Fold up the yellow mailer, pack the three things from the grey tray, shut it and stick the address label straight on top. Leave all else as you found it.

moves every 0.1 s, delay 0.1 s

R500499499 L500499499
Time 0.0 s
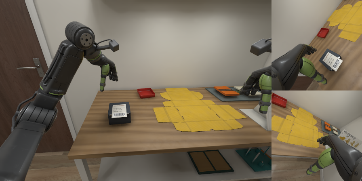C526 R599551330500600500531500595096t515488623i521606624m504606625r487607622l472604602e622551256 L472553367499600499469499405096t515512623i521394624m504394625r487393622l472396602e424563320 E519527

E490510
E467532
E442557
E429569
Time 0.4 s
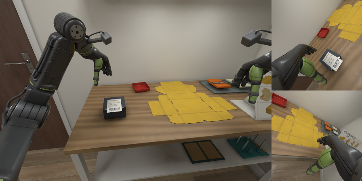C531 R591549337500600500524500597096t515488623i521606624m504606625r487607622l472604602e619549265 L462552364499600499476499403096t515512623i521394624m504394625r487393622l472396602e417561314 E514531

E439560
hold
hold
hold
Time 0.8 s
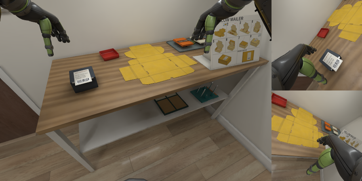C544 R562543357500600500501500600096t515488623i521606624m504606625r487607622l472604602e606544293 L430546352500600499500499400096t515512623i521394624m504394625r487393622l472396602e398555293 E501544

hold
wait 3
R500497499 L500497499
R500492499e500493500 L500491499e500493500
R500484498e500485500 L500483499e500485500
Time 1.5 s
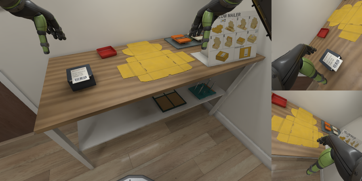C545 R561543357500600500500500600096t515488623i521606624m504606625r487607622l472604602e606543294 L429545352500600499501499400096t515512623i521394624m504394625r487393622l472396602e398555292 E500545

R500476498e499479500 L500476498e501479501
R501476499e498480501 L501477498e502480501
R500479499e499481501 L501479499e501480501
R500479499e500480500 L500479499e500480500
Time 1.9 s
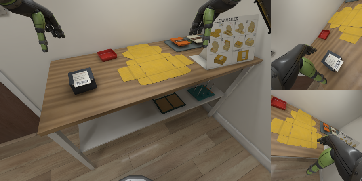C545 R561541357500600500499500600096t515488623i521606624m504606625r487607622l472604602e605542295 L429544352500600499501499400096t515512623i521394624m504394625r487393622l472396602e398554293 E500545

R501479499e500480500 L500479499e500480500
R501480499e500481500 L500480499e500481500
R500482499e501483500 L500482499e500483500
R500488499e501487500 L500488499e498489499
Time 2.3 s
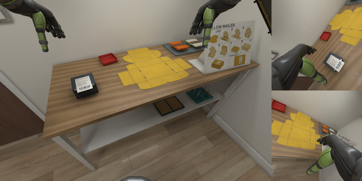C545 R561541357500600500499500600096t515488623i521606624m504606625r487607622l472604602e605542294 L429544352500600499501499400096t515512623i521394624m504394625r487393622l472396602e398554292 E500545

hold
hold
hold
R500498498
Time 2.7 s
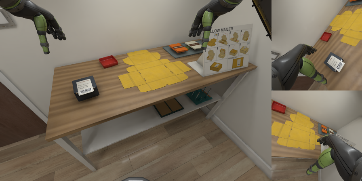C545 R561543357500600500500500600096t515488623i521606624m504606625r487607622l472604602e606543294 L429546352500600499501499400096t515512623i521394624m504394625r487393622l472396602e398555292 E500545

hold
hold
R499500500500500501500
R496501500501501503500
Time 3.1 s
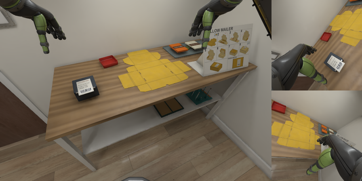C545 R561543357500600500499500600096t515488623i521606624m504606625r487607622l472604602e606543294 L429545352500600499501499400096t515512623i521394624m504394625r487393622l472396602e398555292 E500545

R492501501501502506500e501503500
R489502502501502508500e502502499 L500499498
R486504502501503510500e503502498
R483505502501504513500e503504498
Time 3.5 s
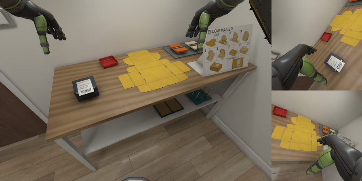C545 R557544358492600502502499600096t515488623i521606624m504606625r487607622l472604602e606545294 L429546352500600499501499400096t515512623i521394624m504394625r487393622l472396602e398555292 E500545

R480504503501504516500e502505499
R477505502499504519500e504507498
R474505501498505522500e505508497
R472504500497507524500e503507498
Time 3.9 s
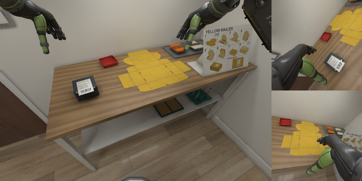C545 R547547360469595503508500600096t515488623i521606624m504606625r487607622l472604602e608547293 L429546352500600499501499400096t515512623i521394624m504394625r487393622l472396602e398555292 E500545

R470505498495507526500e503509498
R469501496493507529500e505510497
R469500495489508532500e506510496
R470499494486509533500e506510495
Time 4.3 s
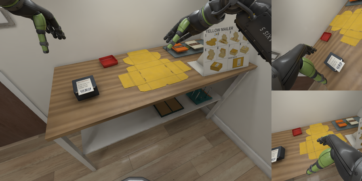C545 R533548359434575501516513598096t515488623i521606624m504606625r487607622l472604602e610550292 L429545352500600499501499400096t515512623i521394624m504394625r487393622l472396602e398555292 E500545

R472498492483509534500e506512496
R474495491480509536500e506511495
R478493491477510538500e506511494
R483492492473510538500e506510494
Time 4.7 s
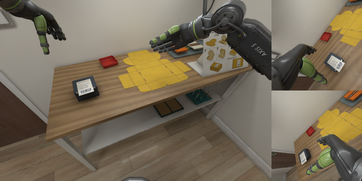C545 R518546356405531498513546588096t515488623i521606624m504606625r487607622l472604602e612555290 L429546352500600499501499400096t515512623i521394624m504394625r487393622l472396602e398555292 E500545

R487492493470509539500e507509493
R491492495467508540500e505511494
R496488497464508542500e506510493
R501484499462507544500e506507493
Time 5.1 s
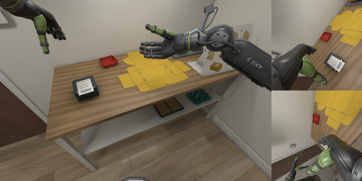C545 R512540354404474511485580558096t515488623i521606624m504606625r487607622l472604602e615559287 L429546352500600499501499400096t515512623i521394624m504394625r487393622l472396602e398555292 E500545

R506480502460505547500e504507495
R512473506458504550500e503506496
R519471510458503551500e501504498
R524474514459502552500e502502498
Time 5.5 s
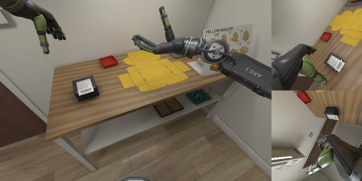C545 R516530357442435549429570510096t515488623i521606624m504606625r487607622l472604602e617561284 L429546352500600499501499400096t515512623i521394624m504394625r487393622l472396602e398555292 E500545

R528481516460502551500e501501499
R530490518461502549500e501502499
R530500518462503548500e498503501
R529510517464504546500e500501500
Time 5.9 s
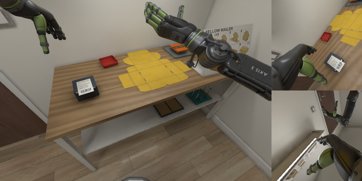C545 R530522367492454588401498490096t515488623i521606624m504606625r487607622l472604602e618561283 L429545352500600499501499400096t515512623i521394624m504394625r487393622l472396602e398555292 E500545

R527517514467505543500
R524523510468506540500e500501500
R521526506470507537500e500497500
R518528503473508534500e500499500
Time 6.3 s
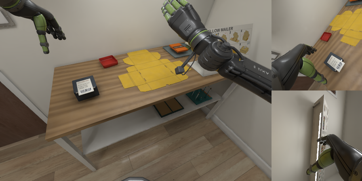C545 R542532374512509599424436515096t515488623i521606624m504606625r487607622l472604602e618562283 L429545352500600499501499400096t515512623i521394624m504394625r487393622l472396602e398555292 E500545

R516529500475509531500e500501500
R513528497478509527500e500500500
R511527495480509522500e499499501
R509524493482509519500e501498500
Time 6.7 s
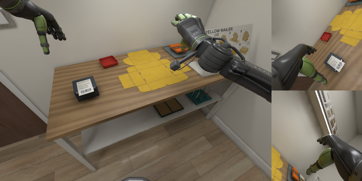C545 R549548374508551586464421550096t515488623i521606624m504606625r487607622l472604602e618562283 L429546352500600499501499400096t515512623i521394624m504394625r487393622l472396602e398555292 E500545

R507520492485508516500e499499501
R506516492488507513500e500499500
R504513493490506510500
R503510495492505507500
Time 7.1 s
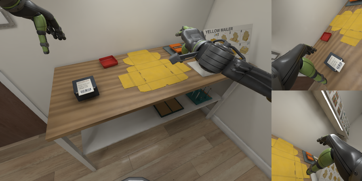C545 R552558371502571570491430571096t515488623i521606624m504606625r487607622l472604602e619561282 L429545352500600499501499400096t515512623i521394624m504394625r487393622l472396602e398555292 E500545

R502506496495503504500
hold
hold
hold
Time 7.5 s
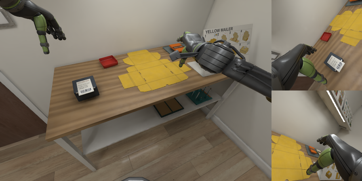C545 R553562369500577564500436577096t515488623i521606624m504606625r487607622l472604602e618562283 L429546352500600499501499400096t515512623i521394624m504394625r487393622l472396602e398555292 E500545

hold
hold
R500498498
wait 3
B500498501
B502492505
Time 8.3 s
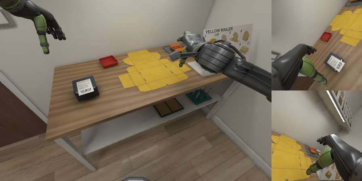C545 R553561369500577564500436577096t515488623i521606624m504606625r487607622l472604602e619561283 L429546352500600499501499400096t515512623i521394624m504394625r487393622l472396602e398555292 E500545

B504483510
B506474516
B508465521
B510458525
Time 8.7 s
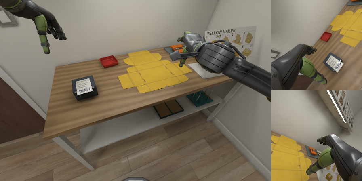C545 R554561369500577564500436577096t515488623i521606624m504606625r487607622l472604602e618561281 L429546352500600499501499400096t515512623i521394624m504394625r487393622l472396602e398555293 E500545

B511452528
B513446532
B514442535
B515440536
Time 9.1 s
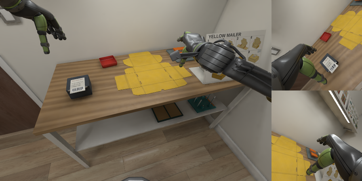C545 R554561369500577564500436577096t515488623i521606624m504606625r487607622l472604602e617562281 L429546352500600499501499400096t515512623i521394624m504394625r487393622l472396602e396555293 E500545

B515438537
B515437538
B515438538
B515439536
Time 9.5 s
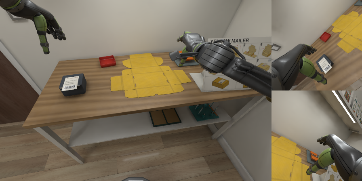C545 R553561369500577564500436577096t515488623i521606624m504606625r487607622l472604602e616561280 L429545352500600499501499400096t515512623i521394624m504394625r487393622l472396602e395555293 E500545

B514443534
B512448531
R498498499 B511454528
B509461524
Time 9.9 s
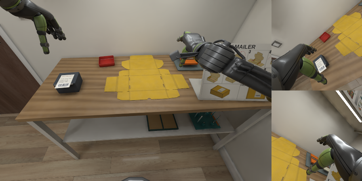C545 R553562369500577564500436577096t515488623i521606624m504606625r487607622l472604602e616561281 L429545352499600499501499400096t515512623i521394624m504394625r487393622l472396602e395555292 E500545

B508468520
B506476514
B503484509
hold
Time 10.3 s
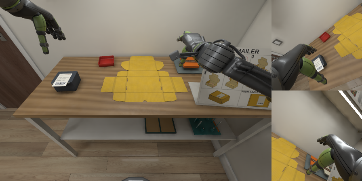C545 R553561369500577564500436577096t515488623i521606624m504606625r487607622l472604602e617561282 L428545352499600499501499400096t515512623i521394624m504394625r487393622l472396602e396555292 E500545

hold
hold
hold
hold
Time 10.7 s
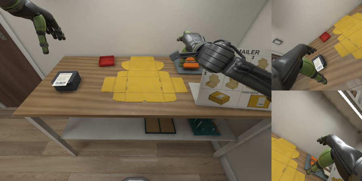C545 R553561369500577564499436577096t515488623i521606624m504606625r487607622l472604602e619561283 L429546352500600499501499400096t515512623i521394624m504394625r487393622l472396602e398555292 E500545

hold
hold
hold
hold
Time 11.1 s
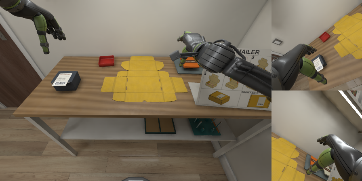C545 R553561369500577564500436577096t515488623i521606624m504606625r487607622l472604602e618561283 L429545352500600499501499400096t515512623i521394624m504394625r487393622l472396602e398555292 E500545

R504512515500501500500t500504501i500498501m500499500r500496500l500498501 L509513514505502499500t500497501i500502501m500501500r500503500l500502501e496507496
R509526531500503500500t500515503i500493502m500496500r500494500l500496502 L518526530510505498500t500488503i500506502m500503501r500506500l500504502e496515496
R510532537500503500500t500503501i500496501m500495500l500497502 L521532536511506498500t500496501i500504501m500505500r500505500l500503502
R510532536500503500500t500505500i500494500m500495500r500495500l500495503 L521532536511506498500t500493502i500506502m500503500r500505500l500503502
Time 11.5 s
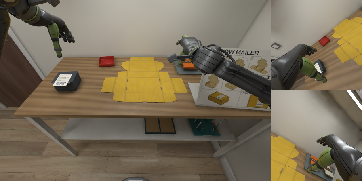C545 R556569378502577564502436577091t515496625i521601626m504604625r488602622l472601604e617564284 L434553361501600508496508400093t515505625i521398625m504396626r488398622l472399604e397558291 E500545

R510529535501504500500m500495500r500495500 L521530535512505497500t500483502i500510502m500506500
R510530535501504500500t500502499i500496500m500495500r500495500l501495503 L521531534513505497500t500498499i500499499r500505500l500503501
R510529535501503500500t500503500i500495500m500495500r500495500e483512512 L520532534513506498500i500498498m500504500l500503501
R510530536501503500500t500504500i500495500m500490500r500495500l500496502e481510513 L520532535512506498500t500506498i500497498m500504500r500505500l500502501
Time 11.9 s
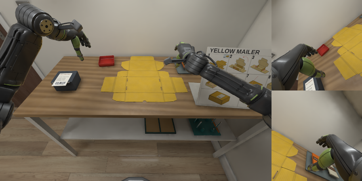C545 R561583394505577564506436577084t515498624i521596625m504597625r488596622l472595607e611571289 L443567377506597525488525404078t515497626i521405627m504402626r488403622l472402606e400569292 E500545

R510530536501503500500t500505500i500496500m500495500r500495500l500496502 L521532536512505498500t500500499i500502499m500504499l500503502
R510530535501503500500t500509500i500495500m500495500r500495500l500495502 L521532536512505497500t500496500i500504500m500504500r500505500l500505502
R510529533501503500500t500504500i500495500m500495500r500495500l500495501 L521532535513506497500t500496500i500505500m500505500l500503501
R508530528501503500500t500504500i500495500r500495500l500497500 L520532535513506498500t500495500i500505500m500505500r500505500l500504501
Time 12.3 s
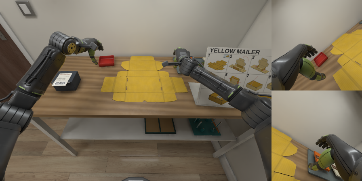C545 R565597411508577563509436576069t515506625i521589625m504590625r488589622l473589609e601576294 L453581394512591540481542411077t515498624i521406625m504407625r488408622l473408608e407580293 E500545

R505533517t500501500i500499500m500499500r500496500 L520532535512505498500t500496500i500505500m500505500
R502534506t500513500i500494500m500498500 L521532535512505498500t500495500i500505500m500505500r500505500l500502500
R500520501t500502500i500498500m500498500e490508502 L521533534512506498500t500496500i500505500m500505500
R499505499t500511499i500493500m500495500 L518534530511505498500t500491500i500505500m500502500l499499499
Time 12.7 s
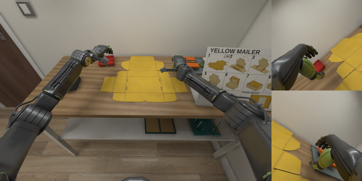C545 R567612417509577563511436576057t515513625i521584625m504586625r488585622l473587609e592582297 L462596410519582554475557422065t515493624i521413625m504413625r488414622l474415610e417586296 E500545

R500498499t500495500i500501500m500499500 L510535519508502499500t500498500i500502500m500501500
L504536508
L500523502t500503500
hold
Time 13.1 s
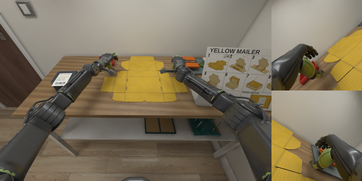C545 R567612417509576564511436576059t515510625i521583625m504584625r488585622l473587609e591582298 L466611418522577560473564428059t515489624i521416625m504415625r488415622l473417611e427587300 E500545

L500498498501500500500
hold
hold
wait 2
Re496504500
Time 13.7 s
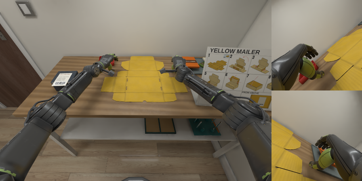C545 R567612417509576564511436576060t515509625i521584625m504584625r488585622l473587609e591582298 L466612418522577560473564429060t515491624i521416625m504415625r488415622l473417611e428587300 E500545

Re493512498
Re491516497
R499499499e489517497
R499498499e487516497
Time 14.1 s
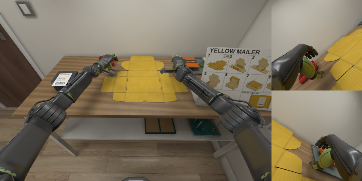C545 R567612417509577564511436576060t515509625i521584625m504584625r488585622l473587609e589587297 L466612419522577560473564428060t515491624i521416625m504415625r488415622l473417611e428587300 E500545

R500498499500501500500e486515497
R500498499e485515498
Re484515497
Re483513497
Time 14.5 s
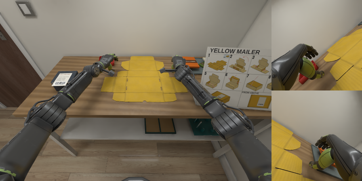C545 R567612417510577563511436576060t515509625i521584625m504584625r488585622l473587609e584593295 L466612418522577560473564428060t515491624i521416625m504415625r488415622l473417611e428587300 E500545

Re482512498
Re481511498
Re480509499
Re480508499
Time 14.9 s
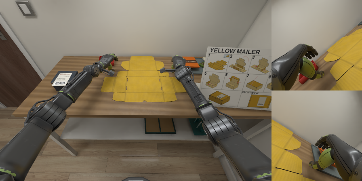C545 R567612417510577563511436576060t515509625i521584625m504584625r488585622l473587609e577599294 L466612419522577560473564428060t515491624i521416625m504415625r488415622l473417611e428587300 E500545

Re484505500
hold
hold
hold
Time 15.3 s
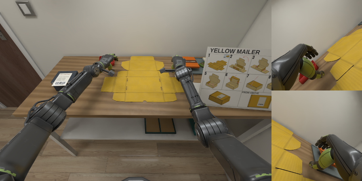C545 R567612417510577563511436576060t515509625i521584625m504584625r488585622l473587609e571602293 L466612419522577560473564428060t515491624i521416625m504415625r488415622l473417611e428587300 E500545

R499505498 L501505498
R498510498 L502511498
R498512498 L501512498
R499510499 L500510498
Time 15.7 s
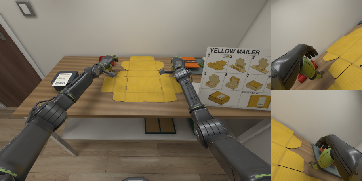C545 R567614417510577563511436576060t515509625i521584625m504584625r488585622l473587609e570603293 L466615419522576560473564429060t515491624i521416625m504415625r488415622l473417611e429588300 E500545

R500505499
hold
hold
hold
L500499498
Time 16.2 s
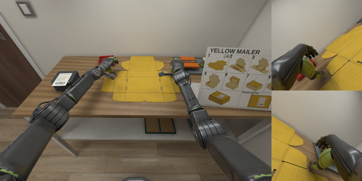C545 R567618417510577564511436576060t515509625i521584625m504584625r488585622l473587609e569603292 L466618419522576560473564429060t515491624i521416625m504415625r488415622l473417611e430588300 E500545

R500500499 L500500498
R500501499 L501501497
R500501499 L500501497
R500502498 L500501498
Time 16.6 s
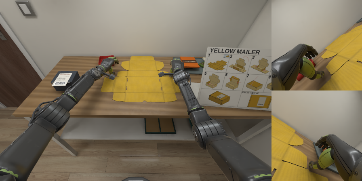C545 R567618417510577563511436576060t515509625i521584625m504584625r488585622l473587609e569603292 L466618419522576560473564429060t515491624i521416625m504415625r488415622l473417611e430589300 E500545

R500502498 L500501498
R500503499 L500501498
L500500498
Rt500498499
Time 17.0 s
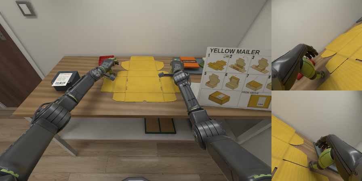C545 R567619417510577564511436576059t515511625i521584625m504584625r488585622l473587609e569604293 L466619419522576560473565429060t515491624i521416625m504415625r488415622l473417611e431589300 E500545

hold
Rt500497500
R500502498t500496500 L501499497
R500502493 L501500493
R501502488t500495500 L502500488500500499500
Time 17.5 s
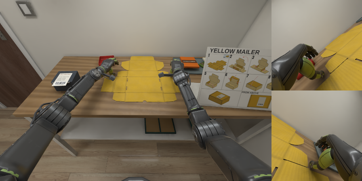C545 R567619417510577563511436576058t515512624i521584625m504584625r488585622l473587609e569604293 L466620419522576560473564429060t515490624i521416625m504415625r488415622l473417611e431589300 E500545

R500502481 L502500483
R498502476t500493501 L500501479t500503500
R497503472500500500500t500492501 L498501475499500500500t500504500
R496503471 L496501473t500505500
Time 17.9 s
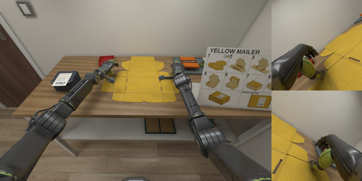C545 R566619410510576564511435575057t515513624i521584625m504584625r488585622l473587609e571610286 L467620413523576560473565429057t515488624i521416625m504415625r488415622l473417611e426596295 E500545

R496504470t499490500 L496501472t500506500
R496504470 L496502472
R496504470t499489499 L496502473500500500500t500507500
R496504470t499488499 L496502473t500508500
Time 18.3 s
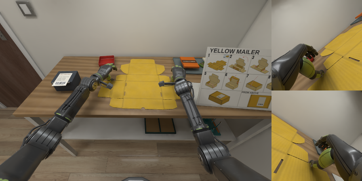C545 R564619398510576564511435575056t515513625i521584625m504584625r488585622l473587609e574618276 L465620401523577560473564428057t515488624i521416625m504415625r488415622l473417611e421606285 E500545

R496504470t500487499 L495503472
R496504470t500487499 L495503472t500509500
R496504471t500486499 L496503473
R496504471 L496503473t500510499
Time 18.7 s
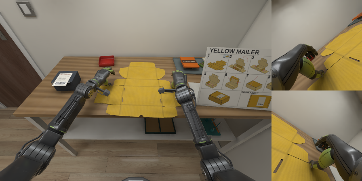C545 R562619386510576564511435575057t515512624i521584625m504584625r488585622l473587609e575624267 L463620390523576560473565428057t515488624i521416625m504415625r488415622l473417611e417613275 E500545

R496504470t499486500 L496504472t500510499
R496505470499499500500 L496504472t500511499
R496505471 L496503472t500512500
R497505472499500500500 L496503473
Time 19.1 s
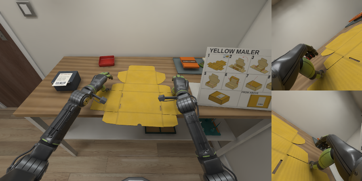C545 R560619374509576565511435575059t515511624i521584625m504584625r488585622l473587609e576628257 L461620378523576561473565428058t515488624i521416625m504415625r488415622l473416611e414617265 E500545

R498504479t500486499 L496504474t500512500
R499504486t500485499 L497504475499499500500t501512500
R500504493 L498504481t501513500
L499504488
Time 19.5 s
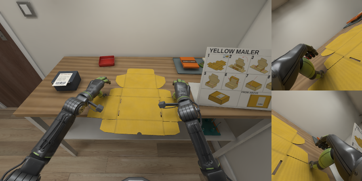C545 R559619365509576564511435575059t515510625i521584625m504584625r488585622l473587609e576630250 L460620367522576561474565428058t515489624i521416625m504415625r488415622l473416611e411620256 E500545

Rt499486498 L500505494
Lt501513499
Lt501514499
Rt499488499 Lt501515499
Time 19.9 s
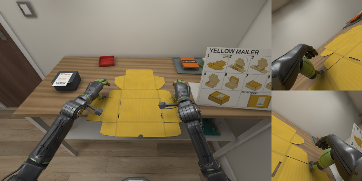C545 R559619364509576564511435575061t515509624i521584625m504584625r488585622l473587609e576630250 L460620364522576561474565428058t515489624i521416625m504415625r488415622l473416611e411621253 E500545

R501503499t499489499 L501503499
R501496500t499490499 L501496500t501515499
R501488501t499491499 L500489502t501515499
R500482503t500496499 L500483503t501510499
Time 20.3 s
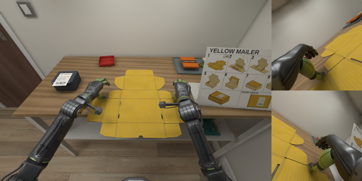C545 R560617364509577564511436576067t515502623i521584625m504584625r488585622l473587609e576630250 L460618364522577560474564428067t515497624i521416625m504415625r488415622l473416611e410620253 E500545

R500481503t501506501 L500481503t500499500
R500488501t501508501 L500487501t499490501
Rt500507501 Lt499489501l499497499
Rt500504501 Lt500492500
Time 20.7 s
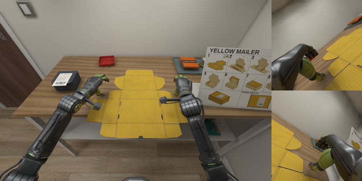C545 R559612366509577564511436576063t515506624i521584625m504584625r488585622l473587609e577628254 L460613365522577560474564428066t515497624i521416625m504415625r488415622l473416611e410619257 E500545

Lt500496500
Rt500501500
hold
L501498499
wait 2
L500498499
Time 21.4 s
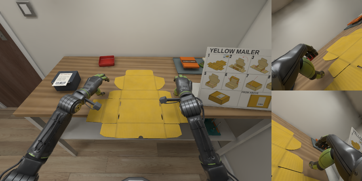C545 R559612366509576564511436576060t515509624i521584625m504584625r488585622l473587609e577628254 L460613365522577560474564428061t515491624i521416625m504415625r488415622l473416611e410619257 E500545

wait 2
B497503500
B488512499
B477522498
B469529497
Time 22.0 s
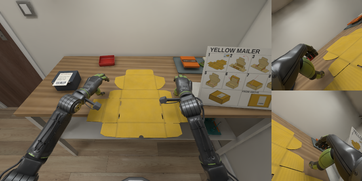C545 R559612365509577563511436576060t515509624i521584625m504584625r488585622l473587609e575628252 L459613365522577560474564427061t515491624i521416625m504415625r488415622l473416611e408619255 E500545

B468531497
B473526497
B484516498
hold
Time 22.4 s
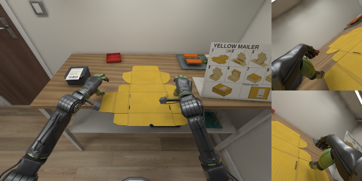C544 R560611366509576564511435575060t515509624i521584625m504584625r488585622l473587609e578628256 L460612366522576560474565428061t515491624i521416625m504415625r488415622l473416611e411619258 E500545

hold
hold
hold
hold
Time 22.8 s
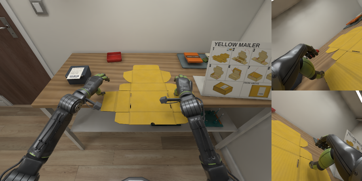C545 R560612365509577564511436576060t515509624i521584625m504584625r488585622l473587609e576628253 L460613365522577560474564428061t515491624i521416625m504415625r488415622l473416611e409619256 E500545

hold
hold
hold
hold
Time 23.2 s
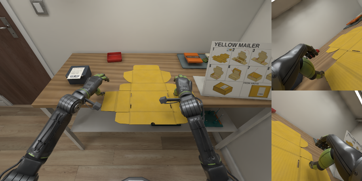C545 R560612366509576564511436576060t515509624i521584625m504584625r488585622l473587609e577628254 L460613365522577560474564428061t515491624i521416625m504415625r488415622l473416611e410619257 E500545

hold
R501496491498493497500t500499500i500502500m500502500r500502500l500501500 L501497504496497495500
R501493483496487493500t500497500i500503500m500503500r500503500l500503500 L502496510492493489500
R501494480496485492500i500503500 L503495512491492487500
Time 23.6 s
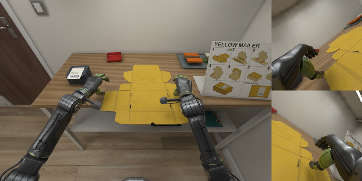C545 R560611364508577563507436577061t515509624i521584625m504585625r488585622l473587609e580627254 L460612366523578558477563426061t515491624i521416625m504415625r488415622l473416611e412619258 E500545

R498496481496484492500t500496500i500503500m500503500r500503500l500503500 L503496511490492488500
R495498482496484492500 L502496511490492488500
R493499483495484492500t500497500i500503500m500503500r500503500l500502499 L502496511491491488500
R491501483495484492500 L501496511491491488500
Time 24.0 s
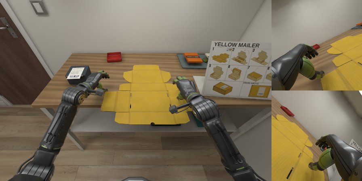C545 R558610356504580560480442579068t515505624i521588625m504588625r488589622l473590609e597621251 L461611371532580550499553415061t515491624i521416625m504415625r488415622l473416611e420621264 E500545

R490502484496484493500t500497500i500503500m500503500r500503500l500505498 L502496512491492488500
R490502484496484493500 L502497512491492487500
R489502484495485492500t500497500i500503500m500503500r500503500l499506498 L502497511490492487500
R488503484495485492500 L501496511490492488500e509493516
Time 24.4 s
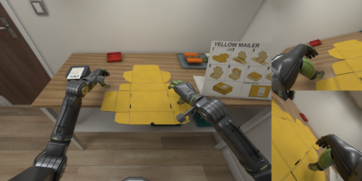C545 R554611349500584555455451575074t515502624i521591626m504591625r488592622l473591608e609612251 L462610377542580543519539410061t515491624i521416625m504415625r488415622l473416611e429621271 E500545

R488503484496484493500t500497500i500503500m500503500r500503500l499504498 L501496511491492488500e502490515
R488503484496484493500 L501497511491492488500e505490515
R489503484495485492500t500497500i500503500m500504500r500503500l500503499 L502496511491492488500e505490515
R489503485495485492500 L502496511491492488500e501489515
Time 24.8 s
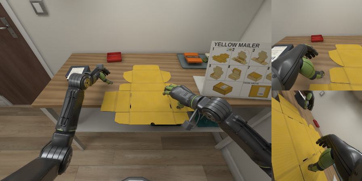C545 R548613342498587549433463564081t515499624i521595626m504595625r488595622l473594607e617604253 L463609382552577537536520409061t515491624i521416625m504415625r488415622l473416611e432617278 E500545

R488503485496484493500t500497500i500503500m500503500r500503500l499505498 L501497511491492488500e498487515
R488503484496484493500m500502500 L501497511490492488500e497487514
R488503484495484492500t500497500i500503500m500503500r500503500l500503498 L502497510490492487500e499487514
R488503484495485492500l500502499 L502497510491492487500e503488513
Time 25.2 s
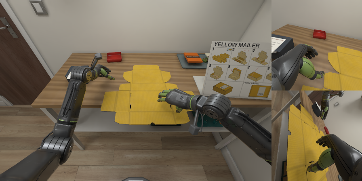C545 R543615335498591542416476548088t515496624i521598626m504598625r488598622l472598606e620598257 L465608387562571534549498413061t515491624i521416625m504415625r488415622l473416611e432611284 E500545

R487502485496485492500t500497500i500503500m500503500r500503500l500503498 L502498510491492488500e504488512
R487503485496484492500 L502499510491492488500e501487512
R488503484495484493500t500497500i500502500m500503500r500503500l500504498 L503500510491492488500e499487512
R488503484495485493500 L503500510490492488500e499486512
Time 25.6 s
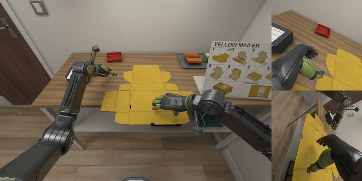C545 R538617328501593536404490527095t515492624i521602625m504601625r488602622l473599605e618595263 L466607392571563532557476422061t515491624i521416625m504415625r488415622l473416611e433606289 E500545

R488502485496486493500r500502500 L503501510490492487500e499486511
R492501491498491495500 L503501509491492487500e499486510
L504502509491492488500e500487509
L505502509491492488500e501486510
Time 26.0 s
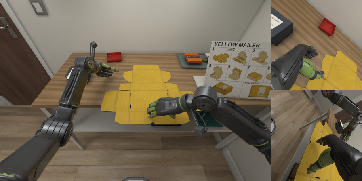C545 R534619322503595531400501508096t515490624i521601626m504603625r487604622l472603603e615595269 L468608397578553533559453434061t515491624i521416625m504415625r488415622l473416611e432600294 E500545

L505503508490492488500e503487509
L504503509491492488500e507488509
L505504509491492488500e510489509
L505503509491492488500
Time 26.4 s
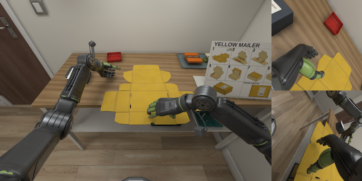C545 R534619322503595531400501508096t515490624i521601626m504603625r487604622l472603603e615595269 L471609401583543536556434450061t515491624i521416625m504415625r488415622l473416611e434595298 E500545

L505503507491492488500
L503501504495495493500
hold
L499498499500500500500
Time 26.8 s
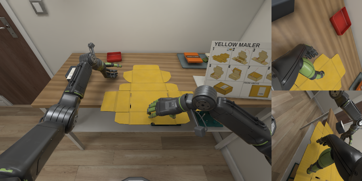C545 R534618322503595531400501508096t515490624i521601626m504603625r487604622l472603603e615595269 L473611405585534540549421464061t515491624i521416625m504415625r488415622l473416611e438591301 E500545

hold
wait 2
R499499499 L498499499
hold
L499499498
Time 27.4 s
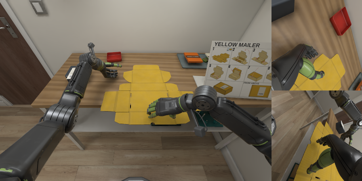C545 R534618322503595531400501508096t515490624i521601626m504603625r487604622l472603603e615595269 L472611405585534540549421464061t515491624i521416625m504415625r488415622l473416611e438590301 E500545

R499499499
hold
L499499499
R500505499 L500499499
R501515499 L502499499
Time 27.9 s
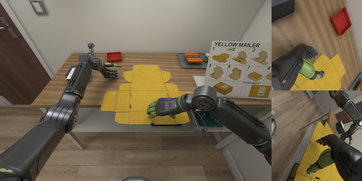C545 R534619322503595531400501508096t515490624i521601626m504603625r487604622l472603603e615595269 L472611405585534540549421464061t515491624i521416625m504415625r488415622l473416611e438591301 E500545

R502520499 L504499498
R501518499 L504499497
R500515499i500502499 L503498497
R499514499 L503498498
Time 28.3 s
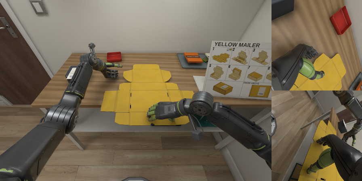C545 R534626322503595531400501508096t515490624i521602626m504603625r487604622l472603603e615597266 L474611404585534540549421464061t515491624i521416625m504415625r488415622l473416611e438591301 E500545

R499510499i500503499 L508499499t500497500i500502500m500501500r500502500l499499498
R500504499i500504499 L515499499t500492500i500504500m500502500
R500500499500500500500 L520499499t500498500i500501500m500501500r500504500l500501499
L522499499t500495500i500503500m500503500
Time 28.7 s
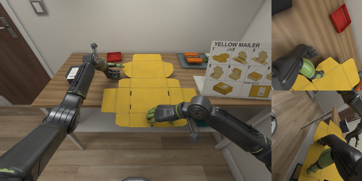C545 R534630322503595531400501508096t515490624i521602626m504604625r487604622l472603603e615599264 L478611404585534540549421464056t515488624i521418625m504416625r488416622l473416610e440591301 E500545

L521498499t499500500i500501500m500501500r500504500l500503500
L521498499t500495500i500503500m500501500
Ri500499500 L516499499t500499500m500504500
Lt500497500i500502500m500502500
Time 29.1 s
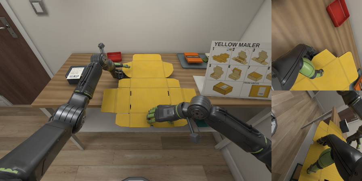C545 R534630322503595531400501508096t515490624i521604625m504604625r487604622l472603603e615599264 L487611404585534540549421464051t515485624i521420625m504418625r488421622l473419609e446591302 E500545

Lt500501500m500503500
Ri500501500 L499499499t500496500i500505500m500505500r500505500l500505500
Rm501499500 Lt500496500
Lt500496500i500505500m500505500r500505500l500505500
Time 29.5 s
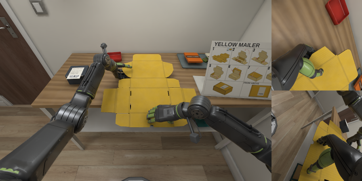C545 R534630322503595531400501508096t515490624i521603625m504604625r487604622l472603603e615599264 L489611404585534540549421464045t515483625i521423625m504422625r488422622l473420609e447591302 E500545

Lt500496500i500505500m500505500r500505500l500505500
Lt500496500i500505500m500505500r500505500l500505500
Lt500496500i500505500m500505500r500505500l500505500
Lt500495500i500505500m500505500r500505500l500505500
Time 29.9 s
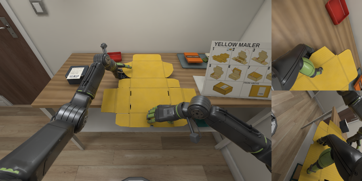C545 R534630322503595531400500508096t515490624i521604625m504604625r487604622l472603603e615599264 L489611404585534540549421464033t515477625i521430625m504429625r488429622l473427609e447591302 E500545

Lt500495500i500505500m500505500r500505500l500505500
Lt500495500i500505500m500505500r500505500l500505500
Lt500495500i500505500m500505500r500505500l500505500
Rm499500500 Lt500495500i500506500m500505500r500505500l500505500
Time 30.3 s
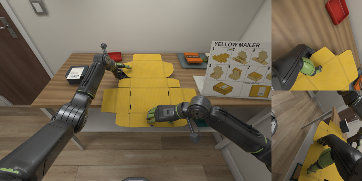C545 R534631322503595531400501508096t515490624i521604625m505603625r487604622l472603603e615599264 L489611404585534540549421464022t515472625i521435626m504435625r488435622l472434609e447591302 E500545

Lt500495500i500506500m500505500r500505500l500505500
Lt500495500i500506500m500505500r500505500l500505500
Lt500495500i500506500m500505500r500505500l500505500
Lt499495500i500506500m500506500r500505500l500505500
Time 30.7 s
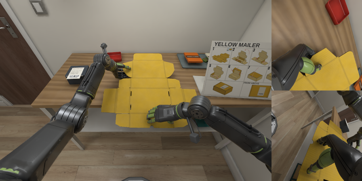C545 R534631322503595531400501508096t515490624i521604625m504603625r487604622l472603603e615599264 L489611404585534540549421464009t516466625i521442626m504441626r488442622l472440609e447591302 E500545

Lt499498500i500501500m500506500r500505500l500505500
Lt500497499i500503499m500501499r500507500l500506500
Lt501493497i500505498m500500499l500505500
Lt501489496i500507497
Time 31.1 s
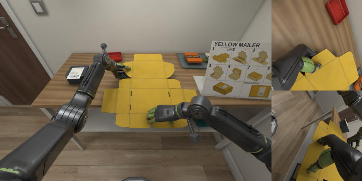C545 R534630322503595531400501508096t515490624i521604625m504603625r487604622l472603603e615599264 L489611404585534540549420464003t515464625i521445626m504447625r488448622l472447609e447591302 E500545

Lt501487496i499508497m500501499
hold
hold
Lt501490497i500509497m500501500
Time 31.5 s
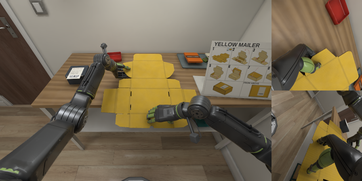C545 R534630322503595531400501508096t515490624i521604625m504604625r487604622l472603603e615599264 L489611404585534540549420464000t515461624i521445626m504447624r488452622l472450609e447591302 E500545

hold
hold
hold
R499485499
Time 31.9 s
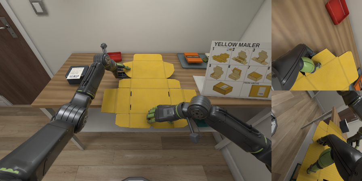C545 R534630322503595531400501508096t515490624i521604625m504604625r487604622l472603603e615599264 L489611404585534540549420464000t515462624i521446626m504448624r488452622l472450609e447591302 E500545

R499470501m501500501
R499468508
R499476517
R499486532m500500499
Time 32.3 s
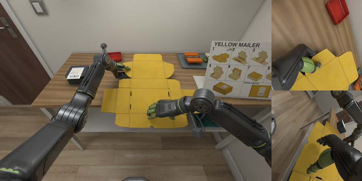C545 R534621324503595531400501508096t515490624i521604625m504604626r487604622l472603603e615596268 L489611404585534540549420464000t516461624i521446626m504448624r488451622l472450609e447591302 E500545

R499493544
R499496548
R499497546
R499503537 L499498498
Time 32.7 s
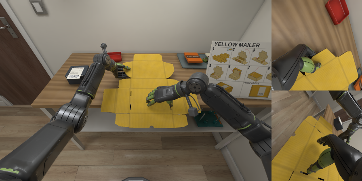C545 R534617342503595530400501508096t515490624i521604625m504604625r487604622l472603603e607594279 L489611404585534540549420464000t516461624i521446626m504448624r488451622l472450609e447591302 E500545

R500509527
R500514515
R500516505
R500516500 Lr500502499
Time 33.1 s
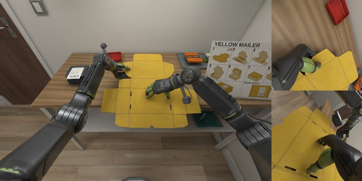C545 R534621354503595530400501508096t515490624i521604625m504604625r487604622l472603603e601594284 L489611404585534540549420464000t516461624i521446626m504448624r488451622l472450609e447591301 E500545

R500517500m500500501
R500519501 Li499507497r501504498l502502499
R500521502m500500501
R500520501i502499501 Li499505498r501506497l503504498
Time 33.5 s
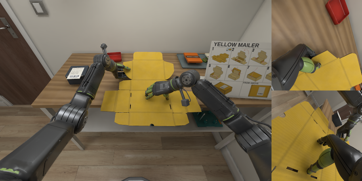C545 R533624356501595532400498508096t514489623i520604625m504603625r487604622l472603603e601596284 L489611404585534540549421464000t514462624i521448625m504447625r487449623l471447610e447591302 E500545

Rt501504501i502498501m500499500
R502519500t501510503i502495502m500497500r500494500l500496502
Rt501517504i502491503m500495501
Rt501513503i502493502m500497500 L499498501500501500500t503492497i500503499r501505498l503503499
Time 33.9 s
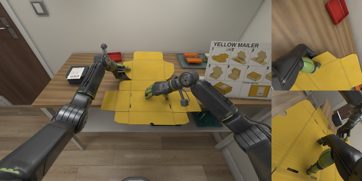C545 R533624357501595532400498508096t514488623i519604625m504602625r487603622l472602604e601596285 L490611405585534540549421463000t514462624i520448625m504447625r486449623l471447610e447591303 E500545

Rt501514503 L500498502504505501500t501497499i500501500r501502499l501501500
Rt501511503i502494502m500498500 L501497502509510502500t500501500i500499500m500499500r500499500l500499500
Rt501510503 L501497502511512503500t500503500i500497500m500497500r500497500l500498500
Rt501508502i502495501m500500501 L502497502512513503500t500501500i500500499m500499500r500499500l500499500
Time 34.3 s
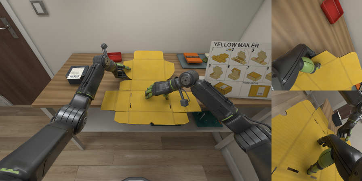C545 R533624357501595532400498508096t514489623i518605624m504600625r488598622l472599605e601596285 L490610405587532536547425453001t514462624i521446626m504447625r487448623l471446610e446592302 E500545

Rt501506502i502496501m500501500 L502498501513513503500t500503500i500499499m500498500r500498500l500498500
Rt501505501i503497501 L502498501513513503500t500504500i500497499m500496500r500494499l500495499
Rt501504501i503498501m500502500 L503497501512512503500t501503500i500496499m500495500r501490500l501492499
Rt501503501 L503495499513512503500t501505500i500495499m500494500r501490499
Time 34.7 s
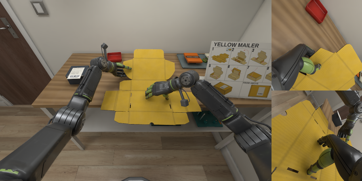C545 R533624357501595533400498508096t514488623i518604624m504601625r488598622l472599605e601596285 L491608404592531524539439431009t514466624i521441625m504443625r486445623l471443610e444593301 E500545

L503490494514511503500i500496499m500495500l500493500
Rt502503501 L503484488514509503500t500506500i500495499m500494500r500495499l501493500
Rt501505502i503496502m500498500r500497500l500497501 L502478480515507503500i500496500m500495501r500496500l501493500e480517486
Rt501509503i502494502m500497500 L501474472516506502500t500506500i501496500m500494500r500495500l501494500e472519482
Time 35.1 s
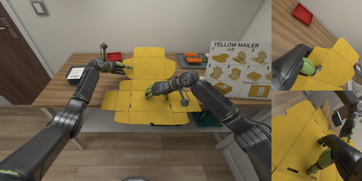C545 R533624357501595532400498508096t514488623i518604624m504602626r488598622l472599605e601596285 L493603401594531516529457415022t515471624i521432625m504436625r487434622l472434609e442597299 E500545

L500476467516507502500m500496500e474520479
Rt501511503i502494502m500497500 L500481466516508502500t500504500i501498500m500496500r500497500l500497500e479519479
Rt502510503i503495501 L499485466516510501500l500498500
Rt502509502i503496501 L497489467515511501500t500503500m500497500r500498500l500497500
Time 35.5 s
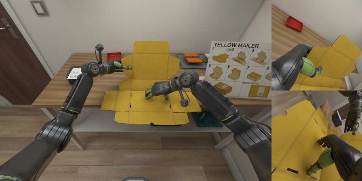C545 R533625357500595532400498508096t513487623i518603625m504601625r488596622l472596606e601596285 L493594387594532514521481404034t515476624i521426625m504429625r487429622l473428609e431605291 E500545

Rt502507502m500499500 L497492469514512501500r500498500
Ri503497501 L497495472513513500500l500498500
L496499476512514500500
Rt502507502 L496501478511515500500i499502500r500499500
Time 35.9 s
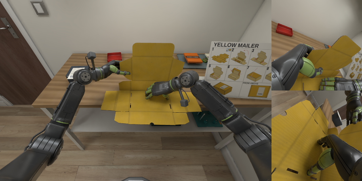C545 R533625357501595533400498508096t513487622i518602625m504599625r488595622l472596606e601597285 L492589372595531504503503400039t514479624i522425625m504425626r487427622l473425609e423611282 E500545

L496503481510515499500m500500499
Rt502506502i503498501 L496505483509516499500t501501500l500499500
L496507484508516499500i500502500
Rm500501500 L497507485508516498500t500501500r500499500l500499500
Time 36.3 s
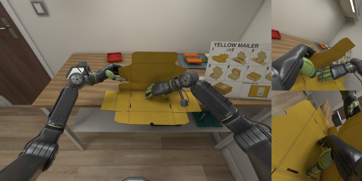C544 R533625357501595533400498508096t513487622i518603625m504599625r488595622l472596606e601597285 L490590362594531487481519404039t515479624i521425625m504425625r487426622l472424609e421612279 E500545

L497508486508517498500t500501500
L497507489507515499500
L498501501501503500500m500501500
Rt502504502 L501496512494492502500i500504499
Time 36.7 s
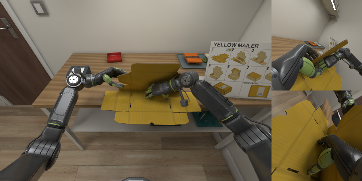C544 R533625357501594533400498508096t513488623i518604625m504600625r488595622l472596606e601597285 L488593354590531469460531414042t515480624i521424626m504424625r487425622l472423609e422612280 E500545

L502495518491487503500m500503500
Ri503497501 L501494520490485502500m500501500
Ri503499500m500503500r500509500l500507497 L502495522489485502500i500502500
L502497524489486502500
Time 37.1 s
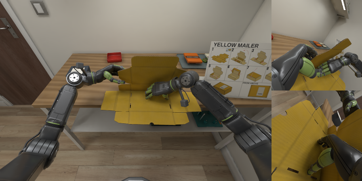C544 R533625357500595533400498508096t513488623i518604625m504600625r488595622l472596606e601597285 L489591361593531480474520406039t515481624i521426625m504426625r487425622l472423609e420611281 E500545

L502498526489487501500
Rt502508503i503498501m501501501 L502500528488487501500i500501500
Rt502513504i503495502m501498501 L501502528488488501500
Rt502517504i503493502m501497500 L500504529488488501500i500500501
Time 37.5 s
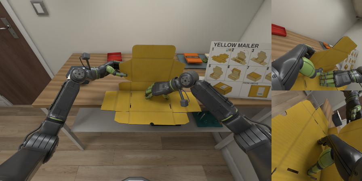C544 R533625357501595533400498508096t513487623i518603625m503603625r487604622l472603603e601597285 L490590372595531494493502400039t515481624i521427625m504426625r487425622l472423609e421607285 E500545

Rt502516504i503491502m500494500r500491500l500493503 L499507529487488500500
Rt502513503i503492502 L498510529487489500500
Rt502510503i503492502m500497500 L496512528487489499500i500500499
Rt502508502i503493502m500499500l500499501 L494513526488488499500t500499500i500504499r500504500l500503500
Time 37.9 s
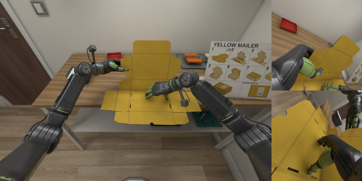C544 R533625357501595533400498508096t513489623i518605624m504599625r488597622l473597606e601596285 L489592385595531505511483402039t515481624i521426626m504426625r487425622l472423609e424602291 E500545

Rt502507502i503494502m500501500 L487515520489490499500i500501499m500501500r500502500l500501500
Rt502506502 L477517514491492499500t500496500i500503500m500504500r500503500l500503500
Rt502505502i503495502 L465518509494495500500i500501500m500501500
L461518504495498500500t500492499i500504500m500501500
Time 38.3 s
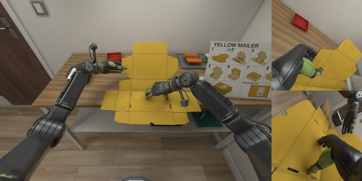C544 R533625357501595533400498508096t513489623i518605624m504599625r488595622l472596606e601596285 L483598393594530514524467409037t515479624i521428625m504427625r487428622l472425609e426600294 E500545

L474511502t501489498i500506499m500502500
Rt502504501 L491504502t501490498i500506499m500503500
Ri503496501 Lt500505501i500498500m500501500
Li500495501
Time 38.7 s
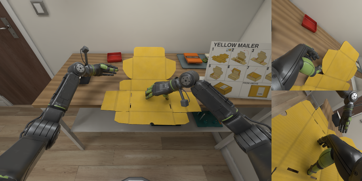C544 R534625357500595533400498508096t513488623i518604624m504599625r488595622l473596607e601597285 L472603394594531514526463411021t516469623i521434624m504430625r487429622l472427609e422600292 E500545

hold
hold
L501501502
L501502504
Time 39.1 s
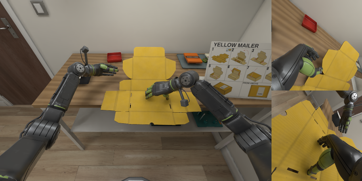C544 R533625357501595533400498508096t513487623i518605624m504599625r488595622l473596607e601596285 L472603394594531514526463411032t515477624i521430625m504430625r487429622l472427609e422599292 E500545

L501503504
hold
hold
L499505501506503503500t500498500i500502500m500502500r500502500l500502500
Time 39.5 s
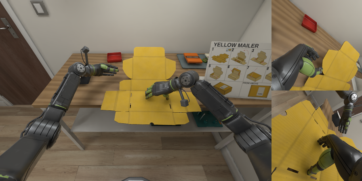C544 R533625357501595533400498508096t513487623i518605624m504599625r488595622l473596607e601596285 L472604395594531514526463411032t515477624i521430625m504430625r487429622l472427609e423599293 E500545

L499508500512507506500t500496499m500501500r500504500l500503500
L498510500514509507500t500497500i500503500m500503500l500503500
L498510500515509507500t500497499m500500501r500503500l500503500
L499510500515509507500t500498500i500503500m500503500
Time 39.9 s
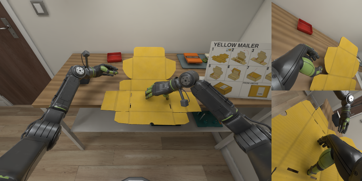C544 R533625357501595533400498508096t513487623i518605624m504599625r488595622l473596607e601596285 L472607394592537510518482403027t515474624i521432625m504432625r487432622l472430609e423601292 E500545

L499510500515509507500t500498500m500501500r500503500l500503500
L499510499514509507500t500498501i500503500m500504500
L499510499514509507500t500499500m500501500r500503500l500503500
L499510500514509506500t500494499i500505499m500503500
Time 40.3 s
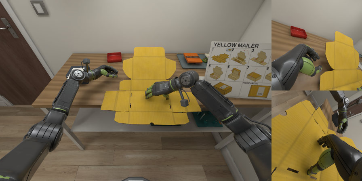C544 R533625357501595533400498508096t513487623i518605624m504599625r488595622l473596607e601596285 L471611393589544507505505400021t516471624i521435625m504434625r487435622l472433609e424602291 E500545

L498510500514509506500t499500500i500501500m500501500r500503500l500503500
L499509499515509507500t500497499i500502499
L499509499515509507500t500498501i500503501m500505500r500503500l500503500
L501509500513508507500
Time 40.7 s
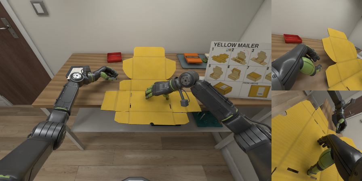C544 R533625357501595533400498508096t513487623i518605624m504599625r488595622l473596607e601596285 L470615392585552505489528404016t515468624i521438625m504436625r487438622l472436609e427602292 E500545

L505509500512507506500t500500501i500500501m500501500
L514509499508505504500t500495499i500503499m500502500
Rt502504501i503498501m500504500r500509500l499507497 L521507499503502502500t500499500i500500499m500501500
Rt502506502i503495501m500499500r500498500l500499501 L520499492499497501500
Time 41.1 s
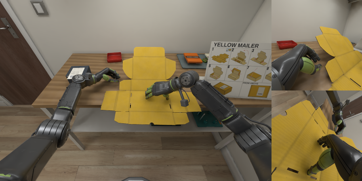C545 R533625357500595533400498508096t513487622i518605624m504599625r488596622l473596606e601596285 L474619391582557506478540411010t515465624i521441625m504440625r487440622l472438609e430601294 E500545

Rt502504501i503498501m500503500r500506500l500505497 L514492483496491500500i500499500
L511488478493487499500t500501500
L511487477491486498500t500501500
L513488480491485497500t500501500
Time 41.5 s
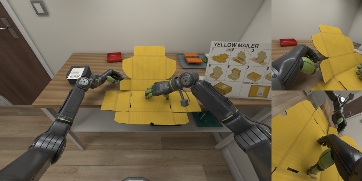C544 R534625357501595533400498508096t513487622i518605624m504603625r487603622l473598605e601596285 L481615383580558514492533406009t515465624i521441625m504441625r487440622l472438609e426610284 E500545

L516490485490485497500
L517493489490485496500
L518496492490485496500t501502501
L518499495490484496500e526512495
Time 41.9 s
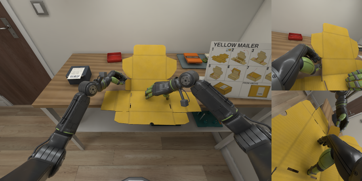C544 R534625357501595533400498508096t513488622i518605624m504603625r487603622l473599605e601596285 L487611377578557524515520403009t514465624i521441625m504441625r487440622l472438609e426617277 E500545

L518501497489484496500e521506500
L519503499489485496500e518502504
L516503499490487496500t502502500e512499505
L492500494494495498500e487497500
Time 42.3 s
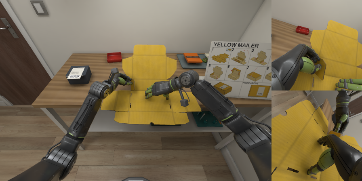C544 R533625357501595533400498508096t513488622i518605624m504603625r487603622l473599605e601596285 L495611375575557534539504408010t515466625i521441625m504441625r487440622l472438609e436620276 E500545

L464496487497505499500
L453499480497509499500
L455502475495508499500t499500500
L464505469493505498500t499499500
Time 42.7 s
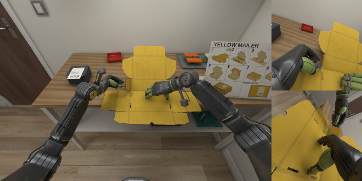C544 R534625357501595533400498508096t513488622i518605624m504603625r487603622l473599605e601596285 L481610367577557527534498406012t516467625i521441625m504441625r487440622l472438609e423618272 E500545

L473507463492502498500t499500500i500499500m500499500r500499500l501499500
L483510457491498498500
L489512453490495497500t500501500i500498500m500498500r500498500l500498500
L491513452490495497500
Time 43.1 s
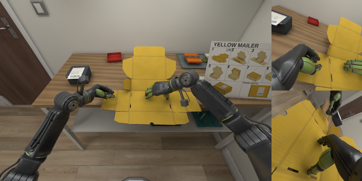C544 R534625357501595533400498508096t513488622i518605624m504603625r487603622l473599605e601596285 L471613348579558520534485407012t515467625i521440625m504440625r487439622l473437609e410619259 E500545

L492513453490495498500t500501500i500498500m500498500r500498500l500498500
L494517456491495498500t500501500
L498522463493496498500
L506531475495498499500
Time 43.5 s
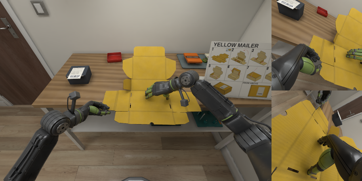C544 R534625357501595533400498508096t512488622i518605624m504603625r487603622l473599605e601596285 L468620327580557519541472413015t515468625i521438625m504438625r487437622l473435609e405621240 E500545

L515536486
L526527493
L534513496
L538504497
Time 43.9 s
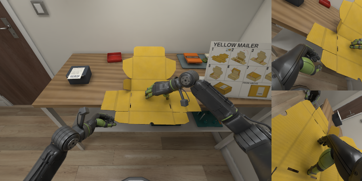C544 R534625357501595533400498508096t512488622i518605624m504603625r487603622l473600605e601596286 L476632321580557518541470414016t515468625i521438625m504438625r487437622l473435609e411624229 E500545

L538499497e530512507
L537495498e530511509
L535491499e530509511
L524483500e523506515
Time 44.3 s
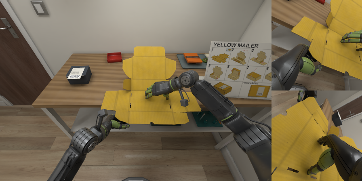C544 R534625357501595533400498508096t512488622i518605624m504603625r487603622l473600605e601596286 L493631319580557518541470414016t515468625i521437625m504438625r487437622l473435609e425630232 E500545

L511474502i500501500e515503520
L507469509e513501528
L508469516i501506500e512498535
Rt503504502i503495502r500494500l499498501 L508473522i501507499e501493542
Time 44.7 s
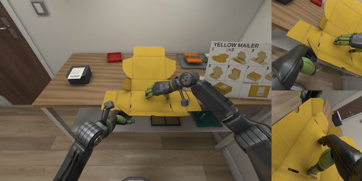C544 R534625357501595533400498508096t512488622i518605624m504603625r487603622l473600605e601596285 L497621321579558519543469415018t515468625i519433626m504438625r487437622l473435609e433632240 E500545

Rt503503502i503498501r500501500l499503499 L506479526i502506499e496490542
L502487528e499491532
L499494524i502499500
Rt504505502i503497501 L493501507
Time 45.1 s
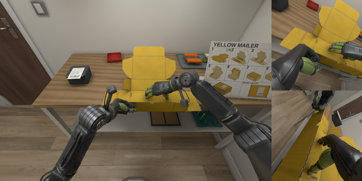C544 R534625357501594533400498508096t511488623i517605624m503603625r487604622l472601604e601597285 L499613330580557518542469414013t515468625i521442625m504439625r487437622l473435609e433629256 E500545

Rt504507502m501499500 L486506490i501496501
Rt503508503i504495502 L481511484i501495501
Rt503509503 L478513487i500495501
L476515491i500495501
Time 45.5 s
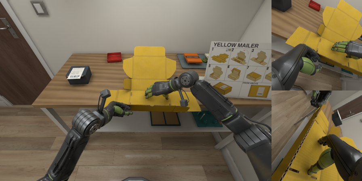C544 R534625358501594533400498509096t511489623i517605624m503603625r487604622l472601604e601596285 L493616326580557519542470414015t515468625i522440625m504438625r487437622l473435609e429629251 E500545

Ri504494502m501498501 L478514493
Rt504507502i504495502 L487509496
Rm501494500r500496500l500499501 L496503499i499501500
Ri504493502m501494500r500489499l500493503
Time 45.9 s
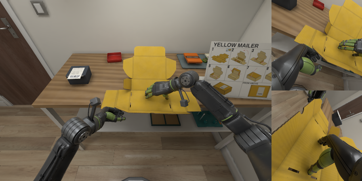C544 R534625358501594533400498509096t511488623i517605624m503603625r487604622l472601604e601597285 L486620322580557518541470414017t515468625i522436626m504438625r487437622l473435609e421628241 E500545

Rt504511503i504492502m501494500
Rt504514504i504490502m501495501l500496502 L500501502
Rt504511503i504492502m501497501r500499500 L498501502t500499500i500501500m500501500r500501500l500501500
Rt504509503 L486502505499504501500
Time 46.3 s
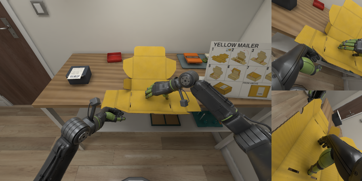C544 R533625358501594533400498509096t511488623i517605624m503599625r487594621l472595607e601597285 L486620322580557518541470414016t515468625i521437626m504438625r487437622l473435609e421628241 E500545

Rt504508502i504493502m501498500 L476501508499507502500
Rt504507502 L480495515498506501500
L493488522497504500500
Rt504507502i504494502 L507484526497504500500
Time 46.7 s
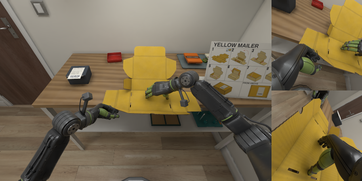C544 R534625358501594533400498509096t511487622i516605623m503599625r487594621l472595607e601597285 L479619327580559511535468412014t515468625i521438626m504439625r487438622l473436609e413625244 E500545

Rm500499500 L516483527498504500500
L524485523499505500500
Rt504507502 L530490518500507500500
L534495510500507500500
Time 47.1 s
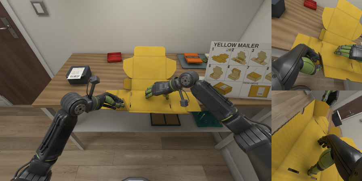C544 R534625357501594533400498509096t511487622i516605623m503599625r487594621l472595607e601597285 L487612336581559503528466410014t515467624i521439625m504439625r487438622l473436609e418622261 E500545

Rt504506502 L530499503500505500500
Rm501500501 L499499499504499500500t501501500e494501495
L464498497508493500500t501501500e473501475
L447500496510493501500
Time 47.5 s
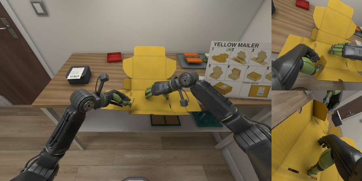C545 R533625357501594533400498509096t511487622i516605623m503599625r487594621l472595607e600596285 L491611337581559503526470408014t515467624i521438626m504439625r487438622l473436609e422621266 E500545

L446504497511496502500i500501500
L448507498511498502500
L449510500511499501500t500499500r500502500l500502500
L451514504511500501500t500495499i500503499m500501500
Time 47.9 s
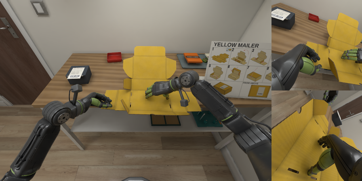C544 R534625357501594533400498509096t511487622i516605623m503598625r487594621l472595607e601597285 L468612336579559518531487406014t515468624i521439626m504439625r487438622l473436609e406620248 E500545

L454520508510500502500t500499500i500501500m499500500
L466530509507500501500t500496499i500503499m500501499
L480538508504500500500t500501500i500499500m500501500
L498534507t500497500i500501500
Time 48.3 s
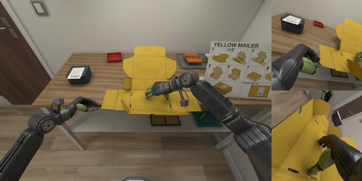C544 R534625358501594533400498509096t511487622i516605623m503598625r487594621l472595607e601597285 L450623338578557525531500405009t515465624i521442625m504439625r487440622l473438609e397615234 E500545

L514525506t501494498i500503499m500502499
L523516507t501490497i500506498m500499500
L528508509t500503501i500499501m499492504
L527490510t499507502m499491504
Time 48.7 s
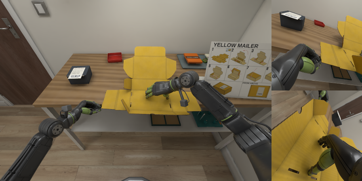C544 R534625359501594534400498509096t511487622i516605623m503598625r487594621l472595607e601597287 L454630341577557528532503405000t516458622i521445624m505450621r487440622l473438609e402619234 E500545

L525470509t499508502i500494502
Rt504503502i506502501m501505500r500510500l500508496 L528456510499504498500t500503501i501493502m499489504
L530455509499505499500i501491502m500495501
L526457511499506500500i501495501m501500500
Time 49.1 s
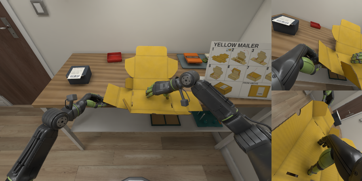C544 R534625358501594533400497509096t511489623i515601625m503600626r487599622l472599605e601597285 L463616343578557526531501405012t515466624i521441625m503439626r487440622l473438609e406621240 E500545

L528462512499509500500i501498501
Rt504504502i505499501 L533467513500510500500i500502500m500503499
Rt504503501 L536473513500510500500t501499499
L537480512500513500500
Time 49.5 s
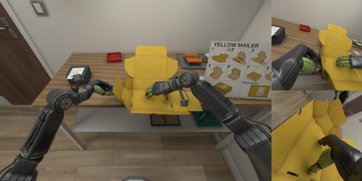C545 R534625358501594533400498509096t511489623i516603625m503601625r487604621l472602603e601596285 L476600347580558516519501402012t514466625i521439626m504440626r487440622l473438609e409618259 E500545

L535488512500515500500
Rt504502501 L531498512500513503500
L529507512500509507500
Ri505500500 L526516511500504511500t500500501
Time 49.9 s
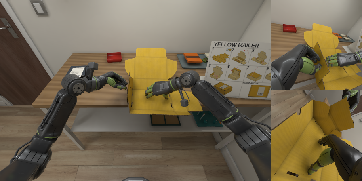C545 R534625358501594533400497509096t511490623i516603625m503601625r487604621l472602603e601597285 L491597351580561499499501400010t515466624i521441625m504441625r487440622l473438609e416613274 E500545

L524521509500501515500
L521522506500500517500
L517522503501500518500
Rt504502501 L515522500501500518500
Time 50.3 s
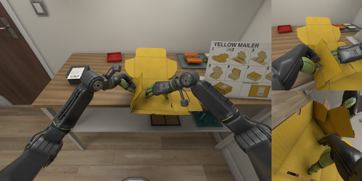C545 R534625358501594533400497509096t511489623i516603624m503602625r487604621l472602603e601597285 L500606354564577498496500400009t515466625i521441625m504441625r487440622l473438609e423610283 E500545

L514519500500500517500t500504500i500495500m500496500r500496500l500497500
L505503500500500511500i500494500
L495486500t500505500i500491501m500495500r500495500l500496500
L490476500t500504500i500490501m500496500r500496500l500495500
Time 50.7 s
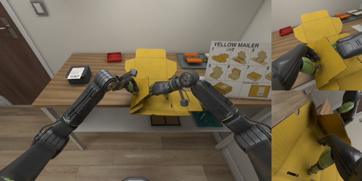C545 R534625358501594533400498509096t511489623i515603624m503602625r487604621l472602603e601596285 L502610354547588499496501400016t515469625i521438625m504437625r487437622l473435609e428607288 E500545

L489475500499500500500i500492501m500497500
L493485501l500498500
L498495501i501498500
Lt500501500
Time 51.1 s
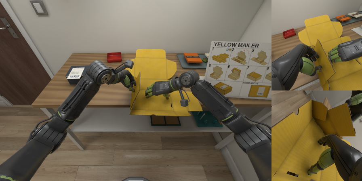C545 R534625358501594533400498509096t511488623i515603624m503602625r487604621l472602603e601596285 L499602353547588498496500400025t515472625i521430626m504434625r487433622l472431609e426603291 E500545

Li501501500
Li500502500
hold
Li500503500
L499500500i500503500
Li500503500
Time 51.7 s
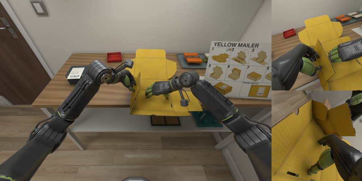C545 R534625358501594533400498509096t511489623i515603624m503602625r487604621l472602603e601596285 L499602353547588498496500400025t515473625i521431626m504434625r487433622l472431609e426603291 E500545

hold
Li500502500
hold
R500516497 L493499501500499500500t500501500i500500499m500498500r500498500l500499500
R500511497 L480496501500497500500i500499499
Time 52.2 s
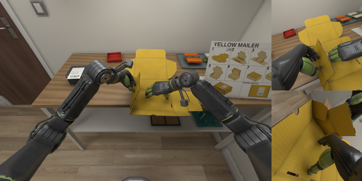C545 R534625358501594533400498509096t511488623i515603624m503602625r487604621l472602603e601596285 L499601353547588498496500400024t515473625i521434626m504434625r487433622l472431609e426603291 E500545

R495509497 L471494500500497499500t500503500i500497500m500497500r500498500l500497500
R485509497 L468493499500497499500i500496500l500498500
R477509496i505500501 L468492498500496499500t500503500i500496500m500498500r500498500l500497500
R474509496 L468493498500496499500
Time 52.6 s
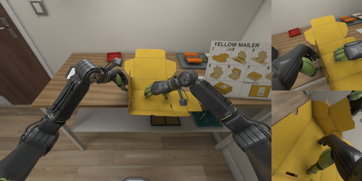C545 R531624357501595532400498509096t513489623i516603624m504603625r487604621l472602603e599596285 L488599353548588501501500400029t514475625i521432625m504431625r487431622l472429609e419603287 E500545

R474510497 L468493499500497500500t501502500i500498501m500498500r500497500l500497500
R475509497 L468493499500497500500
R475509496 L468493498500496499500t500503500i500498500m500497500r500497500l500498500
R475509496 L469493498500496499500
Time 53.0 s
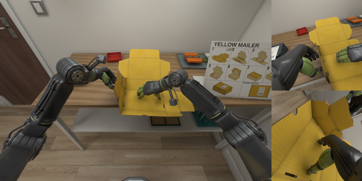C545 R521624357501595532400498509096t513488623i517603625m504603625r487604621l472602603e593597289 L474596352548588504506501400034t515477625i521428626m504429625r487428622l472426609e410602283 E500545

R475509497 L469493498500497500500t500503500i500497500m500497500r500498500l500498500
R475510497 L469493499500497500500i500498500
R475510497 L469493499500496499500t500503500i500497500m500498500r500498500l500497500
R476509497 L469493499500496499500
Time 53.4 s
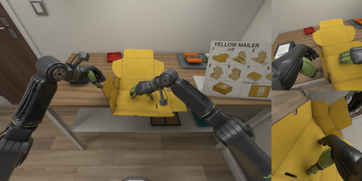C545 R511624357501595532400498509096t513488623i517602625m504603625r487604621l472602603e586598292 L461593352549587506512501401039t515480625i521426625m504426625r487426622l472424609e403600278 E500545

R476510497 L472491499499495500500t500503500i500497500m500497500r500497500l500497500
R476510497 L480490499499492502500
R476510497 L489488499499489504500t501504500i500496500m500496500r500496500l500496500
R476510497 L496485500498486506500i500497500
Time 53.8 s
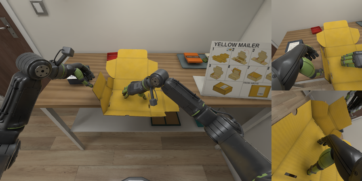C545 R501624357501595532400498509096t513488623i517602625m504603625r487604621l472602603e579598295 L449589351548587510521500402045t514483625i521423625m504423625r487423622l472421609e398597275 E500545

R481512497 L500484500497485507500t501506500i500496500m500496500r500495500l500495500
R491516497 L502484500497485507500t500504500l500497500e507480522
R498518497 L502487500498488505500t500502500e503481516
R500518497 L500493501
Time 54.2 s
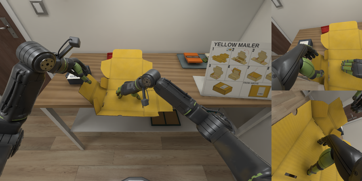C545 R493625357501595532400498509096t513487623i517602625m504603625r487604621l472602603e573598297 L448583351536592516542500409055t515488625i521419625m504419625r487418622l472415609e400591283 E500545

hold
L499501502500500500500
hold
hold
L505501502501507503500t500501500i500498500m500498500r500498500l500499500
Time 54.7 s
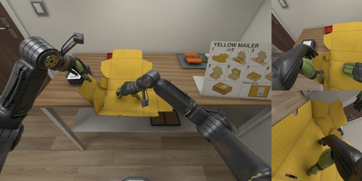C545 R493625357500594533400497509096t512487622i516602625m504603625r487604621l472602603e573598297 L448581352533593518547500412056t515489625i521418625m504418625r487417622l472415609e400588285 E500545

R500516498i504501500 L509502502503515506500t500503500i500497500m500497500r500497500l500497500
R500504498t503504502m500501500r500501500 L510503502504517507500i500497500
R502489498t503506502i505498500m500498500r500497500l500498501 L510503502504517506500t500504500i500497500m500497500r500497500l501498500
R510473497t502513503i504497501r500497500 L511502502503517506500l501499500
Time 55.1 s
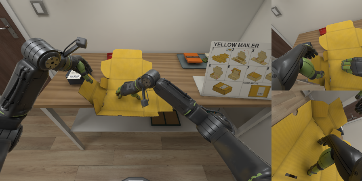C545 R493625357501595532400498509096t513488623i517603625m504603625r487604621l472602603e573598297 L451582352529594516530507405060t515491625i521416625m504416625r487415622l472412609e399588284 E500545

R521459496t501524503i501492502m500494500r500495500l500497502 L512501499503517507500t500503500i500497500m500497500r500497500l500498499
R529455495t501536502i500487503m500491501 L513499498504517507500
R532457496500501500500t500495498i501505498m500496500r500495500l499496502 L513500499505517506500t500503500i500497500m500497500r501497500l500497499
R531466499499504502500t500491497i501501497m500495500r500489500l500492504 L512501500504517506500
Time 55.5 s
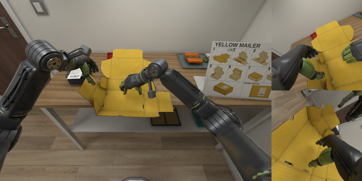C545 R501610355503595531400500508065t515514627i520591628m504597626r487599621l473599605e579592298 L456583352523596513503513401067t515494625i521412625m504413625r487412622l473412610e399588283 E500545

R530475502498507504500t500489497i500500497m500490499r500489500l500491503 L511502501503517506500t500503500i500497500m500497500r500497500l499495498
R530485505497510506500t500503499i500493499m500490500r500494500l500492502 L511501501504517506500
R530492508497514508500t500505500i500489500m500492500r500494500l500493501 L512501500504517506500t500503500i500497500m500497500r500497500l500497499
R530496508498515509500t500503500i500495500m500495500r500495500l500495500 L512502500504517506500
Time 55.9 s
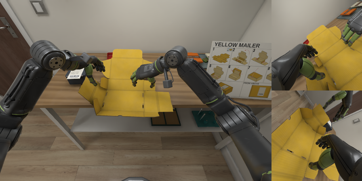C545 R515598356500596529402495518067t515507625i521590625m504587625r487588621l473588609e588588297 L460584353518598513476517405073t515497625i521409625m504409625r487408622l473410609e399587284 E500545

R529497508498515510500t500508500i500496500m500495500r500495500l500495500 L512502500504517507500t500503500i500497500m500497500r500498500l500495498
R529497509497516510500t500502500i500495500m500495500r500495500l500495500 L512501500504517507500
R528497510497516509500t500508500i500495500m500495500r500495500l500495500 L512501500504517506500t500503500i500497500m500497500r500497500l500497499
R524498510496514510500t500503500i500495500m500495500r500495500l500495500 L511502500504516506500
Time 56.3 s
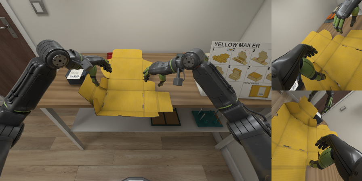C545 R527597360492596525411482542053t515513625i521582626m504580625r488582621l473581609e596591291 L465586353511598515449519416079t515500625i521406625m504406625r488406622l473406607e401586286 E500545

R520500511495512512500t500503500i500495500m500495500r500495500l500495500 L510502500504516506500t500502500i500498500m500497500r500497499l499497498
R516502512495510513500t500504500i500495500m500495500r500495500 L511501500503517506500
R513504513495509514500t500505500i500495500m500495500r500495500l500496500 L511501500503517507500t500502500i500498500m501497500r500497500l500497499
R509505513494507514500t500505500i500495500m500496500r500495500 L511502499504517507500r500498500l500499500
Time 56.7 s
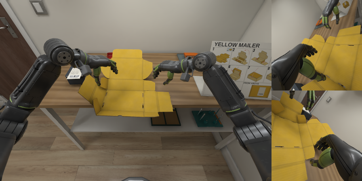C545 R536597365479596521425471559042t515517625i521575626m504574625r488575621l473575609e600594286 L470587354506598518428517433085t515503625i521403625m503403625r487403621l472403606e403585288 E500545

R507505514493507515500t500506500i500495500m500496500r500495500l500496500 L511502499504517506500t500503500i500497500m500497500r500497500
R506506514493507516500t500503499i500498500m500499500r500496500 L510501500504517506500l500499499
R506507514494506516500t501512497i500494499m500496499r500495500l500496500 L510502500504517506500t500503500i500497500m500498500r500497500l500497498
R507506514494506515500t500504500i500496500m500497500r500497500 L511502499504516506500
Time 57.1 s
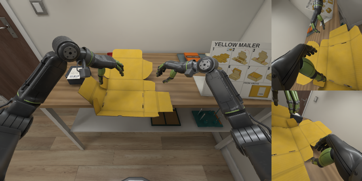C545 R539600371459590514440462570030t515524625i521569626m504569625r488569621l473571609e598598285 L474588354501597522411512455091t515506625i521400625m504400625r487400621l472402606e406583292 E500545

R506506514493507515500t500510498i500494499m500497499r500496500l500496500 L511503499503516506500t500502500i500498500m500497500r500498500l500497499
R506506514493507516500t499499501i500497500m500497500 L510505500503516506500t500502500
R506507514494507516500t500505499i500496499r500496500l500496500 L509508500504515506500i500499500r500498500l500499500
R506507513494507515500t501515495i500492498m500495499 L507514500503513505500
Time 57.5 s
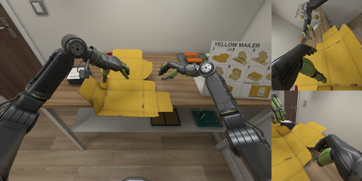C545 R541603378439579510457457580017t515533623i521563625m504565625r488565621l473567609e594601285 L479590355499596527402505480096t515509624i521397625m504397625r487397622l472398603e410582295 E500545

R506507513494507515500t500501501i500497501m500496501r500496500l500496500 L506521500502510504500
R505507513493506516500t499498502m500496501 L503536500501505502500
R504506513494506515500t500497501i500501500m500499500 L501547501
R503503508497504508500t502514495i500492497m500495498 L499549502
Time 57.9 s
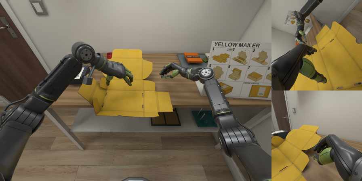C545 R543606384423563509476458587009t515536623i521560625m504561625r488560621l473562609e589603286 L482600355497595531400499495096t515509624i521397625m504397625r487396622l472398603e412585294 E500545

R501500501499501502500t500499501i501500500m500499500 L499545501
Ri500502501m500500501 L499536501
L500526501
L500518502
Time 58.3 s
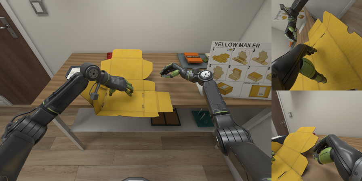C545 R544607386419557510482459589005t515538624i521558625m504558625r488560621l473562609e587603287 L482620356497595530400499495096t515509624i521397625m504397625r487396622l472398603e412594289 E500545

L500514501
Rt500499500 L500512501
L499516501
L499516502
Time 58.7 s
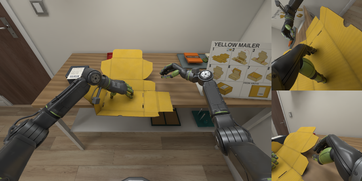C545 R544606387419557510482459589009t515535625i521559625m504559625r488560621l473562609e587603287 L482625358499595532400501495096t514510624i521397625m504397625r487396622l472398603e413597289 E500545

L499516502
Lt502499501
hold
hold
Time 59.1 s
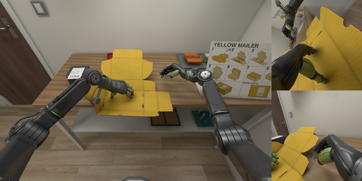C544 R544606387419557510482459589010t515534625i521559625m504559625r488560621l473562609e587603288 L482626359500595532400501495096t514511623i520397625m504397625r487396622l472398603e413597290 E500545

L498516501
R500501502 Lt502498501i502500500
R500501504
Lt503497501
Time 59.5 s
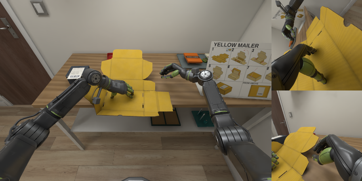C545 R544607387419557510482459589010t515534625i521559625m504559625r488560621l473562609e587603288 L482626359500595532400502495096t514511623i520397625m504397625r487396622l472398603e413597289 E500545

R500501502
hold
Lt501493502i501502501m500501500
R498507502 Lt501491502i501503501m500502500
R493526504500501500500 Lt501493502m500501500
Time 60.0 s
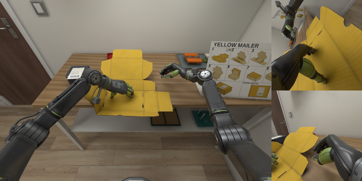C545 R544607388419557510482459589010t515534625i521559625m504559625r488560621l473562609e586603289 L482626359499595532400501495096t515511623i520397625m504397625r487396622l472398603e413597290 E500545

R486539505 Lt501495502i501503501
R477531505 Li501503501m500499500
R473514502499502500500 Lt501496501i501502501
R477500493497506500500 Lt501497501
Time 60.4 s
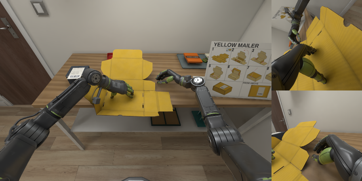C545 R538619389419557511483459589010t515534625i521559625m504559625r488560621l473562609e580606289 L482626359500595532400501495096t514511623i520396625m504398625r487396622l472398603e413597289 E500545

R483491484495509501500e514518476
R487486480493513501500e520515474 Lt501494502i501503501
R487486479491515502500e515513476 Lt501491502i501504501m500501500
R485487482491515503500e502513482
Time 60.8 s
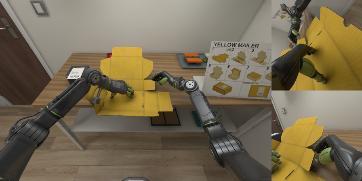C545 R530616383421558518495465594010t514534624i521559625m504559625r488560621l473562609e584612280 L482626359500595532400501495096t514511623i520397625m504397625r487396622l472398603e413597289 E500545

R483490487490515504500t502500500 Li501504501
R482492492490516504500 Lt501488503i501504501m500501500
R482495495490516504500t502499500 Lt502491503i501503501
R483497496490516504500e468511497 Lt502493502i501502501m500499500
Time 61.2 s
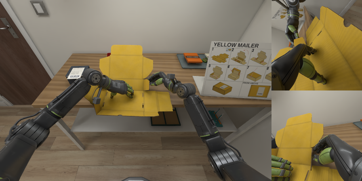C544 R523611377423557528519479596009t514535624i521559625m504559625r488560621l473562609e580619274 L482626359499595532400501495096t513512623i520397625m504398625r487396622l472398603e413597290 E500545

R484500498489516504500e476505500 Lt502494502
R485502500489516505500e483501504 Lt502492502i501503501m500500501
R493502497491513505500e499498505 Lt502491502i501505501m500501500
R515500487495502502500e528496496 Lt502489503i501506502
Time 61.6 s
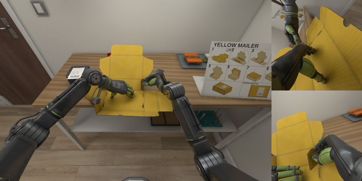C544 R516610375427557538543495590009t515535624i521559625m504559625r488560621l473562609e569622274 L482626359499595532400501495096t514511623i519396625m504398626r487396622l472398603e414597290 E500545

R535498477497493501500e547495486 Lt502491503i501506502
R541500472496491502500 Lt502493502i501505502m500499500
R537504469494493502500t499499500m500501500 Lt501495501i501504501
R528507464493495502500t499500500 Lt501496501
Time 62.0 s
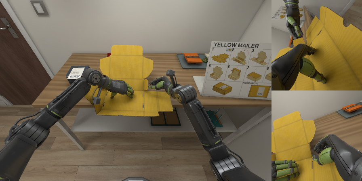C544 R527610366424557532541502591010t516534624i521559625m504559625r488560621l473562609e585620268 L482626359499595532400501495096t514510624i519396625m504399625r487396622l472398603e413597290 E500545

R518510459493498502500t499499500i500501500r500501500l500501500
R509512455492501502500 Lt502495502i502501501m500499500
R504513453492502502500i500501500m500501500r500501500 Lt502495502
R502514453492503501500 Lt502496502m500499500
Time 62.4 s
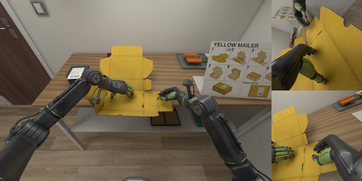C544 R536613347422557525538513592012t515533624i521560625m504560625r488560621l473563609e596621254 L482626359499595532400501495096t513512623i519397625m504398626r487396622l472398603e413597290 E500545

R502514453492503501500t500499500i500501500m500501500r500501500l499501500
R501513453492503502500 Lt502494502i501504501m500501500
R497513460492502502500 Lt502491503i501505502
R487510480494500501500 Lt502493502i502504501
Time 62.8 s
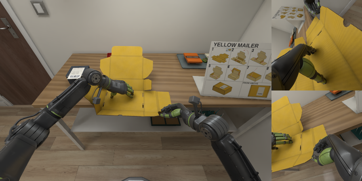C544 R537619325422558522542523588014t515532624i521561625m504561625r488561621l472564609e599623235 L482626359499595532400501495096t513511623i519395624m504397626r487396622l472398603e413597290 E500545

R478505499495499500500
R479497512496499500500 Lt502495502m500499500
R484489519496499501500e489503537 Lt502496502i502503502
R486482523496497501500 Lt502496501
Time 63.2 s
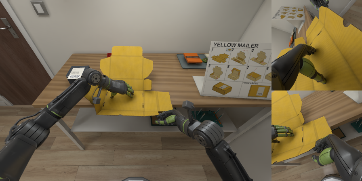C544 R530621321421559518542530586014t515532624i521561625m504561625r488562621l472564609e594625237 L482626359499595532400501495096t513511623i519395624m504398626r487396622l472398603e414597290 E500545

R484480525497496500500 Lt502497501
R479483523499494500500 Lt502494502i502503501
R473487519500493500500i500501501
R468493513500493500500
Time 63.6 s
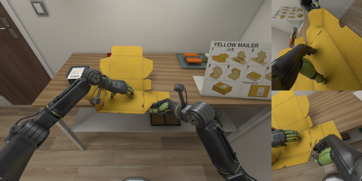C544 R522613330420559511537534587014t515532624i521561625m504561625r488562621l472564609e588624256 L482626359499595532400501495096t513511623i519396625m504398626r487396622l472398603e413597290 E500545

R475497508501495500500 Lt502489503i501505502m500502500
R506498504504502499500i500499500 Lt502490503
R535500500508507499500t502499501 Lt502491502i501504501m500501500
R548503497510506499500 Lt502494502m500499500
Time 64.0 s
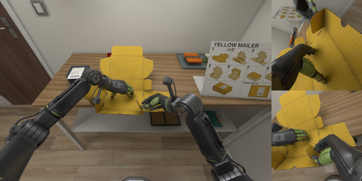C545 R515610333420559509533531589014t515533624i521562626m504561625r488562621l472564609e585624262 L482626359499595532400501495096t513510623i519395624m504399626r487396622l472398603e414597290 E500545

R548505495510503498500t501500500 Lt502496501i502504501
R547506494510502498500t499500500 Lt502497501
R540505495509501498500 Lt502497501i502503501m500499500
R521503498505500498500t499500500 Lt502497501
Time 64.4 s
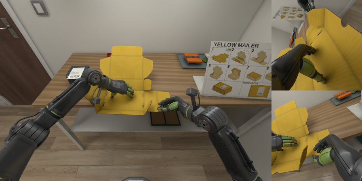C544 R536612331422559523539516591014t516532625i521561626m504561625r488562621l472564609e599622244 L482626359499595532400501495096t513511623i519395624m504398626r487396622l472398603e413597290 E500545

hold
R500501503
Lt502497501i502502501
R506503503501500500500t500501500i500499500m500499500r500499500l500499500
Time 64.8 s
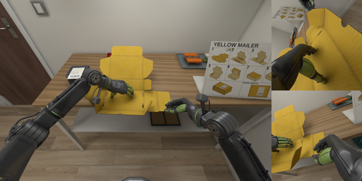C544 R542612331423559526539511591014t515532625i521561626m504561625r488562621l472564609e603620238 L482626359500595532400501495096t513511623i519395624m504397626r487396622l472398603e413597290 E500545

R524511504505500499500 Lt502498501
R538520506507500499500t500502500i500498500r500498500l500498500
R536527506507500499500m500499500r500499500 Lm500499500
R525533506505500499500
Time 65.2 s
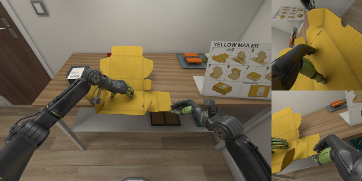C544 R551617332424558529539505592012t515533625i521560626m504560625r488561621l472563609e608617230 L482626359500595532400501495096t513511623i519395624m504397626r487396622l472398603e413597290 E500545

R507535506 Lt502497501
R491530507 Lt502496501i502503501
R480518508 Lt502495502m500501500
R476503509 Lt502491503i502505502m500502500
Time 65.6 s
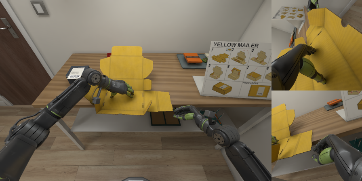C544 R556631334424557532539500592010t515534625i521559626m504559625r488560621l472562609e607617225 L482626359500595532400501495096t513511623i519395624m504397626r487396622l472398603e413597290 E500545

R480483508 Lt502493502i502504502m500501500
R486467507 Lt502494502
R487458507 Lt502496501
R485456509500498500500e501498531 Lt502497501i502503501m500499500
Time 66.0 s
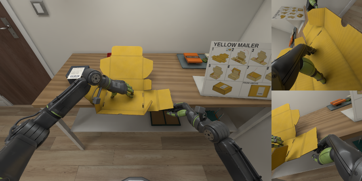C544 R548625337424557532539500592010t515534625i521559626m504559625r488560621l472562609e600622231 L482626359500595532400501495096t513510623i519396625m504398625r487396622l472398603e413597290 E500545

R481459512500496500500i500501499e502495539 Li502502501
R476463515500494499500e498494545 Lt502493502i502503501
R470467516500491500500e492494547
R465473516500490500500 Lt502495502i502503501
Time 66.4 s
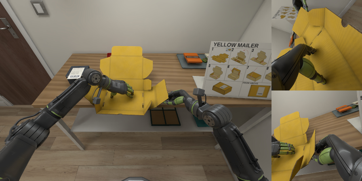C544 R539607341423557528534500594010t514534625i521559625m504559625r488560621l472562609e599621248 L482626359500595532400501495096t513511623i519396625m504397625r487396622l472398603e413597290 E500545

R461481515500490500500
R457488513500490500500t502501500i500500501 Lt502497501i502503501
R455496512500490500500 Lt502496501
R456501511500491500500t503500499 Lt502493502i502505502m500501500
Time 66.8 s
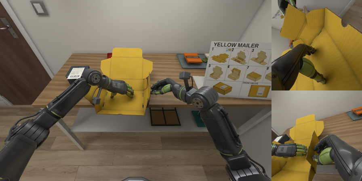C544 R522597346420557516519499598011t514534625i521560625m504559625r488560621l472562609e592618266 L482626359500595532400501495096t513511623i519395624m504397625r487396622l472398603e413597290 E500545

R463502510500492500500 Lt502494502i502504502
R478502510500493501500t502498500i500502500m500502500r500502500l500502500 Lt502495502i502504501
R504502511500496502500t502497500 Lt502496501i502503501m500499500
R526501512500499502500t500496500i500505500m500504500r500504500l500504500 Lt502495502i502503501
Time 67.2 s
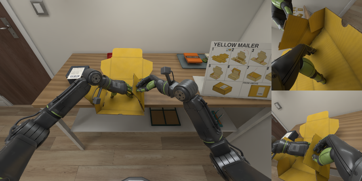C545 R507597349418557505506499600011t516534624i521559625m504560625r488560621l472562609e584617275 L482626359499595532400501495096t513511623i519396625m504398625r487396622l472398603e414597290 E500545

R538503512499500503500t499497500i500505500 Lt502494502m500499500
R540506514499500504500t498495501i500508500m500505500r500505500l500505500 Lt502492502i502504501m500501500
R538510519500500505500i501507500
R534515522501500506500t499494500i501509500m500505500r500505500l500506500 Lt502488503i502506502m500502500
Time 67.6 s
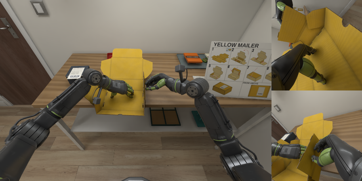C544 R521598354416553504505500600020t516530624i521565625m504564625r488565621l472567609e592615272 L482626359499595532400501495096t513511623i519396625m504398625r487396622l472398603e413597290 E500545

R530518524500500507500i500507500m500504500l500504500 Lt502489503i502505501m500501500
R526519525500500508500t500495500i500506500m500505500r500505500l500505500 Lt502492502i502503501m500499500
R522520526501501508500i500501500m500504500 Lt503493502
R518518523500501507500i500499500 Lt503494502i502502501
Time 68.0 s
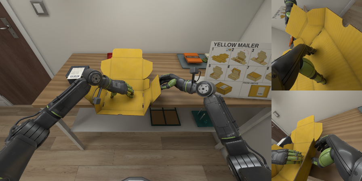C545 R534605364410544504504500600033t515524624i521574625m504570625r488570621l472573609e594614270 L482626359499595532400501495096t513512623i519396625m504399625r487396622l472398603e413597290 E500545

R510510514500500504500i500498500 Lt503495502
Lt502496502i502502501m500499500
R499501501500501500500
Lt502492502i501505501m500501500
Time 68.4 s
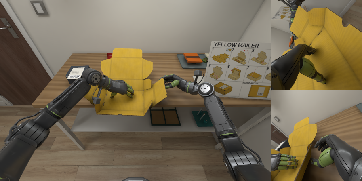C545 R539610370407537504504499600036t515522625i521573625m504572625r488573621l472574609e592615272 L482626359500595532400501495096t513511623i519396625m504398625r487396622l472398603e413597289 E500545

hold
Rt500499500i500501500
Rt500490501i500512500m500506500r500502500 Li502505502
Rt497470499i500527497m500524498r500514500l499507500
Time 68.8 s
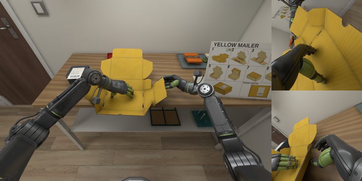C544 R539610370407537505505499600036t515522625i521573625m504572625r488573621l472574609e592615271 L482626359499595532400501495096t512511623i519394624m504398625r487396622l472398603e413597290 E500545

Rt500454489i500544488m500541492r500532497l499517497
Rt500457483i500540485m500546485r500543490l496538485
Rt500472484m500530488r500538487l496538480
Rt501487490i500514491m500515492r500523489l499529480
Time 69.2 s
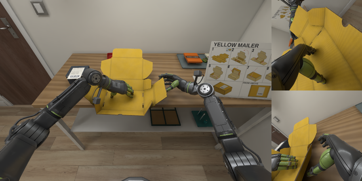C545 R539610370407537505505499600096t514477617i521616616m504613618r487604619l471595605e592615271 L482626359499595532400501495096t513511623i519395624m504399625r487396622l472398603e413597290 E500545

Rt501495495m500507495r500512493l502511490
Rr500507495l501506493
Lt502494502m500499500 B502500500
Rr500502498 Lt502496501i502504501 B511499500
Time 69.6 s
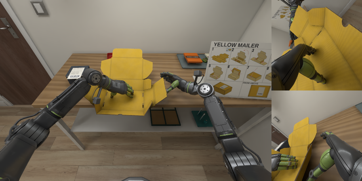C545 R539610370407537505505499600096t515464607i521629607m504629609r487629607l470623586e592615271 L482626359499595532400501495096t513511623i519395624m504399625r487396622l472398603e413597290 E500545

B524499500
Lt501497501i501503501 B532499500
Lm500499500 B531499500
B522499500
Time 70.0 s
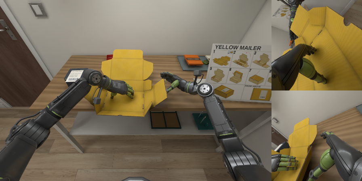C544 R539610371407537505505499600096t515464607i521630607m504630608r487631605l469625583e592615273 L483626359499595532400501495096t515512623i521394624m504398625r487396622l472398603e414597291 E500545

Lt500493502
Lt500487504i499510503m500502501
Lt500483505i499512504m501504501
Lt502483505
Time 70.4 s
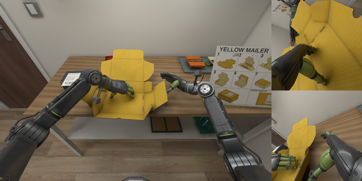C545 R539610369407537505505500600096t515464607i521630607m504630608r487631605l469625583e592615270 L482626359499595532400501495096t513514622i520390622m502395625r487396622l472398603e413597289 E500545

Lt504485504
Lt504485504
Lt504489504i501510504m502504501
Lt504492503i501509503
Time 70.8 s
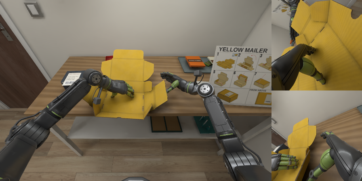C545 R539610370407537505505500600096t515464607i521630607m504630608r487631605l469625583e592615271 L482626359499595532400501494096t511511623i520391623m502395625r487396622l472398603e413597289 E500545

Lt504493503i501508503m502503501
Lt504493502
L499500501500500500500t504489503i501508503m502503501
Lt504487504i501510503m502504501e493490503
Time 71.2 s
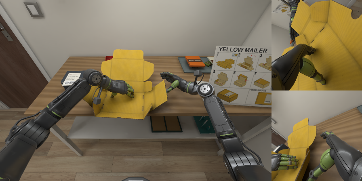C545 R539610370407537505505500600096t515464607i521630607m504630608r487631605l469625583e592615271 L482626359499595533400501494096t511512623i519393623m502396625r487396622l472398603e413597289 E500545

Lt503492503i501506502m501502500e489482505
Lt502497502i501503501e489481505
Lt502499501i501502501m500499500e490482505
L499503498t502500500i501501500
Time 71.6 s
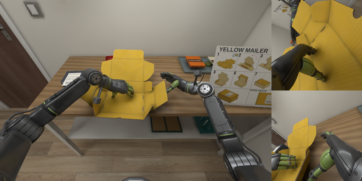C545 R539610370407537505505500600096t515464607i521630607m504630608r487631605l469625583e592615270 L483625359499594533400501494093t513506625i520397625m504399626r487396622l472398603e410591290 E500545

Lm500498500
Lt502500500i501500500
Lt502500500
Lt502500500
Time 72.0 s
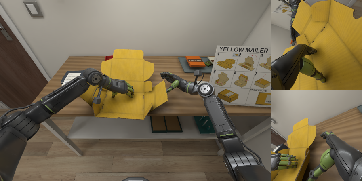C545 R539610369407537505505500600096t515464607i521630607m504630608r487631605l469625583e592615270 L483625359500594533400502494094t513508624i520399626m504397626r487396622l472398603e408588291 E500545

Rt500500501i500499501m500499501r500499501l500499501 Lt502500500i501499500
R501500503499503500500
R504500508497507501500t500501501r500498501
R505500511496509501500t500503502i500499501r500499501l500500501 L499494499t502501500i501499500
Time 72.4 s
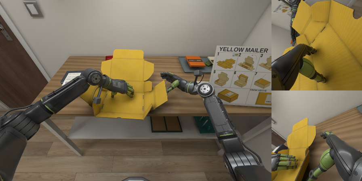C545 R540610370407537506507500600096t515464607i521629608m504629609r487630605l469624584e592615270 L483625359499594533400501494096t513508624i520398625m504397626r487396622l472398603e408588291 E500545

R506500511496509501500t500502501m500499501r500499501 L499480498
R506500511496510501500t500502501r500499501l501499502 L498468492r500501500e493485503
R506500511496510501500t500506504i500496502m500498501 L497464482t500499501l500501500e487484499
R504499507497507501500t500502501i500498501m500499500 L496467474500499500500t500495501i500503500m500504500r500505500l500504502
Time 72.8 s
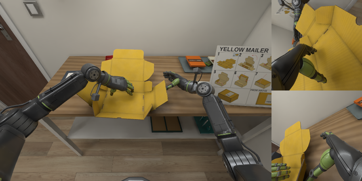C545 R542611376408536517521507597096t515466609i521628608m504628610r487629606l470623586e592615270 L482618357499595533400501494096t515509624i521398625m504397626r487396622l472398603e407585291 E500545

Rt500505504i500496503m500498501 L495471471499497499500i500503500r500505500
R500499500t500497498i500502499m500501500 L495478474498493498500m500504500r500504500
Rt500501501i499500500m500499501 L496488480497488498500m500503500r500503500l500499500
Rt500496497i500502499m500501500 L497495485496485497500
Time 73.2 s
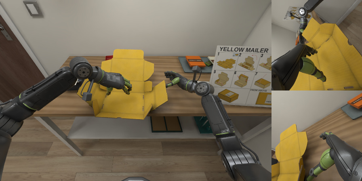C545 R544611378409536522527510596096t515470612i521625611m504627611r487628607l470623586e591614272 L480605346499595532401502488087t515505625i521404627m504401626r487401621l473403606e400580288 E500545

L498496487496484497500i500492498m500502500r500502500l499500500
L498497488496484497500t500500499i500491498
L498499489497483497500t500499499m500502500r500501500l500501501
L498500489496482497500t500501500i500497499m499500500r500501500
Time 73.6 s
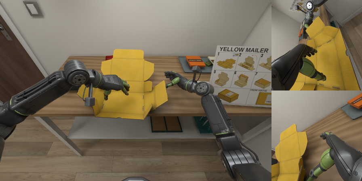C545 R544611378409536522527510596096t515467609i521627610m504628611r487628607l470623586e591614272 L479604340496597526407505465087t515504625i521399626m504404626r487403621l472403606e396580285 E500545

L498500489496482497500t500490501i500505501m500503499r500502500
L498500490496483497500t500497500i500503500m500501500
L498500490496483497500t500496501i500502501m500501500l500499500
L498500490496482497500t500488500i500502500m500504500r500501500
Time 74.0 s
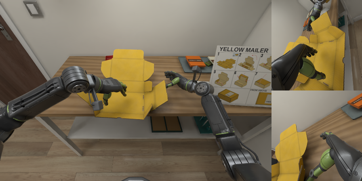C545 R544611378409536522527510596096t515467609i521627610m504628611r487628607l470623586e591614272 L478604336494598519420507440077t515498625i520405627m504406625r488405621l473405607e396582284 E500545

L498500489496482497500t500500499i501503498m500502500r500502500l500501500
L498500489497483497500t500497500i500497500m500502500r500501500l500501500
L498500490497483497500t501484499i500505501m500506500r500502500l500501501
L498500490496483497500t500504499i500500499m500501500r500501500
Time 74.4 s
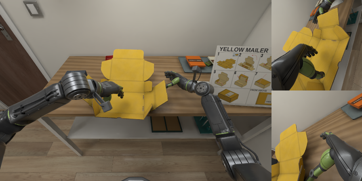C545 R544611378409536522527510596096t515467609i521627610m504628611r487628607l470623586e591614272 L477605331495599512439506421073t515494625i521406627m504408625r488407621l473406607e397584284 E500545

L498500490496483497500t500508499i500503499r500502500l500501501
L498501490496483498500t500512499i500500497
L498503490496484498500t500503500i500498499m499500500r500502500l500499500
L498505491496485498500i500502499m500501500l500501501e505503503
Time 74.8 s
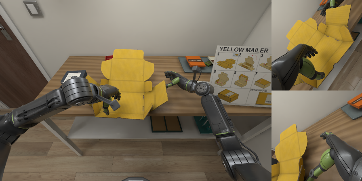C545 R544611378409536522527510596096t515467609i521627610m504628611r487628607l470623586e591614272 L476605327497600505463504407073t515496625i521408626m504409625r488408621l472407608e399586285 E500545

L498508492496486498500t500497500i501500500r500502500l500503501
L498515494496490499500t500487500i500506501m500504500l500503501
L499524496495494500500t500495500i500503500m500502500r500503500l500501501
L500527499495497500500t501487500i500510500m500506500l499500500
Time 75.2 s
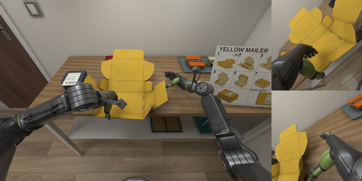C545 R544611378409536522527510596096t515467609i521627610m504628611r487628607l470623586e591614272 L476610323500600499483499402067t515492625i521410626m504411625r488410621l473411609e401589285 E500545

L500527500496499500500t500503499i500501499m500502500r500503500l500501500
L500520501496500501500t500502500i500503500m500504500r500504500l500504500
L500510502496500501500t499502500m500501500r500501500l500502500
L500504503496500501500t500496500i500502500r500506500l500505500
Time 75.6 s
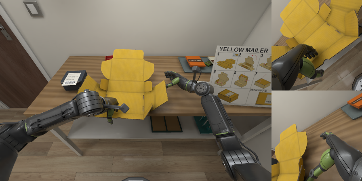C545 R544611378409536522527510596096t515467609i521627610m504628611r487628607l470623586e591614272 L476621323499600491486491401058t515488625i521415626m504415625r488414621l473413609e402593282 E500545

L500502504496500500500t501483497i500508499m500504499l500504500
L501501504496500500500t500496500i500504500m500505500r500505500l500504500
L501500505496500501500t500502500i500505500m500505500r500505500l500504500
L500499505497500501500i500500501m500505500r500505500l500504500
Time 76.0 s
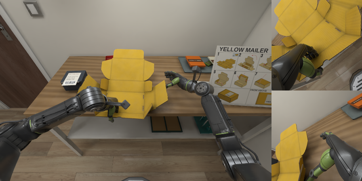C545 R544611378409536522527510596096t515467609i521627610m504628611r487628607l470623586e591614272 L476623325498599485486485402044t516479624i521421625m504419625r488420621l473418609e404593284 E500545

L500500506497500501500t500491499i500503500m500501500r500505500l500505500
L500500506496500500500t502473494i500509498m500504499
L500500505496500500500t502468492i500515497m500505499
L500501505496500501500t502478494i500515497m500507498
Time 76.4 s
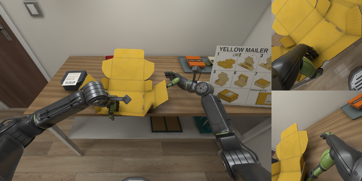C545 R544611378409536522527510596096t515467609i521627610m504628611r487628607l470623586e591614272 L476623328498598479486479403038t516477623i521424625m504423625r488425621l473424609e405592286 E500545

L500501505496500501500t500489497i499520495m500508498r500505500l500505500
L500500505496500501500t500494499i499519495m500508499r500507500l500507500
L501500505496500501500t500493499m500507500r500507500l500506500
L501500505496500500500t500490497i500514496m500506500r500505500l500505500
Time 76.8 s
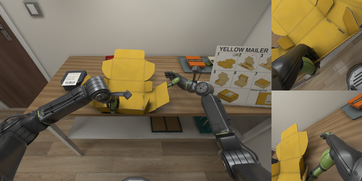C545 R544611378409536522527510596096t515467609i521627610m504628611r487628607l470623586e591614272 L476623330496596474486474404007t517457619i520437623m504433623r488430621l472428609e408592288 E500545

L500500506496500500500t501486495i500513496m500505499r500504500l500504500
L500500506496501501500t501484494i500514496m500505499r500504500l500504500
L500500506496501501500t501483493i499515495m500504499r500504500l500504500
L500501506495500501500t501481491i499518493m500505499r500504500l500504500
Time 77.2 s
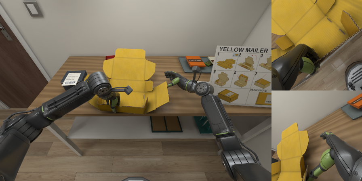C545 R544611378409536522527510596096t515467609i521627610m504628611r487628607l470623586e591615272 L476623333496595469486468406002t516456620i521440623m504439622r488436621l472434609e410591290 E500545

L500501506495500501500t502479490i499518493m501506499r500503500l500503500
L500501504t502478489i499518493m501506498r500503500l500503500
Lt502477488
Lt502476488i500518493m500506498r500502500l500502500
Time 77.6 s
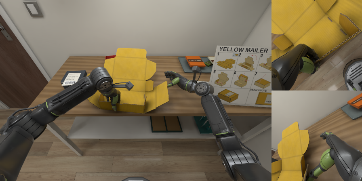C545 R544611378409536522527510596096t515467609i521627610m504628611r487628607l470623586e591614272 L476623335495593464486463408000t516457621i520442623m504441623r488440622l472438609e412590292 E500545

hold
hold
Lt503474487i498519492m500507497r500502500l500502500
hold
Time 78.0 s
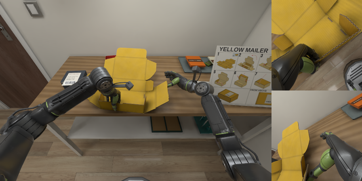C545 R544611378409536522527510596096t515467609i521627610m504628611r487628607l470623586e591614272 L476623336495593464486464408000t516457621i522443624m504442623r488442622l472440609e412590292 E500545

hold
Lm501508497r500505498
hold
hold
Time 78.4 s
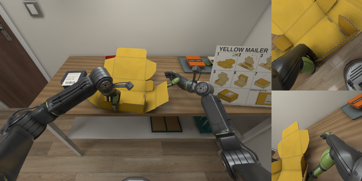C545 R544611378409536522527510596096t515467609i521627610m504628611r487628607l470623586e591614272 L477623336495593464486464408000t515457622i516443624m504442623r487444621l472442609e412590292 E500545

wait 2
R499498498
R498498497 Li503519492m500508496
R499498497
hold
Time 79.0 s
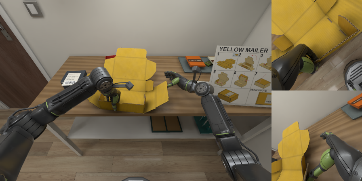C545 R543610378409536522527510596096t515467609i521627610m504628611r487628607l470623586e591615271 L477623336495593464486464408000t514457622i516443624m504443623r487444621l472442609e412590292 E500545

hold
L498503499496499501500
L499505500493499501500
L499506500492500502500
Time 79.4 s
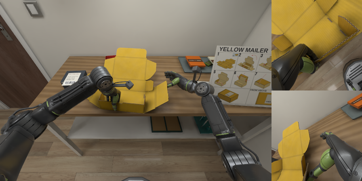C545 R543610378409536522527510596096t515467609i521627610m504628611r487628607l470623586e591615271 L477623336495592462486461409000t514458622i517444624m504443623r487445621l472442609e413590293 E500545

R499499500 L499507499493500502500
hold
L498507498
hold
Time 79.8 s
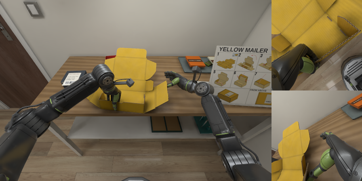C545 R543610378409536522527510596096t515467609i521627610m504628611r487628607l470623586e591615272 L477623337494590457486457411000t514458622i517444624m504443622r487445621l472442609e415589295 E500545

L498507498496499501500
hold
hold
R495499508500501503500t500501501r500498502l500499501
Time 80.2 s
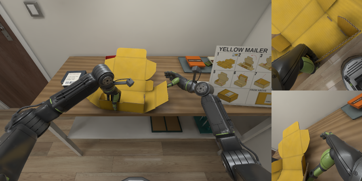C545 R543610378409536522527510596096t515467609i521627610m504628611r487628607l470623586e591615272 L477623337495590457486457411000t515458622i517444624m504443622r487445621l472442609e415589295 E500545

R489499515499501508500t500504503i500497502m500498501r500496504l501497503
R477499513499498512500t500512508i500492504m500495502 Lt503473487m500508496
R467499507499494513500t501516509i500490505m500494502r500499501l500499501
R463498504499491509500t501516508i500492504m500495502
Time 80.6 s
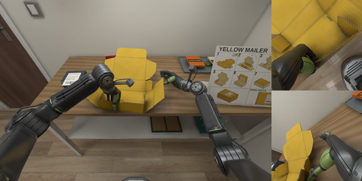C545 R536610383405523519523515596096t514474614i521621613m504624612r487625610l471620589e585615276 L477623337495590457486457411000t514458622i517445624m504444622r487445621l472442609e415589295 E500545

R465498503499490505500t501509504r500501498l500501499
R469498503499490503500t500486493i500508497m500504500r500501499
R472499501499491502500t500487494i500509496m500501502r500498502l501498502
R482498497500494501500t500493497i500503499m500501500
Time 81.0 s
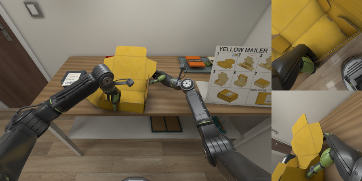C545 R521609383401516504507517598096t515476616i521621613m504624613r487626609l471621588e577613282 L477623337495590457486457411000t514459622i517445624m503444622r487445621l472442609e415589295 E500545

R491497492499497500500t500503502i500497502r500494504l501496505
R496497490499498500500t500506503i500495503m500499500
R497497489499498500500t501506503i500496502m500498501r500495503l500496504
R497497489499499500500t501506503i500496502
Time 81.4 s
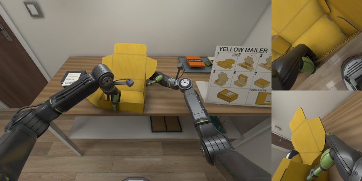C545 R518608380401514498500519598096t514475615i521620614m504622614r487620613l472617593e575613283 L477623337495590457486457411000t514459622i517445624m503444622r487445621l472442609e415589294 E500545

R497497490499499500500t501506503m500498501
R497497490499499500500t501506503i500497502m500498502r500499501
R496497489499499500500t501507503i500496502m500497502r500499501l500499501
R496498489499499500500t501502501i500498502r500498502l500498502
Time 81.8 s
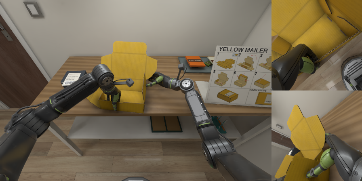C545 R518607376401514495498520598096t514482619i521616616m504620616r488618615l472615595e577614281 L477623337495590457486457411000t514459622i517445624m503444622r487445621l472442609e415589294 E500545

R497497489499499500500t501499499m500498501r500497502l500497502
R497497488499499500500t500497498m500499501r500497502l500497502
R496497488499500500500t500498500i500499501m500499502r500497502l500498502
R494497487499501500500t500500501i500498501m500498501l500498501
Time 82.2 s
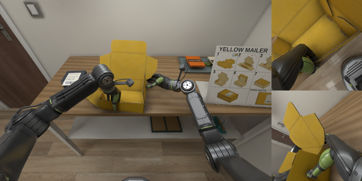C545 R517606371401513493496522598096t515483618i520615618m504618617r488614617l472611597e579615279 L477623337495590457486457411000t514459622i517445624m503444622r487445621l472442609e415589294 E500545

R493497487499502500500m500498501r500498501l500498502
R490498487499504499500t500502501i500498501m500498501r500498501
R488499488500506498500t500502501
R485502490504509497500t500503501i501498502l500498501
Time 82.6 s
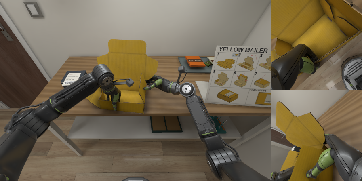C545 R514605366401514497500523597096t515482619i520614619m504615619r488612619l472609599e580618274 L477623337495590457486457411000t514459622i517445624m503444622r487445621l472442609e414589294 E500545

R484505491508511497500i501497502m500499501r500499501
R486508491512510497500m500498502r500498501l500499501
R489510492514509497500t498503501i500497501l500499501
R493508494509505497500
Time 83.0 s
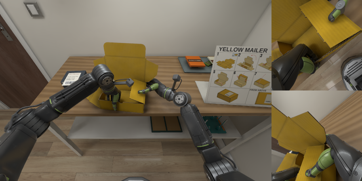C545 R510607363402517513515510598096t518484620i521612620m504614621r488610620l472608600e577623266 L477623337495590457486457411000t514459622i517445624m503444622r487445621l472442609e415589295 E500545

R496504497503502498500t497503501i500498501m500498501r500499501l500498501 Lt503474488
hold
hold
hold
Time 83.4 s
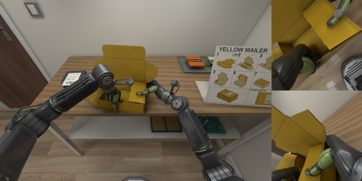C545 R509608363403517517518505598096t520486621i521611621m504612622r488609621l472606601e575626263 L477623337495590457486457411000t514459622i517445624m503444622r487445621l472442609e415589295 E500545

L499500500500500500500
hold
Rt495502500i500498501m500499500r500498500l500499501
hold
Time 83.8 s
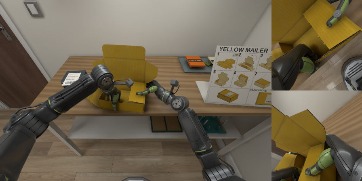C545 R509608362403517517518505598096t520486621i521610621m504612622r488609621l472606601e576626262 L477623337495591459485459410000t514459622i517445624m503444622r487446621l472442609e414589294 E500545

hold
L500499499500500500500
hold
hold
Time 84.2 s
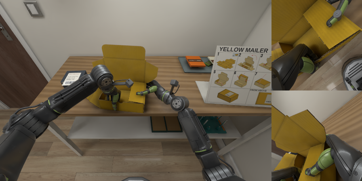C545 R509608362403517517518505598096t520487621i521609621m504611622r488607621l472605602e575626262 L477623337495591460485460410000t514458622i516445624m503444622r487446621l472442609e414590294 E500545

hold
L500499499500500500500
hold
hold
hold
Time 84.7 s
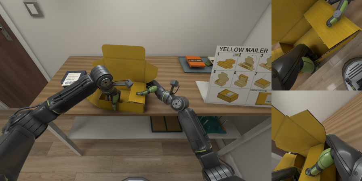C545 R509608362403517517518505598096t520487621i521609621m504611622r488607621l472605602e575626262 L477623336496592461485460409000t514458622i516445624m503444622r487446621l472442609e413590293 E500545

Lt503476488i503516493
Lt502483493i504512495m501505497r500501499
Lt501489496i504508497m501503499
Lt501492497i503505498m501501500r500499500
Lt500494498i500502499m500500501
Lt500495499i500501500m500499501r500498501
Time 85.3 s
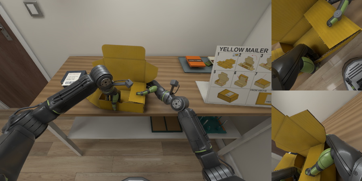C545 R509608362403517517518505598096t520487621i521609621m504611622r488607621l472605602e575626262 L476623337495592460485460409000t515459623i521444624m504444622r487445620l472442609e413590293 E500545

Li500503499r500500501
Li500504499l500501500
L501506497497500501500t500498499i500502499r500501500
L501514494493499502500t500500499i499500500r500500499l500499500
L500514493493499502500t500502500i500498500m500498500r500497499l500497500
L499512493495500502500t501503500i500495501m500496500r500496500l500494500
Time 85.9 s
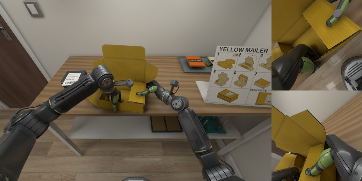C545 R509608362403517517518505598096t520487621i521609621m504611622r488607621l472605602e575626262 L477624336495590458486457411004t514461623i521443624m504443623r487444621l472443609e415590294 E500545

Lt501507500i500492501m500493501r500492500l501492500
Lt502508501i500490502m500490503r500493501l500492500
Lt501508501i500487503m500487504l500495500
L499510494i501484503m500484504r500494501l500496500
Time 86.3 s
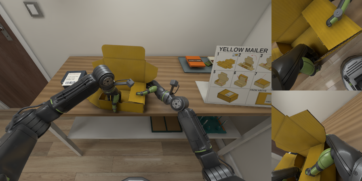C545 R509608362403517517518505598096t520487621i521609621m504611622r488607621l472605602e575626262 L477624336495590456487456411012t515469623i521442623m504442622r487438621l473434609e415590294 E500545

L498504494503502500500i501483503m500483504r500494501
L498496494510505498500t500502500i501481503m500480504r501492501l500497500
L497488495514506497500i501481503m500482504r500496500
L497482497516507496500t500503500i500484501m500486502r500498500l500497500
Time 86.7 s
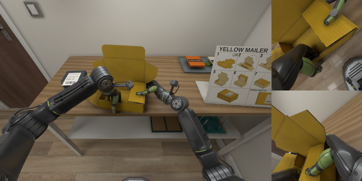C545 R509608362403517517518505598096t520487621i521609621m504611622r488607621l472605602e575626263 L477623335494593463483463409028t515474624i521432625m504430624r487431622l472430609e412590293 E500545

L498479498515508496500i500501500m500502500
Rt496502501 L499478498514509496500i499500499m500501499r500497500l500496500
L500479500512511495500t501492498i499507499m500505498
L501480501511513495500t500503500i500502500m500502499r500497500l500497500
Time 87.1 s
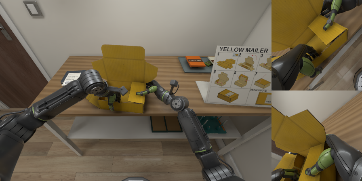C545 R509608362403517517518505598096t520487621i521609622m504611622r488607621l472605602e575626262 L476615335497599486470486405040t515476624i521421626m504421626r487429622l472427609e405589288 E500545

Ri500499501 L501480502510513495500t500497500i500504500m500503500
Rm500499501 L502481502510514495500t500509501i500501500r500498500l500497500
Rt495502501i500498501 L503482503509514494500r500498500
Rt495503501r500499501l500499501 L504484502508515493500t500507500i500499500r500498500
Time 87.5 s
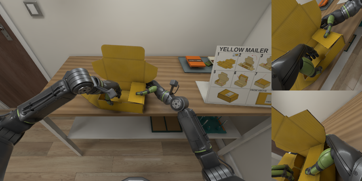C545 R509608362403517517518505598096t520487622i521609622m504611622r488607621l472605602e575626262 L477607337503600503451504413036t515475624i521425625m504424625r487426622l472423610e399587284 E500545

Ri500498501m500499501 L506487502507515492500
Rt495504501i500498501m500499501r500498500 L507490501506514492500t500502500i500499500m500499500r500498500l500499500
Rm500498501 L508491501505514492500r500499500
Rt495504501i500497501l500499501 L508492502505515491500t500502500i500499500m500498500r500499500l500498500
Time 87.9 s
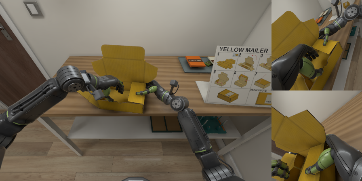C545 R509608362403517517518505598096t520488622i521608623m504609623r488606622l472604603e575626262 L480601338516598511434519427043t515482624i521424625m504424625r487423622l472422610e396587281 E500545

Rr499499500 L509493502505515490500m500499500r500499500
L509494502504515490500t500502500i500498500m500499500r500498500
Rt496509503i500494503m500494502r500494500l500496502 L510494501504515491500i500499500
L511495501504515491500i500498500m500499500l500499500
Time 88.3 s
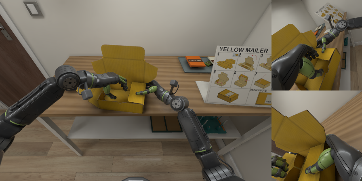C545 R509608362403517517518505598096t520489623i521606623m504608624r487604621l472602604e575626262 L485598340533594512423534446046t515484624i521423625m504422625r487422622l472420610e395589279 E500545

L510495502504515491500t500501500i500499500m500499500
Rt495509502i500494501m500495500r500496500l500499501 L510495502504515491500t500502500i500499500m500498500r500499500l500498500
Rt495509502 L511495502504515490500i500499500
Rt495507501 L511495502504515490500r500498500
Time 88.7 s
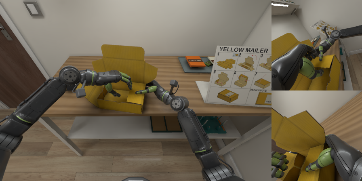C545 R509608362403518517518505598091t520494625i521599626m504601626r488598621l473597606e575626262 L490596341548587508419548467049t515485624i521421625m504421625r487421622l472419610e399592280 E500545

Rt495503500i500501500l500502499 L510495502504514491500i500499500m500499500
Rt495500500m500501500 L511496502504514492500t500501500i500498500m500499500l500499500
Rr500499500l500502499 L511497502504514492500r500499500
Rt495500499l499503499 L511498502504513492500t500501500m500499500l500499500
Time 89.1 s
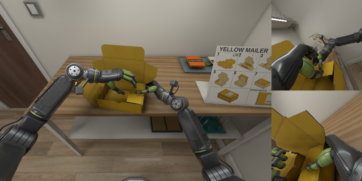C545 R509608362403518517518505598087t520497626i521598626m504599625r488596621l473598606e575626262 L495593342561579501421561488051t515486624i521420625m504420625r487419622l472418610e408597284 E500545

Rt495499499i500500499 L511501501503511493500
L512505500502510494500
L512510500502507496500
Rt495499500i500501500l500499500 L512515499
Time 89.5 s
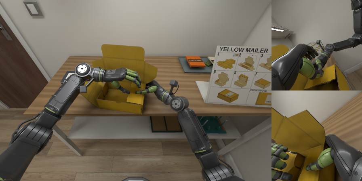C545 R509608362403518517518505598088t520496625i521598626m504600625r488595621l472600605e575626262 L500594342569572492429570505053t515487624i521419625m504419625r487419622l472417610e417600288 E500545

L511519497500501500500
Rl500499501 L510520497
Rl500499501 L507518498
R500500499501500500500 L505515499t500502500e502504498
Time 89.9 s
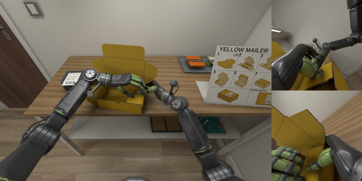C545 R509609362403518517518505598090t517495625i521600625m504600625r488595621l473596606e575626262 L505602342570570491430571508052t515486624i521419625m504419625r487419622l472417610e422603288 E500545

Rl499500500 L503510499t500503501e500501499
Rl499500500
Lt500505501
hold
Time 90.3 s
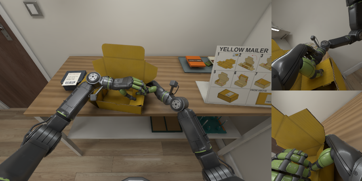C545 R509609362403518517518504598090t516495625i521599625m504600625r488595621l472595607e575626262 L506606341570571491430571508051t515485624i521419625m504419625r487419622l472417610e422604287 E500545

R500499499 Lt499506500
Lt499506500
Lt499506500
Rt499500500 Lt499506500
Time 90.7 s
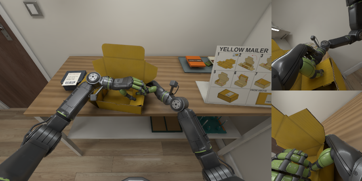C545 R509609362403518517518504598090t516495625i521599625m504600625r488595621l472594607e575626262 L506606341570571491430571508052t515486625i521419625m504419625r487419622l472417610e422604287 E500545

R504496503496500501500t499499500i500501500m500501500r500501500l500502499 L499501498501501501500
R508493508492500502500r500504500l500503499 L498500497t500506500r500499500l501499500
R510493510493500502500t500499500r500506500l500506497 L498500497501502502500
R509494510495500501500t500501500i500498500m500498500r500502500l500504498 L498500497501502502500t500503499
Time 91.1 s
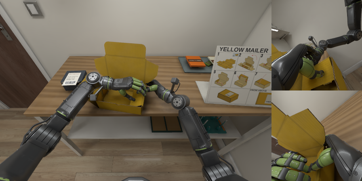C545 R511608364403517516518511598092t515494625i521600625m504600625r488596621l473595607e576625264 L506606341569571491429570509056t515489625i521419625m504419625r487418622l472416610e422604287 E500545

R507496508t500505501i500496501 L499499497501502502500
R506496507499500500500t500500499i500498500m500498500r500497500l499503498 L499499497500502503500t500503499i500498500m500498500r500499500l500499500
R505497505t500502499i500497500m500497500r500497500l500498501 L501500497501502507500t501502500
R504497504499500499500t500502499i500497499m500495500r500495500 L503502497502501513500t501503500i500498500m500498500r500498500l500498500
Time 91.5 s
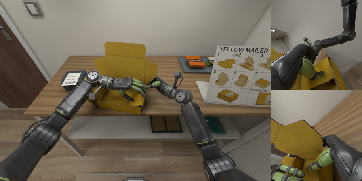C545 R514606368403517515517516597087t515497625i521597626m504599625r488598621l472599605e577622268 L505606340566574489427567512058t514491624i521418625m504418625r487418622l473415610e421602288 E500545

R502498503t500504500i500496500m500495500l500498501 L505503497503500516500t501502501
R502498502499499499500t500506501i500498500m500498500r500495500l500494503 L505504497503500516500t501501501r500499500l500500499
R501498500499499499500t500518501i500492501m500495500r500496500 L505505498503500515500l500501500
R501498500499500499500t500504500i500496500m500495500r500494500l500503499 L504505498503500514500t501498500i500501500m500501500r500501500l500502500
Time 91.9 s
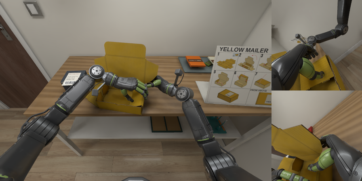C545 R515606370403518514517517597079t515500625i521593625m504594625r488593621l472597606e578621270 L506608339548587492414549515060t515492624i521417625m504417625r487416622l473414609e421596292 E500545

R500498500499500499500t500500499i500497500m500495500l500496501 L504505498503500512500t500495500i500503500l500501500
R500498499499500499500t500499499i500498499m500495500r500495500 L503506498502500510500t501486499i500507500m500504499r500503500l500503500
R500498499499500499500i500497500m500495500l500495502 L503507499501499509500t501475497i500513499m500507499
R500498499499500499500t500504500i500496500m500495500r500495500l499497500 L502506499502499507500t502467492i500519497m500511498r500508500l500507500
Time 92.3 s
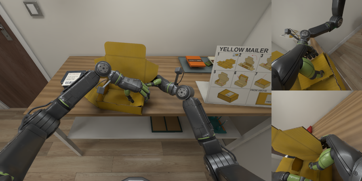C545 R515605370403520513517519597067t515506625i521588626m504588625r488587621l473589609e578620271 L507612339530595495406530517053t515487624i521419625m504418625r487417622l473416609e422592296 E500545

R499498499499499498500t500504500i500495500m500495500 L501507499502500505500t502476494i499515498m500508499
R498498499499499498500t500504500m500495500r500495500l500497500 L500507499501500504500t501487496i499513498m500509499r500507500l500506500
R499498499499500499500t500504500i500495500m500495500r500496500l500496500 L500508500501501503500t500498500i500508499m500505500r500503500
R499499499499500499500t500504500i500495500m500495500r500495500l500495500 L500509501502501502500t499508503i500503500m500502501
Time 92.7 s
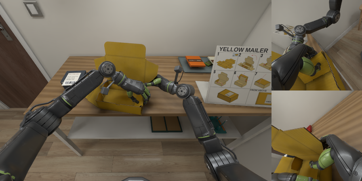C545 R515605370403522512517520597056t515511624i521582625m504581625r488581621l472586609e578619272 L507614339521598497404521517019t516462620i521429625m504427624r487425622l473423609e423590297 E500545

R499499499499500499500t500504500i501495500m500495500r500496500 L500511503504501500500t499517505i500497501m500498501
R498499499499500499500t500504500i501495500m500497500l500496500 L501512505506501498500t499514504i500499501m500500501r500502500l500502500
R496499499499500499500t500501500i500499500m500499500 L502512506508502497500t499510502
R495500498t500511498i500494499m500497499l500497500 L502511506508502497500t499503501i500504500m500503500r500503500l500503500
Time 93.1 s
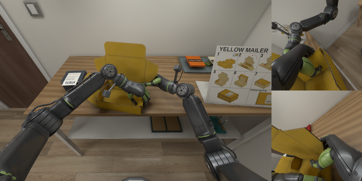C545 R515605370404524512517521596045t515516624i521576625m504575625r488576621l473580609e578619273 L508619341521598502404520519033t515476624i521428626m504428625r487427622l473425609e424592297 E500545

Rt500502500i500499500m500499500l500499500 L502507504505501498500t500489498i500505499m500502499r500506500l500506500
R499500499m500501500 Lt502474493i500511497m500505498l500501500
L501501500500500499500t504462486i500517495m500508497l500502500
Rm500501500 L502500499t504468486i499518494m500508497r501507498l500502500
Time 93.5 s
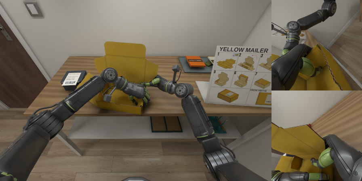C545 R513605369404524511517522596039t515520624i521574625m504574625r488576621l473578609e578619273 L509622343523597509405521523024t515471623i521432625m504431624r487432622l472429609e424594296 E500545

L502500498500500499500t503473488i499520493m500509497r501509497
L502499498i499519493m501508498l500502500
L502499498501500503500t502483493i499520493m501508499r500502500l500502500
L504499498502499508500t502482492m500507498r500502500l500503500
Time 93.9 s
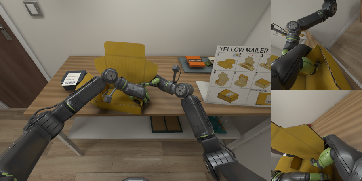C545 R513605369404524511517522596041t515519624i521574625m504575625r488576621l473578609e578619273 L509622343524597509405522523004t516456619i521438623m504437623r488437620l472431609e425594295 E500545

L505500498502498510500t502481491i500521492m500508497
L505501499502498511500t502478490m500508497r500503499l500503499
L503501499502499508500e504490507
R500499499
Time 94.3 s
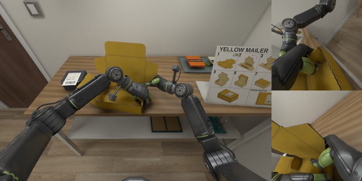C545 R513605369404524512517522596041t515519624i521574625m504575625r488576621l473578609e578619273 L511622343511599512403508521003t517458621i523440624m504440623r488439620l473434609e427590299 E500545

hold
hold
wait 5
R501501498 L500502498499501499500t500479490i497513495r500501500
R501503497 L500502497499502497500t499487495i497510497m500505498
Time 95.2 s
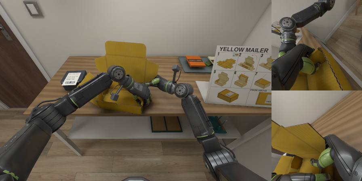C545 R513605369404524511517522596041t515519624i521574625m504575625r488576621l473578609e578619273 L511622343508599513402505521003t517459621i523441624m504440623r488439620l473436608e427589299 E500545

R501503497500501500500 L500502496499502496500t498491497i497507498m500503498r500500501
R501503498 L500502496499502497500t498495499i499506499m500503499l500500501
R501503498500501500500 L500502497499502497500t499497499i500505498m501502499
R501503497500501500500 L500501497499502497500t500498500i500506498r500501500
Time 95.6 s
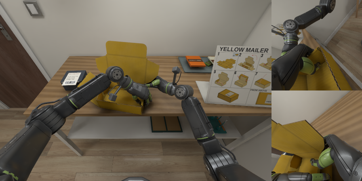C545 R514607369404525512518522596041t515519624i521574625m504575625r488576621l473578609e578620271 L511622342513598512403510523005t515460622i520440624m504440623r488439621l472436609e427590298 E500545

R501504497 Lt501496499i500507498l500501500
R500506498 L499501499500500499500i500506499m500502500
R500507499 Lt501496499i500504499
R500508499t499500500 Lm500501500l500501500
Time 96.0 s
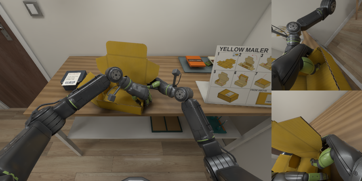C545 R514610368404525513519522596042t516518624i521574625m504575625r488576621l473578609e578621270 L511622342517598510404514525006t515462623i521441624m505441623r488440621l473436609e426591298 E500545

R499509499
R499511499t494501500
R499512499t492502500 Ll500501500
R498514499t489503499
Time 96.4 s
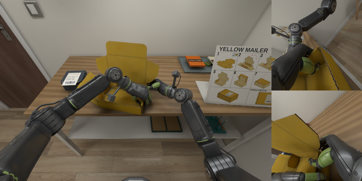C545 R514611368404524513519522596044t523516625i521574625m504575625r488576621l473578609e578621270 L511622342517598511404514525006t515462623i521441624m505441623r488440621l473437609e426591298 E500545

R498513499
Rt486505499 Ll500501500
Rt484506499
Rt483507499
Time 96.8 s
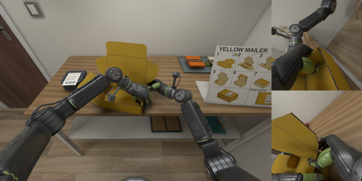C545 R515612369404523513519523596045t526515624i521574625m504575625r488576621l473578609e578621270 L511622342517598511404514525006t514462623i521441624m505441623r488440621l473438609e426591298 E500545

Rt481508499
Rt479508499 Lt502496499l500501500
R499509498t478509499 Lt502494499i500505499
R500501497501501499500t476510498 Lt503486495i499509497m500503499r500502500
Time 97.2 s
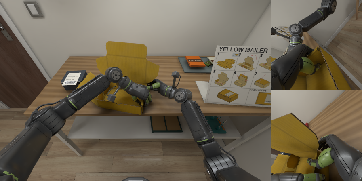C545 R514612369404524513519523596045t525515624i521574625m504575625r488576621l473578609e578621270 L511622342517598511404514525006t515462623i521441624m505441623r488440621l473439609e426591298 E500545

R502493496501502499500t476510497 Lt503482493i499512496m500505498r500502499l500501500
R506488496t479509496 Lt503482493i499513495m500506498l500502500
R512485495501501499500 Lr500503499
R528486492t492503498 L499500500m500507497r500503499l501504499
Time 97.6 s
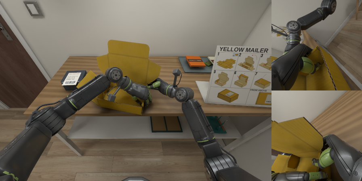C545 R515608368404524515521523595037t507523623i521574625m504575625r488576621l473578609e578621269 L512622342517598510404514525004t515460623i520441625m505440624r488440621l472438610e427591298 E500545

R543489490t495500499
R551492489501500500500t501498501
R547491489502499500500t512494502i500501500
R532492488503495497500t514494502
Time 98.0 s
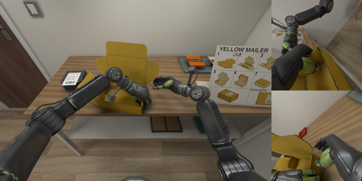C545 R532603364404525516522522595035t500525622i521574625m504575625r488576621l473578609e589619265 L511622342517598510404514525004t515461623i520442625m504442623r487441621l473441609e426591298 E500545

R517490488506492494500t510495501i500501500m500501500r500501500l500501500
R507491489508490492500i500501500 L502500503500496500500
R501491488508488491500t502498500i500501500 L505500507500493499500
R499491488508488490500m500501500 L506500508500492499500
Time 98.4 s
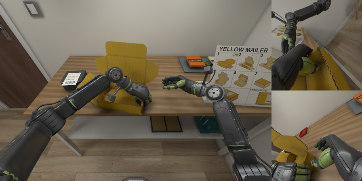C545 R542600359405531509513513598043t514518624i521576625m504576625r488577621l473579609e598616263 L512622342516598511404513523004t515461623i520442625m504442623r487441621l473441609e426591298 E500545

R499491488509488490500t501498500i500502500m500501500r500501500l500501500 L505500508500491500500
R499492488509488490500i500501500m500501500 L506500508501491500500
R500491488509488490500i500502500m500501500r500502500l500502500 L506499507501492499500t503484494i500510496l500501500
R499491488508488491500t500499500i500501500m500501500 L503499504500495499500t503487495i500508497m500504498r500501500
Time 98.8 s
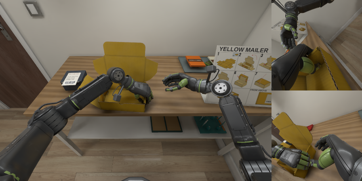C545 R542597353411545497496499600046t515517624i521577625m504577625r488577621l473579609e602612264 L514622346515598513401513511004t515461623i520442625m504442623r487441621l473441609e428591298 E500545

R498491488508488491500t500498500i500501500m500502500 Lt502491497i500506498m500503498
R498491487509487490500m500501500 Lt501497499i500502499m500501499
R499492488508488491500 Lt500501500i500499500m500499500r500499500l500499500
R499495492505493495500 Lt500503500i500497500m500497500r500496500l500497500
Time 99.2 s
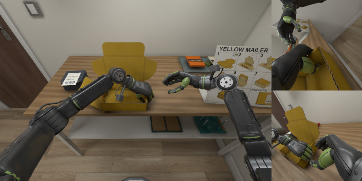C545 R542594348420559488476488596049t515515624i521578625m504579625r488579621l473581609e605607267 L515622347515598513401514506006t515462623i520442625m504441623r487441621l473441609e428591299 E500545

Lt500506500i500495500m500495500r500495500l500493500
Lt500510500i500492500m500492501r500493500l500492500
L500499499t500509501i500495501m500495502l500493500
Lt500505501
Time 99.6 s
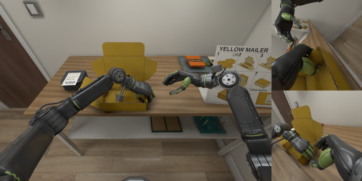C545 R542594346424563485470485594049t515515624i521578625m504579625r488579621l473581609e606606268 L515622347515598513401514506017t515468623i520436625m504436623r487436621l473434609e428591298 E500545

hold
Li501500500r500499501
Lm500499500
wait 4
L498499498
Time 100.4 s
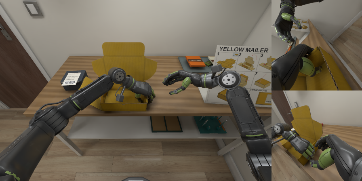C545 R542594346424563485470485594049t515515624i521578625m504579625r488579621l473581609e606606268 L515622347515598513401514506026t515473624i521433625m504432625r487432622l473430609e428592298 E500545

L498498497
hold
hold
L500480500497499504500t500501500i500499500m500499500r500499500l500499500
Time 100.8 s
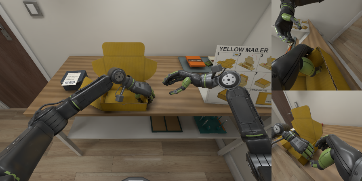C545 R542594346424563485470485594049t515515624i521578625m504579625r488579621l473581609e606606268 L515622347515598513401514506026t515473624i521433625m504432625r487432622l473430609e428592298 E500545

L500461500493498508500t500502500i500498500m500498500r500498500l500498500
L500454500492497509500i500498500
R498498499501499499500 L497457499492497508500t500503500i500497500m500498500r500497500l500497500
R490496500504495495500 L481465500495496503500
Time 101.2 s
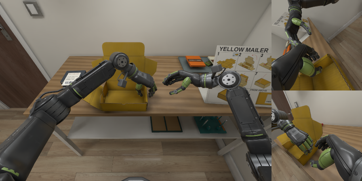C545 R542594346424563485470485594049t515515624i521578625m504579625r488579621l473581609e606606268 L515607347504600504400504502029t515475624i521431625m504430625r487430622l473429609e432582304 E500545

R481495501507490492500i500501500m500501500r500501500l500501500 L464473500498495498500t500504500i500496500m500497500r500497500l500496500
R476494502509488490500 L452478500499494495500e460495489
R477495502509488490500 L449479499500493494500t500504500i500497500m500496500r500497500l500497500
R479495501509488490500 L449479499500493494500
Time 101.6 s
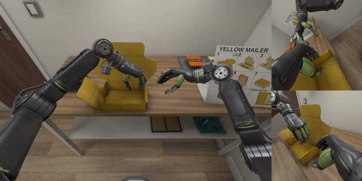C545 R535593347435574482454480586050t515515624i521579625m504579625r488580621l473582609e603604274 L499595347507600501400507493036t515479624i521427626m504428625r487427622l473425609e422577303 E500545

R480495501509488490500t500499500i500501500m500501500r500501500l500501500 L451480500500493495500t501503500i500497500m500497500r500497499l500497500
R479494501509487490500 L451481500501493494500
R479495501509488491500 L450484499501493493500t500504500i500496500m500497500r500496500l500496500
R478496501509488491500 L448489499501493492500t500503500
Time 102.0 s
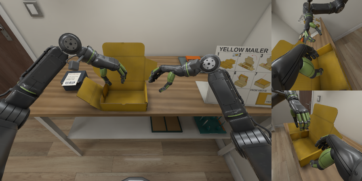C545 R526591348450585482435478573051t515514624i521580625m504580625r488580621l473582609e598599284 L477587347516599504403517483043t515482624i521424626m504424625r487424621l473421609e405576294 E500545

R478497501509488490500t500499500i500501500m500501500r500501500l500501500 L447494499502493491500t500504500i500496500m500496500r500496500l500496500
R479498501509488490500 L446498499503493491500
R480500501509488491500t500499500i500501500r500501500 L446500499503493490500t500504500i500496500m500496500r500497500l500497500
R481501501509488491500 L447501499503493490500e476502467
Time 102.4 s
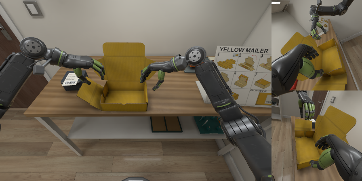C545 R517591349467593486420480556053t515513624i521580625m504581625r488581621l473584609e591594292 L454585347529595510409531473051t515486624i521420626m504420625r487419621l473417609e391579280 E500545

R481502501509488490500t500499500i500501500r500501500l500501500 L448502499503493490500t500503500i500497500m500497500r500497500l500498500e480502469
R481504501509488490500 L450507499503494489500e485504472
R481505501509488491500t500499500m500501500r500501500 L455515500503496489500
R482506502509487491500 L463528500504497490500
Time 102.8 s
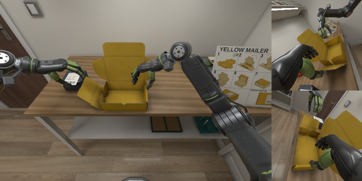C545 R509593350483598495408487537054t515512624i521581625m504581625r488582621l473585609e584589298 L432587347544588518418547467057t515489624i521417626m504417625r487416621l473415609e382580266 E500545

R482508502509488491500t500499500i500501500m500501500r500501500 L472539500504499491500
R483510501508489491500 L483540500503500494500
R485514500507490492500 L494534499501500497500
R490523500506493495500 L499519499500500499500
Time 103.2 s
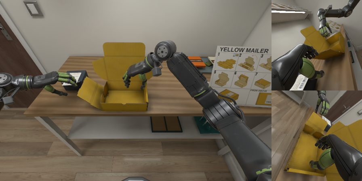C545 R502598351498600505402497519056t515512624i522582625m504582625r488583621l473585609e577585302 L421603348554581524426559468058t515489624i521417626m504417625r487416621l473415609e383588259 E500545

R495531499504495497500 L501505499
R498539499
R500543499
R501538499 L501499499
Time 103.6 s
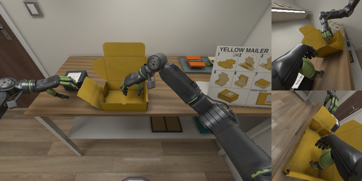C545 R499613352502600510401500512056t515512624i522582625m504582625r488583621l473585609e574590301 L421606348554581523426559468058t515489624i521417626m504417625r487416621l473415609e384590259 E500545

R501530499
R501522499
R501515498
R502514498
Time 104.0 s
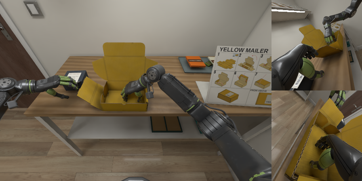C545 R499624352500599511401499512055t515511624i521581625m504582625r488583621l473585609e575596297 L421606348554581524426559468058t515489624i521417626m504417625r487416621l473415609e384590259 E500545

Ri500502501
Rt501500501i500503501
Ri500504501
hold
Ri501505501
Rt502500501i501506501 L502499501
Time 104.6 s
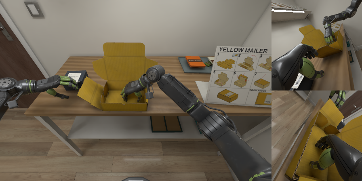C545 R498624353500599511401499512055t514511624i520580625m504582625r488583621l473585609e574597298 L421606348554581524426559468058t515489624i521417626m504417625r487416621l473415609e384590260 E500545

L502500502
Ri501507500 L502500502
Rt502500500
Ri501507500
Ri501508501
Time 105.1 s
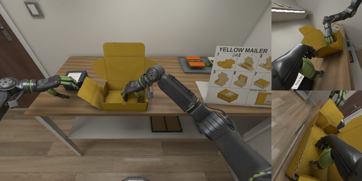C545 R498624353501599511401499513055t514512625i521581625m504582625r488583621l473585609e574596298 L421606349554581524426559468058t515489624i521417626m504417625r487416621l473415609e384590261 E500545

Rt502500500i501508501 L506503501500501500500
L518512501500504500500
Rt502499500 L528519502500506500500e509509508
R502514499i500509500 L532517503500507500500
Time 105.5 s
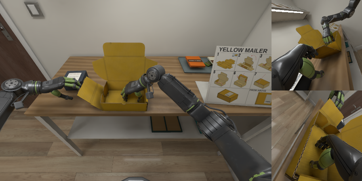C545 R498624353500599511401498512055t515512624i521581625m504582625r488583621l473585609e574597298 L427610349555581521425559471058t515489624i521417626m504417625r487416621l473415609e385592262 E500545

Rt503499500 L533511503500509500500
L535502504500512500500
Ri500510500 L535494505500513501500
L531488505500513501500
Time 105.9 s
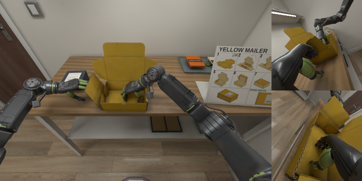C545 R498624353500599511401498512055t515511624i521581625m504582625r488583621l473585609e574597298 L441613350558581513421559483058t515489624i521417626m504417625r487416621l473415609e392595269 E500545

L525484504500512501500
Rt503498501i501511500 L517480503500509502500
L512478503500507503500
L512479503500506503500
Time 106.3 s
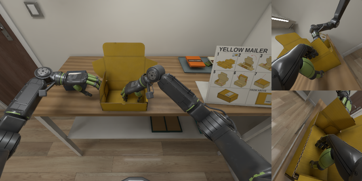C545 R498624353500599511401499512055t515512624i521581625m504582625r488583621l473585609e574597298 L450606351557582503418557496057t515489624i521418625m504417625r487416621l473415609e398593279 E500545

Ri500510500 L516483502499505504500
L520491501500503508500e503490510
L522497500500501511500t500501500i499496500m500499500l500499500
L519502500500500512500i499495500
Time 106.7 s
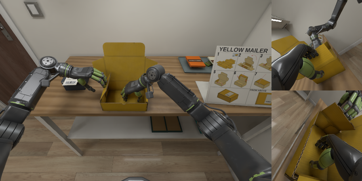C545 R498623353500599511401499512056t515512625i521582625m504582625r488583621l473585609e574596298 L457600351549587500413549502056t515489624i521420625m504417625r487416621l473414609e400588285 E500545

L516506500500500512500t500501500i500493500r500499500
Ri500511500 L513508500500499511500m500499500
Rt502497500 L511509501500499511500t500501500i500494500r500499500l500499500
L509510501501500511500i500495500
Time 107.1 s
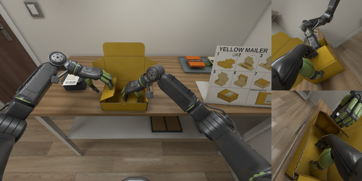C545 R498623353500599511401499512056t515512625i521582625m504582625r488583621l473585609e574596298 L463603351533594500406533501060t515490624i521415625m504416625r487415621l473413609e402586288 E500545

L508511500501500511500t500501500m500499500r500499500
L506511500500500511500i500499500
L504511500500500511500i500503500
L503511500500500510500i500504500
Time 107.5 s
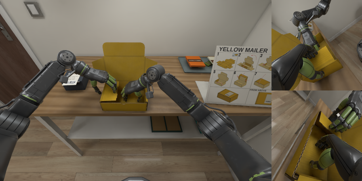C545 R498623353500599511401499512056t515512624i521582625m504582625r488583621l473585609e574596298 L465608351516599500401516501062t515491625i521411625m504416625r487415621l473412609e404584290 E500545

Rt503496500 L502511501500500509500t500499500i501500500m500500501r500501500l500501500
L501511501500500509500t500494500i500501500m500501501
L501510501500500508500t501485499i500505500m500504500r500504500l499503500
L500510500500500507500t502473495i499514499m500508499
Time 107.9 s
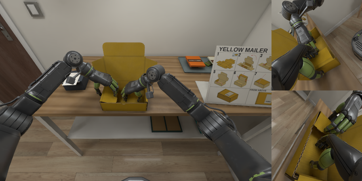C545 R498623353500599511401498512056t515512624i521582625m504582625r488583621l473585609e574596298 L465613351502600500400502501058t515488625i521414625m504417625r487415621l473414609e405583292 E500545

Rt503496501 L499509500500500506500t502473494i500515499m500509499r500506500l500505500
L500509500500500504500t503467491i500515498m500512498
L502510500500500502500t503472492
Rt503497501 L503511500i500509498m500506499r500502500l500502500
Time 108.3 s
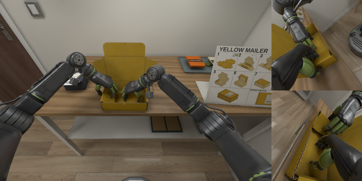C545 R498623353500599511401499512059t515510624i521585625m504582625r488583621l473585609e574596298 L464616352494600501400494501032t515474623i521428625m504426624r487421621l473419609e407582293 E500545

Rt501502500i500503500m500499500 L505511500t502476492i500510498m500507499r500508500l500509500
Rt501509500i500497500m500498500 L504512500t502480494i500506499m500505500
Rt501516499i500492500m500496500 L504511500t503472490i499507498m500505499
Rt502520498i500489500m500496499 L504508500t503474491i499504500
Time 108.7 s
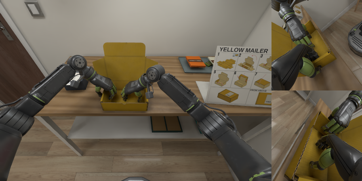C545 R499623353500599511401499512058t514510624i520586625m504581625r488583621l473585609e574596298 L463619352494600501400494501021t515471622i521435623m504434623r487429621l473427609e407583293 E500545

Rt502517498i501490500m500498499 L504505500t503472489i500505499m500503499
Rt502512499i501491500 L504504500t504470488i500511497m500506499r500501500l500501500
Rt502502500m500502501 L503505500t504468487i500514496m500508499r500506500l500506500
Rt501497501i501494500m500503501 L503505500
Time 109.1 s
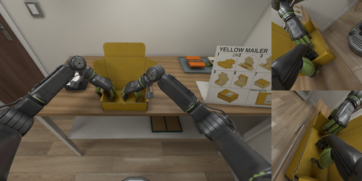C545 R498623353500599511401498513046t514521623i520585625m504578624r488583621l473585609e574597298 L462619352494600501400494501019t516469622i521435623m504435623r487430621l473428609e406584292 E500545

Rt501496501 L502505500
Rt501494501i501495500m500502500 L501505500m500509497
L500505500r501505498
Rt501493501i501496500 L500505500
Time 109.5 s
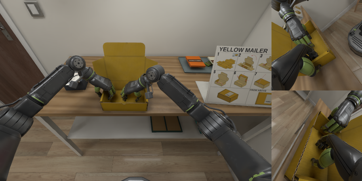C545 R498623353500599511401499513048t514520624i520585625m504581625r488583621l473585609e574597298 L462619352495600501400495501018t516468622i521435624m504435624r487435622l473433609e406584292 E500545

hold
Rt501493501 L501505500499500500500
Rt501492501i500497501
Rm500501500
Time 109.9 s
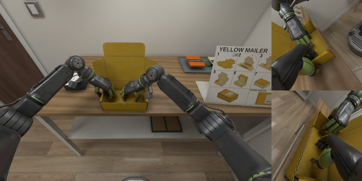C545 R498623353500599511401499513048t514520623i521585625m504582625r488583621l473585609e574597298 L461619352495600501400495501015t516466622i521436624m504436624r488436621l473434609e406584292 E500545

hold
Ri501498500
hold
hold
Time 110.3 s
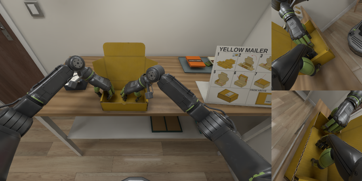C545 R498623353500599511401498512049t514520624i520584625m504582625r488583621l473585609e574597298 L461619352495600501400495501011t516464622i521438623m504438623r488438620l473434609e406584292 E500545

hold
Lt503475488i499511496r500501501
hold
Lm501506498
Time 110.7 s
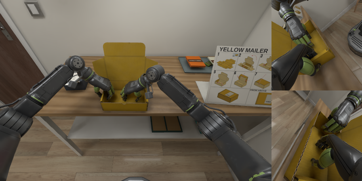C545 R498623353500599511401499513049t514520624i520584625m504582625r488583621l473585609e574597298 L461619352495600501400495501010t516463621i520439623m504438623r488438621l473434609e406584292 E500545

L503503500r500498500
L503502500500500499500r499497501
L502500500t504472487i500515495m500510497r500504499l499504500
L502498500500500498500r500505499
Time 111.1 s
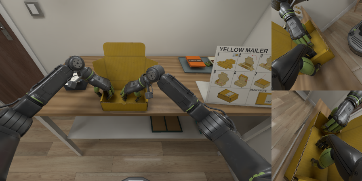C545 R498623353500599511401499513049t514520624i520584625m504582625r488583621l473585609e574597298 L461619351495600501400495501009t516463621i520439623m504438623r487436622l473434609e405584291 E500545

L502497500i500514495m500509497r501505498l500504500
Lt503474488i500515495m501510497r500503499l500503500
Li500515494m501510496
Lt503472487i499516494m500511496l500502500
hold
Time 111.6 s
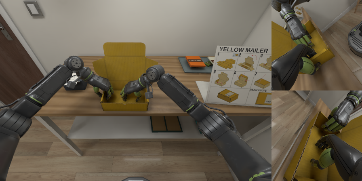C545 R498623352500599511401499513050t514518624i521583625m504582625r488583621l473585609e574596298 L460619351496600501400496501004t516460622i521442623m505441624r487441621l472440609e405584291 E500545

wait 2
L503499501500500500500
L503501501500500501500t503479490i500511495m501508496r500501500
L503502500t501493498i500504499m500503499
L503503500500500501500t500501500i500499500m500499500r500499500l500499500
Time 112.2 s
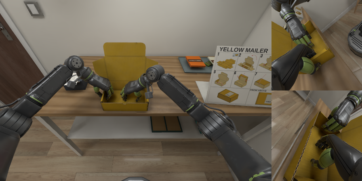C545 R498623353500599511401499513050t514518624i521583625m504582625r488583621l473585609e574596298 L461619351496600501400496501004t515460622i520442624m504442624r487441621l473440609e405584291 E500545

L503504500t500502500i500496500m500496500r500496500l500496500
L503504501500500501500t500499499i500499500m500499500r500498500l500499500
L503503501500500501500t500500499i500498500m500498500r500497500l500498500
L503501500500500501500t500508500i500493501m500493501r500493500l500491500
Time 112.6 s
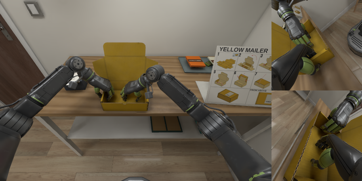C545 R498623353500599511401499513050t514518624i521583625m504582625r488583621l473585609e574596298 L461620351494600501400494501010t515464623i520439624m504439624r487438621l473438609e406584291 E500545

L502501500t500511501m500492501l500491500
L501500500t500512501i501494501r500495501l500493500
Lt500506501r500498501
Lt500501501m500499500
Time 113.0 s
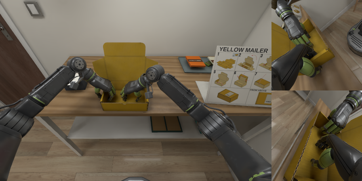C545 R498623353500599511401499513050t514518624i521583625m504582625r488583621l473585609e574596298 L461621351493600501400493502027t515475624i520433625m504432625r487431621l473429610e406584291 E500545

hold
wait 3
L501499499i500499500
hold
hold
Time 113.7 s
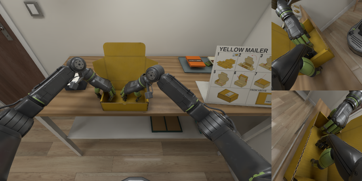C545 R498623353500599511401499513050t514518624i521583625m504582625r488583621l473585609e574596298 L461621351493600501400493501029t515476625i521431625m503431625r487431622l473429610e406584291 E500545

hold
L500482500500500499500e497490502
L500464500500500497500
L500458500500499496500
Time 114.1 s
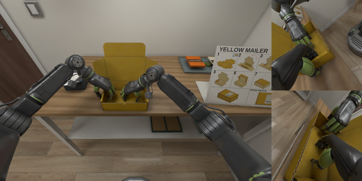C545 R498624352500599511401499513050t514518624i521583625m504582625r488583621l473585609e574597298 L461616351495600501400495501030t515476625i521431625m503431625r487431622l473429610e405583291 E500545

L499463499499498496500t500498500i500499500
L497474499500493497500t500499500i500501500
L495488498500487499500t500499500i500499500r500501500l500501500
L493497497500484500500t500495499i500501500m501501500
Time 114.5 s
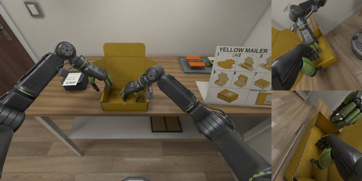C545 R498624353500599511401499513050t514518624i521583625m504582625r488583621l473585609e574597298 L460603351500600501400500493029t515474625i521431625m503431625r487431622l473429610e403578292 E500545

L493501497500484499500t500499500i500502500r500501500
L495505498500487499500t500495499i500502500r500501500
L497508499500492500500t501490497i500504499m500503499
L499510500500496500500t500502500i500501500m500501500
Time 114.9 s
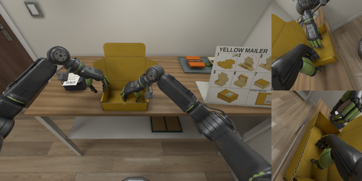C545 R498624353500599511401499513050t514518624i521583625m504582625r488583621l473585609e574597298 L457604350500600501404501472023t515471624i521432625m504432625r487432622l473429610e397579286 E500545

L500510500
L501510500i500499501
L501510500
L500509500499500501500
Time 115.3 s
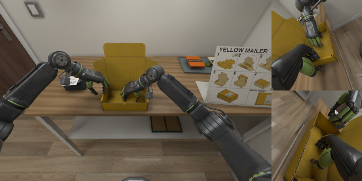C545 R498624353500599511401499513050t514518624i521583625m504582625r488583621l473585609e574597298 L457607350501600502405502470024t515473624i521433625m505435623r487432622l473429610e396581285 E500545

Lm499497503
Lm499496503
Lm499495504
R505511499 L499507500499502502500t500501500i500499500m499493504r500499500
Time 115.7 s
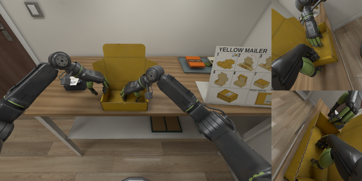C545 R498624353500599511401499513050t514519624i520584625m504582625r488583621l473585609e574597298 L457607350501600502405502470025t515474624i521433625m504436623r487432622l473429610e396581285 E500545

R505500499t501493501l499501500 L499502500499508502500
R504487499t501492501i501499500m500501500r500501500 L499496500498514502500t500502500i500498500m499491505r500498500l500499500
R502473500t500495500i500499500m500502500r500502500l500502500 L500490499499516501500m500491504r500499500
R501465499t500496500i500502500m500502500l500502500 L500484497500515501500t500504501i500496500m500489503r500496500l500496500
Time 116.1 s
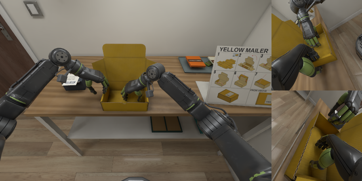C545 R499620352501600510401500513056t515512625i521583625m504583625r488583621l472585609e574595297 L457606349500600500401500484029t515475624i521431626m503431627r487431622l473429610e398580286 E500545

R501465497 L496477494502508502500t500503500i500497500m500495499
R501467497m500502500r500502500l500501500 L493472492503500502500t500505500i500495500m500499498r500495500l500495500e491485498
R501468497500500501500i500501500 L488467491504491502500t500506500i500495500m500499498r500495500l500494500
R504470495501501502500i500500501m501500500r500500501 L486463490504486502500r500495500
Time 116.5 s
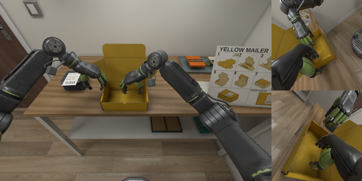C545 R499606351501599510401500513061t515509625i521585625m504585625r488585621l472588609e574589301 L454596347498600504400498491039t515480624i521426626m504424626r487426622l473424610e397575287 E500545

R511478483502502508500i500499500m500499500l500499500 L486462492505484502500t500507500i500493500m500495499r500493500l500493500
R519487470503504514500t500501500i500499500m500499500 L488462495505483503500i500496500r500496500l500496500
R525492463504505516500t501506500i500497500m500499500r500499500l500499500 L490461499505483503500t500509500i500492500m500492500r500492500l500495500
R525492462503505516500t501500500i500499500r500499499l500499500 L491461502505484503500t500505500i500496500m500496500r500496500l500496499
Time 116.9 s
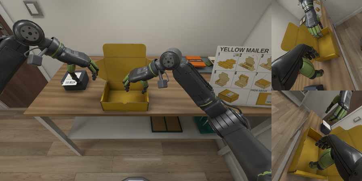C545 R504597342487598515403485517060t515509625i521584625m504585625r488585622l473587609e582592297 L448579345492599510406496466052t515487624i521420626m503419625r487419622l473417610e391568283 E500545

R523493463503505516500t500506500i500496500m500498500 L492462506505484503500t500509500i500491500m501491500r500491500l500492498
R523494464504505517500t499500500i500500499m499500500r500499500l500499500 L492462509505484503500t500505500i500495500m501495500r500495500l500494499
R525498467504505517500i500500499m500499500r500499500l500499500 L493461510505484502500t500509500i500490500m500491500r500490500l499491498
R527503470503504517500t500499500i500501500m500498500r500498500l500498500 L493461510505484502500t500506500i500494500m500495500r500494500l500496499
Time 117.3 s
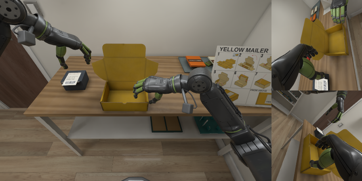C545 R514594327464591523411460522055t515513625i521582625m504584625r488584621l473586609e599603280 L443562349485598515418496444070t515496625i521411626m504411625r487410622l473408608e390560285 E500545

R530510474503504517500i500500501 L493461510505484503500t500509500i500491500m500491500r500491500l500494497
R531515477503504516500m501500500r500498500 L494461511505483503500
R533519480503505516500t500505500i500497500m500499500 L493460511506483503500t500508499i500492499m500491500r500491500l499493496
R534522483504505517500t500501500i500498500m500498500l500499500e501512426 L493464510505485503500
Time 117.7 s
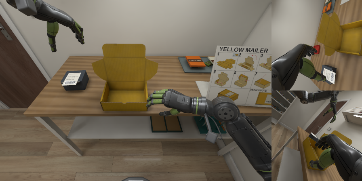C545 R526598316445578530426438525055t515512625i521582626m504582625r488582621l473584609e612610251 L439545354478596517435499424090t515506625i521400626m504401626r487400622l473401605e394550289 E500545

R534523484504505516500t500506500i500497500r500499500e485516431 L496478505503491502500
R534524484503505516500t500499500i500499500m499500500r500499500l500498500 L499492501
R533525484504505516500m500499500r500499500
R531523485504505515500
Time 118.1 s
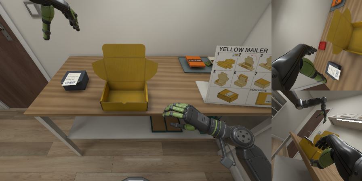C545 R540608310430560539446420526049t515516625i521579626m504581625r488581621l473582609e607616220 L437537357473595518444500417096t515510624i521396625m504396626r487395622l472397603e398543292 E500545

R519514490502503510500t500499500
R507505497
R501502500
hold
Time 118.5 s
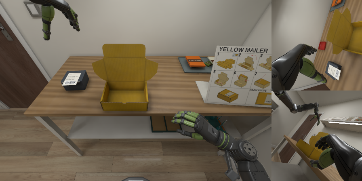C545 R547612307425550543457413525050t515514625i521579625m504580625r488580621l473582609e597620209 L438537357473595518444500417096t515510624i521396625m504396626r487395622l472397603e398543292 E500545

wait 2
L499499499
R501500500
hold
L500500499
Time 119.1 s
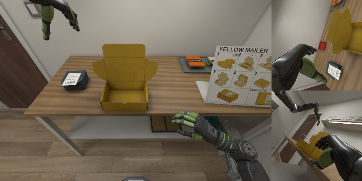C545 R547613306425550543457413525050t515514625i521579625m504580625r488580621l473582609e597620209 L437537357473595518444500417096t515510624i521396625m504396626r487395622l472397603e398543292 E500545

hold
hold
Lt501501500i500498500
Lt501508497i500491496m500495497r500498499l500499500
Lt500516492i500484492m500487493r500491495l500495497
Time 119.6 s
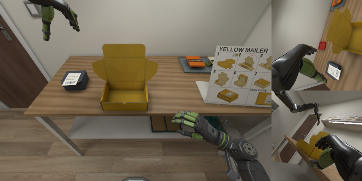C545 R547613307425550543457413525050t515514625i521579625m504580625r488580621l473582609e597620209 L437537356473595518444500417096t515511623i521395625m504396625r487395622l472397603e398543292 E500545

Lt501521486i500478485m500479487r501484490l499489492
Lt500518486m500480486r501483489l498483485
Lt499511491i500489490m500487490r500484488l498484486
Lt496505496i500495494m500494495r500489491
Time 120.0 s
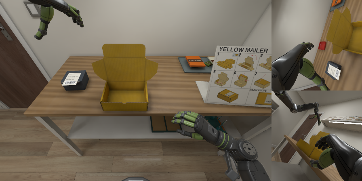C545 R547613307425550543457413525050t515514625i521579625m504580625r488580621l473582609e597620209 L437537356473595518444500417096t516533609i521374611m504374611r488378611l471384593e398543292 E500545

Lt500502498r500494495
Lt500500499l499496495
Lt501500499e496494495
Lt501500500e492487490
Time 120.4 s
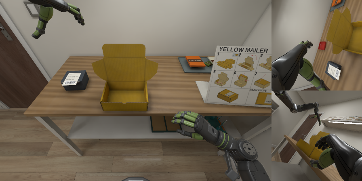C545 R547613307425550543457413525050t515514625i521579625m504580625r488580621l473582609e597620209 L437537356473595518444500417096t514536607i521371607m504370608r488369605l470376585e398543292 E500545

Lt501500500e491484488
Le492484488
Le493484488
Le494483488
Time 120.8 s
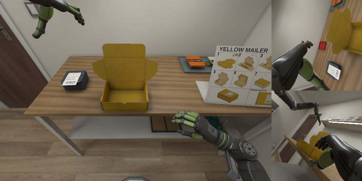C545 R547613307425550543457413525050t515514625i521579625m504580625r488580621l473582609e597620209 L437537356473595518444500417096t515536607i521371607m504370608r488369605l469375583e394537287 E500545

Le495483488
L500499499501500500500e496483488
Le497484489
hold
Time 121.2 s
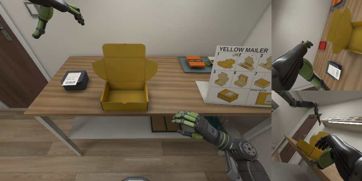C545 R547613307425550543457413525050t515514625i521579625m504580625r488580621l473582609e597620209 L437537356473594519444500417096t515536606i521371607m504370608r488369605l469375583e392529281 E500545

L500499500500500500500
L500499500
hold
hold
E509498
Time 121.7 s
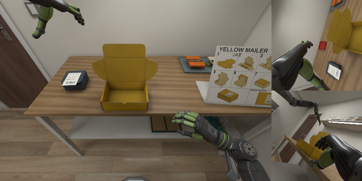C545 R547613307425550543457413525050t515514625i521579625m504580625r488580621l473582609e597620209 L437537356473595519444500417096t515536606i521371607m504370608r488369605l469375583e392527280 E500545

E533491
E565482
E593474
E604472
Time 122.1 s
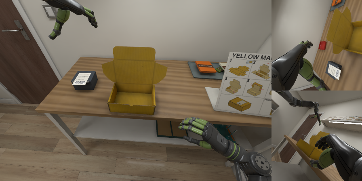C543 R556613300431550552460413530050t515514625i521579625m504580625r488580621l473582609e594621198 L453538363475594522434500425096t515536606i521371607m504370608r488369605l469375583e399528293 E507543

E594474
E565482
hold
hold
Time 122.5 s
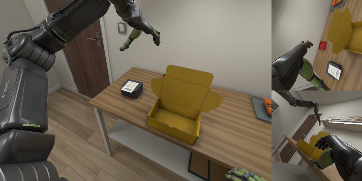C536 R581616273457550575475413544050t515514625i521579625m504580625r488580621l473582609e575623164 L511541371486594530410500457096t515536606i521371607m504370608r488369605l469375583e434531328 E530537

hold
hold
hold
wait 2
B502499497
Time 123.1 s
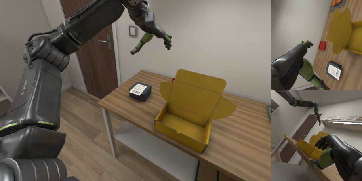C536 R584616269460550577477413545050t515514625i521579625m504580625r488580621l473582609e572624160 L518541370487594530408500461096t515536606i521371607m504370608r488369605l469375583e439531331 E533536

B506496489
B511493480
B517490470
B522486461
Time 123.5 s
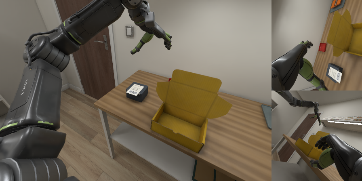C535 R584616269460550577477413545050t515514625i521579625m504580625r488580621l473582609e573624161 L518541370488595530408501461096t515536606i521371607m504370608r488369605l469375583e440531331 E533536

B526482453
B530480446
B533478439
B536475432
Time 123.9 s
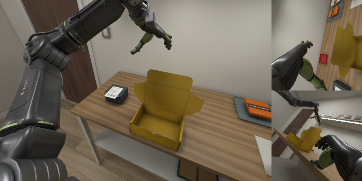C536 R584616269460550577477413545050t515514625i521579625m504580625r488580621l473582609e573624160 L518541370488595530408500461096t515536606i521371607m504370608r488369605l469375583e439531331 E533536

B538473428
B541471425
B542470423
B542470421
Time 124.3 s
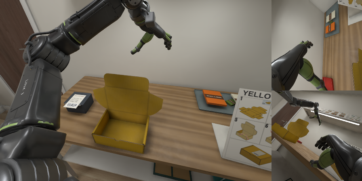C536 R584616269460550577477414545050t515514625i521579625m504580625r488580621l473582609e573624160 L518541370488595530408500461096t515536606i521371607m504370608r488369605l469375583e439531331 E533536

B542470421
B542471422
B540472425
B538473428
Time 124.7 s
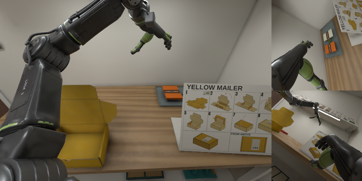C536 R584616269460550577477413545050t515514625i521579625m504580625r488580621l473582609e572624160 L518541370487595530408500461096t515536606i521371607m504370608r488369605l469375583e439531330 E533536

B536475433
B534477438
B530480445
B526483453
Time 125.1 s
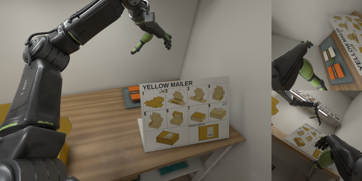C536 R583616268460550577477413545050t515514625i521579625m504580625r488580621l473582609e572624160 L518541370487595530408500461096t515536606i521371607m504370608r488369605l469375583e438531330 E533536

B521486461
B516489470
B511493479
B507496488
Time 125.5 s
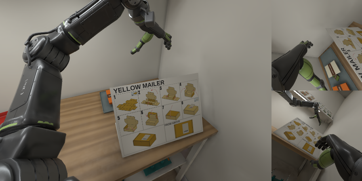C536 R583617268460550577477413545050t515514625i521579625m504580625r488580621l473582609e571624159 L518541370487594530408500461096t515536606i521371607m504370608r488369605l469375583e438531330 E533536

hold
hold
hold
hold
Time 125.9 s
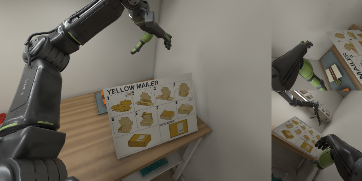C536 R583616269460550577477413545050t515514625i521579625m504580625r488580621l473582609e572624160 L518541370487594530408500461096t515536606i521371607m504370608r488369605l469375583e438531330 E533536

hold
L493510518r500501501l500501501
L485520536t500496503i500502502m500501501r500502502l501502502
L482524543t500499501i500500501m500500501
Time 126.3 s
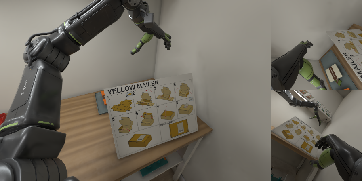C536 R583616269460550577477413545050t515514625i521579625m504580625r488580621l473582609e572624160 L517543374487594530408500461096t515536606i521371607m504370608r488369605l469375584e438532331 E533536

L482523542t500494504i500503502m500502501r500503502l500500501
L482523541t500499501i500502502m500503502
L484524540t500496503i500504502m500503501r500503502l500500499
L486526537t500501501i500502502m500503503l500500501
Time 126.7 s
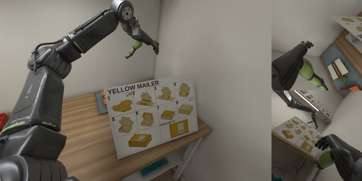C536 R584616269460550577477413545050t515514625i521579625m504580625r488580621l473582609e572624160 L509554392487595530408500461096t515532610i521373609m504372610r488373607l470378587e437539332 E533536

L488530533t500497503i500502502m500501501r500502502l501501502e504510504
L492534527t500488507i500507504m500504502e501511502
L495538521t500498502i500503503m500503503r500502502l501502502
L498542515t500497502i500502501m500501501
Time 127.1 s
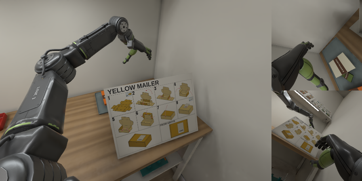C536 R584616269460550577477413545050t515514625i521579625m504580625r488580621l473582609e572624160 L504568407487595530408500461096t515528614i521377612m504375612r488375609l471379589e438544334 E533536

L501546511t500506497i500499501m500502503r500502502l500501501
L503547508t500501499i500501500m500501500
L504549507t500492504i500506503m500504501r500503502l500500501
L504549506500501500500t500499501i500502501m500501501e504519503
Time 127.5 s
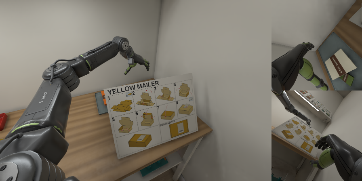C536 R584617269460550577477413545050t515514625i521579625m504580625r488580621l473582609e572624160 L504588413487595530408500461096t515528614i521379614m504378615r488377611l472383592e439553335 E533536

L503546505t500491504i500505503m500503502e506517502
L502527503t500504498i500498500m500500502e504511501
L501508500t500495502i500501500m500501500e501504500
Lt500505497i500497498m500499500e499498500
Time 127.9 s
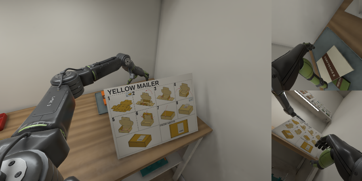C536 R584617269460550577477414545050t515514625i521579625m504580625r488580621l473582609e572624160 L505607415487595530408500462096t515521617i521383617m504380616r488379613l472383592e441560336 E533536

Li500498499
hold
L500500499
L500513499
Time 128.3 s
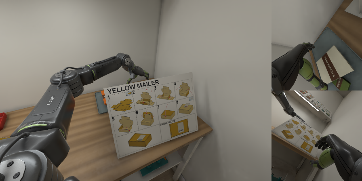C536 R584616269460550577477413545050t515514625i521579625m504580625r488580621l473582609e573624160 L505606416488595530408500462096t516525615i521380615m504379616r488379613l472383592e441559336 E533536

L499525500
L499529500
L499528500t500498502i500503502m500503502r500503502l500502502
L499522499t500495503i500502501m500502501
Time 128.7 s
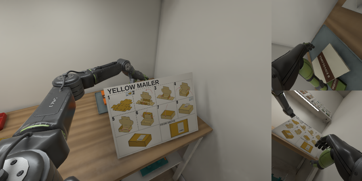C536 R584616269460550577477413545050t515514625i521579625m504580625r488580621l473582609e573624160 L505615416488595530408500462096t515526615i521380615m504379616r488379613l472383592e441563336 E533536

L500515499t500498502i500502502m500503502l500502502
L500507499t500495502i500502501m500501500
Lt500486505i500508503m500504501
Lt500499500i500501501m500500501
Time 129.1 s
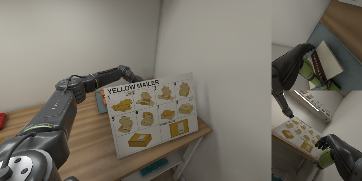C536 R584616269460550577477413545050t515514625i521579625m504580625r488580621l473582609e573624160 L504623416488595530408500462096t515522617i521383617m504382618r488382615l472385594e442567336 E533536

Lt500496501i500503502m500502501r499505504l500505504
Lt501491503i500506503m500504502
Lt500505498i500503502m500504503r500503502
Lt500502501i500506504m500510506r500513504l500510507
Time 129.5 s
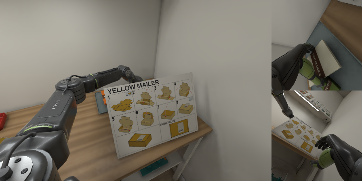C536 R584616269460550577477413545050t515514625i521579625m504580625r488580621l473582609e573624160 L504623416488595530408500462096t515514620i521388620m504385619r487386618l472389598e442567336 E533536

Lt500508497i500496498m500510505
Lt500505498m500511503l500510506
Lt500502499i500497498m500499500r500507501
Lt500486505i500509505m500499500r500498500l500498499
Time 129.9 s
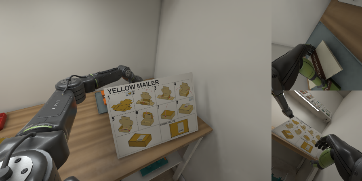C536 R584616269460550577477413545050t515514625i521579625m504580625r488580621l473582609e573624160 L504623416488595530408500462096t515521618i521387620m504396625r487398621l472399604e442567336 E533536

Lt500475507i500516506m500502500
Lt500479505i500513504m500503500
Lt500482504i500511503m500507501r501506501l501500500
Li499512504m500509502l500501500
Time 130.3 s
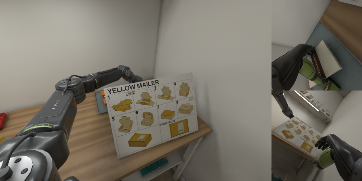C536 R584616269460550577477413545050t515514625i521579625m504580625r488580621l473582609e573624160 L504623416488595530408500462096t515514621i521391622m504392624r487395621l472398603e442567336 E533536

Lt500483504m500510502
Lt500481503i499514504
Lt500479504r500501500
Lt501477504i500514504m500510501
hold
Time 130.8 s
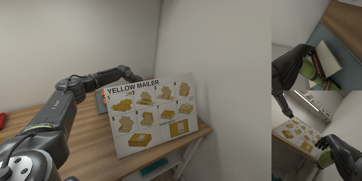C536 R584616269460550577477413545050t515514625i521579625m504580625r488580621l473582609e573624160 L504623416487595530408500462096t515514622i521391623m504393625r487399621l473402605e442567336 E533536

Lt501475504i500516504m500511501
L500496499
L500491499
L500479500
L500468500
L500463498
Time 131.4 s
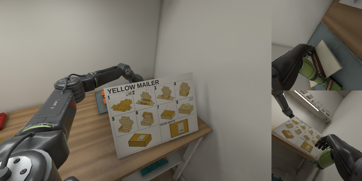C536 R584616269460550577477413545050t515514625i521579625m504580625r488580621l473582609e573624160 L504619416487595530408500462096t516514622i521391622m504393625r487399621l473402605e441565336 E533536

L499462497
L499459496t498476503i499518505m500513501e496481500
L498456495e496480499
L497453493e497480499
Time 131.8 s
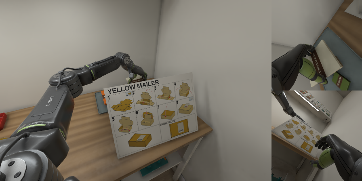C536 R584616269460550577477413545050t515514625i521579625m504580625r488580621l473582609e573624160 L504603415488595530408500462096t516513623i521390622m504392625r487399621l473402605e440559336 E533536

L497452492500499500500e498481499
L497451490t497478503i500520505m500514502e499482499
L498450489e500480499
L500457486e498482497
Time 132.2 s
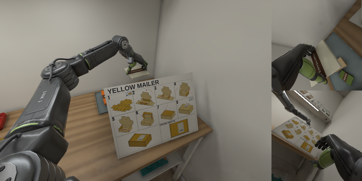C536 R584616269460550577477413545050t515514625i521579625m504580625r488580621l473582609e573624160 L503582412488595530408500461096t516513623i521390622m504392625r487399621l473402605e438550335 E533536

L504460481
L507465475
L510470470
L512476464
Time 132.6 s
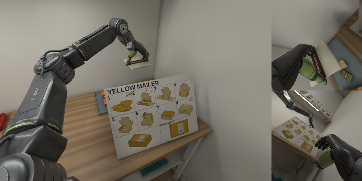C536 R584616269460550577477413545050t515514625i521579625m504580625r488580621l473582609e572624160 L504565404488595530408500461096t515513622i521391622m504392625r487399621l473401605e437544334 E533536

L514480460
L516482457t498479503r501501501
L518483456
L518483456e501487497
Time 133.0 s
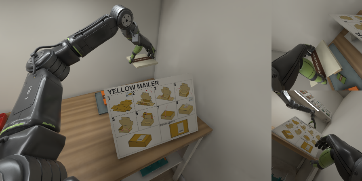C536 R584616269460550577477413545050t515514625i521579625m504580625r488580621l473582609e572624160 L510556387487594530408500461096t515513622i521391622m504392625r487399622l473401605e434540332 E533536

L517485459r500504501
L510491474
hold
hold
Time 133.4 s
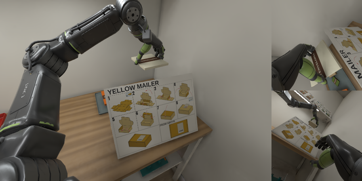C536 R583617269460550577477413545050t515514625i521579625m504580625r488580621l473582609e572624160 L517550371487594531408500461096t515513622i521391622m504392625r487400623l473401605e435536331 E533536

hold
hold
hold
L501498499
L501498499
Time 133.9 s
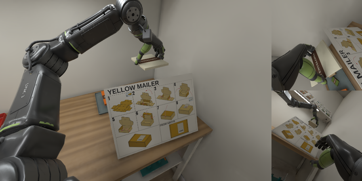C536 R584617269460550577477413545050t515514625i521579625m504580625r488580621l473582609e572624160 L517550371487595530408500461096t515513622i521391622m504392625r487400623l473401605e435536331 E533536

Lt499480503i500519505
hold
hold
B499500503
B495498510
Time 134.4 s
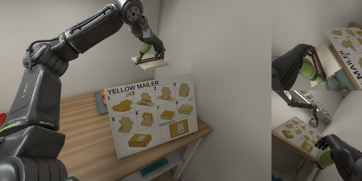C536 R584617269460550577477413545050t515514625i521579625m504580625r488580621l473582609e572624160 L517550371487595530408500461096t515513622i521391622m504392625r487400623l473401605e435536331 E533536

B489496521
B483493532
B478491543
B473489552
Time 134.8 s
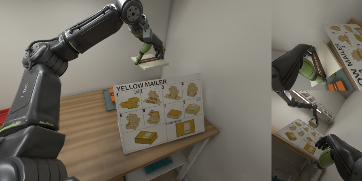C536 R583617268460550577477414545050t515514625i521579625m504580625r488580621l473582609e571624159 L517550371487595530408500461096t515513622i521391622m504392625r487400623l472400605e437536333 E533536

B469488560
B466486566
Lt498481503i500520505m499514502r500502500 B464484571
B462484575
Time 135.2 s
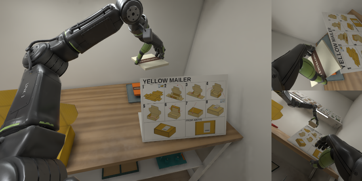C536 R584617268460550577477414545050t515514625i521579625m504580625r488580621l473582609e571624160 L517550371488595530408500461096t515513622i521391622m504392625r487400623l472400605e439536335 E533536

B462484576
Lr500499500 B461483576
B462483575
B464484572
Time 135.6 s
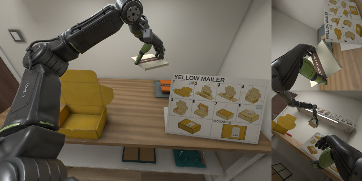C536 R584617269460550577477414545050t515514625i521579625m504580625r488580621l473582609e571624160 L517550371488595530408500461096t515514622i521392623m504393626r487401622l472400605e440536335 E533536

Lr500501500 B467486566
B470488559
B474489552
Lr500499500 B478491544
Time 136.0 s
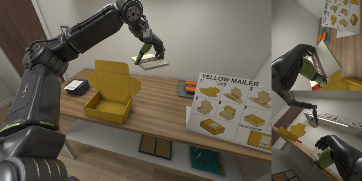C536 R584617269460550577477413545050t515514625i521579625m504580625r488580621l473582609e572624161 L517550371488595530408500461096t515514622i521392623m504393626r487401622l472400605e438536335 E533536

B483493533
B488496522
Lt499480503i500520505r500501500 B494498511
hold
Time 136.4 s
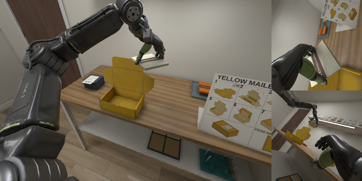C535 R584617269460550577477413544050t515514625i521579625m504580625r488580621l473582609e572624161 L517550371488595530408500461096t515514622i521392623m504393626r487400622l472400605e436536333 E533536

hold
Lr500499500
hold
hold
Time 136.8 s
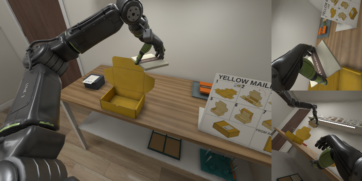C536 R583617269460550577477413545050t515514625i521579625m504580625r488580621l473582609e572624160 L517550371487595530408500461096t515514622i521392623m504393626r487400622l472400605e435536331 E533536

L486513492500493500500r500501500
L474528487500487500500
L470535490500485500500
L471537497500484500500m500514501r500499500
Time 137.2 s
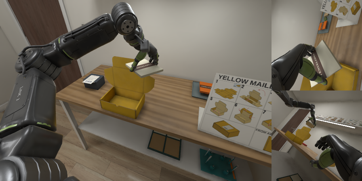C536 R583617269460550577477413545050t515514625i521579625m504580625r488580621l473582609e572624160 L510558368484594528414500449096t515514622i521392623m504393626r487401622l472400605e429539330 E533536

L474538504500484500500
L475539509499485500500
L476538512499485500500r500501500
L476538514500485500500e488512494
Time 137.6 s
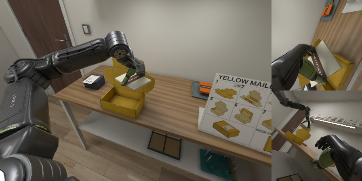C536 R584617269460550577477413545050t515514625i521579625m504580625r488580621l473582609e572624160 L498576370478595523428500430096t515514622i521392623m504393625r487400622l472400605e420546327 E533536

L479537515500485500500e490509495
L481536516500485500500
L485533519500486501500r500499500
L489530521500488501500
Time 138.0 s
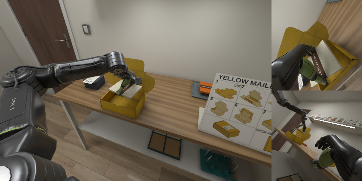C536 R584616269460550577477413545050t515514625i521579625m504580625r488580621l473582609e573624160 L488592377473595517447500415096t515514622i521392623m504393625r487401622l472400605e416551325 E533536

L492529522500488500500
L493526521501489500500i500521505r501501500
L496515513501493500500
L499504504
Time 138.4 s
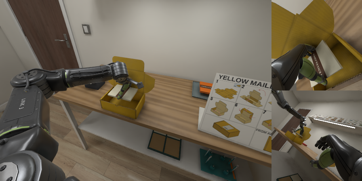C536 R584616269460550577477413545050t515514625i521579625m504580625r488580621l473582609e572624160 L484605386470594512462500408096t515514622i521392623m504393625r487400622l472400605e419555327 E533536

Lr500499500
hold
hold
L500508502i499520504r500501500
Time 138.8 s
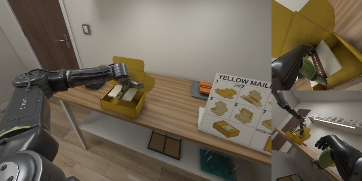C536 R584616269460550577477413545050t515514625i521579625m504580625r488580621l473582609e572624160 L484605386470595512463500407096t515514622i522392623m504394625r487400622l472400605e419555327 E533536

L501517504500501500500
L501522503
L501523500t500472503i499516504m500513500r500502500l500499500
L500524499t502474500i500512500m500510499r500502500l500508504e502504502
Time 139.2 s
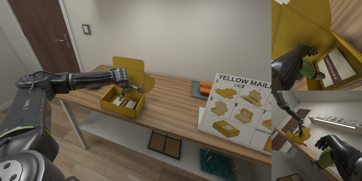C536 R584616269460550577477413545050t515514625i521579625m504580625r488580621l473582609e572624160 L484613388470595513462500407073t514496625i521410627m504406626r487401622l472400605e420557328 E533536

L500523499t500500499i500502498m500506499r500509500l500510504
L500513500r500509500l500509504
Lr500508499
hold
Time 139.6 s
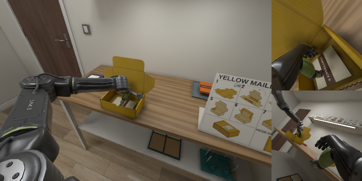C536 R584616269460550577477413545050t515514625i521579625m504580625r488580621l473582609e572624160 L484621388470595513462500407062t515490625i521414625m504413625r487410622l473411609e421559328 E533536

Lt500502500r500501500
L500486499
L500469497t500502500i500498500m500498500r500498500l500499499
L501461493500502500500
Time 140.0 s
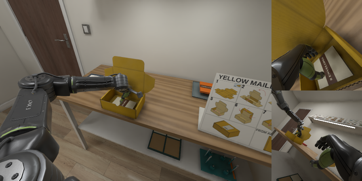C536 R584616269460550577477413545050t515514625i521579625m504580625r488580621l473582609e572624160 L484617387470595513462501407066t515494624i521413625m504413625r487412622l472410609e420559328 E533536

L504462487499505500500t500502500m500498500r500498500l500498499
L508462480498509499500t500505500i500496500m500495500r500495500l499493498
L513463474497514498500t500502500i500498500m500498500r500498500l499495498
L515460476496517497500t501508500i500492500m500493500r500493500l499491496
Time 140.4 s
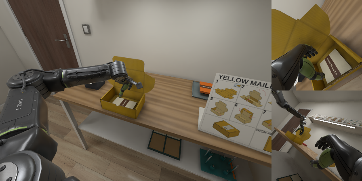C536 R584616269460550577477413545050t515514625i521579625m504580625r488580621l473582609e572624160 L487600381473595514452499412073t514497624i521409625m504408625r487408622l473410609e417555326 E533536

L515456483496518497500t501502500i500498500m500498500r500498500l500496498e498486497
L516453489496518498500t500509500i500495501m500491500r500491500l500493497
L516451491496517498500t500504500i500497500m500497500r500497500l499494498
L516452492496517497500t500509499i500490499m500490500r500490500l498489495
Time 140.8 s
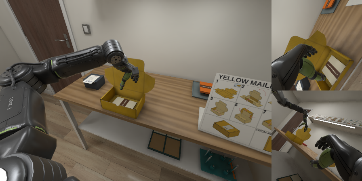C536 R584616269460550577477413545050t515514625i521579625m504580625r488580621l473582609e573624160 L494580374481597515430497429088t515505625i521403626m504402626r487401622l473406607e416549325 E533536

L517453492497517497500t500503500i500495500m500497500r500497500l499494497
L521457494497517497500t500509497i500491497m500490498r500490498l500491495
L527463498496518497500t500505499i500497499m500499500r500499500l500497498
L534472502496518498500t500509495i500490495m500490496r500490495l500493496
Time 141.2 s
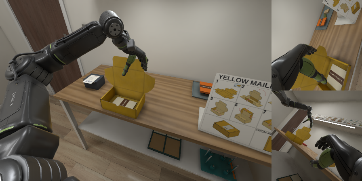C536 R584616269460550577477413545050t515514625i521579625m504580625r488580621l473582609e573624160 L503561371489598514413498450096t515513623i521394624m504393625r487393621l472395602e422544327 E533536

L541480506497517498500t500505497i500496498m500497499r500498499l500499499e537486512
L546485508497517497500t500508495i500490493m500489493r500489493l500492494e543487512
L547487509497517497500t499507496i500491494l500492494
L533492506498512498500t498505497i500491494
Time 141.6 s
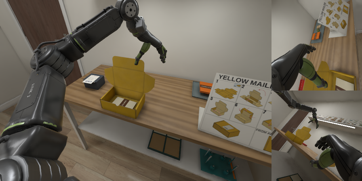C536 R584616269460550577477413545050t515514625i521579625m504580625r488580621l473582609e572624160 L522552374496599510403499475096t515521618i521386620m504385620r487385616l472389597e439538333 E533536

L513497502t499503498i500498498
L500499500500500499500t501501499
hold
hold
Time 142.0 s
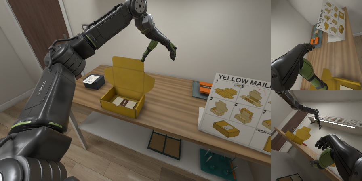C536 R583616269460550577477413545050t515514625i521579625m504580625r488580621l473582609e572624160 L528551375499600508402500483096t514525616i521382617m504381617r487381614l472384594e448536335 E533536

hold
B501500498
B506502491
B513504479
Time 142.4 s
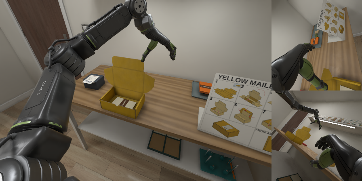C536 R584616269460550577477413545050t515514625i521579625m504580625r488580621l473582609e573624160 L528551375499600509402500482096t515525616i521382617m504381617r487381614l472384594e447537335 E533536

B521507466
B529509454
B536510444
B541511436
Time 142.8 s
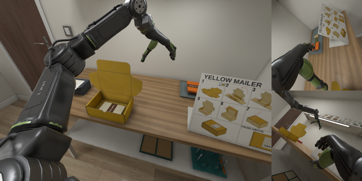C535 R584616269460550577477413545050t515514625i521579625m504580625r488580621l473582609e574624160 L528551375499600509402501482096t515525616i521382617m504381617r487381614l472384594e445537332 E533536

B545512430
B546513427
L501499500 B547513427
B546512429
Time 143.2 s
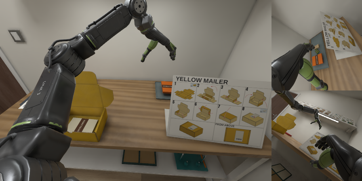C536 R584616269460550577477414545050t515514625i521579625m504580625r488580621l473582609e574624159 L528551375499600508402500482096t515525616i521382617m504381617r487381614l472384594e444537330 E533536

B543511432
B538510439
B533509448
B526508459
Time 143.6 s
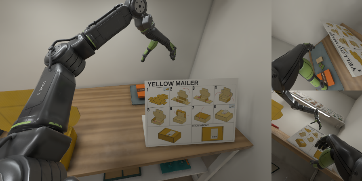C536 R583617268460550577477414545050t515514625i521579625m504580625r488580621l473582609e573624159 L528552375498600508402500483096t515525616i521382617m504381617r487381614l472384594e445537331 E533536

B518506471
B510503484
hold
hold
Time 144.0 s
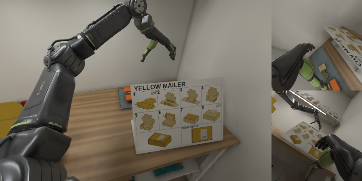C536 R583616268460550577477414545050t515514625i521579625m504580625r488580621l473582609e572624159 L527551375499600508402500482096t515525616i521382617m504381617r487381614l472384594e447536333 E533536

hold
hold
hold
hold
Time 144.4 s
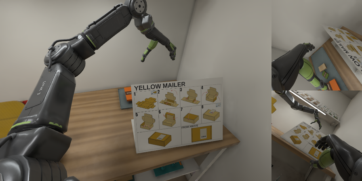C536 R584616269460550577477413545050t515514625i521579625m504580625r488580621l473582609e572624160 L528551375499600509402500482096t515525616i521382617m504381617r487381614l472384594e448537335 E533536

hold
hold
L491516509
L482534520
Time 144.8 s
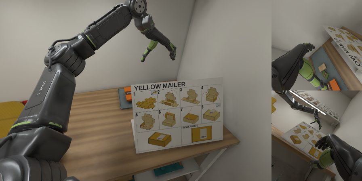C536 R583616269460550577477413545050t515514625i521579625m504580625r488580621l473582609e572624160 L527552376499600509402500483096t515525616i521382617m504381617r487381614l472384594e448537335 E533536

L477541524500499500500
L477540524
L479539523
L480539522500499500500e489516499
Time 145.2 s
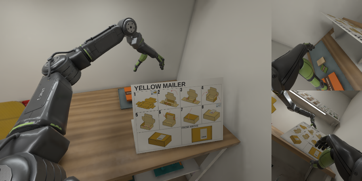C536 R584616269460550577477413545050t515514625i521579625m504580625r488580621l473582609e572624160 L518570386499600508402500482096t515525616i521382617m504381617r487381614l472384594e442546335 E533536

L479539522e492514500
L479539522e493516499
L479539523
L479539523501499500500
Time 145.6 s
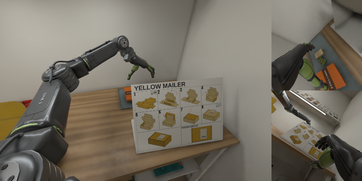C536 R584617269460550577477413545050t515514625i521579625m504580625r488580621l473582609e572624160 L508589396499600508402500481096t515525616i521382617m504381617r487381614l472384594e438554335 E533536

L480540522
L481536521
L489521512
L496506503
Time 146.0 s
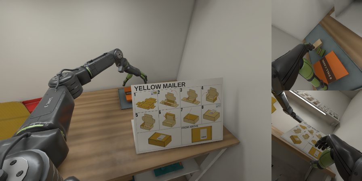C536 R584617269460550577477413545050t515514625i521579625m504580625r488580621l473582609e572624160 L500605406498600508402500480096t515525616i521382617m504381617r487381614l472384594e439561336 E533536

hold
hold
hold
hold
L500513500500499500500
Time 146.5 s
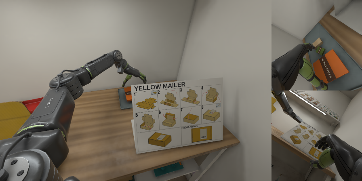C536 R584617269460550577477413545050t515514625i521579625m504580625r488580621l473582609e572624160 L499606406498600509402500480096t515525616i521382617m504381617r487381614l472384594e440562336 E533536

L500528500
L499533500
L499530500500499500500t500499501i500503502m500503502r500503502l500502502e502510501
L500524500t500496502i500501500m500500501
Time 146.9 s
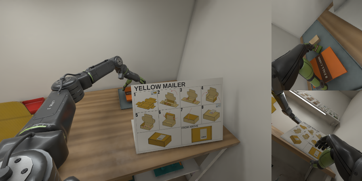C536 R584617269460550577477413545050t515514625i521579625m504580625r488580621l473582609e572624160 L499616406498600509402500479096t515525616i521382617m504381617r487381614l472384594e440566335 E533536

L500516499500500500500t500490504i500505502m500502501
L500508499t500498501i500501501m500501501r500501501
Lt500494502i500503502m500503501r500504503l500504503
Lt501486504i500507503m500505501
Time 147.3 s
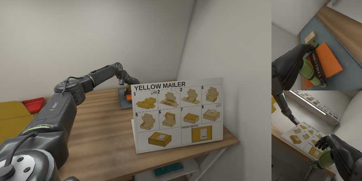C536 R584616269460550577477413545050t515514625i521579625m504580625r488580621l473582609e572624160 L499624407498600508402500479096t515518619i521386618m504383619r487383616l472386595e441569335 E533536

Lt501482505i500510503m500506501r500505503l500504503
Lt500482504i500510503m500506502l500503502
Lt500483503i500510503m500505502
hold
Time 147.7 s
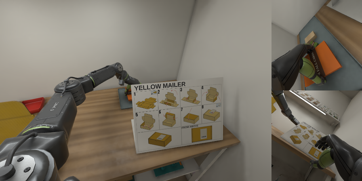C536 R584616269460550577477413545050t515514625i521579625m504580625r488580621l473582609e572624160 L499624407498600508402500479096t515509622i521390620m504389620r487389619l472391599e441569335 E533536

Lt501483502i499513504m500505501r500502501l499501501
Lt501482503m500506502r500503502l499502501
Li499514505
Lt501480503r500504501l500502501
Lt501479503m500505502r500505501l500501501
Lt501478503i500514504m500505502r500504501
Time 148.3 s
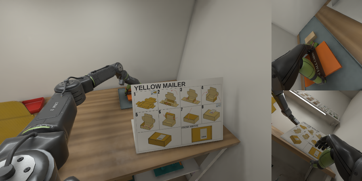C536 R584616269460550577477413545050t515514625i521579625m504580625r488580621l473582609e572624160 L499624407498600508402500479096t515510622i521391621m504391622r487391621l472395601e441569335 E533536

Lt501477503i500515505m500506502r501502501l500501501
L500499499
L500496499
L500491499
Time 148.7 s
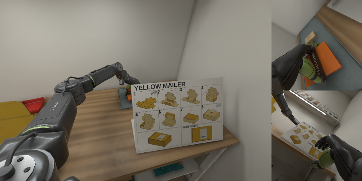C536 R584616269460550577477413545050t515514625i521579625m504580625r488580621l473582609e572624160 L499623407498600508402500479096t516510623i521390622m504391623r488391621l472396602e441569335 E533536

L500480500t500477503i499517504r500504501
L501470499
L502465498
L503465496
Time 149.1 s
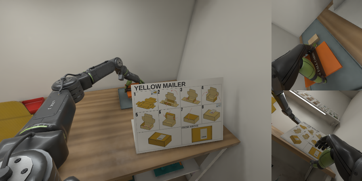C536 R584616269460550577477413545050t515514625i521579625m504580625r488580621l473582609e572624160 L499614406498600508402500479096t516510623i521391622m504392623r488392621l472396602e440566335 E533536

L506465492
L509464488e495483500
L514463483500501500500t498477502i500516504m501505500r500503501
L518462479
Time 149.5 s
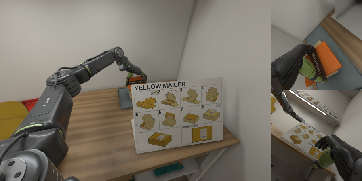C536 R584616269460550577477413545050t515514625i521579625m504580625r488580621l473582609e572624160 L502599403498600508402500479096t516510623i520390621m504391623r487392621l472396602e438559335 E533536

L520462477
L519462477500501500500
L519462477t497479502i500519506m501507502r500505502
L519462477e504482499
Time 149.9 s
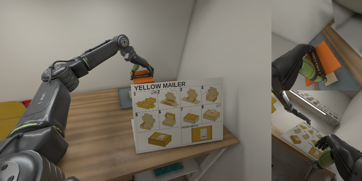C536 R584616269460550577477413545050t515514625i521579625m504580625r488580621l473582609e572624160 L511583393498600509402500480096t516508623i521389621m504390622r487390621l472396602e438553335 E533536

L519463477
L519462477499501500500i499520505m500507501r500507502
L519462477
L519462478500501500500
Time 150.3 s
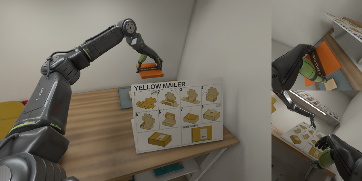C536 R584616269460550577477413545050t515514625i521579625m504580625r488580621l473582609e572624160 L519567384498600508402500481096t515509623i521389622m504390623r487391621l472396602e441546335 E533536

L519463477
L518466479
L511478487
L503492495
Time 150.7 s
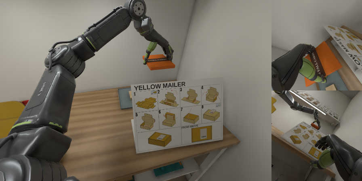C536 R583616269460550577477413545050t515514625i521579625m504580625r488580621l473582609e572624160 L527552375498600508402500482096t515510623i521390622m504391623r487391621l472396602e447538335 E533536

hold
L499499500500501499500
L499499500
hold
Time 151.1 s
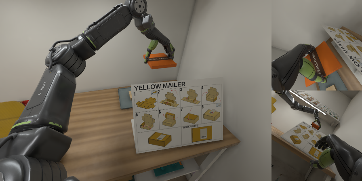C536 R584616269460550577477413545050t515514625i521579625m504580625r488580621l473582609e572624160 L528551374499600508402500482096t515510623i521390622m504391623r487391621l472396602e448537335 E533536

hold
hold
B498499503
B492497512
B484493525
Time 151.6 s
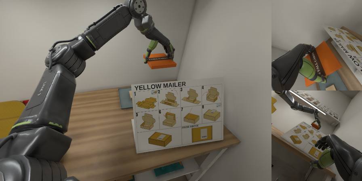C536 R583616268460550577477414545050t515514625i521579625m504580625r488580621l473582609e572624159 L527552375499600508402500482096t515510623i521390622m504391623r487391621l472396602e448537335 E533536

B476489537
B469485548
B464482557
Lt499478502i500519505m501505500 B459480565
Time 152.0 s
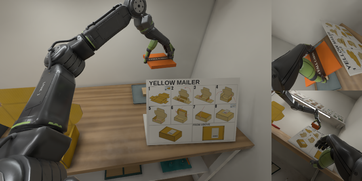C536 R583616268460550577477414545050t515514625i521579625m504580625r488580621l473582609e571624159 L527551374499600508402500482096t515510623i521390622m504391623r487391621l472396602e450537337 E533536

B456478570
B454477574
B454477575
B455477573
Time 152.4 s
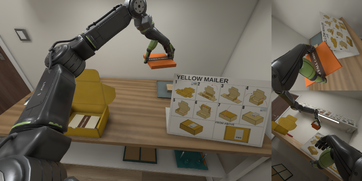C536 R584616269460550577477413545050t515514625i521579625m504580625r488580621l473582609e571624160 L527551375499600508402500482096t515509623i521390622m504390622r487391621l472396602e452537339 E533536

B457478568
B461480562
B466484554
B473487543
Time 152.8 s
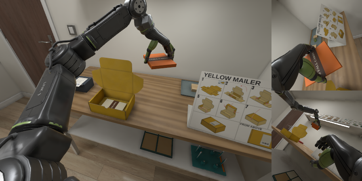C535 R584616269460550577477413544050t515514625i521579625m504580625r488580621l473582609e572624161 L528551375499600508402501482096t515509623i521390622m504390622r487391621l472396602e451538339 E533536

L501501502500500501500 B480490532
B488494520
hold
hold
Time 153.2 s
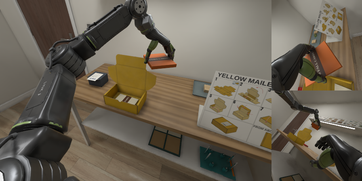C535 R584616269460550577477413544050t515514625i521579625m504580625r488580621l473582609e572624161 L528551375498600509402500482096t515509623i521390622m504390622r487391621l472396602e448538336 E533536

hold
hold
hold
L496498498500499500500
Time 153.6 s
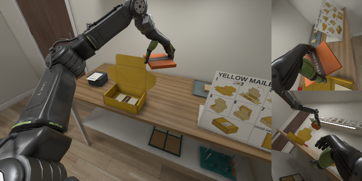C536 R583616269460550577477414545050t515514625i521579625m504580625r488580621l473582609e572624160 L528552374498600508402500482096t515509623i521390622m504390622r487391621l472396602e448537334 E533536

L480503501500493500500
L462508503500486500500
L455512504500484500500
L458515504500484500500
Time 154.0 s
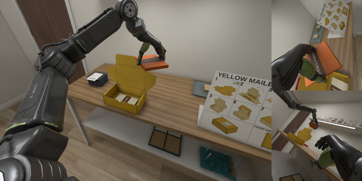C536 R583616269460550577477413545050t515514625i521579625m504580625r488580621l473582609e572624160 L516554375497600508405500468096t515509623i521390622m505390622r487391621l472396602e439539334 E533536

L466522505500483500500t500479502i499520505m500505501r500507502
L473528506500483500500
L479535507500484500500
L483540508500484500500e480512491
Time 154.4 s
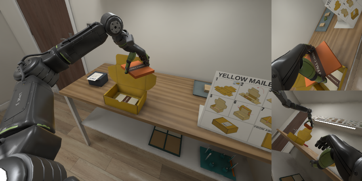C536 R584616269460550577477413545050t515514625i521579625m504580625r488580621l473582609e573624160 L502566378495600507416500445096t516510623i521390622m504390623r487391621l472396602e425546329 E533536

L485542508500484500500e485511493
L486542507500484500500e486512493
L487542508500484500500e490511495
L487541510500484500500
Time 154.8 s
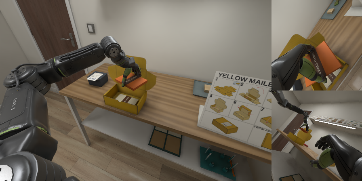C536 R584616269460550577477413545050t515514625i521579625m504580625r488580621l473582609e573624160 L495585382493600506433500426096t516510623i521390622m504391623r487391621l472396602e418551326 E533536

L488536514500485500500t497479502i500521505
L488531518500485500500
L488524523500486500500
L490518525501488500500
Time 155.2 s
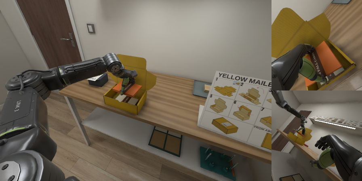C536 R584616269460550577477413545050t515514625i521579625m504580625r488580621l473582609e573624160 L489601389492600504452499412096t516510623i521390622m504391623r487391621l472396602e416556325 E533536

L494509516501493500500
hold
hold
hold
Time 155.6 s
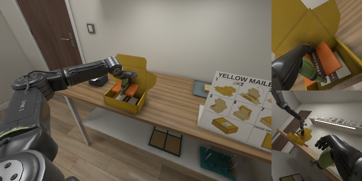C536 R584616269460550577477413545050t515514625i521579625m504580625r488580621l473582609e572624160 L487605395492600503460500408096t516510623i521390622m504391623r487391621l472396602e418557327 E533536

hold
hold
L501508500500499500500
L501518501
L501522500
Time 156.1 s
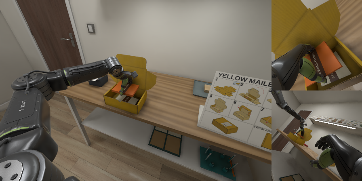C536 R584616269460550577477413545050t515514625i521579625m504580625r488580621l473582609e573624160 L487606395492600504460500408096t516510623i521390622m504391623r487391621l472396602e418558327 E533536

L501522500
L501523499
L501522499e503503502
L500522500
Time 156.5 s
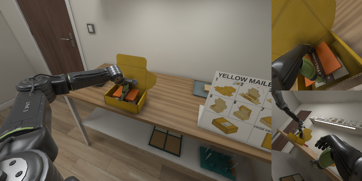C536 R584616269460550577477413545050t515514625i521579625m504580625r488580621l473582609e573624160 L487617395492600503461500408096t516510623i521390622m504391623r487391621l472396602e419561327 E533536

L500520500
L500512499t497480502i500522505r501507502
hold
hold
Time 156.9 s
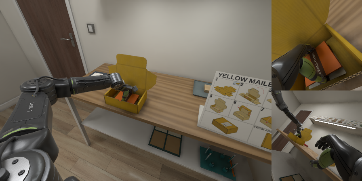C536 R584617269460550577477413545050t515514625i521579625m504580625r488580621l473582609e572624160 L487625395492600504461500408096t516510623i521390622m504391623r488391621l472396602e420562327 E533536

hold
hold
L500500499
L501502499
L501503500
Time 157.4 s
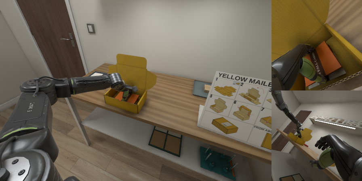C536 R584617269460550577477413545050t515514625i521579625m504580625r488580621l473582609e572624160 L487626395492600504461500408096t515510623i521390622m504391623r488391621l472396602e420563327 E533536

L500504500
L500504499
L500499499
hold
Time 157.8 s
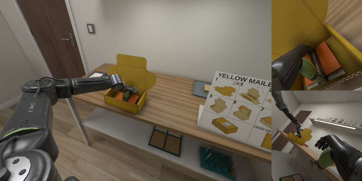C536 R584617269460550577477413545050t515514625i521579625m504580625r488580621l473582609e572624160 L487627395492600503461500408096t514510623i521390622m504391623r488391621l472396602e420563328 E533536

L500499500
hold
Lt500480502i499521505m500504500r500507502
hold
Lt500481502
Lt499491502i500510503m500502501r500503501
Lt499500500i501500500m500499500r500499500
Lt499502500i500498499m500497499r500497499l500498498
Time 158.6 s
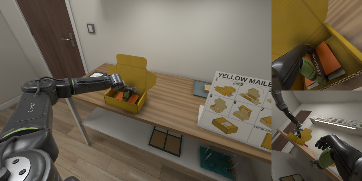C536 R584617269460550577477413545050t515514625i521579625m504580625r488580621l473582609e572624160 L487627395492600503461500408096t515511623i521390622m504391623r488391621l472396602e420563328 E533536

Lt500503499i500496497m500495497r500495497l500495497
Lt500508497i500493495m500492495r500494496l500494496
Lt500511495m500490495r500497498
Lt501506496i500499500m500491495r500500499
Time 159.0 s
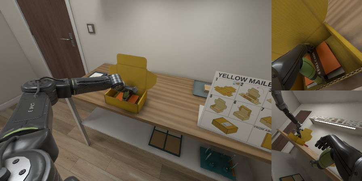C536 R584617269460550577477413545050t515514625i521579625m504580625r488580621l473582609e572624160 L487627395492600503461500408096t515516622i521384618m504387620r488386618l472390599e420563328 E533536

Lt501506496i500504503m499490495
Lt501504497i500504503m499498501
Lt500504499i500503502m499499502
Lm500501502
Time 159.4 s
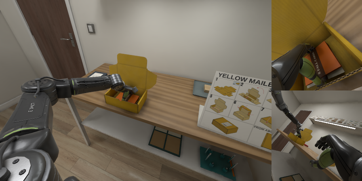C536 R584617269460550577477413545050t515514625i521579625m504580625r488580621l473582609e572624160 L487627395492600503461500408096t515515620i521386619m504386620r488387618l472390598e420563328 E533536

Lt500499500i500504501m500499499
Lt501488503i499509503m500503500
Lt501484504i499510504m500504501r500505503l500505503
hold
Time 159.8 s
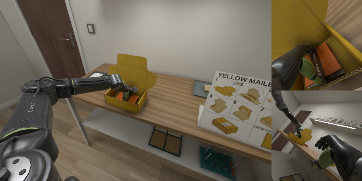C536 R584617269460550577477413545050t515514625i521579625m504580625r488580621l473582609e572624160 L487627395492600504461500408096t515511621i521391621m504388620r488387618l472390598e420563328 E533536

Lt500491502
Lt500495501i500506502r500503502l500501501
Lt500499500i500504501m500499500r500501500
Lt500501500i500502501m500498500r500501500
Lt500503500m500497500r500501500
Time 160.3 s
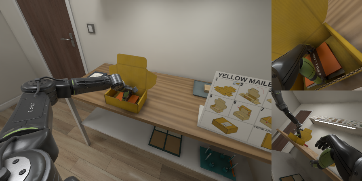C536 R584617269460550577477413545050t515514625i521579625m504580625r488580621l473582609e572624160 L487627395492600504461500408096t515511622i521391622m504390622r488391621l472394601e420563328 E533536

Lt500503499i500501500r500499500
Lt500501500i500502501m500500501r499500500l500501501
hold
Lm500501500r500501500
Lt500501500
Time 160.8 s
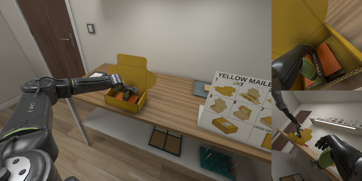C536 R584617269460550577477413545050t515514625i521579625m504580625r488580621l473582609e572624160 L487627395492600504461500408096t515514621i521391622m504388622r487391620l472397603e420563328 E533536

hold
L501496500t501500500i500501500
L501490501t500499500i500499500
L501486501t500502499i500497498m500497499r500497499l500498499
L501485501t500503498m500499500r500498499l500496497
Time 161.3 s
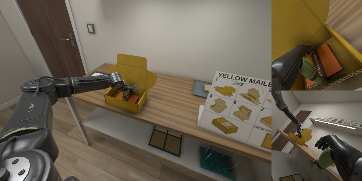C536 R584617269460550577477413545050t515514625i521579625m504580625r488580621l473582609e572624160 L487624395492600504461500408096t515515621i521390622m504388622r487391620l472397603e420563328 E533536

L500478499t500501500i500501500m500502502
L499466497i500500501m500501501r500501501l499498499
L501460492t500496503i500504503m500505503r500504502l499500500
L504460486500499500500t500496502m500503501r500505502l499501501
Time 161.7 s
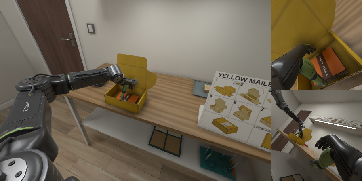C536 R584617269460550577477413545050t515514625i521579625m504580625r488580621l473582609e572624160 L487613395492600504461500408096t515516621i521389622m504389623r487390620l472395602e419560327 E533536

L509461481500497499500t500491503i500506502m500504501r500505501l500503502
L515461477499496499500t500494502i500506502m500505501r500504500
L518459478499496499500r500504500l500502501e508485504
L518456482499496499500i500503501m500504501r500504500l500503501
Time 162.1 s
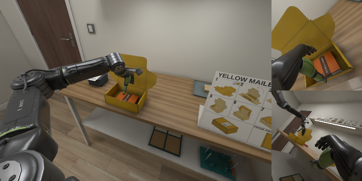C536 R584616269460550577477413545050t515514625i521579625m504580625r488580621l473582609e573624160 L492596386494600503465501406096t515509624i521397625m504395625r488397621l472398604e419556327 E533536

L517454486499495499500t500495500i500505500m500505500r500504500l500503501
L518453488499495499500i500506500m500505500r500504500l500499500
L516452489500495499500t500495500m500505500r500504500l500501501
L513454490500496499500t500498500m500501500r500506500l500504502
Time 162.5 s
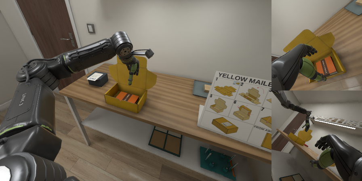C536 R584616269460550577477413545050t515514625i521579625m504580625r488580621l473582609e573624160 L500575380495600502472501404087t515504624i521403625m504401625r488402621l472399604e425549330 E533536

L504458492499496498500t500490501i500505501m500503500l500506503e510481501
L491465494499495498500t500495500i500505500m500505500r500504500l500502501
L476471496500495499500t500496500r500503500l500501501
L463478498500495499500t500498499i500503499m500505500r500504500l500503501
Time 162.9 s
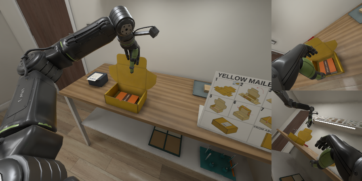C536 R583617269460550577477413545050t515514625i521579625m504580625r488580621l473582609e572624160 L499558377498600501479501402075t515497625i521409626m504405625r488407621l472404607e429541330 E533536

L454482500499495498500t500497500i500504500m500505500r500504500
L451484500499496499500m500505500l500504501
L464488500500497500500t500495500i500504500m500501500l500503501
L486494500t500487500i500507500m500502500
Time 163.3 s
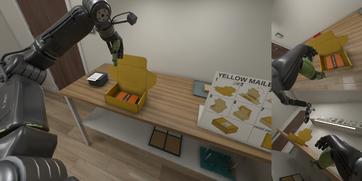C536 R584617269460550577477413545050t515514625i521579625m504580625r488580621l473582609e573624160 L480551377500600500486500401067t515494625i521413625m504411625r488412621l472409608e419542325 E533536

L499498500t500496500i500502500l500501501
Lt500504500i500497500
L501499500500500500500
hold
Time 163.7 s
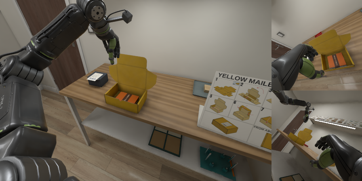C536 R584617269460550577477413545050t515514625i521579625m504580625r488580621l473582609e572624160 L478550377500600500486500401062t515490625i521414625m504412625r488412621l472410609e417543324 E533536

Le498498498
Le497492496
Le496489494
Le495488493
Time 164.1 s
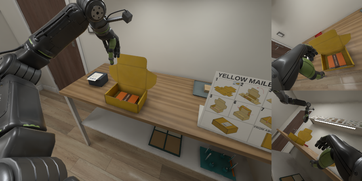C536 R584617269460550577477413545050t515514625i521579625m504580625r488580621l473582609e573624160 L478550377500600500486500401066t515493625i521413625m504412625r488412621l473410609e416541323 E533536

Le496488493
Le496488493
Le497488493
Le496487492
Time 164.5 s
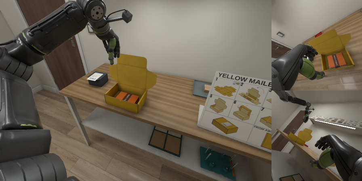C536 R584616269460550577477413545050t515514625i521579625m504580625r488580621l473582609e573624160 L478550377500600500486500401066t515493625i521413625m504412625r488412621l473410609e414536320 E533536

Le497486492
Le498486492
Le498486491
Le499485491
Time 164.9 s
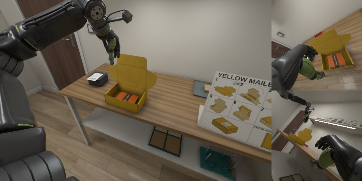C536 R584617269460550577477413545050t515514625i521579625m504580625r488580621l473582609e572624160 L478550377500600500486500401066t515493625i521413625m504412625r488412621l473410609e413530317 E533536

Le499484490
Le500486492
hold
hold
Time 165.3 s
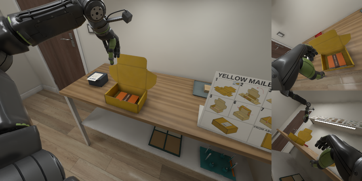C536 R584617269460550577477413545050t515514625i521579625m504580625r488580621l473582609e572624160 L478550377500600500486500401066t515493625i521413625m504412625r488412621l473410609e413523313 E533536

hold
L500499500
B502501496
B505503488
B509504478
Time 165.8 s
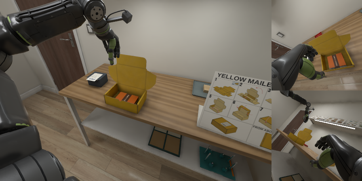C535 R584617269460550577477413544050t515514625i521579625m504580625r488580621l473582609e573624161 L478550377500600501486501401066t515493625i521413625m504412625r488412621l473410609e412523312 E533536

B513506469
B517508461
B520510453
B524511446
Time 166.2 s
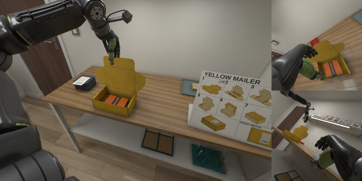C535 R584617269460550577477413545050t515514625i521579625m504580625r488580621l473582609e574624161 L478550377500600501486501401066t515493625i521413625m504412625r488412621l473410609e411523310 E533536

B527512439
B529513433
B530513429
B532514426
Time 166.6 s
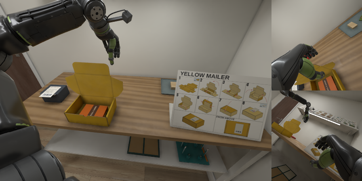C536 R584617269460550577477413545050t515514625i521579625m504580625r488580621l473582609e574624160 L478550377500600500486500401066t515493625i521413625m504412625r488412621l473410609e410523308 E533536

B534514422
B535515420
B535515420
B534515421
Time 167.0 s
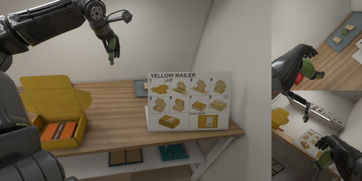C536 R584617269460550577477413545050t515514625i521579625m504580625r488580621l473582609e574624160 L478550377500600500486500401066t515493625i521413625m504412625r488412621l473410609e410523307 E533536

B533514423
B532514426
B531513429
B529512434
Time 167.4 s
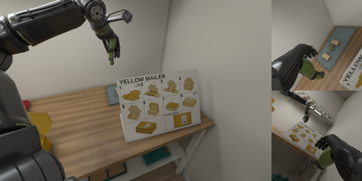C536 R584617269460550577477413545050t515514625i521579625m504580625r488580621l473582609e574624160 L478550377500600500486500401066t515493625i521412625m504412625r488412621l473410609e410523308 E533536

B526512440
B523511447
B519509454
B516507462
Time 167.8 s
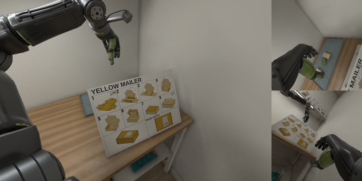C536 R584617268460550577477414545050t515514625i521579625m504580625r488580621l473582609e573624160 L478550377500600500486500401066t515493625i521412625m504412625r488412621l473410609e411523309 E533536

B512506471
B509504480
B505502489
hold
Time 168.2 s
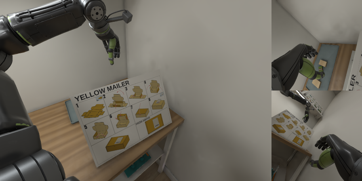C536 R584617269460550577477413545050t515514625i521579625m504580625r488580621l473582609e573624160 L478550377500600500486500401066t515493625i521412625m504412625r488412621l473410609e412523311 E533536

hold
hold
hold
hold
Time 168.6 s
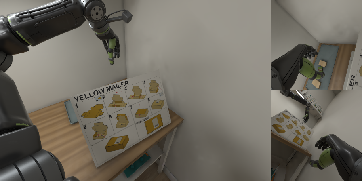C536 R584617269460550577477413545050t515514625i521579625m504580625r488580621l473582609e572624160 L478550377500600500486500401066t515493625i521412625m504412625r488412621l473410609e413523313 E533536

L489508509500493500500e497510504
L476517517500486500500e495519507
L471521521500483500500e495523508
L471520521500483500500e496522507
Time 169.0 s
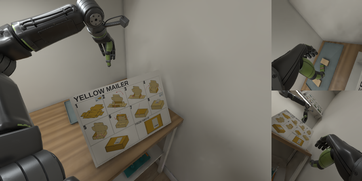C536 R584617269460550577477413545050t515514625i521579625m504580625r488580621l473582609e572624160 L471555382500600500500500400066t515493625i521412625m504412625r488412621l473410609e411527314 E533536

L472520519500483500500e497519506
L473520519500483500500e498515505
L475521518500483500500
L477523517500483500500
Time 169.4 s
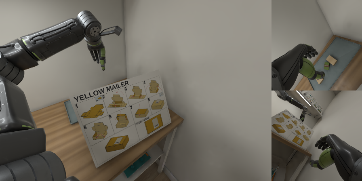C536 R584617269460550577477413545050t515514625i521579625m504580625r488580621l473582609e573624160 L458565391501600500526500404066t515493625i521412625m504412625r488412621l473410609e410536316 E533536

L480526515500483501500
L484528512500483501500e504509506
L488530510500484500500
L489533509500484500500
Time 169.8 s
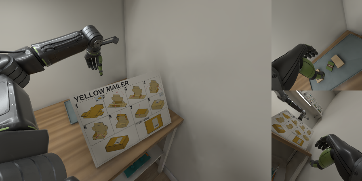C536 R584617269460550577477413545050t515514625i521579625m504580625r488580621l473582609e572624160 L449577397500600500551500414066t515493625i521412625m504412625r488412621l473410609e411539319 E533536

L492535507501483500500
L496537505501483500500
L498538504500483500500
L497539503500483500500
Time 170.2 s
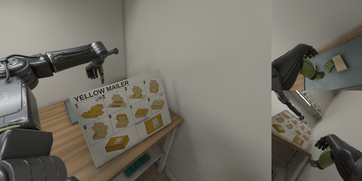C536 R584617269460550577477413545050t515514625i521579625m504580625r488580621l473582609e573624160 L446593400500600500571500430066t515493625i521412625m504412625r488412621l473410609e414543322 E533536

L497539503500484500500
L497536503500485500500
L499521502500490500500
L500506500
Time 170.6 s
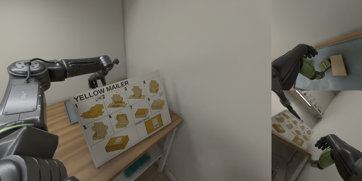C536 R584617269460550577477414545050t515514625i521579625m504580625r488580621l473582609e572624160 L444610401500600500586500449066t515493625i521412625m504412625r488412621l473410609e421546327 E533536

hold
hold
L501498499
hold
L501498500
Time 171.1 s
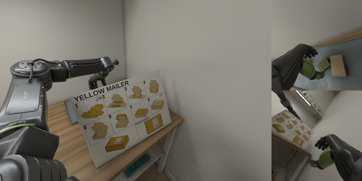C536 R584617269460550577477413545050t515514625i521579625m504580625r488580621l473582609e572624160 L444610401500600500586500450066t515493625i521412625m504412625r488412621l473410609e422547328 E533536

L501498500
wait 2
L497513500500499500500t500497500i500502500m500501500r500501500l500501500
L494527500t500492500i500505500m500502500r500502500l500502500
L492532500500499500500t500497500i500502500m500501500
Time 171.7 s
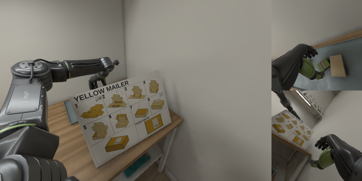C536 R584617269460550577477413545050t515514625i521579625m504580625r488580621l473582609e572624160 L444613402500600500587500450065t515493625i521413625m504413625r488412621l473411609e422548328 E533536

L492530500500498500500t500492500i500505500m500504500r500505500l500504500e501514502
L495524500t500499500i500501500m500501500r500504500l500503500e501515502
L499516500t500493499i500505500m500502500e502510502
L499508499t499503500i501500500m500502500e501503501
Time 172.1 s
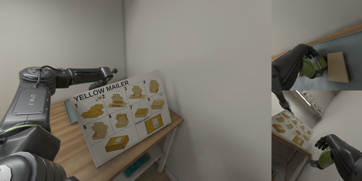C536 R584617269460550577477414545050t515514625i521579625m504580625r488580621l473582609e573624160 L441626402500600499588500452054t515486625i521418625m504416625r488417621l473415609e423554329 E533536

hold
L501499499t500505500i500498500
Lt500496500i500505500m500505500r500505500l500505500
Lt500495500
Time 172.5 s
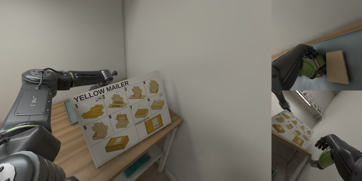C536 R584617269460550577477413545050t515514625i521579625m504580625r488580621l473582609e572624160 L440629402500600500588500452055t515488625i521418625m504417625r488417621l473415609e423555329 E533536

Li500505500m500505500r500505500l500505500
Lt500496500i500505500m500505500r500505500l500505500
Lt500496500i500505500m500505500r500505500l500505500
Lt500501500i499500500m500505500r500505500l500505500
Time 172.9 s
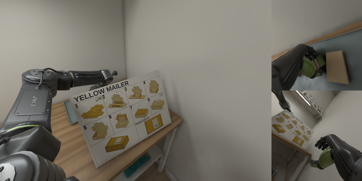C536 R584617269460550577477413545050t515514625i521579625m504580625r488580621l473582609e572624160 L440629402500600500588500452045t515483625i521424625m504423625r488423621l473422609e423555329 E533536

Li500499500m500505500r500505500l500505500
Lm500505500r500505500l500505500
Lt500494499i500503500m499500500r500502500l500502500
Lt501486498i500507499m500500499r500501500
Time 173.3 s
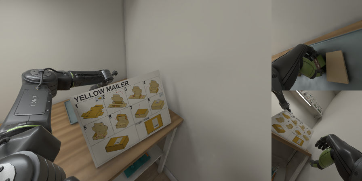C536 R584617269460550577477413545050t515514625i521579625m504580625r488580621l473582609e572624160 L440628402500600500588500452044t515485625i521424625m504428625r488430622l473428609e423555329 E533536

Lt501480496i500509498m500501499
Lm500504499r500503499
Lt500482497i500510499m500505499l499501500
Lt500483497
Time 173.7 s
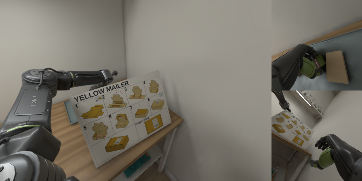C536 R584617269460550577477413545050t515514625i521579625m504580625r488580621l473582609e572624160 L440629402500600500588500452041t516481624i521425625m504427625r488429622l473429609e423555329 E533536

hold
hold
hold
hold
L501496499
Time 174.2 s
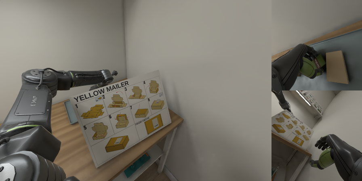C536 R584617269460550577477413545050t515514625i521579625m504580625r488580621l473582609e572624160 L440628402500600500588500452040t515482624i521425626m504427625r488430621l472430609e423555329 E533536

L501490499
L500479500
L500470500
L501466499
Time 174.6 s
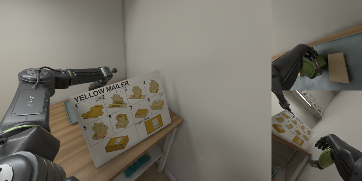C536 R584617269460550577477413545050t515514625i521579625m504580625r488580621l473582609e572624160 L440622402500600500588500452040t515482624i521425626m504427625r488430621l472430609e422554328 E533536

L501466499
L503465499500502500500
L506463499500504500500e498487497
L510460500500507501500t499483497i499510498e499484496
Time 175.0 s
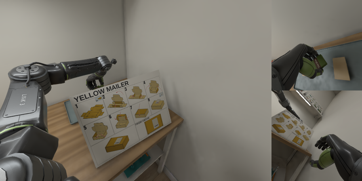C536 R584617269460550577477413545050t515514625i521579625m504580625r488580621l473582609e572624160 L441607402500600500587500450040t515482624i521425626m504427625r488430621l472430609e420550327 E533536

L514458499500510501500
L517456499500512500500
L518456499500513500500
L519456499500514500500
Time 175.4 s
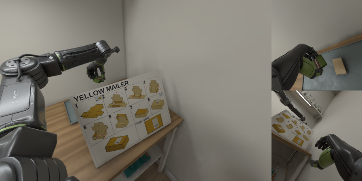C536 R584617269460550577477413545050t515514625i521579625m504580625r488580621l473582609e572624160 L447589402500600500577500437040t515482624i521426626m504427625r487430621l472430609e419544326 E533536

L520456499500514500500
L521459496500514501500
L524463493500514500500e506484499
L527467489500514500500
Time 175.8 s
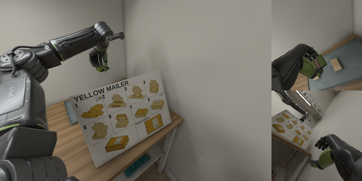C536 R584617269460550577477413545050t515514625i521579625m504580625r488580621l473582609e572624160 L456571401500600500562500421040t515482624i521426626m504427625r487430621l472430609e421538326 E533536

L529471486501513500500
L532476482500513500500
L534480478500514500500
L536483476500514500500e506490499
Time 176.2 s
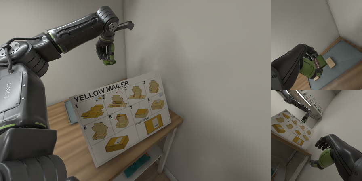C536 R584617269460550577477413545050t515514625i521579625m504580625r488580621l473582609e572624160 L470559395500600500544500410040t515482624i521426626m504427625r487430621l472430609e424533325 E533536

L537484474500514500500e508488499
L538485473500513500500e510489500
L538485474500513500500e512490501
L537486474499514500500e512490501
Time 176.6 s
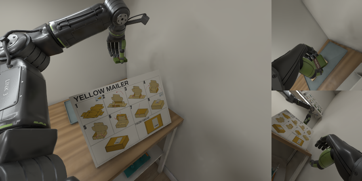C536 R584617269460550577477413545050t515514625i521579625m504580625r488580621l473582609e572624160 L486552384500600501525501403040t515482624i521426626m504427625r487430621l472430609e427528325 E533536

L537486474499514500500e514489501
L538485474500514499500e516488501
L535486476500513499500
L521491485500508500500
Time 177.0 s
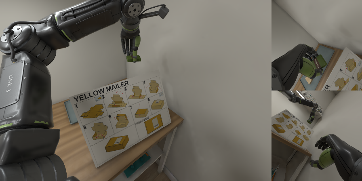C536 R584617269460550577477413545050t515514625i521579625m504580625r488580621l473582609e572624160 L503546372500600500503500400040t515482624i521426626m504427625r487430621l472430609e433523325 E533536

hold
hold
hold
hold
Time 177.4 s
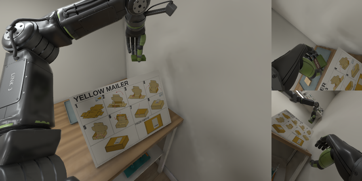C536 R584617269460550577477413545050t515514625i521579625m504580625r488580621l473582609e572624160 L506545370500600500499500400040t514482624i521426626m504427625r487430621l472430609e436522326 E533536

hold
hold
L499500499
hold
hold
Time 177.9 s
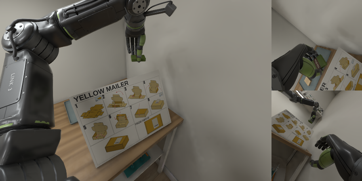C536 R584617269460550577477413545050t515514625i521579625m504580625r488580621l473582609e572624160 L506545370500600500499500400040t514482624i521426626m504427625r487430621l472430609e436522326 E533536

L500499500
hold
B499501502
B495502508
B490504516
B484507524
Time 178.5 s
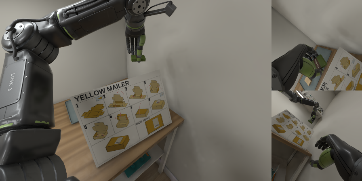C536 R583617269460550577478413545050t515514625i521579625m504580625r488580621l473582609e572624160 L506546370500600500499500400040t515482624i521426626m504427625r487430621l472430609e435522325 E533536

B479509532
B474511540
B469513547
B465514553
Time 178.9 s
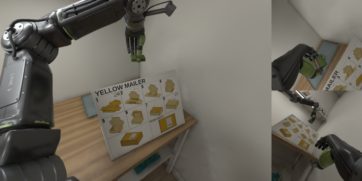C536 R583617268460550577477413545050t515514625i521579625m504580625r488580621l473582609e572624160 L506545370500600500499500400040t515482624i521426626m504427625r487430621l472430609e435522325 E533536

B461515559
B457516565
B454517570
B452518574
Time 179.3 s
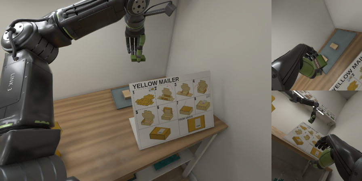C536 R583617268460550577477413545050t515514625i521579625m504580625r488580621l473582609e572624160 L506545370500600500499500400040t515482624i521426626m504427625r487430621l472430609e435522325 E533536

B450519576
B448520579
B447520581
B447519581
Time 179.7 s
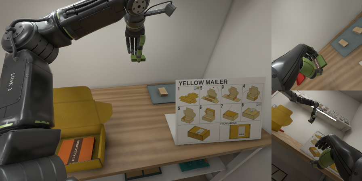C536 R583617268460550577477414545050t515514625i521579625m504580625r488580621l473582609e572624160 L506546370500600500499500400040t514482624i521426626m504427625r487430621l472430609e436522325 E533536

Lt499482497i500510498 B447519580
B448519579
B449519577
B451519574
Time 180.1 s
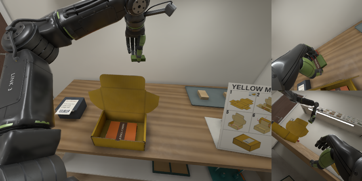C536 R584617269460550577477413545050t515514625i521579625m504580625r488580621l473582609e573624160 L506545370500600500499500400040t514482624i521426625m504427625r487430621l472430609e436522325 E533536

B454518570
B457516566
B460515561
B465514554
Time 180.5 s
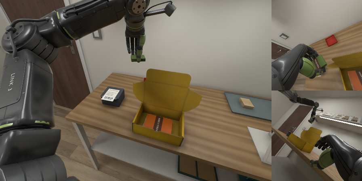C536 R584617269460550577477414545050t515514625i521579625m504580625r488580621l473582609e573624160 L506545370500600500499500400040t513482624i521426625m504427625r487429621l472430609e437522325 E533536

B469513547
B474511541
B478509534
B483507526
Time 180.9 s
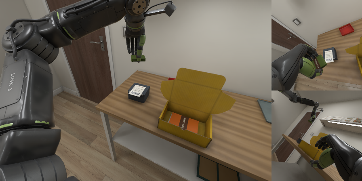C536 R584617269460550577477413545050t515514625i521579625m504580625r488580621l473582609e573624160 L506545370500600500499500400040t513482624i521426625m504427625r487429621l472430609e436522326 E533536

B489505517
Lt501482497i500509498 B495502509
hold
hold
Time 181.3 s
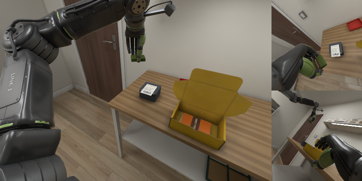C535 R584617269460550577477413545050t515514625i521579625m504580625r488580621l473582609e573624161 L506545370500600501499501400040t513482624i521426625m504427625r487429621l472430609e437522326 E533536

hold
hold
hold
hold
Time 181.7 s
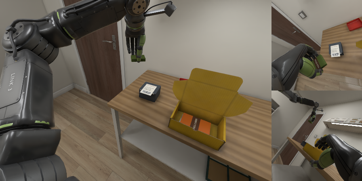C536 R583617269460550577477413545050t515514625i521579625m504580625r488580621l473582609e572624160 L506545370500600500499500400040t514482625i521426625m504427625r487429621l472430609e436522326 E533536

hold
hold
E492502
Lt502482497 E468508
E436515
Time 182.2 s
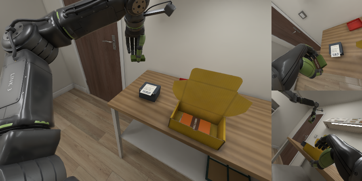C536 R583617269460550577477413545050t515514625i521579625m504580625r488580621l473582609e573624161 L505545370500600500499500400040t514482625i521426625m504427625r487429621l472430609e435522325 E533536

E411521
E402523
E416520
E446513
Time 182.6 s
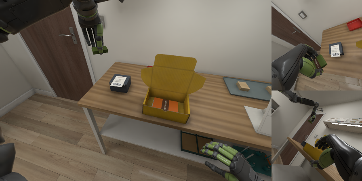C540 R565615293437550560464413535050t515514625i521579625m504580625r488580621l473582609e590622187 L459543364500600500531500405040t515482625i521426625m504427625r487430621l472430609e407520299 E514540

hold
hold
hold
hold
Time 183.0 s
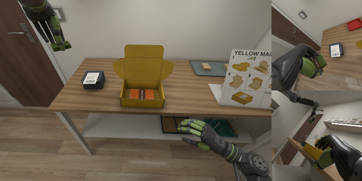C543 R552614304427550547458413528050t515514625i521579625m504580625r488580621l473582609e595621204 L434542353500600500548500412040t515482625i521426625m504427625r487430621l472430609e395519280 E503543

hold
hold
L517511501500503500500
L533523503500506500500
L539528505500507500500
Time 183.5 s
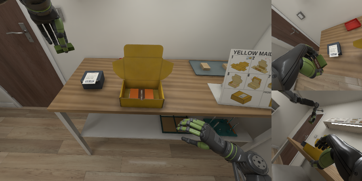C543 R552614304427550547458413527050t515514625i521579625m504580625r488580621l473582609e596621204 L439546354500600500546500411040t515482625i521426625m504427625r487430621l472430609e396519281 E503543

L539527505500508500500
L539527504500508500500e515502515
L538526503500507499500
L538527503500507499500
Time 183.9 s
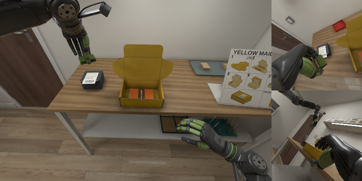C543 R551614304427550547458413528050t515514625i521579625m504580625r488580621l473582609e595621204 L456558356499600500535500406040t515482625i521426625m504427625r487430621l472430609e402521288 E503543

L538527504500508500500
L538527504500508500500
L538526504500507499500e522506517
L538526504500507499500e524506516
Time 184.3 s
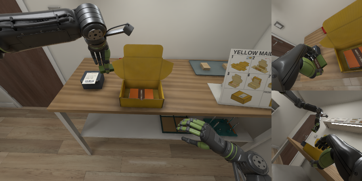C543 R551614304427550547458413528050t515514625i521579625m504580625r488580621l473582609e595621204 L473571358499600500524500403040t515482625i521426625m504427625r487430621l472430609e410524296 E503543

L538527504500507500500e525509516
L537527504501507500500e526511516
L537526503501507500500e526512515
L537526504500508499500e527513514
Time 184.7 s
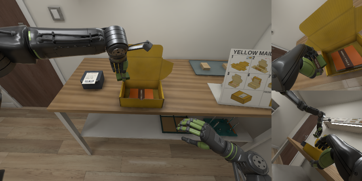C543 R551614304427550547458413528050t515514625i521579625m504580625r488580621l473582609e595621204 L490583360499600500513500401040t515482625i521426625m504427625r487430621l472430609e421528304 E503543

L536526505500508499500
L531525508501507500500
L527525512501506500500t500482496m501505499
L521523517500506499500
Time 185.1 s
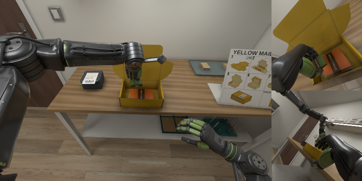C543 R551614304427550547458413528050t515514625i521579625m504580625r488580621l473582609e595621204 L505595364499600500502500400040t515482625i521426625m504427625r487430621l472430609e434535309 E503543

L515521520500506499500
L507512513
hold
hold
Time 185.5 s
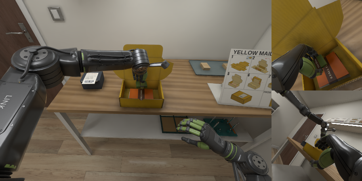C543 R551614304427550547458413528050t515514625i521579625m504580625r488580621l473582609e595621203 L511603370500600499495499400040t515482624i521426625m505427625r487430621l472430609e441542312 E503543

L498498499501500500500
hold
L499500500
L500508500
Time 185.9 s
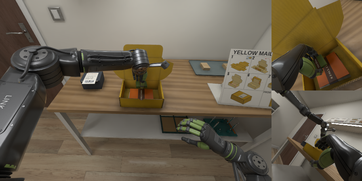C543 R551614304427550547458413528050t515514625i521579625m504580625r488580621l473582609e595621204 L511603370500600500495500400040t515482624i521426625m505427625r487430621l472430609e441542312 E503543

L501517500
L501522499e505510502
L500523499e503509501
L499523499e502510501
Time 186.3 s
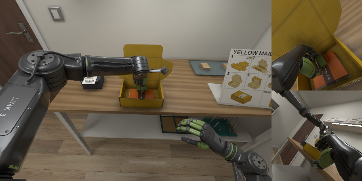C543 R551614304427550547458413528050t515514625i521579625m504580625r488580621l473582609e595621204 L512611370500600500495500400040t515482624i521426625m505427625r487430621l472430609e442545313 E503543

L499521499
L499512499
L499503499
hold
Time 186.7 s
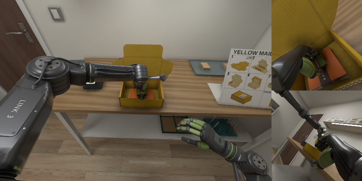C543 R551614304427550547458413528050t515514625i521579625m504580625r488580621l473582609e595621204 L512618370500600500495500400040t515482624i521426625m505427625r487430621l472430609e443549313 E503543

hold
hold
hold
L497498499
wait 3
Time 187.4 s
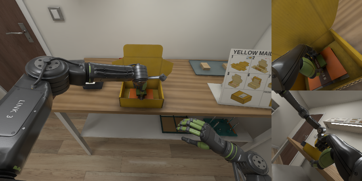C543 R551614304427550547458413528050t515514625i521579625m504580625r488580621l473582609e595621204 L511618370500600500495500400040t515482624i521426625m505427625r487430621l472430609e443549313 E503543

hold
L499501499
L499503499
L499504499
L499503499
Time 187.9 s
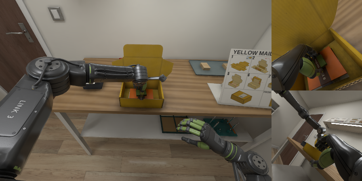C543 R551614304427550547458413528050t515514625i521579625m504580625r488580621l473582609e595621204 L511619370500600500495500400040t515482624i521426625m505427625r487430621l472430609e443550313 E503543

L499499499
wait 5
Lt500485498i500508499m500504499
Lt500494499i500503499m500502499r500501500
Lt500501500i500499500m500499500r500499500l500499500
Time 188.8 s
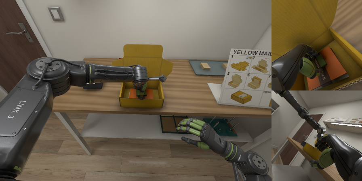C543 R551614304427550547458413528050t515514625i521579625m504580625r488580621l473582609e595621204 L511620370500600500495500400041t515482624i521426625m505427625r487430621l472430609e443550313 E503543

Lt500503500i500497500m500497500r500497500l500497500
Lt500504500i500495500m500495500r500495500l500495500
Lt500507500i500492500m500491500r500489500l501489500
Lt500507500i500495500r500490500
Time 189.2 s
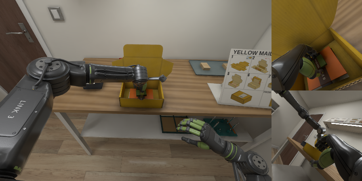C543 R551614304427550547458413528050t515514625i521579625m504580625r488580621l473582609e595621204 L511620370500600500495500400048t515485624i521421625m505423625r487425622l472425609e443550313 E503543

Lt501506500
Lt501502500l500496500
Lt500499500
Lt500498500
hold
Lt500498500
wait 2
R495485511498504499500t500499500i500501500m500501500l499501500 L499481500
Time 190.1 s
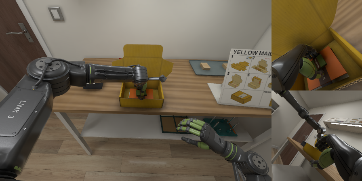C543 R551614304427550547458413528050t515514625i521579625m504580625r488580621l473582609e595621204 L511620370500600500495500400057t515490624i521418625m505417625r487417621l473415609e443550313 E503543

R491472523497509497500t500498500i500502500m500502500r500502500l499502500 L498463500t500499500
R489467526497510497500l500502500 L496458499500500499500
R489467526496510497500t500498500i500502500m500502500r500502500l500502500 L492462498500500497500t500499500i500501500r500501500l500501500e487481496
R490468526496511497500 L478470497499500492500m499501500e468486493
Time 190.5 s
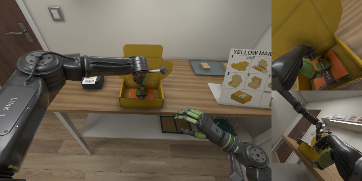C543 R549605312434554552459416535053t515513625i521581625m504581625r488582621l472583609e601619210 L511607370500600500496500400057t515489624i521418625m505417625r487417621l473415609e441544312 E503543

R490468526497511497500t500498500i500502500m500502500r500502500l500502500 L465478496499500486500m499500500r500502500l500501500e449496489
R488468524498509497500e518488539 L458484496499501484500t500495500i500503500m500501500e441504484
R488468523498509498500r500501500e493509541 L457486496499501484500t500498500i500502500m500503500r500502500l500502500e444507480
R488469525497510498500t500498500i500502500m500501500r500501500l500501500e476519548 L456487496498501483500t500496500i500502500m500502500e447510476
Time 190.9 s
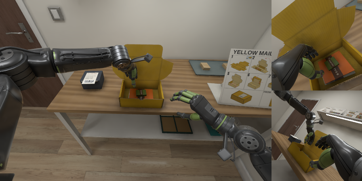C543 R545592324445560557461420546057t515511625i521583625m504583625r488584621l472586609e614611225 L498597369518598500495500400054t515487624i521419625m504417625r487418622l473416609e421541307 E503543

R488468527496511497500i500501500e470516558 L455486495498500482500t500491499i500505500m500503500r500502500l499502500e448512472
R486466529496512497500t500497500i500502500m500502500r500502500l500502500 L454486495498500482500t500497500i500502500m500501500e452513468
R484465530496512497500t501499500l500501500 L453485495499501482500t500501500m500501500e457513466
R481465530496512497500t501498500i500503500m500503500r500503500l500502500 L455485498499501482500m500502500r500502500l500501500
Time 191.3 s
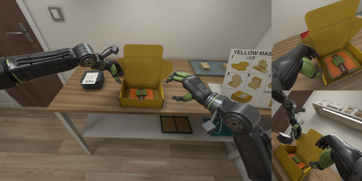C543 R540578336456566562466425556060t514509625i521584625m504584625r488585621l472587609e602618250 L480591367543590497495500400043t515480624i521423625m504421625r487420622l472419609e399546295 E503543

R480465530496512496500i500502500m500502500r500502500 L459486501498501482500t500501500i500501500m500501500r500501500
R479465531496512496500t500497500i500502500m500502500r500503500l500502499 L466487507498500482500t500497500r500502500l500502500
R478465531496513497500l500501500 L475486516499500481500t500491499i500504500m500501500r500503500l500503500
R478466531496513497500t500497500i500502500m500502500r500502500l500502499 L486486526499501481500t500498500i500501500
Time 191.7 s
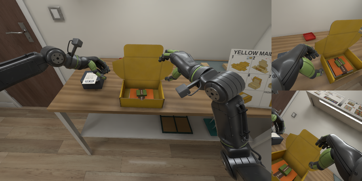C543 R532563350471572563474430567065t515507625i521587626m504587625r488588621l472589609e588609279 L463585368566575495494499400045t515483624i521423625m504422625r487422622l472420609e387553283 E503543

R477466532496512496500i500502500m500502500e472452543 L495487535499501482500t500493499i500505500m500504500r500502500l500502500
R484475523498509497500r500501500e487460528 L501487539499500482500t500501500i500501500m500501500
R495489509 L504486541499500482500t500503500m500502500r500501500
R502498500500500500500 L504489530499500487500i500498500
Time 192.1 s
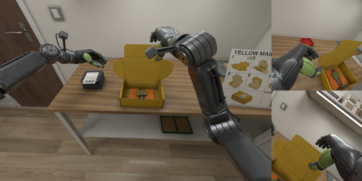C543 R523550363486577563483436575069t515505625i521589626m504589625r488589621l472591608e576590297 L460578382585552494493500400035t515476624i521427625m504424625r487425622l472423609e394561289 E503543

L503495511i500499500
hold
hold
L500499499
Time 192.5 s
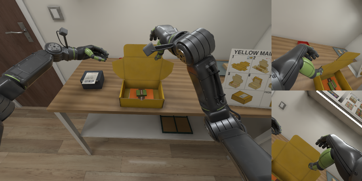C543 R523550363486577563483436575070t515504625i521589626m504589625r488590621l472591608e576590297 L461575390590542493492500400040t515480624i521426625m504425625r488425622l472423609e400564295 E503543

L501499500500500500500
hold
R503499499
hold
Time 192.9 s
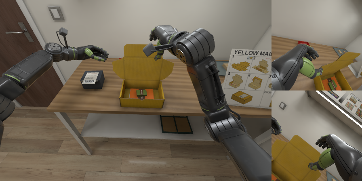C543 R523550363486577563483436575070t515504625i521589626m504589625r488590621l472591608e576590297 L461575391590542493492500400040t515480624i521426625m504425625r488425622l472423609e401564296 E503543

hold
hold
hold
Le503506501
Le505512502
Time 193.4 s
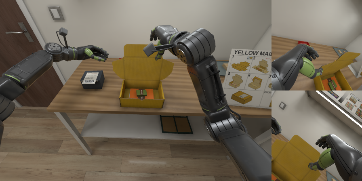C543 R523550363486577563483436575070t515504625i521589626m504589625r488590621l472591608e576590297 L461575391590542493492500400040t515480624i521426625m504425625r488425622l472423609e401564296 E503543

Le507515503
Le508516502
Le508515501
Le510516503
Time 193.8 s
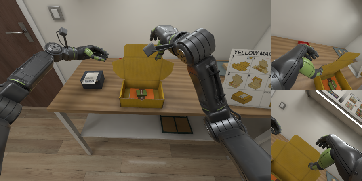C543 R523550363486577563483436575070t515504625i521589626m504589625r488590621l472591608e576590297 L461575391590542493492500400040t515480624i521426625m504425625r488425622l472423609e403570296 E503543

Le511516502
Le511514502
Le513514503
Le515514504
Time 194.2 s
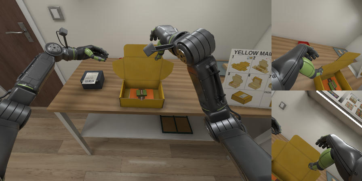C543 R523550363486577563483436575070t515504625i521589626m504589625r488590621l472591608e576590297 L460575391590542493492500400040t515480624i521426625m504425625r488425622l472423609e407576297 E503543

Le515513504
Le514510504
hold
hold
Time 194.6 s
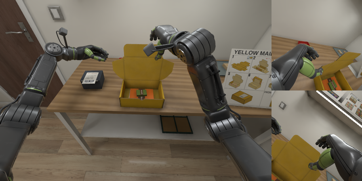C543 R523550363486577563483436575070t515504625i521589626m504589625r488590621l472591608e576590297 L461575391590542493492500400040t515480624i521426625m504425625r488425622l472423609e412582298 E503543

hold
R488503513e501491504 L511502498t500499500i500501500r500502500l500503500
R475506527e499483508 L521507497500499500500t500493500i500504500m500502500r500505500l500505500
R471507533e497475511 L525509498t500496500m500505500r500504500
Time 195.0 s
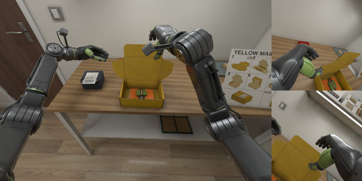C543 R521550366486577563483436575070t515504625i521589626m504589625r488590621l472591608e576588298 L462576391590542493492500400040t515480624i521426625m504425625r488426622l472423609e413583299 E503543

R470507533e496473511 L525509498501499499500t500497500i500505500r500505500l500505500
R471507532e486480510 L525508497t500498500i500504500m500505500l500503500
R473507529 L523507497500499500500i500502500m500500499r500504500l500504500
R479511521501500500500 L515503498t500491498i500504499m500502499r500504500l500504500
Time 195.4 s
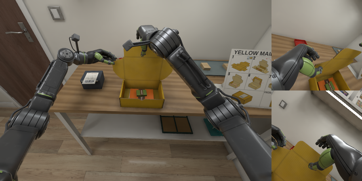C543 R508554381486577562483436575070t515504625i521589626m504589625r488590621l472591608e573578302 L473581390591542494494500400030t515476624i521432625m504430625r488432622l472430609e416588298 E503543

R486516512 Lt500497500i500505500m500504500r500505500l500505500
R494520503 Lt500498501m500507501r500505500l500505500
R499520498 Lt500500502i500503501m500503501
R501513497 Lt500498501i500503500m500504500
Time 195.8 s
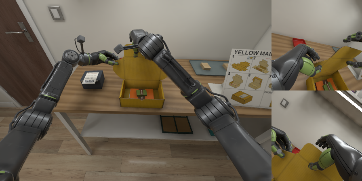C543 R501561387486577563483436575070t515504625i521589626m504589625r488590621l472591608e567580303 L477582390591542495494500400020t515471624i521436625m504435625r488437622l472435609e417589298 E503543

R501504498 Lt500498500i500501500m500501500
Lt500492498i500505499m500504499
Lt500494500i500504500m500505500r500503500l500503500
Lt500496499i500502500m500501500
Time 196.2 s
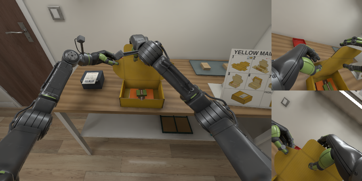C543 R501564387486576563483436575070t515504625i521589626m504589625r488590621l472591608e567582302 L477582390591542495494500400014t515468624i521439625m504438625r488439622l472437609e417589298 E503543

Lt501491497i500504498m500502499
Lt501485494i499508497m500503498r500504500l500504500
Lt501485494i499508497
Lm500503499
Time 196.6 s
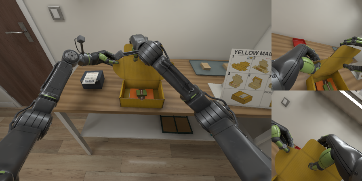C543 R501564387486577563483436575070t515504625i521589626m504589625r488590621l472591608e567582302 L477582390591542495494500400001t516459622i521444624m504442624r488442622l472440609e417589298 E503543

Li500508497r500502500l500502500
hold
Lt501489496i500509497m500502500
Lr500503499
Ll500501500
Lt502488496i499509497m500503499
Lt502487495r501503499l500501500
Li499510496l500501500
hold
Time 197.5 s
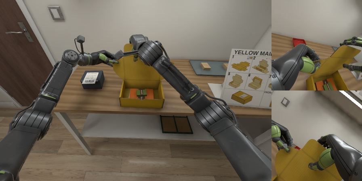C543 R501564387486577563483436575070t515504625i521589626m504589625r488590621l472591608e567582302 L476582390591542495494500400000t516458622i521445625m504445624r488446622l472445609e417589298 E503543

L502499498
R501498498 L503500498
hold
hold
hold
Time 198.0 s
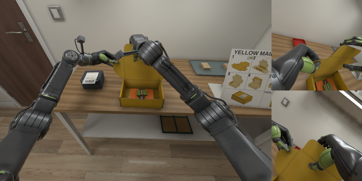C543 R501564387486577563483436575070t515504625i521589626m504589625r488590621l472591608e567582302 L477582390591542495495500400000t516458622i521445624m504445624r488446622l473446609e417589298 E503543

R501499487
R500500475
R500502470e507508496
R499504470
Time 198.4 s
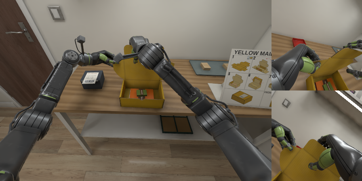C543 R501564380486576563483435574071t515504625i521591625m504589625r488590621l472591608e569584301 L477582390591542495494500400000t516459623i521446624m504445624r488446622l472445609e417589298 E503543

R499505471i500497500 Lt501484494i500506498l501502499
R499507472i500496500 Li500504499
R499511474i500495501 Li500502500m500501500r500504498
R499515476i500493501 Lm501500500l500502499
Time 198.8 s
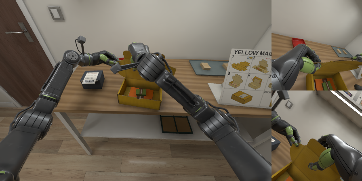C543 R500567368486576563484435575073t515504625i521594625m504590625r488590621l472591608e571589299 L477582389591542494494501400000t515463624i521450623m504446623r488444623l472443610e417589298 E503543

R500521481i500491501 Lt503480492i500499500
R501525487i500489501 Lm500501499
R501527496i500489501m500497500e507513490 Lt504479492
R504524503i500489500m500496500 Li500501500
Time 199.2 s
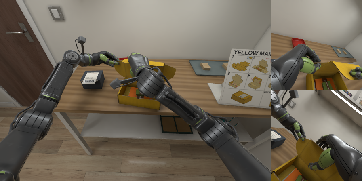C543 R499576362486576564483435574073t515504625i521592625m504592625r488590621l472591608e573596295 L477582390591542494493501400000t515463624i521449623m504446623r487443623l472443609e418589298 E503543

R516501503 Ll501502500
R530477501498500501500t500499500i500497500m500499500r500499500l500499501 Lt502482493i500503499m500503499
R537471501496499505500t500506500i499499500m500499500r500494500l500498501 Li500506498m500504499
R539477502493498509500t500508500i499498500m500499500l500494501 Li499507497
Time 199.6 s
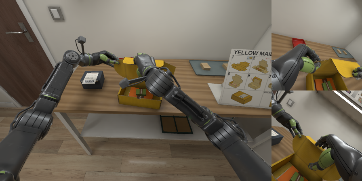C543 R508574362485577562484436575069t515504625i521585625m504590625r488589621l472591608e579596293 L477582390591542495494501400000t516460623i521447625m504445624r487444622l472445609e418589298 E503543

R538484503490498512500t500508500
R538487505489497514500t500506500i500496500m500497500r500497500l500495500e528493491 Lt501483493l500501500
R538489505489497515500t500505500i500495500m500496500r500496500l500496500e528494490
R538489504489497515500t500506499i500495500m500496500r500499500l500499500
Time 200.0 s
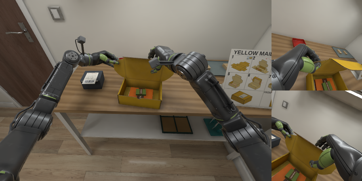C543 R524568364467581549492446584057t515513625i521582625m504588625r488583621l473584609e590593290 L477582390591542495494501400000t516460623i520447624m504445624r487444622l472445609e417589298 E503543

R537490504489497515500t500507499i500495500m500495500l500501500
R537490505490497515500t500498500i501500500m500495500r500499500l499500500
R536491506490497515500i500502500l500499500
R535492506489497515500t500497500i500501500m500496500r500497500l500497500
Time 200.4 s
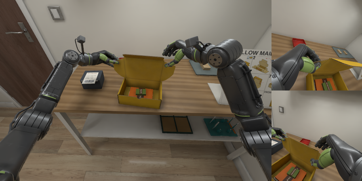C543 R540563366447578534499459591048t515517624i521579625m504582625r488581621l472583609e600590286 L477582390591542495494501400000t516460623i520447624m504445624r487445622l472445609e417589298 E503543

R533496509489497515500i500499500
R529501512489497515500t500503500i500496500m500496500r500496500l500497500
R524507516489497515500t500505500i500497500m500499500 L500499499
R520512519490497514500t500503500i500496500m500496500r500496500l500496500
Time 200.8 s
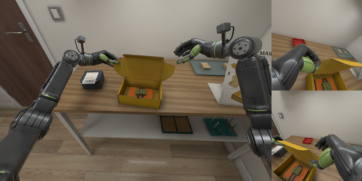C543 R553562370428567518502476597046t515517624i521577625m504577625r488578621l473580609e603589284 L477582390591542495494501400000t516460623i520447624m504445624r487445622l472445609e417589298 E503543

R517517523490497514500t500505500m500498500l500497500
R514520526489497514500t500502500i500496500m500496500r500497500l500496500
R513522527489497514500t500505500m500499500
R511521525490498514500t499499500i500499500
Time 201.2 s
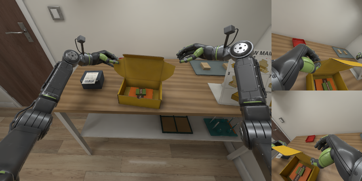C543 R560570381414551503500493600038t516521624i521573625m504574625r488574621l473576609e599587288 L477582390591542495494500400000t516460623i520447624m504445624r487445622l472446609e417589298 E503543

R506513515494499508500t500507499i500496500m500498500r500499500
R501504504498500502500t500499500i501500500m500498500
R500499498i500501500
Ri500502500
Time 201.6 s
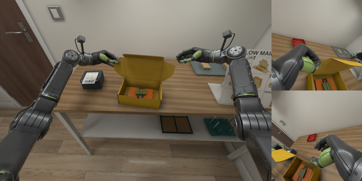C543 R562575386409542498498500600033t515524624i521571625m504572625r488573621l473575609e595583293 L477582390591542495494500400000t516460623i520447624m504445624r487445622l472446609e417589298 E503543

hold
Lt500482493l500501500
R499500498500501500500
R497501489500505500500
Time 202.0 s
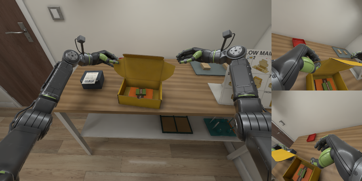C543 R562575386409542499499500600036t515522624i521572625m504572625r488573621l473575609e595583293 L477581390591542495494500400000t516459623i520447624m504446624r487445622l472446609e417589298 E503543

R493503479500509500500t500501500i500499500r500499500l500499500
R489504479500508500500t500505499i500497499m500498499
R485505486500505500500t500503500i500497500m500497500r500497500l500497500
R482507495t500505500m500499500
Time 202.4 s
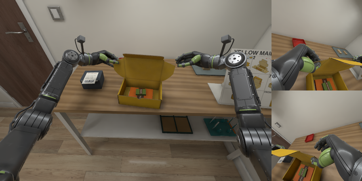C543 R558577380410543509510500600032t515524624i521570625m504571625r488572621l473574609e598593285 L477581390591542495494500400000t515459624i520446624m504445624r487445622l472446610e417589298 E503543

R480509500t500501501i500497501m500497501r500496500l500496500
R480508501t500504500i500498500m500499500
R482507501t499500500m500498500
R488504500
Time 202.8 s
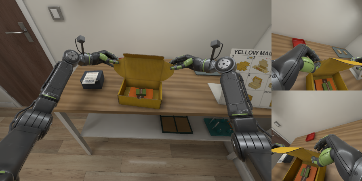C543 R550581380410543509510500599026t515527624i521568625m504569625r488568621l473570609e596597284 L477581390591542495494500400000t515459624i520446624m504445624r487445622l472446610e417589298 E503543

hold
Rt500499500
Rt500503500i500497500m500496500r500497500l500497500
Rt501505499i500498499m500499499
Rt500503500i500497500m500497500
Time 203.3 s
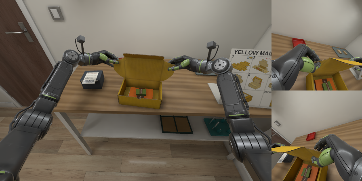C543 R548582380410543509510500599025t515527624i521567625m504567625r488567621l473569609e595598284 L477581390591542495494500400000t515459624i520446624m504445624r487445622l472446610e417589298 E503543

Rt501506499i500497500m500498500
Rt500499501i500499501
Rt500505499i500498500
Rt500498500i500499500r500497500l500496500
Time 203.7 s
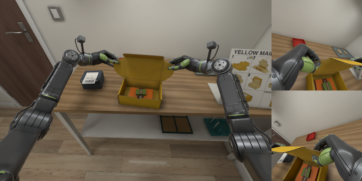C543 R548582380410543509510500599017t515531624i521564625m504564625r488565621l473567609e595598284 L477581390591542495494500400000t515459624i520446624m504445624r487445622l472446610e417589298 E503543

Rt500504499i500497499m500499500
Rt500500501i500498500m500497500
Rt500505499i500497499m500499499
Rt501511496i500494498m500497499
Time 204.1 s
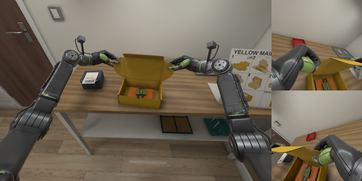C543 R548582380410543509510500599013t515534624i521561625m504562625r488562621l473563609e595598284 L477581390591542495494500400000t515459624i520446624m504445624r487445622l472446610e417589298 E503543

Rt500502500i500499500m500499500
Rt500504499i500498500m500498500r500496500l500497500
Rt500507498i499496499m500497499r500495500l500496500 Lt500482492i500507498r500503499l499501500
Rt501514495i499492498m500496499r500497500l500498500
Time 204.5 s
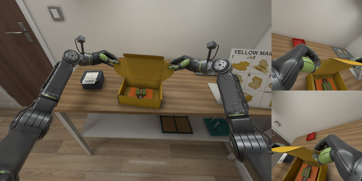C543 R548582380410543509510500599004t516540622i521558624m504560624r488560621l473562609e595598284 L477581390591542495494500400000t515459624i520446624m504445624r487445622l472446610e417589298 E503543

Rt501511496r500497500l500497500
Ri500493497m500497499r500497499l500497500
Rt501511496i500492497m500496499l500497500 Li500507497l501500500
Rr500496499l500498500
Rr500497499
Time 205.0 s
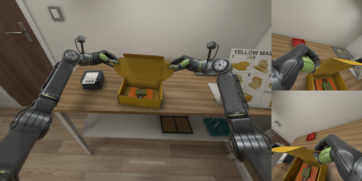C543 R548581380410543509510500599000t516543622i521556624m504558624r488558622l473557609e595598284 L477581390591542495494500400000t515459624i521446625m504445624r487445622l471446610e417589298 E503543

Rt502512495
Rl500499500
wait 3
R499499499m500496499l500498499
R498499499
hold
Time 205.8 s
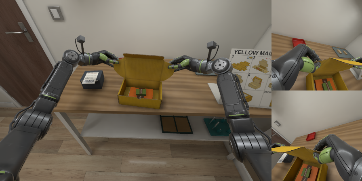C543 R548581380410543509510500599000t516543622i521556624m504557624r487557622l473556609e595598284 L477581390591542495494500400000t515459623i521446625m504445624r487445622l472446610e417589298 E503543

hold
hold
R498500495500508500500 L503501495500492500500
R496500492500516500500 L506501492500485500500
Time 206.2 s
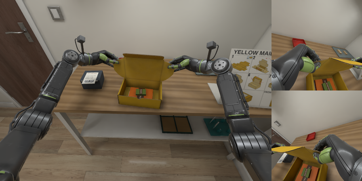C543 R548581380410542511512500599000t516543622i521556624m504557625r487557621l472555609e594598284 L477581390591542497496500400000t515459623i521446625m504445624r487445622l472446610e417589298 E503543

R495500490500518500500 L508502488499483500500
R495501491500518500500 L510502489499483499500
R493501492500518500500 L511502490499483499500
R491501492500518501500 L512502490499483499500
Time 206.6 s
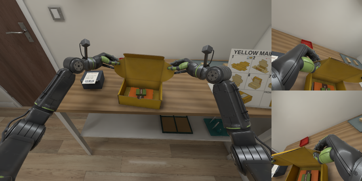C543 R548582378417543535539499592000t516543622i521556624m504557625r487557621l472556609e596605278 L478582388588542521523501403000t515458623i521446625m504445624r487445622l472446610e411594292 E503543

R490501493499518501500 L513502490500483499500
R489501493499518500500 L513502491500483499500t499483493i499509497m501504499l501501500
R488501494500517500500t501512495i499491497m500495498l501500500 L513502492499483499500
R488501495500517501500 L514502492499483499500
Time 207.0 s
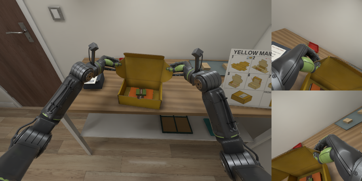C543 R546582376430543557563499578000t516543622i521557624m504557625r487557621l473555609e589612276 L480582385579542544548501413000t516457623i521444625m504445624r487446622l472447610e415601289 E503543

R488501495500518501500e471509503 L514502492499483499500i500512496l500501499
R487501495500518500500e472506504 L514503493499483500500
R486501495499517500500e476502507 L515503493499483500500
R486502496499517500500e481497510 L516502494500483499500
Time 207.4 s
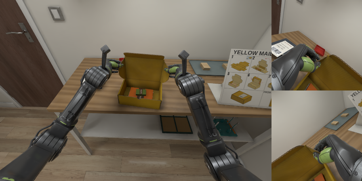C543 R543582374448542574582499558000t516543622i520558625m504557625r487555621l473555609e577616276 L483582383564542564571501429000t516458623i522443626m505445625r487447622l472448609e426607289 E503543

R486502497500518500500e483494512 L518502495500486499500
R485502498500517501500e483491514 L520503495499490500500t497484492i498512495r501502499e522498507
R483502499500515501500e484489515 L517506490500495500500e510500502
R482502500500512500500t499512495m501496498l499500500e486488515 L514511484501500499500e502507493
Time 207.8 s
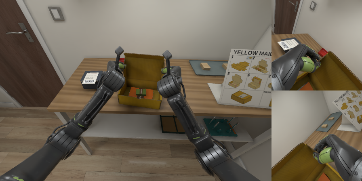C543 R539582373470542586594500533000t516543622i520559625m504557625r488555621l473555609e570614281 L487582381549542577584501446001t517458623i521441626m504443625r488448621l472448609e438609292 E503543

R482505495500506500500e489495507 L509516480501502498500t497485493
R483508489 L505519479501503498500t501486494
R486511483502498501500t499510496m500492496 L503522480502503497500
R489514481503497501500 L501524482502503497500
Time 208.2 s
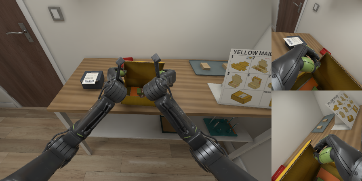C543 R535585370480541589597499522004t516543622i520564626m504560626r488555621l473555609e566612284 L487587373548537579585501447002t517457623i521439626m504441626r488449621l472448609e436613287 E503543

R492517481504497502500 L499525485503503497500
R495519482505497502500 L498524488503503496500
R497521483505497502500i500482494m501495498e513514478 L500517493
R498520486505498501500t500512495i500481493e514511480
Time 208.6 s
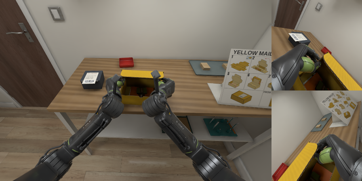C543 R534593362478534591597500524003t515542622i520563626m504557624r488555621l473555609e568619275 L485596367551530580584500446001t517458623i521441626m504442626r488448621l472448609e431620276 E503543

R499512492503498501500
R498506496i500484494
L503497498
L503497498
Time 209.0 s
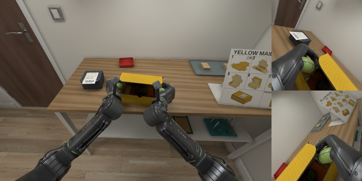C543 R534596359477530593597500524002t516542623i522561626m505557624r488555621l473555609e572622269 L485598367551531580584500446001t516458623i521441626m504443626r488449621l472448609e431621274 E503543

Rt499510496i499487496
Rt498508497i499488496m500497499
Rt498505498i499492498m500498500
Rt499502499i499497499m500499500
Rt500499500i500501500m500501500r500501500l500501500
Rt500498500i500501500m500502500r500503500l500503500
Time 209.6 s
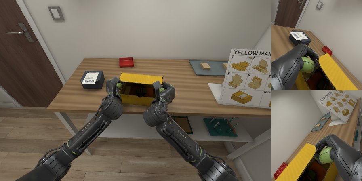C543 R534596359477530593597500524003t516542623i522562626m505557625r488555621l473555609e572622269 L485598367551531580584500446001t516458623i521441626m504443626r488449621l472448609e431621274 E503543

hold
Ri500499499
Rt500496500i500502499m500503500r500504500l500504500
Rr500503500l500503500
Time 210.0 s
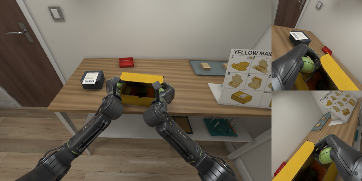C543 R533597359476530592597500525008t516540623i522565626m505559625r488558621l473558609e572622269 L486597367552531580584500446001t516458623i521441626m504443626r488449621l472448609e431621274 E503543

Ri500501499
Rt500499500 Lt500485494i500513496m500505498
R501499498m500500499
R505500486i500498500
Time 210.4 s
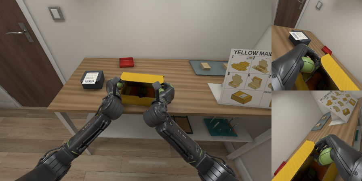C543 R533597359476531592597500525014t516536623i522568625m505562625r488561621l473561609e572622269 L486597367552531580584500446001t516458623i521441626m504443626r488449621l472448609e431621274 E503543

R509501474
R515497470i500497500
R521492473i500499500e521502485
R527485480500500498500t500498500i500499500r500503500l500505500e526496491 Lt500483493i498510496m500503498
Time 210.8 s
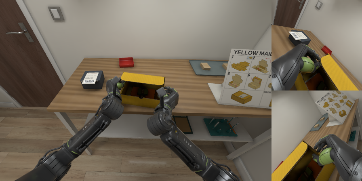C543 R537597350476531592597500526014t516536623i522566625m505563624r488561621l473561609e576624263 L486597367552531579584500445000t516458623i522443626m504444625r488448621l472448609e431621274 E503543

R529479487499498496500t499494501i499501500m500503501r500506501l500508500e527492496
R518477495499495492500t499493501e522490504
R505478502499493488500t499492501i499503500m500505501r500505501l500506500e515488512
R495478507499492486500e511485518
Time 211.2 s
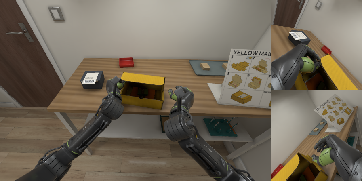C543 R547589344474533591595494529019t515531623i521567625m505565625r487566621l473568609e587622261 L486597367552531579583500445000t516458623i521443626m504444625r488448621l472448609e430621275 E503543

R491478508499491485500t500494501i500503500m500505501r500504500l500504500
R489479509499490484500
R488480508499490484500t500495500i500503500m499504500r500504500l500504500
R486482508499490484500r500503500
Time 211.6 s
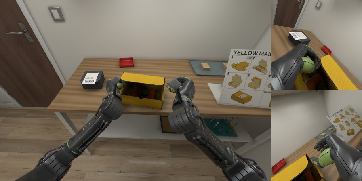C543 R544581347471541586587473542031t515524624i521570625m505570626r487570622l473573609e591615270 L486597367552531579583500445000t516458623i521443626m504444625r488448621l472448609e430621274 E503543

R485484507499490485500t500496500i500504500m500504500r500504500l500503500
R484487507498490485500e505482518
R482490507498490484500t500496500i500504500m500504500r500504500l500504500e504482517
R480492506499490484500e500484515
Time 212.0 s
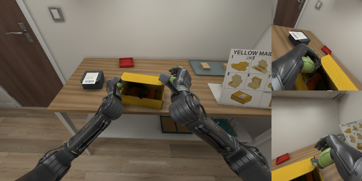C543 R537574351469551581571455555039t515520624i521574625m504574626r487574622l473576609e593607278 L486597367552531579583500445000t516458623i521443626m504444625r488448621l472448609e430621274 E503543

R478494505499490484500t500496500i500504500m500504500r500504500l500504500e498485514 Lm500502499
R477495505499490484500e497486514
R476496505499490485500t500496500i500504500m500504500r500504500l500503500e495486515
R475497505499490485500e494485515 Le497499502
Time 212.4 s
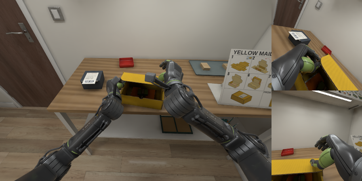C543 R528572354471560575548441565047t515516624i521578625m504578625r487579622l473581609e592600284 L486597367552531579583500445000t516458623i521443626m504444625r488448621l472448609e430621274 E503543

R475497505499490484500t500496500i500504500m500504500r500504500l500504500
R476496505498490484500m500502500
R478498504498491485500t500497500m500502500
R482503503499493489500i500501500r500501500l500501500
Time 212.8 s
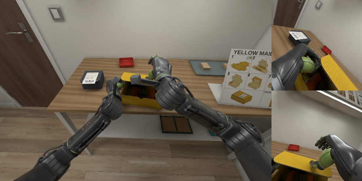C543 R517571356476568569522434572055t514512624i521582625m504582625r487583622l473585609e589593291 L486597367552531579583500445000t516458623i521443626m504443625r488447621l472448609e430620275 E503543

R489509502500495493500
R495516500500497497500
R499519498e505507493
R500513498t501499500e504504495
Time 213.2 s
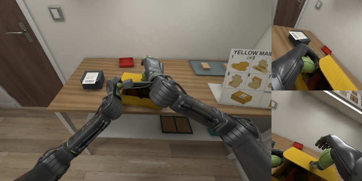C543 R512575357480571567508433574057t514511624i521583625m504583625r487583622l473586609e587592292 L486597367552531579583500445000t516458623i521443626m504443625r488447621l472448609e430620275 E503543

L500498500501500500500
Rt501497500 L500498499
Rt500496501 Lt502483493m500502500r500503498
Rt500495501 Lt501487495i500507498m500501500r500503499
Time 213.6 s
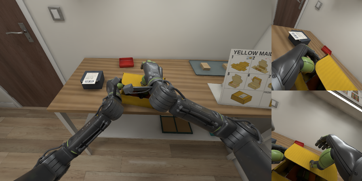C543 R512579357479571567508433574055t515513624i521583625m504583625r487583622l473586609e588594291 L486598367552531579584500445000t515458623i521443626m504443625r488447621l472448609e430621274 E503543

Lt500496498i500503499r500501500
Rt500494500 Lt500501500i500499500m500499500r500499500l500499500
Lt500501500i500499500r500498500l500498500
Rt500494499 Lr500499500l500499500
Rt500494499 Lt500502500i500498500m500497500r500498500l500497500
Lt501503500i500496500m500496500r500497500l500496500
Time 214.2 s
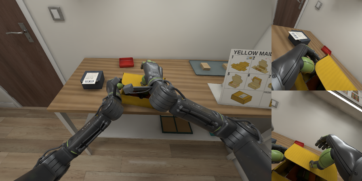C543 R512579357479571567508433574057t515511624i521583625m504583625r487583622l473586609e588594291 L486598367552531579583500445004t515460623i521441626m504442626r487445621l472447609e430621274 E503543

Rt500494500 Lt501504500m500498500
Li500498500
hold
Lt501507500i500497500m500497500r500493500l500492500
Lt501509500i500498499
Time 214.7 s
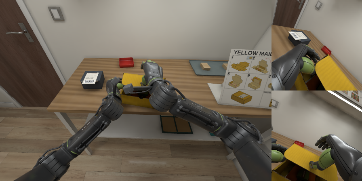C543 R512579357479571567508433574058t515510624i521583625m504583625r487583622l473586609e588593291 L486598367553530579583500445010t515463623i521437626m504439626r487442621l472443609e430621274 E503543

Lt501510501m500497500l500492500
Lt501508501
Rt500496501 L500499497t501506501
L493500487
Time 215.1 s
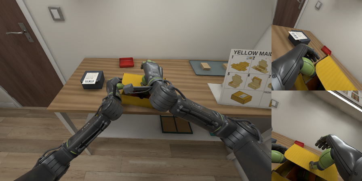C543 R512579357479571567508433574059t515509624i521583625m504583625r487583622l473586609e588593291 L486598367553530579583500445021t515472624i521436625m504436626r487436621l472434609e429621274 E503543

L485500478t501502501
L477498477t500498500
Rt499499500 L472494482t500496500e473497487
Rt499499499 L467488494499501501500t499495500e468489494
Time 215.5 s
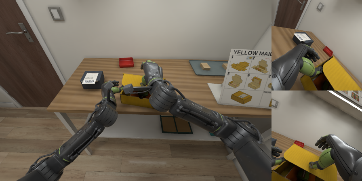C543 R512579357479571567508433574061t515507625i521583625m504583625r487583622l473586609e588594291 L480597359552530579583500445025t516475625i521436625m504436626r487436621l472433609e423622268 E503543

R500499500t499500499 L466484506499503502500t499497500m500499500r500499501e467483501
L478487518498507505500e472478509
Rt500501500 L491493527496511508500t500501500i500499500m500499500r500499500l500499500e479476517
Rt500502500 L499497532495513509500e485475522
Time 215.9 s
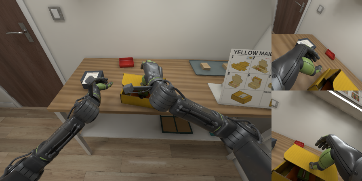C543 R512579357479571567508433574061t515507624i521583625m504583625r487583622l473586609e588594291 L468593361556534576580502440021t515471625i521436625m504435626r487435622l472433609e410615269 E503543

L502499535495514510500i500499500m500499500r500499500l500499500e489474524
Rt500503500 L504500535495514511500e493473526
L505500535495514511500t500501500i500499500m500499500r500498500l501499500
L506500535495515511500r500499500
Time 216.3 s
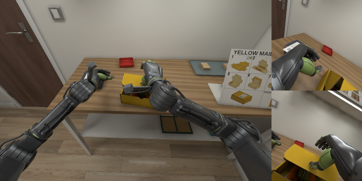C543 R512579357479571567508433574060t515509624i521583625m504583625r487584622l473586609e588593291 L468593376564549560565508425023t515472625i521434625m504434626r487434622l472432609e405604279 E503543

Rt500502500 L509500533495515511500t500501500i500499500m500499500r500499500l500498500
L514502530495514511500i500499500
L518504528494514511500t500501500i500499500m500498500r500499500
L523505525494515511500i500499500
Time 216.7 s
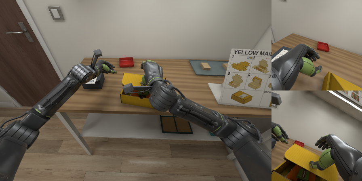C543 R512579357479571567508433574058t515511624i521583625m504583625r487584622l473586609e588593291 L471594390566563541546510411025t515473625i521433625m504433626r487433622l472430609e408592291 E503543

L527506523495515511500t500502500i500499500r500499500l500499500
L530507521495514511500i500499500r500499500
L531507520495514511500i500499500m500499500r500499500l500499500
L530507519496514511500i500499500r500499500
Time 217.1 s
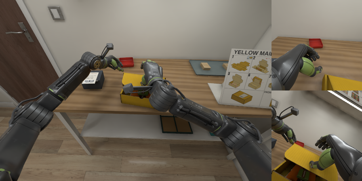C543 R512579357479571567508433574057t515511624i521583625m504583625r487584622l473586609e588593291 L482597400562576520523506403028t514475624i521432625m504432626r487432622l472429609e420582302 E503543

L530508518496513511500
L534510512496511509500
Rt499500501 L539513504497508507500
L543516495499504504500
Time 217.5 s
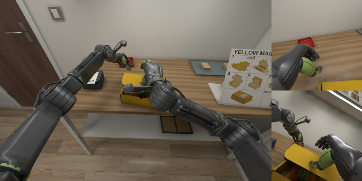C543 R512579357479571567508433574057t515511624i521583625m504583625r487584622l473586609e588593291 L494601408553585503503501400029t514475624i521431625m504431626r487431622l472429609e442571311 E503543

L546517487
Rt499499500 L547519484
L547517484e525504498
Rt499499499 L531511489
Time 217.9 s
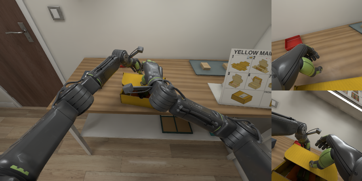C543 R512579356479571567509433574057t515511625i521583625m504583625r487583622l473586609e588593291 L514609404551586500499500400029t514475624i521431625m504431626r487431622l472429609e455572311 E503543

L511503495
Rt498499499
Rt498498500
hold
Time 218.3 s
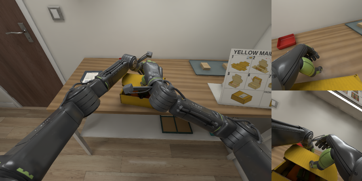C543 R511579357479571567509433574057t515511624i521583625m504583625r487584622l473586609e588594291 L522613401550586500499500400029t514475624i521431625m504431626r487431622l472429609e459573310 E503543

hold
hold
L498498498
hold
Rt499498500
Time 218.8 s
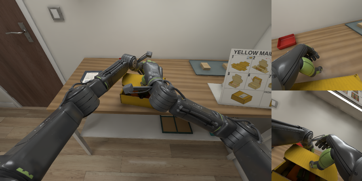C543 R511579357479571567509433574057t515511624i521583625m504583625r487584622l473586609e588593291 L522613401550586500499501400029t514475624i521431625m504431626r487431622l472429609e459573310 E503543

hold
Rt499497500
L498499497
R500500499 L496500493
R500503499502500500500 L494501491499500501500
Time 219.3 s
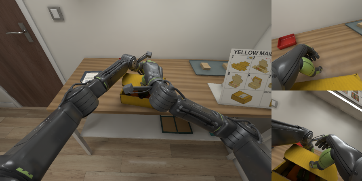C543 R511579357479571567509433574058t515511624i521583625m504583625r487584622l473586609e588593291 L521613401550586500499501400029t514475624i521431625m504431626r487431622l472429609e458573310 E503543

R501507498505500500500
R503511498506500500500 L499499497
R504514498507500500500
R504514500507501500500t498500500i500499500m500499500r500499500l500499500
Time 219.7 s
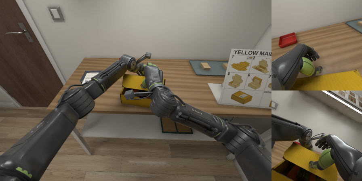C543 R512582356479567571509428569058t516510624i521583625m504583625r487584622l473586609e590596288 L520613399550587499499500400029t514475624i521431625m504431626r487431622l472429609e454575310 E503543

R504514504503501500500
R503513507498501499500t499501500r500497500l500496500
R502511509493502499500t499507500i500496500m500498500
R502508510490502500500t499513499i500493500m500496500r500496500l499496500
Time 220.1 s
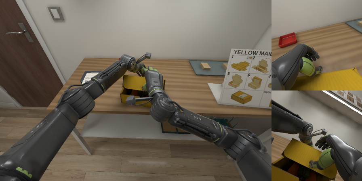C543 R514588358480566572510428569056t516511624i521582625m504582625r487582622l473583609e591600285 L520613399550587499499499400029t515475624i521431625m504431626r487431622l472429609e454575310 E503543

R502506510487502500500t500519497i499490499m500494499e495490510 Lt501501500
R501504507488502500500t500520496i499489498m500493498e494490510 Lt500502500
R500502503t499496500i500501500m500499500e496494506 Lt500503500
Rt498490502e500499501 Lt500503500
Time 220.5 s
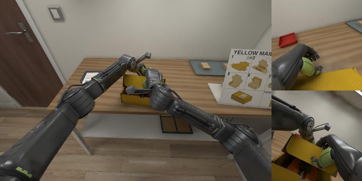C543 R515591362482578560512441580035t516525623i521575625m504576624r487579622l472580609e589597289 L520613399550587499499499400028t515474624i521431625m504431626r487431622l472429609e454575310 E503543

R500501500500500500500t498488502
Rt498493501 Lt500504500
R499499500500500500500
R499499499
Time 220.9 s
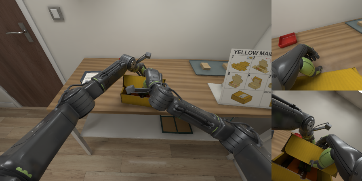C543 R515591362482578560512441580050t515513625i521578625m504577625r487578622l472580609e588596289 L520613399550587499499499400028t515474624i521431625m504431626r487431622l472429609e454575310 E503543

Rt500504499i500498500m500499500r500494500l500494500 Lt500505501
Rt500510499i500496500m500498500
Lt499505501
R500501501498500500500r500498499
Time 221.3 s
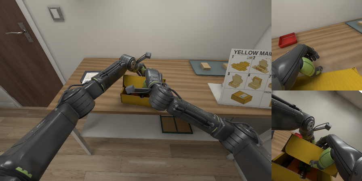C543 R514591361482578560512441580047t515514624i521576625m504577625r487575622l472575609e588596289 L520613399550587499499499400029t516475624i521431625m504431626r487431622l472429609e454575310 E503543

R501503503490500501500t500508499i500497499m500497499l500498500
R501505506484501501500i500496499
R501507507483501501500r500499500
R501509504485500501500t500505499i500499500m500499500
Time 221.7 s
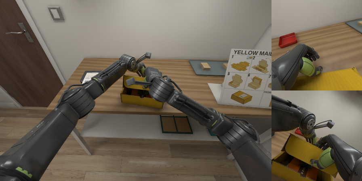C543 R515593363481586547513455588043t515517624i521574625m504575625r487575621l472573609e587594291 L520613399550587499499499400029t515475624i521431625m504431626r487431622l472429609e454575310 E503543

R500511500491500500500t500504500 Lt499505500
R500513497499500500500t500504500i500501501r501500500
R499517494505500500500t499504500
R499519491508500499500i500501500
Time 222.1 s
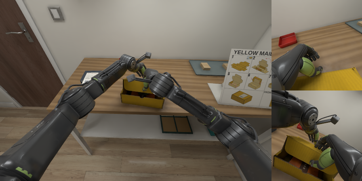C543 R515597363481590540513462592047t515514625i521575625m504577625r488576621l472573609e585593292 L520613399550587499499499400029t515475624i521431625m504431626r487431622l472429609e454575310 E503543

R498519491507500499500t500504500m500498501r499500500e507513488
R498516493505500500500r499500500 Lt498504501
R499510496
Rt500509499i500498500m500496500
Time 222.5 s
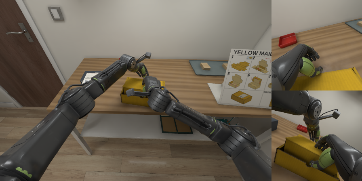C543 R514604360482585549512453587050t515512625i521575625m504579626r487577621l472573609e588599288 L520613399550587499499499400030t515476624i521431625m504431626r487431622l472429609e454575311 E503543

Rt500512499i500497500m500495499
hold
R499502499498500500500t500511499r500499500
R499503497495500501500t500507499i500501500m500497499r500501500l500503500
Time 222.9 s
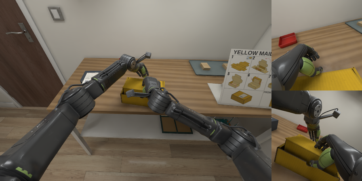C543 R514604360482585549512453587047t515514625i521573625m504579625r487578621l472573609e588599287 L520613399550587499499499400030t515477625i521431625m504431626r487431622l472429609e454575311 E503543

R499503495491500501500t500500499i500506500m500501499r500503500l500509500 Lt499502500
R498502494490501501500t499497500i500508500m500502500r500504500l501509500
R498503494490501501500t499494500i500510500m500504500r500505500l501509500
R498504493489500501500t499494500r500505500
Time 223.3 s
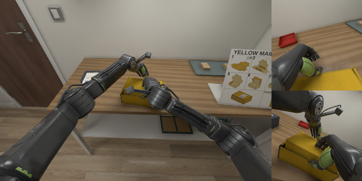C543 R514605358481590539514463592055t515513624i521580625m504584625r487583622l473581609e586599288 L520613399550587499499499400031t515477625i521431625m504431626r487431622l472429609e454575310 E503543

R498506493489500501500t500494500i500506500m500503500r500506500l500506500 Lt499501499
R498507495490501501500t500497500
R499505496491501501500
R499502497495500501500m500497500r500499500l499501500 Lt499501500
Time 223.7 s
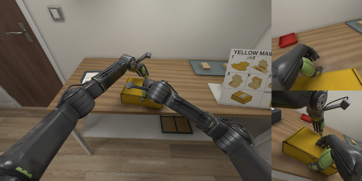C543 R513608355480595525515478596068t515506624i521587625m504591625r487590622l473589609e584598290 L520613399550587499499499400030t515476624i521431625m504431626r487431622l472429609e454575310 E503543

Rm500496500
Rm500495500r500498500
Rm500494500 Lt499501501
R500502499r500498500
R500504499499500500500m499494499
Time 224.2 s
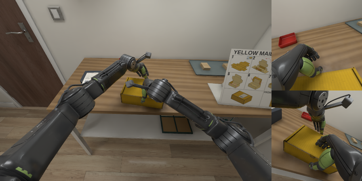C543 R513608355480595522515480597067t515506624i521587625m504590625r487589622l472590609e584598290 L520613399550587499499499400030t515476624i521431625m504431626r487431622l472429609e454575310 E503543

R500505499498500500500
R500506499
R500509499497500501500
R500511499m500496501
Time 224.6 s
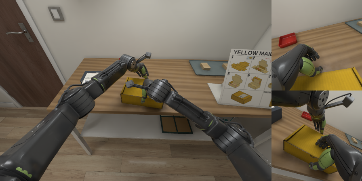C543 R513609355480595522515481597066t515506624i521587625m504587624r487588621l472590609e584598290 L520613399550587499499499400029t515475625i521431625m504431626r487431622l472429609e454575311 E503543

R500500500500500500500 L500499500
R500499500499500500500
R499500500498500501500
Rm499498501 L499499498
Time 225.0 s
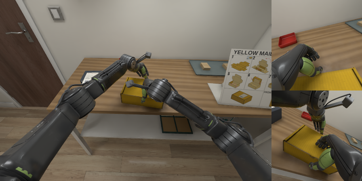C543 R513608355480595522515481597065t515506624i521587625m504585625r487587621l472590609e584598290 L520613399550587499499499400030t515476625i521431625m504431626r487431622l472429609e455575310 E503543

Rm499499501r500501500
hold
R500501499t500499500i500501500m500500501l500501500
R500493499498500500500t500498500i500502500m500502500r500502500l500502499 L496492502t499502499
R500480499t500499500i500501500r500501500l500501500 L491482507
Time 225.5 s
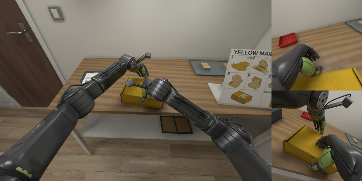C543 R513608355479595521515482597066t515506624i521587625m503586626r487588621l472590609e583598290 L520613399550587499499499400029t515475625i521431625m504431626r487431622l472429609e454575310 E503543

R503472501500497500500 L481473505504499502500t500500499
R508473503500493499500t500501500i500498500m500499500r500499500l500501500 L471470496508498505500t501499500
R514480504499489497500t500503500r500496500l500497500 L464470490510497506500
R518485506499485496500t501510500i500495500m501497499r500493500l500495500 L462471488510497507500
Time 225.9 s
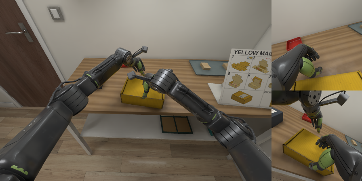C543 R515599355479596518509483598068t515505624i521588625m503588626r487589622l472591609e584593292 L512603400546589505501505400030t514476624i521431625m504431626r487431622l472429609e446573311 E503543

R521488507499483496500t500505500i500495500m501495500r500495500l500497500 L461474487510497507500
R522488507499483496500t500504500i500495500m500495500r500495500l499500499 L461478486510497507500e458497490
R521489508499483496500t500503500i500495500m500495500r500495500l499497498 L460484483510497507500
R519490510499483496500i500495500m500495500r500495500l499497498 L459489480511497507500
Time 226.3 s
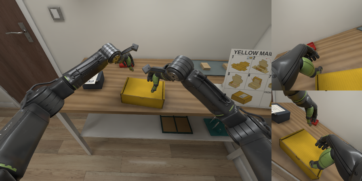C543 R524594358482598512484485598056t515512625i521582625m504583625r487582622l473582611e593587292 L494593396536591522505522402029t515475624i521431625m504431626r487431622l472429609e426572307 E503543

R517492512499483496500t500504500i500495500m500495500r500495500l499496498 L457495478511497507500
R515494513500483496500t500505500i500495500m500495500r500495500 L457496477510497507500
R513496516500483496500i500495500m500495500r500495500l500495500 L457496477510497507500e462502475
R512498518499483496500t500505500i500495500m500495500r500495500l500495500 L458496478510497507500e463499473
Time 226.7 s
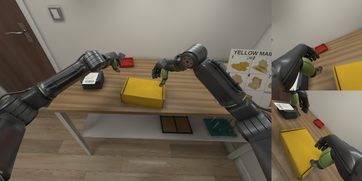C543 R532591364486599506458489590045t515516625i521576625m504576625r487576622l472578609e597582292 L475589387524589539506538408029t515475624i521431625m504431626r487431622l472429609e408575298 E503543

R510499520499483496500t500504500i500495500m500495500r500495500l500495500 L457496477510497507500
R509501522500483495500t500505500i500495500m500495500r500495500l500495500 L457497477510497507500
R508502523500483495500t500505500i500495500m500495500r500495500l500495500 L458496478511497507500
R508502523499483496500t500506500i500495500m500495500r500495500l500495500 L458496478511496508500
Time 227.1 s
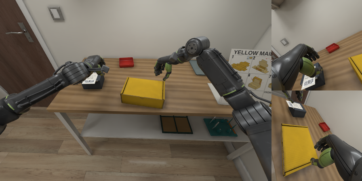C543 R537591373492600501436494576033t515522625i521570625m504570625r487569622l472572609e593576297 L456587378512584554506553416029t515475624i521431625m504431626r487431622l472429609e391575285 E503543

R508501522499483496500t500510500i500495500m500495500r500495500l500495500 L459497478510496507500
R509501521500484496500t500505500i500495500m500495500r500495500l500495500 L461497479510497507500
R507501516500487496500t500505500i500495500m500495500l500496500 L470497483508498506500
Rt500503499i500498500m500499500r500498500 L486498491
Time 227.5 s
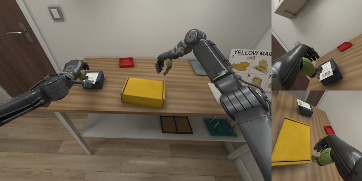C543 R540592383498600498418499557018t515530625i521563625m504564625r487563622l472565609e581566303 L437586369500574567503567426029t515475624i521431625m504431626r487431622l472429609e380573268 E503543

Rt500510497i500495499m500498499
R503500499501500500500t500503499i500498499
Rt500507498i500496499m500497499
R501499499t501510497i499494498m500496499
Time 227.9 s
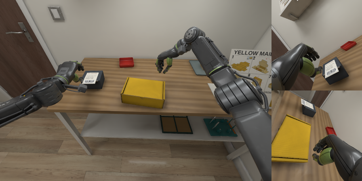C543 R541592385500600498415501552008t515537623i521558625m504561625r487561622l472563609e577562305 L433585367498572569502569428029t515475624i521431625m504431626r487431622l472429609e378571264 E503543

Rt501512496i499494498
Rt499492502i500504501m500502501
hold
hold
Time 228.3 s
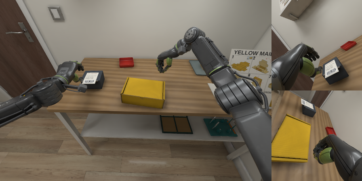C543 R541592385500600498415501552000t516543621i520556624m504558624r487561622l472563609e577562305 L433586367498572569502569428029t515475624i521431625m504431626r487431622l472429609e378571264 E503543

R502499498i500502501 L502499500
Rt500499501
hold
hold
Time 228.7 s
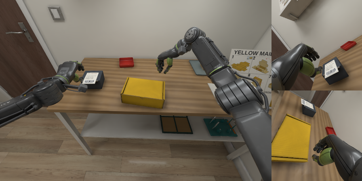C543 R541592385500600498415501552013t515533624i521561626m504560625r487561622l472563609e577562305 L434586367498572569502569428029t515475624i521431625m504431626r487431622l472429609e378572264 E503543

hold
L500522501506499500500e502510499
L499545503512499500500e505523497
R501499499 L500549505512500500500
L500542508510501500500m500501499r500501500
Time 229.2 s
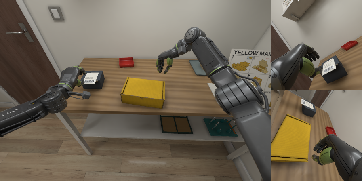C543 R541592385500600498415501552012t515533624i521561626m504560625r487561622l472563609e577562305 L433595369497566575503575434029t515475624i521431625m504431626r487431622l472429609e379576264 E503543

L501527513507500500500t500496500i500502500m500502499
L501513518t500498500r500501500l500501500
L501506521501500501500t500497500r500501500
L500504521t500501500i500499500m500499500
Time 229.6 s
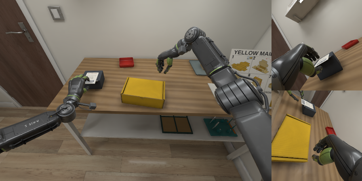C543 R541592385500600498415501552012t515533624i521561626m504560625r487561622l472563609e577562305 L433608375498558582502582442026t515473624i521433625m504432625r487431622l472429609e384587266 E503543

L500501512t500497500i500502500m500501500
L500499503t500501500i500500501m500500501
Li500500501
Lt500497500i500505500m500505500r500505500l500505500
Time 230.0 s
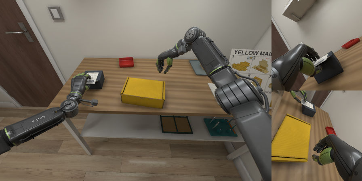C543 R541592385500600498415501552012t515533624i521561626m504560625r487561622l472563609e577562305 L432610381497557582502582443024t515472624i521433626m504433625r487432622l472430609e387589269 E503543

Lt500497500i500508499
Lt500497500i500508499m500506499r500505500l501505500
Lt500497500i500506500m500505500r500505500l501505500
Li500505500m500504500r500505500l500505500
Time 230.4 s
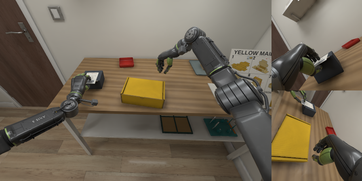C543 R541592385500600498415501552012t515533624i521561626m504560625r487561622l472563609e577562305 L432609381497557582502582443016t515470624i521440625m504438625r487437622l472435609e387589269 E503543

Lt500497500i500505500m500504500r500505500l500504500
Lt500497500i500506500m500505500r500506500l500504500
Lt499496500i500505500m500505500r500506500l500504500
Lt499496500m500505500r500506500l500504500
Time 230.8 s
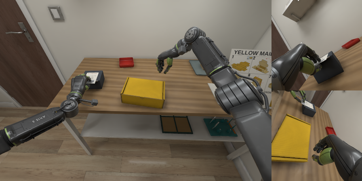C543 R541592385500600498415501552012t515533624i521561626m504560625r487561622l472563609e577562305 L432609381497557582502582443007t516467624i521446626m504443625r487443622l472440609e387589269 E503543

Lt499500500m501500500r500506500l500506500
L501499499t501496498i499505498m500500499r500505500l500507500
Lt501492497i499507497m500501499
Lt502489496i499507497m500502499r501503499
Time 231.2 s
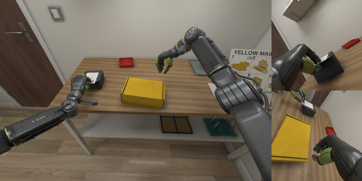C543 R541592385500600498415501552012t515533624i521561626m504560625r487561622l472563609e577562305 L432609381497557582502582443004t515466624i521448626m504446625r487450622l472447609e387589269 E503543

Lt501490497
Lt501492498r501504498l500501500
Li500507497
hold
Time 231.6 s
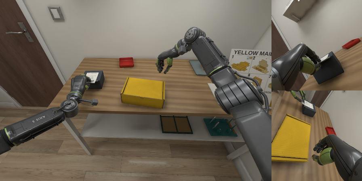C543 R541592385500600498415501552012t515533624i521561626m504560625r487561622l472563609e577562305 L432609381497557582502582443000t515463623i521449625m504447624r487450623l472450609e387589269 E503543

Lt501492498m500501500
hold
L501499498
L501492496
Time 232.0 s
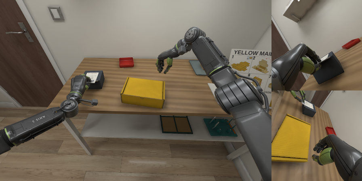C543 R541592385500600498415501552012t515533624i521561626m504560625r487561622l472563609e577562305 L432609381497557582502582443000t515463624i522449625m504448625r487450622l472451609e387589269 E503543

L501482493
L502473488e491484497
L501467484t501493498i499506498m500502499r500501500
L501466484m500503499
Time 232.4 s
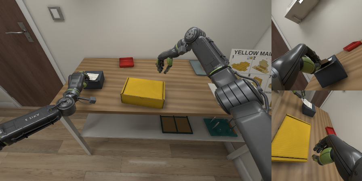C543 R541592385500600498415501552012t515533624i521561626m504560625r487561622l472563609e577562305 L433601378497557582502582443000t515461623i521451625m504448625r488454621l472451609e384585268 E503543

L502467484
L502465478t501493498i499506498r500501500
L501467473
L501479481
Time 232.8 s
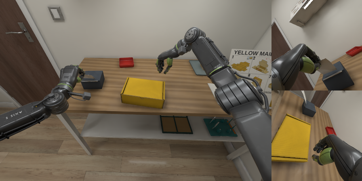C543 R541592385500600498415501552012t515533624i521561626m504560625r487561622l472563609e577562305 L433587369497558582502582442000t515462624i521451625m504448625r488454621l472451609e379577264 E503543

Lt501491497m500503499
L501499499
hold
L505499499
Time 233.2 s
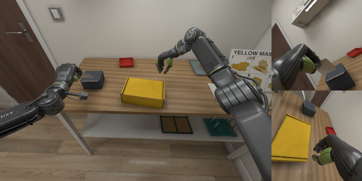C543 R541592385500600498415501552012t515533624i521561626m504560625r487561622l472563609e577562305 L433583366497558582502582442000t515462624i521451625m504449625r488455621l472451609e377574261 E503543

L522498500501503500500
L540497501502505500500e514514523
L548496501502505500500e519516528
L549496501502506500500e523518528
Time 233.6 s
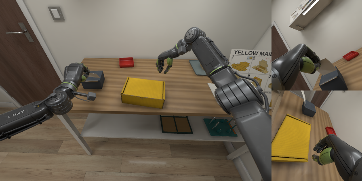C543 R541592385500600498415501552012t515533624i521561626m504560625r487561622l472563609e577562305 L445583367501556583499583444000t515462624i521451625m504449625r488455621l472451609e381577267 E503543

L548496501503506500500e524518526
L548497501503506500500e526516526
L548497501502506499500e528515526
L548497501502506499500e530514525
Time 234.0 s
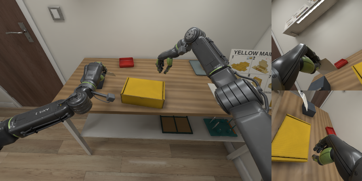C543 R541592385500600498415501552012t515533624i521561626m504560625r487561622l472563609e577562305 L466582368509553584494585447000t515462624i521451625m504449625r488455621l472451609e391585278 E503543

L548498501502505500500e532513524
L547498499502504500500e534512522
L548501497502503500500e536512520
L547503497501503500500e538512518
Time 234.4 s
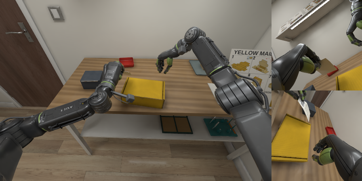C543 R541592385500600498415501552012t515533624i521561626m504560625r487561622l472563609e577562305 L487582369515551585491586450000t515462624i521451625m504449625r488455621l472451609e405591289 E503543

L548504495501502500500e540512516
L547505494m501503498e542511514
L547506493e543509512
L544506493e541508509
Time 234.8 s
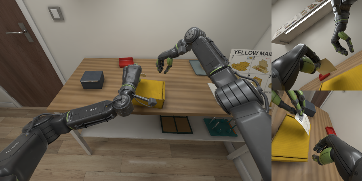C543 R541592385500600498415501552012t515533624i521561626m504560625r487561622l472563609e577562305 L509584367517550585490587451000t515462624i521451625m504449624r488455621l472451609e422596296 E503543

L527503495
hold
L499499499
hold
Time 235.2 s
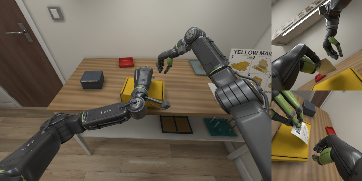C543 R541592385500600498415500552012t515533624i521561626m504560625r487561622l472563609e577562305 L518586366516550585490587451000t515462624i521451625m505449624r488455621l472451609e433598298 E503543

hold
hold
L499499499
L498500499
hold
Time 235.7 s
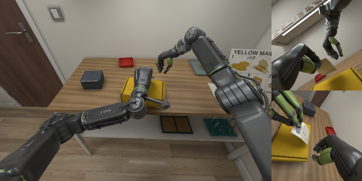C543 R541592385500600498415500552012t515533624i521561626m504560625r487561622l472563609e577562305 L518586366517550585490587451000t515462624i521451625m505449624r488455621l472451609e433598298 E503543

hold
hold
L500502500499500498500
L501506502499500496500
L501508502499500495500
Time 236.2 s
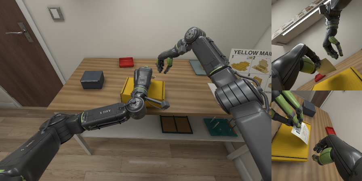C543 R541592385500600498415501552012t515533624i521561626m504560625r487561622l472563609e577562305 L518586366517550585491586450000t515462624i521451625m505449624r488455621l472451609e433599298 E503543

L501507502499500495500
hold
L500500499
hold
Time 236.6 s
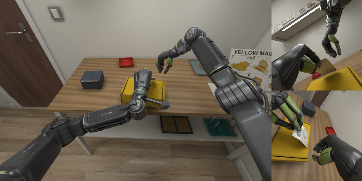C543 R541592385500600498415501552012t515533624i521561626m504560625r487561622l472563609e577562305 L519590367521550584496586449000t515462624i521451625m505449624r488455621l472451609e434601297 E503543

hold
R492505489501503500500 L498502497
R484512479501507500500 L496506495
R483514476501507500500e521526489 L496508494
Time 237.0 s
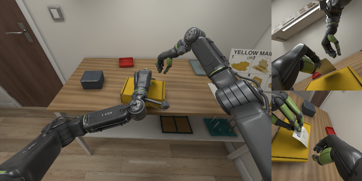C543 R540593383500600499416500554012t515533624i521561626m504560625r487561622l472563609e579565304 L519590367521550584496586449000t515462624i521451625m505449624r488455621l472451609e434601296 E503543

R489507485 L497509493
L498512491
L498516489e496507494
L497517489t502491497i500505498m500504498e495507493
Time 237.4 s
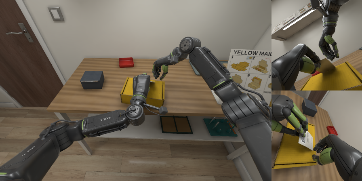C543 R535597378500600500419500559012t515533624i521561626m504560625r487561622l472563609e585573301 L517595364521550584496586449000t515462624i521451625m505449624r488455621l472451609e432604294 E503543

L497517490e496508492
L498516491e498507493
L499515493
L499512495
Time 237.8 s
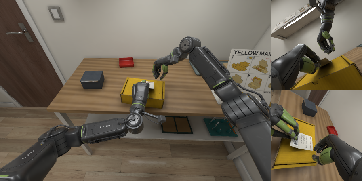C543 R535597378499600500419500559012t515533624i521561626m504560625r487561622l472563609e585573301 L516603360521550584496586449000t516462624i522451625m504450624r488455621l472451609e431607290 E503543

L499506497
hold
hold
Lr501502498
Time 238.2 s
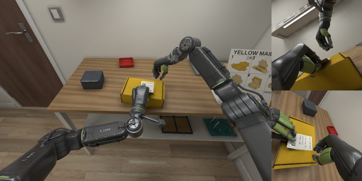C543 R535597378499600500419500559012t515533624i521561626m504560625r487561622l472563609e585573301 L516606358521550584496586449000t516462624i522451625m504450624r487453622l472451609e430609289 E503543

hold
R499499499
R498499499
hold
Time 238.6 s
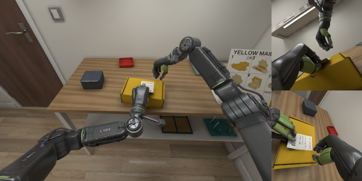C543 R535597378499600500419500559012t515533624i521561626m504560625r487561622l472563609e585573301 L516606359521550584496586449000t516462624i522451625m504450624r488453621l472451609e430609289 E503543

hold
R498500499500501500500
R487505498500505500500
R476510497500509500500
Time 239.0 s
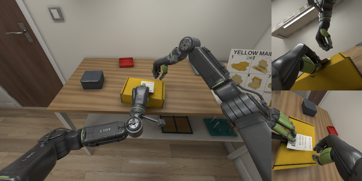C543 R535597378500600500419500559012t515533624i521561626m504560625r487561622l472563609e585573301 L516606359521550584496586449000t516462624i522451625m504450624r488453621l472451609e430609289 E503543

R471513497500510500500
R472513497501511500500
R477513497500512500500
R484510498500511500500
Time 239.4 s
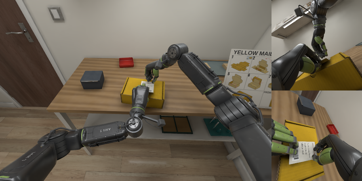C543 R523603377499600500429500571012t515533624i521561626m504560625r487561622l472563609e581577301 L516606359521550584496586449000t516462624i522451625m504450624r488453621l472451609e430609289 E503543

R491506498500507500500
hold
hold
hold
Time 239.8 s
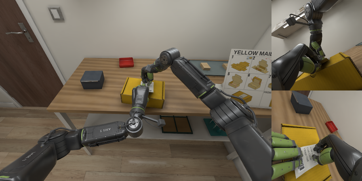C543 R519606376499600500438500578012t515533624i521561626m504560625r487561622l472563609e579579301 L516606359521550584496586449000t516462624i522450625m504450624r488453621l472451609e430609289 E503543

hold
R500499499
R500501499
R500503499
R500505499
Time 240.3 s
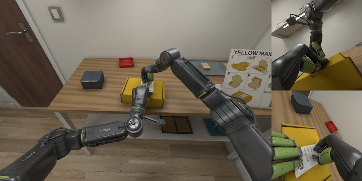C543 R519607376499600500437500578012t515533624i521561626m504560625r487561622l472563609e579579301 L516606359520550584496586449000t516462624i522451625m504450624r488453621l472451609e430609289 E503543

R500499499
hold
Lt500491497m500502499
hold
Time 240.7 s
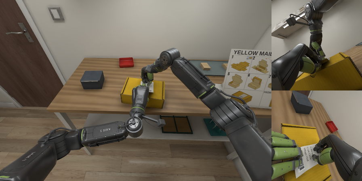C543 R519607376499600500437500578012t515534624i521561626m504560625r487561622l472563609e579579301 L516606359521550584496586449000t516462624i522451625m504450624r488453621l472451609e430609289 E503543

Rt501499500
hold
Lt501485495i498507498m500504498
R500502499 Lt503473488i498514494m500507496r501504498
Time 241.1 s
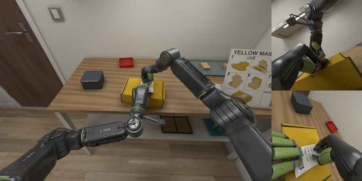C543 R519607376499600500437500578012t515533624i521561626m504560625r487561622l472563609e579579301 L516606359520550584496586449000t516462624i522451625m504450624r488453621l472451609e430609289 E503543

R500504498501500499500 Lt502480492i498511496m500506497r501503499
R500507498 L500497500t501496499i502503499m501501500r500501500
R500508499 L500496501t501502500i504499500m501499500r500499500l500499500
L500495501t500504500i502496500m501497500r500497500l500497500
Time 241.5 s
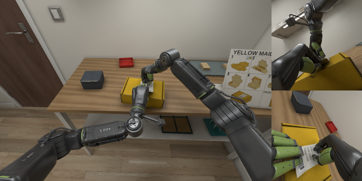C543 R519607377500600501437499578012t515534624i521560625m504560625r487561622l472563609e579580301 L516606359520550584496586449000t516462624i520451625m504450624r488453621l472451609e430609290 E503543

L500495501t500500499i501499500m500499500r500500499l500499500
L501494501t500500499i501498500m500498500r500498500l500498500
R501508498 L500495499t500506499i501489500m500490500r500486501l500490500
L499496495t500508500i500487500m500489501r500487501l500486500
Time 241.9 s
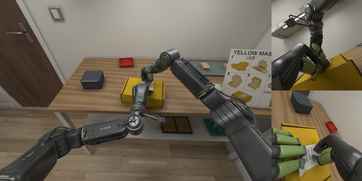C543 R519607377500600501437499578012t515533624i521560625m504560625r487561622l472563609e579580301 L516604360520550584496586449004t515467624i522449625m504447624r488451621l472448609e431608290 E503543

R501508498499500499500 L499496492t500507499i499489500m500490501r500487500l500487500
L498496489t499504499i499494500m500495501l500492500
L498496486r500496500
Rt498501500i501503501 L497497484t500499499m500499500
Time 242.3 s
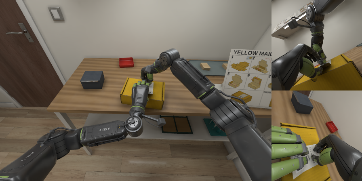C543 R519607376500600500437500578013t518531625i521558625m504560625r487561622l472563609e579580301 L516604358520550584496586449028t515479624i521435625m504436625r488435621l472433609e430609290 E503543

Rt496502500m499501501 L497497482t500497499
Ri501504501 L497496481t500496499e495502496
Rt494503500 L498496482t500495499e496501497
Ri500504501m500501501 L499496487t500495500e498501498
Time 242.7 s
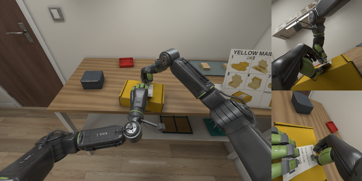C543 R518607376500600500437500578013t519531625i522559625m503560625r487561622l472563609e579580301 L515604352520550584496586450029t515478624i521435625m504435625r488435622l472433609e428610288 E503543

Rt493504499i499504501 L500497493t500494500e499501499
Rt493504499i499501500 Le499500500
Rt493504499 Lt500495499
Rt494503499m501501500
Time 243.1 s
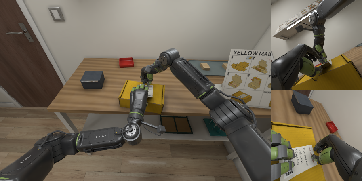C543 R519607377500600500437500578013t516533625i521561626m504560625r487561622l472563609e579580301 L514603350520550584496586450025t514475625i521435625m504435625r488435622l472433609e428610287 E503543

R502512500
R502513500i500499500
R503514500
L500498498t501499500
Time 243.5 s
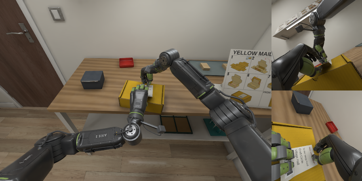C543 R519607377500600500437499578013t516534625i521562626m504561625r487561622l472563609e579580302 L514603350520550584496586450024t514474624i521435625m504435625r488435622l472433609e428610288 E503543

Rt494502498 L500497497
Ri500499500 L499496495
Rm499500500 L499496494
Rt497501500 L499497496t500498500
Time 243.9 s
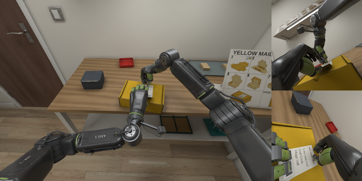C543 R518607377499600501437499578010t512535623i521560625m504560625r487561622l472563609e579580302 L514602349521550584496586450023t515473624i521435625m504435625r488435622l472433609e428610288 E503543

L499497496t500499500
Rt500500501m500501501 L499497497
Rt501499501 L500498498
Rt501498501i501500500
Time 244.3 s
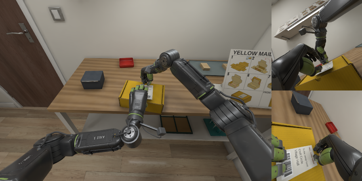C543 R518607377499600501437498578009t511536623i521560625m504560625r487561622l472563609e579580302 L514601347521550584496586449022t515472624i521435625m504435625r488435622l472433609e427611287 E503543

Rt502497501
Rt503497501m500501501
Rt503496501
hold
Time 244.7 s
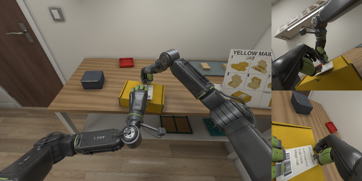C543 R519607377499600501437498578009t512536623i522560625m504560625r487561622l472563609e579580301 L514601347521550584496586449022t515472624i521435625m504435625r488435622l472433609e427611287 E503543

Rt504495502i499500501 L501501501
Rm500502501
Rt505495502 L501500501
Rt506494502i499501500
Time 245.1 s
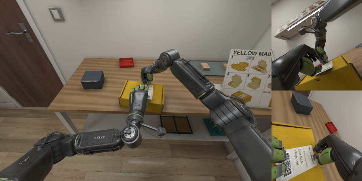C543 R519607377499600502437498578009t512535624i521559626m504560625r487561622l472563609e579580301 L514601347521550584496586449022t515472624i521435625m504435625r488435622l472433609e428611287 E503543

Ri499502500m500502501
Rt507494502 Lt500498500i500501500m500502500r500502500l501502500
R502511498t506493502 L498502491502500500500t500495499m500501500
R502507498t506492502 L495507478504501501500t500499500i500500501r500501500
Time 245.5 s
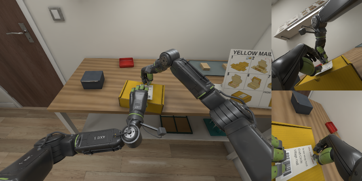C543 R519607377500600501437499578009t514536624i520560625m504560625r487561622l472563609e579580301 L514601347521550584496586450020t515471624i521435625m504436625r488435622l472434609e428611287 E503543

R502506498t506492502 L494513475505501502500t500497500i500503500m500503500r500503500l500502500e489506488
Rt505492502 L495517481505501502500t500495499i500502499m500501500r500504500l500504500e491505490
R501506498t503493501i501502500 L497522489504501502500t500501500i500502500r500501500l500501500e494506490
L499527496504500502500t500496499i500502500m500501500r500503500l500503500e497506491
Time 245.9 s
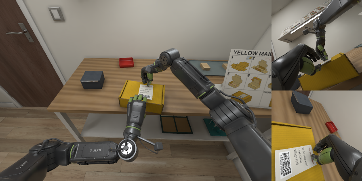C543 R519607377500600501437499578012t518533625i520560625m504561625r487561622l472563609e579579301 L512607338521544587493590456014t515466624i521438625m504438625r488439622l473437609e424613282 E503543

Rt501494501 L501524502504500502500t501487496i499508498m500504499
Rt500495501i500499500 L502518507t500498501i500504500m500504500
Rt499496501m499502501 L502510509t500496499i500503499m500502499
L502503510t499507503i500497502m500500501
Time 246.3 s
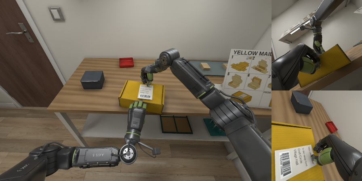C543 R519607377500600501437499578014t518532625i521561625m504560625r487561622l472563609e579580301 L512617339520541589491591460004t515461623i521443624m504441625r488441622l473439609e424615279 E503543

Rt498496501 L503500511500500500500t500496499i500501500m500500501
Rt498497501 L503500514t502484494i500506498m500502500
R501506498 L503501515t500502501i500496502m500498502
Rt498499500m501499500 L502502516i500494503m499495503
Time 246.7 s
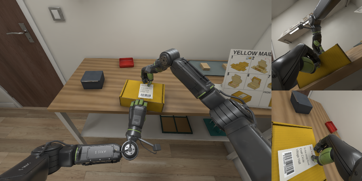C543 R519607378500600501438499578018t516530625i520564626m503562626r487561622l472563609e579580302 L513617343521540589491592461000t515457622i521447623m505447622r488443621l473439609e425615281 E503543

Rt499500500i501494499 L502501517i500492503m499493504r499497501
Rt499503499i501489498 L501501517i501491503m499492504e503494509
Rt500504499i501491498m500499499 L501500512t500501500i501492503m500493504
Li501493502m500493503
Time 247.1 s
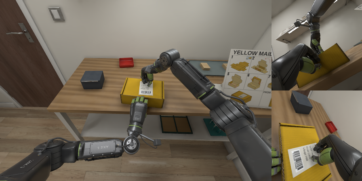C543 R519607377500600501438499578015t514531625i521560625m504561626r487561622l472563609e579580301 L514618348520541589491591460006t515464625i521443625m504443625r487441622l473439609e427614283 E503543

Li501494501
Ri500502500 L500497502r500501500
Rt503500500i499504501
R498505495m500500501 Li500496501
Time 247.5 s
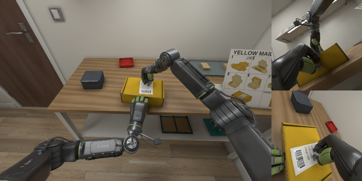C543 R519607377500600501437500578009t513534624i521557624m504560625r487561622l472563609e579580301 L514618348520541589491591460009t515464624i521440626m504441626r487441622l473439609e427614283 E503543

R495506490500501500500
R495507487499505500500t502498501i500503501
R496507485499509500500i501503501m500501501 Li500497501
R496507484499512499500
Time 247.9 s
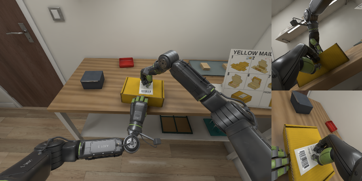C543 R518607374500600501442499581010t516534624i520559625m504560625r487561622l472563609e580581300 L514618349520541589491591460009t515464624i521440626m504441626r487442622l473439609e427614283 E503543

R497507483499513499500m500501501 Lm499496501
R497507483498513499500m500501501 Li500498501
R498507483498513499500t499500500 Lm500497501
R497508483498513499500
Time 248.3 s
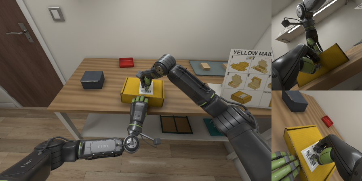C543 R516607368500600502458498591012t516535624i521562626m504560626r487561622l472563609e582584299 L514618349520541589491591460009t515464624i521441626m503441625r487442622l473439609e427614283 E503543

R497508483498513499500t500498500i500499500m500501500
R498508487498509499500t500496501
R499508493i500498500 Lm500498501
Ri500496499 Li500498500
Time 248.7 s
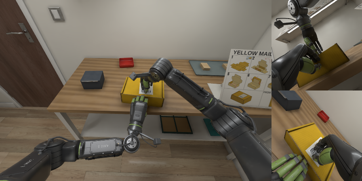C543 R516607363500600502473498596014t515534624i521564626m504561626r487561622l472563609e582586298 L514618349520541589491591460008t515464624i521441626m504441625r487442622l473439609e427613283 E503543

Rt500498500m500499499
Ri500495499
hold
R500507497t501496500i500499499m500503500r500503500l500503500 Lt500503500i500496500m500496501r500497500l500497500
R501498497t500498500 L495495493i500495500m500495501
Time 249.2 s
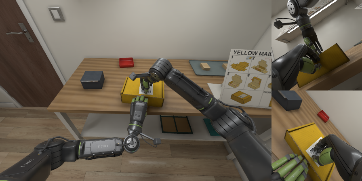C543 R515607363500600502473498596014t515532624i521562626m504560625r487561622l472563609e582586298 L514618349520541589491591460008t515464624i521441625m504441625r487442622l473439609e427613283 E503543

R501485497i500501499m500503500r500503500 L489490483m500494501
R508474500500496500500t500496500i500505500m500505500r500505500l500505500 L480484484498500501500t500505500i500496500m500495500r500495500l500495500
R517472503500492500500t500498500i500504501m500503501r500502500l500502500 L472478492496499501500t500503500i500499500m500499499r500497500l500497500
R526475506500489500500t500493500i500509501m500507501r500507500l500507500 L467475500495499501500t500507500i500495500m500496499r500493500l500493500e469482500
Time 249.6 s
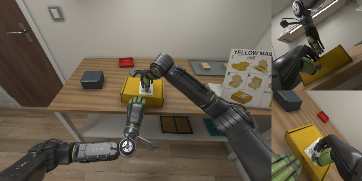C543 R517602362500600500470500596020t515529624i521563625m504564625r487565622l473567609e582583298 L509614343520542588491591459018t515468624i521436625m504435626r487438622l472435609e421613281 E503543

R531477508500487500500t500498500i500503500m500502500r500502500l500502500 L465475504495499501500t500503500i500499500m500499500r500498500l500498500e467478501
R534478509500486500500t500491500i500509500m500508500r500509500l500509500 L464475506494499501500t500508500i500493500m500493500r500492500l500492500e468476499
R534478509500486500500t500499500i500501500m500501500r500501500l500501500 L464476507494498501500t500502500i500499500m500499500r500498500l500498500e469475498
R534477508500486500500t500490500i500510500m500510500r500510500l500509500 L464477508495498502500t500509500i500491500m500492500r500491500l500492500e469472497
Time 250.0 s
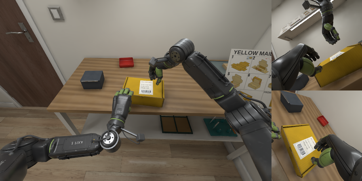C543 R530592366501600500453500588032t515523624i521570625m504570625r487571622l473573609e590577297 L494604345518550585490587451027t515474624i521432625m504432626r487432622l472429609e407604280 E503543

R534478508500486500500t500499500i500501500m500501500r500501500l500501500 L464479509494499502500t500502500i500499500m500499500r500499500l500499500
R533478508500486500500t500489500i500511500m500511500r500511500l500509500 L463480511494499501500t500510500i500491500m500490500r500491500l501492500
R533478508500486500500 L463481513495499501500t500501500i500499500m500499500r501499500l500499500
R523484505500490500500 L463480514495498501500t500510500i500490500m500490500r501490500l500490500
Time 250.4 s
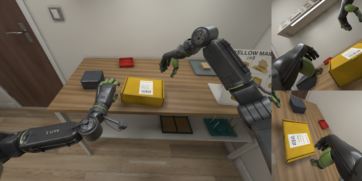C543 R545582370500600500435500576046t515517625i521577626m504577626r487578622l473580610e595571297 L477595349515558580490581443040t515481624i521426626m504426626r487425622l472423609e393591277 E503543

R509493501500496500500l500503500 L463481513494498501500e476467487
L474487508496499501500r500493500
R500500499 L489494503
hold
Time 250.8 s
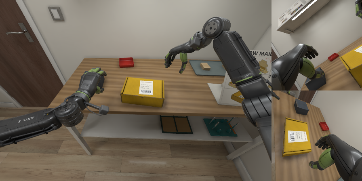C543 R551578371500600500428500570060t515510625i521584626m504584626r487585622l472587610e596567297 L463588354512564576490577437058t514490625i521417626m504416626r488416622l472413609e383579272 E503543

hold
hold
hold
hold
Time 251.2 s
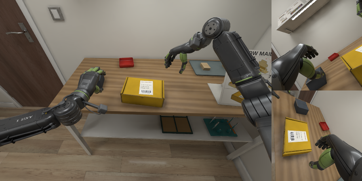C543 R551579372500600500428500570060t515510625i521584626m504584626r487585622l472587610e596567297 L462588355512564576490577437059t514490625i521416626m504416626r488415622l472413609e383578272 E503543

L501499497
hold
hold
hold
hold
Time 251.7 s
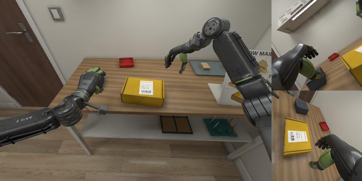C543 R551579372500600500428500570060t515510625i521584626m504584626r487585622l472587610e596567297 L462588354512564576490577437059t514490625i521416626m504416626r488415622l472413609e383578272 E503543

hold
hold
L500498499
hold
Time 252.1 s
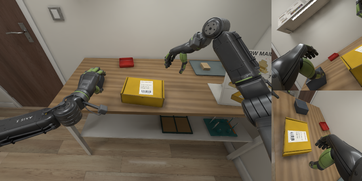C543 R551579372500600500428500570060t515510625i521584626m504584626r487585622l472587610e596567297 L462588354512564576490577437059t514490625i521416626m504416626r488415622l472413609e383578272 E503543

hold
hold
hold
hold
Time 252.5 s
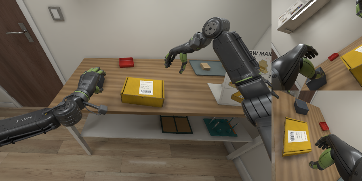C543 R551579372500600500428500570060t515510625i521584626m504584626r487585622l472587610e596567297 L462588354512564576490577437059t514490625i521416626m504416626r488415622l472413609e383578271 E503543

done
